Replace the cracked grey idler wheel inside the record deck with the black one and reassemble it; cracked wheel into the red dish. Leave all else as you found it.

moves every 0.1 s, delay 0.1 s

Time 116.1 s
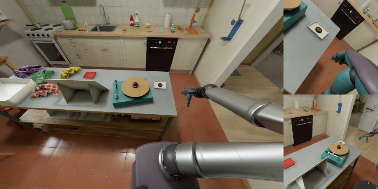C549 R581638359500600500496500600096t515488623i521606624m504606625r487607622l472604602e583541256 E497550

hold
R500497499
R500491499e500491500
R500482500e500482500
R499473500e500475500
R499467500e499472498
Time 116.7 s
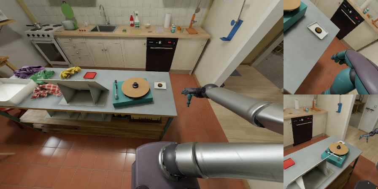C549 R581638359500600500496500600096t515488623i521606624m504606625r487607622l472604602e583540256 E497550

R499467499e499471498
R500468499e499471499
R500470499e500471499
R500470500e500471500
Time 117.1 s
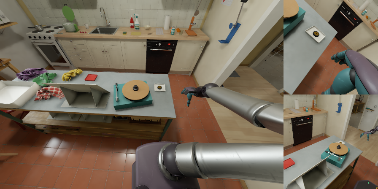C549 R581637359500600500496500600096t515488623i521606624m504606625r487607622l472604602e583540255 E497550

R500473500e501471501
R500478499e502473504
hold
R499494499
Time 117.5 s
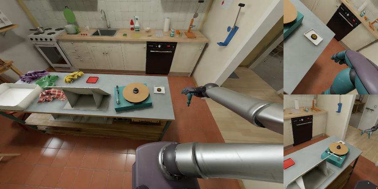C549 R581638359500600500496500600096t515488623i521606624m504606625r487607622l472604602e583541256 E497550

hold
hold
hold
E491502
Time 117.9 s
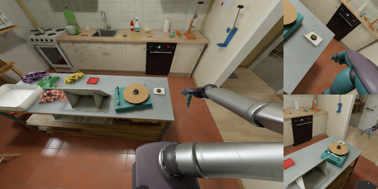C549 R581639359500600500496500600096t515488623i521606624m504606625r487607622l472604602e583541256 E497550

E470506
E438511
E405517
E377522
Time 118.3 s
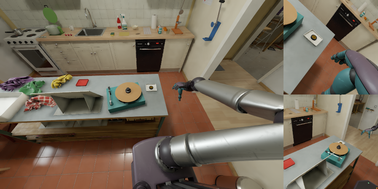C551 R560638371500600500480500598096t515488623i521606624m504606625r487607622l472604602e578541269 E488551

E359526
E353527
E359526
E377523
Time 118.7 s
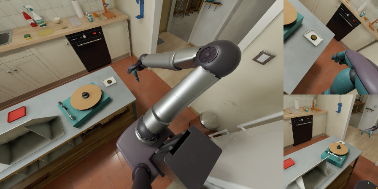C558 R460636381500600500424500564096t515488623i521606624m504606625r487607622l472604602e538539313 E450558

E405518
E440511
hold
hold
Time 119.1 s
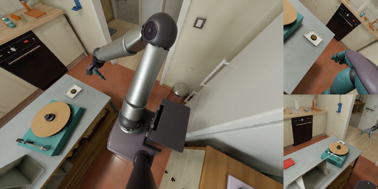C561 R416635362500600500407500537096t515488623i521606624m504606625r487607622l472604602e511538322 E431562

hold
hold
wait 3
E513497
E540492
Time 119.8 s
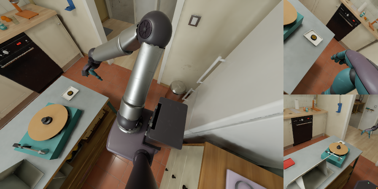C562 R413635360500600500406500535096t515488623i521606624m504606625r487607622l472604602e509538322 E430562

E574485
E605479
E625475
E630474
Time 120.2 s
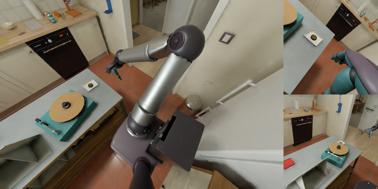C558 R457636380500600500422500563096t515488623i521606624m504606625r487607622l472604602e536539313 E449558

E619477
E593482
E557489
hold
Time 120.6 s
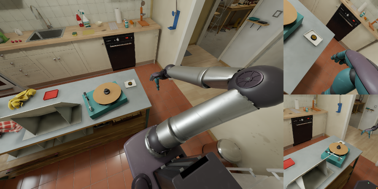C552 R534638380500600500463500593096t515488623i521606624m504606625r487607622l472604602e570540283 E478552

hold
hold
hold
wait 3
B499497503
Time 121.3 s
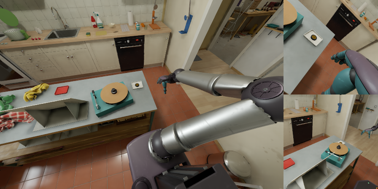C552 R540638378500600500466500594096t515488623i521606624m504606625r487607622l472604602e572541281 E480552

B498493509
B496487517
B494481523
B492476530
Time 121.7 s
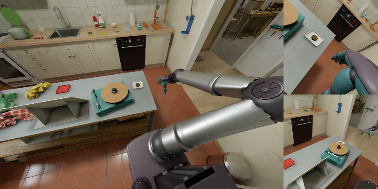C552 R540638378500600500466500594096t515488623i521606624m504606625r487607622l472604602e574540281 E480552

B491471536
B490466542
B488461548
B487457553
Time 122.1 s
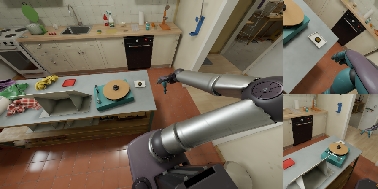C552 R540638378500600500466500594096t515488623i521606624m504606625r487607622l472604602e573540281 E480552

B487453558
B486449563
B485446568
B484442572
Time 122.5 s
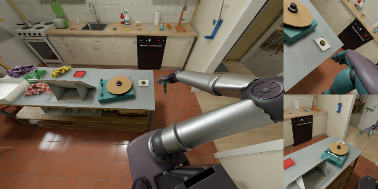C552 R540638378500600500466500594096t515488623i521606624m504606625r487607622l472604602e575540282 E480552

B484439575
B484437578
B483435580
B482434582
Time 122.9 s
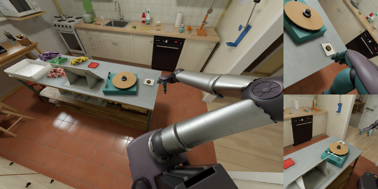C552 R540638378500600500466500594096t515488623i521606624m504606625r487607622l472604602e575540282 E480552

B482433584
B483432585
B483431584
B482432584
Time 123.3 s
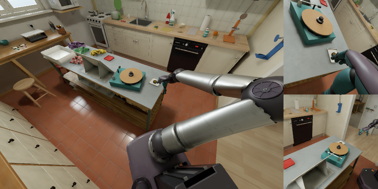C552 R540637379500600500466500594096t515488623i521606624m504606625r487607622l472604602e572540281 E480552

B482433583
B483434582
B483435580
B483437577
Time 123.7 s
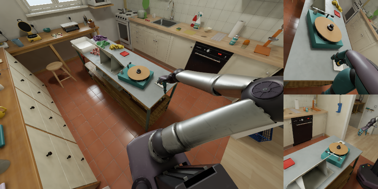C552 R539638379500600500466500594096t515488623i521606624m504606625r487607622l472604602e575540282 E480552

B484440574
B485443571
B485447567
B486450562
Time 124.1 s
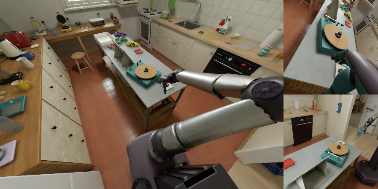C552 R539638378500600500466500594096t515488623i521606624m504606625r487607622l472604602e574541282 E480552

B487454557
B488458552
B489463547
B490467541
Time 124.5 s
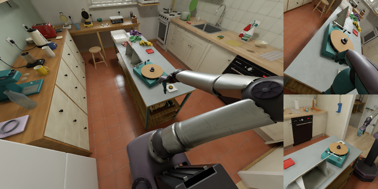C552 R539638378500600500466500594096t515488623i521606624m504606625r487607622l472604602e573541281 E480552

B491472535
B493477528
B495483522
B496489515
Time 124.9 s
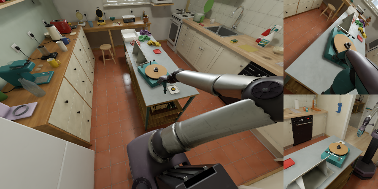C552 R539638378500600500466500594096t515488623i521606624m504606625r487607622l472604602e572541281 E480552

B497494508
B499497503
B499495501
B499489501
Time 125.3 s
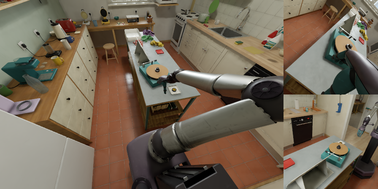C552 R539638378500600500466500594096t515488623i521606624m504606625r487607622l472604602e573541281 E480552

B497482502
B496475503
B495469503
B495464504
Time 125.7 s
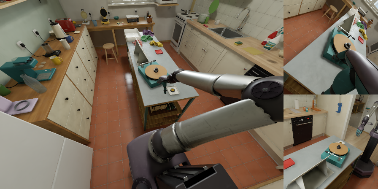C552 R540638378500600500466500594096t515488623i521606624m504606625r487607622l472604602e575540281 E480552

B494459505
B493454506
B492449506
B492445507
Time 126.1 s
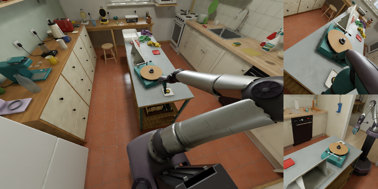C552 R540638378500600500466500594096t515488623i521606624m504606625r487607622l472604602e575540281 E480552

B492441507
B491437507
B490434508
B490432509
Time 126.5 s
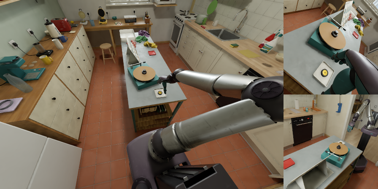C552 R540638378500600500466500594096t515488623i521606624m504606625r487607622l472604602e573540281 E480552

B490430508
B489429508
B489428509
B490428509
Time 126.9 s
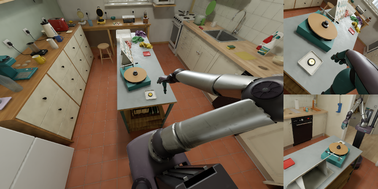C552 R540638378500600500466500594096t515488623i521606624m504606625r487607622l472604602e576541281 E480552

B490428509
B490429508
B490430508
B490433508
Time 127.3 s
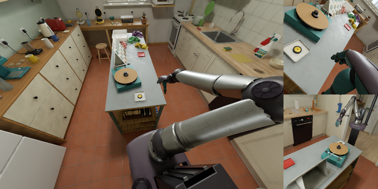C552 R539638378500600500466500594096t515488623i521606624m504606625r487607622l472604602e576541281 E480552

B490435508
B491438508
B492442507
B492446506
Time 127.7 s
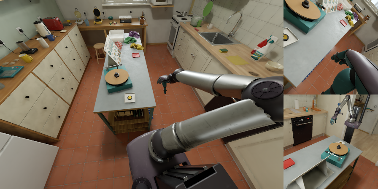C552 R539638378500600500466500594096t515488623i521606624m504606625r487607622l472604602e575541281 E480552

B492451506
B493456506
B494461505
B495466504
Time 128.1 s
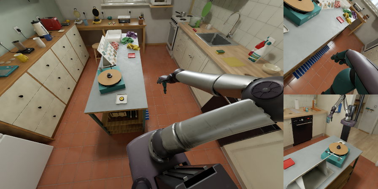C552 R539638378500600500466500594096t515488623i521606624m504606625r487607622l472604602e574541281 E480552

B496471503
B497478502
B498484502
B498490502
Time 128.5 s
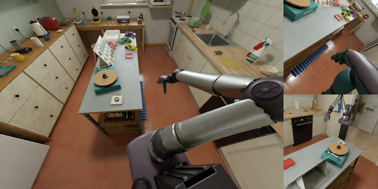C552 R539638378500600500466500594096t515488623i521606624m504606625r487607622l472604602e572541281 E480552

hold
hold
hold
hold
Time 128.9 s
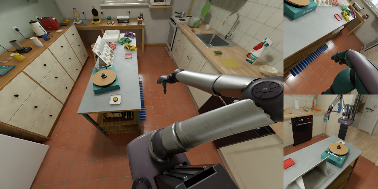C552 R539638378500600500466500594096t515488623i521606624m504606625r487607622l472604602e572540281 E480552

hold
hold
B501498502
B502494505
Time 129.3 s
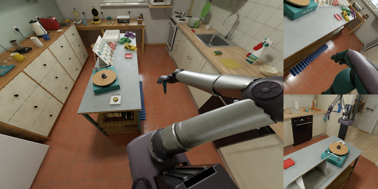C552 R540638378500600500466500594096t515488623i521606624m504606625r487607622l472604602e572541281 E480552

B503490508
B504485512
B505481515
B506478518
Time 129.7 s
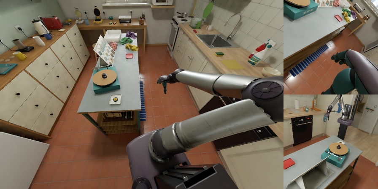C552 R540638378500600500466500594096t515488623i521606624m504606625r487607622l472604602e573540282 E480552

B507475521
B508471524
B510467527
B511463530
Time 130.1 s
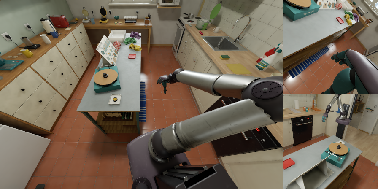C552 R540638378500600500466500594096t515488623i521606624m504606625r487607622l472604602e574540282 E480552

B512460533
B513457536
B515454538
B516451541
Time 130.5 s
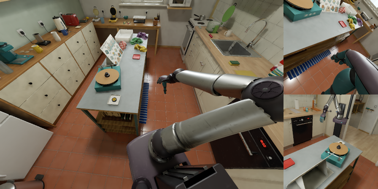C552 R540638378500600500466500594096t515488623i521606624m504606625r487607622l472604602e574540283 E480552

B516448543
B517445546
B518443548
B519440549
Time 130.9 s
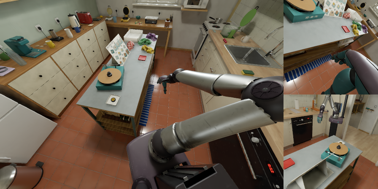C552 R540638378500600500466500594096t515488623i521606624m504606625r487607622l472604602e575540284 E480552

B520438551
B521436553
B521435555
B521433556
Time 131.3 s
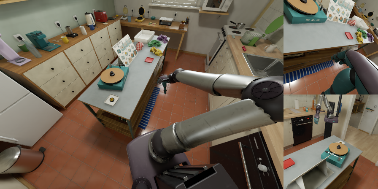C552 R539638378500600500466500594096t515488623i521606624m504606625r487607622l472604602e572540281 E480552

B522432557
B523431557
B523430558
B524429559
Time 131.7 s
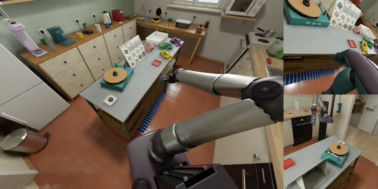C552 R539638378500600500466500594096t515488623i521606624m504606625r487607622l472604602e575540284 E480552

B524428560
B524428560
B523428560
B523429560
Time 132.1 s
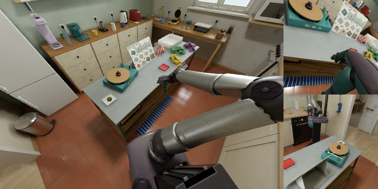C552 R539638378500600500466500594096t515488623i521606624m504606625r487607622l472604602e572541281 E480552

B524429560
B524429559
B523430558
B522431557
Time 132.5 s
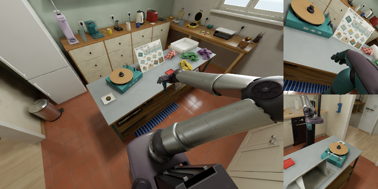C552 R539638378500600500466500594096t515488623i521606624m504606625r487607622l472604602e572541281 E480552

B522432557
B522433556
B521435554
B520437552
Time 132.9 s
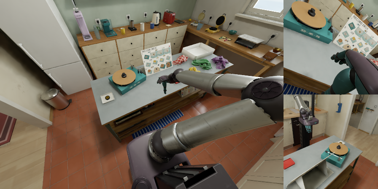C552 R539638378500600500466500594096t515488623i521606624m504606625r487607622l472604602e574541284 E480552

B519439551
B519442549
B518444547
B517446544
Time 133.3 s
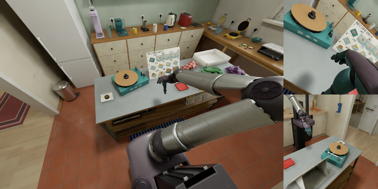C552 R539638378500600500466500594096t515488623i521606624m504606625r487607622l472604602e572541281 E480552

B516449542
B515452540
B514455538
B513458535
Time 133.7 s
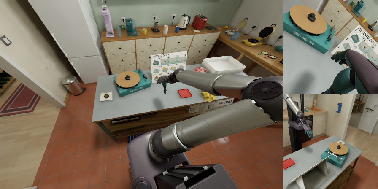C552 R539638378500600500466500594096t515488623i521606624m504606625r487607622l472604602e574541282 E480552

B511461532
B510464529
B509468526
B509472523
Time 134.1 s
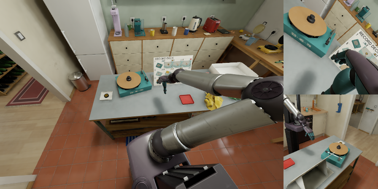C552 R539638378500600500466500594096t515488623i521606624m504606625r487607622l472604602e573541282 E480552

B507476521
B506479517
B505483514
B504487511
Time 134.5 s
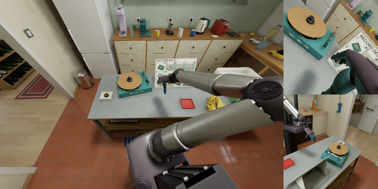C552 R539638378500600500466500594096t515488623i521606624m504606625r487607622l472604602e573541281 E480552

B502491507
B501495504
hold
hold
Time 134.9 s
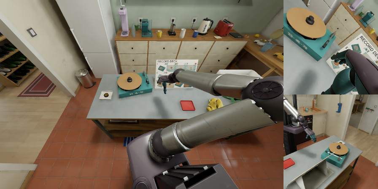C552 R539638378500600500466500594096t515488623i521606624m504606625r487607622l472604602e572541280 E480552

hold
hold
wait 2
Ri501500500r500494501l500499500
Ri502500500m501500500r500467498l502482507
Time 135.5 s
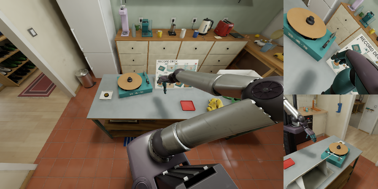C552 R540638378500600500466500594096t515488623i521606624m504606625r487606622l472604602e572541281 E480552

Rm502500500r502439474l505451500
Rm502500500r502446453l507438474
Ri501500500r504472453l505459454
Rl503486463
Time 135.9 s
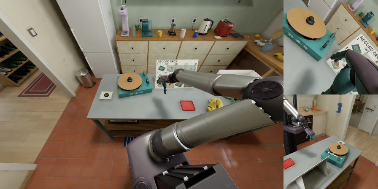C552 R540638378500600500466500594096t515488623i523606624m506606625r490542585l478543590e572541281 E480552

Rr500499492l500501483
Rr500500495l501500494
R497500501500499500500t500510501i500486501m500489500r500501496l501500496
R493501505500498500500t500512501i500485501m500488500
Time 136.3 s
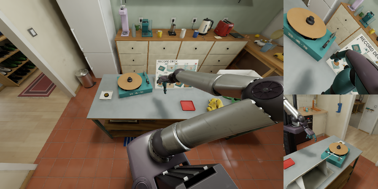C552 R540638378500600500466500594096t515488623i524605624m506606625r490540569l478539562e572541281 E480552

R484503511500495500500t500514501i500488500m500488500
R472506520500491500500t500512500i500489500m500488500
R461508529500488500500t500512500i500490500m500488500
R453509535500485500500t500505500i500495500m500490500
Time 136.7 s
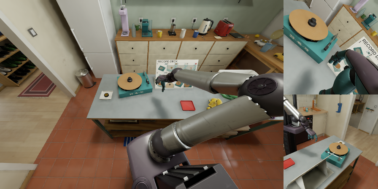C552 R534639383500600500461500592066t515506624i524585626m506588625r490540566l479539560e573542289 E480552

R449510538500484500500t500504500i500497500
R447511539501483500500t500503500i500498500m500499500
R445511539501483500500t501519498i499490499m500492498r500500498l500501498
R445511539501483500500t500504500i500498500m500497500r500500499l500501500
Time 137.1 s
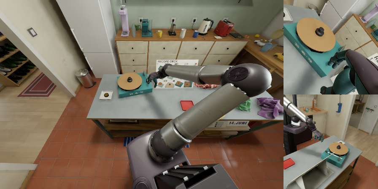C552 R518642395500600500445500584053t515512624i524580625m506581625r490540566l479539560e573549308 E480552

R445511539500483500500t500497500i500502500m500501500r500500501e491536560
R446511539500483500500r500500501l500500501e488539559
R446511539501483500500t500496500e484542557
R446511539501483500500e479543555
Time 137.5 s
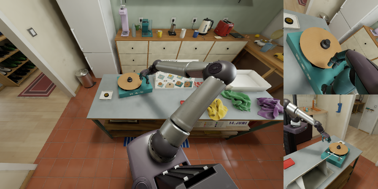C552 R501646408500600499430501572051t515514624i523580625m506580625r490540566l479540560e570561326 E480552

R445511539501483500500e473545553
R445511539501484500500
R447511538500484500500
R449510536500484501500
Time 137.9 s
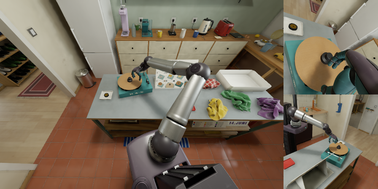C552 R484649420500600500418501558052t515513624i523580625m506580625r490540566l479540560e560575343 E480552

R456509531500486501500
R466508524501489501500
R477505516501493500500
hold
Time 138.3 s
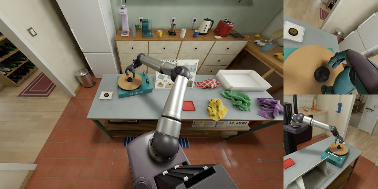C552 R472652429500600499411500546052t515513624i523580625m506580625r490540566l479540560e551585351 E480552

hold
hold
hold
hold
hold
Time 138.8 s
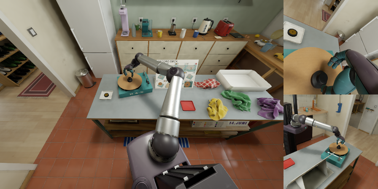C552 R469653432500600500410500543052t515513624i523580625m506580625r490540566l479540560e547587353 E480552

hold
hold
R500498498
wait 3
R501505499
R501511499
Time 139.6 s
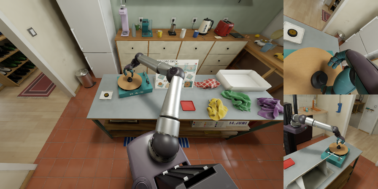C552 R469653432500600500410500543052t515513624i523580625m506580625r490540566l479540560e547587353 E480552

R501518499
R501520499
R500519499
R500516499
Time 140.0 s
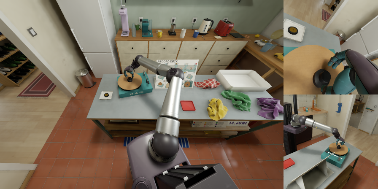C552 R469659432500600500410500543052t515513624i523580625m506580625r490540566l479540560e547590353 E480552

hold
hold
hold
hold
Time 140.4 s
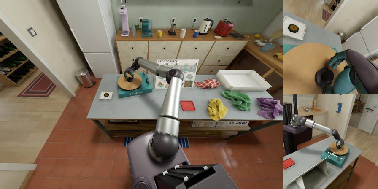C552 R469661432500600500410500543052t515513624i523580625m506580625r490540566l479540560e547591354 E480552

hold
Rt500513500i500488500m500488500
hold
Rt500512500i500488500m500488500
Rt500510500i500493500m500490500
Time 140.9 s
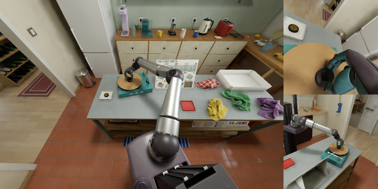C552 R469661432500600500410500543030t515524624i523569625m506570625r490540566l479540560e547591354 E480552

Rt500497500i500495500m500495500
Rt500505498i500497499m500499499
Rt502518494i499493497m500495496r500500497l500500498
Rt503531489i498489496m500490495
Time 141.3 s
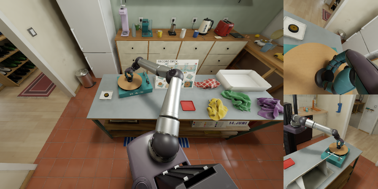C552 R469661432500600500410500543025t515525624i524565625m506566625r490540566l479540560e547591354 E480552

R500497499t503530489i498487496m500487495r500500497l501500497
R500492499i498485496m499486495r500500497
R499486497i498485495r500500497l501501498e501498499
R496478494500499500500r500500497l501501498e500493498
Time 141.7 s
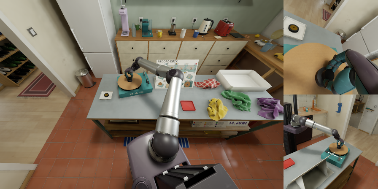C552 R469660432500600500410500543022t516528624i524565625m506566625r490540561l479540556e548590353 E480552

R489477487500497500500m500486494r500500497l500500498
R479480477500495500500l500500498
R468488465500492500500r500501497l500500498
R459496456500490500500
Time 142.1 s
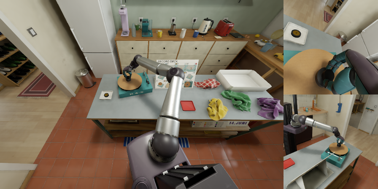C552 R463655426500600500408500539022t515528624i524565625m506566625r490540558l479540553e547587352 E480552

R454502450500489500500l500501498
R452505448500488500500
R452507447499488500500r499501499e483498503
R452509447499488500500
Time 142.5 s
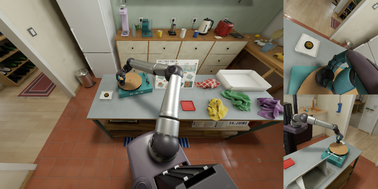C552 R449656411501600500404501527022t515528624i524565625m506566625r490541557l478541551e543583352 E480552

R453514448499488500500
R454520450500488500500r500502499
R456525451500489500500
R457530452500489500500
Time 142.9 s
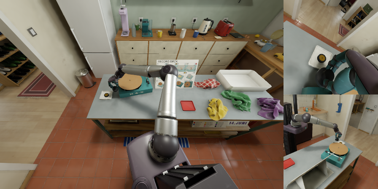C552 R434662395501600499401501514022t515528624i524565625m506566625r490543556l478541551e535584354 E480552

R457532452499488501500
R457533453499488501500e467522508
R458534453499488500500e465524507
R459534455500489500500
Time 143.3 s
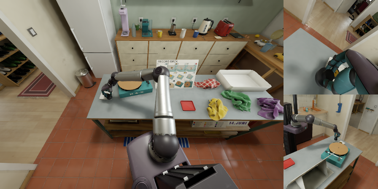C552 R420673381501600498400501502022t515528624i524565625m506566625r490543556l478541551e525590356 E480552

R464533459500490500500
R471530466500491500500
R480525476
R489517486500496501500
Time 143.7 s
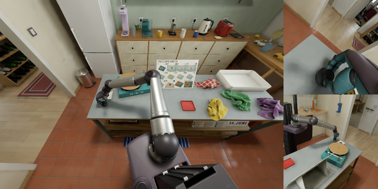C552 R410684369502600498400502491022t515528624i524565625m506566625r490543556l478541551e515596357 E480552

R496510494
hold
R501500499
hold
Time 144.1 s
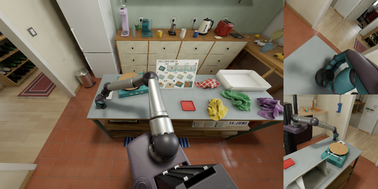C552 R408687368501600498401501490022t515528624i524565625m506566625r490543556l478541551e514598358 E480552

hold
R501500499t501515496i499493498m500493497
R501501499t500501500i500500501m500500501
R501500499t500498500i500502500m500502500
R501499499t500497500i500504500m500504500
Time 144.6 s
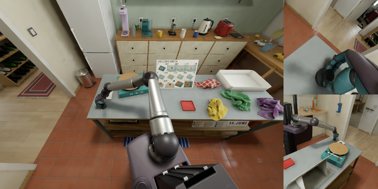C552 R408687368501600498401500490024t515527624i524565625m506566625r490543556l478541551e514598358 E480552

R501494499t500490499i500511499m500511499r500499502l500499502
R501487499t500485500i500514500m500514500r500496504l501497503
R501476499t500490500i500510500m500509500r500499505l501498505
R501467500r500499503
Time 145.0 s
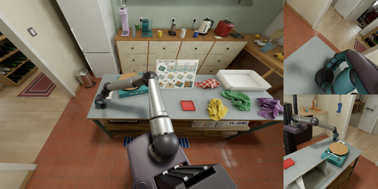C552 R408686368501600498401501490045t515517624i524576625m506577625r490541558l478540553e514598358 E480552

R501467500t500501500r500501504
R502473500t500501500r500501503l500500502
R502483499r500500503
Rr500500502l500500502
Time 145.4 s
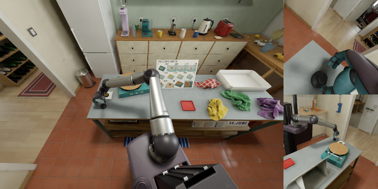C552 R408677368501600498401501490052t515513624i524580625m506580625r490541563l479539557e515592357 E480552

hold
Rr500499501l500500502
Rr500499501
hold
Rl501500500
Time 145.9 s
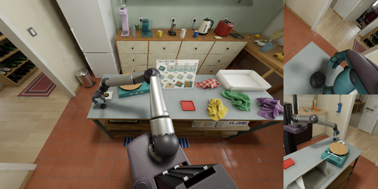C552 R408674368501600498401501490052t515513624i524580625m506580625r490540566l479539560e515591356 E480552

hold
R501499500
R502499500
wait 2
Rt504502501i500504500m500501501
Rt528516499i501519498m500512502r500499507l500500501
Rt549539487i502541489m500538499r499507532l500500514
Rt548559469i502548480m499557487r494547553l492521540
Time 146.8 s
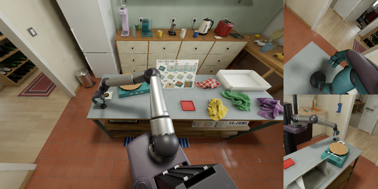C552 R408674368501600498401501490055t545529623i525602623m506597628r489539578l479538564e515591356 E480552

Rt520567457i501537479m498555476r494592532l481562537
Rt491553463r494589500l480579509
Rt483529480i500509492m499513488l489555489
Rt491508496i500503497m500502498l498520488
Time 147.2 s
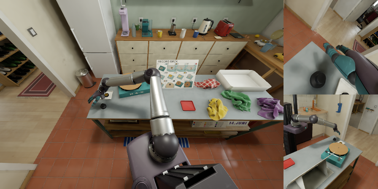C552 R408674368501600498401501490033t565597579i526638602m504651605r483632609l460608598e515591356 E480552

Rt496497505i501494506m500475517r500494504l501502498
Rt492489513i502484513m501419518r503446517l502482510
Rt484484515i503480515m501395478r506406491l512439507
Rt478481514i502479513m501424441r506416451l517424474
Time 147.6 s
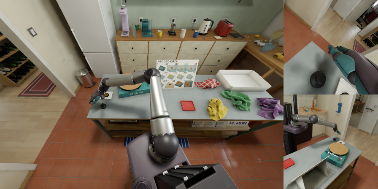C552 R408674368501600498401501490002t553594586i528629610m505592626r485601620l462604599e516591356 E480552

Rt482489505i500486508r504458444l512448454
Rt489497500i500491504l508484460
Rt497498500m500500494l503499486
Ri500498501r500501494l501501495
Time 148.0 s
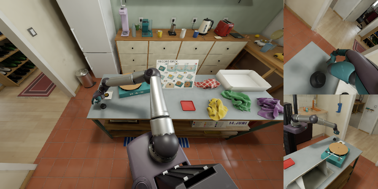C552 R408674368501600498401501490000t532581594i529611621m505540566r490537564l478537558e516591356 E480552

Rt501497501i494513494m500500509r500500509l501500508
Ri495519490m501501511r500501511l501501509
Ri497518489m500502511r499501511l498501509
Rm500504512r498504511l497502510
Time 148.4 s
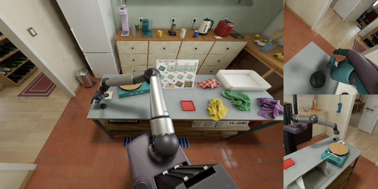C552 R408674368501600498401501490000t533578595i524628612m506541576r490537572l478538566e516591356 E480552

Rm499505512r498504511l497503510
Rm499506512r499505511l498504510
Rm500507511r500507511l499506509
Rm500509511r500508511l500507509
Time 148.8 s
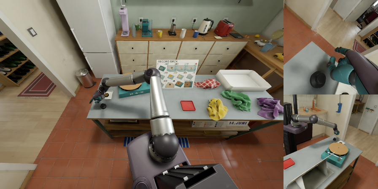C552 R408674368501600498401501490000t533578595i525632609m505546589r488542585l475541577e516591356 E480552

Rm499510511r500509510l500508508
Rm500511510r500510510l500509508
Rm500512509r500512509l499510507
Rm500513508r500513508l499511506
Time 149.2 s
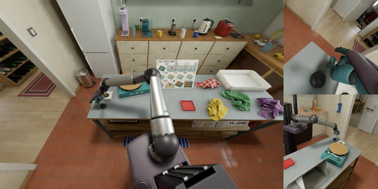C552 R408674368501600498401501490004t533578595i525632609m505561605r488556601l475553590e516591356 E480552

Rm500514507r499514507l499512506
Rm500515506r499515506l499512505
Rm500516505r499515505l498513504
R502500496501499498500m500517503r499516504l498514502
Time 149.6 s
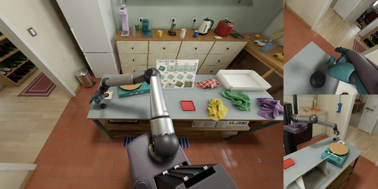C552 R408674368501600498401501490013t533578595i525632609m505581614r487575609l473569597e516591356 E480552

R504502489501497495500m500518502r499517502l498515501
R509505477502493490500m500517501r499516501l498512501e489489495
R516508462503489483500m500513501r500512501l499509501e482482491
R525508452505485477500m500509501r500509501l500507501e477475487
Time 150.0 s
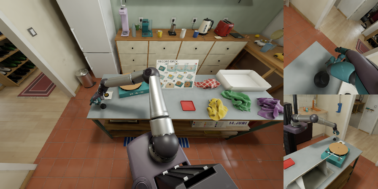C552 R410676364507600499401507486024t533578595i525632609m505601617r486594612l470585598e514589356 E480552

R534506446507483473500m500507502r500507502l500506501
R543502448509481470500m500506502r500506502l499505501
R550497452511480469500m500506501r500506501l499505500
R557493460512480468500m500507501r500506501l499505500
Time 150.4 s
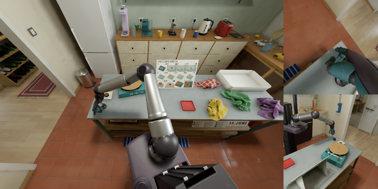C552 R423677346538591513415541468029t533578595i525632609m505611619r486604614l469593600e504577349 E480552

R562489469514480468500m500507501r500506500l499505500e480466474
R566486480516480468500m500506500r499506500l499505500
R567482490518480469500m500507500r499506500l499505500
R567481500521479469500m500507499r499506500l499505499
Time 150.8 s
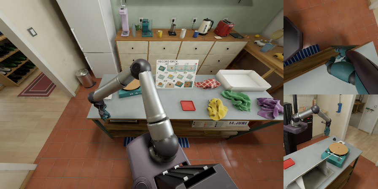C552 R444673339561570538442572461034t533578595i525632609m504621619r486613615l468601600e498566340 E480552

R566480510523479470500m500506499r500506500l499506499e485475473
R563483520526478470500m500506499r500506499l499506498e482483476
R558487530529477470500m500506499r500506499l499506498e477492480
R550491537532477471500m500506499r500506498l498506497e470501483
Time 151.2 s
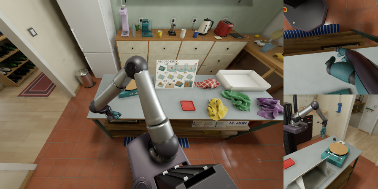C552 R462667344566540564473592471037t533578595i525632609m504628618r485620614l467608598e495559334 E480552

R540493542534476473500m500506498r500506498l498505497e464511487
R527490543536476476500m500505498r499506498l498505497e460518489
R515486543537475478500r499506498l499505497e459523490
R503479538538475481500r500504498
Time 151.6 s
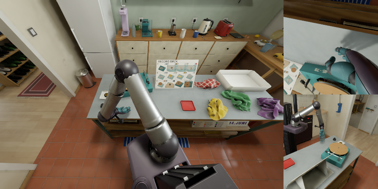C552 R474663358552493585505600504041t533578595i525632609m504636616r485629611l465615594e485561330 E480552

R493472532539474483500r500502499
R487472526536476487500
R485479522530480490500
R489492521522485494500
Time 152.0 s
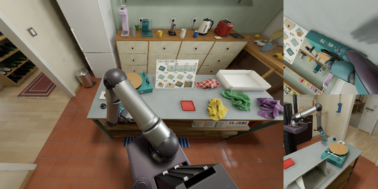C552 R471653369525451584516587546042t533578595i525632609m504636616r485632610l465617592e472568325 E480552

R495507523513491496500
R501515521e493525511
R503516517
R504511512
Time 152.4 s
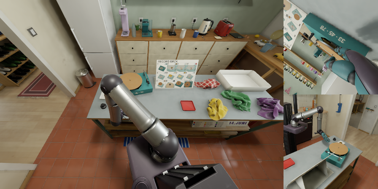C552 R469655376514438577515578560041t533578595i525632609m504636616r485632610l465617592e467578327 E480552

R503506506
hold
hold
hold
R502500505
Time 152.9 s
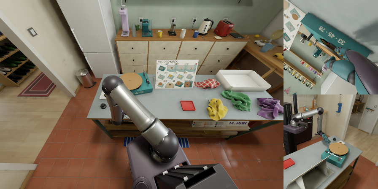C552 R469657378514438577515579560041t533578595i525632609m504636616r485632610l465617592e466580328 E480552

R504501511
R505502518
R506502523500500501500
R506502525
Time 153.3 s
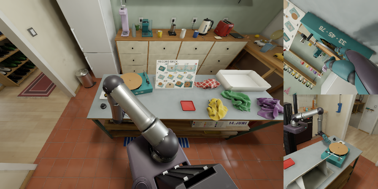C552 R470657382514438577514579560041t533578595i525632609m504636616r485632610l465617592e468580329 E480552

R507500524
R506498522
R505497519
R505496517e508498506
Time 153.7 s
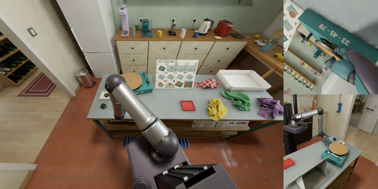C552 R472657390515438577514579560041t533578595i525632609m504637616r485632610l465617592e469580331 E480552

R505495517e509497506
R505495517e509497506
R505496517499500500500
R504496516m499499501r500499500
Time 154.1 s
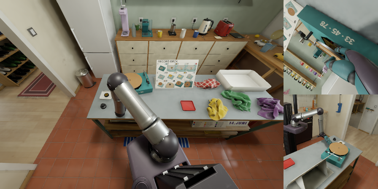C552 R473656395515439577514579560042t533578595i525632609m504637615r485632610l465617592e472579333 E480552

R504497516499500500500
R504498515m499498502
R504498512499500500500m500497502r500499500
R503499508
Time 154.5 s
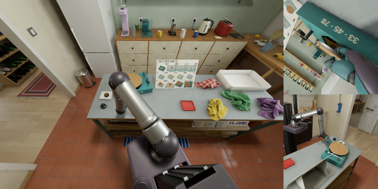C552 R474656400515439578514579559042t533578595i525632609m503637616r485631610l465617592e473578333 E480552

Rm501497501r500499501
Rr500500501
Rm502498500
Rm501500500
Rm501501500
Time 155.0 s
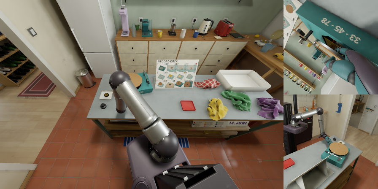C552 R474656401514440579514580558041t533578595i525632609m505635616r485631610l465617592e474578334 E480552

Rm500501500r500500499l499501499
R502498503l496503496
R502498507500500500500m498500501l494504495
R503498511499500500500m498499501l494504495
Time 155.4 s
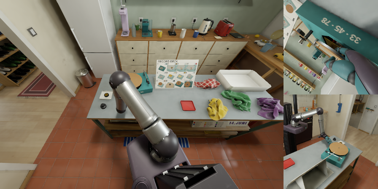C552 R474656402514440579514580558042t533578595i525632609m505637615r485631609l462619591e474578334 E480552

R504498514m498498502r500500501l496504495
R504498515499500500500i500499501m499497502r500499502l502501499
R504499515m500496502r500498503l505497504
R504499515m502496502l506496505
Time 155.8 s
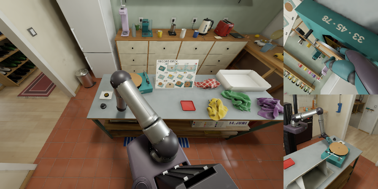C552 R475655406514441580514581557042t533578595i525632609m503637616r485632610l460622587e476578335 E480552

R504499515m503496501r500497502l504496504
R505498513500500500500m503497501l502496504
R504497511m502499500r500502497
R503497508m501501500r500503496l500499501
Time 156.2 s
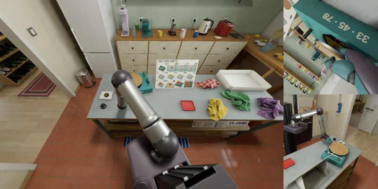C552 R476656410514442580515581556040t533578595i525631610m506635616r485630611l465617592e477578336 E480552

Rm499502500
Rm497503500r500501500
Rm498501500r500499502
Rr500498502
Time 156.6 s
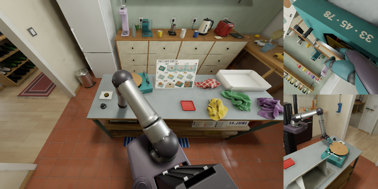C552 R476656412513442580515581557042t533578595i525631610m504638616r485633608l465617592e477579336 E480552

Rm500499500
Ri499493505m500492504r501493505l501495504
Ri498490507m500483509r502481510l500494504
Ri497491506m500480510r503481510l498495504
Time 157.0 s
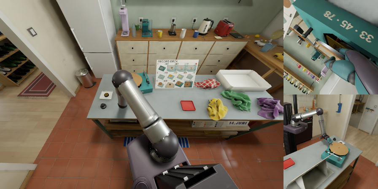C552 R476656412514442580515581556037t533578595i524627613m504632619r485627613l465613596e477579336 E480552

Ri496492505m500480509r503481509l497500500
Ri496492505m500479508r504480508l500504497
Ri497492504m499479507r504480507l502505497
Ri499491505m499479507r504480507
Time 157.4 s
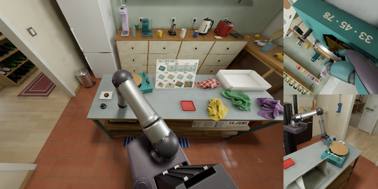C552 R476656411514443581515582555035t535574599i521621617m504626622r487620616l464615594e477578336 E480552

Ri500491505m499479507r503480507l501501499
Rt498505495i501493504m499479506r503480507
hold
Rt498507493
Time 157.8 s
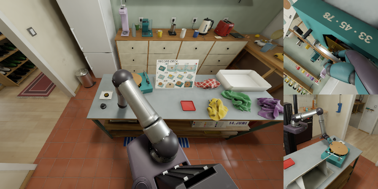C552 R476656411514444581515582555034t535571601i521618619m504622624r487618618l465614595e477578335 E480552

R502496500i500496502m499483505
hold
Rt497508493m500483505
hold
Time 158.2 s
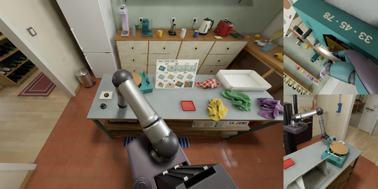C552 R476656411514444582515582554033t536572601i521617619m504622624r488618618l465614595e477578335 E480552

Rt496507492
R502497499505500502500
R502498498507500502500
R503499498509500503500e497515506
R503500497510500504500
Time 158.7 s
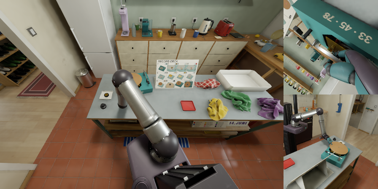C552 R476657411514442580515582556033t536571601i521617619m504622624r488618618l465614595e477579336 E480552

R503500497510500504500t497509492i499497501
R503500498509500503500m500484505
R502500499507500503500m500485505r502484505
Rt496508492m500485504
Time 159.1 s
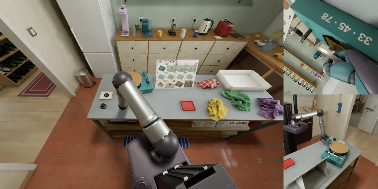C552 R476658410515437576513578562031t536572601i521616620m504620624r488615619l465614595e476583337 E480552

Rm500484504
Rt495509491
hold
hold
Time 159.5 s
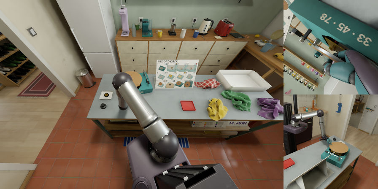C552 R477658410516436575512577562030t536572600i521615620m504619625r488615619l465615594e476584337 E480552

Rm501485504
R501495500
R501492500
R501489500
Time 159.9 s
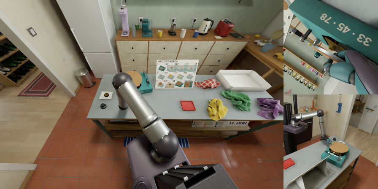C552 R477658410516436575512577562030t536572600i521615620m504619625r488615619l465615594e476583337 E480552

R501487500
R502489500
hold
R502494500
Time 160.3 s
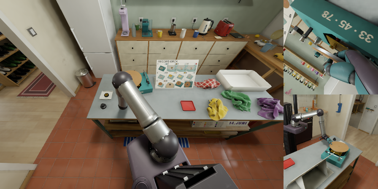C552 R476656410516436576512577562030t536572600i521615620m504618625r488615619l465615594e476581337 E480552

hold
hold
hold
R501494500t496508491i500499500
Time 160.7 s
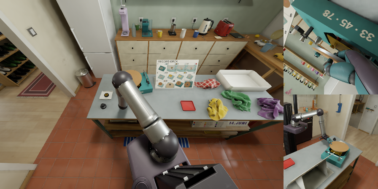C552 R477655410516436575512577562030t536572600i521615620m504618625r488615619l465615594e476581337 E480552

R501492500502500502500m501486504
R502489501501500502500t495509491
R502487501500500503500
R503487501500500503500m501485504
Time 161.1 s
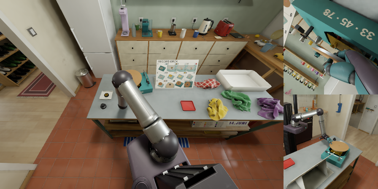C552 R477654410516438576511578561030t536572600i521615620m505618625r488615619l465615594e477578336 E480552

R502487501501500503500
hold
hold
hold
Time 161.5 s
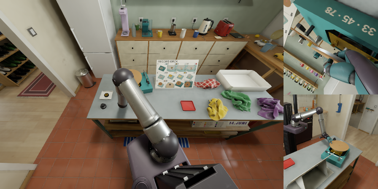C552 R477651410517440578510580560030t536572600i521615620m505618625r488615619l465615594e478575335 E480552

R502496500m501484504
hold
hold
R502495500502500502500m501485504
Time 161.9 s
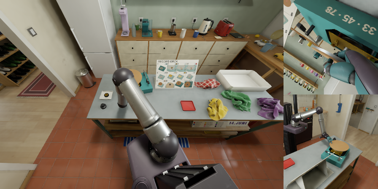C552 R477651410517440578510580560029t536572600i521615620m505618625r488615619l465615594e478575335 E480552

R502493500502500503500
R502491496501501504500
R501490491501501505500
R500490482501502505500m500485504
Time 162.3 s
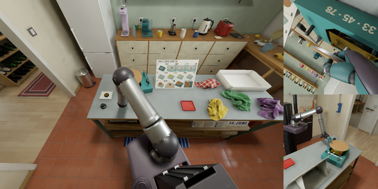C552 R477650410519441579509581558030t536572600i521615620m505618625r488615619l465615594e479572334 E480552

R498491474501503505500e499491493
R497493465501504504500e496493492
R496495459502505502500e492496491
R495497454502505502500e488499489
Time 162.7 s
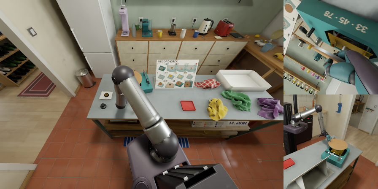C552 R476648401523444579508582556029t536572600i521615620m505618625r488615619l465615594e479569331 E480552

R495497453503505501500e486501489
R495497452503505501500e486502488
R495498452503505501500t496509491e485503489
R495498452503505501500m501486504e485504488
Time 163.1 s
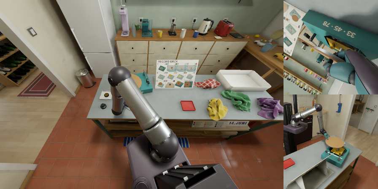C552 R474648389527444579510583555030t536572600i521615620m505618625r488615619l465615594e476568328 E480552

R495498452503506501500e484505488
R495498452503506501500e483506488
R495498452503506501500e479504481
R495498452503505501500m500485504e475503474
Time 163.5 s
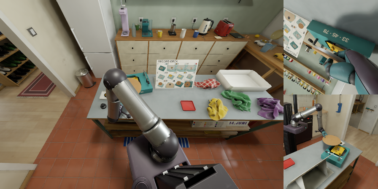C552 R472649372532445577514583554029t536572599i522615620m505619625r488615619l465615594e470569323 E480552

R495498452503505501500e473502467
R495497452504505501500e473502464
R496498453503505501500e473503460
R496501455503505501500e474505461
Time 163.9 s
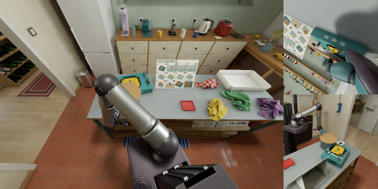C552 R470649356536445575517583553029t536572600i522615620m505618625r488615619l465615594e463569313 E480552

R496505457503505501500e474508460
R496512461m501486504e473515463
R497518465e475521470
R498523469
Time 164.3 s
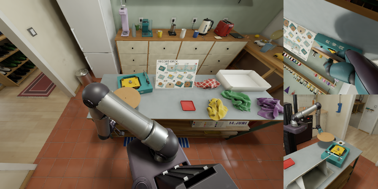C552 R468652343539445574519583552030t536572599i522615620m505618625r488615619l465615594e455572302 E480552

R498527471
R498529472e478533482
R498530473e477533473
R498529473t495508491e479533471
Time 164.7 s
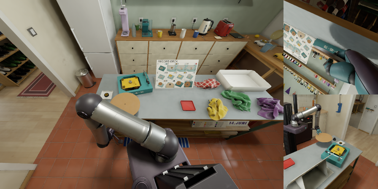C552 R467660335540445574519583552029t536573600i522615620m505619625r488615619l465615594e450578298 E480552

R498529474
R499527476
R499523479
R500517484m500486504
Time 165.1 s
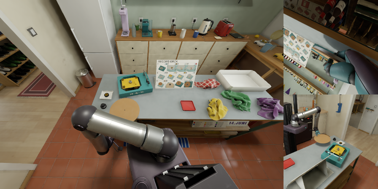C552 R466671326540445573519583552030t536572599i522615620m505619625r488615619l465615594e443590290 E480552

R500511488t496509491
R501506493
Rt496508491
hold
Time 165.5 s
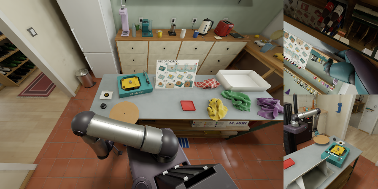C552 R466675322540445574519583552030t536572599i522615620m505619625r488615619l465615594e442594288 E480552

hold
hold
R502500501503500500500
R502503501
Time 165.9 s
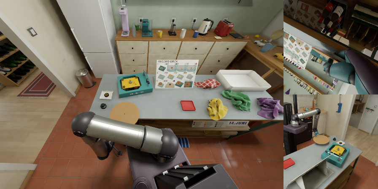C552 R466676322540445573519583552030t536572599i522615620m505619625r489615619l465615594e442594288 E480552

R503507502502500499500
R503509502502500498500
R503509502
R502508501502500499500
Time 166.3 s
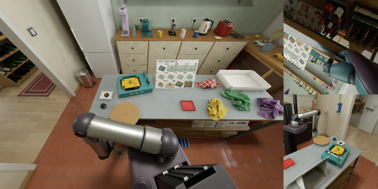C552 R466679322539445574521583551030t536572599i522615620m505619625r489615619l465615594e441598288 E480552

R502505501
R502503501
hold
hold
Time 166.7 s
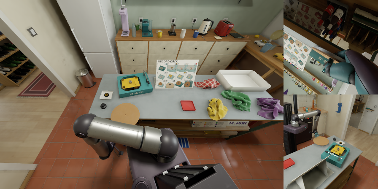C552 R466681323538445574521584550030t536572599i521615620m505619625r488615619l465615594e441599288 E480552

Rm500487504
hold
hold
hold
Rt498504498m499479505r501488504
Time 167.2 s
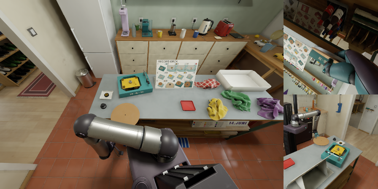C552 R466681323538445574521584550030t535572599i521615620m505619625r488615619l465615594e441600288 E480552

Rt498486515i500503498m499486502
Rt494449527i500512492m499497496r501498500l501503497
Rt486410513i500515488m499508490r500506495l502505495
Rt483415495i500514489m499516485r499517487l503508492
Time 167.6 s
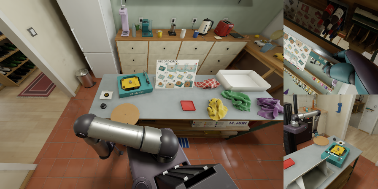C552 R466681323538445574521583551063t533540623i521620618m505617622r489615618l466616593e441600288 E480552

Rt485442481i500509490r499510491l503505495
Rt495474486i500503496m500506493r499508492l502504496
Rt499490492r499504495l501503496
Rt498497497l501504495
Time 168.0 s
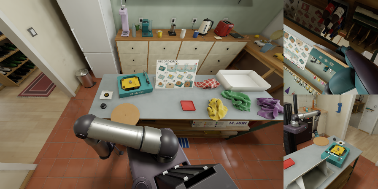C552 R466681323538443573522582553096t518465609i521631607m504630609r488629606l469622587e441601288 E480552

Rr500501499
R501499499501501500500t496500499l500503495
R499499497503501498500t499500499l500502497
R497499495506501496500e496512482
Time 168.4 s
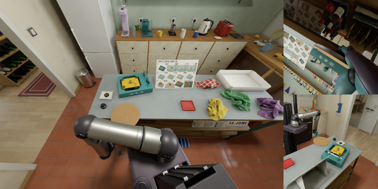C552 R466681323538443573522582553096t515464607i521630607m504630608r488631604l469625583e440602287 E480552

R495499493508500495500l500502497e495514472
R493499490508500495500e495516464
R493499488506500496500e497510469
R494499487e498506472
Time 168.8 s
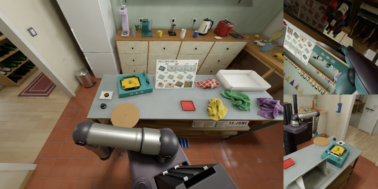C552 R464681320534434567528575559096t516464606i521630607m504630608r488631604l469626581e439607278 E480552

R495499488l501501499e500503477
R496500490l501500501e500500482
Rl500499501
hold
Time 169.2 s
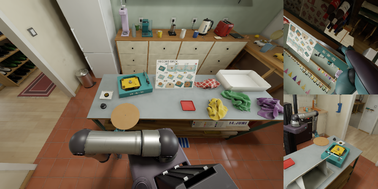C552 R462680317533433566529574561096t516464606i521630607m504631608r488631604l469626582e439606272 E480552

R501500499
Rl500501498
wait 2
R498499492
R493499483e501500481
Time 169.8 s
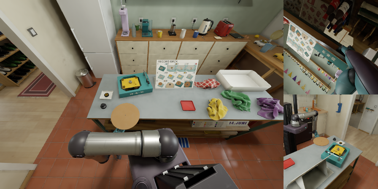C552 R462681316533433566529574561096t516464606i521630607m504631608r488631604l470623586e439607271 E480552

R487500470e502502469
R482500460499499500500e504503458
R479500452e506504454
R478499450e509504450
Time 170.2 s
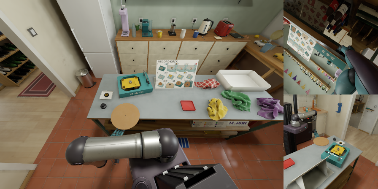C552 R457681307533433567528574560096t516464606i521630607m504631608r488631604l470623586e440608260 E480552

R479493452499500500500e511498453
R481484456e511490462
R485468463499500500500e510474476
R489453472e513460478
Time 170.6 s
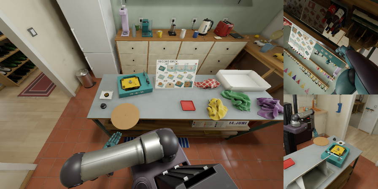C552 R450678293533434567528575560096t516464606i521630607m504631608r488631604l470623586e443605248 E480552

R493441482e517448480
R497437490e519444485
R499443496
R501454499
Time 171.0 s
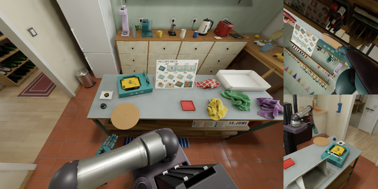C552 R448661287533434568528575559096t516464606i521630607m504631608r488631604l470623586e448588243 E480552

R501471500
hold
R501494500
hold
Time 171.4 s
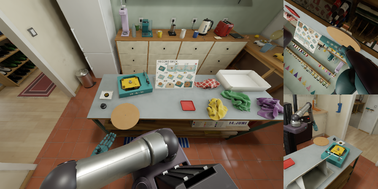C552 R448652287533434568528575559096t516464606i521630607m504631608r488631604l470623586e450582243 E480552

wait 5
R501500501
hold
hold
Rt499501501i499499501m500499501
Rt500505505i498493506m500481507r500491505l499501498
Rt502512511i496485512m500442501r499458511l501481514
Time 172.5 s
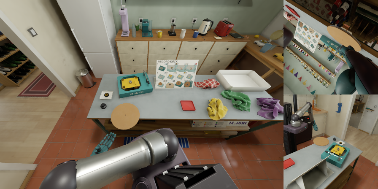C552 R448652287533434568528575560096t515464607i521629608m504629609r488630605l470623586e450582243 E480552

Rt502518514i495480514m501423477r501421489l505441516
Rt501518511i496482510m502440461r502426464l508423486
Rt501512506m502473469r502458457l506442456
Rt498506503l503479462
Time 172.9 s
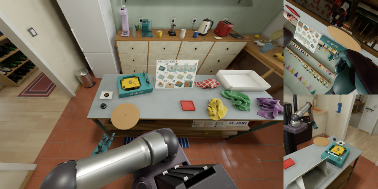C552 R448652287533434568528575560079t517484622i515608623m505547584r489545586l477547591e450582243 E480552

Rm501498495l500497482
Rm500499497r500500494l501500494
Rr500500498l501500498
R501500501t500507502i500494502r500500497l501500498
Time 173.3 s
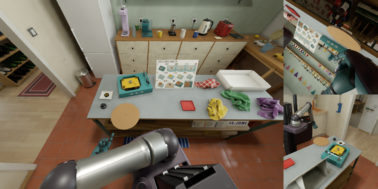C552 R448652287533434568528575560072t515487623i515606624m506544575r490540569l478539561e450582243 E480552

R501502505497503501500t500516502i500482502l500500499
R503505511493506503500
R505511522485513506500i500489500
R507516533478520510500t500505500i500490500
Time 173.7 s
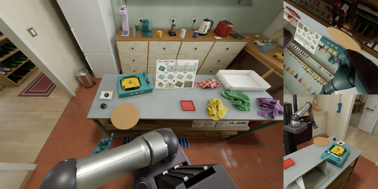C552 R448653289536437569529578555049t515502625i515588626m506543575r490540566l479539560e449580247 E480552

R507520540473526514500t500500498i500489500
R507522543470529518500t500501498i500490500
R504523542470531522500t500508499
R501521540471531526500t500511500i500496500
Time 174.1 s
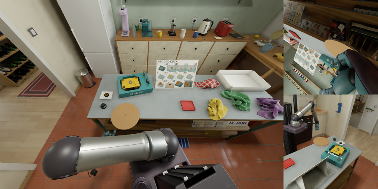C552 R451660301563465570527594522039t515506625i515576626m506543575r490540566l479539560e449573267 E480552

R496518539473531529500t500511500
R491514539476531531500t500502500i500495499
R486509542479531533500t501515498i502482496m500500498r500501498l500500498
R482506545483531535500t500504500i499500500m500501500r500500499l501500500
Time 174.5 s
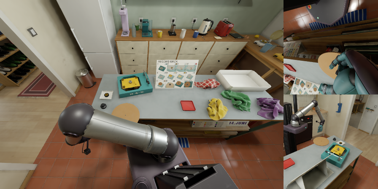C552 R451668312588506548499599489026t515516624i515571625m506543574r490540566l478539559e456564289 E480552

R479503550487531537500t500504499i500501500
R477502556490531538500t499497501i499509502m500500501r500500501l500500501
R477501562494531537500
R479500568497530536500
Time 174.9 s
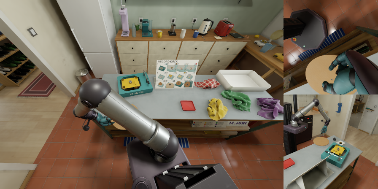C552 R444671326587547513456588482021t515521624i515571625m506544574r490540566l479539559e467558306 E480552

R483498572500529534500i500501500
R488496574503527532500
R493493574505526529500
R498490574507525527500
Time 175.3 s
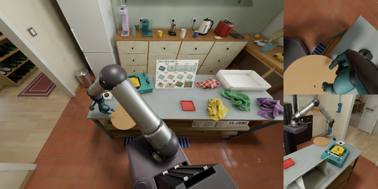C552 R437672344568572491427569498023t515520625i515573626m506544574r490540566l478539560e476556317 E480552

R503487573508523524500
R508484573509522522500
R513482571510521521500
R517481570510521519500
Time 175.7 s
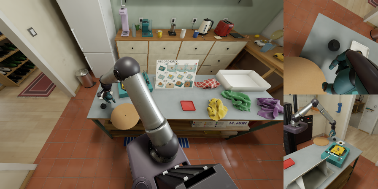C552 R436669370539590483414543527023t515520625i515573626m506544574r490540566l478539560e491555327 E480552

R522479568511520518500
R526478567511520516500
R531476565511520515500
R533476562511519514500
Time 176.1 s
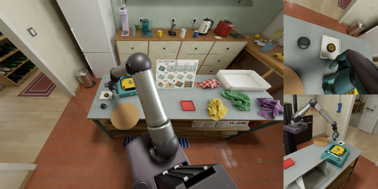C552 R442663392518598487416522550023t515520625i515573626m506544574r490540566l478539560e501554331 E480552

R534480556511517512500
R532486549510515511500
R525499537508512508500
R518512524506508505500
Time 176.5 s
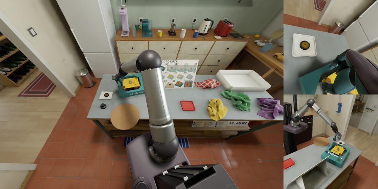C552 R451657410503600496425505566023t515520625i515573626m506544574r490540566l478539560e510554335 E480552

R510519513
R505520505
R502514501501501501500
hold
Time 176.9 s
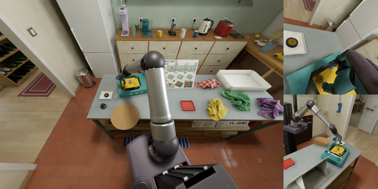C552 R454662415500600500428500570023t515520625i515573626m506544574r490540566l478539560e512557337 E480552

hold
hold
hold
hold
hold
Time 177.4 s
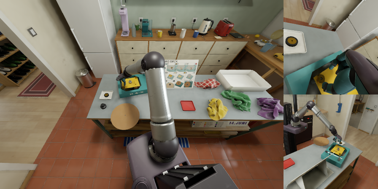C552 R454664415500600500429500570023t515520625i515573626m506544574r490540566l478539560e512558338 E480552

R501499499
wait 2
R501502498
R501506498
R501512497
R501516498
R501518498
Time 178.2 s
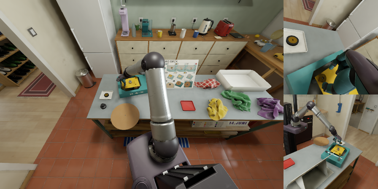C552 R454667415499600500429500570023t515520625i515573626m506544574r490540566l478539560e512559340 E480552

R501517498
R501513498500500499500
R501509499
hold
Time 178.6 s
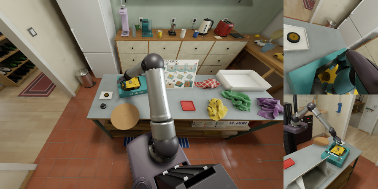C552 R454671414500600500429500570023t515520625i515573626m506544574r490540566l478539560e512561341 E480552

hold
hold
hold
R501501499500492501500
R501502498500486501500
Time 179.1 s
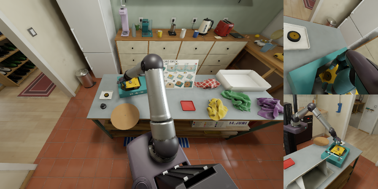C552 R454673414500600500428500569023t515520625i515573626m506544574r490540566l478539560e513562342 E480552

R503502490500486501500
R505500481
R509499475
R513498477
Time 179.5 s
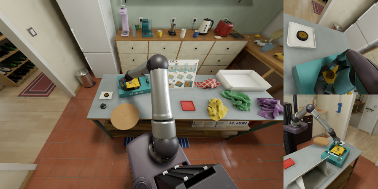C552 R455673410500600500420500560023t515520625i515573626m506544574r490540566l478539560e520563343 E480552

R518499484
R522499493
R522500503i499499499
R520500513i499498499
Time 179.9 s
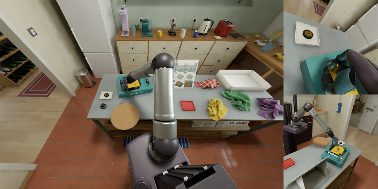C552 R460673406499600500419500559023t515520625i516573626m506544574r490540566l478539560e525561343 E480552

R513500520e502508506
R504500523i498502500e493510507
R493500520
R484500514i498506501
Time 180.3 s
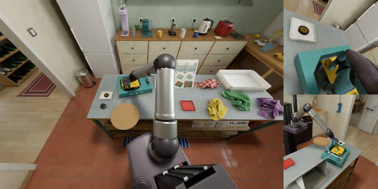C552 R463673413500600500420500560021t515520625i515569624m506543574r490540566l478539560e525563344 E480552

R479500505i499506501
R478499494
R482499482i500504501
R490499473i501502501
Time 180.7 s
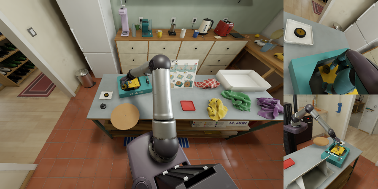C552 R457673413500600500420500560024t515520625i514576626m506543574r490540566l478539560e520564344 E480552

R506499474
R520499480i501498500
R527499497i500497500
R526500512i500496499
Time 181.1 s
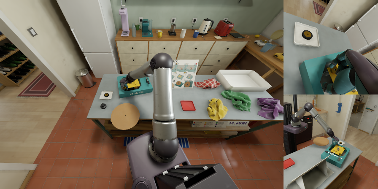C552 R459673406499600500420500559025t515520625i516578626m506543574r490540566l478539560e524561342 E480552

R514500525i499494499
R502501532i498494499
R484501522i497502500
R473501505i497507501
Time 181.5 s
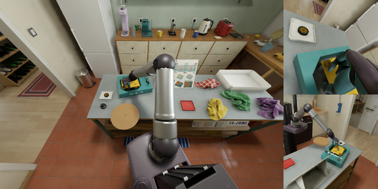C552 R461673414499600500420500559018t515520625i516564624m506543574r490540566l478539560e524564345 E480552

R475500486i497510502
R483500471i498512502
R501502469i499508501
R518504477
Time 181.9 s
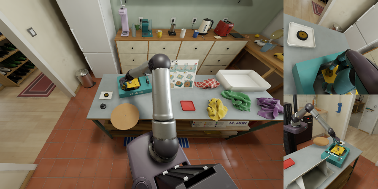C552 R456672410499600501420499560023t515521625i514574625m506543574r490540566l478539560e520563343 E480552

R527501497
R527501512i501496500
R516501525i500491500
R504501531i498487499
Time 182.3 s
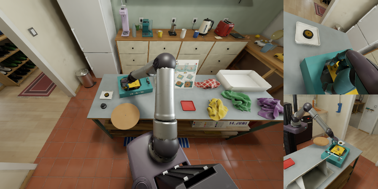C552 R461673408499600499419499558029t515521625i519585626m506543574r490540566l478539560e526561343 E480552

R492501525i495486499
R481504508i497484498
R480503487i498490498
R488503474
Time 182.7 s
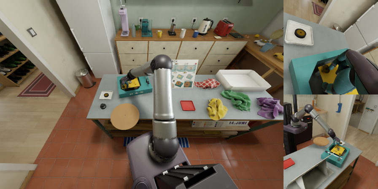C552 R457672413499600500420499560021t515520625i515569624m506543574r490540566l478539560e521564344 E480552

R504502470i499498500
R518503476i500496500
R528502494
R529502512i501489499
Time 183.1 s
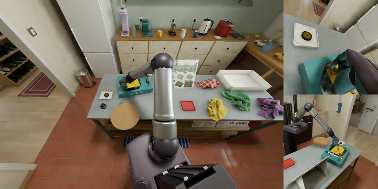C552 R459672406499600500419499559024t515521625i515575625m506543574r490540566l478539560e525561343 E480552

R517502526i500491499
R498500528i499500500
R481499517i500505501
R472498502i500507501
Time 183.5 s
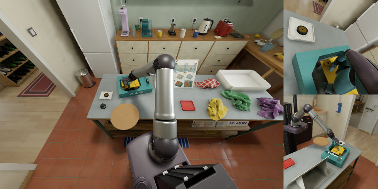C552 R461673414500600500420500560020t515521625i515568625m506543574r490540566l478539560e524564345 E480552

R476499485i500506501
R484499471i501507501
R504501470
R520501478
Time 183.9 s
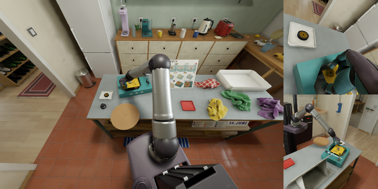C552 R456673408500600500420500560024t515521625i515576626m506543574r490540566l478539560e521562343 E480552

R528499497i500498500
R526499512
R514500525i499495499
R502500532i498494499
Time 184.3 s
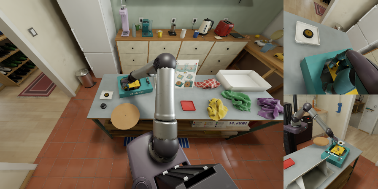C552 R461673408499600499419500558022t515521625i520571626m506543574r490540566l478539560e527562344 E480552

R489500527i496500500
R474502507i497508501
R475501486i496512502
R483501471i497514502
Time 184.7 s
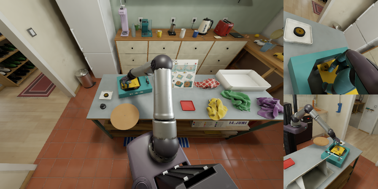C552 R458672415499600500420499560019t515521625i515565624m506543574r490540566l478539560e523565345 E480552

R502502468i498510501
R518504477
R527501496e518497499
R527501512i501495500e514504503
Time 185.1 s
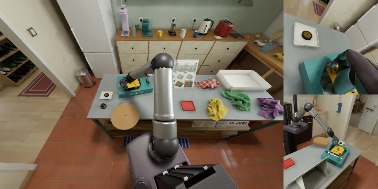C552 R459672406499600500419499559029t515521625i514585625m506543574r490540566l478539560e525561342 E480552

R516501525i500490500
R504501531i498485500
R492502525i495483499
R479503505i498483499
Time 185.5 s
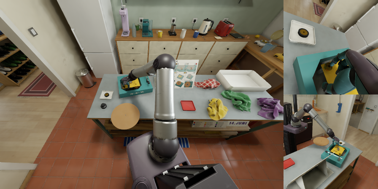C552 R461672414499600500419499559024t515520625i514576626m506543574r490540566l478539560e525564345 E480552

R478502485i500490499
R486499472
R502501469
R519503476
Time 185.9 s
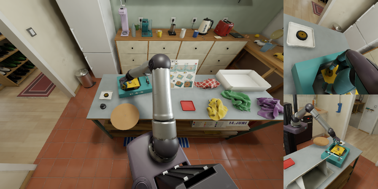C552 R456672409499600501420499560023t515521625i514574626m506543574r490540566l478539560e521561343 E480552

R528504494i501493499
R529502512
R514500525i500499500
R496499526i500504500
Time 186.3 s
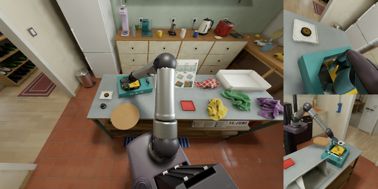C552 R463673410499600500420500560020t515521625i515567625m506543574r490540566l478539560e526562343 E480552

R480499516i500505501
R472499505500501500500i500507501
R472499498500508500500i500509501
R477499497499513500500i500509501
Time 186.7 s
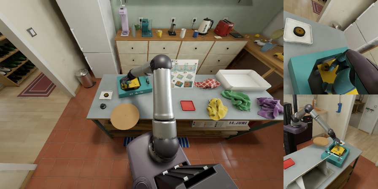C552 R457673414500600500421500562023t515521625i515573625m506543574r490540566l478539560e519564344 E480552

R488499498500513500500
Ri500499500
hold
Ri500497500
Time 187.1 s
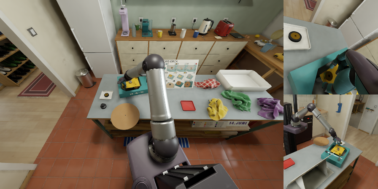C552 R454673414500600499428500570024t515521625i515575626m506543574r490540566l478539560e514562342 E480552

hold
R500499499i500499500
Rt500506500i500493500
hold
Rt500506500i500493500
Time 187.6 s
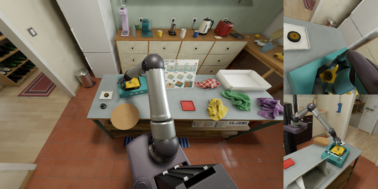C552 R454673414500600500429500570016t515525625i515569626m506543574r490540566l478539560e513562342 E480552

Rt500505500i500493500
Rt500505500i500493500
Rt500503500
Rt500505498i501494498r500500499
Rt501510497i502489496m500500497r500500497l501501498
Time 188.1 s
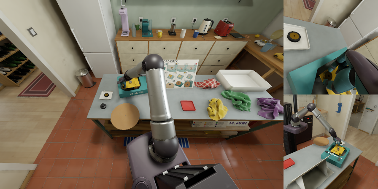C552 R454673414500600500429500570010t515529624i515563626m506544574r490540565l479539559e513562342 E480552

Rt501514496i502486495
R501499499500496500500m500500497r500500497l501501497
R501499499500492500500m500500497r500500497
R501498499500486500500m500500497r500500497l500500498
R501498499500481500500m500500497r500500497l500500498
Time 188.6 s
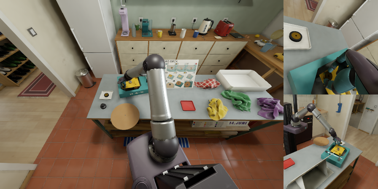C552 R454673414500600500425500567009t515529624i515563626m506544570r490540562l479540556e514563343 E480552

R501495499500481500500
R501492498500483501500m500500497r500501497l500501498
R502489491500489501500
R504490482t500507498i501493498m500500497r500501498l500501498
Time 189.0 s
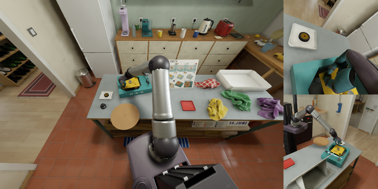C552 R454671414500600500413500550000t516537622i516558624m507544566r490541558l478541553e522566346 E480552

R506493470t500504499r500501498l500501498
R507499464t500503499i500496499m500501498
R506506465t499497503i499504503m500500510r500499509l501497508
R505511471i499503503l501497508
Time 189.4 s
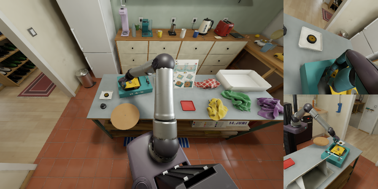C552 R456670404499600500412500548000t515539623i517553624m507544566r490541559l478541553e526562343 E480552

R503512481t500500502i500501502
R502511489t500505500i500496500
R502507495
Rt500506498i501493498m500500499r500500499
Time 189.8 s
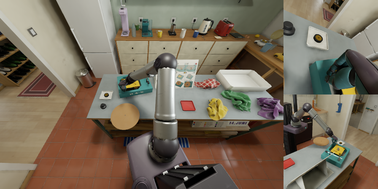C552 R456674399499600499412500548000t515540625i516553626m507544574r490540566l479539559e527562343 E480552

Rt501511496i502488496m500500497r500500497l500500498
Rt501507498i502492498l501500497
R501498500t501503499i501496499m500500498l501500498
R500495501t500496500i499504500m500499500r499500500l501500500
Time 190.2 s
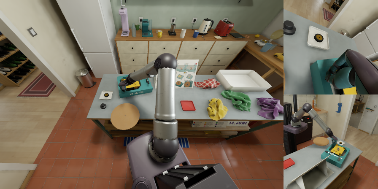C552 R456674399499600499412500548000t515541624i517552626m507544571r490540563l479539557e527562343 E480552

R500490504500502500500t500485500i498515500m500500502r500500502l500500502
R499483512500504500500t500481500i498521500m500500503
R498479521500506500500r500500502
R496480530501508500500l500500501
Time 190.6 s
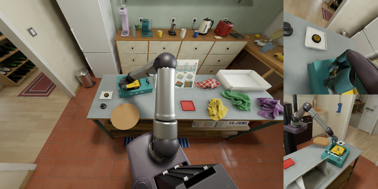C552 R456670403500600499414500551019t515523624i515571626m507544574r490540565l479539559e525560342 E480552

R495483534501509500500
R496489531501508499500
R497493524500506499500
R498496514500504500500
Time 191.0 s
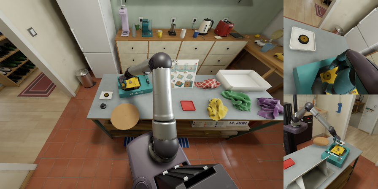C552 R455666413500600500419500558023t515521624i515573626m507544574r490540566l479539560e519561342 E480552

hold
hold
hold
hold
R501506499
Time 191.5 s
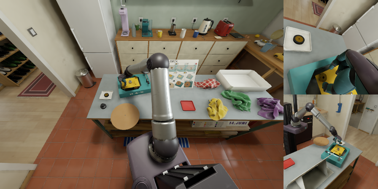C552 R454666414500600500420500560023t515521624i515573626m507544574r490540566l479539560e518561342 E480552

R501513499
R501518499
R501519498501500500500
R502514489
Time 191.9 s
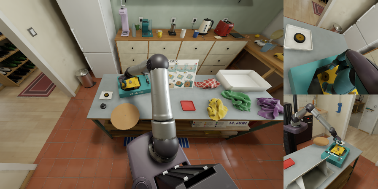C552 R454670414500600500420500560023t515521624i515573626m507544574r490540566l479539560e518564344 E480552

R505508479
R509502475
R513500477
R518500484
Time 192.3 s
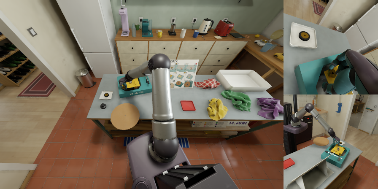C552 R456672408500600501420499560024t515521624i515575626m507544574r490540566l479539560e521561343 E480552

R523500493i500498499
R523500504i500497499
R520500513
R514500521
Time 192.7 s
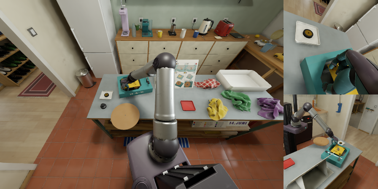C552 R462672408500600501420499560022t515521624i516571625m507544574r490540566l479539560e527561343 E480552

R503500522i499501500
R492499519i499503500
R484499513
R480499504i499503501
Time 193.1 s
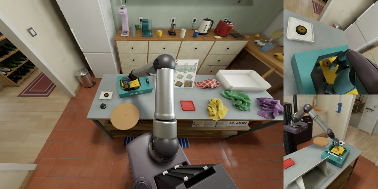C552 R462673413500600500420500560022t515521624i515571625m507544574r490540566l479539560e526563344 E480552

R478499494i500503501
R483499482
R492499474
R507499474
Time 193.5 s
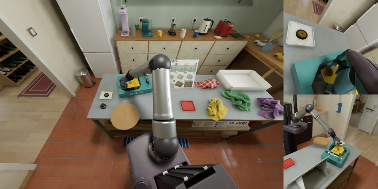C552 R456673411500600500420500560024t515521624i514576626m507544574r490540566l479539560e521563343 E480552

R521500481i500497500
R527500498
R527500514i500496499
R513500526
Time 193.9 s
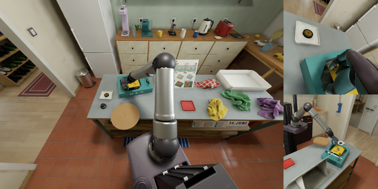C552 R462673408500600501420500559021t515521624i516570625m507544574r490540566l479539560e527561343 E480552

R496499528i499503500
R480499517
R472499502i499505501
R476500484i500504501
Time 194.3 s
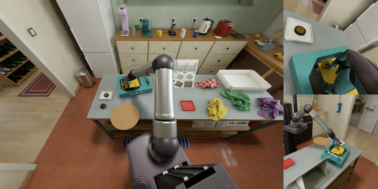C552 R459673414500600500420500560023t515521624i514574625m507544574r490540566l479539560e523565345 E480552

R487499473
R506499473
R521499480i501498500
R528499497i500497500
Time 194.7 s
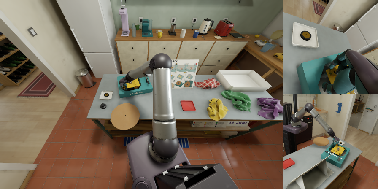C552 R457673408500600501420500560024t515521624i515576626m507544574r490540566l479539560e522562343 E480552

R527500513i500497499
R513500526i499499499
R496500528
R480499518i499505501
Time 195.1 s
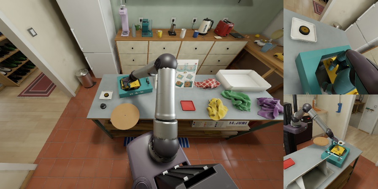C552 R463673412500600501420500560021t515521624i515569624m507544574r490540566l479539560e526564344 E480552

R471499505500501500500i499505501
R473499498500507500500i499504501
R480499498500513500500i500501500
R490498501500513500500i500499500
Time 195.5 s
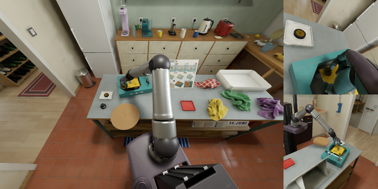C552 R455673414500600500423500564023t515521624i514575626m507544574r490540566l479539560e518564344 E480552

R496498501500509500500i501498500
hold
hold
hold
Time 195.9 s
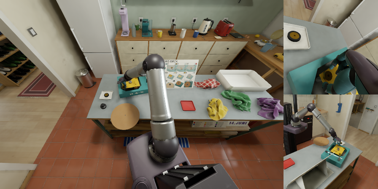C552 R454673414500600500429500570023t515521624i515573626m507544574r490540566l479539560e514563343 E480552

hold
Rt500505500i500494500
hold
Ri500494500
Rt500504500i500494500
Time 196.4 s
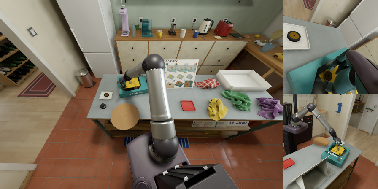C552 R454673414500600500429500570015t515525624i515567626m507544574r490540566l479539560e513562342 E480552

Rt500504500i500494500
Rt500504500i500493500
Rt500502500i500496499
Rt500507498i501491497m500500498r500500499l500500499
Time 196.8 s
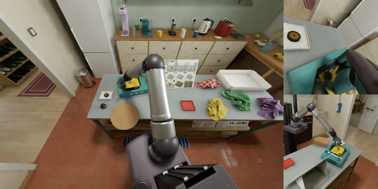C552 R454673414500600500429500570012t515527625i515564627m507544574r490540566l479539560e513562342 E480552

Rt501512496i502487495m500500497r500500497l501500497
Rt501513496m500500497
Rt501514497i502486496m500500497r500500497l501501497
R501499499500496500500m500500497r500500497l501500497
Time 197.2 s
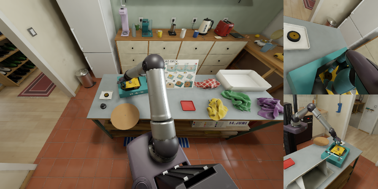C552 R454673414500600500429500570010t515528624i515562625m507544571r490540563l479539556e513562342 E480552

R501499499500492500500m500500497l500500498
R501499500500485500500m500500497r500500497l500500498
R501498499500481500500
R501496499500481500500m500500497r500501497l500501498e521513510
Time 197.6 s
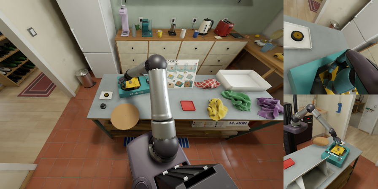C552 R454673414500600500422500563010t515528625i515562626m507544568r490540559l479539554e516564344 E480552

R501492498500484500500e516508506
R502490491500489501500m500500497l500501498e512499500
R504490482e511491495
R506494470t501506498i502489496m500501498r500501499l500501499
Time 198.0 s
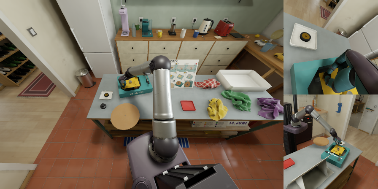C552 R454670413500600500413500549000t516539622i516557625m507544564r490541557l478540552e522566346 E480552

R507499463t500503499i501493498
R506506464r499501499
R505511470t499497503i499503503m499499511r500499510l501498509
R503512481t499498502i499503502
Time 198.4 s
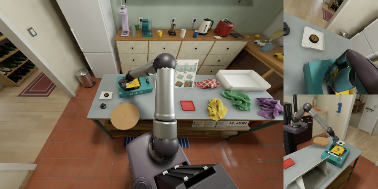C552 R456671403500600500412500548000t516539622i517551623m507545563r490542557l478541551e526562343 E480552

R502511490t499500502i500500502
R501507495t500504500i501497500r500500502
R501503498t500505500i500497500m500500501
Rt500502499i500497499
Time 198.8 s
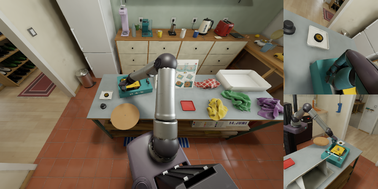C552 R456674399500600500412500548000t515540625i517552626m506544574r490540566l479539560e527562343 E480552

Rt501507498i501492498m500500499r500500498l500500498
R500497500t501505498i501493498
R500494501500501500500t500496499i499504500r500500499l500500499
R500488505500502500500t500485500i499517500m500500501r500500501l500500501
R499482513500504500500t500482500i498522500
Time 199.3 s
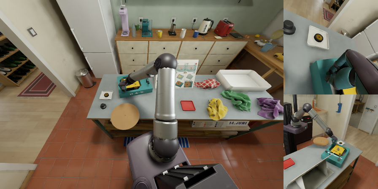C552 R456673400500600500412500548000t515537624i516552626m506544573r490540565l479539558e527561342 E480552

R497479522500507500500
R496480532500509500500t500493500
R495484535500509500500
R496489531500508500500
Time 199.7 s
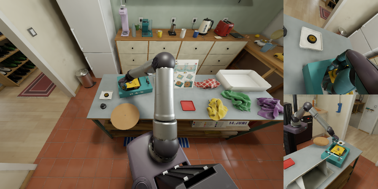C552 R455668406500600500415500553021t515522624i515572626m506544574r490540566l479539559e523560341 E480552

R498494522
R499497512501503500500
hold
hold
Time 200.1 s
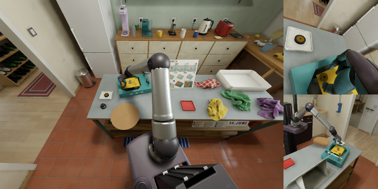C552 R454666414500600500419500559023t515521624i515573626m506544574r490540566l479539559e519561342 E480552

hold
hold
R501506499
R501512499
R501518499
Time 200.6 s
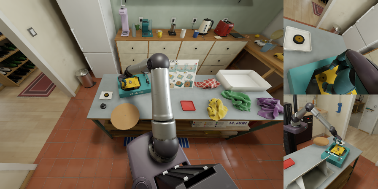C552 R454667414500600500420500559023t515521624i515573626m506544574r490540566l479539559e519562343 E480552

R501518497
R502513489
R504507479
R508502475
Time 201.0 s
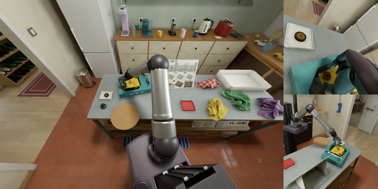C552 R454672413500600500420500559023t515521624i515573626m506544574r490540566l479539559e520563344 E480552

R513500477
R519500484499501500500
R522500493
R522500503
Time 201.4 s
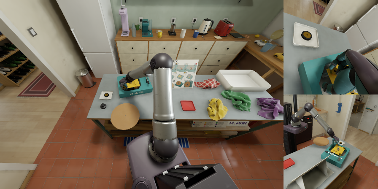C552 R457672407500600500420500560023t515521624i515573626m506544574r490540566l479539559e523561342 E480552

R520500513500500500500
R513500520
R503500522
R492499519i499504500
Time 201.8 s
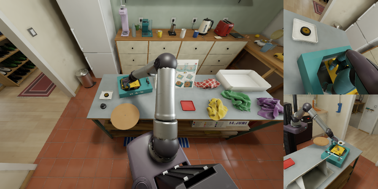C552 R463673409500600500420500560021t515521624i515570625m506544574r490540566l479539559e527562343 E480552

R483499513
R479500504i500503500
R478499494i500503500
R483499482
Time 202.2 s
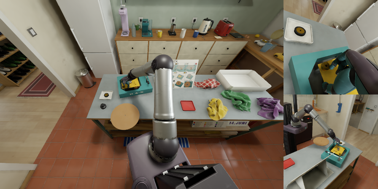C552 R460673414500600500420500560023t515521624i514574625m506544574r490540566l479539559e523565345 E480552

R492499474i501499500
R507499474i501498500
R520500481i500497500
R527499498i500497500
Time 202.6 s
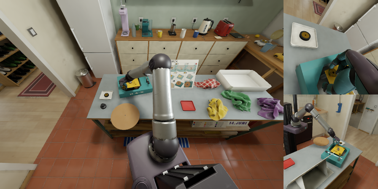C552 R457673407500600500420500560024t515521624i515575625m506544574r490540566l479539559e523561342 E480552

R526500513
R513500525
R497500528
R481499518i498505501
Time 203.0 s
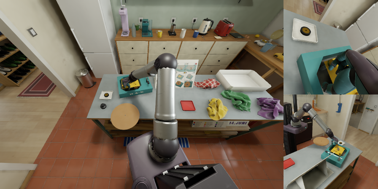C552 R463673411500600500420500560020t515521624i516568625m506544574r490540566l479539559e526563344 E480552

R471499503i499506501
R475499485
R486499473i500501500
R506499473i500499500
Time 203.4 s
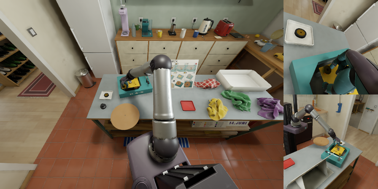C552 R456673412500600500420500560024t515521624i514576626m506544574r490540566l479539559e521563344 E480552

R520499480i500498500
R527499497i500497500
R527500513
R514500526i499499499
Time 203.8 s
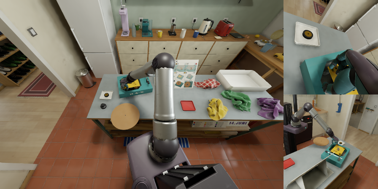C552 R461673407500600500420500559022t515521624i516572626m506544574r490540566l479539559e527561343 E480552

R497500529i499502500
R480499518i499504500
R471499505500501500500i500504500
R473499498500508500500
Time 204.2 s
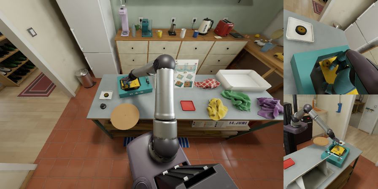C552 R460673414500600500420500560022t515521624i514572625m506544574r490540566l479539559e523565345 E480552

R480499498500514500500i501501500
R490498501500513500500i500499500
hold
R499499501500504500500i500498500
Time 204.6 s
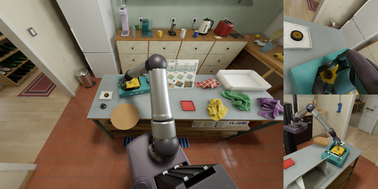C552 R454673414500600499427500569023t515521624i515574625m506544574r490540566l479539559e515563343 E480552

hold
hold
hold
Rt500504500i500496500
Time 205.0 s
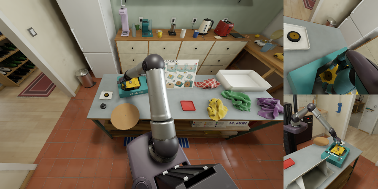C552 R454673414500600499429500570023t515521624i515573625m506544574r490540566l479539559e513562342 E480552

hold
Rt500504500i500496500
Rt500504500i500496500
Ri500496500
Rt500503500i500496500
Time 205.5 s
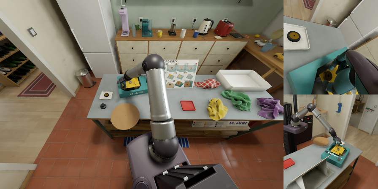C552 R454673414500600499429500570016t515526624i515569625m506544574r490540566l479539559e513562342 E480552

Rt500504500i500496500
Rt500501500i500496500
Ri500499500
Rt500505499i500495499m500500499r500500499l500500499
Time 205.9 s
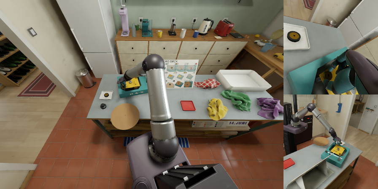C552 R454673414500600499429500570012t515528624i515565626m506544574r490540566l479539559e513562342 E480552

Rt501511497i501490497m500500497r500500497l500500497
Rt501513496i502488496l501500497
R501499499501499500500t501512497m500500497r500500497
R501499499500496500500t501513497i502488497m500500497r500500497l501501498
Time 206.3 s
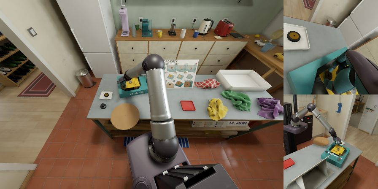C552 R454673414500600499429500570010t515529624i516563625m506544572r490540563l479539557e513562342 E480552

R501499499500492500500m500500497l500500498
R501499500500486500500m500500497r500500497l500500498
R501498500500481500500i501488496m500500497l500500498
R501496499500481500500m500500497r500501497l500501498
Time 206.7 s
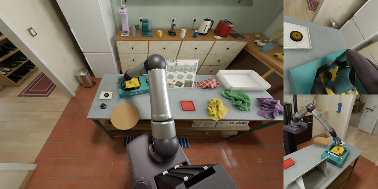C552 R454672414500600500424501565009t516530624i516563625m506544568r491540560l479539555e516564344 E480552

R501492498500484501500
R502491490500489501500i501490497m500500497l500501498
R504488482r499501498
R506493470t501510497m500501498l500501499
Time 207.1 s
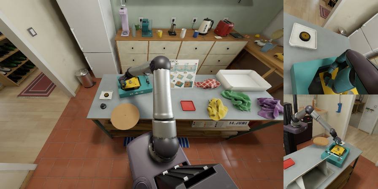C552 R454671413500600500413500549003t515533624i516559624m506544564r491541557l479541552e524566345 E480552

R506499463500499500500
R506506465t502512497i501492498r500501499
R505511471
R504512481
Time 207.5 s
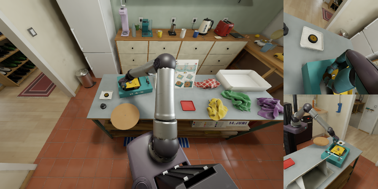C552 R456671403500600500412500548004t515533624i516559624m506545563r490542556l478542551e527561343 E480552

R502511489t502513496i502490497
R501507495
hold
hold
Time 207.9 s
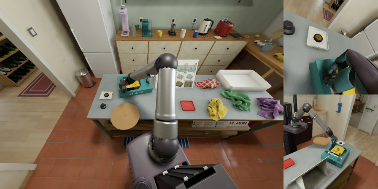C552 R456673400500600500412500548003t515534624i516559625m506545563r490543556l478542551e528562343 E480552

R501503499
hold
hold
R501504499t501507498i500495498
Rt499500500i500499500
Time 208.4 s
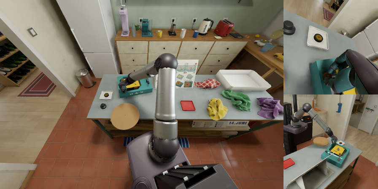C552 R456673400500600500412500548003t515534624i516559625m506545563r490543556l478542551e528562343 E480552

Rt500498500i500502500
R501502499t500495500i500504500
R501497500500501500500t501488500i500511500m500500502r500499502l500499501
R500491503500503500500t500487500i499514500m500500504r500498506l500499504
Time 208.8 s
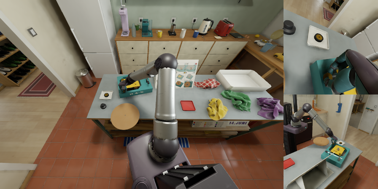C552 R456674400500600500412500548008t515530624i516562625m506545563r490543556l478542551e528562343 E480552

R497485514500508500500t500489500i499509501m500500506r500499505l500499503
R495482527501514500500t500497500m500500506r500499503l501499505
R491485544501521500500t500501500m500500505r500500502
R488489558501526500500i500499500m500499505r500500502l501499504
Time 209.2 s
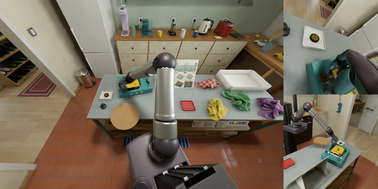C552 R455670405500600500417500556025t515519624i515574626m506545570r490541561l478540556e521560341 E480552

R486493567500528500500m500500502r500500502
R485495570501529500500m500500502r500500502e431526502
R485497567501528500500m500499501r500500502l500500501e433534502
R485498560502525500500m500499501r500500502e440540503
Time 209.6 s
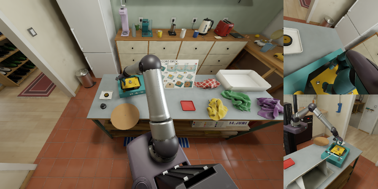C552 R452669425500600499438501579023t515520624i515573626m506544573r490541564l479539559e502567342 E480552

R488503545502519500500
R492508530502513500500
R496511516
R499510507
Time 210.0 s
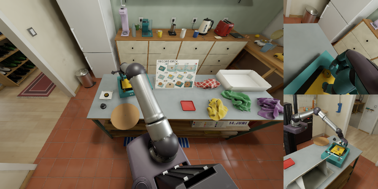C552 R448670440500600500455500589023t515520624i515573626m506543574r490540566l479539560e491577343 E480552

R501507502
hold
hold
hold
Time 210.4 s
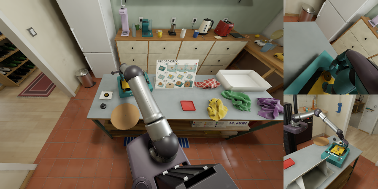C552 R448672441500600500457500590023t515520624i515573626m506543574r490540566l479539560e490578344 E480552

hold
R501501500500493500500
R501502499499486500500
R500502490499487500500
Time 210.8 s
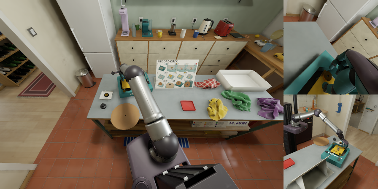C552 R448673441500600500452500588023t515520624i515573626m506543574r490540566l479539560e492579345 E480552

R499500481
R500499474500496501500
R504499474
R513499479
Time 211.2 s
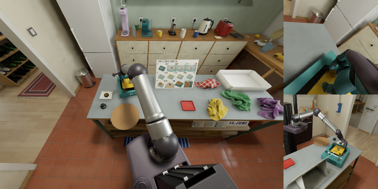C552 R447673436500600500445500584023t515520624i515573626m506543574r490540566l479539560e495576345 E480552

R519499486
R523499496500500500500
R524499505
R521500515
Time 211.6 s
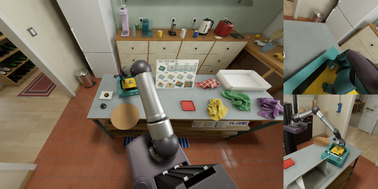C552 R453673432500600500445500583022t515520624i516571625m506543574r490540566l479539560e501570345 E480552

R513500521i498502500
R500501521i498504500
R490500519i498506500
R482500512
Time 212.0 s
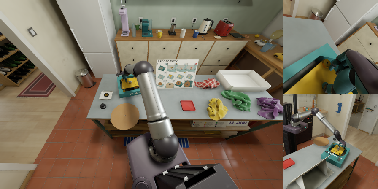C552 R455673438500600500445500584022t515520624i514571625m507543574r490540566l479539560e501575347 E480552

R478499503i500504500
R478499489i500504501
R483499478
R498499473
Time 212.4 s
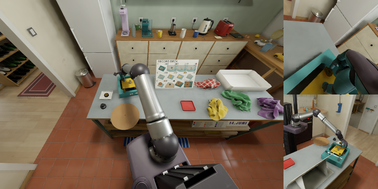C552 R448673437500600500445500584025t515521624i514577626m507543574r490540566l479539560e497576346 E480552

R513498475i501498500
R525499488i501497500
R530500503i500495500
R523500519i499493499
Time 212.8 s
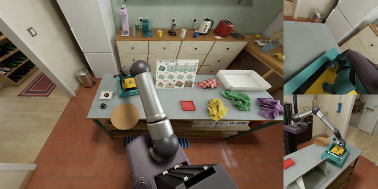C552 R452673432499600500444500583024t515520624i518576626m506543574r490540566l479539560e501570345 E480552

R514500530i497495499
R493501526
R477501515i498507501
R472501495i498508502
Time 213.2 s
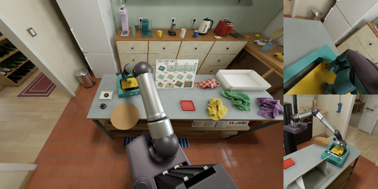C552 R453672440500600500445500584019t515520624i515566624m507543574r490540566l479539560e499576347 E480552

R477501479i499509502
R493502471i500507501
R511504472
R525501487
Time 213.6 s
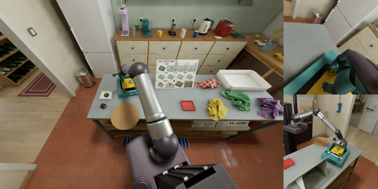C552 R449673433500600500445500584025t515521624i515578626m506543574r490540566l479539560e498572344 E480552

R530499503i500497500
R524499519i499494500
R514499530i498492499
R501500529i495492499
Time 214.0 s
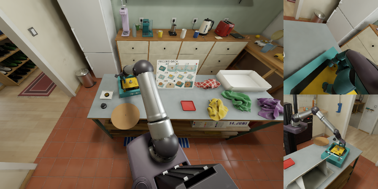C552 R452673433499600499443500582025t515520624i521577627m506543574r490540566l479539560e503571346 E480552

R491500522
R488500505i493501499
R492499490i493507500
R504499479i494506500
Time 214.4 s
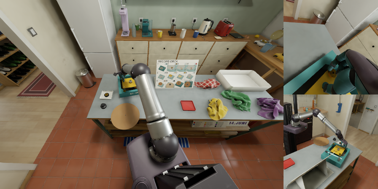C552 R448673437499600499444500583021t515521624i515570625m506543574r490540566l479539560e498576346 E480552

R516498477i495504500
R526499488i497500500
R530500503i498496500
R524500520i498496500
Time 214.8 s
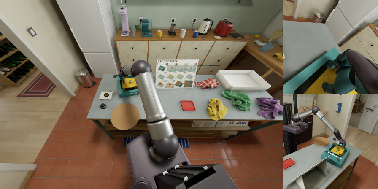C552 R452673432500600500444500583023t515521624i514573625m507543574r490540566l479539560e502571345 E480552

R510500528
R490500524i498503500
R476500514i497508500
R471500496i497512501
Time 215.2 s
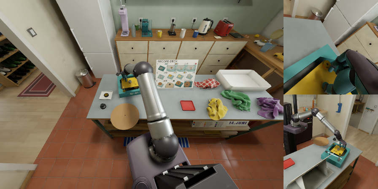C552 R454673440500600500445500584018t515521624i515563624m507543574r490540566l479539560e500576348 E480552

R473500479i496514502
R486502469i497511501
R509504471i498505501
R524500487i499501500
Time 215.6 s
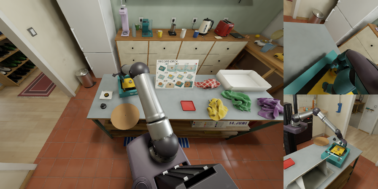C552 R449673433500600500445500584026t515521624i513579626m507543574r490540566l479539560e498572345 E480552

R529498503i501495500
R522498519i501493499
R512499530i499493499
R494500527i498501500
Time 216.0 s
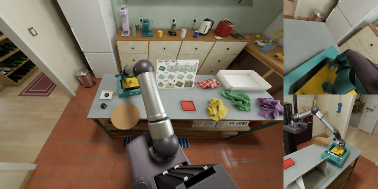C552 R455672435500600500444500583021t515520624i516569625m506543574r490540566l479539560e503571346 E480552

R477501515i498506501e476521503
R472501496i498513502
R473501479i498517503
R484502468i498518503
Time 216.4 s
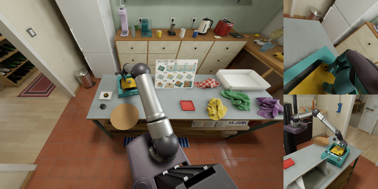C552 R451672439501600501446499584021t515521624i515569624m507543574r490540566l479539560e497576346 E480552

R495503466i500512502
R520504483
R529499503i501497500
R520498518i500493499
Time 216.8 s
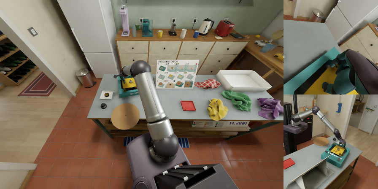C552 R452673432500600500445500584027t515521624i515582626m506543574r490540566l479539560e499571344 E480552

R510499529i498491499
R498499528i497494499
R488499521i496502500
R481498504i496515503
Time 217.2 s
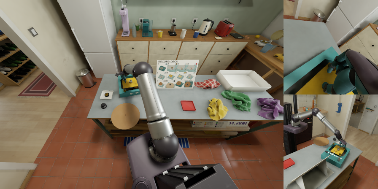C552 R453673438500600499444501583014t515520624i518555621m506543574r490540566l479539560e501575348 E480552

R479498487i494524505
R492497478i493531506
R507498477i493533505
R523501488i495527502
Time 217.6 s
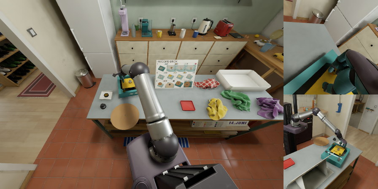C552 R448673434500600500445500583020t515521624i515568625m507543574r490540566l479539560e497574346 E480552

R529500503
R523499520i498508499
R513499531i496502499
R499500530i495501499
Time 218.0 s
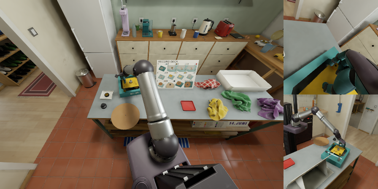C552 R453673434499600499443500582029t515520624i519585626m506543574r490540566l479539560e503571346 E480552

R489500523501504499500i493497499
R482501510500510500500i496489500
R482497505501515500500i501489500
R490497503501514499500i502491500
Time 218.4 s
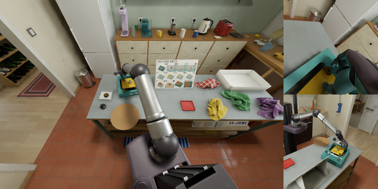C552 R449673440500600499450500587026t515520624i513579625m506543574r490540566l479539560e495578346 E480552

Ri502494500
R500498501500504500500
R501499500
hold
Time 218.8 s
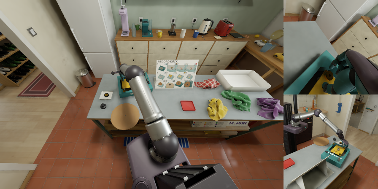C552 R448673441500600500457500590023t515521624i515573625m506543574r490540566l479539560e491579345 E480552

hold
Rt500503500i500495500
hold
Rt500503500i500495500
Rt500504500i500495500
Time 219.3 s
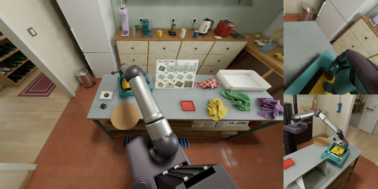C552 R448673441500600500457500590018t515523624i515569626m506543574r490540566l479539560e491579345 E480552

Ri500495500
Rt500504500i500495500
Rt500504500i500499499
Rt500504500i500500499
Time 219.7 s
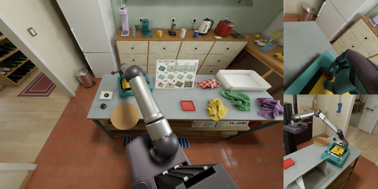C552 R448673441500600500457500590012t515528624i515566626m506543574r490540566l479539560e491579345 E480552

Rt500504500
Rt500504500
Rt500504500i500501500
Rt500501500i500499500
Rt500504499i500494499m500500499r500500499l500500499
Rm500500497r500500497l500500497
Rt500506498
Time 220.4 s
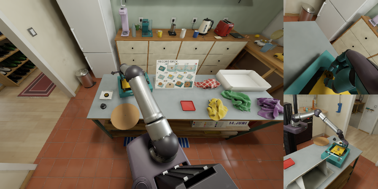C552 R448673441500600500457500590008t515532624i515566625m507543573r490540565l479539559e491579345 E480552

R501500499500496500500i501495499m500500497r500500497l501500497
R502499499500492500500m500500497r500500497l501501498
R502499499500486500500i501494499m500500497l501501498
R501498500500481500500m500500497r500501498l500501498
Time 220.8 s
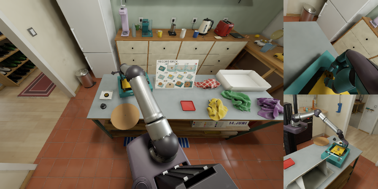C552 R448673441500600500453500588007t515533624i515566625m507544569r490540561l479540555e494579346 E480552

R501495500500481500500m500500497r500501498
R501491497500483501500t500507498i501493498m500500497l500501498
R501488485t499506498i501494498m500501498r499501498
R500488470500494501500t500503499
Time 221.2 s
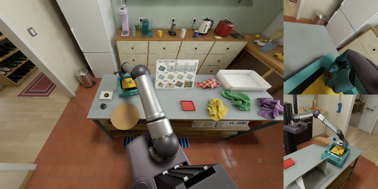C552 R448672441501600500438501579002t516536623i516562625m507544566r490541559l479541553e500580349 E480552

R498490452t500501500i500498500m500500501r500501500
R496494439t500497502i499502502m499499510r500498508l500498507
R496498431i499502502
R496502430t500500502i500499501
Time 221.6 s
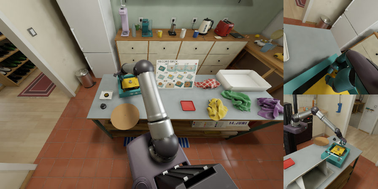C552 R447669426500600500434500575000t515537623i516560625m506543571r490540563l479539557e503566342 E480552

R497507439t499502501i500496500
R499512455t500504500i501495500
R500510474t500505500i501495500
Rt500505500i500495500
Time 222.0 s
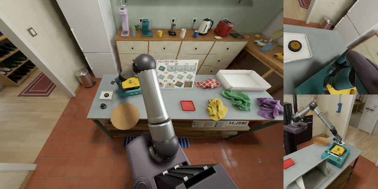C552 R445671409500600500434500575000t515539624i516556626m506543575r490540566l478539560e503559337 E480552

Ri500495500
Rt500504499i500496499m500500499
Rt501510496i502490496m500500497r500501498l501500498
R501499500t501507498i501494498r500500498
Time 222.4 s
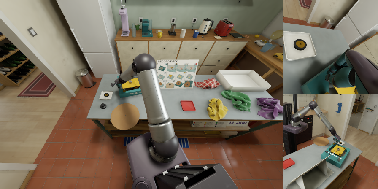C552 R445672407500600500434500575000t515542625i516553626m506543574r490540566l478539559e503559337 E480552

R501496503t500500499i500500499
R502492508500501500500t500487500i499511500m500500501r500500501l500500501
R503488520500503500500t500479500i499519500m500500502r500500502
R504485535500505500500t500481500i499518500l500500502
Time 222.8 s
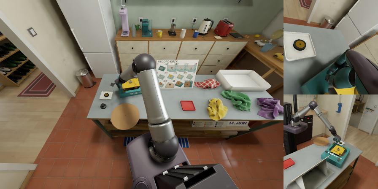C552 R445672408500600500434500575000t515539624i516555625m506543572r490540564l479539558e503559337 E480552

R506486550500506500500i499511500
R507488561500507500500
R507491566501508500500
R507493564501508500500
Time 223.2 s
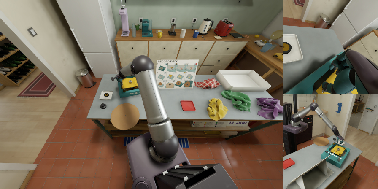C552 R447668421500600499439501579022t515521624i515573626m506543574r490540566l479539560e500563339 E480552

R505495552501507500500
R504496538501505500500
R502498522
hold
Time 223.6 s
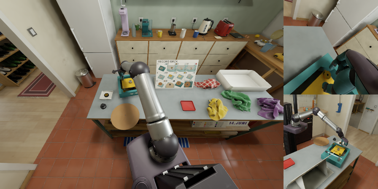C552 R448666440500600499445501584023t515520624i515573626m506543574r490540566l479539560e497576346 E480552

hold
hold
hold
hold
R501505499
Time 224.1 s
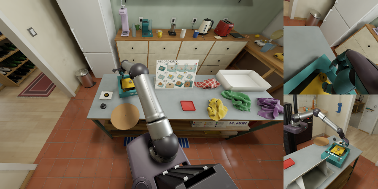C552 R448666442500600500446500584023t515520624i515573626m506543574r490540566l479539560e497577346 E480552

R501512499
R501518499
R501519498
R499514489
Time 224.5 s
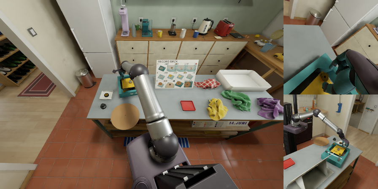C552 R448670442500600500446500584023t515520624i515573626m506543574r490540566l479539560e496579347 E480552

R498507480
R500502474
R505499474
R513499479
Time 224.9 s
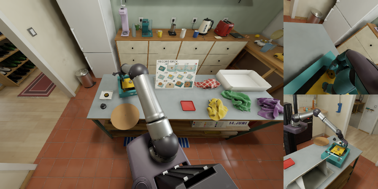C552 R448673437500600500446500584023t515520624i515574626m506543574r490540566l479539560e496574345 E480552

R519500486
R523500495i500498500
R524500505i499497499
R521500515
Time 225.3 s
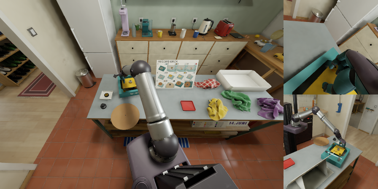C552 R452673432500600500445500584023t515520624i516573626m506543574r490540566l479539560e501570345 E480552

R513500521
R501500521
R491500519i498505501
R483500512i499505501
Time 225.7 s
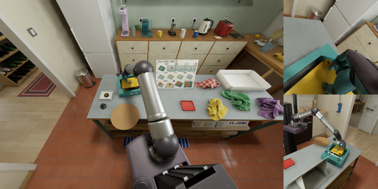C552 R456673438500600500446500584021t515520624i515569624m506543574r490540566l479539560e502574347 E480552

R478499503i499505501
R478499489i500505501
R482500478
R497499473
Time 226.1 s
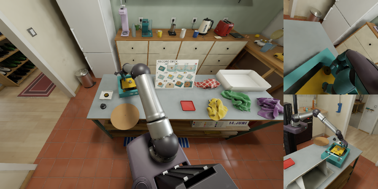C552 R449673439500600500446500584025t515520624i514577626m506543574r490540566l479539560e497576346 E480552

R512498475i501497500
R525499487i501495500
R530499503
R524500519i499494499
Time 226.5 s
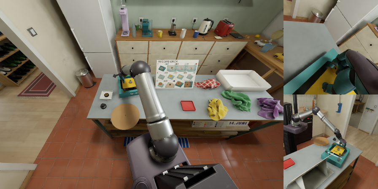C552 R451673432500600500445500584025t515520624i517577626m506543574r490540566l479539560e501571345 E480552

R513500530i497496499
R492501526i498502500
R476501514i498506501
R473500495i499505500
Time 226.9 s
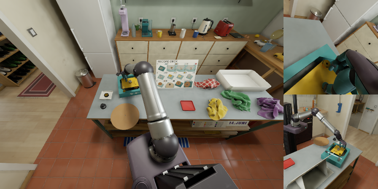C552 R454673440500600500446500584021t515520624i515569625m506543574r490540566l479539560e500577348 E480552

R478499479i500503500
R496499472
R513498474
R525499487i500497500
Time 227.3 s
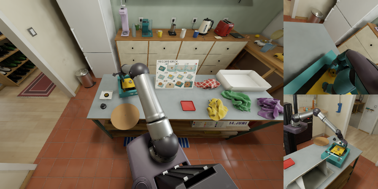C552 R449673435500600500446500584024t515520624i515576625m506543574r490540566l479539560e498573345 E480552

R530499503
R522500520i499499500
R508499528
R489499524
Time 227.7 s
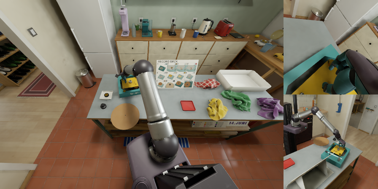C552 R455673435500600500446500584021t515520624i515569625m506543574r490540566l479539560e502572346 E480552

R476499515500501500500i500505501
R476499508500508500500i500504501
R482499505500514500500
R491498504500514500500
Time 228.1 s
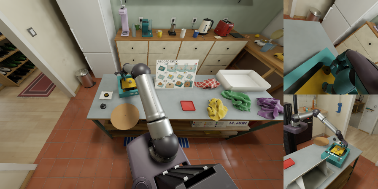C552 R450673441500600500449500586024t515520624i515574626m506543574r490540566l479539560e495579346 E480552

Ri500499499
hold
Ri500499500
hold
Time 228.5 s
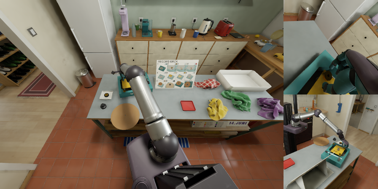C552 R448673442500600499458500591023t515520624i515574625m506543574r490540566l479539560e491579345 E480552

hold
Rt500505500i500494500
hold
Ri500494500
Rt500504500i500494500
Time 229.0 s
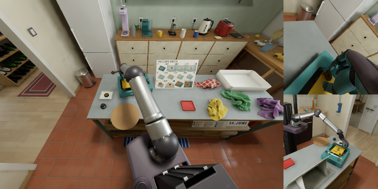C552 R448673442500600500459500591017t515525624i515569626m506543574r490540566l479539560e491579345 E480552

Ri500494500
Rt500504500i500493500
Rt500504500
Rt500501500i501496499
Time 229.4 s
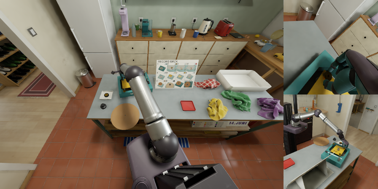C552 R448673442500600500459500591011t515528624i515564626m506543574r490540566l479539560e491579345 E480552

Rt500505498i501492497m500500499r500500499l500500499
Rt501510497i502487496m500500497r500500497l501500497
R502500499500499500500t501513496i502486495
R502500499500496500500t501512497m500500497r500500497l501501497
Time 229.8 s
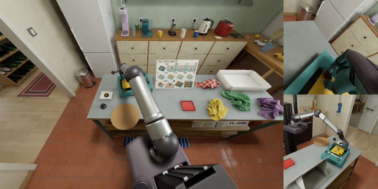C552 R448673442500600500459500591009t515528624i515562626m506544573r490540565l479539559e491579345 E480552

R502500499500492500500i502487496m500500497r500500497l501500497
R502500498500486500500m500500497l500500498
R502499498500481500500m500500497r500500497l500500498
R502496498500480501500
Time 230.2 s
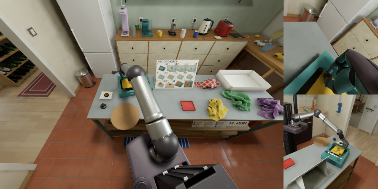C552 R448672442500600500450500587004t515533623i516559625m506544568r490540561l479539555e496580348 E480552

R502493496500483501500m500500497r500501497l500501498
R501490485500489501500
R500488470i502488496m500500497r500501498l500501498
R498492451500497500500t500502500m500501498r500501499
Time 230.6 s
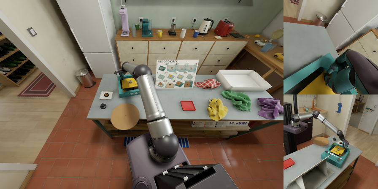C552 R448670440500600500436500577000t516539621i516558625m506544565r490541558l478540553e502577348 E480552

R497495439t500502500i501494498m500501498r500501499l500501499
R496499432i501495499r500501499
R496501430t499497502i499504503m500499511r500499509l501498508
R497506439t499498503i499503503
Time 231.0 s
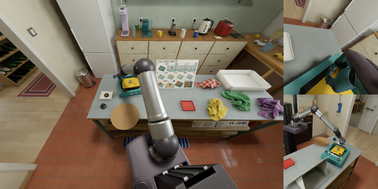C552 R447669422500600500435499576000t516539622i517551623m506545563r490542557l478541552e503563340 E480552

R498511453t499500502i499501502
R500511472t500504501i500497500l500500502
R500507486t500506500
Rt500503499i500497499
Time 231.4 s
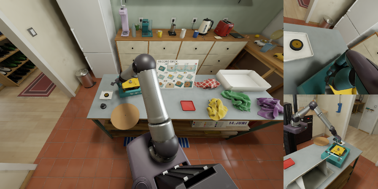C552 R446672408500600500435500576000t515539625i516552626m506544574r490540566l479539559e503559337 E480552

Rt501507497i502491497m500500499r500500499l500500499
Ri502492498m500500497r500500497l500500497
R501498500t501504499i501495499r500500498l501500498
R501496503t500499500i499502500m500500499
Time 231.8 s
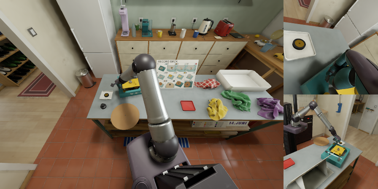C552 R446673407500600500435500576000t515540624i518551626m506544572r490540564l479539558e503559337 E480552

R502492507500501500500t500488501i498513501m500500501r500500501l500500501
R503488520500503500500t500483500i498522501m500500503r500500502l500500502
R504485534500504500500t500484500i498520499
R505486549500506500500r500500502
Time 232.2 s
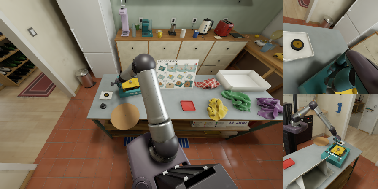C552 R446670411500600500436500577013t515527625i516566626m506544574r490540565l479539559e502560337 E480552

R506488560500507500500
R506490565500507500500i500501500
R506492563500507500500
R505494552501506500500
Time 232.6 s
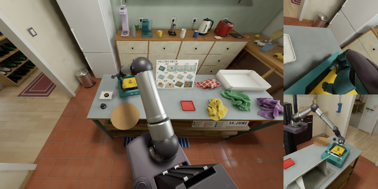C552 R447667430500600499442501581023t515520625i515573625m506544574r490540566l479539559e499569343 E480552

R504496537501505500500
R503497522
hold
hold
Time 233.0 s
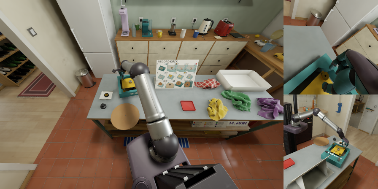C552 R449666441500600500446501584023t515520625i515573625m506544574r490540566l479539559e497576346 E480552

hold
hold
hold
R500505499500500501500
R500512499
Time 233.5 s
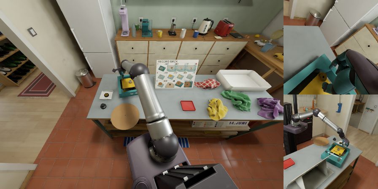C552 R449666442500600500446500584023t515520625i515573625m506544574r490540566l479539559e497577346 E480552

R500517499
R500518498
R498513489
R497507480
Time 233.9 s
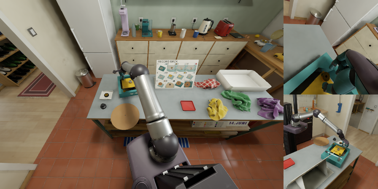C552 R448671442500600500446500584023t515520625i515573625m506544574r490540566l479539559e497579347 E480552

R500502474
R505500474
R512500479
R518500485
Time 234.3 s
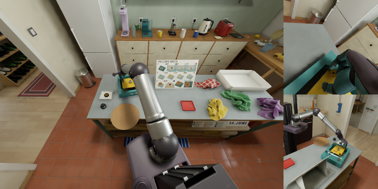C552 R448672435500600500446500584023t515520625i515573625m506544574r490540566l479539559e498573345 E480552

R522500495
R524500505
R519500514
R511500520
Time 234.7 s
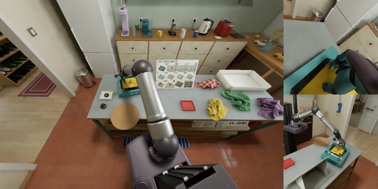C552 R454672433499600500446500584022t515520625i516570625m506544574r490540566l479539559e502571346 E480552

R501500522i499505501
R491500520i499507501
R482500512i499507501
R478500502i499504500
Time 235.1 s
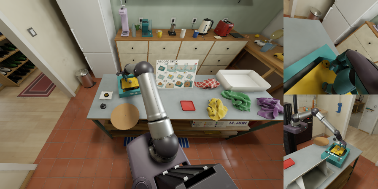C552 R454673440499600500446500584023t515520625i515573626m506544574r490540566l479539559e501577348 E480552

R479499489i500502500
R484499479i500499500
R498499474i500498500
R513499476i500497500
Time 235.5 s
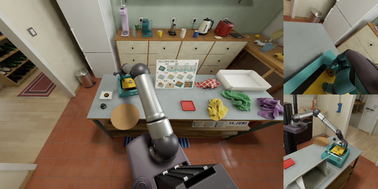C552 R448673437500600500446500584025t515520625i514576626m506544574r490540566l479539559e497575345 E480552

R525499488i501496500
R530499503
R522500519
R507500528i499502500
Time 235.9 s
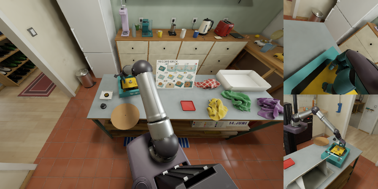C552 R453673433500600500446500584022t515520625i516570626m506544574r490540566l479539559e502571345 E480552

R488500524i498505500
R475500513i499508500
R472499494
R478499479i500502500
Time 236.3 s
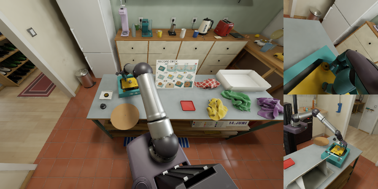C552 R451673440500600500446500584024t515520625i514575625m506544574r490540566l479539559e499578347 E480552

R496499473
R513498475i500499500
R525499488i500498500
R529499503i500497500
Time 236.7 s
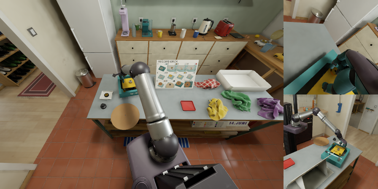C552 R450673433500600500446500584024t515520625i515576625m506544574r490540566l479539559e500571345 E480552

R522500519
R509500528
R489500524i499504501
R476500516500501500500
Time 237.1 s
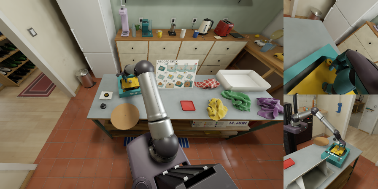C552 R455673438500600500446500584021t515520625i515569625m506544574r490540566l479539559e502576348 E480552

R476499509500507500500i500504501
R482498505500514500500
R491498504500513500500i501500500
R496498502501509500500
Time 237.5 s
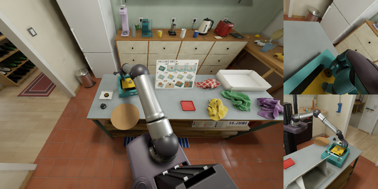C552 R449673441500600499453500588024t515520625i515574626m506544574r490540566l479539559e494579346 E480552

Ri500499500
R501499500
hold
hold
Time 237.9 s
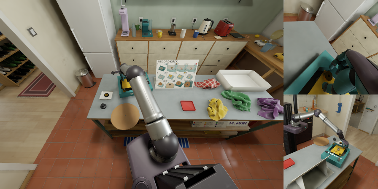C552 R448673442500600500458500591023t515520625i515574626m506544574r490540566l479539559e492579345 E480552

Rt500506500i500493500
hold
Rt500506500i500492500
Rt500505500i500492500
Rt500505500i500492500
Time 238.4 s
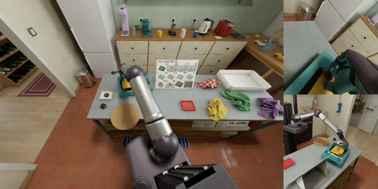C552 R448673442500600500458500591013t515527625i515566626m506544574r490540566l479539559e491579345 E480552

Rt500501500i500496499
Rt500506498i501492497m500500499r500500499
Rt501511497i502488496m500500497r500500497l500500498
R501499499500499500500t501515496i502486496
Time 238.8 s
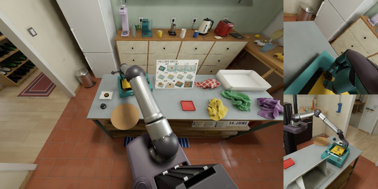C552 R448673442500600500458500591011t515527625i515562626m506544574r490540566l479539559e492579345 E480552

R501499499500496500500m500500497r500500497l501500497
R501499499500492500500m500500497r500500497
R501499499500486500500i502487495m500500497l501500498
R502498499500481501500m500500497r499500497l500500498
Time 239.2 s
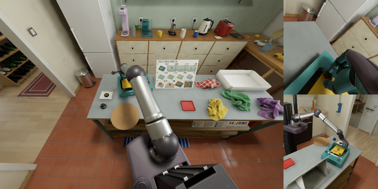C552 R448673442500600500454500589010t515528624i515562626m506544570r491540562l480539556e495580347 E480552

R502495499500481501500
R502491497500483501500t502514496i502487496m500500497r500500497l500500498
R501489485t501508498m500500497r500501497l500501498
R500486471500494500500i502487496m500500497l500501498
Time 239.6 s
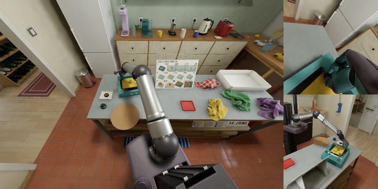C552 R448672442500600500437500578003t515533623i516560625m506544567r490540559l479539554e502580349 E480552

R498489452
R497494439t501505499i501495499m500501498r500501499l500501499
R496498431m500501498l500501499
R496501430t500499502i499504503m500499510r500499509l500499508
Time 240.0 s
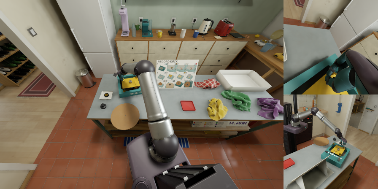C552 R447669428500600500435500576000t516538622i517550623m507545564r490541557l478541552e504566343 E480552

R497507440t500500502i499503503
R498512454t499501501i499501502
R500511473t499504500i500497500
Rt500505500
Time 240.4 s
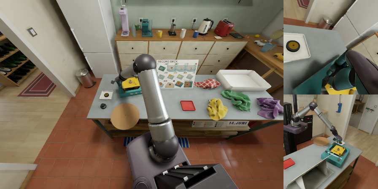C552 R446671410500600500435500576000t515539624i516553626m507543574r490540566l478539560e503559337 E480552

Rt501504499i501495498l501500500
Rt501509497i502489496m500500498r500500498l501500498
Rt501505498i501494498m500500497r500500497
R501499500r500500498
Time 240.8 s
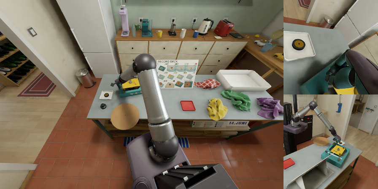C552 R446672408500600500435500576000t515540624i517551625m507543573r490540566l479539559e503559337 E480552

R501496502t500499500i500501500
R502493506500501500500t500489500i499512501m500500502r500500501l500500501
R503489518500502500500t500482500i498520500m500500503r500500502
R504486532500504500500t500483500i498519500l500500502
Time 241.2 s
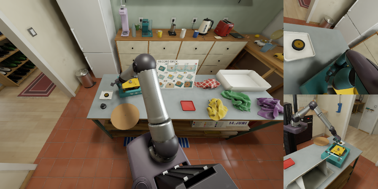C552 R446671409500600500435500576001t515535624i516558626m507543572r490540564l479539558e503559337 E480552

R505487548500506500500i499511499
R506488559500507500500
R506491564500508500500
R506492563501507500500
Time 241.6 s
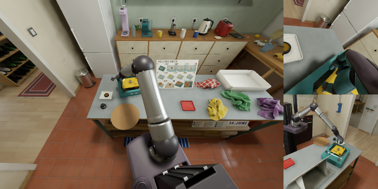C552 R447668424500600499440500580022t515521624i515573625m507543574r490540566l479539560e500566341 E480552

R505494552501506500500
R504496539501505500500
R503497523
hold
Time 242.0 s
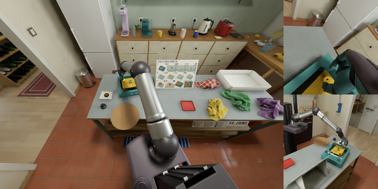C552 R448666440500600499445500584022t515521624i515573625m507543574r490540566l479539560e498576346 E480552

hold
hold
hold
R504500494
R507501487
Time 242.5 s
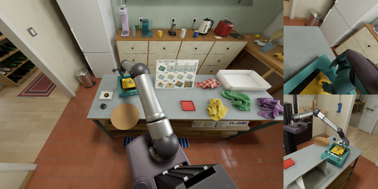C552 R448666442500600500446500584022t515521624i515573625m507543574r490540566l479539560e498576346 E480552

R512502477
R515504471
R516506468
R515509469
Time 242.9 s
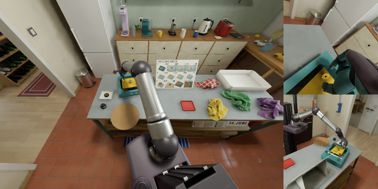C552 R452667435500600500446500584022t515521624i515573625m507543574r490540566l479539560e501569343 E480552

R512513474
R509517480
R506516488
R503514493
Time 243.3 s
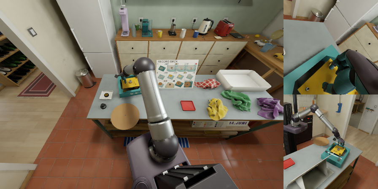C552 R455671428500600500446500584022t515521624i515573625m507543574r490540566l479539560e503566342 E480552

R502510496
R501507498
R501504499
hold
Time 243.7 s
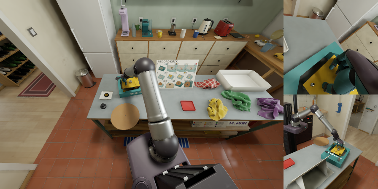C552 R456675427500600500446500584022t515521624i515573625m507543574r490540566l479539560e503567343 E480552

hold
R501496499
R501492499500501501500
R501485500500506502500
R501481501500512503500
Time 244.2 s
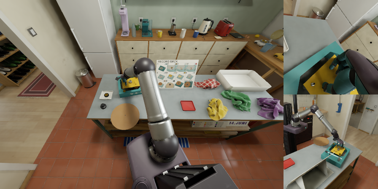C552 R456674427500600500447500585023t515521624i515573625m507543574r490540566l479539560e503566342 E480552

R500481502500520505500
R501485504501526507500
R500488507501531508500
R500491510501534509500
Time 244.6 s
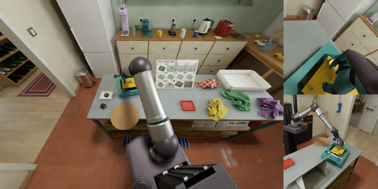C552 R455669427495600500462498592023t515521624i515573625m507543574r490540566l479539560e497563338 E480552

R499492511501535509500
R498493512501535509500
R497494512501535509500
R497495512501535509500
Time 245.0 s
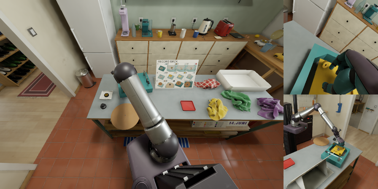C552 R455667431486599504499496600023t515521624i515573625m507543574r490540566l479539560e480566330 E480552

R497496512502536508500
R496497512502536508500
R496498511502534508500
R496499509502532508500
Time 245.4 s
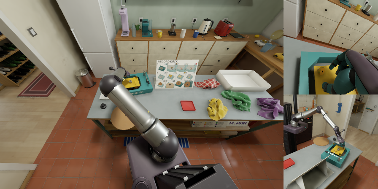C552 R454666436479597513542497591023t515521624i515573625m507543574r490540566l479539560e461582322 E480552

R498500507501526507500
R499501505501519505500
R500500503500512503500
R501500501
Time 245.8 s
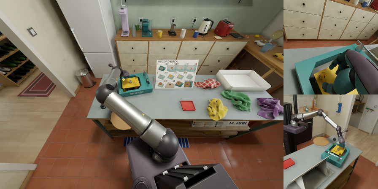C552 R452666439477595520565500576023t515521624i515573625m507543574r490540566l479539560e457590321 E480552

hold
hold
hold
hold
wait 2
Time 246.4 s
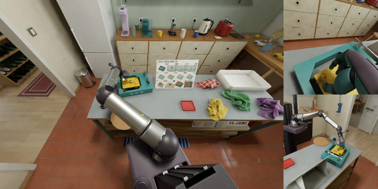C552 R453667439477595521568500574023t515521624i515573625m507543574r490540566l479539560e457591322 E480552

R502499500
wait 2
R501504500
R500509501
R499514502501501500500
R498516503
R498514502
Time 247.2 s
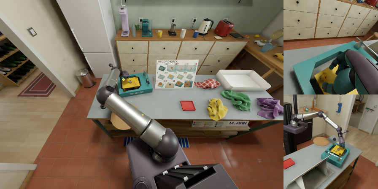C552 R452669439477595521568500574023t515521624i515573625m507543574r490540566l479539560e457593322 E480552

R498511502
hold
R500503500
hold
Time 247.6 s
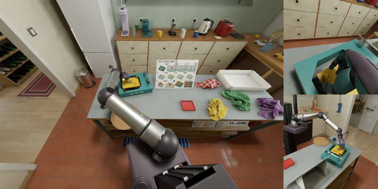C552 R451673440477595522568500573023t515521624i515573625m507543574r490540566l479539560e457597323 E480552

hold
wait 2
Rt500506500i500496500
hold
Rt500506500i500496500
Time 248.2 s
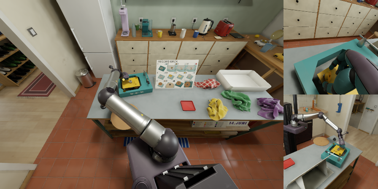C552 R451673440477595522568500573017t515525624i515570625m507543574r490540566l479539560e457597323 E480552

Rt500505500i500496500
Rt500504500i500496500
Rt500504500i500496500
Rt500499500i500495500
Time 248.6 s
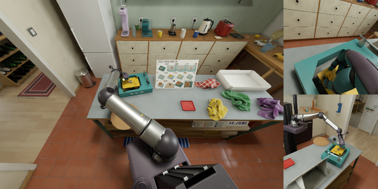C552 R451673440477595522568500573011t515529625i515566625m507543574r490540566l479539560e457597323 E480552

Rt500501500i500499500
Rt501507498i501495498m500500499r500500499l500500499
Rt501513496i501491497m500500497r500500497l500500497
Rt502514496i502489497
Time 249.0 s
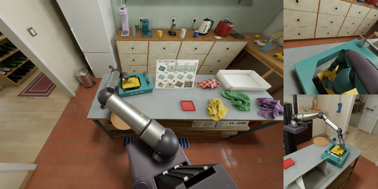C552 R451673440477595522568500573009t515530624i515565625m507544573r490540564l479540559e457597323 E480552

R503497498t501512497m500500497r500500497l501500497
R504494498i502488497m500500497r500500497
R504487497m500500497l501501498
R504481496m500500497r500500497l500500498
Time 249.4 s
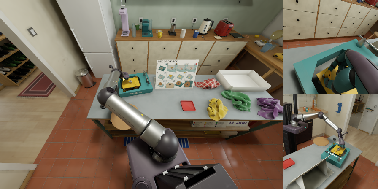C552 R452672440477595522568500573009t515531624i516565625m507544569r490540561l479540555e457596323 E480552

R504478496
R504478497m500500497r500501497l500500498
R503484498
Rm500500497l500501498
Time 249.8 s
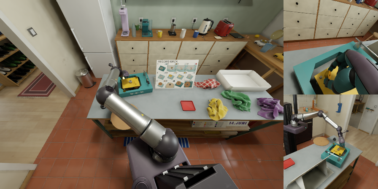C552 R452666439477595522568500573009t515531624i516565625m507544565r491541558l479540553e457591321 E480552

hold
Rm500501498r499501499
hold
Rr499501499l500501499
hold
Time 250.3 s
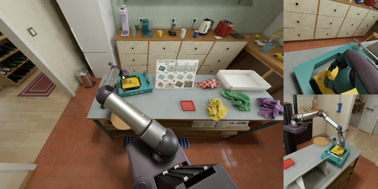C552 R452665439477595522568500573009t515531624i515565625m507545563r490542556l478541551e457591321 E480552

R501499497500497498500e497504498
R499500494500494494500r500502499e495503494
R497501487500487488500e492500488
R495501481500482483500e489498482
R494502476500477478500
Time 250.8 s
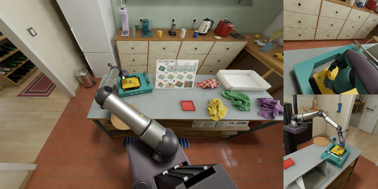C552 R452665437483597520562495579009t515531624i515565625m507545563r490543555l478542551e455591318 E480552

R493503474500474476500
R492504473500473474500
R492504473500473474500
R492504472500473474500
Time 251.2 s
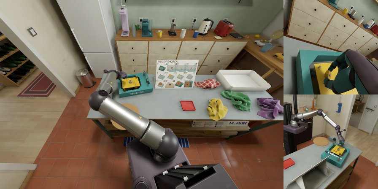C552 R451667430501598518539484591009t515530624i515565625m507545563r490543555l478542551e451589312 E480552

R493504472500473474500
R493504471500473474500
R493505471500472474500
R493505471500472474500
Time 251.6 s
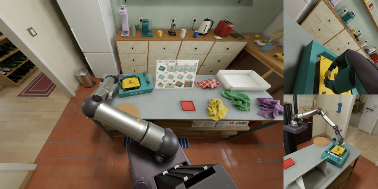C552 R449668422523595521505477597009t515530624i515565625m507545563r490543555l478542551e448588303 E480552

R493506471499472474500
R493508471499473474500
R494510472500474475500
R495513477500477478500
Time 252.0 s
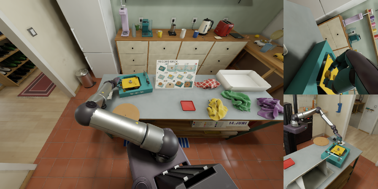C552 R447670412543584532465483592009t515530624i515565625m507545563r490543555l478542551e445588292 E480552

R497514482500481483500
R499513488500488489500
R500510493500493494500
hold
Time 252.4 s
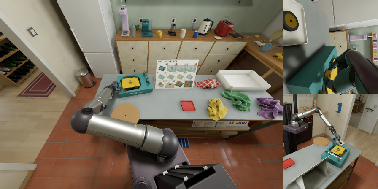C552 R446674407551576541446491584009t515530624i516565625m507545563r490543555l478542551e443590289 E480552

R501502499
hold
hold
hold
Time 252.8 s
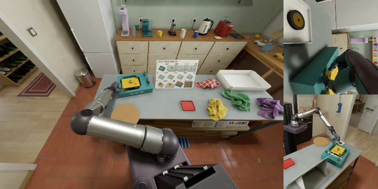C552 R445675407551575542444492582010t515530624i516565625m507545563r490543555l478542551e443591288 E480552

R501500499t501506499i501494499
Rt499500500i500499500
Rt500498500i500502500
R501498500t500496500i500504500
R502494500t500492500i500508500m500499503r500499502l500499501
R504488502498500501500t500492500i500506500m500499506r500496504l501497503
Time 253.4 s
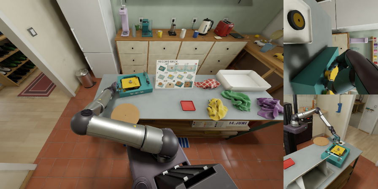C552 R445675407551575542444492582017t515525625i515570626m507544563r490543556l478542551e443591288 E480552

R511482509496500505500t500495500m500500506r500499505l500499504
R519476518493500508500m499500506r500499503l501499503
R529476530490500512500m499500505r500500506l500501504
R538477539487499515500m500500504
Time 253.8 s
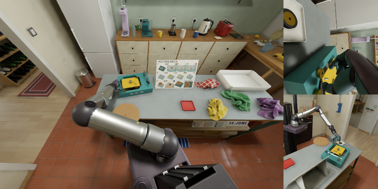C552 R450670411546581537444494583023t515520625i515573625m506544572r490541562l478540556e450578298 E480552

R542479545487499516500m500500502r500500504l500500503
R544478547487499517500m500500501r500500502e599451582
R543480547487499517500m500500501e603468575
R544483548487499517500e606484569
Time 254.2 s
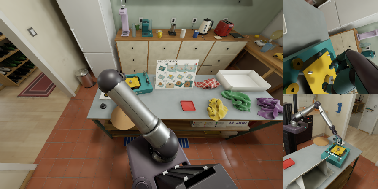C552 R462665425532592524445497583023t515520625i516573625m506544574r490540566l478540559e478561324 E480552

R546490550487498518500l501499501e606503565
R548499552486498519500e602522561
R548507551486499519500e592538555
R545515546487499518500
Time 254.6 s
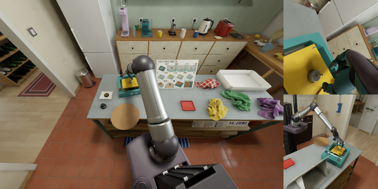C552 R473664438517598512444499583023t515520625i516573625m506544574r490540566l479539560e501562339 E480552

R538519538489499515500
R528522526493500511500
R517520515496500507500
R508516506
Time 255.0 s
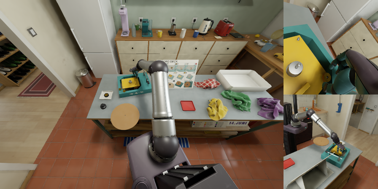C552 R484671449501600500443500582023t515520625i516573625m506544574r490540566l479539560e523578352 E480552

R503511501
hold
R501503499500500500500
hold
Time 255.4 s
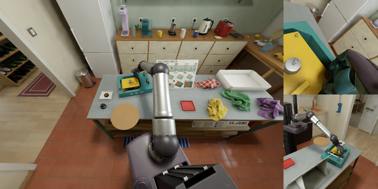C552 R485674450500600500443500582023t515520625i516573625m506544574r490540566l479539560e525581353 E480552

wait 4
R500499499
R499499499
hold
hold
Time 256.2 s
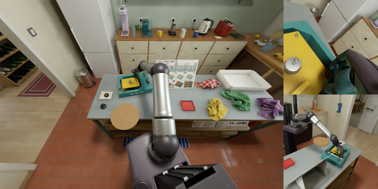C552 R485674450500600500443500582023t515520625i516573625m506544574r490540566l479539560e524581353 E480552

hold
R500500498500492500500
R500501497500486500500
R500501488500486500500
R501500479
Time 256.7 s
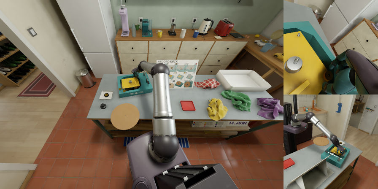C552 R485674450500600500437500577023t515520625i516573625m506544574r490540566l479539560e527583354 E480552

R504499474
R508498475
R515499481
R520499489i499498500
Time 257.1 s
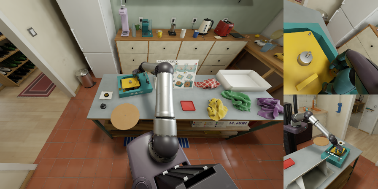C552 R486674443500600500433500574024t515520625i516574626m506544574r490540566l479539560e532577352 E480552

R522499499
R522499508
R518499517
R509499522
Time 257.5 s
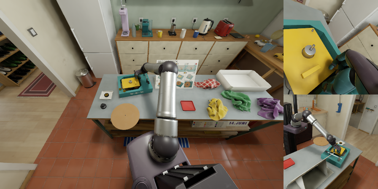C552 R492674442500600500432500573021t515520625i516570625m506544574r490540566l479539560e536578352 E480552

R496500521i498504500
R486500518
R480500509i499505500
R476500499i499506501
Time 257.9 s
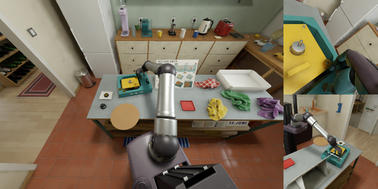C552 R492674448500600500433500574021t515520625i515569625m506544574r490540566l479539560e533582354 E480552

R478499486i500506501
R483499474i500503500
R499499471i501499500
R516498476i501497499
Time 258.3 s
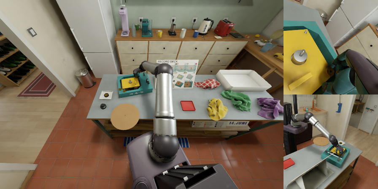C552 R486674445500600500433500574026t515520625i514578626m506544574r490540566l479539560e531579352 E480552

R526499492i501496500
R528500507i500494499
R519499522i499493499
R508500531i497495499
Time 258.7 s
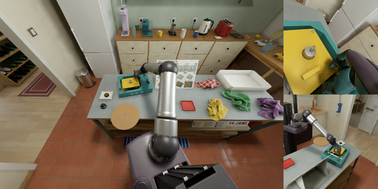C552 R490674441499600499432500573025t515520625i518576626m506544574r490540566l479539560e535577352 E480552

R489499525
R473501510i498507502
R472500491i498509502
R478500475i499509502
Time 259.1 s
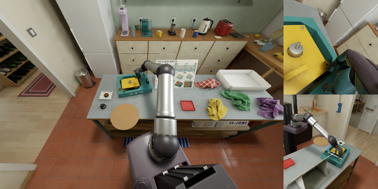C552 R489674449500600500433500574021t515520625i514570625m506544574r490540566l479539560e530583354 E480552

R495500469i500502500
R514499474i501497500
R526499491i501496499
R529500507i501493499
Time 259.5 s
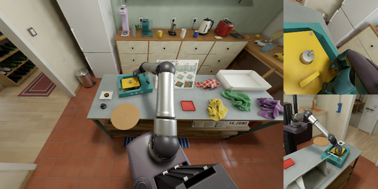C552 R488674441500600500432500574027t515520625i515580626m506544574r490540566l479539560e534577351 E480552

R519499522i499492499
R509500531i497493499
R491499526
R474501511i497507501
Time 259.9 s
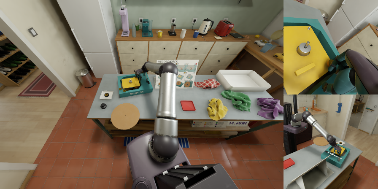C552 R493674447500600500432500573019t515520625i516565624m506544574r490540566l479539560e534583354 E480552

R472500491i498509502
R478500475i499509501
R493500468i500503500
R513499473
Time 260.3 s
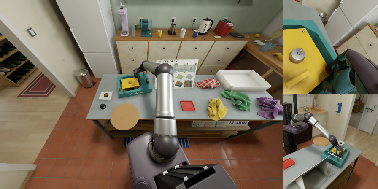C552 R486674445500600500433500574026t515521625i513579626m506544574r490540566l479539560e531579352 E480552

R526499490i501495500
R529500508i501494500
R519500523i499493499
R508500531i498495499
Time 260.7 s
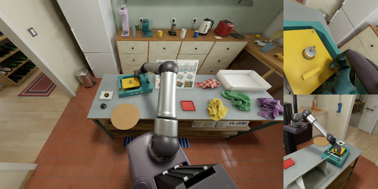C552 R491674442499600499432500573022t515520625i518572625m506544574r490540566l479539560e536579352 E480552

R489500525i497504501
R473501510i498507501
R472501491i498509502
R478500475i499508501
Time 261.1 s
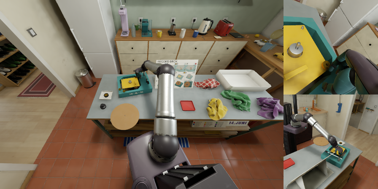C552 R489674449500600500433500574021t515520625i514570625m506544574r490540566l479539560e531583354 E480552

R495500469i500502500
R515499474i501497500
R527499491i500497500
R528499508i500497500
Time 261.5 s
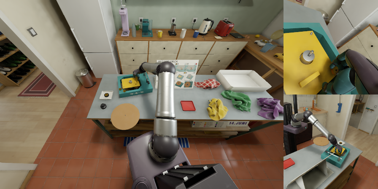C552 R488674441500600500432500574025t515520625i515576626m506544574r490540566l479539560e535576351 E480552

R518499523i499498499
R501500529
R483500521i499504500
R472500508
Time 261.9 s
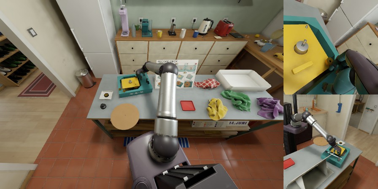C552 R493674447500600500433500574022t515520625i515570625m506544574r490540566l479539560e533582354 E480552

R473499490i500504501
R481499476
R499499472i501498500
R516499476i501496499
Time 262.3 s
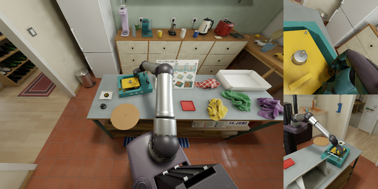C552 R486674445500600500433500574025t515520625i514577626m506544574r490540566l479539560e532579352 E480552

R526499492i501496499
R527499508i500497500
R517499523i499499500
R501500528
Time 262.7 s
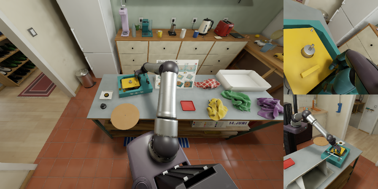C552 R492674443500600500433500574021t515520625i516570625m506544574r490540566l479539560e536579352 E480552

R483500521i499504501
R472500508i499505501
R472499490i499505501
R480500475
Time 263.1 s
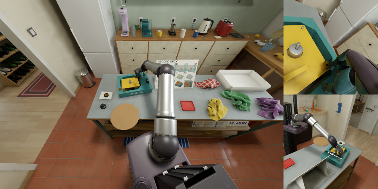C552 R489674449500600500433500574024t515520625i514576626m506544574r490540566l479539560e531583354 E480552

R499499471i501498500
R516499476i501496499
R526499492
R528499508i500496499
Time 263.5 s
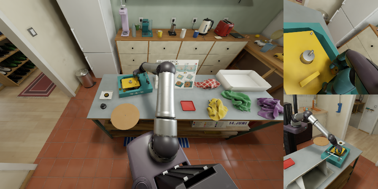C552 R488674441500600500432500574024t515520625i515574625m506544574r490540566l479539560e535577351 E480552

R516499522
R501500528
R484500521i499504501
R472500511500501500500i499506501
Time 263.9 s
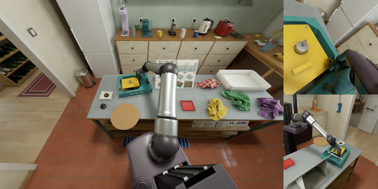C552 R493674447500600500433500574021t515520625i515568624m506544574r490540566l479539560e534583354 E480552

R472499504500507500500i499506501
R478499501500513500500
R489498502500513500500
R496498501500509500500i501498500
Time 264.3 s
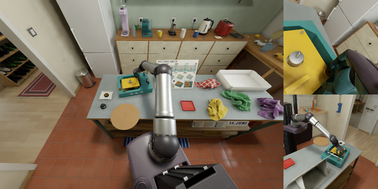C552 R486674449500600499439500579024t515520625i514575625m506544574r490540566l479539560e527582354 E480552

hold
hold
Ri500499500
hold
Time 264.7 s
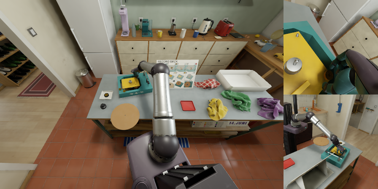C552 R485674450500600499443501582023t515520625i515574626m506544574r490540566l479539560e525581354 E480552

Rt500505500i500495500
hold
Rt500505500i500495500
Rt500505500i500495500
Rt500504500i500495500
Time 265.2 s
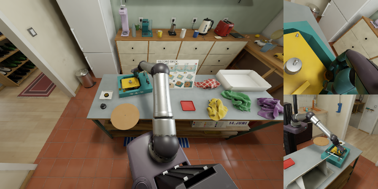C552 R485674450500600499443501582015t515526625i515568626m506544574r490540566l479539560e525581354 E480552

Rt500505500i500494500
Rt500501499i500498499
Rt500506498i500494498m500500499r500500499l500500499
Rt501511497i502489497m500500497r500500497l500500497
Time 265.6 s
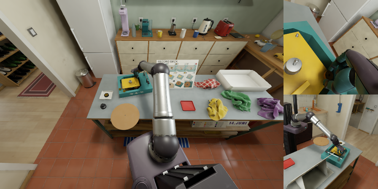C552 R485674450500600499443500582012t515528624i515566626m506544574r490540566l479539560e525581354 E480552

Rt501513496i502487496l501500497
Rt501512497m500500497r500500497l501501497
R500499499500496500500m500500497r500500497l501501497
R500499499500492500500m500500497
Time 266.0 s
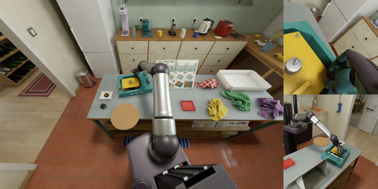C552 R485674450500600499443501582010t515529624i516564625m506544571r490540563l479539556e525581354 E480552

R500499499500486500500m500500497r500500497l500500498
R500498499500482500500
R501496499501481500500t501512497m500500497r500501497l500500498
R501491497501483500500
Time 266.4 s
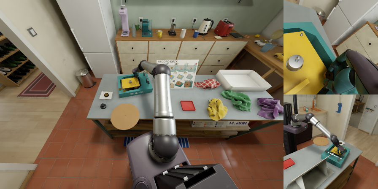C552 R485674450500600499432501573010t515529624i516564625m507544567r490540559l479540553e529586355 E480552

R497485488500488500500m500500497r500501498l500501498
R493478478
R487473462
R483471450m500501498r499501499l500501499
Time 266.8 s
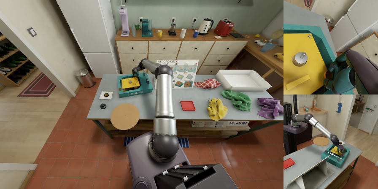C552 R483669446500600500423501564010t515529624i516564625m507544564r490541557l478541551e532580353 E480552

R481477441
R479485437
R478497434
R477507434
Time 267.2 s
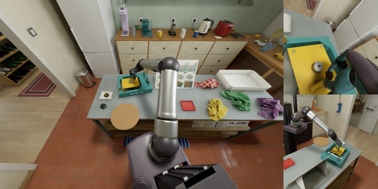C552 R477662429500600500423500564010t515529624i515564625m507545562r490542556l478542551e533564344 E480552

R478516435
R480522438
R484526449
R488527461
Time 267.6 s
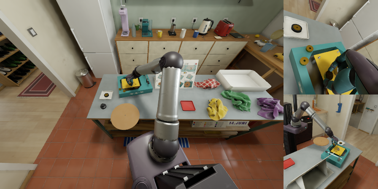C552 R470668409500600500423500564011t516529624i515564625m507545562r490542556l478542551e531558339 E480552

R493523477
R497517488
R499510495
hold
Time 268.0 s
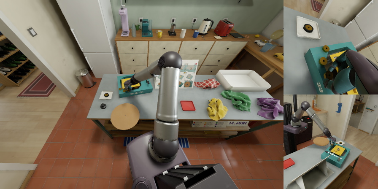C552 R468675402501600500423501564011t516529624i515564625m507545562r490542556l478542551e531559341 E480552

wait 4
R501500499
hold
hold
R501501499t500506499i501494499
Rt500499500i500499500
Rt500498500i500502500
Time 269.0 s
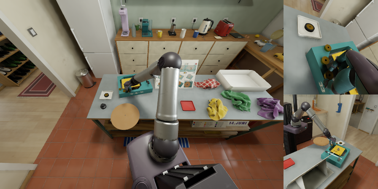C552 R467676401500600500423501563012t515529624i515565625m507545562r490542556l478542551e531560341 E480552

R501499499t500496500i500504500
R501494500t500493500i500507500m500499503r500499502l500499501
R501486500i500506500m500499506r501497503l501498505
R500476499r500499506l500499504
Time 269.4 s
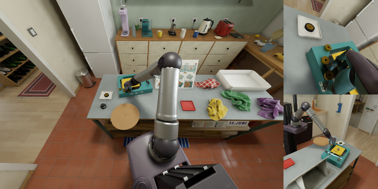C552 R468674401501600499423501563021t515522624i515572625m507544565r490540558l478540552e531559340 E480552

R500468499m500500506r500500504l501498504
R500468499m500500506r500499503l501499504
R500473499r500500502l501500504
R501483499m500500503r500500502
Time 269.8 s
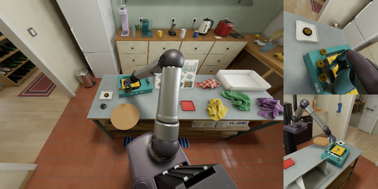C552 R467665401501600500423501563023t515521624i515573625m507544573r490539563l479539558e530553336 E480552

Rr500500502
Rr500500502l500500501
hold
hold
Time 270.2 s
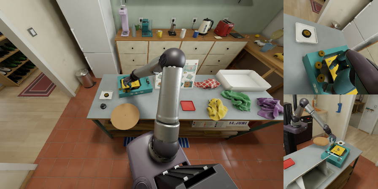C552 R468663401500600499423501563023t515521624i515573625m507544574r490540566l479539560e530552334 E480552

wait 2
Rt500499500i500502500
Rt499492502i499510502
Rt499481501i499521501
Rt500473499i500527498
Rt501476497i501521496
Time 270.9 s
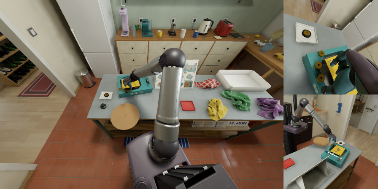C552 R468663401500600499423501563052t514502626i514594626m507544574r490540566l479539560e530552334 E480552

Ri501511497
hold
hold
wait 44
R502499502501498501500t500508501i500493502
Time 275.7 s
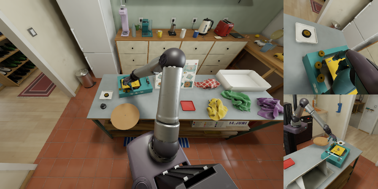C552 R468663401500600499423501563072t515488623i515605623m507544574r490540566l479539560e530552334 E480552

R503499506501495501500t500516500i500481496
R507499513502490501500t500516497
R510500519503485502500t500513492i500485487
R513499524504482502500t500513484i501488487
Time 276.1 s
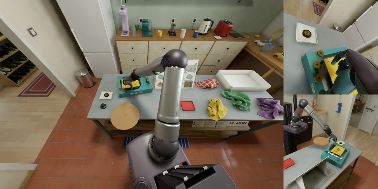C552 R469663405500600501417499556042t516507620i515584618m507544574r490540566l479539560e536556337 E480552

R515499526504480503500t500511486i501490490
R515498527504478503500t500511491i501491496
R516498528504478503500t501510497i501494499
R516499528504478503500t502511499i501495499e518537518
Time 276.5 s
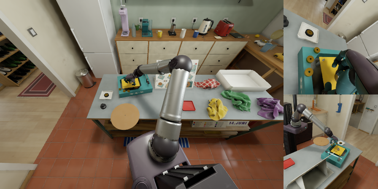C552 R473663413496600505407495536021t516521607i517571608m507544574r490540566l479539560e546566343 E480552

R516499529505478503500t501508500i500495500e513537518
R515499528505478503500t499497500i500497499e508538518
R515499528505478502500t500504497i502489496m500500498r500501498l500500498
R515500528504478502500t501500500i500498500m499500500r500500501l501500500
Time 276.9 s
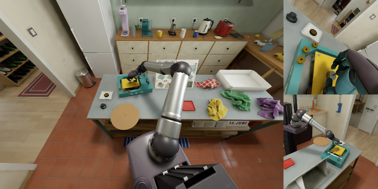C552 R477663423492599509401491512013t517526606i518564606m507544574r490540565l478539559e549578348 E480552

R515501528504478502500t501502500r500500501
R514504525504479502500t500503499i500498500r500500501l501500500
R512507522504480502500t500501501i500502501m500500501l500500501
R510509516503484502500t500500501i500502501
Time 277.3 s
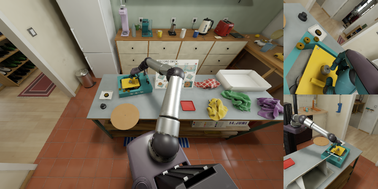C552 R482664432487599510401489488008t517530605i518562607m506544574r490540566l479539559e546591354 E480552

R506508510502488502500
R503506504501493501500
hold
Rl500500499
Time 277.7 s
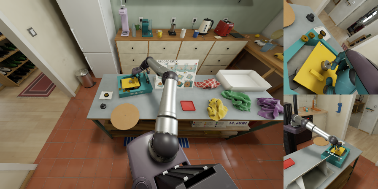C552 R483666434485598511403487478010t518529607i518565608m506544575r490540566l479539560e542598356 E480552

hold
hold
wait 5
R499505499
R498512500501499500500
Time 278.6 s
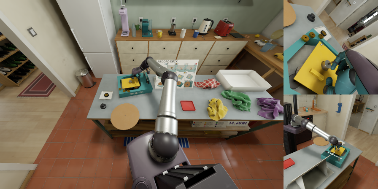C552 R483666434485598511403487477010t518529607i518565608m506544575r490540566l479539559e542598357 E480552

R497520501
R497524502
R497524502
R497523501
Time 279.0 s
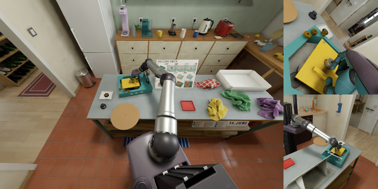C552 R482672435485598511404487476010t518529607i518565608m506544575r490540566l479539559e541601357 E480552

R497519501
R498516500
R499510500
hold
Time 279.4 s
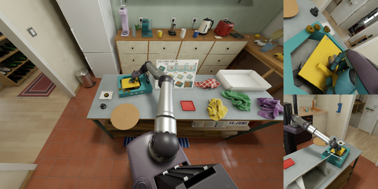C552 R482679436484598511404487476010t518529607i518564607m506544575r490540566l479539559e538607359 E480552

R498503499i499501500
hold
Ri499502501
hold
Rt500505500i500497501
Ri500496501
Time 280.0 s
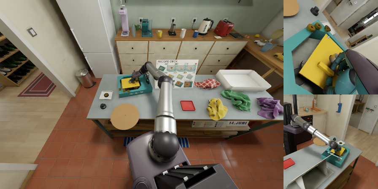C552 R481679436484598511404487476009t518529607i518563607m506544574r490540566l479539559e538608359 E480552

Ri501496501
Rt500502500i501495500
Rt500498500i501495500
Rt500500498i500498498
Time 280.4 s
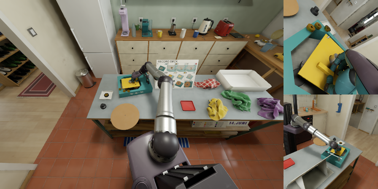C552 R481679436484598511404487476002t518533607i519558608m506544574r490540566l479539559e538608359 E480552

Rt501507496i501494496m500500497r500500498l500500498
Rt502513493i502491493r500500497
Rt501513494i502490494m500500497r500500497l501500497
R500497499t501514493i502487493m500500497r500500497
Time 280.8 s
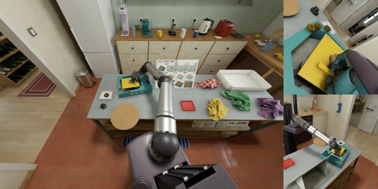C552 R481680436485598511404487476001t518534606i520557607m506544572r490540563l478539558e538607359 E480552

R500494498m500500497r500500497l501501498
R500486499500500501500m500500497r500500497l501501498
R501476499500501502500t502514492m500500497r500500497l500500498
R503466498499503503500m500500497l500500498
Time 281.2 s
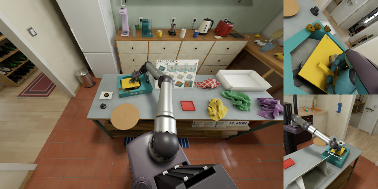C552 R481678436484598511404487476001t517534607i518557608m506544568r490540560l479540555e539605358 E480552

R506458496499504504500m500500497r500501497l500500498
R517460491
R531465486499502503500i503486490m500501498l500501498
R545477478499500502500
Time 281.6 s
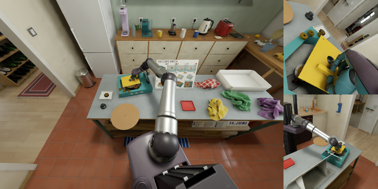C552 R484666435482598511403484480001t517534606i518557609m506544565r490541557l479540552e546596355 E480552

R556486472m500501498r499501499
R563492468499498501500
R567496467
R568497467500497500500r500502499l500501500
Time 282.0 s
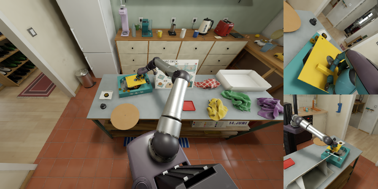C552 R501662426480597511404483479002t517534606i519557609m506545563r490542556l478541551e561589348 E480552

R568498467
R567499467500497500500
R567499467
R567499466499498500500
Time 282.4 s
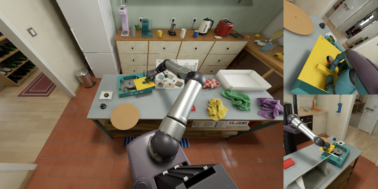C552 R520661418480597511404483477002t517534606i519557609m506545562r490543555l478542551e572586341 E480552

R568499466499498500500e535499470
R567502467499498500500e532502472
R565507468499497500500e528506475
R560519471e524511479
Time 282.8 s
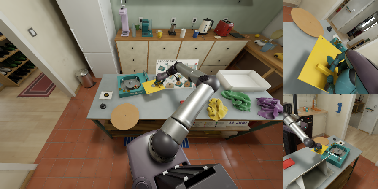C552 R544662406480597510405483475002t517534606i519557609m506545562r490543555l478542551e585585329 E480552

R555531473500498500500e522519485
R551542475500498500500e519525490
R548548476500498501500
R545551477500498500500
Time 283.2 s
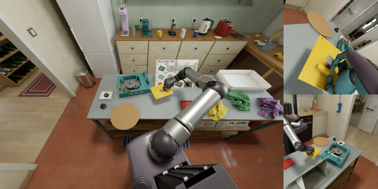C552 R561672398480597509405483472002t517534606i519557609m506545562r490543555l478542551e591591325 E480552

R542552478500498500500t503513494
R532550483
R522545488499498500500
R511534493
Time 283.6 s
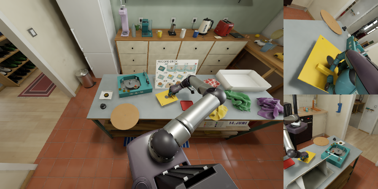C552 R574689392479597509406482471002t517534606i519557609m506545562r490543555l478542551e594602324 E480552

R505522496
hold
R500504498
hold
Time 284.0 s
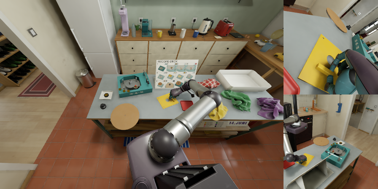C552 R576696391479597508406482470002t518534606i519557609m506545562r490543555l478542551e594606325 E480552

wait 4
R499500499t502507497i501492495
Rt500501500i500499500
Rt500498500i500502500
R499498499t500495500i500504500
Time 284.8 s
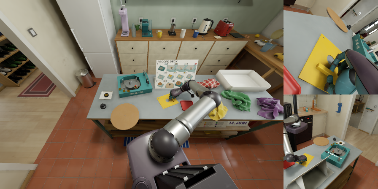C552 R576696391479597508406482470003t517534606i519558609m506545562r490543555l478542551e594606325 E480552

R500490499t500490500i499512499m500499503r500499502l500499501
R500480499t499489501i498510499m500499507r500496503l501498505
R500465499t499496500i498506499m500498507r500499505l500499503
R500454499t500501500i499501500m500500507r500499504l501499505
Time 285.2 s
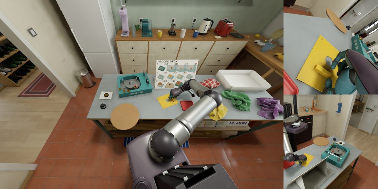C552 R576692391479597508406482470018t517523607i518568608m506543569r490540559l478540554e594603324 E480552

R499454498m500500505r500500506l501499504
R499460498t500502500i500499500
R499474499r500500504l500500502
Rm500500501l500500501
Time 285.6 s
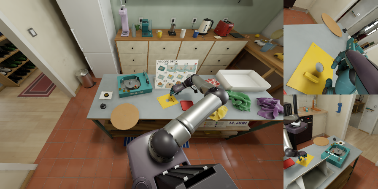C552 R576679391479597508406483470015t517526607i517568608m506543573r490540565l479539559e594595322 E480552

hold
hold
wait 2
Rt500499501i500501502m500500501
Rt501494509i499509511m499501512
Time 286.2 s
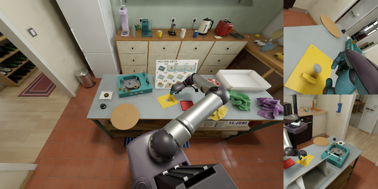C552 R576678391479597508406482470014t517526607i517568608m506543574r490540566l479539559e594594322 E480552

Rt502480517i501523517m499514534
Rt501469515i503532513m499544547
Rt498470506i506525504m501557535
Rt497483500i503509500m501545515
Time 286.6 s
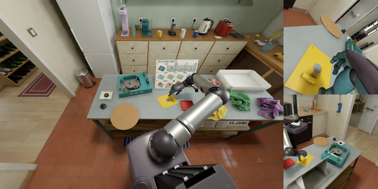C552 R576678391479597508406482470069t518500625i519599626m505571620r490540566l479539559e594594322 E480552

Rt497492498i504504499m501524501
hold
hold
Rt500499500
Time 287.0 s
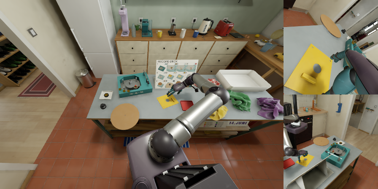C552 R576678391479597508406482470096t515488623i524606624m506606625r490540566l479539559e594594322 E480552

hold
R497498499500501500500t500516502i500491501m500490500
R491496501500502499500t500517502i500488501m500488500
R481492505500505499500t500514500i500487500m500488500
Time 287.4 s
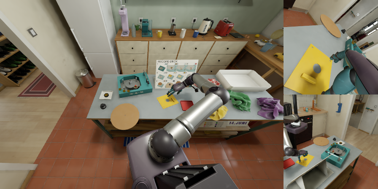C552 R575677391479598508406482471082t515500625i524597626m506598625r490540566l479539559e594594322 E480552

R467487511499508498500t500509500i500489500m500488500
R455482516498512498500t500505500i500488500m500488500
R445478520498514498500t500507500i500495500m500489500
R440476521498516498500i500495500m500495500
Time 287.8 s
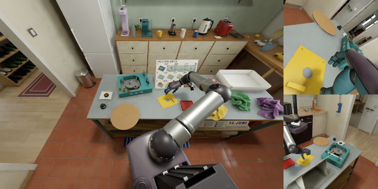C552 R565674395482598508404484479061t515508625i524584625m506585625r490540566l479539559e593589322 E480552

R437475522498516498500i500497500m500497500
R436475522497517498500t500506500i500495500m500496500r500500499
R436476523497517498500t500501500i500499500m500499500r500499500
R435478523497517498500r500500501
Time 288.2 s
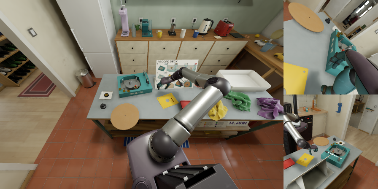C552 R544666404486599507401486499049t515515625i524579625m506579625r490540566l479539559e585578325 E480552

R434481523498516497500r500500501
R434485523498516497500
R433489524498516497500
R433493524498517498500
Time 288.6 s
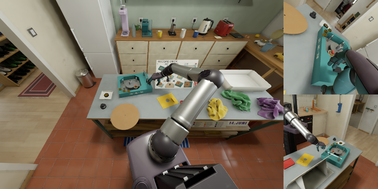C552 R524661412491599506402490517052t515513624i524580625m506580625r490540566l479539559e575572331 E480552

R432495524498517498500
R432497524498517498500
R432499524498517497500
R432500525498516497500
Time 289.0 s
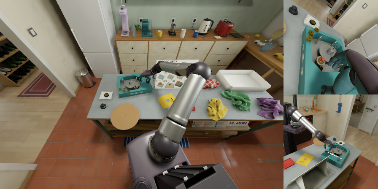C552 R505660419494600505406493533052t515513624i524580625m506580625r490540566l479539559e564569336 E480552

R432501525498516497500
R434502524498516498500
R436504523498516498500
R443505520498514498500
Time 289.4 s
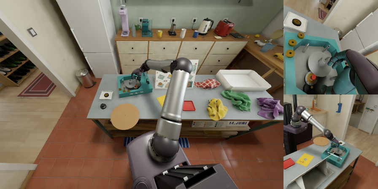C552 R482661428498600502414497552052t515513624i524580625m506580625r490540566l479539559e542568345 E480552

R455506516499511498500
R469505511500508499500
R483502506500505499500
hold
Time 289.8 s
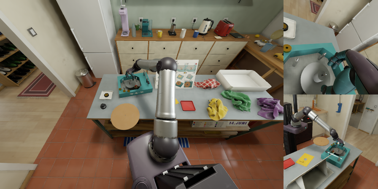C552 R470663432500600500420500560052t515513624i524580625m506580625r490540566l479539559e529570348 E480552

hold
hold
hold
R501505499
R501512499
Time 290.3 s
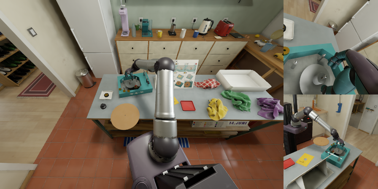C552 R470663433500600500421500561052t515513624i524580625m506580625r490540566l479539559e528570348 E480552

R501519499
R501523499
R501523499
R501521498
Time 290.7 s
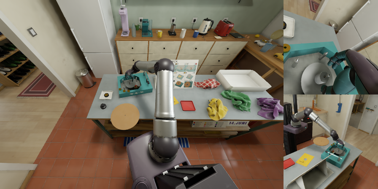C552 R470669433500600500421500561052t515513624i524580625m506580625r490540566l479539559e528573350 E480552

R500518499
R500514499
R500509499
hold
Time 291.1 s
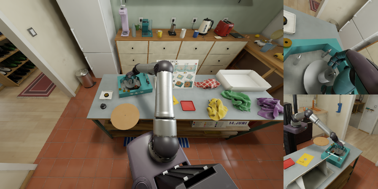C552 R470675432500600500421500561052t515513624i524580625m506580625r490540566l479539559e529577351 E480552

hold
hold
R501500499t500506500i500494500m500494500
Rt500512500i500488500m500488500
Rt500512500i500488500m500488500
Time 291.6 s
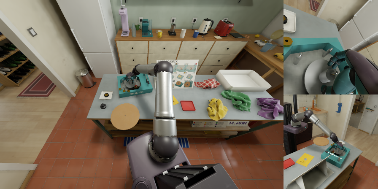C552 R470675432500600500421500561045t515516625i524577626m506577625r490540566l479539559e529577352 E480552

Rt500511500i500488500m500488500
Rt500504500i500494500m500495500
Rt500500499i500499499m500499499
Rt501511497i499496498m500496497r500500498l500500499
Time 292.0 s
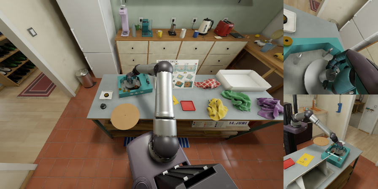C552 R470675432500600500421500561027t515525625i524566626m506567626r490540566l479539559e529577352 E480552

Rt502521494i498491497m500491496r500500497l500500497
Rt502526492i498488497m500488496r500500497l501500497
R500496499m500488496r500500497
R500493499i498487496m500487495r500500497l501501498
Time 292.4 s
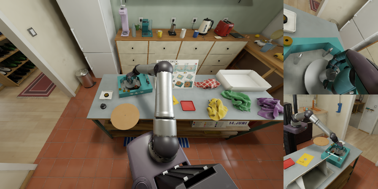C552 R470676432500600500421500561024t515527624i524566625m506566625r490540563l479539556e529577352 E480552

R499488499r500500497l500501498
R499480498r500500497l500500498
R500472497500500501500r500500497l500500498
R502465495
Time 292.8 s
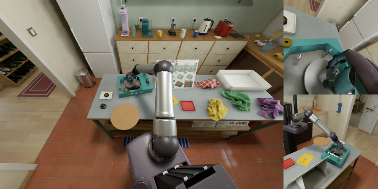C552 R470673432500600500421500561024t515527624i524566625m507566625r490540560l479540554e529575351 E480552

R509463488500500503500r500501498l500501498
R517466479500500504500
R529475467500500507500
R536483457500500509500m499488495r499501499l500501499
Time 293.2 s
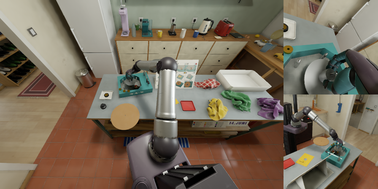C552 R472662428497600500421498561024t515527624i524566625m507566625r490541558l478541552e535566345 E480552

R541490450499500510500
R543493447499499511500
R543496446499499511500r500501499
R543498446499500511500
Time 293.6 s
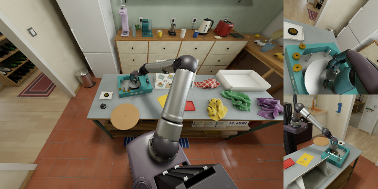C552 R484659413486599500421489561024t515527624i524566625m506566625r490541557l478542551e556561335 E480552

R543503446499500511500
R542509447499500512500
R542516448499499512500
R540522449499499512500
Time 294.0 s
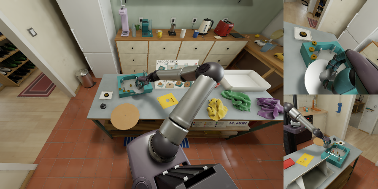C552 R496660399476597499423482561024t515527624i524566625m506566625r490542556l478542551e573564326 E480552

R539526451500500512500
R537529452500500511500
R535531454500500511500
R532531458499500510500
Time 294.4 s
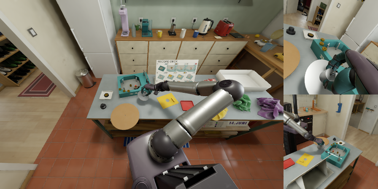C552 R509669382463593499426471561024t515527624i524566625m506566625r490542556l478542551e597582310 E480552

R525529467499500509500
R517524477
R509517486500499504500
R504511493
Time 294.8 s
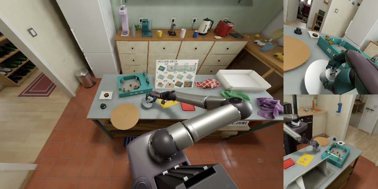C552 R516679372455589499429465561024t515527624i524566625m506566625r490542556l478542551e605593301 E480552

hold
hold
R500500499
hold
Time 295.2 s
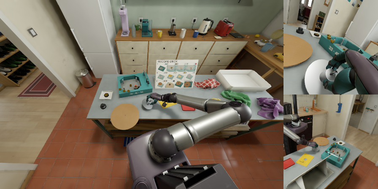C552 R517681371454589499429464561024t515527624i524566625m506566625r490542556l478542551e606595300 E480552

hold
R499501499t501513497i499494499m500494498
Rt500499500i500499500m500499500
Rt500498500i500502500m500502500
R500499499t500496500i500504500m500504500
R502492499t500491500i500511500m500511500r500499502l500499501
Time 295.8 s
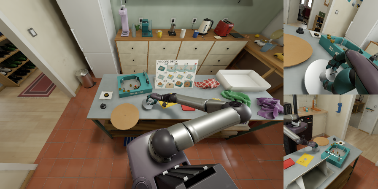C552 R517681371454589499429464561028t515525624i524567625m506567625r490542556l478542551e606595300 E480552

R505482499t500488500i500513500m500513500r500497503l501497503
R509467500t500491500i500509500m500509500r500499506l500499504
R512457500t500496500r500500504l500499503
R512457499r500499503l500501504
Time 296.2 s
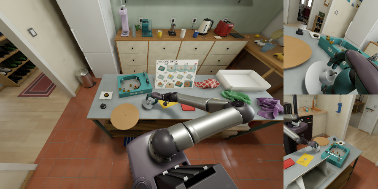C552 R519675371454589499429464561052t515513625i524580626m506580625r490540561l478540554e605589297 E480552

R510464499r500500502l501499504
R506477499r500500502l501499504
Rr500500502
Rr500500502
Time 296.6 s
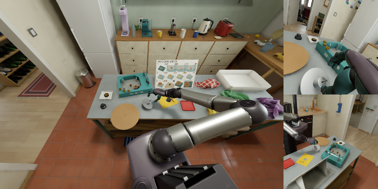C552 R522664371454589499429464561053t515513625i524580626m506581625r490540564l479539559e603581293 E480552

hold
Rr500501501
hold
hold
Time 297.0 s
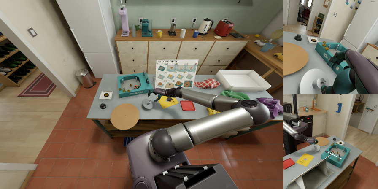C552 R522664371454589498429464561053t515513625i524580626m506581625r490540566l479539560e603581293 E480552

hold
hold
hold
hold
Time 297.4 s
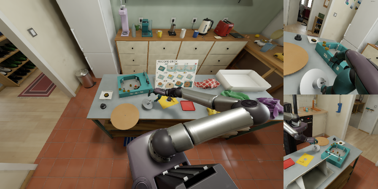C552 R522664371454589498429464561053t515513625i524580626m506581625r490540566l479539560e603581293 E480552

hold
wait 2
Rt500499500i499503500m500497499
Rt500492501i497510501m499484491
Rt500483500i494518500m499468474
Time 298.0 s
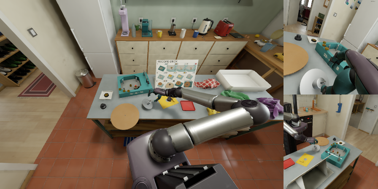C552 R522664371454589498429464561053t515513625i524581626m506580625r490540566l479539560e603581293 E480552

Rt500479499i493520498m500469457
Rt500483498i494514497m501482465
Ri497506498m501495479
Rm501499492
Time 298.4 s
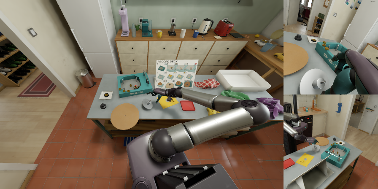C552 R522664371454589498429464561068t515491624i516604624m505544583r490540566l479539560e603581293 E480552

Rm500500496
hold
hold
R496499504499504499500t500507501i500495501
R492499509498508498500t500516501i500483498
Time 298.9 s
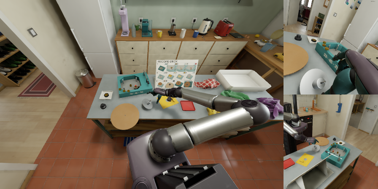C552 R522664371454589499429464561071t515488623i515605624m506543575r490540566l479539560e603581293 E480552

R485500518497515496500t500515499i500484497
R479501526496521494500t500512494i500486489
R474502532494526492500t501512487i501487485
R471503535494529492500t501511485i501489488
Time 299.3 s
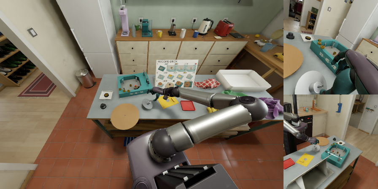C552 R518664377458591502439470573041t515507620i515583617m506543575r490540566l479539560e599576300 E480552

R469505537494531491500t501511489i501490494
R469507538494532491500t501512494i501491499
R469509538494532491500i501495500
R469509539494532491500t500503499i500497500e430472556
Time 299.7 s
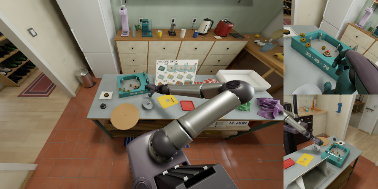C552 R509666389468594507463481591019t517522607i517569608m506543575r490540566l479539560e585567316 E480552

R469509539494532491500e421474553
R469508539494532490500t500499500i500499500e415479549
R469508539494532490500
R469507539494532490500t500504499i501494498m500500498r500500499l500500499
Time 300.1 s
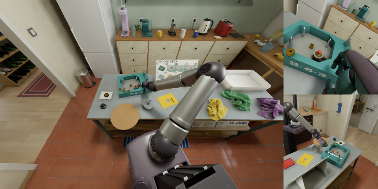C552 R501669401478597509491489599017t517523606i517568608m506543575r490540566l479539560e567561328 E480552

R469508539494532490500t500503500i500499500m500500499r500500501l500501500
R469508538494532490500t501506499i501495498m500500499r500500499l500500499e434521536
R470510536494531491500t501500501i500503501m500500501r500500501l500500501
R472512531493529492500
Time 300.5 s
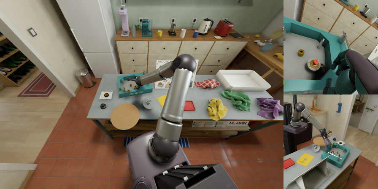C552 R492672415492599508529495596011t517528606i518564607m506543573r490540565l479539559e540565343 E480552

R478512523494524493500i499503501
R485511515496517495500
R493507507498510496500
R497504503499505498500
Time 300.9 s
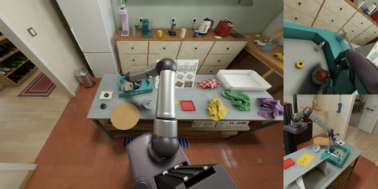C552 R486676422500600502551498586014t518526607i517568608m506543574r490540566l478539560e528573350 E480552

hold
R500500500
hold
hold
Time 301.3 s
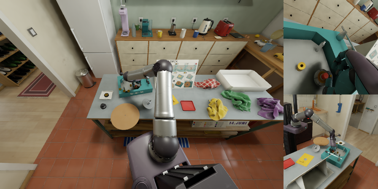C552 R485677423502600502554498584014t518526607i517568608m506543574r490540566l478539560e527574351 E480552

hold
hold
R501499500
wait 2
R501505499
R502510499
R501516499
R501519499501500501500
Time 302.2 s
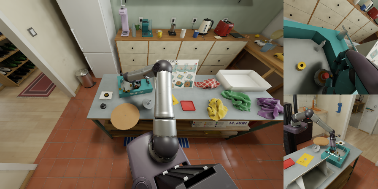C552 R485679423502600502554498584014t518526607i517568608m506543574r490540566l478539560e527576351 E480552

R501518499
R501515500
R501509499500500500500
hold
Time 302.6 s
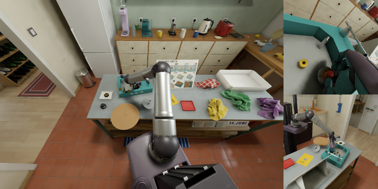C552 R485685423501600502554498584014t518526607i517568608m506543574r490540566l478539560e526579353 E480552

hold
hold
Rt500505500i501495500
hold
Ri501495500
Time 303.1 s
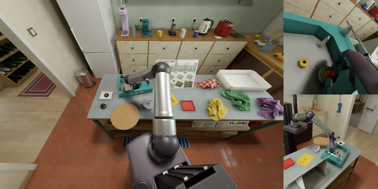C552 R485685423501600502554498584011t518529607i518565608m506543574r490540566l478539560e526579353 E480552

Rt500502500i500495500
Ri500495500
Rt500497500i501495500
Rt500502498i501496498r500500499l500500499
Rt501512494i502488493m500500498r500500497l500500497
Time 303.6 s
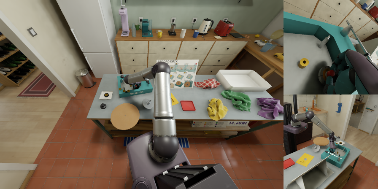C552 R485685423501600502554497584006t518530607i518559609m506543574r490540566l478539560e526579353 E480552

R500500499t503521489i504482487m500500497l501500497
Rt503522487i505480485m500500497r500500497l501501497
Rt503523487i505478485m500500497r500500497l501501497
Rt503523486i505478484m500500497r500500497
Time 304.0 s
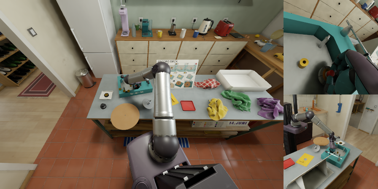C552 R485685423501600502554498584003t518533606i518558608m506543571r490540563l479540556e526579353 E480552

R500499500m500500497r500500497l500500498
R500496500i505477483m500500497r500500497l500500498
R500494500
R500491500m500500497r500501498l500501498
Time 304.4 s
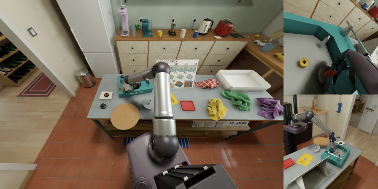C552 R485685423501600502554498584003t518533607i518558608m506543567r490540559l479540553e526579353 E480552

R500487500
R500483499
R501483499m500501498r499501499l500501499
R501483499
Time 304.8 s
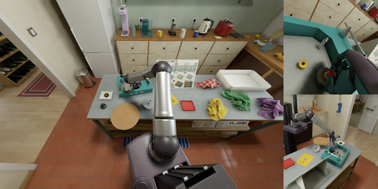C552 R485682423501600502554497584003t518533607i518558609m506543565r490541558l478541552e526577352 E480552

R501484499
R501488499m500501499r500501499
hold
hold
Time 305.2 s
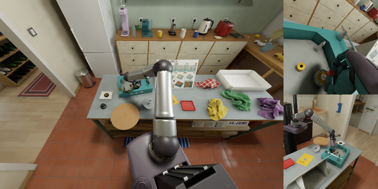C552 R485677423501600502554497584003t518533607i518558609m506545563r490542557l478542551e527574350 E480552

hold
hold
R506497496
R513494492
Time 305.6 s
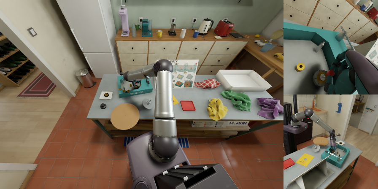C552 R486676423501600502554498584004t518533607i519558609m506545562r490543556l478542551e528573350 E480552

R525488486501500500500
R536483480
R545481476502500500500
R548483474
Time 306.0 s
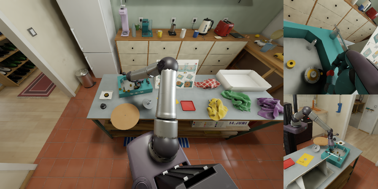C552 R495672418501600503554496584004t518533607i519558609m506545562r490543556l478542551e534566345 E480552

R542496476
R533510481501500500500
R521523488
R511530493501500500500
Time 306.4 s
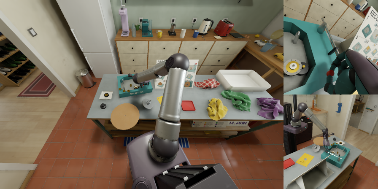C552 R506673412501600505554495584004t518533607i519558609m506545562r490543556l478542551e540561341 E480552

R505526496
R502518498e501512509
hold
hold
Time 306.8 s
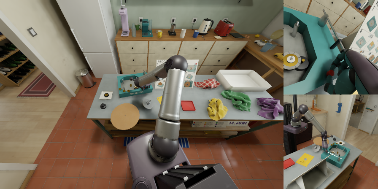C552 R508680411501600505554495584004t518533607i519558609m506545562r490543556l478542551e540565343 E480552

hold
R500500499
hold
hold
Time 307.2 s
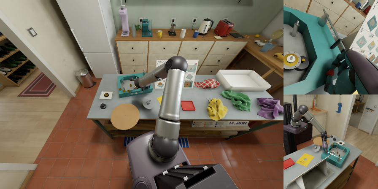C552 R507680411501600505554495584004t518533607i518558609m506545562r490543556l478542551e540566344 E480552

hold
Rt502518490i504482487
R500501499t500506497i501493496
Rt500499500i500501500
R500499499t500496501i500503500
R500495499t500494501i500505500
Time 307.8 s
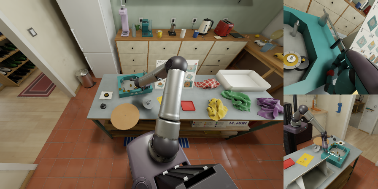C552 R507680411501600505554495584005t517533607i518560609m506545562r490543556l478542551e540566344 E480552

R500489499t500490501i499510499m500499505r500499502l501498502
R500478500t500493500i499509499m500498507r500498506l500499503
R499469501t500499499i499508499m500498507r500500505l500498506
R493468505499501500500t500503499i499505499m500500506r500499503
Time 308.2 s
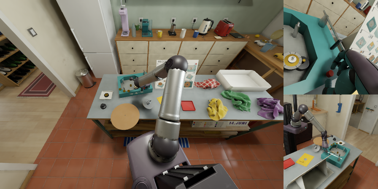C552 R507677411501600505553495584018t517523607i518568608m506543568r490541560l478541554e540562342 E480552

R483475510i499501500m500500505r500500502l500500503
R469491516498500500500i500497501r500500502l501500502
R459507520r500500502
R454518522r500500502
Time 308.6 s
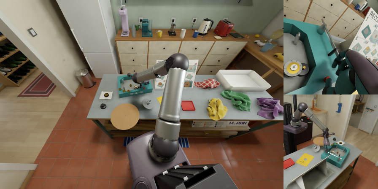C552 R501670415501600504554496584015t517526607i517570608m506543574r490541563l478540558e536563343 E480552

R455521521499500500500i500499500r500500502l500500501
R464518517r500500502
R474514512r500499501
R486508507
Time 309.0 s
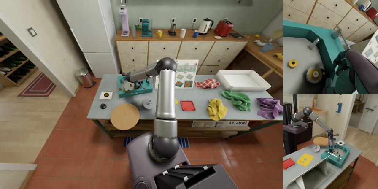C552 R488677421502600502554497584014t517527606i517568608m506543574r490541566l478539559e528573350 E480552

R493504503500500501500
hold
hold
hold
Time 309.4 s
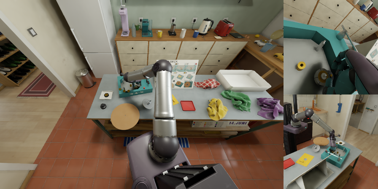C552 R485678423501600502554497584014t517526606i517568608m506543574r490540566l478539559e527574351 E480552

hold
R501505500
R501510500
R501517500500500499500
R500520500
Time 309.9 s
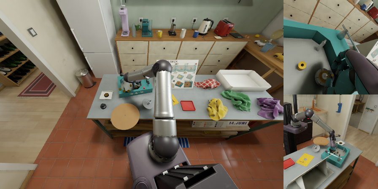C552 R485680423501600502554498584014t517526606i517568608m506543574r490540566l478539559e526576351 E480552

R500518500
R500515499
R501509499
hold
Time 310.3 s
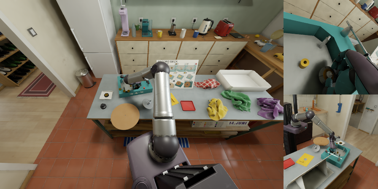C552 R485686423502600502554497584014t517526606i517568608m506543574r490540566l478539559e525579353 E480552

hold
hold
Rt500505500i501495500
hold
R501500499i501495500
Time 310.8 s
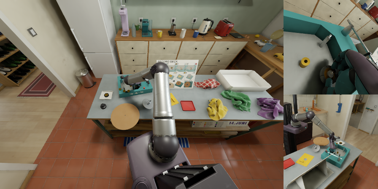C552 R485687423502600502554497584011t517529607i518566608m506543574r490540566l478539559e525580353 E480552

Ri500495500
Ri500495500
Rt500502500i500495500
Rt500499499i500499499
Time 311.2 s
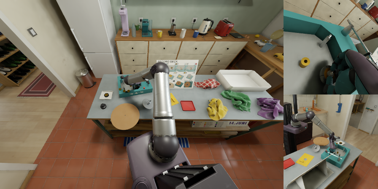C552 R485686423502600502554497584006t517531607i518561608m506543574r490540566l478539559e525580353 E480552

Rt500502498i500497498m500501498r500501498l500500498
Rm500500497r500500497
R500498499t501504499i501496499m500500497r500500497l501500497
R500495499m500500497r500500497
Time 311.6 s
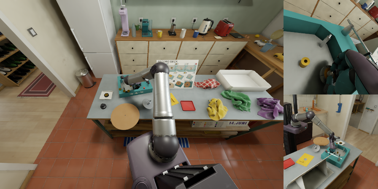C552 R485687423502600502554497584005t518532606i518560608m506543571r490540563l478539557e525580353 E480552

R501490500t500503499i501495498m500500497r500500497l501501498
R501485499t500504498i501494497m500500497r500500497l500500498
R505481495
R510480489m500500497r500501497l500500498
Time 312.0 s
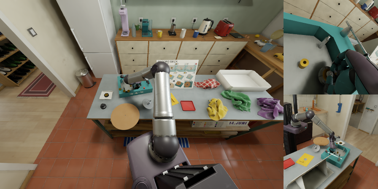C552 R485683423502600502554497584005t518532606i518560608m506543568r490540560l479540555e525577352 E480552

R520483477e520478488
R527486469m500500497r500501498l500501498
R530494466
R527500470499500500500m500501498r499501499l500501498
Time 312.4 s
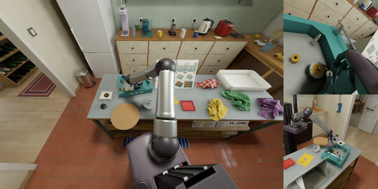C552 R491679416502600502554497584004t518532606i518560608m506543565r490541557l478540552e530571349 E480552

R519504479
R511505488
Rm500501499r500501499l500501500
hold
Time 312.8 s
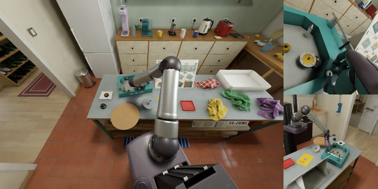C552 R497680410502600502554498584004t518533606i518559608m506545563r490542557l478541551e534567346 E480552

Rr500501499
hold
Ri501494498
hold
Rt500503499i501496498
R500501499t500501499i500499499
R500502499t500499500i500501500
R500501499t500496500i499503500
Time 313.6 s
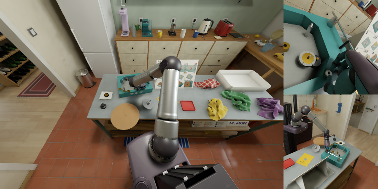C552 R497680410502600502554498584005t518533606i519560608m506545562r490543556l478542551e534567346 E480552

R500499499t500494500i500505500
R500492499t499494501i499508500m500499505r500498504l501498503
R501484499t499497500i499505500m500498507r500499503l500499503
R501471500m500498507r500498506l500499504
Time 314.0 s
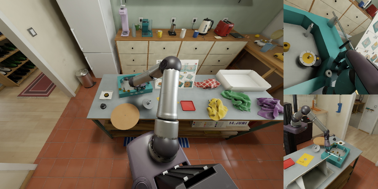C552 R497678410502600501554498584014t518526607i518567608m506544567r490541559l478541553e535566345 E480552

R501462500m500500506r500500504
R501462499m500500505r500500504
R500469499r500500502l501498503
R500480499r500500502l501498503
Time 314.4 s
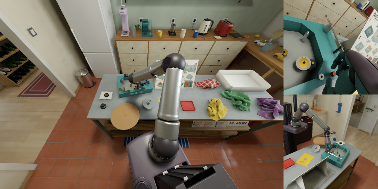C552 R497668410502600502554498584014t517526606i517567608m506543574r490541564l478540556e536560341 E480552

Rr500500502l501499503
Rr500500502
Rr500499501
hold
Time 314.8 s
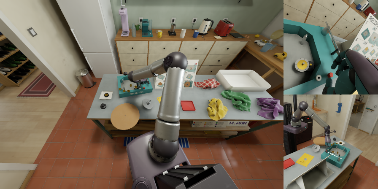C552 R497665410502600501554498584014t517526606i517567608m506543574r490540566l479539559e536559340 E480552

R501499499
hold
Rt500498505i500504506m500500505
Rt500488514i500516515m499504522
Rt500474517i502529516m498527543
Rt500468511i503528509m499552543
Rt499476503i506519501m501555525
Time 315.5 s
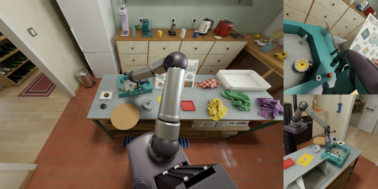C552 R497665410502600501554498584039t517513620i517586623m505549600r490540566l479539559e536558339 E480552

Rt498488499i505509499m502536506
Rt498495499m501516500
hold
hold
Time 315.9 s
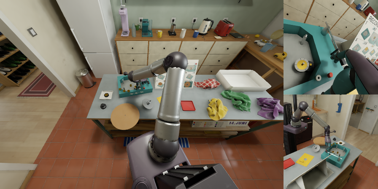C552 R497665410502600501554498584096t516489623i523605624m506604625r490540566l479539559e536558339 E480552

R497501503t500510501i500494501m500494500
R493502507t500511502i500488501m500488500
R486506515500500501500t500514501m500489500
R479508522t500511500i501495499m500489500
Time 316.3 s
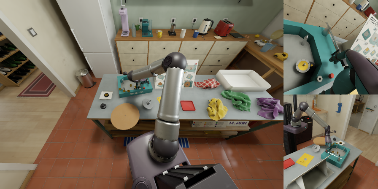C552 R495666412501600501554498584080t515499625i523592627m506595626r490540566l479539559e535560341 E480552

R475510527499500501500t500509500i501493499m500489500
R473511529499499501500t500503500i500499500m500497500
R477509524t501519499i499490500m500490499r500500498l500501498
R483507517500500501500t500502500i500497500m500497500r500500501l500500501
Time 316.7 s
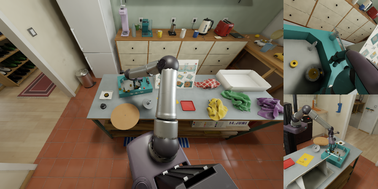C552 R487669421500600500553500585061t515511625i523587626m506586625r490540565l479539559e530568347 E480552

R491504510500500501500r500500501l500500501
Ri500501499r500500501
R499500501
hold
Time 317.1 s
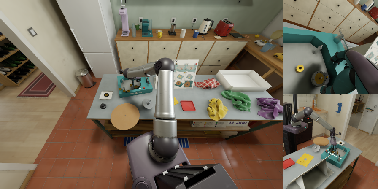C552 R484670423500600500553500584060t515510625i523584625m506584626r490540566l479539560e528571349 E480552

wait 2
R500506500
R500513500
R500521500
R501524499
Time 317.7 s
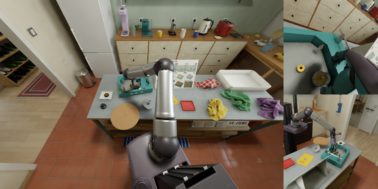C552 R484673424500600500553500585060t515509625i523585625m506584626r490540566l479539560e527573350 E480552

R501525499
R501523499
R500520499
R501517499
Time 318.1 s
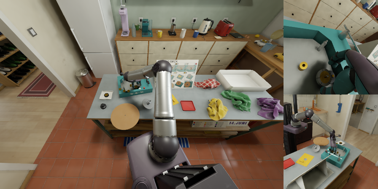C552 R484681424500600500553500585060t515509625i523585625m506584626r490540566l479539560e526577352 E480552

hold
hold
hold
R500500499
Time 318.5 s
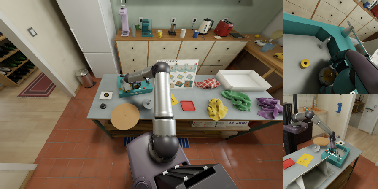C552 R484684424500600500553500584060t515509625i523585625m506584626r490540566l479539560e526578352 E480552

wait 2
Rt500504500i500495501m500495500
hold
Ri500495500m500495500
Rt500504500i500495500m500495500
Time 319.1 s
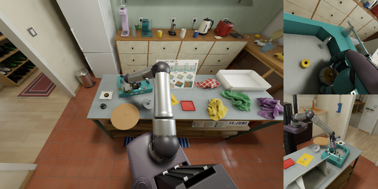C552 R484684424500600500553500585052t515513625i523580626m506580626r490540566l479539560e526578353 E480552

Rt500504500i500495500m500495500
Rt500504500i500495500m500495500
Rt500504500i500494500m501498500
Rt500500499i500497500m501500500
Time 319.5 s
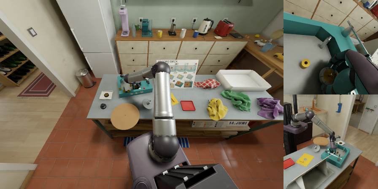C552 R484684424500600500553500585044t515516625i523575626m506575626r490540566l479539560e526578353 E480552

Rt500510498i500495499m500495498r500500499l500500499
Rt501520496i499491498m499490497r500500497l501500497
Rt502527494i499487497m499486496
R501495499r500500497l501501497
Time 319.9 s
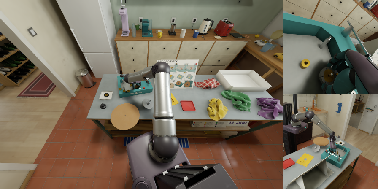C552 R484684423500600500553500585041t515518624i524573626m506574625r490540564l479539558e526578352 E480552

R501489499t502526494i498486497m500486496r500500497l501500497
R501480499r500500497l500500498
R502471499r500500497l500500498
R507465496
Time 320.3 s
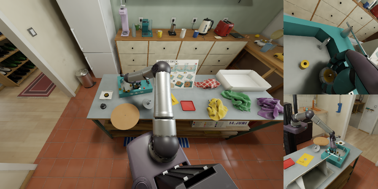C552 R484681423500600500553500585040t515518624i524573626m506573625r490540561l479539555e527576351 E480552

R515461493r500501497l500501498
R528460488
R540462483
R550465478t502527493r500501498l500501499e537465471
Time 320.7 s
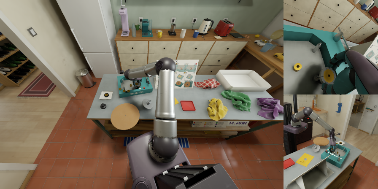C552 R489669421500600500553500585040t515518624i524573626m506573625r490541558l479540552e533566345 E480552

R557470475
R561478473
R564486472r499502499l500501499
R565494471
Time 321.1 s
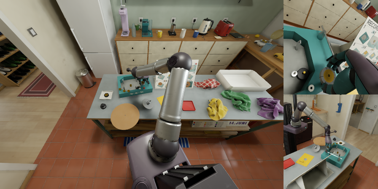C552 R507660414500600500553500585040t515518624i524573626m506573625r490542556l478541552e545555334 E480552

R565499471
R566505471
R566509471
R566513470
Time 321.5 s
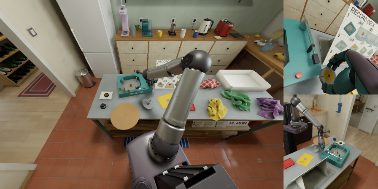C552 R527660405500600500553500585040t515518624i524573626m506573625r490543556l478542551e553549324 E480552

R565515470
R565515470e525496477
R565515471e526498478
R565516471e526501478
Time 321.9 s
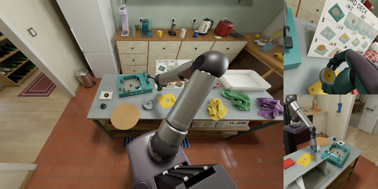C552 R548665396500600500553500585040t515518624i524573626m506573625r490543556l478542551e561547317 E480552

R564516471e526503479
R564516470e528505478
R564516470
R565516470
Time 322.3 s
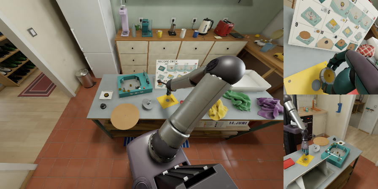C552 R568670388500600500553500585040t515518624i524573626m506573625r490543556l478542551e569548310 E480552

R565516471
R565516471
R565516471
R562515472
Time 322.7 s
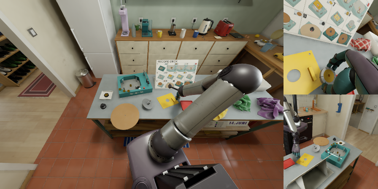C552 R589675379499600500553500585040t515518624i524573626m506573625r490543556l478542551e579552302 E480552

R558514473
R547511478
R534508484
R520505490
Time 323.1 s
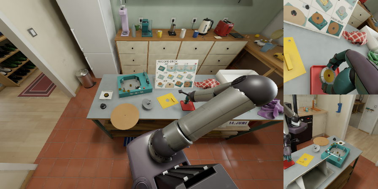C552 R606680371499600500553500585040t515518624i524573626m506573625r490543556l478542551e586556296 E480552

hold
hold
hold
hold
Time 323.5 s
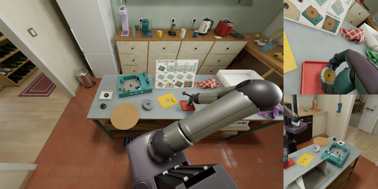C552 R610681369499600500553500585040t515518624i524573626m506573625r490543556l478542551e587557295 E480552

hold
hold
R498499499
hold
R498499500
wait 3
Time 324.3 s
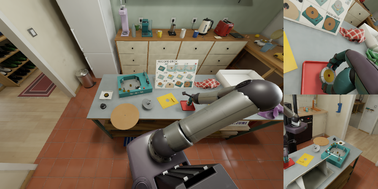C552 R610681370499600500553500585040t515518624i524573626m506573625r490543556l478542551e587557295 E480552

R499505499e508507495
R500510499e513513494
R501518499e519520495
R501522499500501499500e520524497
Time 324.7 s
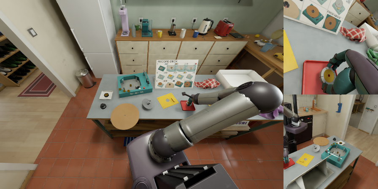C552 R610683370499600500554500584040t515518624i524573626m506573625r490543556l478542551e589558294 E480552

R501522499e519524498
R500519500e515521498
R500514500e511516498
R499510499e508512499
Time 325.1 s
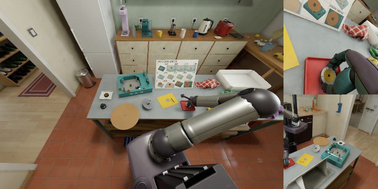C552 R610690369500600500554500584040t515518624i524573626m506573625r490543556l478542551e595566293 E480552

R499506499e505507499
Re502502500
hold
hold
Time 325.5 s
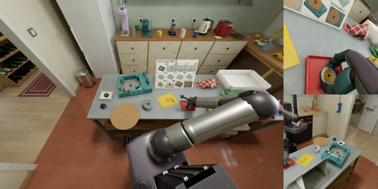C552 R610692369500600500554500584040t515518624i524573626m506573625r490543556l478542551e596568293 E480552

hold
R499500500t502520496i499489498m501490498
Rt500507499i500496499m500497499
Rt500499500i500501500m500501500
R499499499t500497500i500503500m499503500
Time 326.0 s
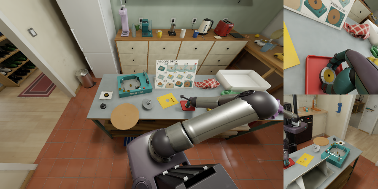C552 R610692370500600500554500584041t515517625i524573626m506574626r490543556l478542551e596568294 E480552

R498495499t500496500i499505500m500505500
R495490500t500491500i499512500m500511500r500498504l501498503
R485483502500499500500t500493500i500509500m501508500r500499504l501497504
R472478504500498500500t500496500r500498507l500499503
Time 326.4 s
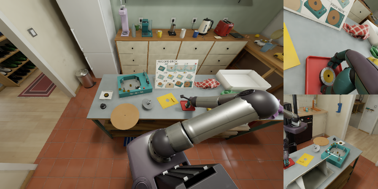C552 R609690370500600500554500584060t515509625i523584626m506584626r490541559l478540553e595566294 E480552

R456477506500497500500r500500504l500499502
R442479508500496500500t500501500r500500503l500500502
R434481510500496500500r500500502e480482513
R430482510500496500500r500500502l501500502e479484516
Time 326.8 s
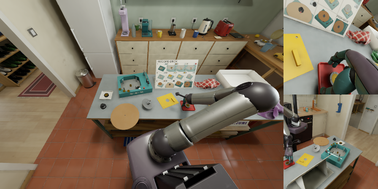C552 R593683372500600500551500586061t515509625i524585626m506585626r490541563l478540556e588559297 E480552

R428483510500496500500r500500502e478485518
R427483510500496500500l501500502e475485522
R427483510500496500500r500499501e473486524
R428483511500496500500l500500502e471487524
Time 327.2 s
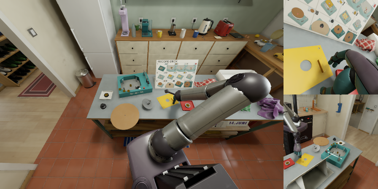C552 R571678376500600500547500588061t515509625i524585626m506585626r490541566l479539558e581554303 E480552

R428483511500496500500e470488525
R427483510500496500500e469489525
R427483510500496500500e468491525
R427483510500496500500e468493525
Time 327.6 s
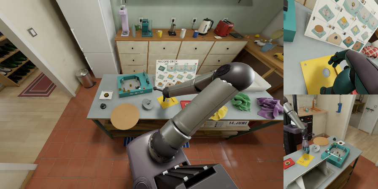C552 R548672380501600500544499590061t515509625i524585626m506585626r490540566l478539560e572551311 E480552

R428485510500496500500e469497526
R428487510500496500500e469500528
R427492510500496500500e470506532
R426496510500496500500e469511536
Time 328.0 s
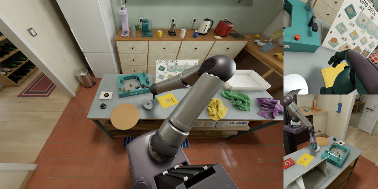C552 R525668384501600500540499592061t515509625i524585626m506585626r490540566l478539560e562550320 E480552

R426499510500496501500e468515538
R426501510500496501500e465517538
R426501510500496500500e463519537
R426502510500496500500
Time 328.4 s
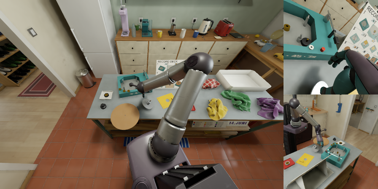C552 R502668388500600500536500593061t515509625i524585626m506585626r490540566l478539560e552555332 E480552

R426502510500496500500
R426502510500496500500
R427501510500496500500
R427501510500496500500e453525525
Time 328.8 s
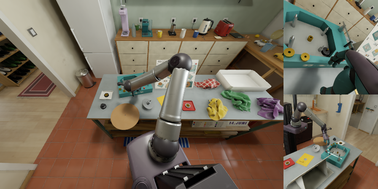C552 R482669391501600500532500595061t515509625i524585626m506585626r490540566l478539560e542560340 E480552

R427502510500497501500e452527522
R426502511500496501500e451528519
R427502511500496501500e448529516
R427503511501496500500e447530512
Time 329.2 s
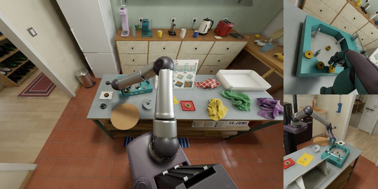C552 R456670395500600500528500596061t515509625i524585626m506585626r490540566l478539560e523570348 E480552

R428506510501496500500
R429510510501496500500
R430515510500496500500
R431519510500496501500
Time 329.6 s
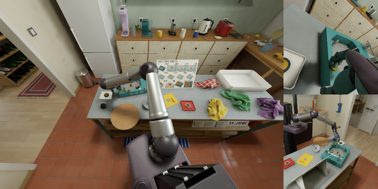C552 R436672398501600500524500597061t515509625i524585626m506585626r490540566l478539560e510577351 E480552

R433522509500496501500
R438522509501497501500
R450518507501497500500
R464513505
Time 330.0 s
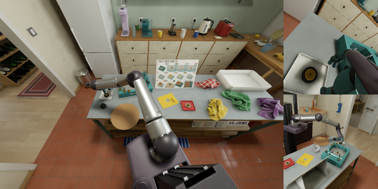C552 R415678402501600499521501598061t515509625i524585626m506585626r490540566l478539560e492591350 E480552

R480507503
R491503502501499501500
hold
hold
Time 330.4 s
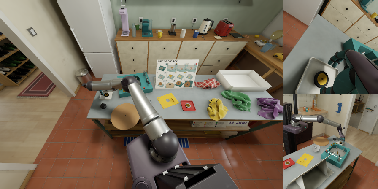C552 R407681403501600500519500598061t515509625i524585626m506585626r490540566l478539560e483598347 E480552

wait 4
R502498499
R503498499
hold
hold
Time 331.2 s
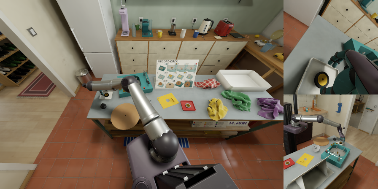C552 R407681403500600500519500598061t515509625i524585626m506585626r490540566l478539560e483598347 E480552

hold
R503506499
R504513498
R505521497
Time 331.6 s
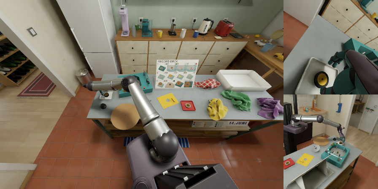C552 R408682403500600500519500598061t515509625i524585626m506585626r490540566l478539560e483598347 E480552

R504523497
R503522498
R501518498500500501500
R501512499
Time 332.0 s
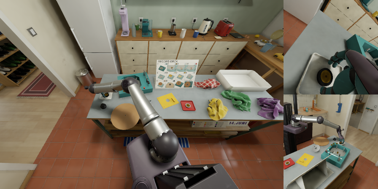C552 R409690402500600500519500598061t515509625i524585626m506585626r490540566l478539560e483602348 E480552

hold
hold
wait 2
Rt500505500i500496500m500495500
hold
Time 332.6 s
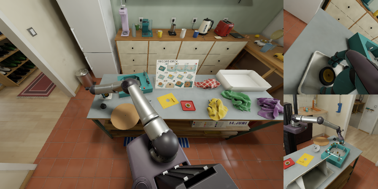C552 R408692402500600500519500598060t515509625i524585626m506585626r490540566l478539560e483603348 E480552

Ri500496500m500495500
Rt500504500i500495500m500495500
Rt500504500i500495500m500495500
Ri500495500m500494500
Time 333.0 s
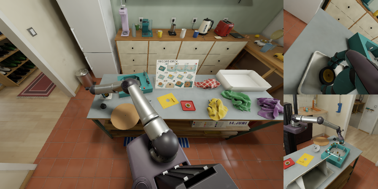C552 R408692402500600500519500598048t515515625i524579626m506578626r490540566l478539560e483603348 E480552

Rt500504500i500494500m500494500
Rt499500500i500494500m500499500
Ri500499500m500499500
Rt500511498i499496499m500495498r500500499l501500499
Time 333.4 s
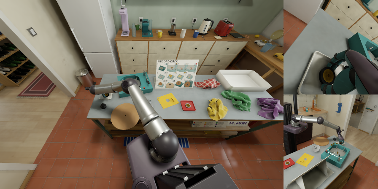C552 R408692402500600500519500598044t515515625i524573626m506574626r490540566l478539560e483603348 E480552

Rt502522496i499492498m500490497r500500497l501500497
Rt503528493i499488497m499487496
R502496500i499488497r500500497l501500497
R504493500500501500500i498486497m500486496r500500497
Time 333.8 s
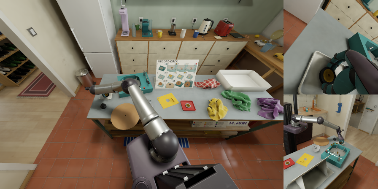C552 R408692402500600500519500598040t515518624i524573625m506573625r490540563l479539557e483603348 E480552

R510485502500502500500l500500498
R519477504500503500500r500500497l500500498
R530468508500505500500
R541462511500506500500r500501497l500501498
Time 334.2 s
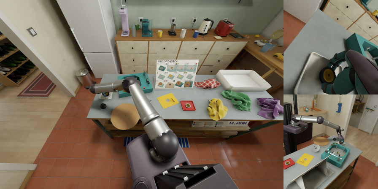C552 R412687403500600500521500598040t516518624i524573625m507573625r490540560l479540554e487598349 E480552

R549460513500508500500
R553460513499508500500
R556465514499509500500r500501499l500501498
R559472515499509500500
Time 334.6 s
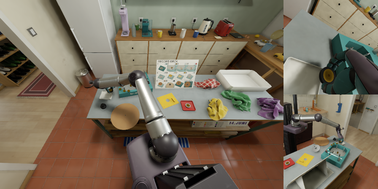C552 R426675407500600500529500596040t516518624i524573625m507573625r490541558l478541552e499586351 E480552

R562481516500509500500e545480505
R565489517500509500500t501526494r500501499
R567494518500509500500
R568498518500508500500
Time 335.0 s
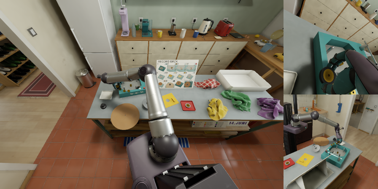C552 R445670412499600500538500592040t516518624i524573625m507573625r490542557l478541551e513581353 E480552

R568501518500508500500t501527493i499487497r499501499
R567504518500509500500
R565507517500509500500
R563510516500508500500
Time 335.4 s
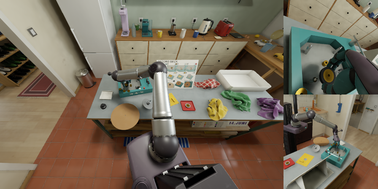C552 R466670418499600500547500589040t515518624i524572625m507573625r490543556l478541551e526578352 E480552

R554510514500507500500
R542508510500505500500
R527505507500504500500
R515503503
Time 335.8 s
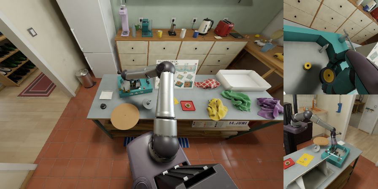C552 R482673423499600500553500585040t515518624i524572625m507573625r489543556l478541551e533578352 E480552

hold
hold
Rt503527493
hold
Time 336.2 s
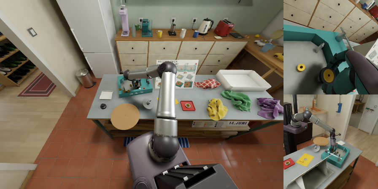C552 R485674423499600500554500584040t515518624i524572625m507573625r489543556l478541551e534578352 E480552

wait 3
R500499499
hold
hold
R500502499
R500504499
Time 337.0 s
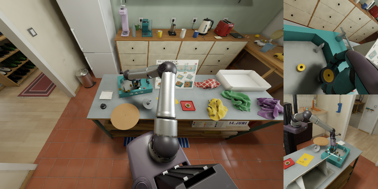C552 R485674423499600500554500584040t516518624i524573625m507573625r489543556l478541551e534578352 E480552

R499508499499499500500
R499509499
R500510500
R500509500
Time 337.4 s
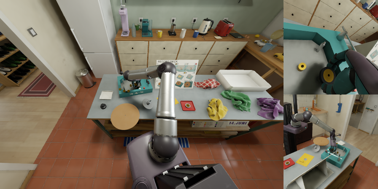C552 R484677423499600499553501584040t516518624i524573625m507573625r490543556l478541551e533580353 E480552

R501507499
R501505499
R501505499
hold
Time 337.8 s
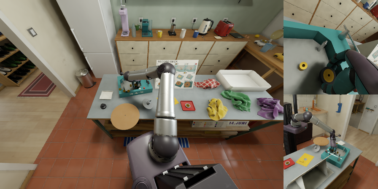C552 R484678424499600499553501585040t516518624i524572625m507573625r489543556l478541551e533580353 E480552

hold
R501501498
R500497498
R500494498
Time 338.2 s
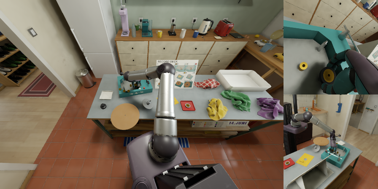C552 R484678424499600499553501585040t516518624i524572625m507573625r489543556l478541551e533581353 E480552

R500491499
hold
hold
R500497499
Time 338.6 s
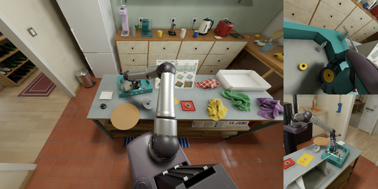C552 R484676423499600499553501585040t516518624i524572625m507573625r489543556l478541551e533579352 E480552

R500498499
hold
hold
R502501499
R503503499501501499500
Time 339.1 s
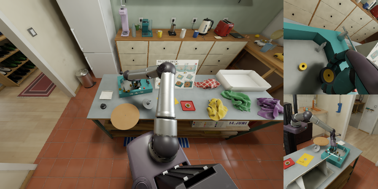C552 R484676423499600499553501585040t516518624i524572625m507573625r489543556l478541551e533579352 E480552

R503504499
R502505498
R501504498
R501504499
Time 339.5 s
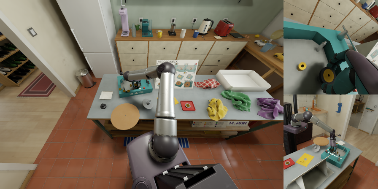C552 R485678423500600500554500584040t516518624i524572625m507573625r489543556l478541551e533580353 E480552

R502502500
R502501501
R501500501
R499500501
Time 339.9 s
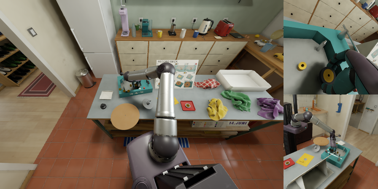C552 R485678424500600500554500584040t516518624i524572625m507573625r489543556l478541551e532580353 E480552

R499499500e501504501
R499499498
hold
R500501497
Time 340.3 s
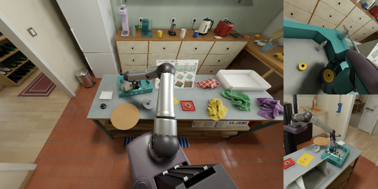C552 R484678424500600500554500584040t516518624i524572625m507573625r489543556l478541551e533581353 E480552

R501502498
R501503499
R501503500
Rt504527493m499486496
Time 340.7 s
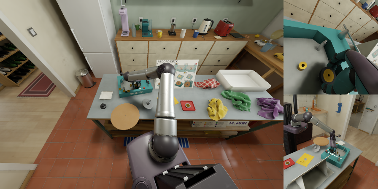C552 R485679423500600500554500584040t516518624i524572625m507573625r489543556l478541551e533581353 E480552

hold
hold
R500502499
R500506499
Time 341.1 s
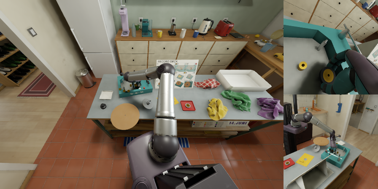C552 R485679424500600500554500584040t518518624i524572625m506572625r489543556l478541551e533581353 E480552

R500510499t501527493m500487496
R500512499
R500511499
R500509499
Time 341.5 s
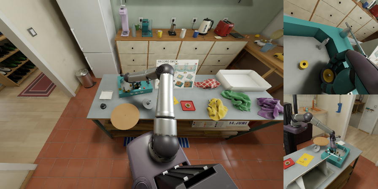C552 R485683424500600500554500584040t517518624i524572625m506572625r489543556l478541551e532583354 E480552

hold
hold
Rt500527493
hold
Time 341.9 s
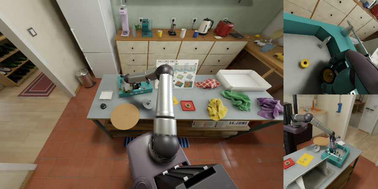C552 R485684424500600500554500584040t517518624i524572625m506573625r489543556l478541551e532584355 E480552

hold
R501500499t501514498i499493499m500493498
Rt501500500i499500500m500499500
Rt501498500i500502500m500502500
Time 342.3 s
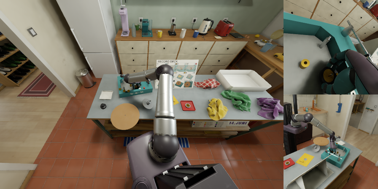C552 R485684424500600500554500584041t516517625i524573625m506573626r489543556l478541551e532584355 E480552

R500498499t501496500i500504500m500504500
R500490499t500491500i500510500m500511500r500499502l500499501
R500479499t499492500i500510500m500510500r501497503l501498505
R501464500t499496500r500498506l500499504
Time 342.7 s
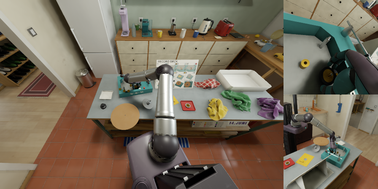C552 R484683423500600500554500584056t517510625i524581626m506581626r490542557l478541551e532584354 E480552

R501454499t499500500i500502500r500499504l500499503
R501454499l501499504
R501461499r500500502l501499504
R500475499m500499500r500500502
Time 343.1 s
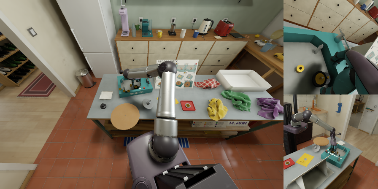C552 R485669424500600500554500584061t515509625i524585626m506585626r490540562l479539558e534575351 E480552

Rr500500502
Rr500500502l500500501
R501497499r500500502
R501498499r500500502
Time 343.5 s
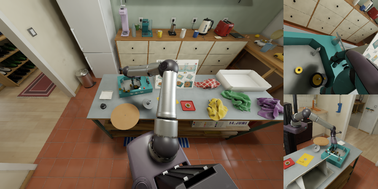C552 R485666424500600500554500584061t515509625i524585626m506584626r490540565l478539559e534574350 E480552

hold
hold
Rt500498500i499503500m500495498
Rt499492501i496510501m499481489
Rt500484500i494517500m499463468
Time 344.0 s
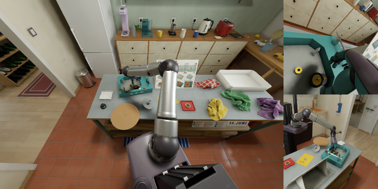C552 R485666423500600500554500584061t515508625i523587626m506580624r490540566l478539560e534573350 E480552

Rt500483498i493516498m500467460
Rt500488497m501483464
Rt500494498
Rm500499492
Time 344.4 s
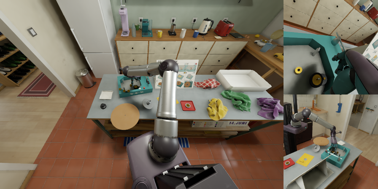C552 R485666423500600500554500584071t515489623i516605624m506544577r490540566l478539560e534573350 E480552

Rt500499500m500500497
Ri500501500m500500499
hold
R501500498t500515502i499491502
R503501496t500517500i499488501
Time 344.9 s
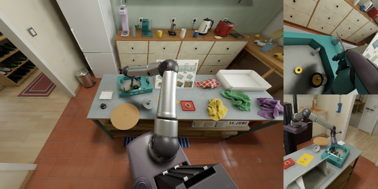C552 R485666423500600500554500584071t515488623i515604624m506544574r490540566l478539560e534573350 E480552

R507503492t500514498i500489501
R512506486t500509492i500494498
R517508480501499500500t501511485i500492489
R520510476t501510486i500490484e517493493
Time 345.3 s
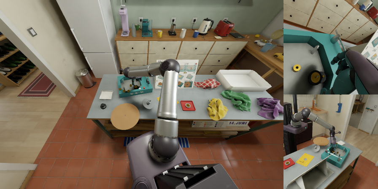C552 R487667420500600500554500584040t516511616i515587623m506544574r490540566l478539560e537572348 E480552

R521511474t501511490i501490484e517493493
R521512475501500500500t501510496i502490492e515494494
R518512478i502489498e511495495
R514510484501500499500t500503500i501495500e508497497
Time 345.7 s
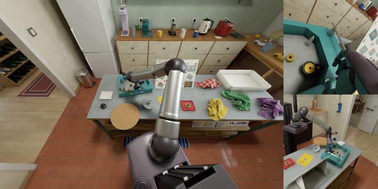C552 R494671413500600501553499584020t517523606i517572608m506544574r490540566l478539560e542569346 E480552

R509508489t499500500i501495500
R505504494t500499500
Rt501502500i500498500
Rt501501499i500498499
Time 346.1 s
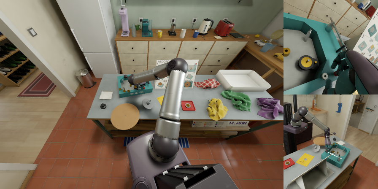C552 R496673410501600502554498584017t517524607i518568608m506544574r490540566l478539560e543569346 E480552

Rt501506498i501493497m500500498r500501498l501501498
Rt500501500i500499500m501500500r500501500l501500500
Ri499502501m500500501r500500501
Rt500499501m500500501l500500501
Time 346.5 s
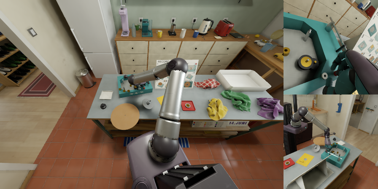C552 R496673410501600502553498584013t517527606i518566607m507543574r490540566l479539559e543569346 E480552

hold
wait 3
R500504499
R500509499
R500515499
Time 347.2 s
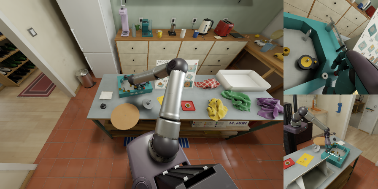C552 R496674410501600502553498584014t517527606i517567608m506543574r490540566l479539560e543569346 E480552

R500518499
R500517499
R500513500
R501508500
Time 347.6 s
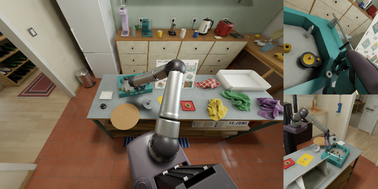C552 R496679410501600502553498584014t517527606i517567608m506543574r490540566l479539560e542572348 E480552

R501504499
hold
hold
Rt500505500i501495500
hold
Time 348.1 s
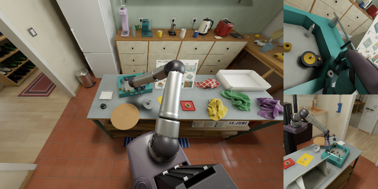C552 R496681410501600502553498585014t518527606i517567608m506543574r490540566l479539560e541574349 E480552

Ri501495500
Ri500495500
Ri500495500
Rt500502500i500495500
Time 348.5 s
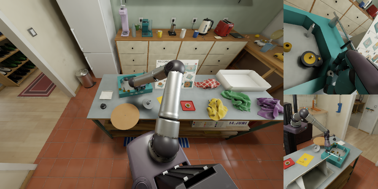C552 R496681410501600502553498584005t518531606i518560608m506543574r490540566l479539560e541574349 E480552

Rt500500499i500499499r500500499
Rt500502498i500498498m500500497r500500497l500500498
Rt500503498l501500497
R500499499t501504499i501496499m500500497r500500497
R500497499t500503499m500500497r500500497l501501497
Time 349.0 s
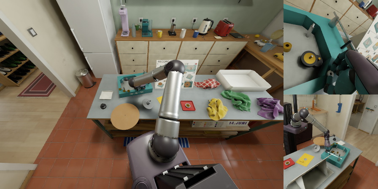C552 R496681410501600502553498584004t518532606i518560607m506543571r490540563l479539557e541574349 E480552

R500495500m500500497r500500497
R498492502i501495498m500500497r500500497l500500498
R492491509m500500497r500500497l500500498
R485492517
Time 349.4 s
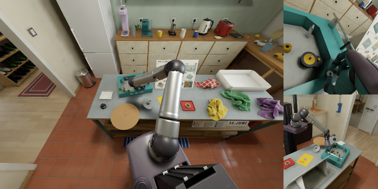C552 R495679411501600502554498584004t518533606i519560608m506544567r490540560l479540554e541573348 E480552

R477496525m500500497r500501497l500501498
R473499530
R476501527
R481502521m500501498r500501499l500501499
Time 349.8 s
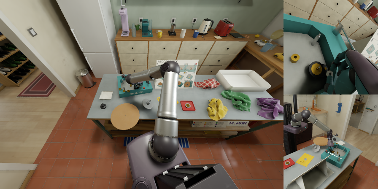C552 R488678420501600502554498584004t518533606i519560608m506544564r490541557l479541552e535578352 E480552

R489501512
R495500506501500501500
Rr499501499
hold
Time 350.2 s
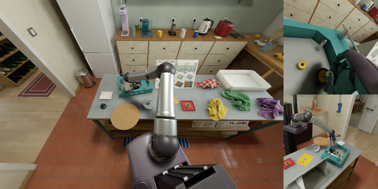C552 R485679423501600502554498584004t518533606i519560608m506545563r490542556l478542551e533580353 E480552

hold
hold
R501502500499500502500
R501504500498500504500
R502506500496500507500
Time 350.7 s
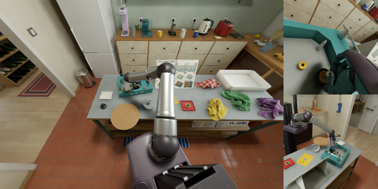C552 R485679423499600501554499584004t518533606i519559608m506545563r490542556l478542551e533580353 E480552

R502508500496500508500
R502509500
R502509500498500504500
R501507500
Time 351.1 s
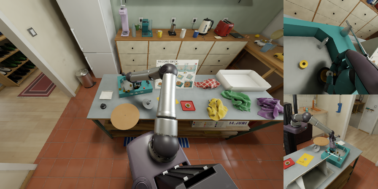C552 R485682423492600498553506584004t518533606i519560608m506545563r490542556l478542551e536582353 E480552

R501506499
hold
hold
hold
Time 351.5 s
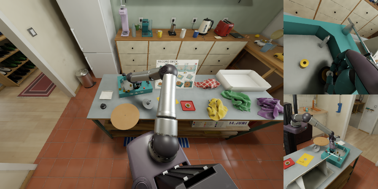C552 R485684423491600497553507584004t518533606i519560608m506545563r490542556l478542551e537583354 E480552

hold
R500502499
R500505499
R500506500
R500506500
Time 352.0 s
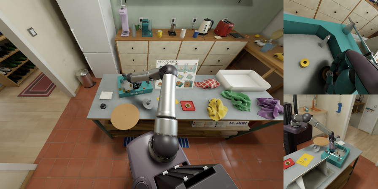C552 R485685423491600497553507584005t518533606i519560608m506545563r490542556l478542551e536584354 E480552

hold
hold
hold
hold
R501501499t500502499i500496498r500501500
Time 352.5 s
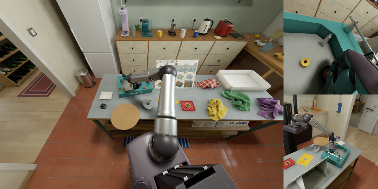C552 R485686423491600497553507584005t518533606i519560608m506545563r490542556l478542551e536585354 E480552

Rt500501499i500499499r500501500
Rt500499500i500501500r500499500
R501499499t500497500i500503500r500499500
R501496499t500494501i500506500e502501500
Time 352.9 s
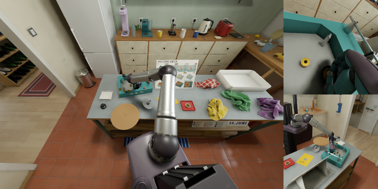C552 R485686423491600497553507584005t518532606i519560608m506545563r490542556l478542551e536585354 E480552

R501490499t500493500i499509500m500499505r500500503l501498502e504499499
R505481496500500499500t500497500i499506500m500498507r500499504l501498503
R511472493501500499500i499502500m500499507r500499507l500498506
R522466487501500497500m500500506
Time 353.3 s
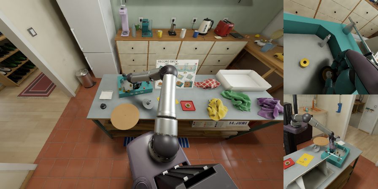C552 R486683423492600497553507584015t518526606i518569608m506543569r490541560l479540554e538582353 E480552

R533464481502500496500m500501504r500500504
R541465477502500496500r500500502l501500502
R545469475502500495500m500500501r500500502
R541481476502500495500m500500501
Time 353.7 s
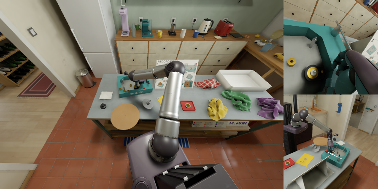C552 R496672417495600499554503584015t518526607i517568608m506544573r490541565l479539558e546571346 E480552

R533493480502500495500l500500501
R522505486
R513511492501500497500
hold
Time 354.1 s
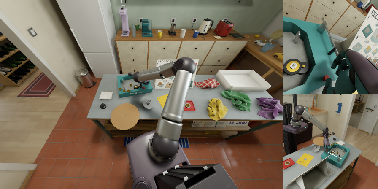C552 R506670412500600502553499584014t518526607i517568608m506544574r490541566l479539559e549566342 E480552

R503506498
hold
hold
hold
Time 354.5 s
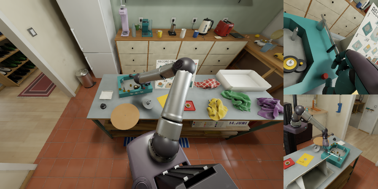C552 R507672411501600502554498584014t518526607i517568608m506544574r490541566l479539560e549567342 E480552

R500504499
R500509499
R500514499
R500517499501501500500
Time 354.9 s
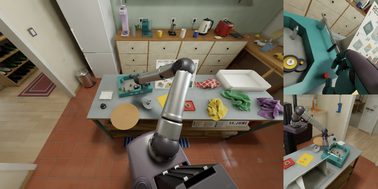C552 R507674411501600502554498584014t518526607i517568608m506544574r490541566l479539560e549568343 E480552

R500516499
R501514499
hold
hold
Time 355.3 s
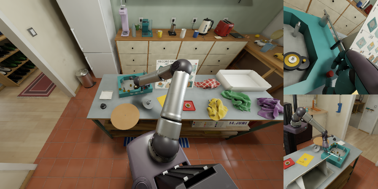C552 R507679411502600503554497584014t518526607i518568608m506544574r490541566l479539560e548571345 E480552

Ri499500500
R502501499
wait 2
Rt500505500i501495500
hold
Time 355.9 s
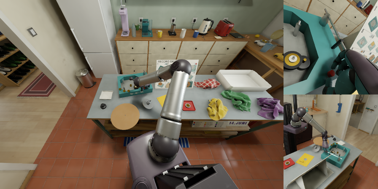C552 R507680411502600503554497584014t518527607i517567608m506544574r490541566l479539560e548571346 E480552

Ri501495500
Rt500502500i500495500
Ri500495500
Ri499500500
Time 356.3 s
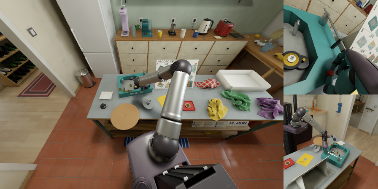C552 R507680411502600503554497584006t518531607i518560608m506544574r490541566l479539560e548571345 E480552

Rt500505497i501495497m500500499r500500499l500500499
Rt501512493i502488492m500500497r500500497l501500497
R500498499t502517490i504483489
R500494499t502516491i503484490m500500497r500500497l501501497
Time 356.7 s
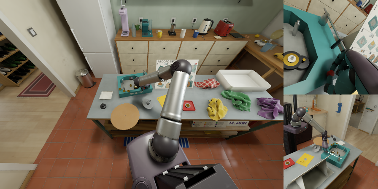C552 R507680411502600503554497584004t518533605i518559607m507544572r490541564l479539558e548571345 E480552

R500488499t502516492i503484491m500500497r500500497l501501497e504496496
R499478500t501511495i502487494m500500497
R497470501t501507497i500491496m500500497r500500497l500500498
R489470505m500500497l500500498
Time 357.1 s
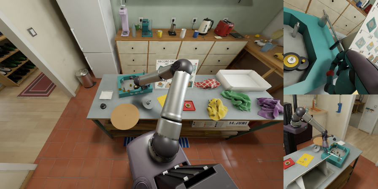C552 R507677411502600503554497584003t517533606i519559608m507544569r490541561l479540555e548570344 E480552

R480478510m500500497r500501497l500500498
R467494516m500500497l500501498
R458509520
R455519522m500501498r500501498
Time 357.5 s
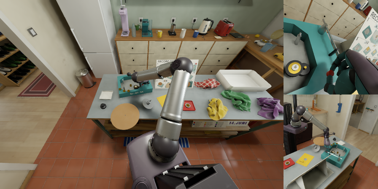C552 R500670415501600503554497584003t518533606i518559608m507544565r490541557l479541552e543569346 E480552

R456523521501500500500
R465519517r499501499l500501499
R475514512t501508496i502490495r499501499
R486508506t501507496i502491495
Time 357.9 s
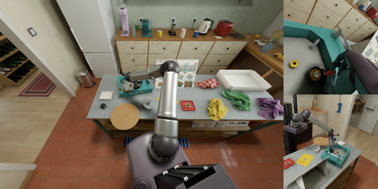C552 R487676422502600503554497584004t518533606i518559608m507545563r490542556l478541551e533578352 E480552

R493504502r500501500
hold
hold
hold
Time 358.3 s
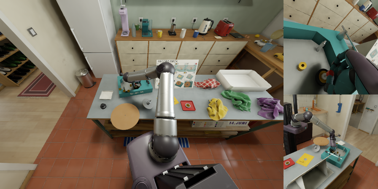C552 R484678423502600503554496584004t518533606i519559608m507545563r490543556l478542551e532580353 E480552

R501501500502499499500
R502504500503499498500
R503507499504499498500
R503509499504499497500
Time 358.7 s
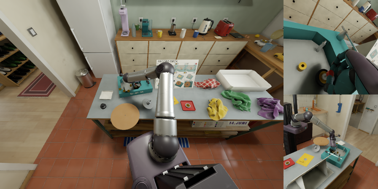C552 R485679423503600506554494584004t518533606i519559608m507545563r490543556l478542551e531580353 E480552

R502509499
R501509499
R501507499
R501505499
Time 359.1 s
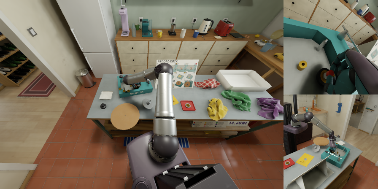C552 R485682423505600508553491584004t518533606i519559608m507545563r490543556l478542551e530581354 E480552

R501503499
Rt501509495i502489494
Rt500508496i501490495
Rt500507496i501491495
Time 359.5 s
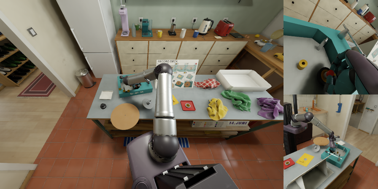C552 R485683423505600508553491584004t518533606i519559608m507545563r490543556l478542551e530582354 E480552

hold
hold
R500502499t501507497
R500505499
R500508499
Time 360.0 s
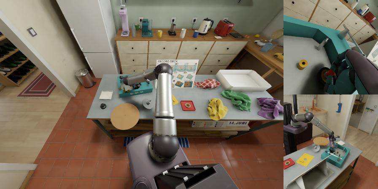C552 R485683423505600508553490584004t518533606i518559608m507545563r490543556l478542551e529582354 E480552

R500509499
R500507499t501508496i502490495
Rt501510495i502488493
R500503500t502512494i503486492
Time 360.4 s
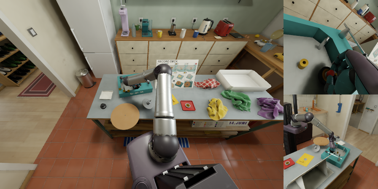C552 R485685424505600508553490584004t518533606i518559607m507545563r490543556l478542551e529583355 E480552

R500500500t502514493i503485491
R500496499t502515492i504483490e503500500
R500493499t502517491i504482489
R500493499
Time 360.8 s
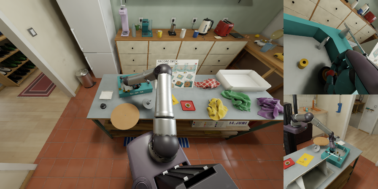C552 R485684423505600508553491584004t517533606i518559608m507545563r490543556l478542551e530583354 E480552

Ri504482488
R500494499501500500500
hold
hold
hold
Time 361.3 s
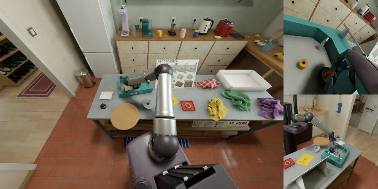C552 R485684423505600508553490584004t517533607i518558608m507545563r490543556l478542551e530583354 E480552

Rt502514493i503486491
Rt501505497i501495497
Rt500499500i500501500
R500495499t500497500i499503500
R500489499t500495499i499505499
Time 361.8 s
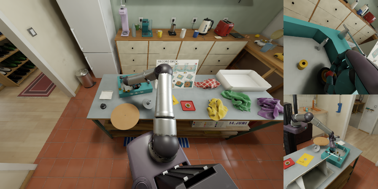C552 R485683423505599509553490584006t517531607i518560609m507545563r490543556l478542551e530582354 E480552

R501481499t500492500i499509499m500499505r500498503l500498504
R501466499t500496499i499507499m500498507l500499503
R501455499t500499500i500503500m500499507r500498507l501498505
R501454498m500500506r500500504l501499503
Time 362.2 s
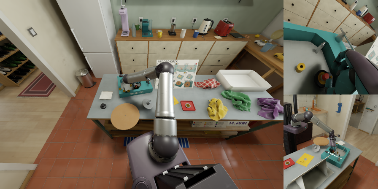C552 R485674423505599509553490584015t517526606i517568608m507543570r490541560l478540554e531577351 E480552

R501461499r500500503
R501475499r500500502l500500502
Rm500500501r500500502
Rr500500502l500500502
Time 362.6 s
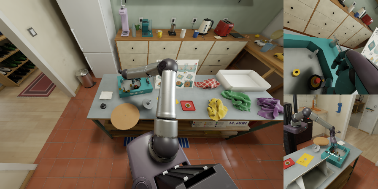C552 R485665423505600509553490584014t517526607i517568608m507543574r490541564l478539557e533571349 E480552

Rr500500502
Rl501500502
Rr500499501
hold
Rt500498504i499504506m499500505
Rt500488513i500515514m499504522
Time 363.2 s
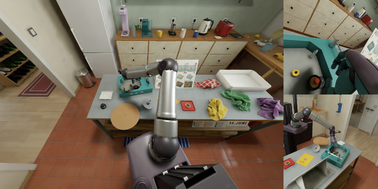C552 R485664423505600508553490584015t517526608i517569610m506543575r490540566l479539560e533571349 E480552

Rt501474517i503528516m498526543
Rt499469511i506530508m500549542
Rt499475503i506520501m500549526
Rt498487499i504509499m502535507
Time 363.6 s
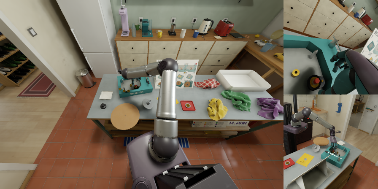C552 R485664423505600508553490584087t517493624i522603625m505587625r490540566l479539560e533571349 E480552

Rm501519501
Rt499498499
hold
hold
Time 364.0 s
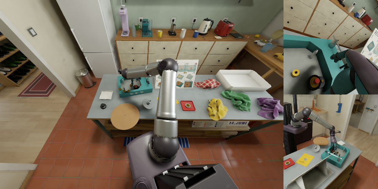C552 R485664423505600508553490584096t516488623i524605624m506606626r490540566l479539560e533571349 E480552

hold
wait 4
R504499495501497501500t499509502i500495501m500496500
R509499489501492502500t499518502i500488501m500489500
R517499479503484504500t500517501i500489500m500489499e535483484
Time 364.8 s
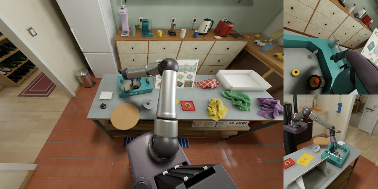C552 R486664422504599509551490586088t515496624i523598627m506601626r490540566l479539560e534570348 E480552

R525499470504476506500t500512500i500493499m500489500
R531499462504470508500i500492499m500488500
R534500457504467509500t500505500i500499500m500499500
R535500454504465510500t501517499i500494500m500495499r500500499l500500499e569483456
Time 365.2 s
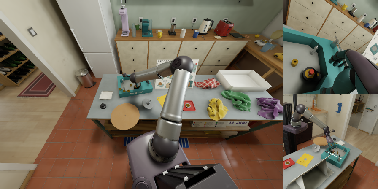C552 R494664413494599514525488596064t515509624i523588625m506588626r490540566l479539560e550562338 E480552

R535501453504464510500t500503500m500495500r500501500l500500499e574494453
R536501453504464510500t500498500m500495500l500499500e580507450
R536501453504463510500i500497500m500497500r500500501l500500501
R536500454505463510500
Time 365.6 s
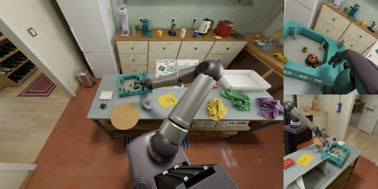C552 R504664399479597513488484598056t515512624i523584626m506584625r490541566l479539560e574562323 E480552

R536500455505464510500
R536500455505464511500
R536501457505464510500
R535503458505465510500
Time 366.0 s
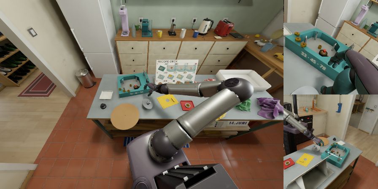C552 R514664385465593507453476585056t515511624i523582626m506583625r490540567l479539560e593571306 E480552

R533505462505467509500
R527507469504473508500
R520507477503480506500
R512505487502488504500
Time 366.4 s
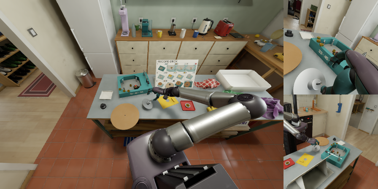C552 R523666374456590499432467566056t515511624i523582626m506583625r490540567l479539560e601579296 E480552

hold
hold
hold
hold
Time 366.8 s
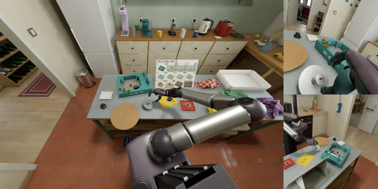C552 R524667372454589497429466562056t515511624i523582626m506583625r490540567l479539560e603581296 E480552

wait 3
R499500499
hold
hold
R496506499
R492513499
R488521498499499500500
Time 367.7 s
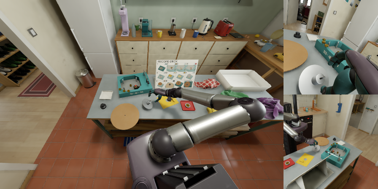C552 R524668373454589497429466562056t515511624i523582626m506583625r490540567l479539560e603581296 E480552

R486525497
R486525498
R488523498
R490519498
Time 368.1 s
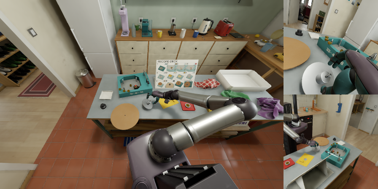C552 R519676372454589496429466562056t515511624i523582626m506583625r490540567l479539560e604589301 E480552

R491516498
hold
R496506499
hold
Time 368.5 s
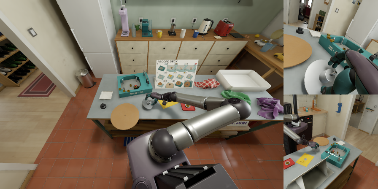C552 R517680372454589496429466562056t515511624i523582626m506583625r490540567l479539560e604592303 E480552

hold
hold
hold
Rt500512500i500488500m500488500
hold
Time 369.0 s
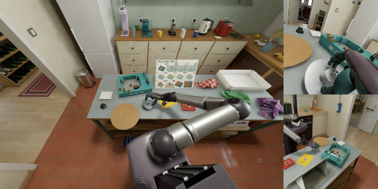C552 R517681372454589496429466562051t515514624i523579626m506580625r490540567l479539560e604593303 E480552

Rt500511500i500488500m500488500
Rt500510500m500489500
Rt500509500i500494500m500495500
Rt500499500i500498500m501500500
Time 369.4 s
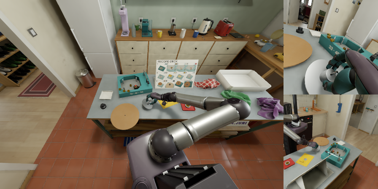C552 R517681372454589496429466562028t515525625i523568626m506567626r490540567l479539560e604593303 E480552

Rt501508497i500495498m500496497r500500498l500500498
Rt502518494i499491497m500491496r500500497l501500497
Rr500500497
Ri499492498m500491497r500500497l501501497
R499496500r500500497
R498492501500500499500r500500497l500500498
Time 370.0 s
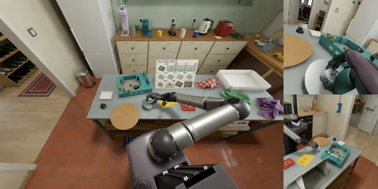C552 R517681372454589496429466562025t516526624i524566625m506567625r490540563l479539557e604593303 E480552

R493485507501500498500r500500497l500500498
R486477515501500496500t501518495i498491498l500500498
R478470525501500494500t502521494i498490498m499490497r500501497l500501498
R470465534501500491500t502523493i498489497m499488496l500501498
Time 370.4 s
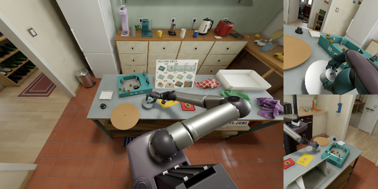C552 R515678374456590496428467561025t515526624i524565625m507566625r490540560l479540554e602589305 E480552

R465464540501500490500t503525492i498488496l500501498
R461464544501500489500r500501498
R460467545501500489500i499489496l500501499
R459470547501500489500
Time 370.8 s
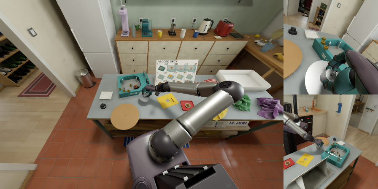C552 R505666387467594496425476561024t515526624i523565625m506566625r490541557l478541551e585571320 E480552

R458476548502500489500r499502499e432466537
R457482549502500489500e429474537
R456488550502500489500e428483536
R455492551502500489500e427492535
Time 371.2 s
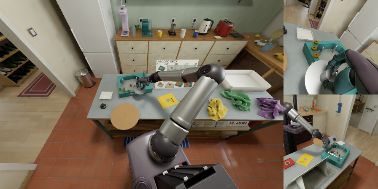C552 R493660403479598497422485561024t515526624i524565625m506566625r490543556l478542551e564563332 E480552

R455495551502500489500e427499533
R455497551502500489500
R457500549502500489500
R460503545502500490500
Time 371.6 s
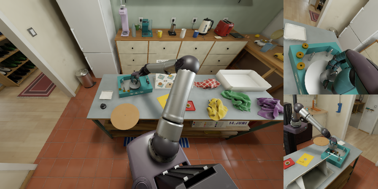C552 R479660419490599497421494560024t515526624i524565625m506566625r490543556l478542551e542564342 E480552

R468509537502501492500
R478515526502501494500
R488518515
R495517507501500498500
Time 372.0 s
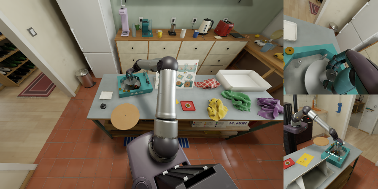C552 R470663431499600499421500561024t515526624i524565625m506566625r490543556l478542551e529570348 E480552

R498511502
R500506500
hold
hold
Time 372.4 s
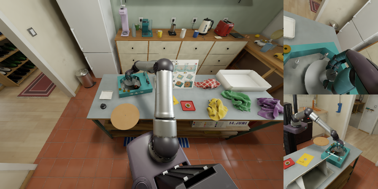C552 R469667432500600499421501561024t515526624i524565625m506566625r490543556l478542551e527572349 E480552

hold
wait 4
R501497498
hold
hold
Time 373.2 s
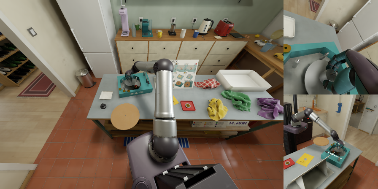C552 R469668432500600499421501561024t515526624i524565625m506566625r490543556l478542551e528572349 E480552

R501498499
hold
hold
R501500500500500501500
R502502500500500502500
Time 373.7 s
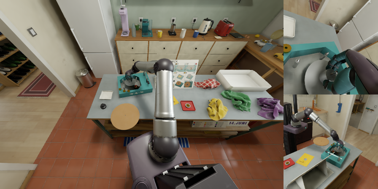C552 R469668432500600499421501561024t515526624i524565625m506566625r490543556l478542551e528572349 E480552

R503505501500500503500
R502507500500500503500
R502508500
R501507500
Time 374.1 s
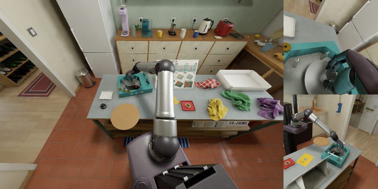C552 R470670432497600499421498561024t515526624i524565625m506566625r490543556l478542551e530575350 E480552

R501506499500500501500
R500504499
hold
hold
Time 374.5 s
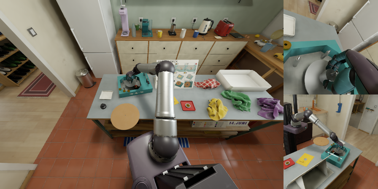C552 R470672432497600499421498561024t515526624i524565625m506566625r490543556l478542551e530576351 E480552

Rm500488495
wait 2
R501502499
R501506499
R501508499
R501507499
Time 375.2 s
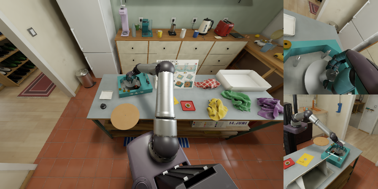C552 R470674433496600499421498561024t515526624i524565625m506566625r490543556l478542551e531578352 E480552

hold
R500501499
hold
hold
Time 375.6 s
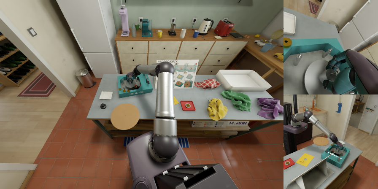C552 R470676433496600499421498561024t515526624i524565625m506566625r490543556l478542551e531578352 E480552

hold
R501501499t503519495i498491498m500491496
Rt501506499i499497500m500497499
Rt500499500i500501500m500501500
R501499499t499497500i500503500m500503500
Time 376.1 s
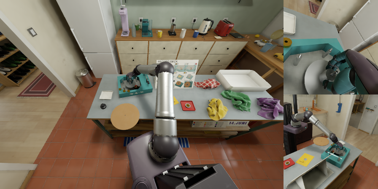C552 R470676433496600499421498561027t516525624i524566626m506567625r490543556l478542551e531579352 E480552

R500493499t500496500i500505500m500505500
R500485499t500487500i500515500m500515500r500498504l501498503
R500472499t500489500i500512500m500512500r500499504l500499503
R500464498t500494500m500507500r500498507l501498505
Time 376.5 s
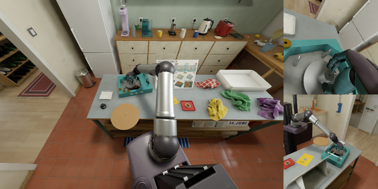C552 R470672433496600499420498561050t515514625i524579626m506580625r490542559l478541553e530576351 E480552

R501463499r500500504l500499503
R501469499r500500503
R501480499r500500502l500500502
Rr500500502
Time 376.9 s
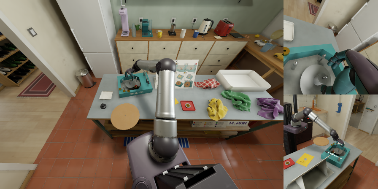C552 R470662433496600499421498561052t515513624i524580626m506581625r490541563l478540557e530571348 E480552

Rr500500502
R500498499l501500502
Rr500499501
Rr500499501
hold
Rt500497500i499504500m500495498
Rt499490501i496512501m499482489
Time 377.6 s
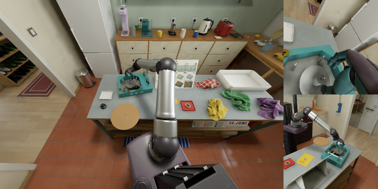C552 R470661433496600499421498561052t515513624i524580626m506581625r490540566l479539560e530570348 E480552

Rt500481500i494520500m499469471
Rt500479499i494520498m500470458
Rt501485498i495512497m501485466
Rt500492498m501495481
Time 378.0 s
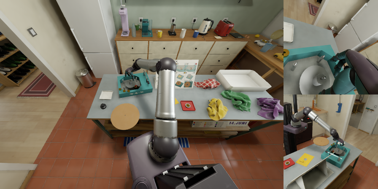C552 R470661433496600499421498561067t515493624i518603625m506545587r490540566l479539560e530570348 E480552

Rm500499492
hold
R502499499t500510502i500495502m500500498
R507499496500499500500t500516501i499488502
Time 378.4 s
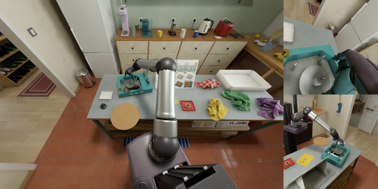C552 R470661433496600499421498561072t515488623i516606624m506544575r490540566l479539560e530570348 E480552

R516499493501496500500t500515498
R531498487501492501500t500511493i500488496
R546497481502489501500t500511486i500490491
R558496476503486501500t501510486i501487483
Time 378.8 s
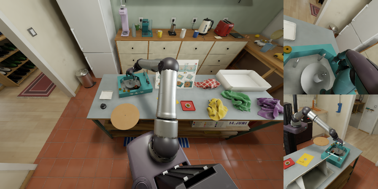C552 R475661430496600500418497557044t515507620i515588624m506544574r490540566l479539560e538569347 E480552

R564496474503484502500t501512489i501489486
R567496473503483502500t501512495i501490492
R568497472503483502500t501507498i501490498
R569498471503482502500t501506500i501495500
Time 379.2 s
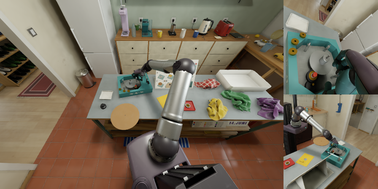C552 R495660423495600502409494542021t516523607i516574608m506544574r490540566l479539560e556568340 E480552

R568500471503482501500t500504499i501495498m500500499r500500499l500500499
R568504472503482501500t500498500i501495500m501500500r501500500l500499500
R567508472503483501500t500500499i501496499m501500500r501500500
R567514472503483502500t501511496i502488495m500500498r500500498l500500498
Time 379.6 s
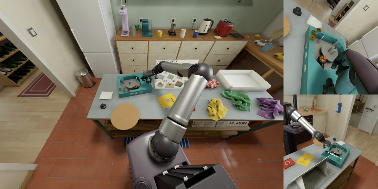C552 R516661414493600505403492523015t517525606i518566607m507544574r491540566l479539559e571571333 E480552

R566519473503483502500t501504500i500499500m499500500r499500500l500501500
R565523473503483501500t500503500i500497500
R563525474502483501500t500497502i499505503l500500501
R563527474502483501500m500500501r500500501
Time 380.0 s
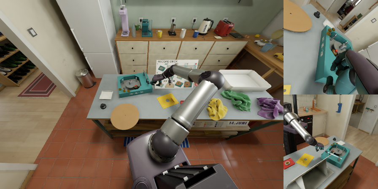C552 R534666407490599507401489507007t518531605i518562606m506544573r490540565l478539559e580576328 E480552

R562527474503482501500
R563528473503482501500
R562527473503483501500
R561527474503484501500
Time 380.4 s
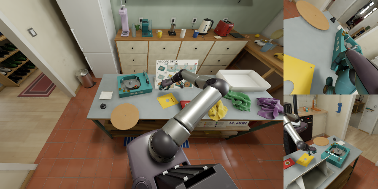C552 R557675398487599508402488485010t518529606i518565607m506544574r490540566l478539559e590586324 E480552

R557525476503485501500
R546520480502487501500
R533514485501490500500
R519508491
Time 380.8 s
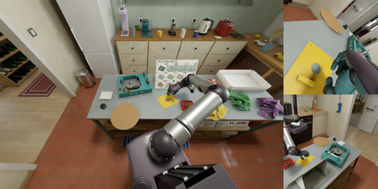C552 R573683391484598509406487469010t518529606i518565607m506544574r490540566l478539559e594594322 E480552

R509504495
hold
hold
hold
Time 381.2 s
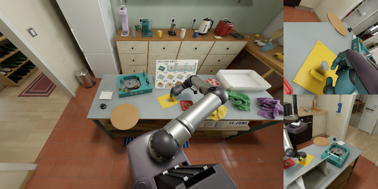C552 R577685390484598508407488466010t518529606i518565607m506544574r490540566l478539559e594595323 E480552

hold
hold
hold
R498499499
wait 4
R499505499501499500500
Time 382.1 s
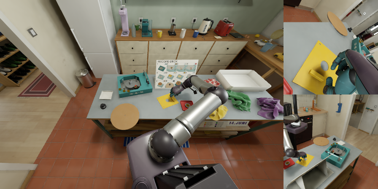C552 R577685390484598508407488466010t518529606i518565607m506544574r490540566l478539559e594595323 E480552

R499511500501497501500
R499518501500496501500
R499523501500496500500
R498523501500497500500
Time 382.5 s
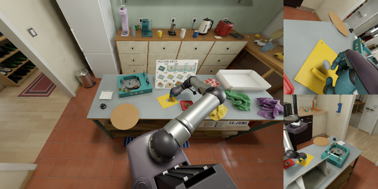C552 R577690390483598508408487463010t518529606i518565607m506544574r490540566l478539559e593599325 E480552

R497522501
R497518501
R498514500
R498509500
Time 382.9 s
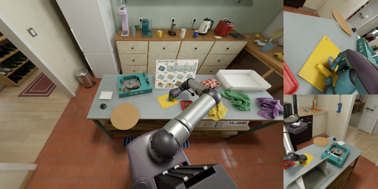C552 R576696391483598508409487462010t518529606i518565607m506544574r490540566l478539559e592604327 E480552

hold
hold
hold
Rt500504501i500495500
hold
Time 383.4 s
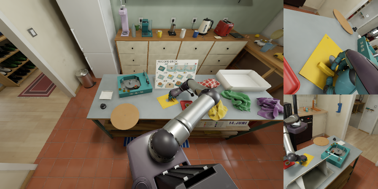C552 R576697391483598508409488462008t518530605i518564608m506544574r490540566l478539559e592604327 E480552

hold
Rt500502501i501495500
hold
Rt500496501i501495500
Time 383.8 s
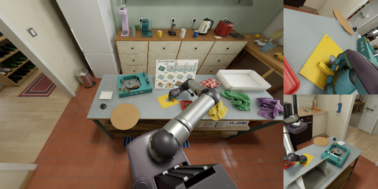C552 R576697391483598508409488462002t517534605i519558608m506543574r490540566l478539559e592604327 E480552

Rt500502499i500496497m500500499r500500499
Rt501508497i501492495m500500497r500500497l501500497
R500500499t501513494i502489492
R499495499i502489493m500500497r500500497
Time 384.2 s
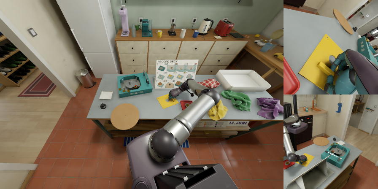C552 R576697391483598508409488462001t518534605i518557608m506544572r490540564l479539557e592605327 E480552

R497488499t502513494i503487493m500500497r500500497l501501498
R492474502m500500497l501501498
R485461505500501501500i503487492m500500497r500500497l500500498
R474452510500502501500t502513493m500500497l500500498
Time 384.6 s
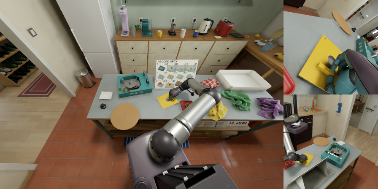C552 R575693391483598508409487462001t517535606i518557609m506544569r490540561l479540555e592602327 E480552

R465447514500503501500i503487491m500500497r500501497l500500498
R457446518500504501500
R453446520500504501500m500500497r500501498l500501498
R451449521499504501500
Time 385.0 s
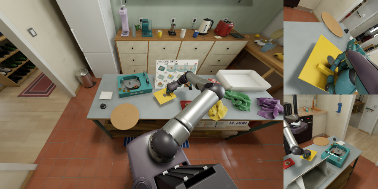C552 R562675397483598509407487465001t517535606i518557609m506544565r490541558l479540552e588589327 E480552

R449453522499504502500
R445464523500504502500m500501499r500501499l500501499
R441474525500504502500
R437486527500504501500
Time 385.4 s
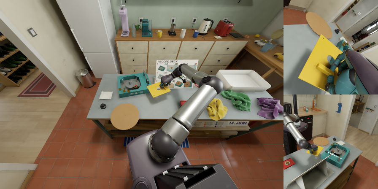C552 R546663405482598509406486469001t517535606i518557609m506544563r490542556l478542551e582583331 E480552

R433492529500503501500r499502499
R432497530500503501500
R432499530500504501500
R432499529500504502500
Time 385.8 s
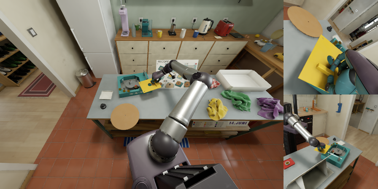C552 R528661414482598509405485472001t517535606i518557609m506545563r490543556l478542551e575584337 E480552

R432499529500504501500
R432500529500504501500
R432500529500504501500
R433501529500504502500
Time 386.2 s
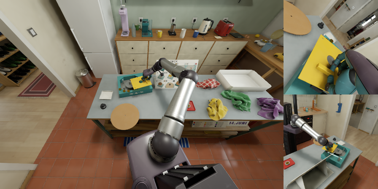C552 R504662425481598509404484477001t517535606i518557609m506545563r490543556l478542551e560588348 E480552

R435503528500504502500
R443508525
R453513520501503501500
R469519512
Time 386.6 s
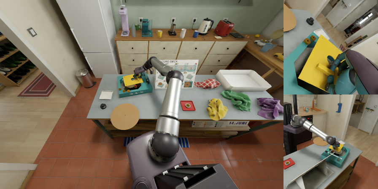C552 R485664433480598509404483480001t517535606i518557609m506545563r490543556l478542551e545596355 E480552

R483521506
R493519502
R498515500
R499509499
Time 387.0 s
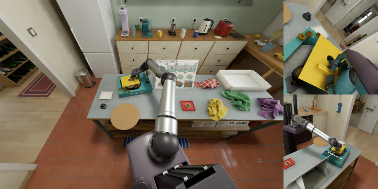C552 R481670435480598510403482481001t517535606i518557609m506545563r490543556l478542551e542600357 E480552

hold
Rt504513494
hold
hold
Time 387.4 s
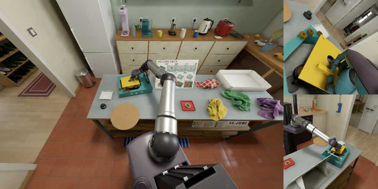C552 R481672435480597511403483481001t517535606i518557609m506545563r490543556l478542551e541602357 E480552

hold
hold
R501498498
hold
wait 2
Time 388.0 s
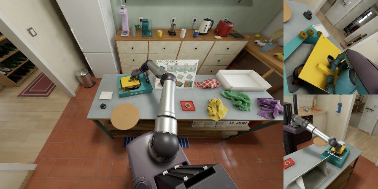C552 R481672435480597511403483481001t517535606i519557609m506545563r490543556l478542551e542601357 E480552

R500499499
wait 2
R500501499499501500500
R500504500498502500500
R500508500497502501500
R500510501497502501500
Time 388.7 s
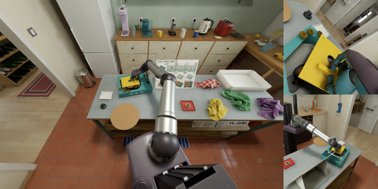C552 R481673435481598510403482483001t517535606i519557609m506545563r490543556l478542551e541603358 E480552

R500510500498502501500
R500509499
R500509499
R501508499
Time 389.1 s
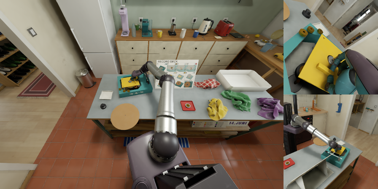C552 R481676436480598508403481485001t517535606i519557609m506545563r490543556l478542551e540605358 E480552

R500509499
R500508499
hold
hold
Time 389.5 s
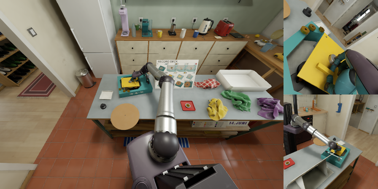C552 R481679436480598508403481485002t518534606i519557608m506545563r490543556l478542551e540607358 E480552

hold
R500498499499500498500
R500496499499499496500
R500492499499499494500
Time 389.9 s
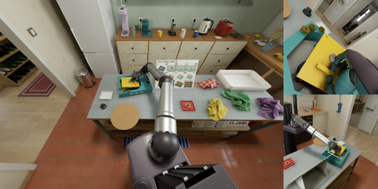C552 R481679436480598507403482485002t518534606i519557608m506545563r490543556l478542551e539607359 E480552

R500490499499498493500
R500487499498498492500
R500486499498498492500
R500487499499498493500
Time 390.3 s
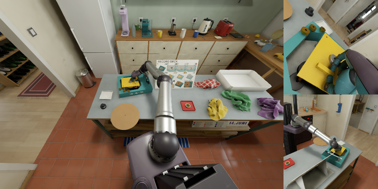C552 R481677436487599506402488483002t518534606i519557608m506545563r490543556l478542551e536606359 E480552

R500489499499499494500
hold
hold
hold
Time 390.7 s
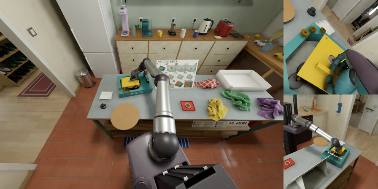C552 R481674436494600504402495482001t519534606i519557608m506545563r490543556l478542551e532604359 E480552

hold
R500500498499498499500
R501502498499497498500
R501505498
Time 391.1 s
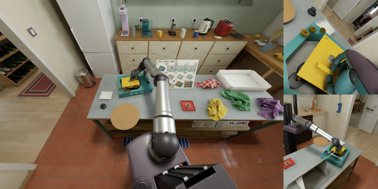C552 R481674436495600504402496481001t519534606i519557608m506545563r490543556l478542551e531604359 E480552

R501506499
R501507499
R500508498
R500508498t501514492
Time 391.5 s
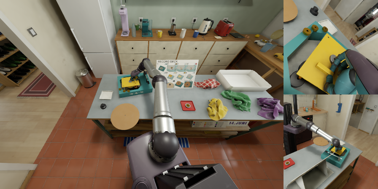C552 R482676436496600503402497479002t519534607i519557608m506545563r490543556l478542551e529608359 E480552

R500508499
hold
Ri502488494
hold
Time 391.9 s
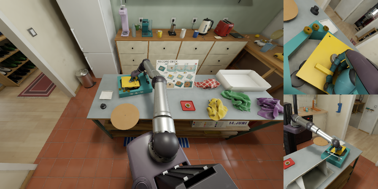C552 R482678436495600503402496479002t520534607i520557607m506545563r490543556l478542551e528609360 E480552

hold
hold
hold
R501499497t500511494
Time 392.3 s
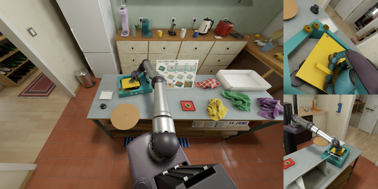C552 R482679436496600503402497480001t520534607i523557608m506545563r490543556l478542551e528609359 E480552

R501500497t500504498i499496498
Rt500499500i500501500
R500498498t500496500i501503500
R500491498t500495501i501505500
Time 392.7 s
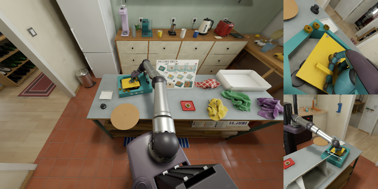C552 R482679436496600503402497480004t520532607i523558609m506545563r490543556l478542551e529609360 E480552

R500482499t499491500i498512500m500499505r500498504l500498504
R500469499t498495500i496509500m500498507r500499503l500499503
R501459499t498498499i495505499m500499508r500498506l501498506
R500459498i497500499m500500506r500499504l501500503
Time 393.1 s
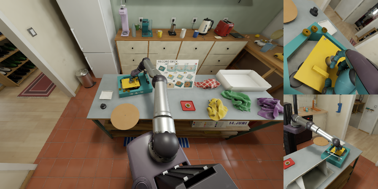C552 R482671436496600503402497479015t518525607i520568608m506543570r490542560l478540555e529605359 E480552

R500466498i498499499m500501504r500500504l500500503
R500478498r500500502l500500502
Ri499500500m500500501r500500502
Rm500500501r500500502
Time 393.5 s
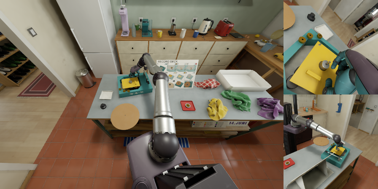C552 R482663436496600503402497480015t518526606i518568607m506544573r490541564l478540558e529600359 E480552

Rr500500502l501500501
hold
Rr500499501
Rl500499501
Rt500498504i499504506
Rt500488514i497515515
Rt499474517i497528516
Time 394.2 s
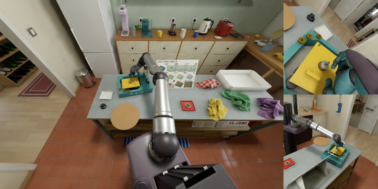C552 R482662436496600503402497480018t518524609i517571612m506544574r490540566l478539560e529600359 E480552

Rt500468512i499531508
Rt499476503
Rt498488499
Rt498495499
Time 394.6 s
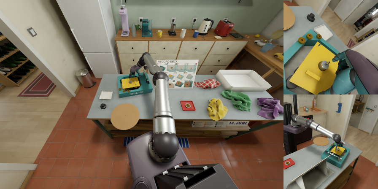C552 R482662436496600503402497479069t516490624i515605624m506544574r490540566l478539560e529600359 E480552

hold
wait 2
R499499495500503500500t500509501i500487501
R497499490500508500500t500513501i500483501
R493499481499515500500t500514501i500486501
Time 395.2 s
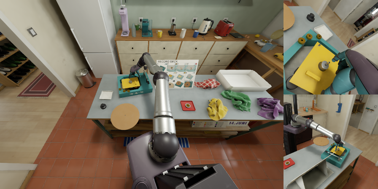C552 R481662435496600503402497482059t515494624i515593625m506544574r490540566l478539560e531597358 E480552

R490500472499522499500i500487500
R488501465499527499500i500487500e534445477
R486503460499531499500t500503498i500488500
R485505458499533500500t500509499i500495500
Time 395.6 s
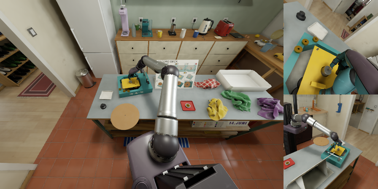C552 R477663426498600502400498509041t515505625i515577625m506544574r490540566l478539560e542581352 E480552

R484507457499534500500t500511500i500496500
R485508457499535500500t500512500
R485508457498535500500t500503500i501495499
R486507459499534499500t501516498i502481496m500500498r500500498l501501498
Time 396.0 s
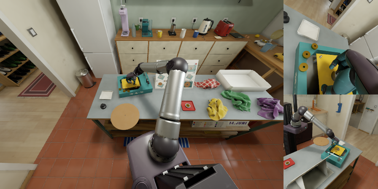C552 R473665415499600501409499540027t515517624i515573625m506544574r490540566l478539560e542568345 E480552

R487506462499532499500t500501500i500499500m500500501r501500500l501500500
R489505469499526499500t501518497i501488497m500500499r500500498l500500499
R493503477500520500500t499497501i499510502m500500501r500500501l500500501
R496501486500512500500
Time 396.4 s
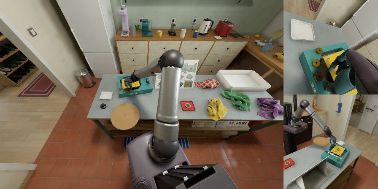C552 R468667403500600500428500570009t516529623i516562623m506544573r490540565l479539559e528553336 E480552

R499500493
hold
hold
hold
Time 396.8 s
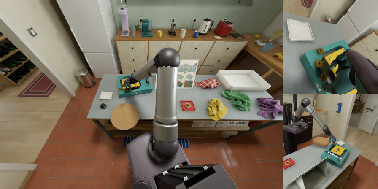C552 R468668401500600500432500574022t515521625i515572625m506544574r490540566l479539560e525552334 E480552

hold
R501504499
R500509499
R500515500
R500517500
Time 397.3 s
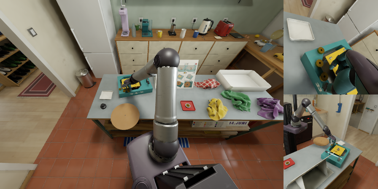C552 R468669401500600500432500574022t515521625i515573625m506544574r490540566l479539560e525552335 E480552

R500516499
R501513499
R501508499
hold
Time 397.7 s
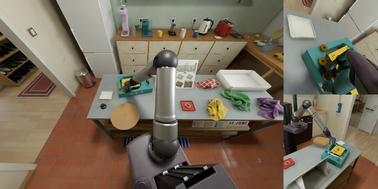C552 R468675401500600500432500573022t515521625i515573625m506544574r490540566l479539560e525556338 E480552

hold
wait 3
Rt501507500i500495500
hold
Rt500506500i500495500
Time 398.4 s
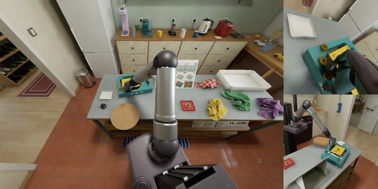C552 R468675402500600500432500573020t515522625i515572625m506543574r490540566l479539560e525556339 E480552

Rt500505500i500495500
Rt500505500i500495500
Rt500501499i500498499
Rt500505498i501494498m500500499r500500499l500500499
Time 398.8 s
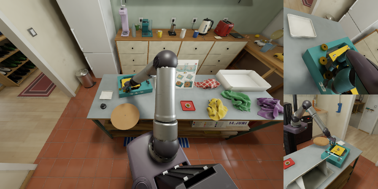C552 R468675402500600500432500573012t515528625i515567626m506544574r490540566l479539560e525556339 E480552

Rt500510497i501490497m500500497r500500497l500500497
Rt501514496i502488497l501500497
Rm500500497r500500497
R501497500m500500497r500500497l501501498
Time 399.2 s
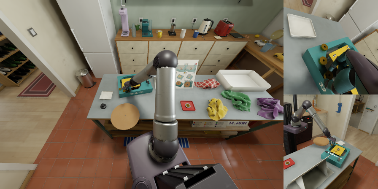C552 R468675401500600500432500573010t515530624i516565625m506544571r490540563l479539557e525556339 E480552

R501492501t501508498i500492498m500500497r500500497l500500498
R503485507t501504499i500495499m500500497r500500497l500500498
R507477517m500500497l500500498
R512473530r500501498
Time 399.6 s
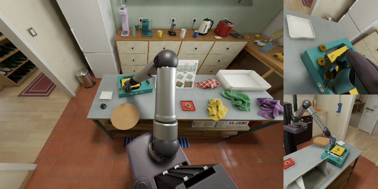C552 R468672404500600500432500573011t515529624i516566625m507544567r490540560l479540554e526555337 E480552

R516472544l500501499
R520475554
R522480560
R524488562
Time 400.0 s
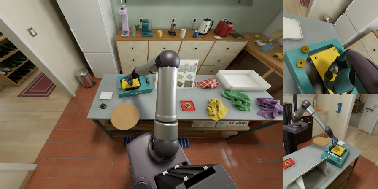C552 R474664419500600500432500573011t515529624i516566625m507544566r490541559l479540553e528558340 E480552

R524497563t500506499i500494498r499501500
R524506562t501507499i501493498m500501499r499501499
R523513559t501509498i501492498m500501498l500501499
R519516551t501510498i501491498m500501498r500501498
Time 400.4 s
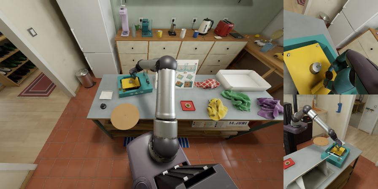C552 R480664437500600499432501573011t515529624i516565625m507544565r490541558l478541553e529566346 E480552

R515514539t501511497i501489497l500501498
R510509525t501512497i501488497m500500499
Rm500500499r500501499
Rt500508498i501492498
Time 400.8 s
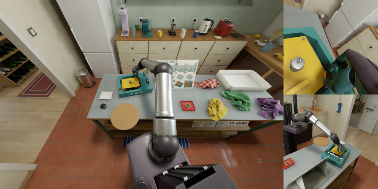C552 R485668449500600499432501573010t515530624i515565625m507545564r490542557l478542551e529580353 E480552

Rt500504499i501495499
Rm500500501r500500501l501499501
Rm500499502r500499502l501499502
hold
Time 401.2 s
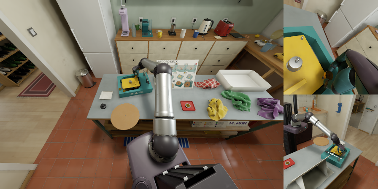C552 R485668450500600500432500573011t515529624i515565625m507545564r490543557l478541551e529582354 E480552

R500500499
R500503500
R500506500500501500500
R499508500
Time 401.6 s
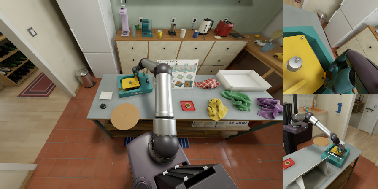C552 R485669450500600500432500574011t515529624i515565625m507544565r490542558l479541553e529582354 E480552

R499509499
R500509499501500500500
R500508499
R501506499
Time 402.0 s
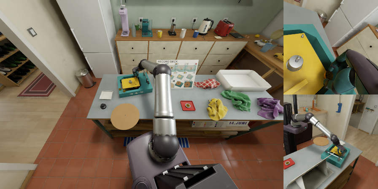C552 R485672450500600500433500574011t515529624i515565625m507544565r490542558l479541553e529584354 E480552

R500504499
hold
hold
hold
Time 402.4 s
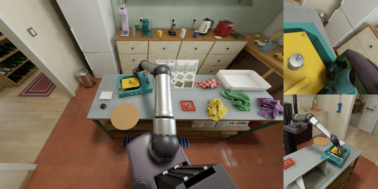C552 R484674450500600500433500574012t515528625i515566625m507544565r490542558l479541553e529584355 E480552

R500500499t500505499i500497499m500500501
Rt500502500i500499500
Rt500499500i500501500m500500499
Rt500497500i500503500m500500499
R501500500t500495500i500505500
R501500500t500493500i500507500m500499503r500500502l500499502
R502500500i500505500m500500506r500500504l500500503
Rt500497500m500500506l500499503
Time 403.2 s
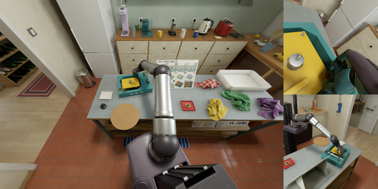C552 R485674450500600500433500574021t515522625i515572625m507543566r490542559l478540554e529585355 E480552

Rm500500506r500500503l500500503
hold
Rr500500502l500500502
Rt500501500
Rr500500502
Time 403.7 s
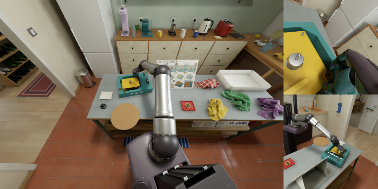C552 R485674450500600500433500574023t515520625i515573625m507543573r490542564l478540558e529585355 E480552

R500500499499500501500m499501501r500499501l501500501
R502500498r500499501
R513499498r500499501l501499501
R526498496
R530498487
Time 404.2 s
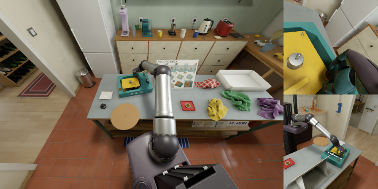C552 R487674450499600499433500574023t515521625i515573625m506544574r490541566l479539559e531585355 E480552

R524498477
R507499471i500497500
R489499471i501494500
R474499482i502493500
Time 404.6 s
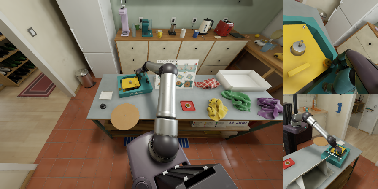C552 R493674445499600500433500574025t515521625i514578626m506544574r490540566l479539560e536580352 E480552

R466500496i502496500
R476501515
R491501527i500505501
R510500524i499505500
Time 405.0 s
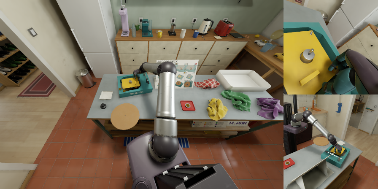C552 R486674444499600499433500574020t515521625i516567625m506544574r490540566l479539560e531581353 E480552

R525499516i498507500
R530499498
R525499482
R508498473i499495500
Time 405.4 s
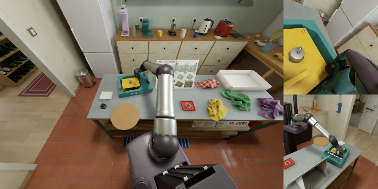C552 R491674448499600499433500574026t515521625i514580625m506544574r490540566l479539560e535582353 E480552

R490499472i501492500
R475499482i502490500
R465500494i502490500
R472500512i501499500
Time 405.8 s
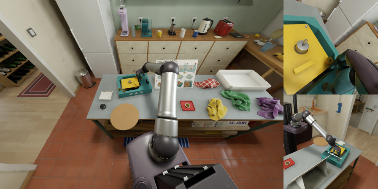C552 R489674442499600500433500575020t515521625i515568625m506544574r490540566l479539560e533577351 E480552

R490501526i500504501
R509500525i499508501
R525500516i498510501
R531499499i498507500
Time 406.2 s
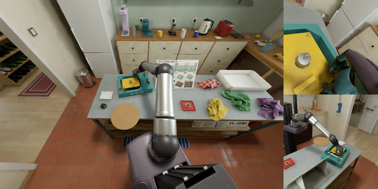C552 R486674447499600499432500574020t515521625i517569625m506544574r490540566l479539560e531583354 E480552

R526499483
R508498473i500496500
R491499472i501492500
R475499482i502490500
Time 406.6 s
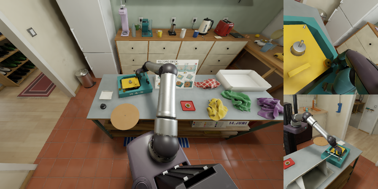C552 R493674445499600500433500574027t515521625i513581625m506544574r490540566l479539560e536580352 E480552

R465500494i502490500
R469500510i501497500
R488500525i500504501
R509500525i499508501
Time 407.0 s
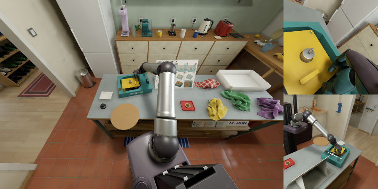C552 R486674444499600499433500574018t515521625i516564624m506544574r490540566l479539560e531581354 E480552

R525500516i499509501
R531499500i499507501
R526499483i499500500
R509498473
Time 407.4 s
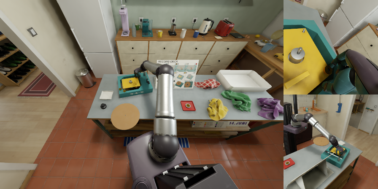C552 R491674448499600499433500574026t515521625i515580626m506544574r490540566l479539560e535582353 E480552

R491499471i500491499
R475499482i502489499
R465500494i503487499
R467500506i503485499
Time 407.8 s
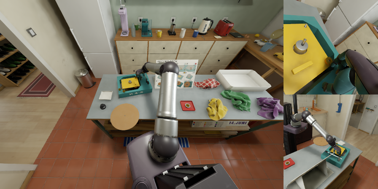C552 R492674443500600501435499576027t515521625i513581625m506544574r490540566l479539560e533577350 E480552

R475500514i503487499
R491501512
R506501506i502500500
R514501491i501507501
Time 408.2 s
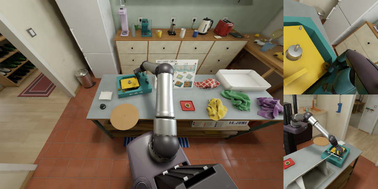C552 R489674449500600500434500575016t515521625i516561623m506544574r490540566l479539560e531583354 E480552

R514500479i501510502
R504500472i500509502
R489500472i500506501
R475500483
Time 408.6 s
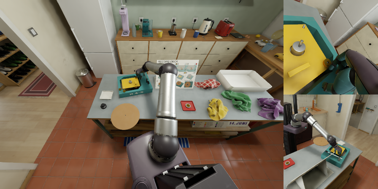C552 R493674444499600500433500575023t515521625i515573625m506544574r490540566l479539560e536578351 E480552

R467500496
R469500510
R475500519
R479500518i501513503
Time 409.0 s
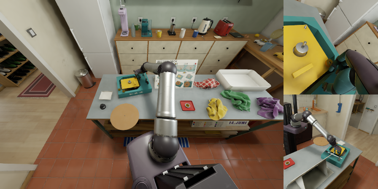C552 R489674445501600500434500576016t515521625i516560622m506544574r490540566l479539560e530580353 E480552

R481499514i500523505
R482498508i499532507
Ri498540507
Ri498545506
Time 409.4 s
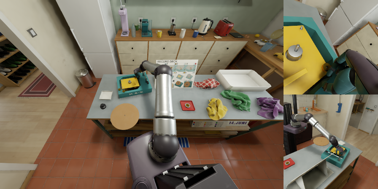C552 R488675450501600499433501574010t515521625i518549619m506544574r490540566l479539560e529585355 E480552

Ri498549504
Ri498547501
Ri499500500
Ri499480501
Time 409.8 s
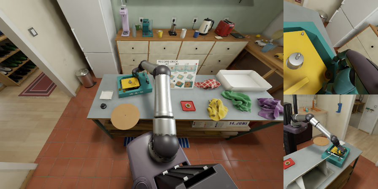C552 R485675450500600499433500574035t515521625i516599624m506544575r490540566l479539560e529585355 E480552

Ri500477501
R501499499i500487500
R503499499i500494500
R505498499
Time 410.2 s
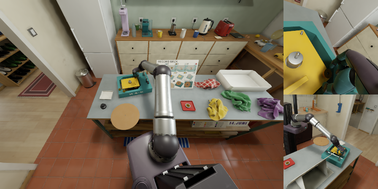C552 R485674450499600499433500574024t515521625i515575626m506544574r490540566l479539560e529585355 E480552

hold
hold
hold
hold
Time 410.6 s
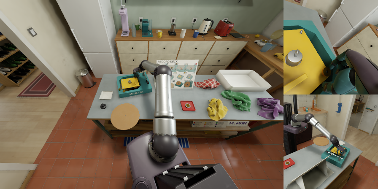C552 R486674450499600499433500574023t515521625i515573626m506544574r490540566l479539560e529585355 E480552

R496502499500499499500
R491504499501498499500
R491504499
R494502499
hold
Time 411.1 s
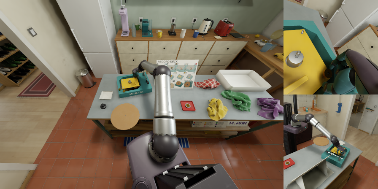C552 R484675450500600500432500573023t515521625i515573626m506544574r490540566l479539560e528586355 E480552

hold
hold
Rt501511500i500494500
hold
Rt501506500i500493500
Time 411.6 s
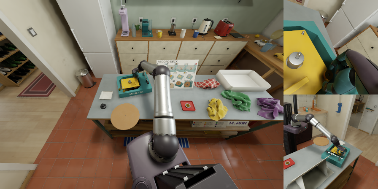C552 R483675450500600500431500573014t515527625i515569626m506544574r490540566l479539560e528586355 E480552

Rt500504499i500493499
Rt500504499i500496499
Rt501510497i501491497m500500498r500500498l500500498
Rt501517495i502485495m501500497r500500497l500500497
Rt502520493i503482494m501500497r500500497l501500497
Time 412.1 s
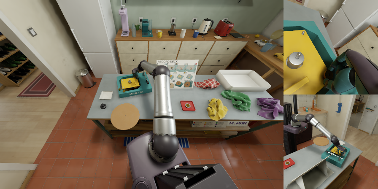C552 R483675450500600500431500573009t515530624i516564625m506544573r490540564l479539558e528586355 E480552

R500499499500507500500m500500497r500500497l501501497
R500500499500519500500m500500497r500500497
R499500498500533500500i502482494m500500497r500500497l500500498
R499501498500544500500m500500497r500500497l500500498
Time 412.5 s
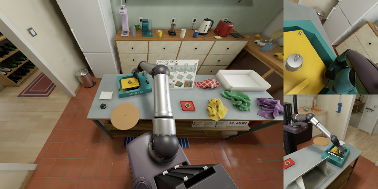C552 R483675450500600499444501583008t513531624i517564625m507544569r490540560l479540555e523582354 E480552

R500501499500552500500
R501501499500556500500t507519494m500500497r500501497l500501498
R502500500501558499500e396518471
R502499500501558499500t511518495m500500497
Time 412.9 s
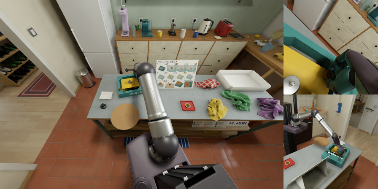C552 R483675450499600498489502599008t510532623i516564625m507544566r490541558l479540552e505578350 E480552

R501499500502556498500r499501499l500501499
R501498499502552498500
R501499499502541498500t512520494m500501499r500501499l500501499
R498499498502526499500
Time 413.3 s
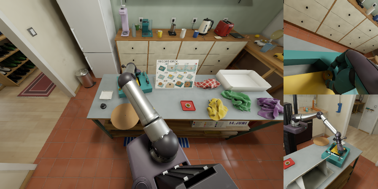C552 R484675450500600499550501586008t510530624i516562624m507544563r490542556l478542551e478591342 E480552

Rt512520493i501486495r500501499
hold
Rt515520493
hold
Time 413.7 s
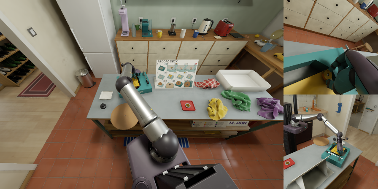C552 R484675450500600500559500580007t509531623i515562624m507545563r490543556l478542551e476594342 E480552

hold
R497500501t508510498i501493498
Rt500499500i500499500
Rt500498500i500502500
R498498500500499500500t501496500i500504500
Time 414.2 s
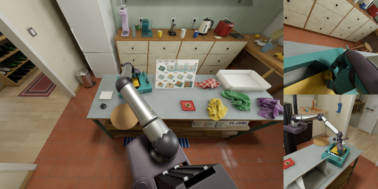C552 R484675450501600500560499580010t507529623i515563625m507545563r490543556l478542551e476595342 E480552

R498494499500491500500t504491500i500509500m500500502r500499502l500499501
R499489499500481500500t507490501i500510501m500501504r500498506l501497503
R501489499499466501500t506494501i500505501m500498507r500499505l500499504
R503493499499454501500m500498508r500499503l500499503
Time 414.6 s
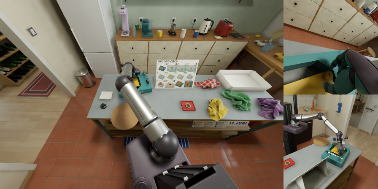C552 R483673450500600500545500589024t514520624i515574625m507545567r490541560l478540554e478589342 E480552

R503498499500446501500t501501500m500499506r500500502l500501504
R501499499501442500500m500500504r500500502l501499504
R499497499501441501500r500500502l501499504
R499495500502441501500r500500502
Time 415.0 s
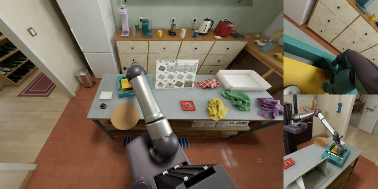C552 R483674449501600498487503599023t515521624i515573626m507543574r490541563l479539558e500577348 E480552

R500498501502444502500r500500502
R502502502502450502500r500500502
R503503502502465502500
R503502501501480502500
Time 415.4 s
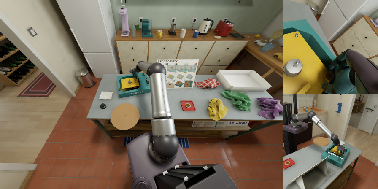C552 R483675450502600500437501578023t515521624i515573626m507543574r490541565l479539560e524583354 E480552

hold
hold
hold
hold
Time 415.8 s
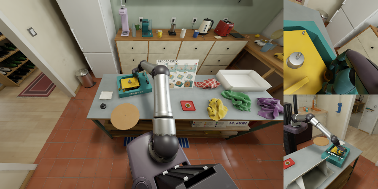C552 R483675450500600500431500573023t515521624i515573626m507543574r490541565l479539560e527585355 E480552

Rt501505500i500494500
Rt501511500
Rt500510500i500494499
Rt500503500i500494500
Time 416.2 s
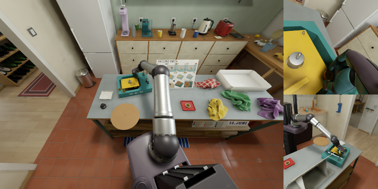C552 R483675450500600500431500573012t515528624i515567625m507543574r490541565l479539560e527585355 E480552

Ri500498500
Rt500507498i501492498m500500499r500500499l500500499
Rt501515495i502485495m500500497r500500497l500500497
Rt502519494i503482494l501500497
R501499499500502500500t501512497i501489497m500500497r500500497
R500499499500513500500i501488496m500500497r500500497l501501497
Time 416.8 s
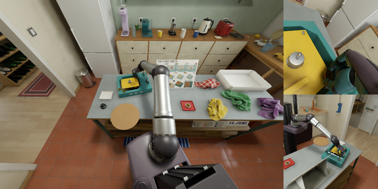C552 R483675450500600500431500573009t515530624i516564625m507543571r490540563l479539557e527585355 E480552

R500500499500526500500m500500497
R500500499500539500500t502514496i502487496m500500497r500500497l500500498
R501501499500548500500t505516495i503485495m500500497r500501497l500500498
R502501499500554500500t508518494i503483494m500500497l500500498
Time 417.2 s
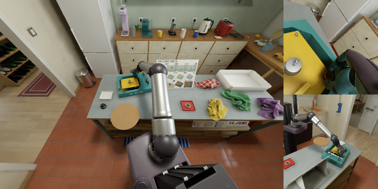C552 R483675450500600499449501586010t511529624i515564625m507544568r490540560l479540554e520581353 E480552

R502500499501557499500t509518495m500500497r499501498l500501498
R499499499501558499500
R498498499502558499500t510516495m500501498r500501499l500501499
R498498499502554499500
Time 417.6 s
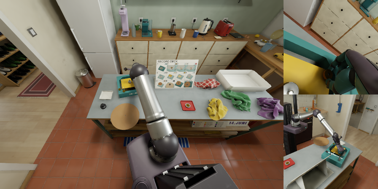C552 R484675450499600498513502599007t509532623i517564625m507544564r490542557l479540552e487583345 E480552

R497498499502547499500t512515496r500501499l500501499
R498498498502533498500t514516496
Rt517517495
Rt511516496
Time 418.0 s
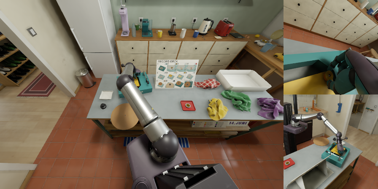C552 R484675450499600500555500583009t505531623i519565625m507545563r490543556l478541551e477593342 E480552

hold
hold
hold
R501499498t512515496
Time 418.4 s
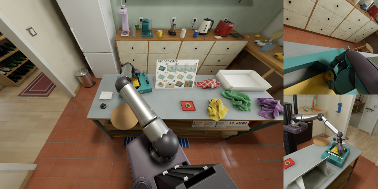C552 R483675450500600501559499581008t504532622i519565625m507545563r490543556l478541551e476594341 E480552

Rt512509498i499487495m500500502r500500502l500499501
Rt512498501i498498499m500499507r500498506l501498506
R501498498499501500500t512490502i497507500m500499508l501498505
R501494497499500500500t512489502i496508500m499500506r500499507
R499489497499497500500t506492501m499500505l500500502
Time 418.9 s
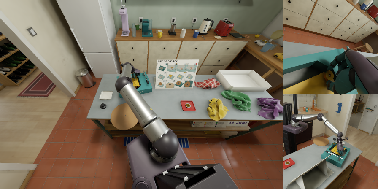C552 R483675450500600501559499581016t514525624i517569625m507543570r490541562l479539556e476594342 E480552

R494481491499490500500t501497501r500500502
R487474483500483500500m500500502r500500502l500500502
R478471472500475500500t499501500
R470472463500469500500l500500502
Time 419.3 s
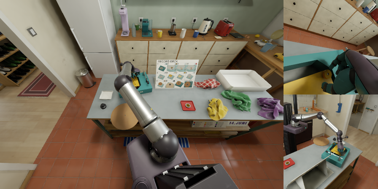C552 R481669447500600500550500587023t516520625i515574625m506543574r490540566l478539558e475584337 E480552

R464478456500465500500i500499500
R460484453500464500500
R459492451500463500500
R458499450500463500500l501500500
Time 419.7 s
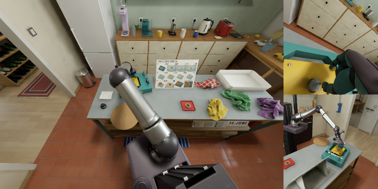C552 R470663435500600500515500599022t516521624i515573625m506543574r490540566l478539559e478566329 E480552

R458505450500463500500
R458509450500463500500
R459510452499464501500
R462510455499466501500
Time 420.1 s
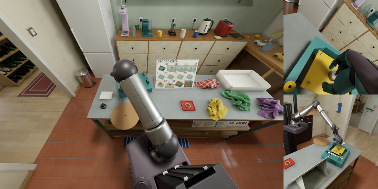C552 R456665419501600500475500597022t516521624i515573625m506543574r490540566l479539559e488557327 E480552

R469507463500473501500
R478505473500480501500
R487502484500488501500
hold
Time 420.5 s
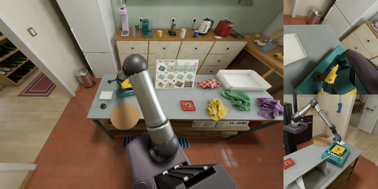C552 R446667408501600500448500585022t516521624i515573625m506543574r490540566l479539559e496555330 E480552

hold
hold
hold
hold
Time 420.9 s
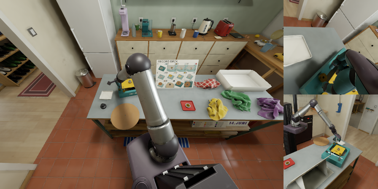C552 R445667407500600500445500584022t516521624i515573625m506543574r490540566l479539559e497555331 E480552

R501499499
R500500499
R498500499
R497501499
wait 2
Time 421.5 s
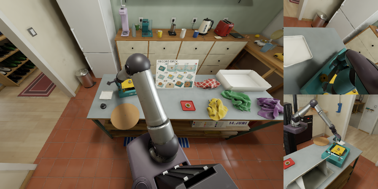C552 R444668407500600500445500584022t516521624i515573625m506543574r490540566l479539559e496555331 E480552

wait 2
R503503500
R504508499
R505513499
R505516499
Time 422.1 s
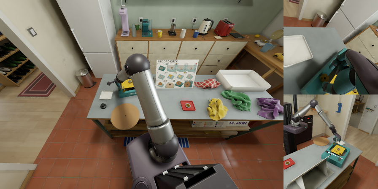C552 R444669407500600500445500584022t516521624i515573625m506543574r490540566l479539559e496556332 E480552

R503515499
R502512499
R501507499
hold
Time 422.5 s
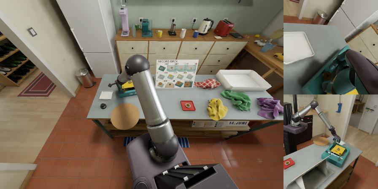C552 R445674407500600500445500584022t516521624i515573625m506543574r490540566l479539559e496559334 E480552

hold
hold
hold
Rt500505500i500495500
hold
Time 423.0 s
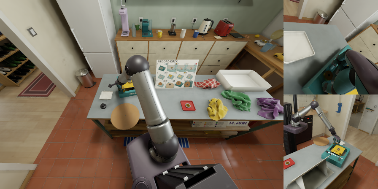C552 R445675407500600500445500584021t516522624i515572625m506543574r490540566l479539559e496559334 E480552

Rt500505500i500495500
Rt500504500i500495500
Rt499504500i500495500
Rt499504500i500495500
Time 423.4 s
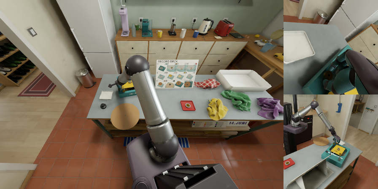C552 R445675407500600500445500584012t515528624i515566626m506543574r490540566l479539559e496559334 E480552

Rt499502500i500494500
Rt500504499i500495499r500500499
Rt501509497i501491497m500500497r500500497l500500498
R502500500t502514496i502488496
R502497501m500500497r500500497l501500497
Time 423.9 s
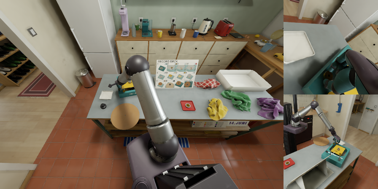C552 R445675407500600500445500584010t515529624i515564626m506544573r490541565l479539559e496559334 E480552

R502492502t501514496i502487496m500500497r500500497
R502487510m500500497r500500497l501500498
R502483523m500500497r500500497l500500498
R503483539
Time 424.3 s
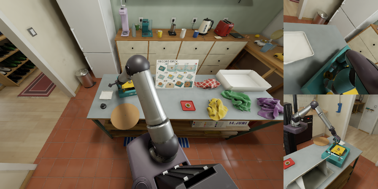C552 R445672408500600500445500584009t515530624i515563625m506544569r490540561l479539555e497559334 E480552

R503487555m500500497r500500497l500500498
R504491564
R504494568m500500497r500501497l500501498
R504495561
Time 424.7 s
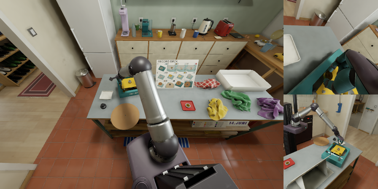C552 R446669425500600500445501584009t515530624i515563625m506544566r491540558l479539553e499568342 E480552

R504496547m500501498l500501499
R504497531m500501498r499501499l500501499
R502498516
hold
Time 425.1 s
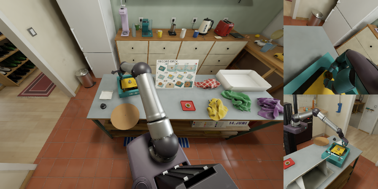C552 R447668440500600499445501584010t515530624i515563625m506545563r490541556l478541551e500577348 E480552

Rr500502499l500501500
hold
hold
R501501499
R501504499501499500500
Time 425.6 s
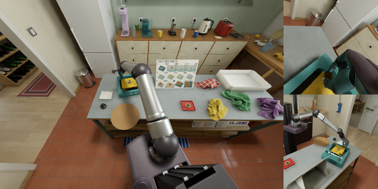C552 R447668441500600500445500584010t515530624i515563625m506545563r490543556l478542551e500578348 E480552

R502507499
R502509500
R502510500501500499500
R501509500
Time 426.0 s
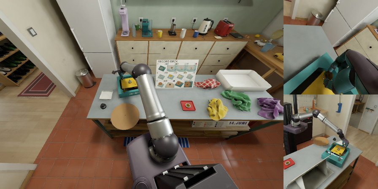C552 R447670441500600501444500583010t515530624i515563625m506545563r490543556l478542551e500579349 E480552

R501507499
R501505499500500500500
hold
hold
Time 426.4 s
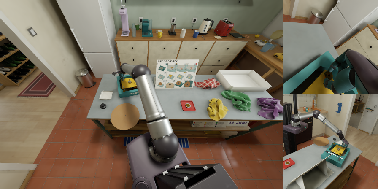C552 R447673441501600501444500583010t515530624i515563625m506545563r490543556l478542551e499580349 E480552

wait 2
R501500499t500507498i501493498
Rt500499500i500499500
Rt500498500i500502500
Rt500496500i500504500
R502500500499500501500t500492500i500509500m500500502r500499502l500499501
R502500500i500508500m500497504r500496504l501498505
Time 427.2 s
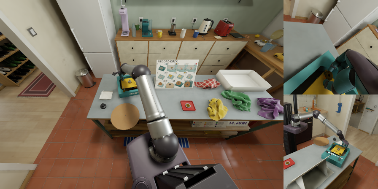C552 R447674441501600501444500583015t515526624i515567626m506545563r490543556l478542551e500581349 E480552

R502500500t500496500i500505500m500498507r500499505l500499503
Ri500501500m500499507r500499503l501499505
Rm500501506r500501504l501499504
Rm500501504
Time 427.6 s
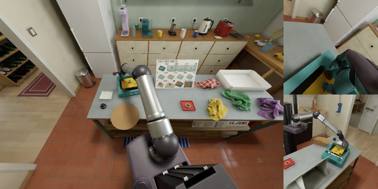C552 R447674441500600500445500583023t515520624i515573626m506543571r490541561l478540556e500581350 E480552

Rr500500503l500500502
Rm500500502r500500502l500500501
hold
R501499499500500501500r500499501
R503499498r500499501
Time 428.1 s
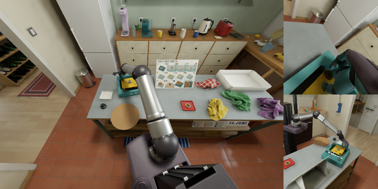C552 R447674441500600500445500583023t515520624i515573626m506543574r490541565l479539559e500581350 E480552

R514498496
R525497492
R527497482
R521498474
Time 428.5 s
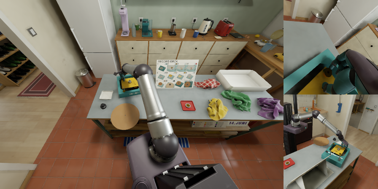C552 R451674440499600500445500583024t515520624i515574626m506543574r490540566l479539559e505577349 E480552

R503499470499500500500
R487500473i501494499
R473500486i502493499
R467500501
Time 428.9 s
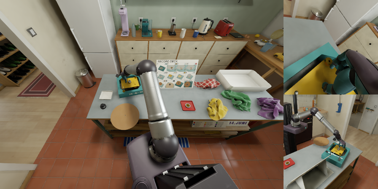C552 R453673433499600500445500584022t515520624i514571625m507543574r490540566l479539559e503572346 E480552

R479500519
R496500527i500506501
R515500523i500507501
R528499512i499506501
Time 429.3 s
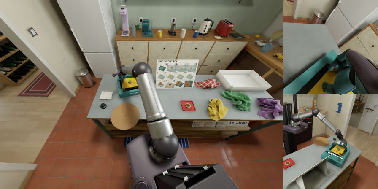C552 R447673436500600499445500583020t515520624i516568624m507543574r490540566l479539559e501577348 E480552

R530499495i498503501
R522499479
R504499472i499494500
R486499474i501493499
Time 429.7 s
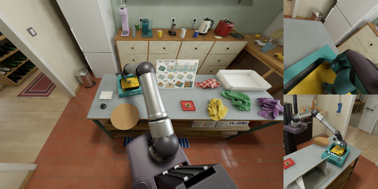C552 R454673437500600500445500583026t515520624i514579626m506543575r490540566l479539559e506575348 E480552

R473500487i502492499
R466500500i502494499
R478500517
R496500527i500506501
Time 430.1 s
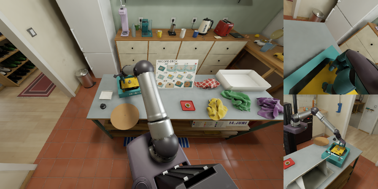C552 R448673433500600499445500583019t515520624i516565624m507543574r490540566l479539559e500575347 E480552

R515500523i499506501
R528499512i499507501
R531499494i498504501
R522499479
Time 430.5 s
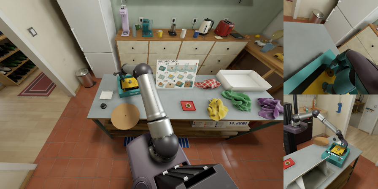C552 R450673439500600499444500583024t515520624i516576626m506543575r490540566l479539559e503578349 E480552

R503499471i500495500
R486499474i501494499
R474500487i502493499
R466500500i502494499
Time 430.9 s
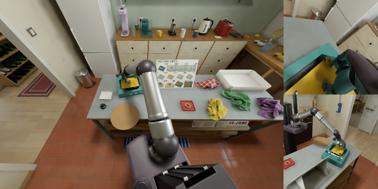C552 R453673433500600500446500584023t515520624i514573625m507543574r490540566l479539559e503572346 E480552

R477499518
R495500527i500506501
R515499523i500506501
R528499512i499507501
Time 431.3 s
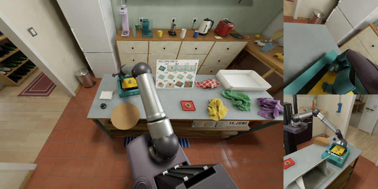C552 R447674437500600499444501583021t515520624i516569624m507543575r490540566l479539559e501578349 E480552

R531499494i498503501
R522499479
R504499472i499495500
R486499474i501494500
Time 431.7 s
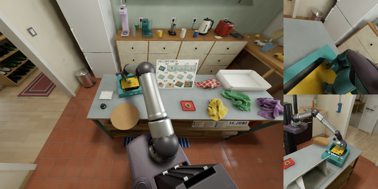C552 R454673436499600500445500583026t515520624i513579626m506543574r490540566l479539559e506573347 E480552

R474500487i502492499
R466500499i502493499
R476499516e481522506
R495500527i500506501
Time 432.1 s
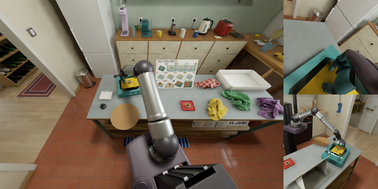C552 R448674433500600499445500584019t515520624i516565624m507543574r490540566l479539559e500575347 E480552

R515499523i500506501
R528499513i499508501
R531499495i498505501
R522499479i498498500
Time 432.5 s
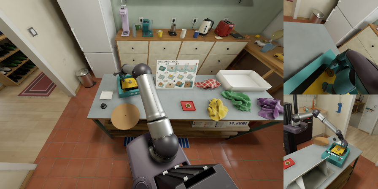C552 R451674439500600499445500583025t515520624i516578626m506543575r490540566l479539559e504577349 E480552

R503499471i499495500
R486499474i501493499
R474500488
R466500500i502494499
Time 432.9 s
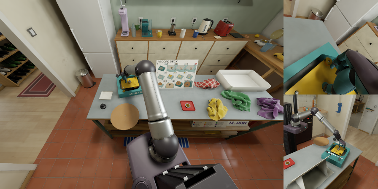C552 R454674433500600500446500584024t515520624i514575625m507543574r490540566l479539559e502572346 E480552

R473499514
R492500526i500506502
R502501526i500507501
R503500519i499506501
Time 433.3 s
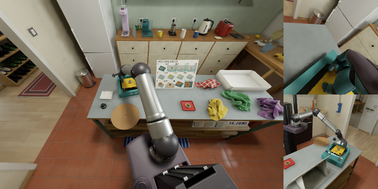C552 R447674437500600499445501583021t515520624i516569625m507543575r490540566l479539559e500579348 E480552

hold
Ri499501500
Ri500499500
R500499500
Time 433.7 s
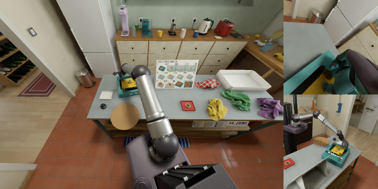C552 R447674441500600499445500583023t515520624i515574625m507543575r490540566l479539559e499581349 E480552

hold
hold
R501500499500491500500
R501501499501481500500
R502502500501473500500
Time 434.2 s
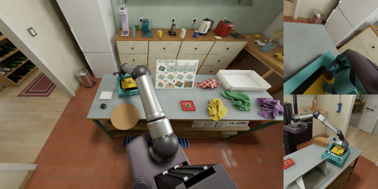C552 R447674441500600499439500579023t515520624i515573626m506543575r490540566l479539559e502583351 E480552

R502502500501471500500
R502500500500478500500
hold
R501499500500495501500
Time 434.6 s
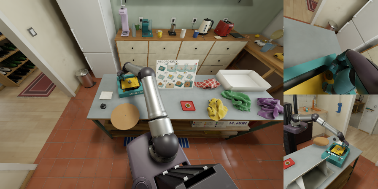C552 R447675441501600500421501561023t515520624i515573626m506543575r490540566l479539559e508589354 E480552

hold
hold
R501499499
hold
hold
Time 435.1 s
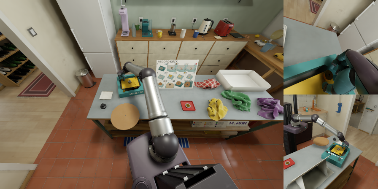C552 R447675441500600500420500560023t515520624i515573626m506543575r490540566l479539559e509590355 E480552

Rt500506500i500494500
Rt500501500i500498500
Rt500508499i500491498m500500498r500500499l500500499
Rt500504500i500494500m499500500r500500501l500500501
Ri500496500r500500501l500500501
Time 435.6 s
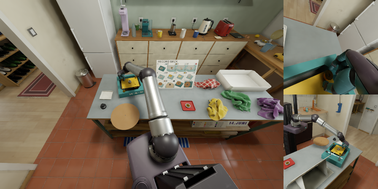C552 R447675441500600500420500560014t515526624i515567625m506543573r490540565l479539559e509589355 E480552

Rt500498500i500502500m500500501
Rt501506498i501494498m500500499r500500499l500500499
Rt501515496i502485496m500500497r500500497l501500497
R501499499500502500500t501520494i502481494
R501499499500513500500t501518495m500500497r500500497l501501497
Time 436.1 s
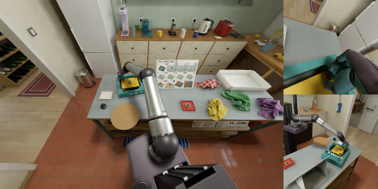C552 R447675441500600500420500560010t515529623i516563625m506543572r490540564l479539557e509589355 E480552

R501499499500526500500t502518495m500500497r500500497
R501500499500539499500t504518495m500500497r500500497l500500498
R501500499500548499500m500500497r500500497l500500498
R502500499500554500500m500500497r500500497l500500498
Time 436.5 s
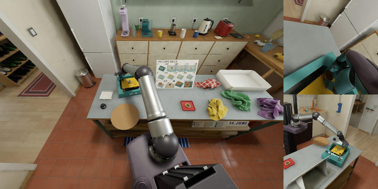C552 R446675441500600499439501580009t513529624i515563625m506543569r490540561l479540555e503584352 E480552

R504500500501557500500
R504499500501558500500m500500497r500501498l500501498
R502498500501557499500
R501498499501554498500t508516495m500501498r499501498l500501498
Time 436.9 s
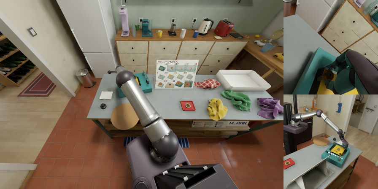C552 R447675442499600498503502600009t510530623i515563625m506543565r491541558l479541552e475586338 E480552

R501498498502547498500
R498498498502533499500t510518495i503485495m500501499r500501499
hold
hold
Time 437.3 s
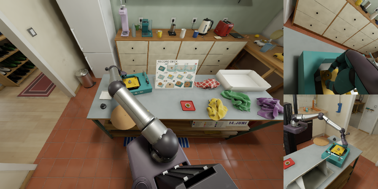C552 R448675442500600500541500591008t510530623i516561624m506544563r490541556l478542551e467595335 E480552

Rt512518495r499502499
hold
Rt514518494i501487495
Rt511513497i501490497
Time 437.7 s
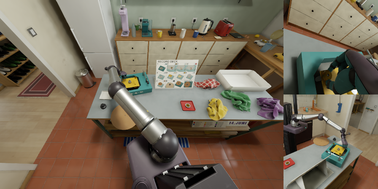C552 R448675442501600500545499589008t509530623i517561624m506545563r490543556l478542551e466598335 E480552

Rt504504499i500496499
R497499499t500499500i500501500r500499500
Rt500497500i500503500
R498498499500498501500t502495500i501504500
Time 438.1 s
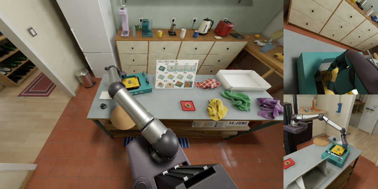C552 R447675442500600501545499589012t508528623i516564625m506545563r490542556l478542551e467598335 E480552

R499494498499491501500t505492500i500508500m500499505r500500503l500499504
R501489499499481500500t505494501i499509501m500500506r500499503l500499503
R502489499500467500500i498505501m500500506r500498507l501498506
R503494499500454500500t503499501m500500506r500500504l501499504
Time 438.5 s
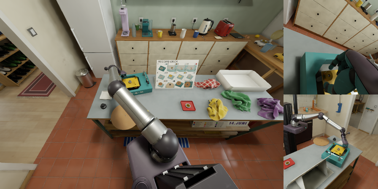C552 R447673442500600500529500596023t513521624i516573626m506544569r490541560l478540555e468591335 E480552

R502498498500446500500m500499505r500500503l500500503
R501499498500442501500r500500502l500500502
R500498499501440501500r500500502
R499496500501440502500r500500502
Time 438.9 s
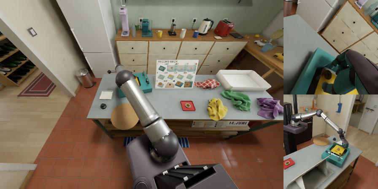C552 R447674441501600498470502595023t515520624i515573626m506543574r490541564l478539559e486580343 E480552

R500498501502444502500r500500502l501500501
R501502502502450502500
R503503502502465502500r500499501
hold
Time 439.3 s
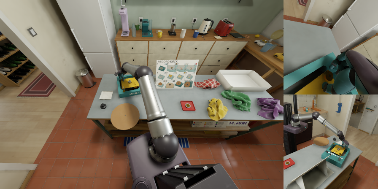C552 R446675441501600500424501565023t515520624i515573626m506543574r490541566l479539560e506587353 E480552

R502501500500492502500
hold
R501500499
hold
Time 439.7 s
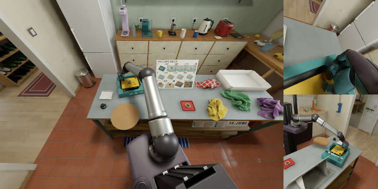C552 R447675441500600500420500560023t515520624i515573626m506543574r490540566l479539560e508589354 E480552

Rt500506500i500494500
R501499499t500511500
Rt500505500i500493500
Rt500504500i500493500
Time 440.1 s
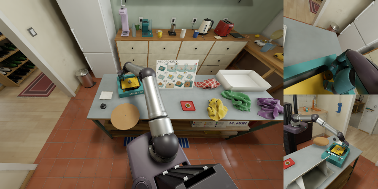C552 R447675441500600500420500560013t515527625i515567626m506543574r490540566l479539560e509589355 E480552

Rt500502499i500497499
Rt501509497i501492497m500500499r500500498l500500499
Rt501516495i502485495m500500497r500500497l500500497
Rt502520494i503482494r500500497
R501498499500502500500t502519494m500500497r500500497l501500497
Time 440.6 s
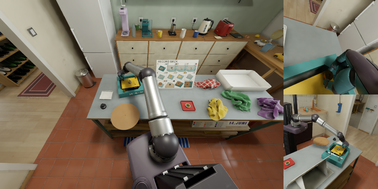C552 R447675441500600500420500560009t514529624i515563625m506543571r490540563l479539557e509589355 E480552

R501499499500512500500t503519494m500500497r500500497
R500499499500525500500m500500497r500500497l501501498
R500500498500539500500m500500497r500500497l500501498
R501500499500549500500
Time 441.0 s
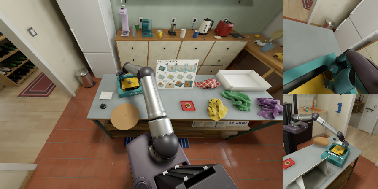C552 R447675441500600500430500571009t512529624i516563625m506543568r490540560l479540555e506587353 E480552

R502500499500555500500t508519494m500500497r500501497l500500498
R503500500500557499500
R504499501501558499500m500500497l500501498
R505498501501558498500
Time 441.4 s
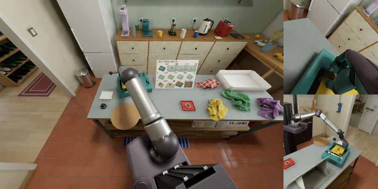C552 R446675441499600498479501598008t512531623i517563625m506543565r490541557l479540552e486581343 E480552

R503498500501554498500t508518494m500501499r500501499
R502498499501547498500
R503498499501533498500
Rt504517495m500501499r499502499
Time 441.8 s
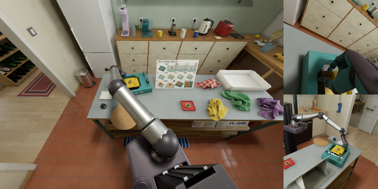C552 R447675442499600500538501593007t516531623i517562625m506544563r490541556l478541551e468595335 E480552

hold
hold
R505499498500502499500
hold
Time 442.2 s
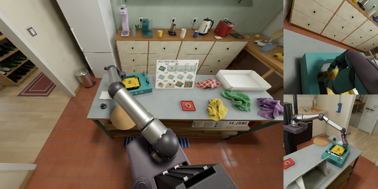C552 R446675441499600500544500590007t515531624i517562625m506545562r490543556l478541551e467598335 E480552

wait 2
Rt504513496i500488496
R506500498t502504499i500496499
Rt500499500i500501500
R506498498t500497500i500503500
R505495498499499499500t500495500i500504500
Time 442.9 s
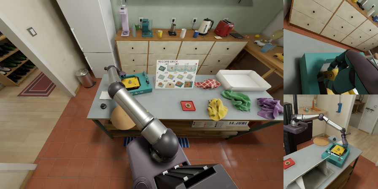C552 R447675441500600500545500589012t515529624i517566625m506545562r490543556l478541551e467598335 E480552

R503491498500497500500t500491500i499508500m500499505r500498504l500499502
R502486494500490500500t500492500i498506500m500498507r500499504l501498505
R503483489500484500500t500495500i498504500m500499508r500498507l500499504
R506485479500476500500t500499500m500500506
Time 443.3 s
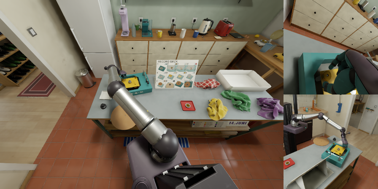C552 R447672440500600500537500593022t515520624i516572625m506543569r490541561l478540555e467592333 E480552

R508489471500470500500m500500504r500501503l500500502
R509494465500466500500m500500503r500500502
R510496461500464500500r500500502l501500502
R510497460500463500500
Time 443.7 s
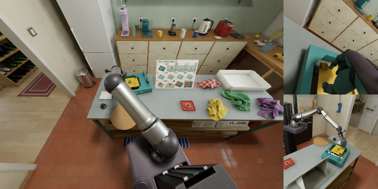C552 R450669431500600500504500600022t515521624i515573625m506543574r490541565l478540558e472574329 E480552

R509497459500463500500r500500501l500500502
R509497459500463500500
R509497459500463501500l500499501
R509496460500463501500
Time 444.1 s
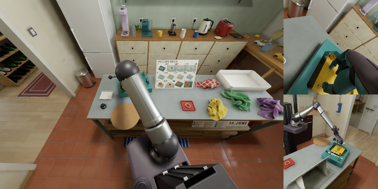C552 R453669418501600500465501594022t515521624i515573625m506543574r490541566l478539559e491559332 E480552

R509495461500463501500
R508494463500465501500l501500500
R508494465500467501500
R507495472500473501500
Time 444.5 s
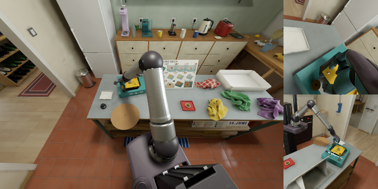C552 R455668406501600500432500573022t515521624i515573625m506543574r490541566l479539559e515556337 E480552

R506496480500480501500
R504498488499488501500
hold
hold
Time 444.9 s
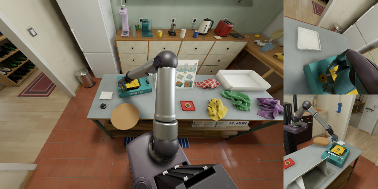C552 R456668401500600500420500560022t515521624i515573625m506543574r490541566l479539559e527558340 E480552

hold
hold
R502504499
R502509499
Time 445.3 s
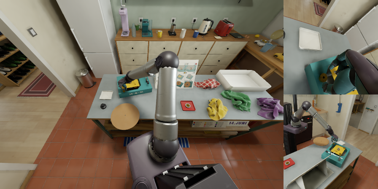C552 R456668401500600500420500560022t515521624i515573625m506543574r490541566l479539559e527558340 E480552

R502514499
R502517499
R501516499
R501513500
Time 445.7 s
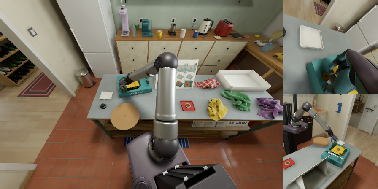C552 R456673401500600500420500560022t515521624i515573625m506543574r490541566l479539559e527561342 E480552

R501508500
hold
R501501499
hold
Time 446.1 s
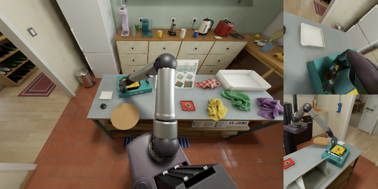C552 R456675401500600500420500560022t515521624i515573625m506543574r490541566l479539559e527562343 E480552

hold
Rt500504500i500496500
hold
Ri500495500
Rt500503501i500495500
Ri500495500
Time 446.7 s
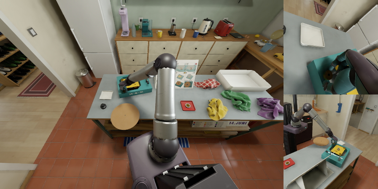C552 R456675401500600500420500560016t515524624i515568625m506543574r490541566l479539559e527562343 E480552

Rt500504500i500495500
Rt500505500i500495500
Rt500505500i500497500
Rt500504499i500496499
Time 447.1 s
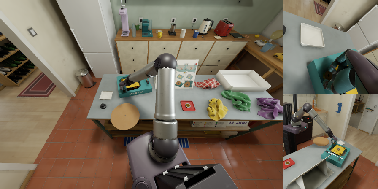C552 R456675401500600500420500560011t515527625i515564626m506543574r490541566l479539559e527562343 E480552

Rt500508497i501491497m500500498r500500498l500500498
Rt501513496i502487495m500500497r500500497
Rm500500497l501500497
R500498500i502488496m500500497r500500497
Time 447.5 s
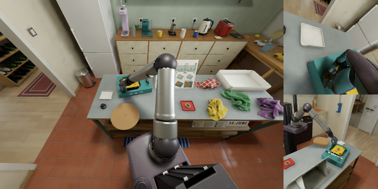C552 R456675401500600500420500560010t515528624i515562625m507544572r490541563l479539558e527562343 E480552

R500495501t501514497i502488497m500500497r500500497l501501498
R499491507m500500497l501500498
R497486514m500500497r500500497l500500498
R496484523
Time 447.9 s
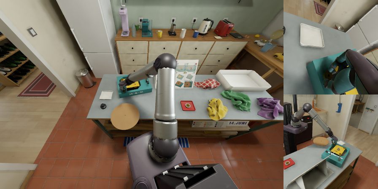C552 R456674402500600500420500560009t515529624i515563625m507544568r490540561l479539555e527562343 E480552

R494484529t501512497m500500497r500501497l500500498
R494487530
R495490525m500500497r500501498l500501498
R496494517
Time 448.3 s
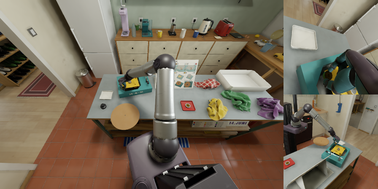C552 R454669411500600500420500560009t515529625i516563626m507544565r490541557l479539552e526565345 E480552

hold
Rm500501499r500501499l500501499
hold
R501499500
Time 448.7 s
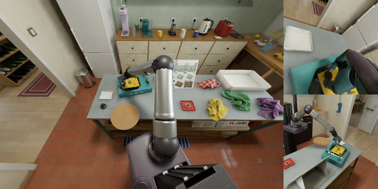C552 R453668414500600500420500560010t515529625i516563626m507545563r490542556l478541551e525566346 E480552

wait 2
R501502500
R500504500
R500507501501499500500
R500509500
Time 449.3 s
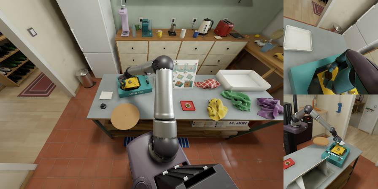C552 R453669415500600500420500560010t515529625i515563626m507545563r490542556l478541551e525567346 E480552

R500509500
R501509500
R501507500
R501506499
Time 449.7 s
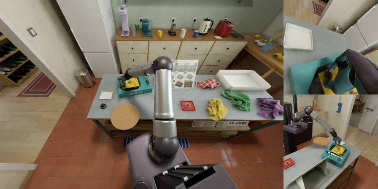C552 R453672415500600500419500559010t515529625i515563626m507545563r490542556l478541551e525569347 E480552

hold
hold
hold
R501500500t500510497i501490497
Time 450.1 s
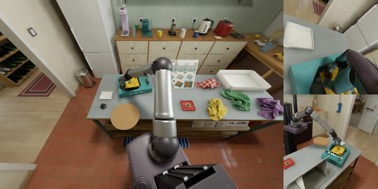C552 R453674415500600501419500559011t516528624i515563625m507545563r490542556l478541551e525569348 E480552

Rt500503499i500497499
Rt500499500i500501500
Rt500497500i500503500
R501500499t500495500i500505500
R501501498499500500500t500491500i500510500m500499505r500500503l500500503
Rt500495500i500507500m500499506r500499504l500499503
Rm500500506r500498507l501498506
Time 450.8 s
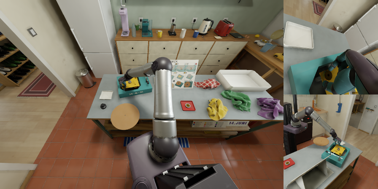C552 R453674415500600500419500559019t516522625i515569626m507544564r490542557l478541551e525569348 E480552

Rm499500506l500499503
Rm499500505r500499504l500500503
Rl500500502
Rm500500502r500500502
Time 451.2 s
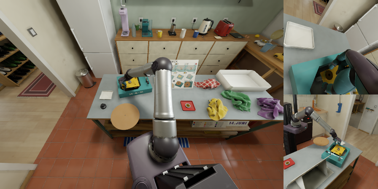C552 R453674415500600500419500559023t516520625i515573626m506544573r490540564l478540557e525570348 E480552

Rl501500502
hold
R502499499501501501500
R514498501l500499501
R526498501
R532498493500500500500
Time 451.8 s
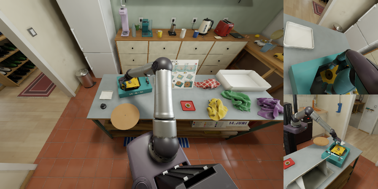C552 R455674415499600500420499560023t516520625i515573626m506543574r490540566l479539560e528569348 E480552

R528498482
R513499473
R496499470i501494500
R479500478i501493500
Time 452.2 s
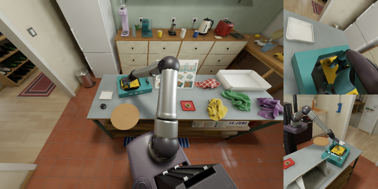C552 R463674411500600501420499560025t516520625i513577626m506543574r490540566l479539560e532565345 E480552

R468500490i502496500
R474500510
R486500524i500505500
R504499527i499509501
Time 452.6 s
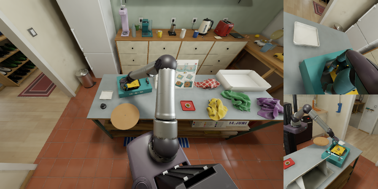C552 R455674409500600500420500559019t516520625i517565624m506543574r490540566l479539560e527566346 E480552

R521499522i498510501
R530499507i498507501
R528500488i498500500
R512499474i499497500
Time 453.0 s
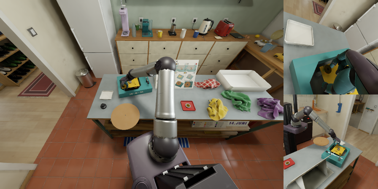C552 R460674414500600500420500560026t516520625i515579626m506544574r490540566l479539560e532568346 E480552

R496500470i500493499
R479500479i502492499
R467500488i502492499
R471499509
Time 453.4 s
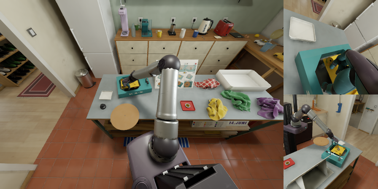C552 R459674407499600500420499560021t516520625i515569624m506543574r490540566l479539560e528564344 E480552

R485500524i500505501
R504499527i499508502
R521499522i498509502
R530499506i498505501
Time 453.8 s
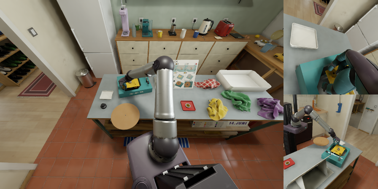C552 R455674412500600500419500559022t516520625i517570625m506544574r490540566l479539560e527568347 E480552

R528500488
R513500475i500497500
R496500471i501493500
R479500479i502492499
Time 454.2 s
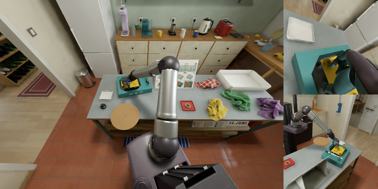C552 R463674411500600501420499560027t516520625i513580626m506544574r490540566l479539560e532565345 E480552

R466500488i502492499
R470500508i501500500
R485499525i500504501
R505499527i499507501
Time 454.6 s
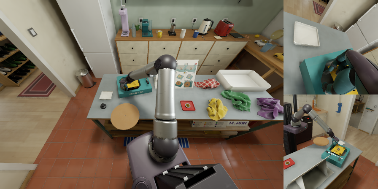C552 R456674408500600500420500560020t516520625i516566624m506543574r490540566l479539560e527565346 E480552

R522499521i499508501
R530499505i498504500
R528499488
R513500475i499495500
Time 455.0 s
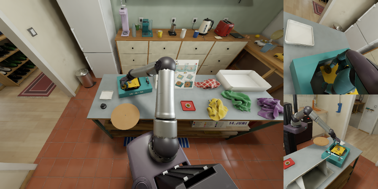C552 R460674414499600500420500560027t516520625i514580626m506544574r490540566l479539560e532568346 E480552

R496500471i501492500
R479500479i502491500
R467500489i502491499
R470500508
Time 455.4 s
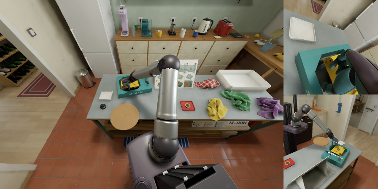C552 R459674407499600500420499560021t516520625i515569625m506543574r490540566l479539560e528564344 E480552

R485499524i500504501
R505499527i500507501
R521499523i498515503
R530498512i497521504
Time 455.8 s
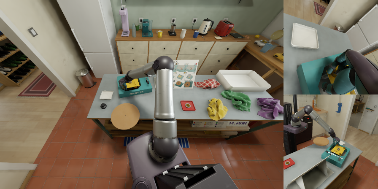C552 R455674411500600499419501559015t516520625i518556622m506543574r490540566l479539560e527567348 E480552

R533499500i496524504
R523501491i495523503
R507502487i493516501
R490502493i491508500
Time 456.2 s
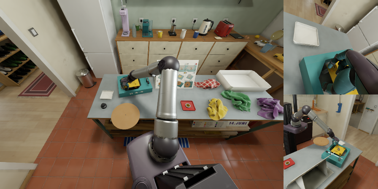C552 R461673409498600499418499558026t516520625i521580626m506544574r490540566l479539560e533566346 E480552

R478502503i491503499
R480501516i493501499
R486501526i494504499
R491500527
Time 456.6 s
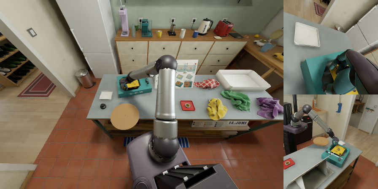C552 R455674408499600499419500559020t516520625i515567624m506543574r490540566l479539560e527567347 E480552

R494500524i494518502
Ri493526503
Ri494525502
R500500502i500500499
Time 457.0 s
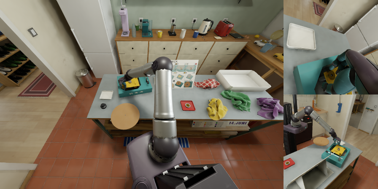C552 R453674415500600500420500559028t516520625i513582626m506544574r490540566l479539560e525570348 E480552

Ri502490500
Ri502489500
hold
hold
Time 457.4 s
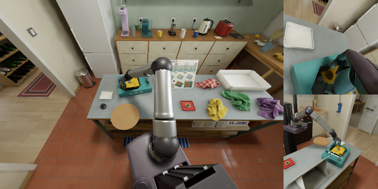C552 R453674415500600500420500560025t516520625i514576626m506543574r490540566l479539560e525569348 E480552

hold
R500500500500487500500
R500500500500473500500
R501501501500461500500
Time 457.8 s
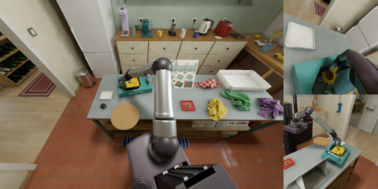C552 R453674415500600500414500550024t516520625i515574626m506543574r490540566l479539560e528573350 E480552

R502500502500454501500
R502500502500451501500
R502500502500450501500
R501501501500451501500
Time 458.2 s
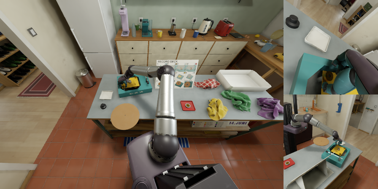C552 R453675415500600500400500502024t516520625i515574626m506543574r490540566l479539560e533589356 E480552

R501501500500456500500
R502501499500468500500
hold
hold
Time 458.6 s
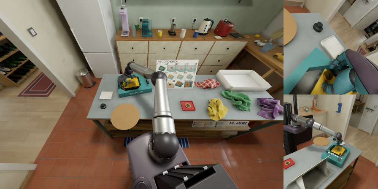C552 R453675416500600501406500465024t516520625i515574626m506543574r490540566l479539560e527599358 E480552

Rt499500500
hold
R500499499
hold
hold
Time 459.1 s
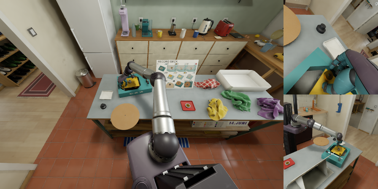C552 R453675415500600500408500461024t515520625i515574626m506543574r490540566l479539560e525601359 E480552

R500499499
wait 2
R500499499
Rt500511500i500493500
hold
Rt500505500i500493500
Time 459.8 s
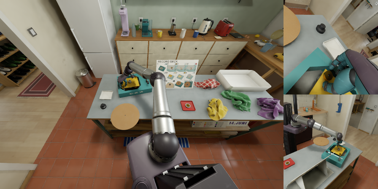C552 R453675416500600500408500461015t515527625i515569626m506543574r490540566l479539560e525601359 E480552

Rt500501499i500497499
Rt501506498i501493498m500500499l500501499
Rt501514496i502488496m500500497r500500498l501500497
Rt501515496i502487496r500500497l501500497
Rm500500497l501500497
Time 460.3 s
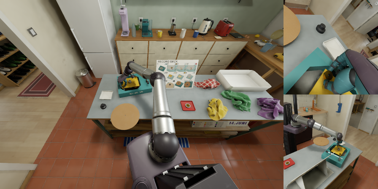C552 R453675415500600500408500461011t514528624i515564625m506544572r490540564l479539558e525601359 E480552

R500499499500507500500t502514496m500500497r500500497l501500497
R500499499500519500500t503515496m500500497r500500497
R500499499500533500500t503516495i502487496m500500497l500500498
R500499498500544500500t503518495i502485496m500500497r499500497l500500498
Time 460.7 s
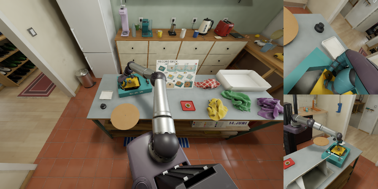C552 R453675416500600500404500471010t514528624i516563624m506544569r491540561l480539555e529597358 E480552

R501499498500552501500t504520494i502484495m500500497l500500498
R500499497500556501500t506520494i502485495m500500497r500501498l500501498
R500499498500557501500m500500497r500501498
R500500498500558500500
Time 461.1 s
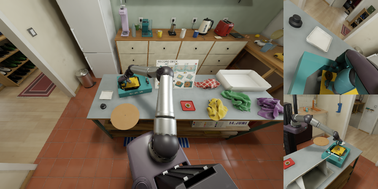C552 R452675415501600499403501525009t510529624i516561624m506544565r490540558l479540552e532581353 E480552

R501499499501555500500t511520494i502487495m500501499r500501499l500501499
R502499499501551500500
R503498501502540501500t517520494i501488496m500501499r500502499l500501499
R503497501502526501500t519520494
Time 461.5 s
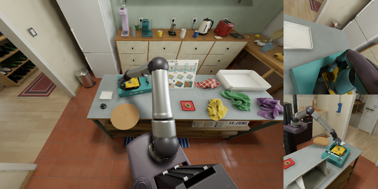C552 R452675415500600498432501574008t505529623i517561624m506545563r490541557l478541551e512564344 E480552

R504497503502514500500
Rt500513496i502486495
Rt493507498r499501500
Ri502487495
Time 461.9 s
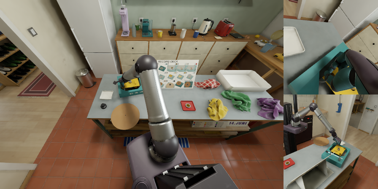C552 R452675415499600500445500584000t523546619i517557623m506545562r490542556l478541551e505562340 E480552

Rt494503500
Rt494500500i501490496m500500501l500500501
R507499501t493490503i499500500m500500502r500498504l500500503
Rt492478505i498512502m500497507r501496505l501498507
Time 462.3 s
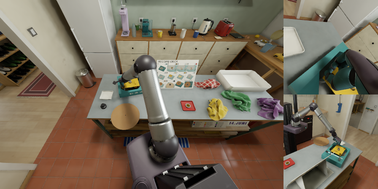C552 R452675415499600500446500584000t523546619i516558623m506545563r490542557l478541552e505562340 E480552

Rt492475505i499515502m500499510r500499505l500499505
R508497502t490473504i499515501r500500503
R507493501t488476502i500507500m500501505r500500502l500500502
R501482500t496492500i500501500r500500502
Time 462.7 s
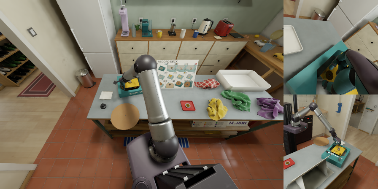C552 R453675416500600500446500584023t515521624i515573625m507544573r490541562l478540557e504562340 E480552

R500471499t501501500r500500502
R500467499t502505500r500500502l501500501
R501469499r500500502
R501478499l500499501
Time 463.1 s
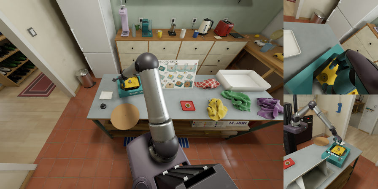C552 R453665416500600500446500584024t514519624i515573625m507544574r490540565l479540559e506557336 E480552

hold
hold
R501497500
Rl501500500
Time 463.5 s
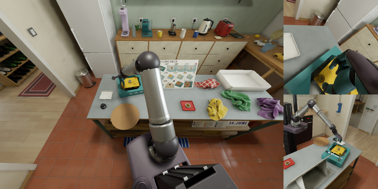C552 R453663416500600500446500584023t515520624i515573625m507544574r490540566l478539560e506555335 E480552

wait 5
R502500500
hold
hold
R501499499
hold
hold
Rt505503501i500504500m500500501
Rt528515499i501523499m499499515r500499507l500500501
Rt548536486i504544492m497528545r499507532l499500514
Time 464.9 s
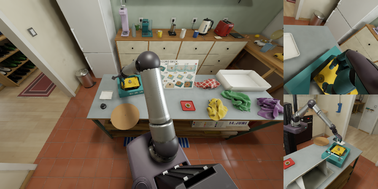C552 R453663416500600500446500584023t516520624i515574625m507543574r490540566l479539560e507555335 E480552

Rt546554469i507553480m497581543r494547553l492521540
Rt520561457i509544475m499601512r494592532l483564536
Rt493549463i508524481m501574485r494589499l480577510
Rt486528478i504510490r497551481l488556487
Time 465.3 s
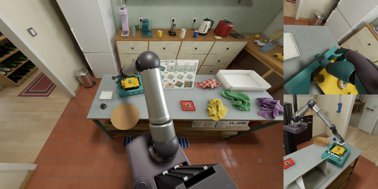C552 R453663416500600500446500584036t571584588i524637604m504633618r485609620l466581605e507555335 E480552

Rt491511492i502502498m500506495l497521488
Rt496498505i501493507m500480512r500494505l500504497
Rt493488514i502485514m500424514r502451518l502481511
Rt484482517i502473519m501398476r506408494l512437508
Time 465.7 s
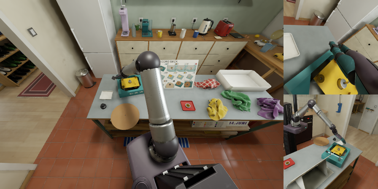C552 R453663416500600500446500584024t558601576i527640601m504642612r483637605l459618590e507555335 E480552

Rt478483512i502479513m501424441r506415452l517423474
Rt482489506r500454443l513447453
Rt491494502i500494503r500491465l507484463
Rm500501494r501501487l502501486
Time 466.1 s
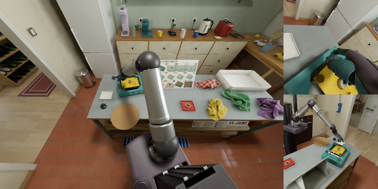C552 R453663416500600500446500584000t534581594i529613619m505540567r489537567l477536564e507555335 E480552

Rt500497501r501501494l501501495
Ri494512494m501500509r501500509l502500507
Ri496519490m501501511r500501510l501501509
Ri497518489m500502511r499501511l498501509
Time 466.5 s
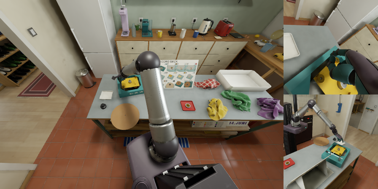C552 R453663416500600500446500584000t533578595i527614620m505540567r490537562l478537558e507555335 E480552

Ri500513491m499504512r498503511l497502510
Rm499504511r499504511l498503509
Rm500506511r499505511l499504509
Rm500507511r500507511l499506509
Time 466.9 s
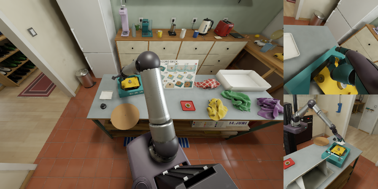C552 R453663416500600500446500584000t533578595i525634607m505543583r489540579l476539572e507555335 E480552

Rm500508511r500508511l499507509
Rm500509511r500509510l500508508
Rm500511510r500510510l500509508
Rm500512509r500511509l499510507
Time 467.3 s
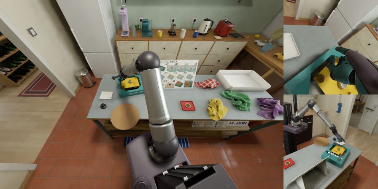C552 R453663416500600500446500584002t533578595i525635606m505555600r488551594l475549585e507555335 E480552

Rm499513508r500512508l499511506
Rm500514507r499513507l499512506
Rm500515506r499514506l499512505
Rm500516505r499515505l498513504
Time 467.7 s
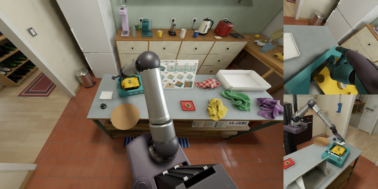C552 R453663416500600500446500584011t533578595i525635606m505572610r488566605l474564594e507555335 E480552

R499500496499499499500m500517504r499516504l498514502
R496502490498497498500m500517502r499516503l498514501
R489504479496494495500m500517501r499516501l498511501
R481508466493490492500m500513501r500513501l499508501
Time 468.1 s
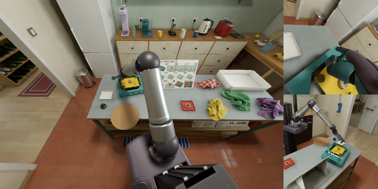C552 R452663414501600499444502583022t533578595i525635606m505594615r487587611l471581597e506555334 E480552

R474510453491486489500m500510501r500509501l500506501
R472512444489484486500m500507502r500506502l500505501
R472511438488482484500m500506502r500506502l500505501
R475510434488481483500m500506501r500506502l499505501
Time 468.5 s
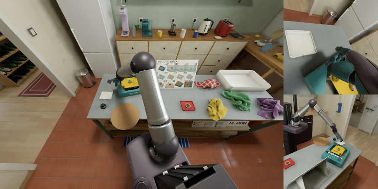C552 R445666400514598490434517573029t533578595i525635606m505608617r486600613l470589599e498555331 E480552

R479508431488480482500m499507501r500506501l499505501
R483506429489480481500m499507501r500506501l499505500
R487504428489479479500m500506501r499506500l499505500
R491503428490478478500m500506500r499506500l499506500
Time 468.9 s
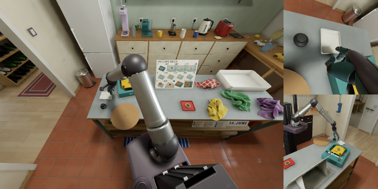C552 R439669378536592483426539554034t533578595i525635606m504617619r486608614l469597600e490554325 E480552

R496501428491477476500m500507500r499506500l499505499
R501500427492477475500m500507499r500506500l499506499
R506498427493476472500m500507499r500506500l499506498
R511495427494475470500m500507499r500506499l499505498
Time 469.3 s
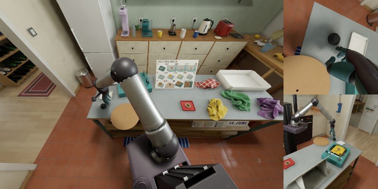C552 R438669358559580486427560534037t533578595i525635606m504625619r485616614l468603599e483554320 E480552

R515493428495473468500m500506498r500506498l498505498
R519491431497472466500m500506498r500507498l498505498
R522491434500471465500m500506497r500506498l499504498
R523491439503470464500m500505498r499505498l499505497
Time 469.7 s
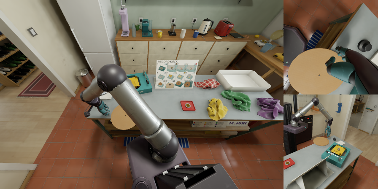C552 R442667336584555503445583511042t533578595i525635606m504633617r485624612l466611596e474554311 E480552

R523493444506469463500r499506497l499505497
R521496448509469463500l499504497
R518499453512469464500
R514501456515470465500
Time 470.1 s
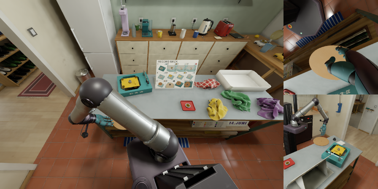C552 R450663317591513538485599503044t533577595i525635606m504638615r484632609l465617592e459561294 E480552

R510504457518470467500
R506507457521470469500
R502509456523470471500
R499512454525470473500
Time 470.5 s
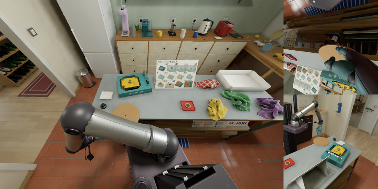C552 R452663307575477562514597519044t533577595i525635606m504638615r484632609l465616593e450571280 E480552

R497517456524472477500e485564417
R497524462521476481500e495564415
R498531471516483487500e501562428
R499538483510490493500
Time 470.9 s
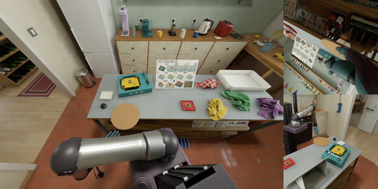C552 R450667292540441570529580552044t533578595i525635606m504638615r484632609l465617593e444594250 E480552

R500538492505495497500
R500532498
R501522499
R501512500
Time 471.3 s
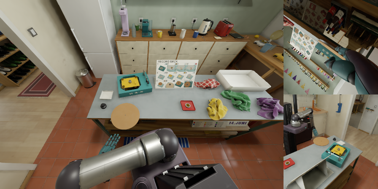C552 R449678289533434568529575559044t533578595i525635606m504638615r484632609l465617593e444607245 E480552

hold
hold
hold
R501500500
hold
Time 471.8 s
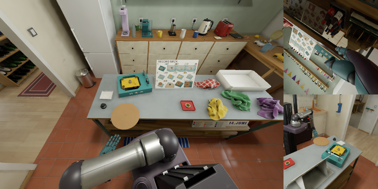C552 R449681289533434568528576559044t533578595i525635606m504638615r484632609l465617593e443608245 E480552

hold
hold
hold
R500500501
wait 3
R504500506
R508500513
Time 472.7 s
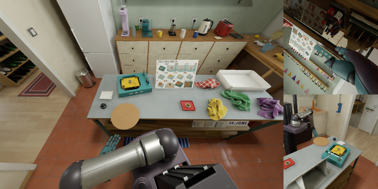C552 R449681289533435568528576559044t533578595i525635606m504638615r484632609l465617593e443608245 E480552

R511501521
R513501526
R514501528
R514500528
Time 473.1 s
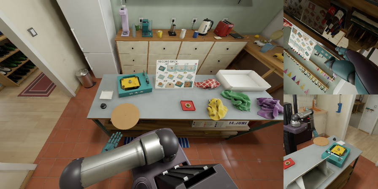C552 R452681297533434568529575559044t533578595i525635606m504638615r484632609l465617593e442608248 E480552

R514500527
R515499527
R514499527
R514499528
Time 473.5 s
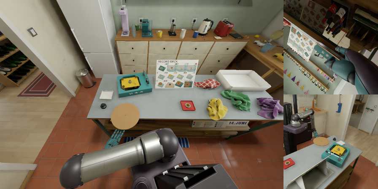C552 R457681305533434568528575559044t533578595i525635606m504638615r484632609l465617593e442607251 E480552

R514500528
R514500527
R513500525
R512500523
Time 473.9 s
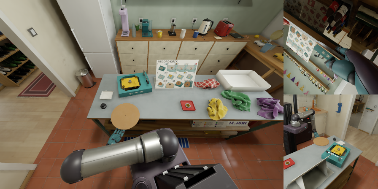C552 R461681314533434568528575559044t533578595i525635606m504638615r484632609l465617593e441607254 E480552

R511499520
R509499517l497505495
R507499513l495504495
R506499510l494504495
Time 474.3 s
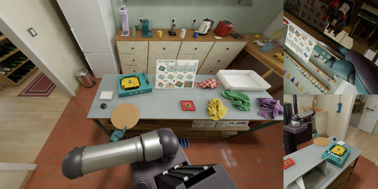C552 R463681319533434568529575559044t533578595i525635606m504638615r484632609l462620590e440607257 E480552

R504500506l495504495
Rl497504495
Rl498502497
Rl499501498
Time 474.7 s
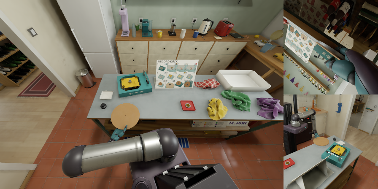C552 R464681321533434568529576559044t533578595i525635606m504638615r484632609l457623585e440607258 E480552

R501499500
hold
Ri499494505m500492504r501492505l501503497
Ri498489508m500481510r503482510l508492509
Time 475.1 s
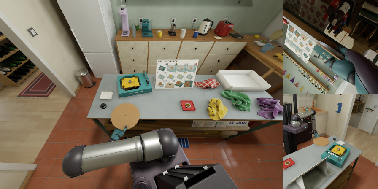C552 R464681321533434568529576559042t533578595i525634607m504636616r484630610l457622586e440607258 E480552

Ri498490508m500480510r503481510
Ri498491506m499480509r503481509
Rt500501499i499491506m499479508r503480508
Ri499489506m498479507r503480507
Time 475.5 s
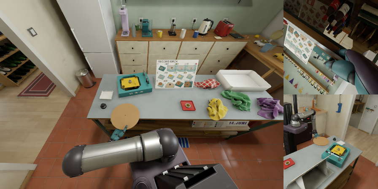C552 R464682321533436569529577558034t534575599i523622616m505625622r487620616l465613596e440607258 E480552

R502497501502499500500i498491505m498479507r503480507
Ri498490505m497479506r503480506
Ri498491504m498479505r502480506
Ri499488505m499479505r502480505
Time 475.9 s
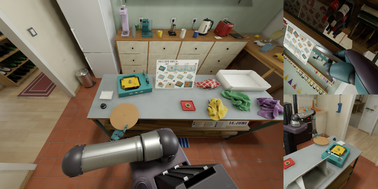C552 R464682321532436570528577557031t536571601i521615620m503619625r487615618l465613596e440606258 E480552

Ri499491504m500479504r502480505
Ri500494502m502479504r503480504
Rt496508492i500497501m503480503r503480504
Rm504482502r503480503
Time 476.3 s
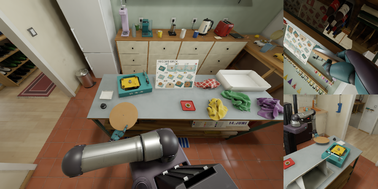C552 R464682321532436570529577557025t537569603i521608623m503610627r488607621l465613596e440606258 E480552

Rt495510491i499500500m504484502r502480503
Rr501481503
R501497500i500501500m501487502
R501495500i501498501r500483503
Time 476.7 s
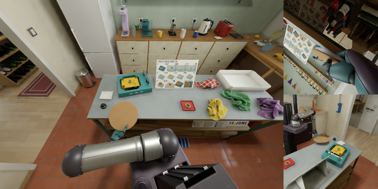C552 R464682321532436570529577557023t537571601i520609623m505609627r488604621l465613596e440606258 E480552

R501493500i501496501
R502490500i500495502r500484504
R502486500r500485504
R501483500i500495502
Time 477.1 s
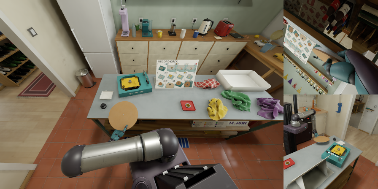C552 R464681321532436570529577557022t537571601i521608623m504609627r487604622l465613596e440605257 E480552

R501480501i501494502m501486502r501485503
R501477501r501485502
R502474501r501487501
R502476500r501489501
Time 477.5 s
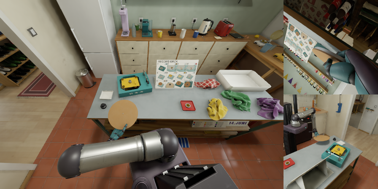C552 R464675321532436570528577557022t537572601i521608623m505608627r487604622l465613596e441600257 E480552

R502479500r501490501
R502483501i501495502r501489501
Rm500487502r501488502
Rr501487502
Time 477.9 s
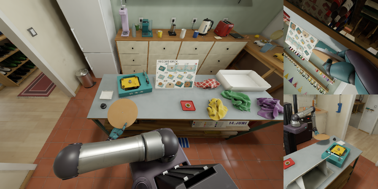C552 R464669321532436570528577557023t537571602i522608623m505609627r488605621l465613596e442594257 E480552

Rm500486502r501486503
Rr501485504
R502497500504500501500
hold
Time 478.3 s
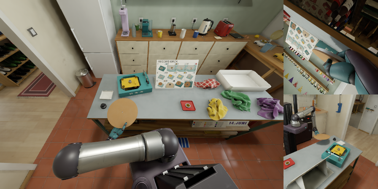C552 R464669321532436570528577557023t537571602i522608623m504609627r488605622l465613596e442594257 E480552

R501497500505500501500
hold
hold
R502494501
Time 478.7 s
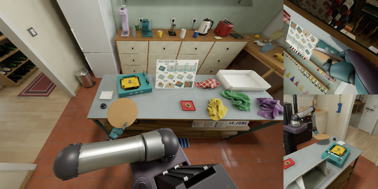C552 R464669321532435569528576559022t537571602i522608624m504608627r488605622l465613596e442594257 E480552

R502490503502500501500
R503484505500500502500
R503478507498500503500
R503470510497500504500
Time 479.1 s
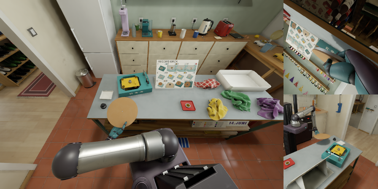C552 R465666322533436570528577557022t537571602i522608623m504608627r488605622l465613596e443592257 E480552

R503465512495500504500
R503461514495500504500
R504460516494500504500
R505463520495500504500
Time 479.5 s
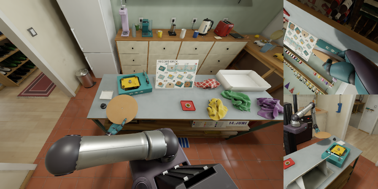C552 R465655327535444575525583550023t537571602i522608624m504609627r488605622l465613596e449575261 E480552

R505469523493499503500r500499499
R506475530495498503500r500498499
R507481535497498502500
R508488541500497502500m500483503r500492501
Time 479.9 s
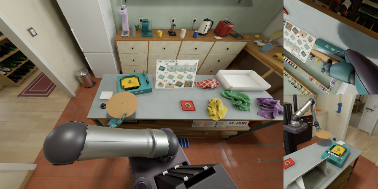C552 R466648334536452580522588543025t536570602i522609623m505612626r488610619l465613596e454565265 E480552

R508492544502497501500r499485504
R508495546503496501500t497509492r499483504
R508496546503496500500r499485505
R509497547502496501500
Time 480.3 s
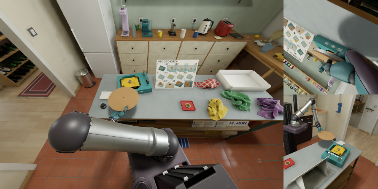C552 R468646350533453582520588543024t536570602i522608623m504610627r487607621l465613596e455563272 E480552

R509497547502496501500
R509497547502496501500
R508497547502496501500
R508497547502496501500
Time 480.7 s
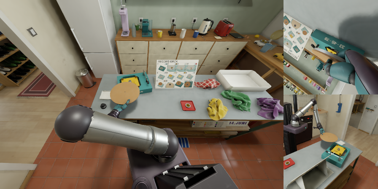C552 R471646364529453583518588544023t536571602i522608623m504610627r487607621l465613596e454564278 E480552

R508497547502496501500
R509496547502496501500
R509496547502496501500
R508496547502496501500e499510528
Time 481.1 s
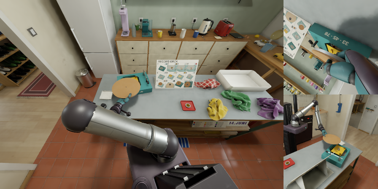C552 R473646379526453585516588544023t536571603i522608623m504610627r487607621l465613596e453567286 E480552

R508496547502496501500
R508496548502496501500
R509497548502496501500
R509497547502496501500
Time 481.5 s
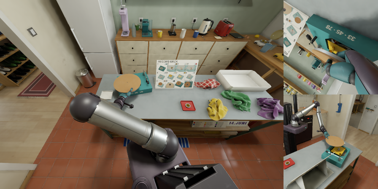C552 R475646394522454586515589544023t536571602i522608623m504610627r487607621l465613596e454569294 E480552

R509497546502496501500
R508498543
R507500540502497501500
R506503533
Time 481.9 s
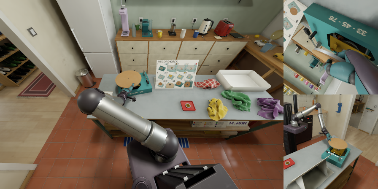C552 R477647408519454586513589544023t536571603i522608623m504610627r487607621l465613596e454573302 E480552

R505507525502498501500
R503509515
R502510508
R502508503
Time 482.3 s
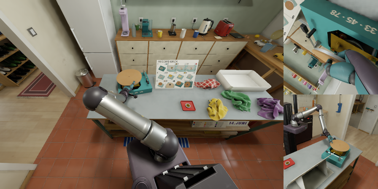C552 R478650415518454587513589544023t536571602i522608623m504610627r487607621l465613596e454577307 E480552

R502505502
R502502501
R501499500503499502500
R501498500
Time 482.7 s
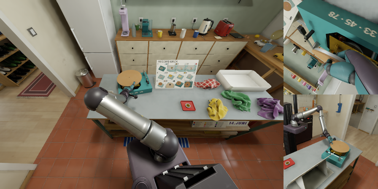C552 R478652415518454587513589544023t536570602i522608623m504610627r487607621l465613596e454579308 E480552

hold
R502497500503500502500
R502497500
hold
hold
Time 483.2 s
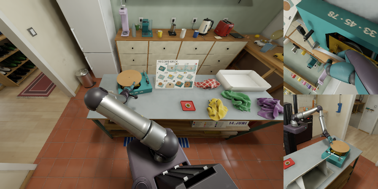C552 R478653415518454587512589545023t536570602i522608623m504610627r487607621l465613596e454579308 E480552

R501497500503500501500
R501498500
R501500500
R501502500
R501505501
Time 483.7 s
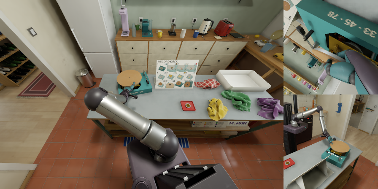C552 R478653415517453587512588545023t536571602i522608623m504610627r487607621l465613596e453580308 E480552

R501505501
R501505500503500502500
R501504500
R501503500
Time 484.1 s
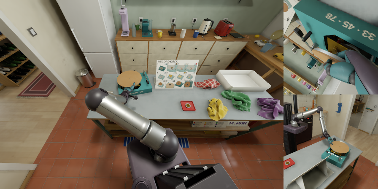C552 R477656415518453587512588546023t536570602i522608623m504610627r487607621l465613596e453583309 E480552

R501502500
hold
hold
hold
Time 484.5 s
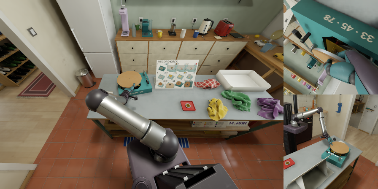C552 R477657415518453586511588546023t536571603i522608623m504610627r487607621l465613596e453584310 E480552

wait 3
R502496500
hold
hold
R501496500i502511495m500516495r498517493l498504496
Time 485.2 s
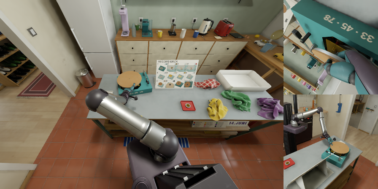C552 R477657415518453586511588546023t536571603i522608623m504610627r487607621l465613596e453584310 E480552

Ri503508496m500520492r497519492
Ri504508496m501520491r496519490l497505495
R502501499499500499500i506507495m501519488r495517488l497505495
Ri506507495m500508496r498510493l497505495
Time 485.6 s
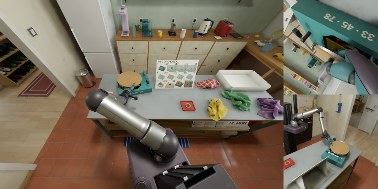C552 R477656416518452586511588547037t535575599i524621617m505632618r483628612l463616593e452584310 E480552

Ri504507495m500502500r501501499l498505495
R502502498i500508494m500497504r503495504l500505494
R502501499499501501500i497508494m500496505r505493505l501504495
Ri497505496r505494504l502503496
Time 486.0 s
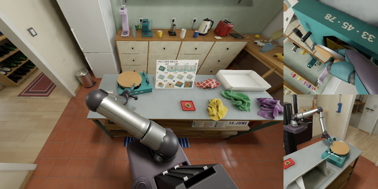C552 R477657416517452586512588546040t535576598i528628612m504635618r483631610l461621588e452584310 E480552

Ri498502498m500499500r501499501
Rm500502497r498503498l501503496
Rr497504497l500503496
Rl499503495
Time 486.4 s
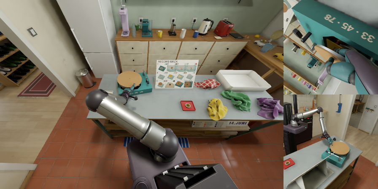C552 R477657416517452586512588546040t535576598i525628612m504634619r485629611l462621588e452584310 E480552

hold
R501499499
R500499496501500500500m501502499
R498498493503500500500
R497498490505500499500t499503497
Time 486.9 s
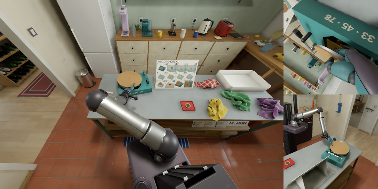C552 R477657415517452586512588547040t535576598i525628612m504635618r484631610l462621588e452584310 E480552

R495498488507500499500t499502497l499503496
R495498487507500498500t500501499m499499500
R494497487507499498500i500505496l499503496
R496497485506500499500t499501499i500507494l501503496
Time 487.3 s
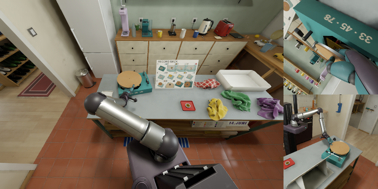C552 R476656412516446582514584553039t534578596i525629612m505636617r484631610l462623586e450588307 E480552

R496498482505500499500i500507494
R496499479504500500500i501507494m500499501l501503497
R497500478i501506494m501497503
R496501477503500501500i500497502m501494505
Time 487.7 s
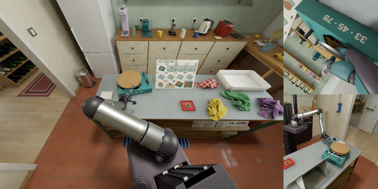C552 R474656406515440579515580558043t533579595i525637605m504637616r484632609l463625583e447590303 E480552

R497501477i500494505m501492506r500499501
R497501476502500501500m500491506
R497501476502500500500m500492504
R497502476502500500500i500502498m499498500
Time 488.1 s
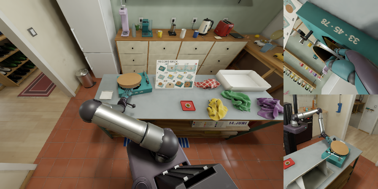C552 R472656400515439578515579559038t533579595i525629611m505634620r484631610l463626581e446590300 E480552

R496503477m498502497
R496504476m498503496l501502498
R496505475m499504496l501502497
R496503472m500502498l501503495
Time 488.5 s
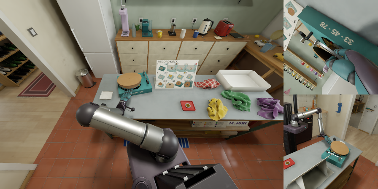C552 R471657392515437577515578561038t533579595i525628612m503635616r484631610l463625584e444590295 E480552

R495502469m501500501
R494500466m501498503l501504494
R494495465m501499502r500501500
R494485465i500504497m501500500
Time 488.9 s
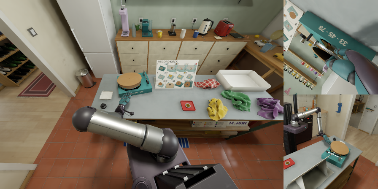C552 R469658384515438577515578560038t533579595i525628612m504636616r484631610l465626582e444589290 E480552

R494475466m500500499r501500500
R495469468e511465479
R496470472
R497478481m500501499
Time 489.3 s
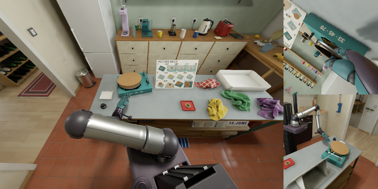C552 R467652373515438577515578560040t533579595i525631610m504636616r485631610l465626582e445581283 E480552

hold
hold
hold
hold
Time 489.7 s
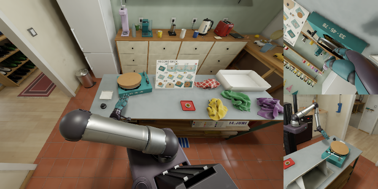C552 R465647368515438577515578560040t533579595i525632609m504637616r485631610l465626582e448575280 E480552

Rt501498502
Rt503493508i499496503m500498502r500499501
Rt504472523i499488508m501491505r500476510l499494506
Rt497444529i499480512m502480508r503433504l502459521
Rt481425520i500480511m502475507r505416468l510424505
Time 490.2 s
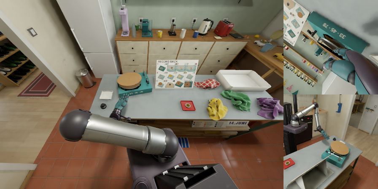C552 R465647368515438577515578560050t537562612i524623615m505630619r485614618l465621588e447575280 E480552

Rt479439506m501480504r504441447l513425469
Rt485462497r502479456l505458460
Rt493484496r501498482l506491472
Rr500500495l504500493
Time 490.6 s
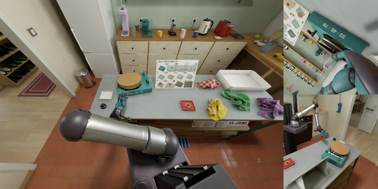C552 R465647368515438577515578560096t517491624i524607624m506607625r490540569l476538566e447575280 E480552

R502499500500501501500t499508500i500494501m500494500l502501496
R504497503500503504500t500511501i500488501m500487500r500500499
R506496507499508508500t500514501i500486501m500487501
R510493514499515515500t500513500i500488500m500488500
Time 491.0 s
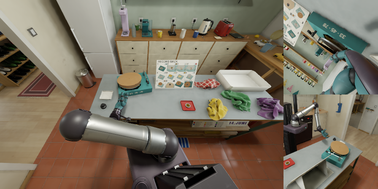C552 R466646369518438577514579560084t515498624i524596625m506597625r490540566l478539560e448574281 E480552

R514491520498522522500t500512500i500488500m500488500
R516489526497527528500t500506500i500495500m500493500
R516489528497530532500t500512500i499494500m500494500r500500499l500500499
R514489528497531535500t500503500i500496500m500496500r500501500
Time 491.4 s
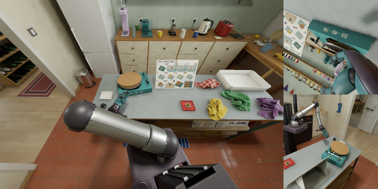C552 R471644375548447570509583556059t515510624i524584626m506584625r490540566l479539560e454567290 E480552

R510489528497531536500t501515498i499491499m500491498r500500499
R506488528497531537500t500499500i500499500m500499500r500500501l501500500
R502487529497531537500t500496500i500501500m500501500
R497486530498530538500
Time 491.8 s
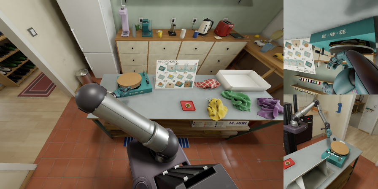C552 R475642383584476548495585552045t516519624i523579625m506579625r490540566l479539559e463560302 E480552

R494485532499530538500
R490487535500529538500
R488490539500528539500
R485496543501527539500
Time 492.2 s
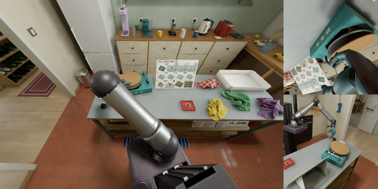C552 R473640392597515517478580556052t515514624i523580625m506580625r490540566l479539559e472557313 E480552

R484501548502527540500
R483507552503527540500
R484513556505526540500
R486517560506525540500
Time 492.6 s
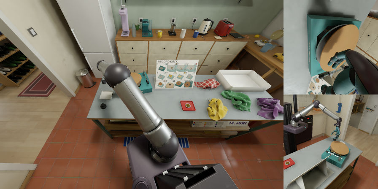C552 R468642404586550493466568565052t515514624i523580625m506580625r490540566l479539559e478561323 E480552

R489519563507524539500
R494520565508522538500
R498520565509521537500
R504519564509520535500
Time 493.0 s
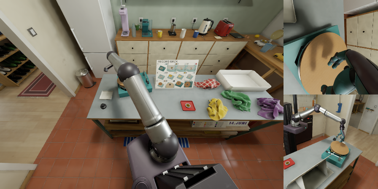C552 R462649425550584478460544580052t515514624i523580625m506580625r490540566l479539559e489572340 E480552

R507516560510518532500
R509512549508514526500
R508508536507510519500
R506505521504506512500
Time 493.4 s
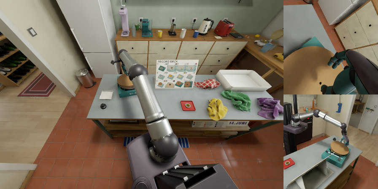C552 R462655443516597480465524590052t515514624i523580625m506580625r490540566l479539559e498581349 E480552

hold
hold
R501500500501501501500
hold
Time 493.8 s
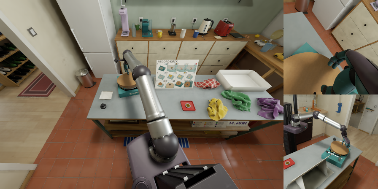C552 R463656448507598482467519592052t515514624i523580625m506580625r490540566l479539559e500582350 E480552

hold
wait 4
R501500498
hold
hold
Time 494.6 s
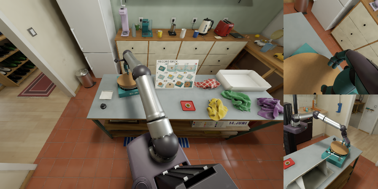C552 R463656448507598483467519593052t515514624i523580625m506580625r490540566l479539559e500582350 E480552

hold
R500505499
R500512500
R500520500
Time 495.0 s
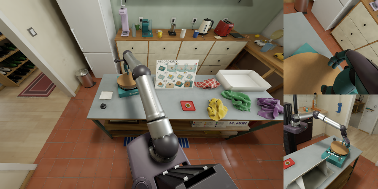C552 R462657448507598483467519593052t515514624i523580625m506580625r490540566l479539559e500582350 E480552

R500524500
R500522499
R501517498
R501512498
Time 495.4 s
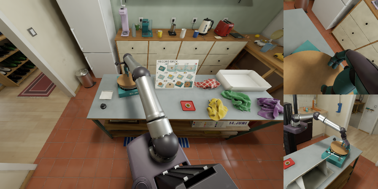C552 R462664448507598483467519593052t515514624i523580625m506580625r490540566l479539559e499585351 E480552

R502509497
R502505496
R503503494
R504502492t499499500
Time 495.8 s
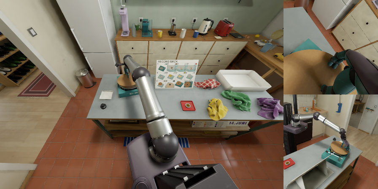C552 R462666447507598483467518593052t515514624i523580625m506581625r490540566l479539559e499585351 E480552

R504502491
R505501491
R505501491m501499501
R504499492
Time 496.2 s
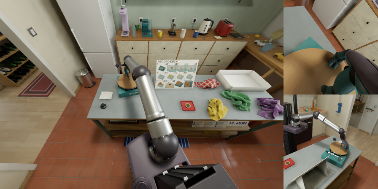C552 R463667445507598483467519593052t515513624i523580625m506581625r490540566l479539559e500583350 E480552

R503497492
R503497493
R503497493m499500499
R503496493
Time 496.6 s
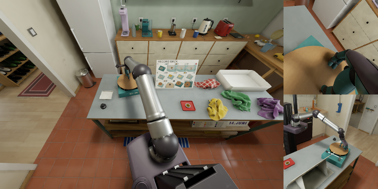C552 R464666443507598483467518593052t515513624i523580625m507580626r490540566l479539559e500579349 E480552

R503493494
R502484497m500501500
R501476501
R499471503
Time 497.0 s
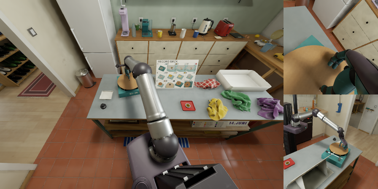C552 R464662442507598483467519593052t515513624i523580625m506580625r490540566l479539559e501576347 E480552

R499473504
R499481502
R500489501
hold
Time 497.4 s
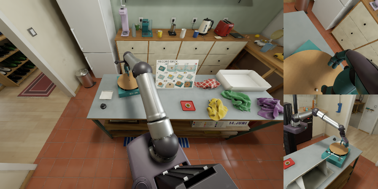C552 R464656443507598483467519593052t515513624i523580625m506581625r490540566l479539559e501575347 E480552

hold
hold
hold
R497501494499496500500
R491503488498493500500
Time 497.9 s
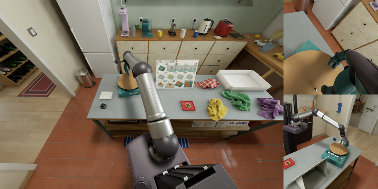C552 R464655443507598483466519592052t515513624i523580625m506581625r490540566l479539559e501575347 E480552

R481506477497486500500
R472508467497480501500
R464508457497475501500
R459507452497472502500
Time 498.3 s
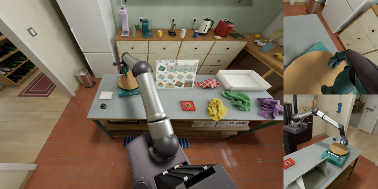C552 R456658434510598481450521584052t515513624i523580625m506581625r490540566l479539559e501572345 E480552

R457506448497471503500
R457505447498471503500
R458508446498472504500
R460511446499473504500
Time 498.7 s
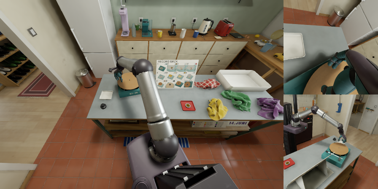C552 R442660418514598483426522564052t515513624i523580625m506581625r490540566l479539559e501568343 E480552

R461517446500474505500
R463521446501474505500
R464522446502474506500
R464521445502475507500
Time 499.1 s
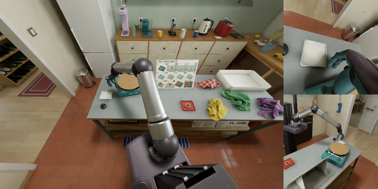C552 R430666402513598487410517540052t515513624i523580625m506581625r490540566l479539559e502568343 E480552

R465519444502475507500
R465517443503475508500
R466515442504475508500
R468513442504475509500
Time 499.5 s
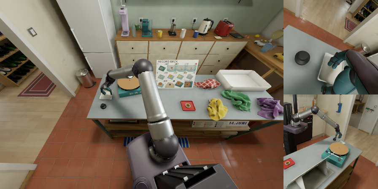C552 R418672384508599494401509514052t515513624i523580625m506581625r490540566l479539559e502570344 E480552

R473513448504478508500
R478513457504482507500
R485513470503488505500
R492511481501493503500
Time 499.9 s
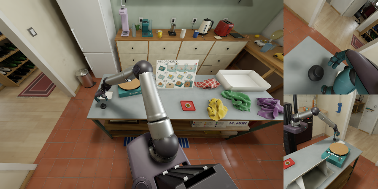C552 R410677370502600499400502493052t515513624i523580625m506581625r490540566l479539559e502573346 E480552

R497508491
R500504496500498501500
R501501498
hold
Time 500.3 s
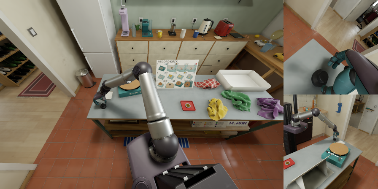C552 R409679368500600500401500490052t515513624i523580625m506581625r490540566l479539559e502575347 E480552

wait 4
R501499500
hold
hold
hold
R501505500
R500511500
R500517500
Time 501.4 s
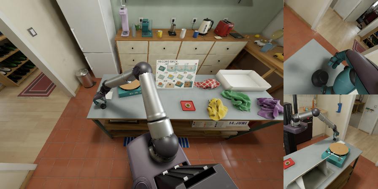C552 R409680368500600499401500489052t515513624i523580625m506581625r490540566l479539559e501576348 E480552

R499520499
R500518499
R500515499
R501509500
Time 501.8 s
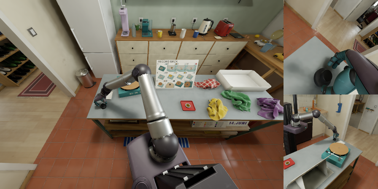C552 R408686368500600499401500489052t515513624i523580625m506581625r490540566l479539559e500580349 E480552

hold
hold
hold
hold
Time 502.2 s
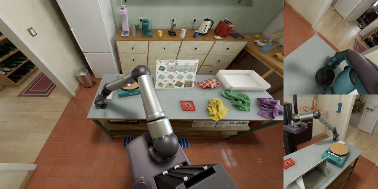C552 R408688368500600499401500489052t515513624i523580625m506581625r490540566l479539559e500582350 E480552

Rt500512500i500488500m500489500
hold
Rt500511500i500488500m500488500
Rt500510500i500490500m500489500
Rt500509500i500495500m500496500
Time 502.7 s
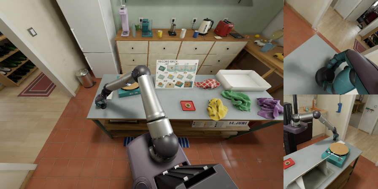C552 R408688368500600499401500489028t515525624i524567626m506568625r490540566l479539559e500582350 E480552

Rt501500500i500498500m500500499
Rt502511497i499494498m500495498r500500498l500500499
Rt503522492i498488495m500489495r500500497l500500497
Rt503525491i498486495m499488495r500500497
Rr500500497l501500497
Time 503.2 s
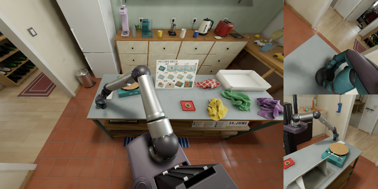C552 R408688368500600499401500489024t515527624i524565625m506565625r490540564l479539557e500582350 E480552

R502497500501501501500t502526491i498485496m500487496r500500497
R504492502r500500497l501501498
R510485509500503500500r500500497l500500498
R518475519500505500500t503527490i497485495m499487494l500500498
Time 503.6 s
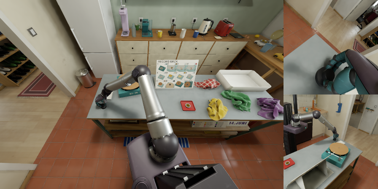C552 R409687369500600500400500490023t515527624i525565626m507565625r490540560l479540554e501580350 E480552

R528468529500508500500t503530488i497484494m499485493r500501497l500500498
R537463537500510500500l500501498
R542462542500511500500t503530489
R545461546500512500500r500501499l500501499
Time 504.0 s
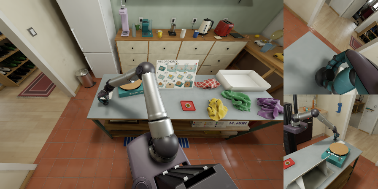C552 R417678378500600500400500499023t515527624i525565625m507565625r490541557l479540552e510573348 E480552

R546462547500512500500
R546462547500512500500
R547464548500512500500r499501499l500501499
R547467549500512500500
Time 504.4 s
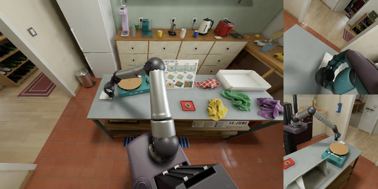C552 R431667393500600500401500512023t515527624i525564625m507565625r490541557l478541551e519567346 E480552

R548473550500512500500
R550479551500512500500
R551484552500513500500
R552487553500513500500
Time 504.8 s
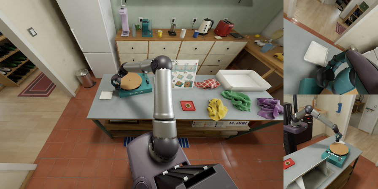C552 R446659409500600500403500525023t515527624i525564625m507565625r490542556l478542551e526567346 E480552

R551489552500512500500
R549491551500512500500
R543493544500510500500t505530489r500501500
R534494534501508500500
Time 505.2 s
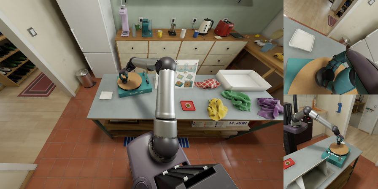C552 R461656425500600499407500538023t515527624i525564625m507565625r490542556l478542551e531571348 E480552

R523495522501505500500
R512496511
hold
R502498501500501500500
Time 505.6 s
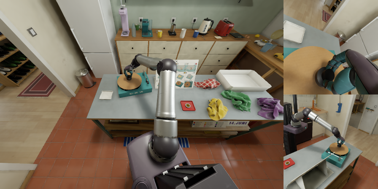C552 R468655432500600500410500543023t515527624i525564625m507565625r490543556l478542550e532572349 E480552

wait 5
R500498498
hold
hold
hold
R500500499
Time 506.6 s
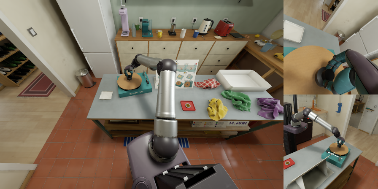C552 R469656432500600500410500543023t516527624i525564625m507565625r490543556l478542550e532572349 E480552

R499502500501499500500
R499505500502499500500
R499507500
R499508499
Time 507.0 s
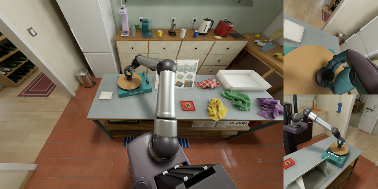C552 R468657433500600501410499543023t516527624i525564625m507565625r490543556l478542550e532573349 E480552

R500507499
R500505499
R500504499
hold
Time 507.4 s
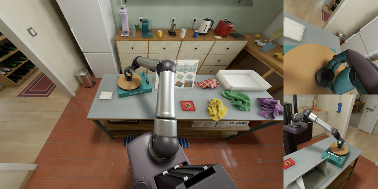C552 R468660433500600501410499543023t516527624i525564625m507565625r490543556l478542550e532575350 E480552

hold
hold
hold
R501500499
R501502499
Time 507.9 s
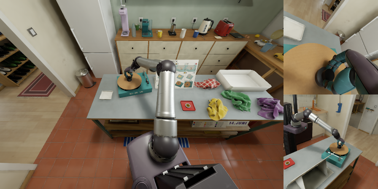C552 R468661433500600501410499543023t516527624i525564625m507565625r490543556l478542550e532575350 E480552

R501503499
R501503499
hold
hold
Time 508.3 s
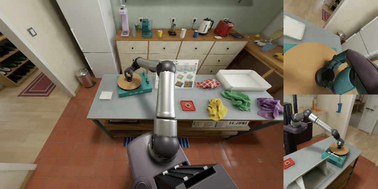C552 R468662433500600501410499543023t516527624i525564625m507565625r490543556l478542550e532576351 E480552

hold
hold
R501500499t501516496i498492498m499493498
Rt499500500i500499500m500499500
Rt500498500i500502500m500502500
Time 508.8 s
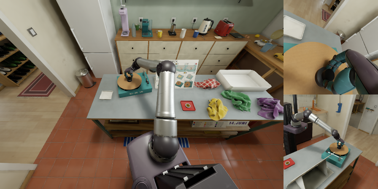C552 R468662433500600501410499543024t515526624i524565626m506565625r490543556l478542550e532576351 E480552

R501499499t500496500i500504500m501504500
R500495499t500492500i500511500m500511500r500499502l500499501
R500490499t500480499i499522499m500522499r500497503l501498505
R500481498t500475500i499526500m499526500r500498506l500499504
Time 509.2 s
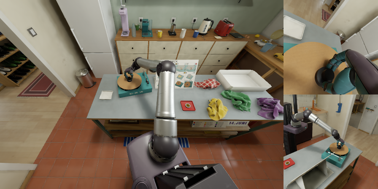C552 R468661433500600501410499543048t515515625i525578626m507578625r490541558l478541552e532575351 E480552

R502473496t500482500r500499504l501498504
R504468490r500500503l501499504
R507465483r500500502l501499504
R511466471r500500502
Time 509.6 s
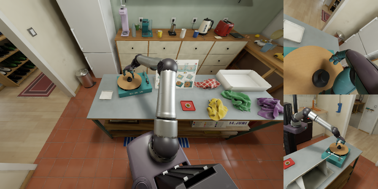C552 R469653431500600502410499543084t515497625i524596626m506596625r490540563l479539558e533569347 E480552

R514467462r500500502
R516469455r500500502l500500501
R517471452500500500500r500500502
R517473453
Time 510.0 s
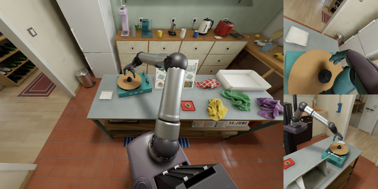C552 R473643419499600502410499543084t515497625i524596626m506596625r490540565l479539559e539556337 E480552

R516475456
R513480465
R509486474
R505492484
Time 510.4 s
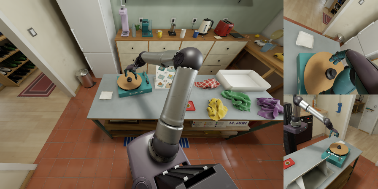C552 R478636407499600502410499543084t515497625i524596626m506596625r490540566l479539560e543547327 E480552

hold
hold
hold
hold
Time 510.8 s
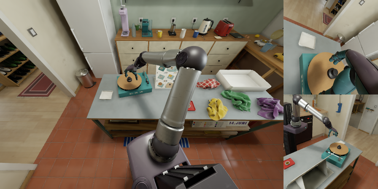C552 R478635405500600502410499543084t515497625i524596626m506596625r490540566l479539560e543546325 E480552

R501499499
hold
hold
hold
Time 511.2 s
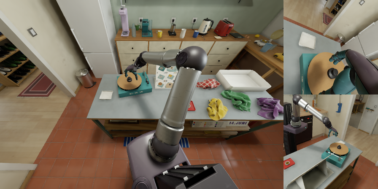C552 R478635405500600502410499543084t515497625i524596626m506596625r490540566l479539560e543546325 E480552

hold
hold
hold
hold
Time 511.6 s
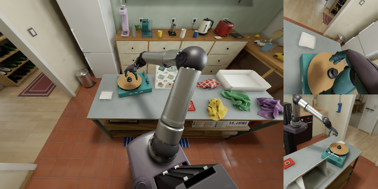C552 R478635405500600502410499543084t515497625i524596626m506596625r490540566l479539560e543546325 E480552

done
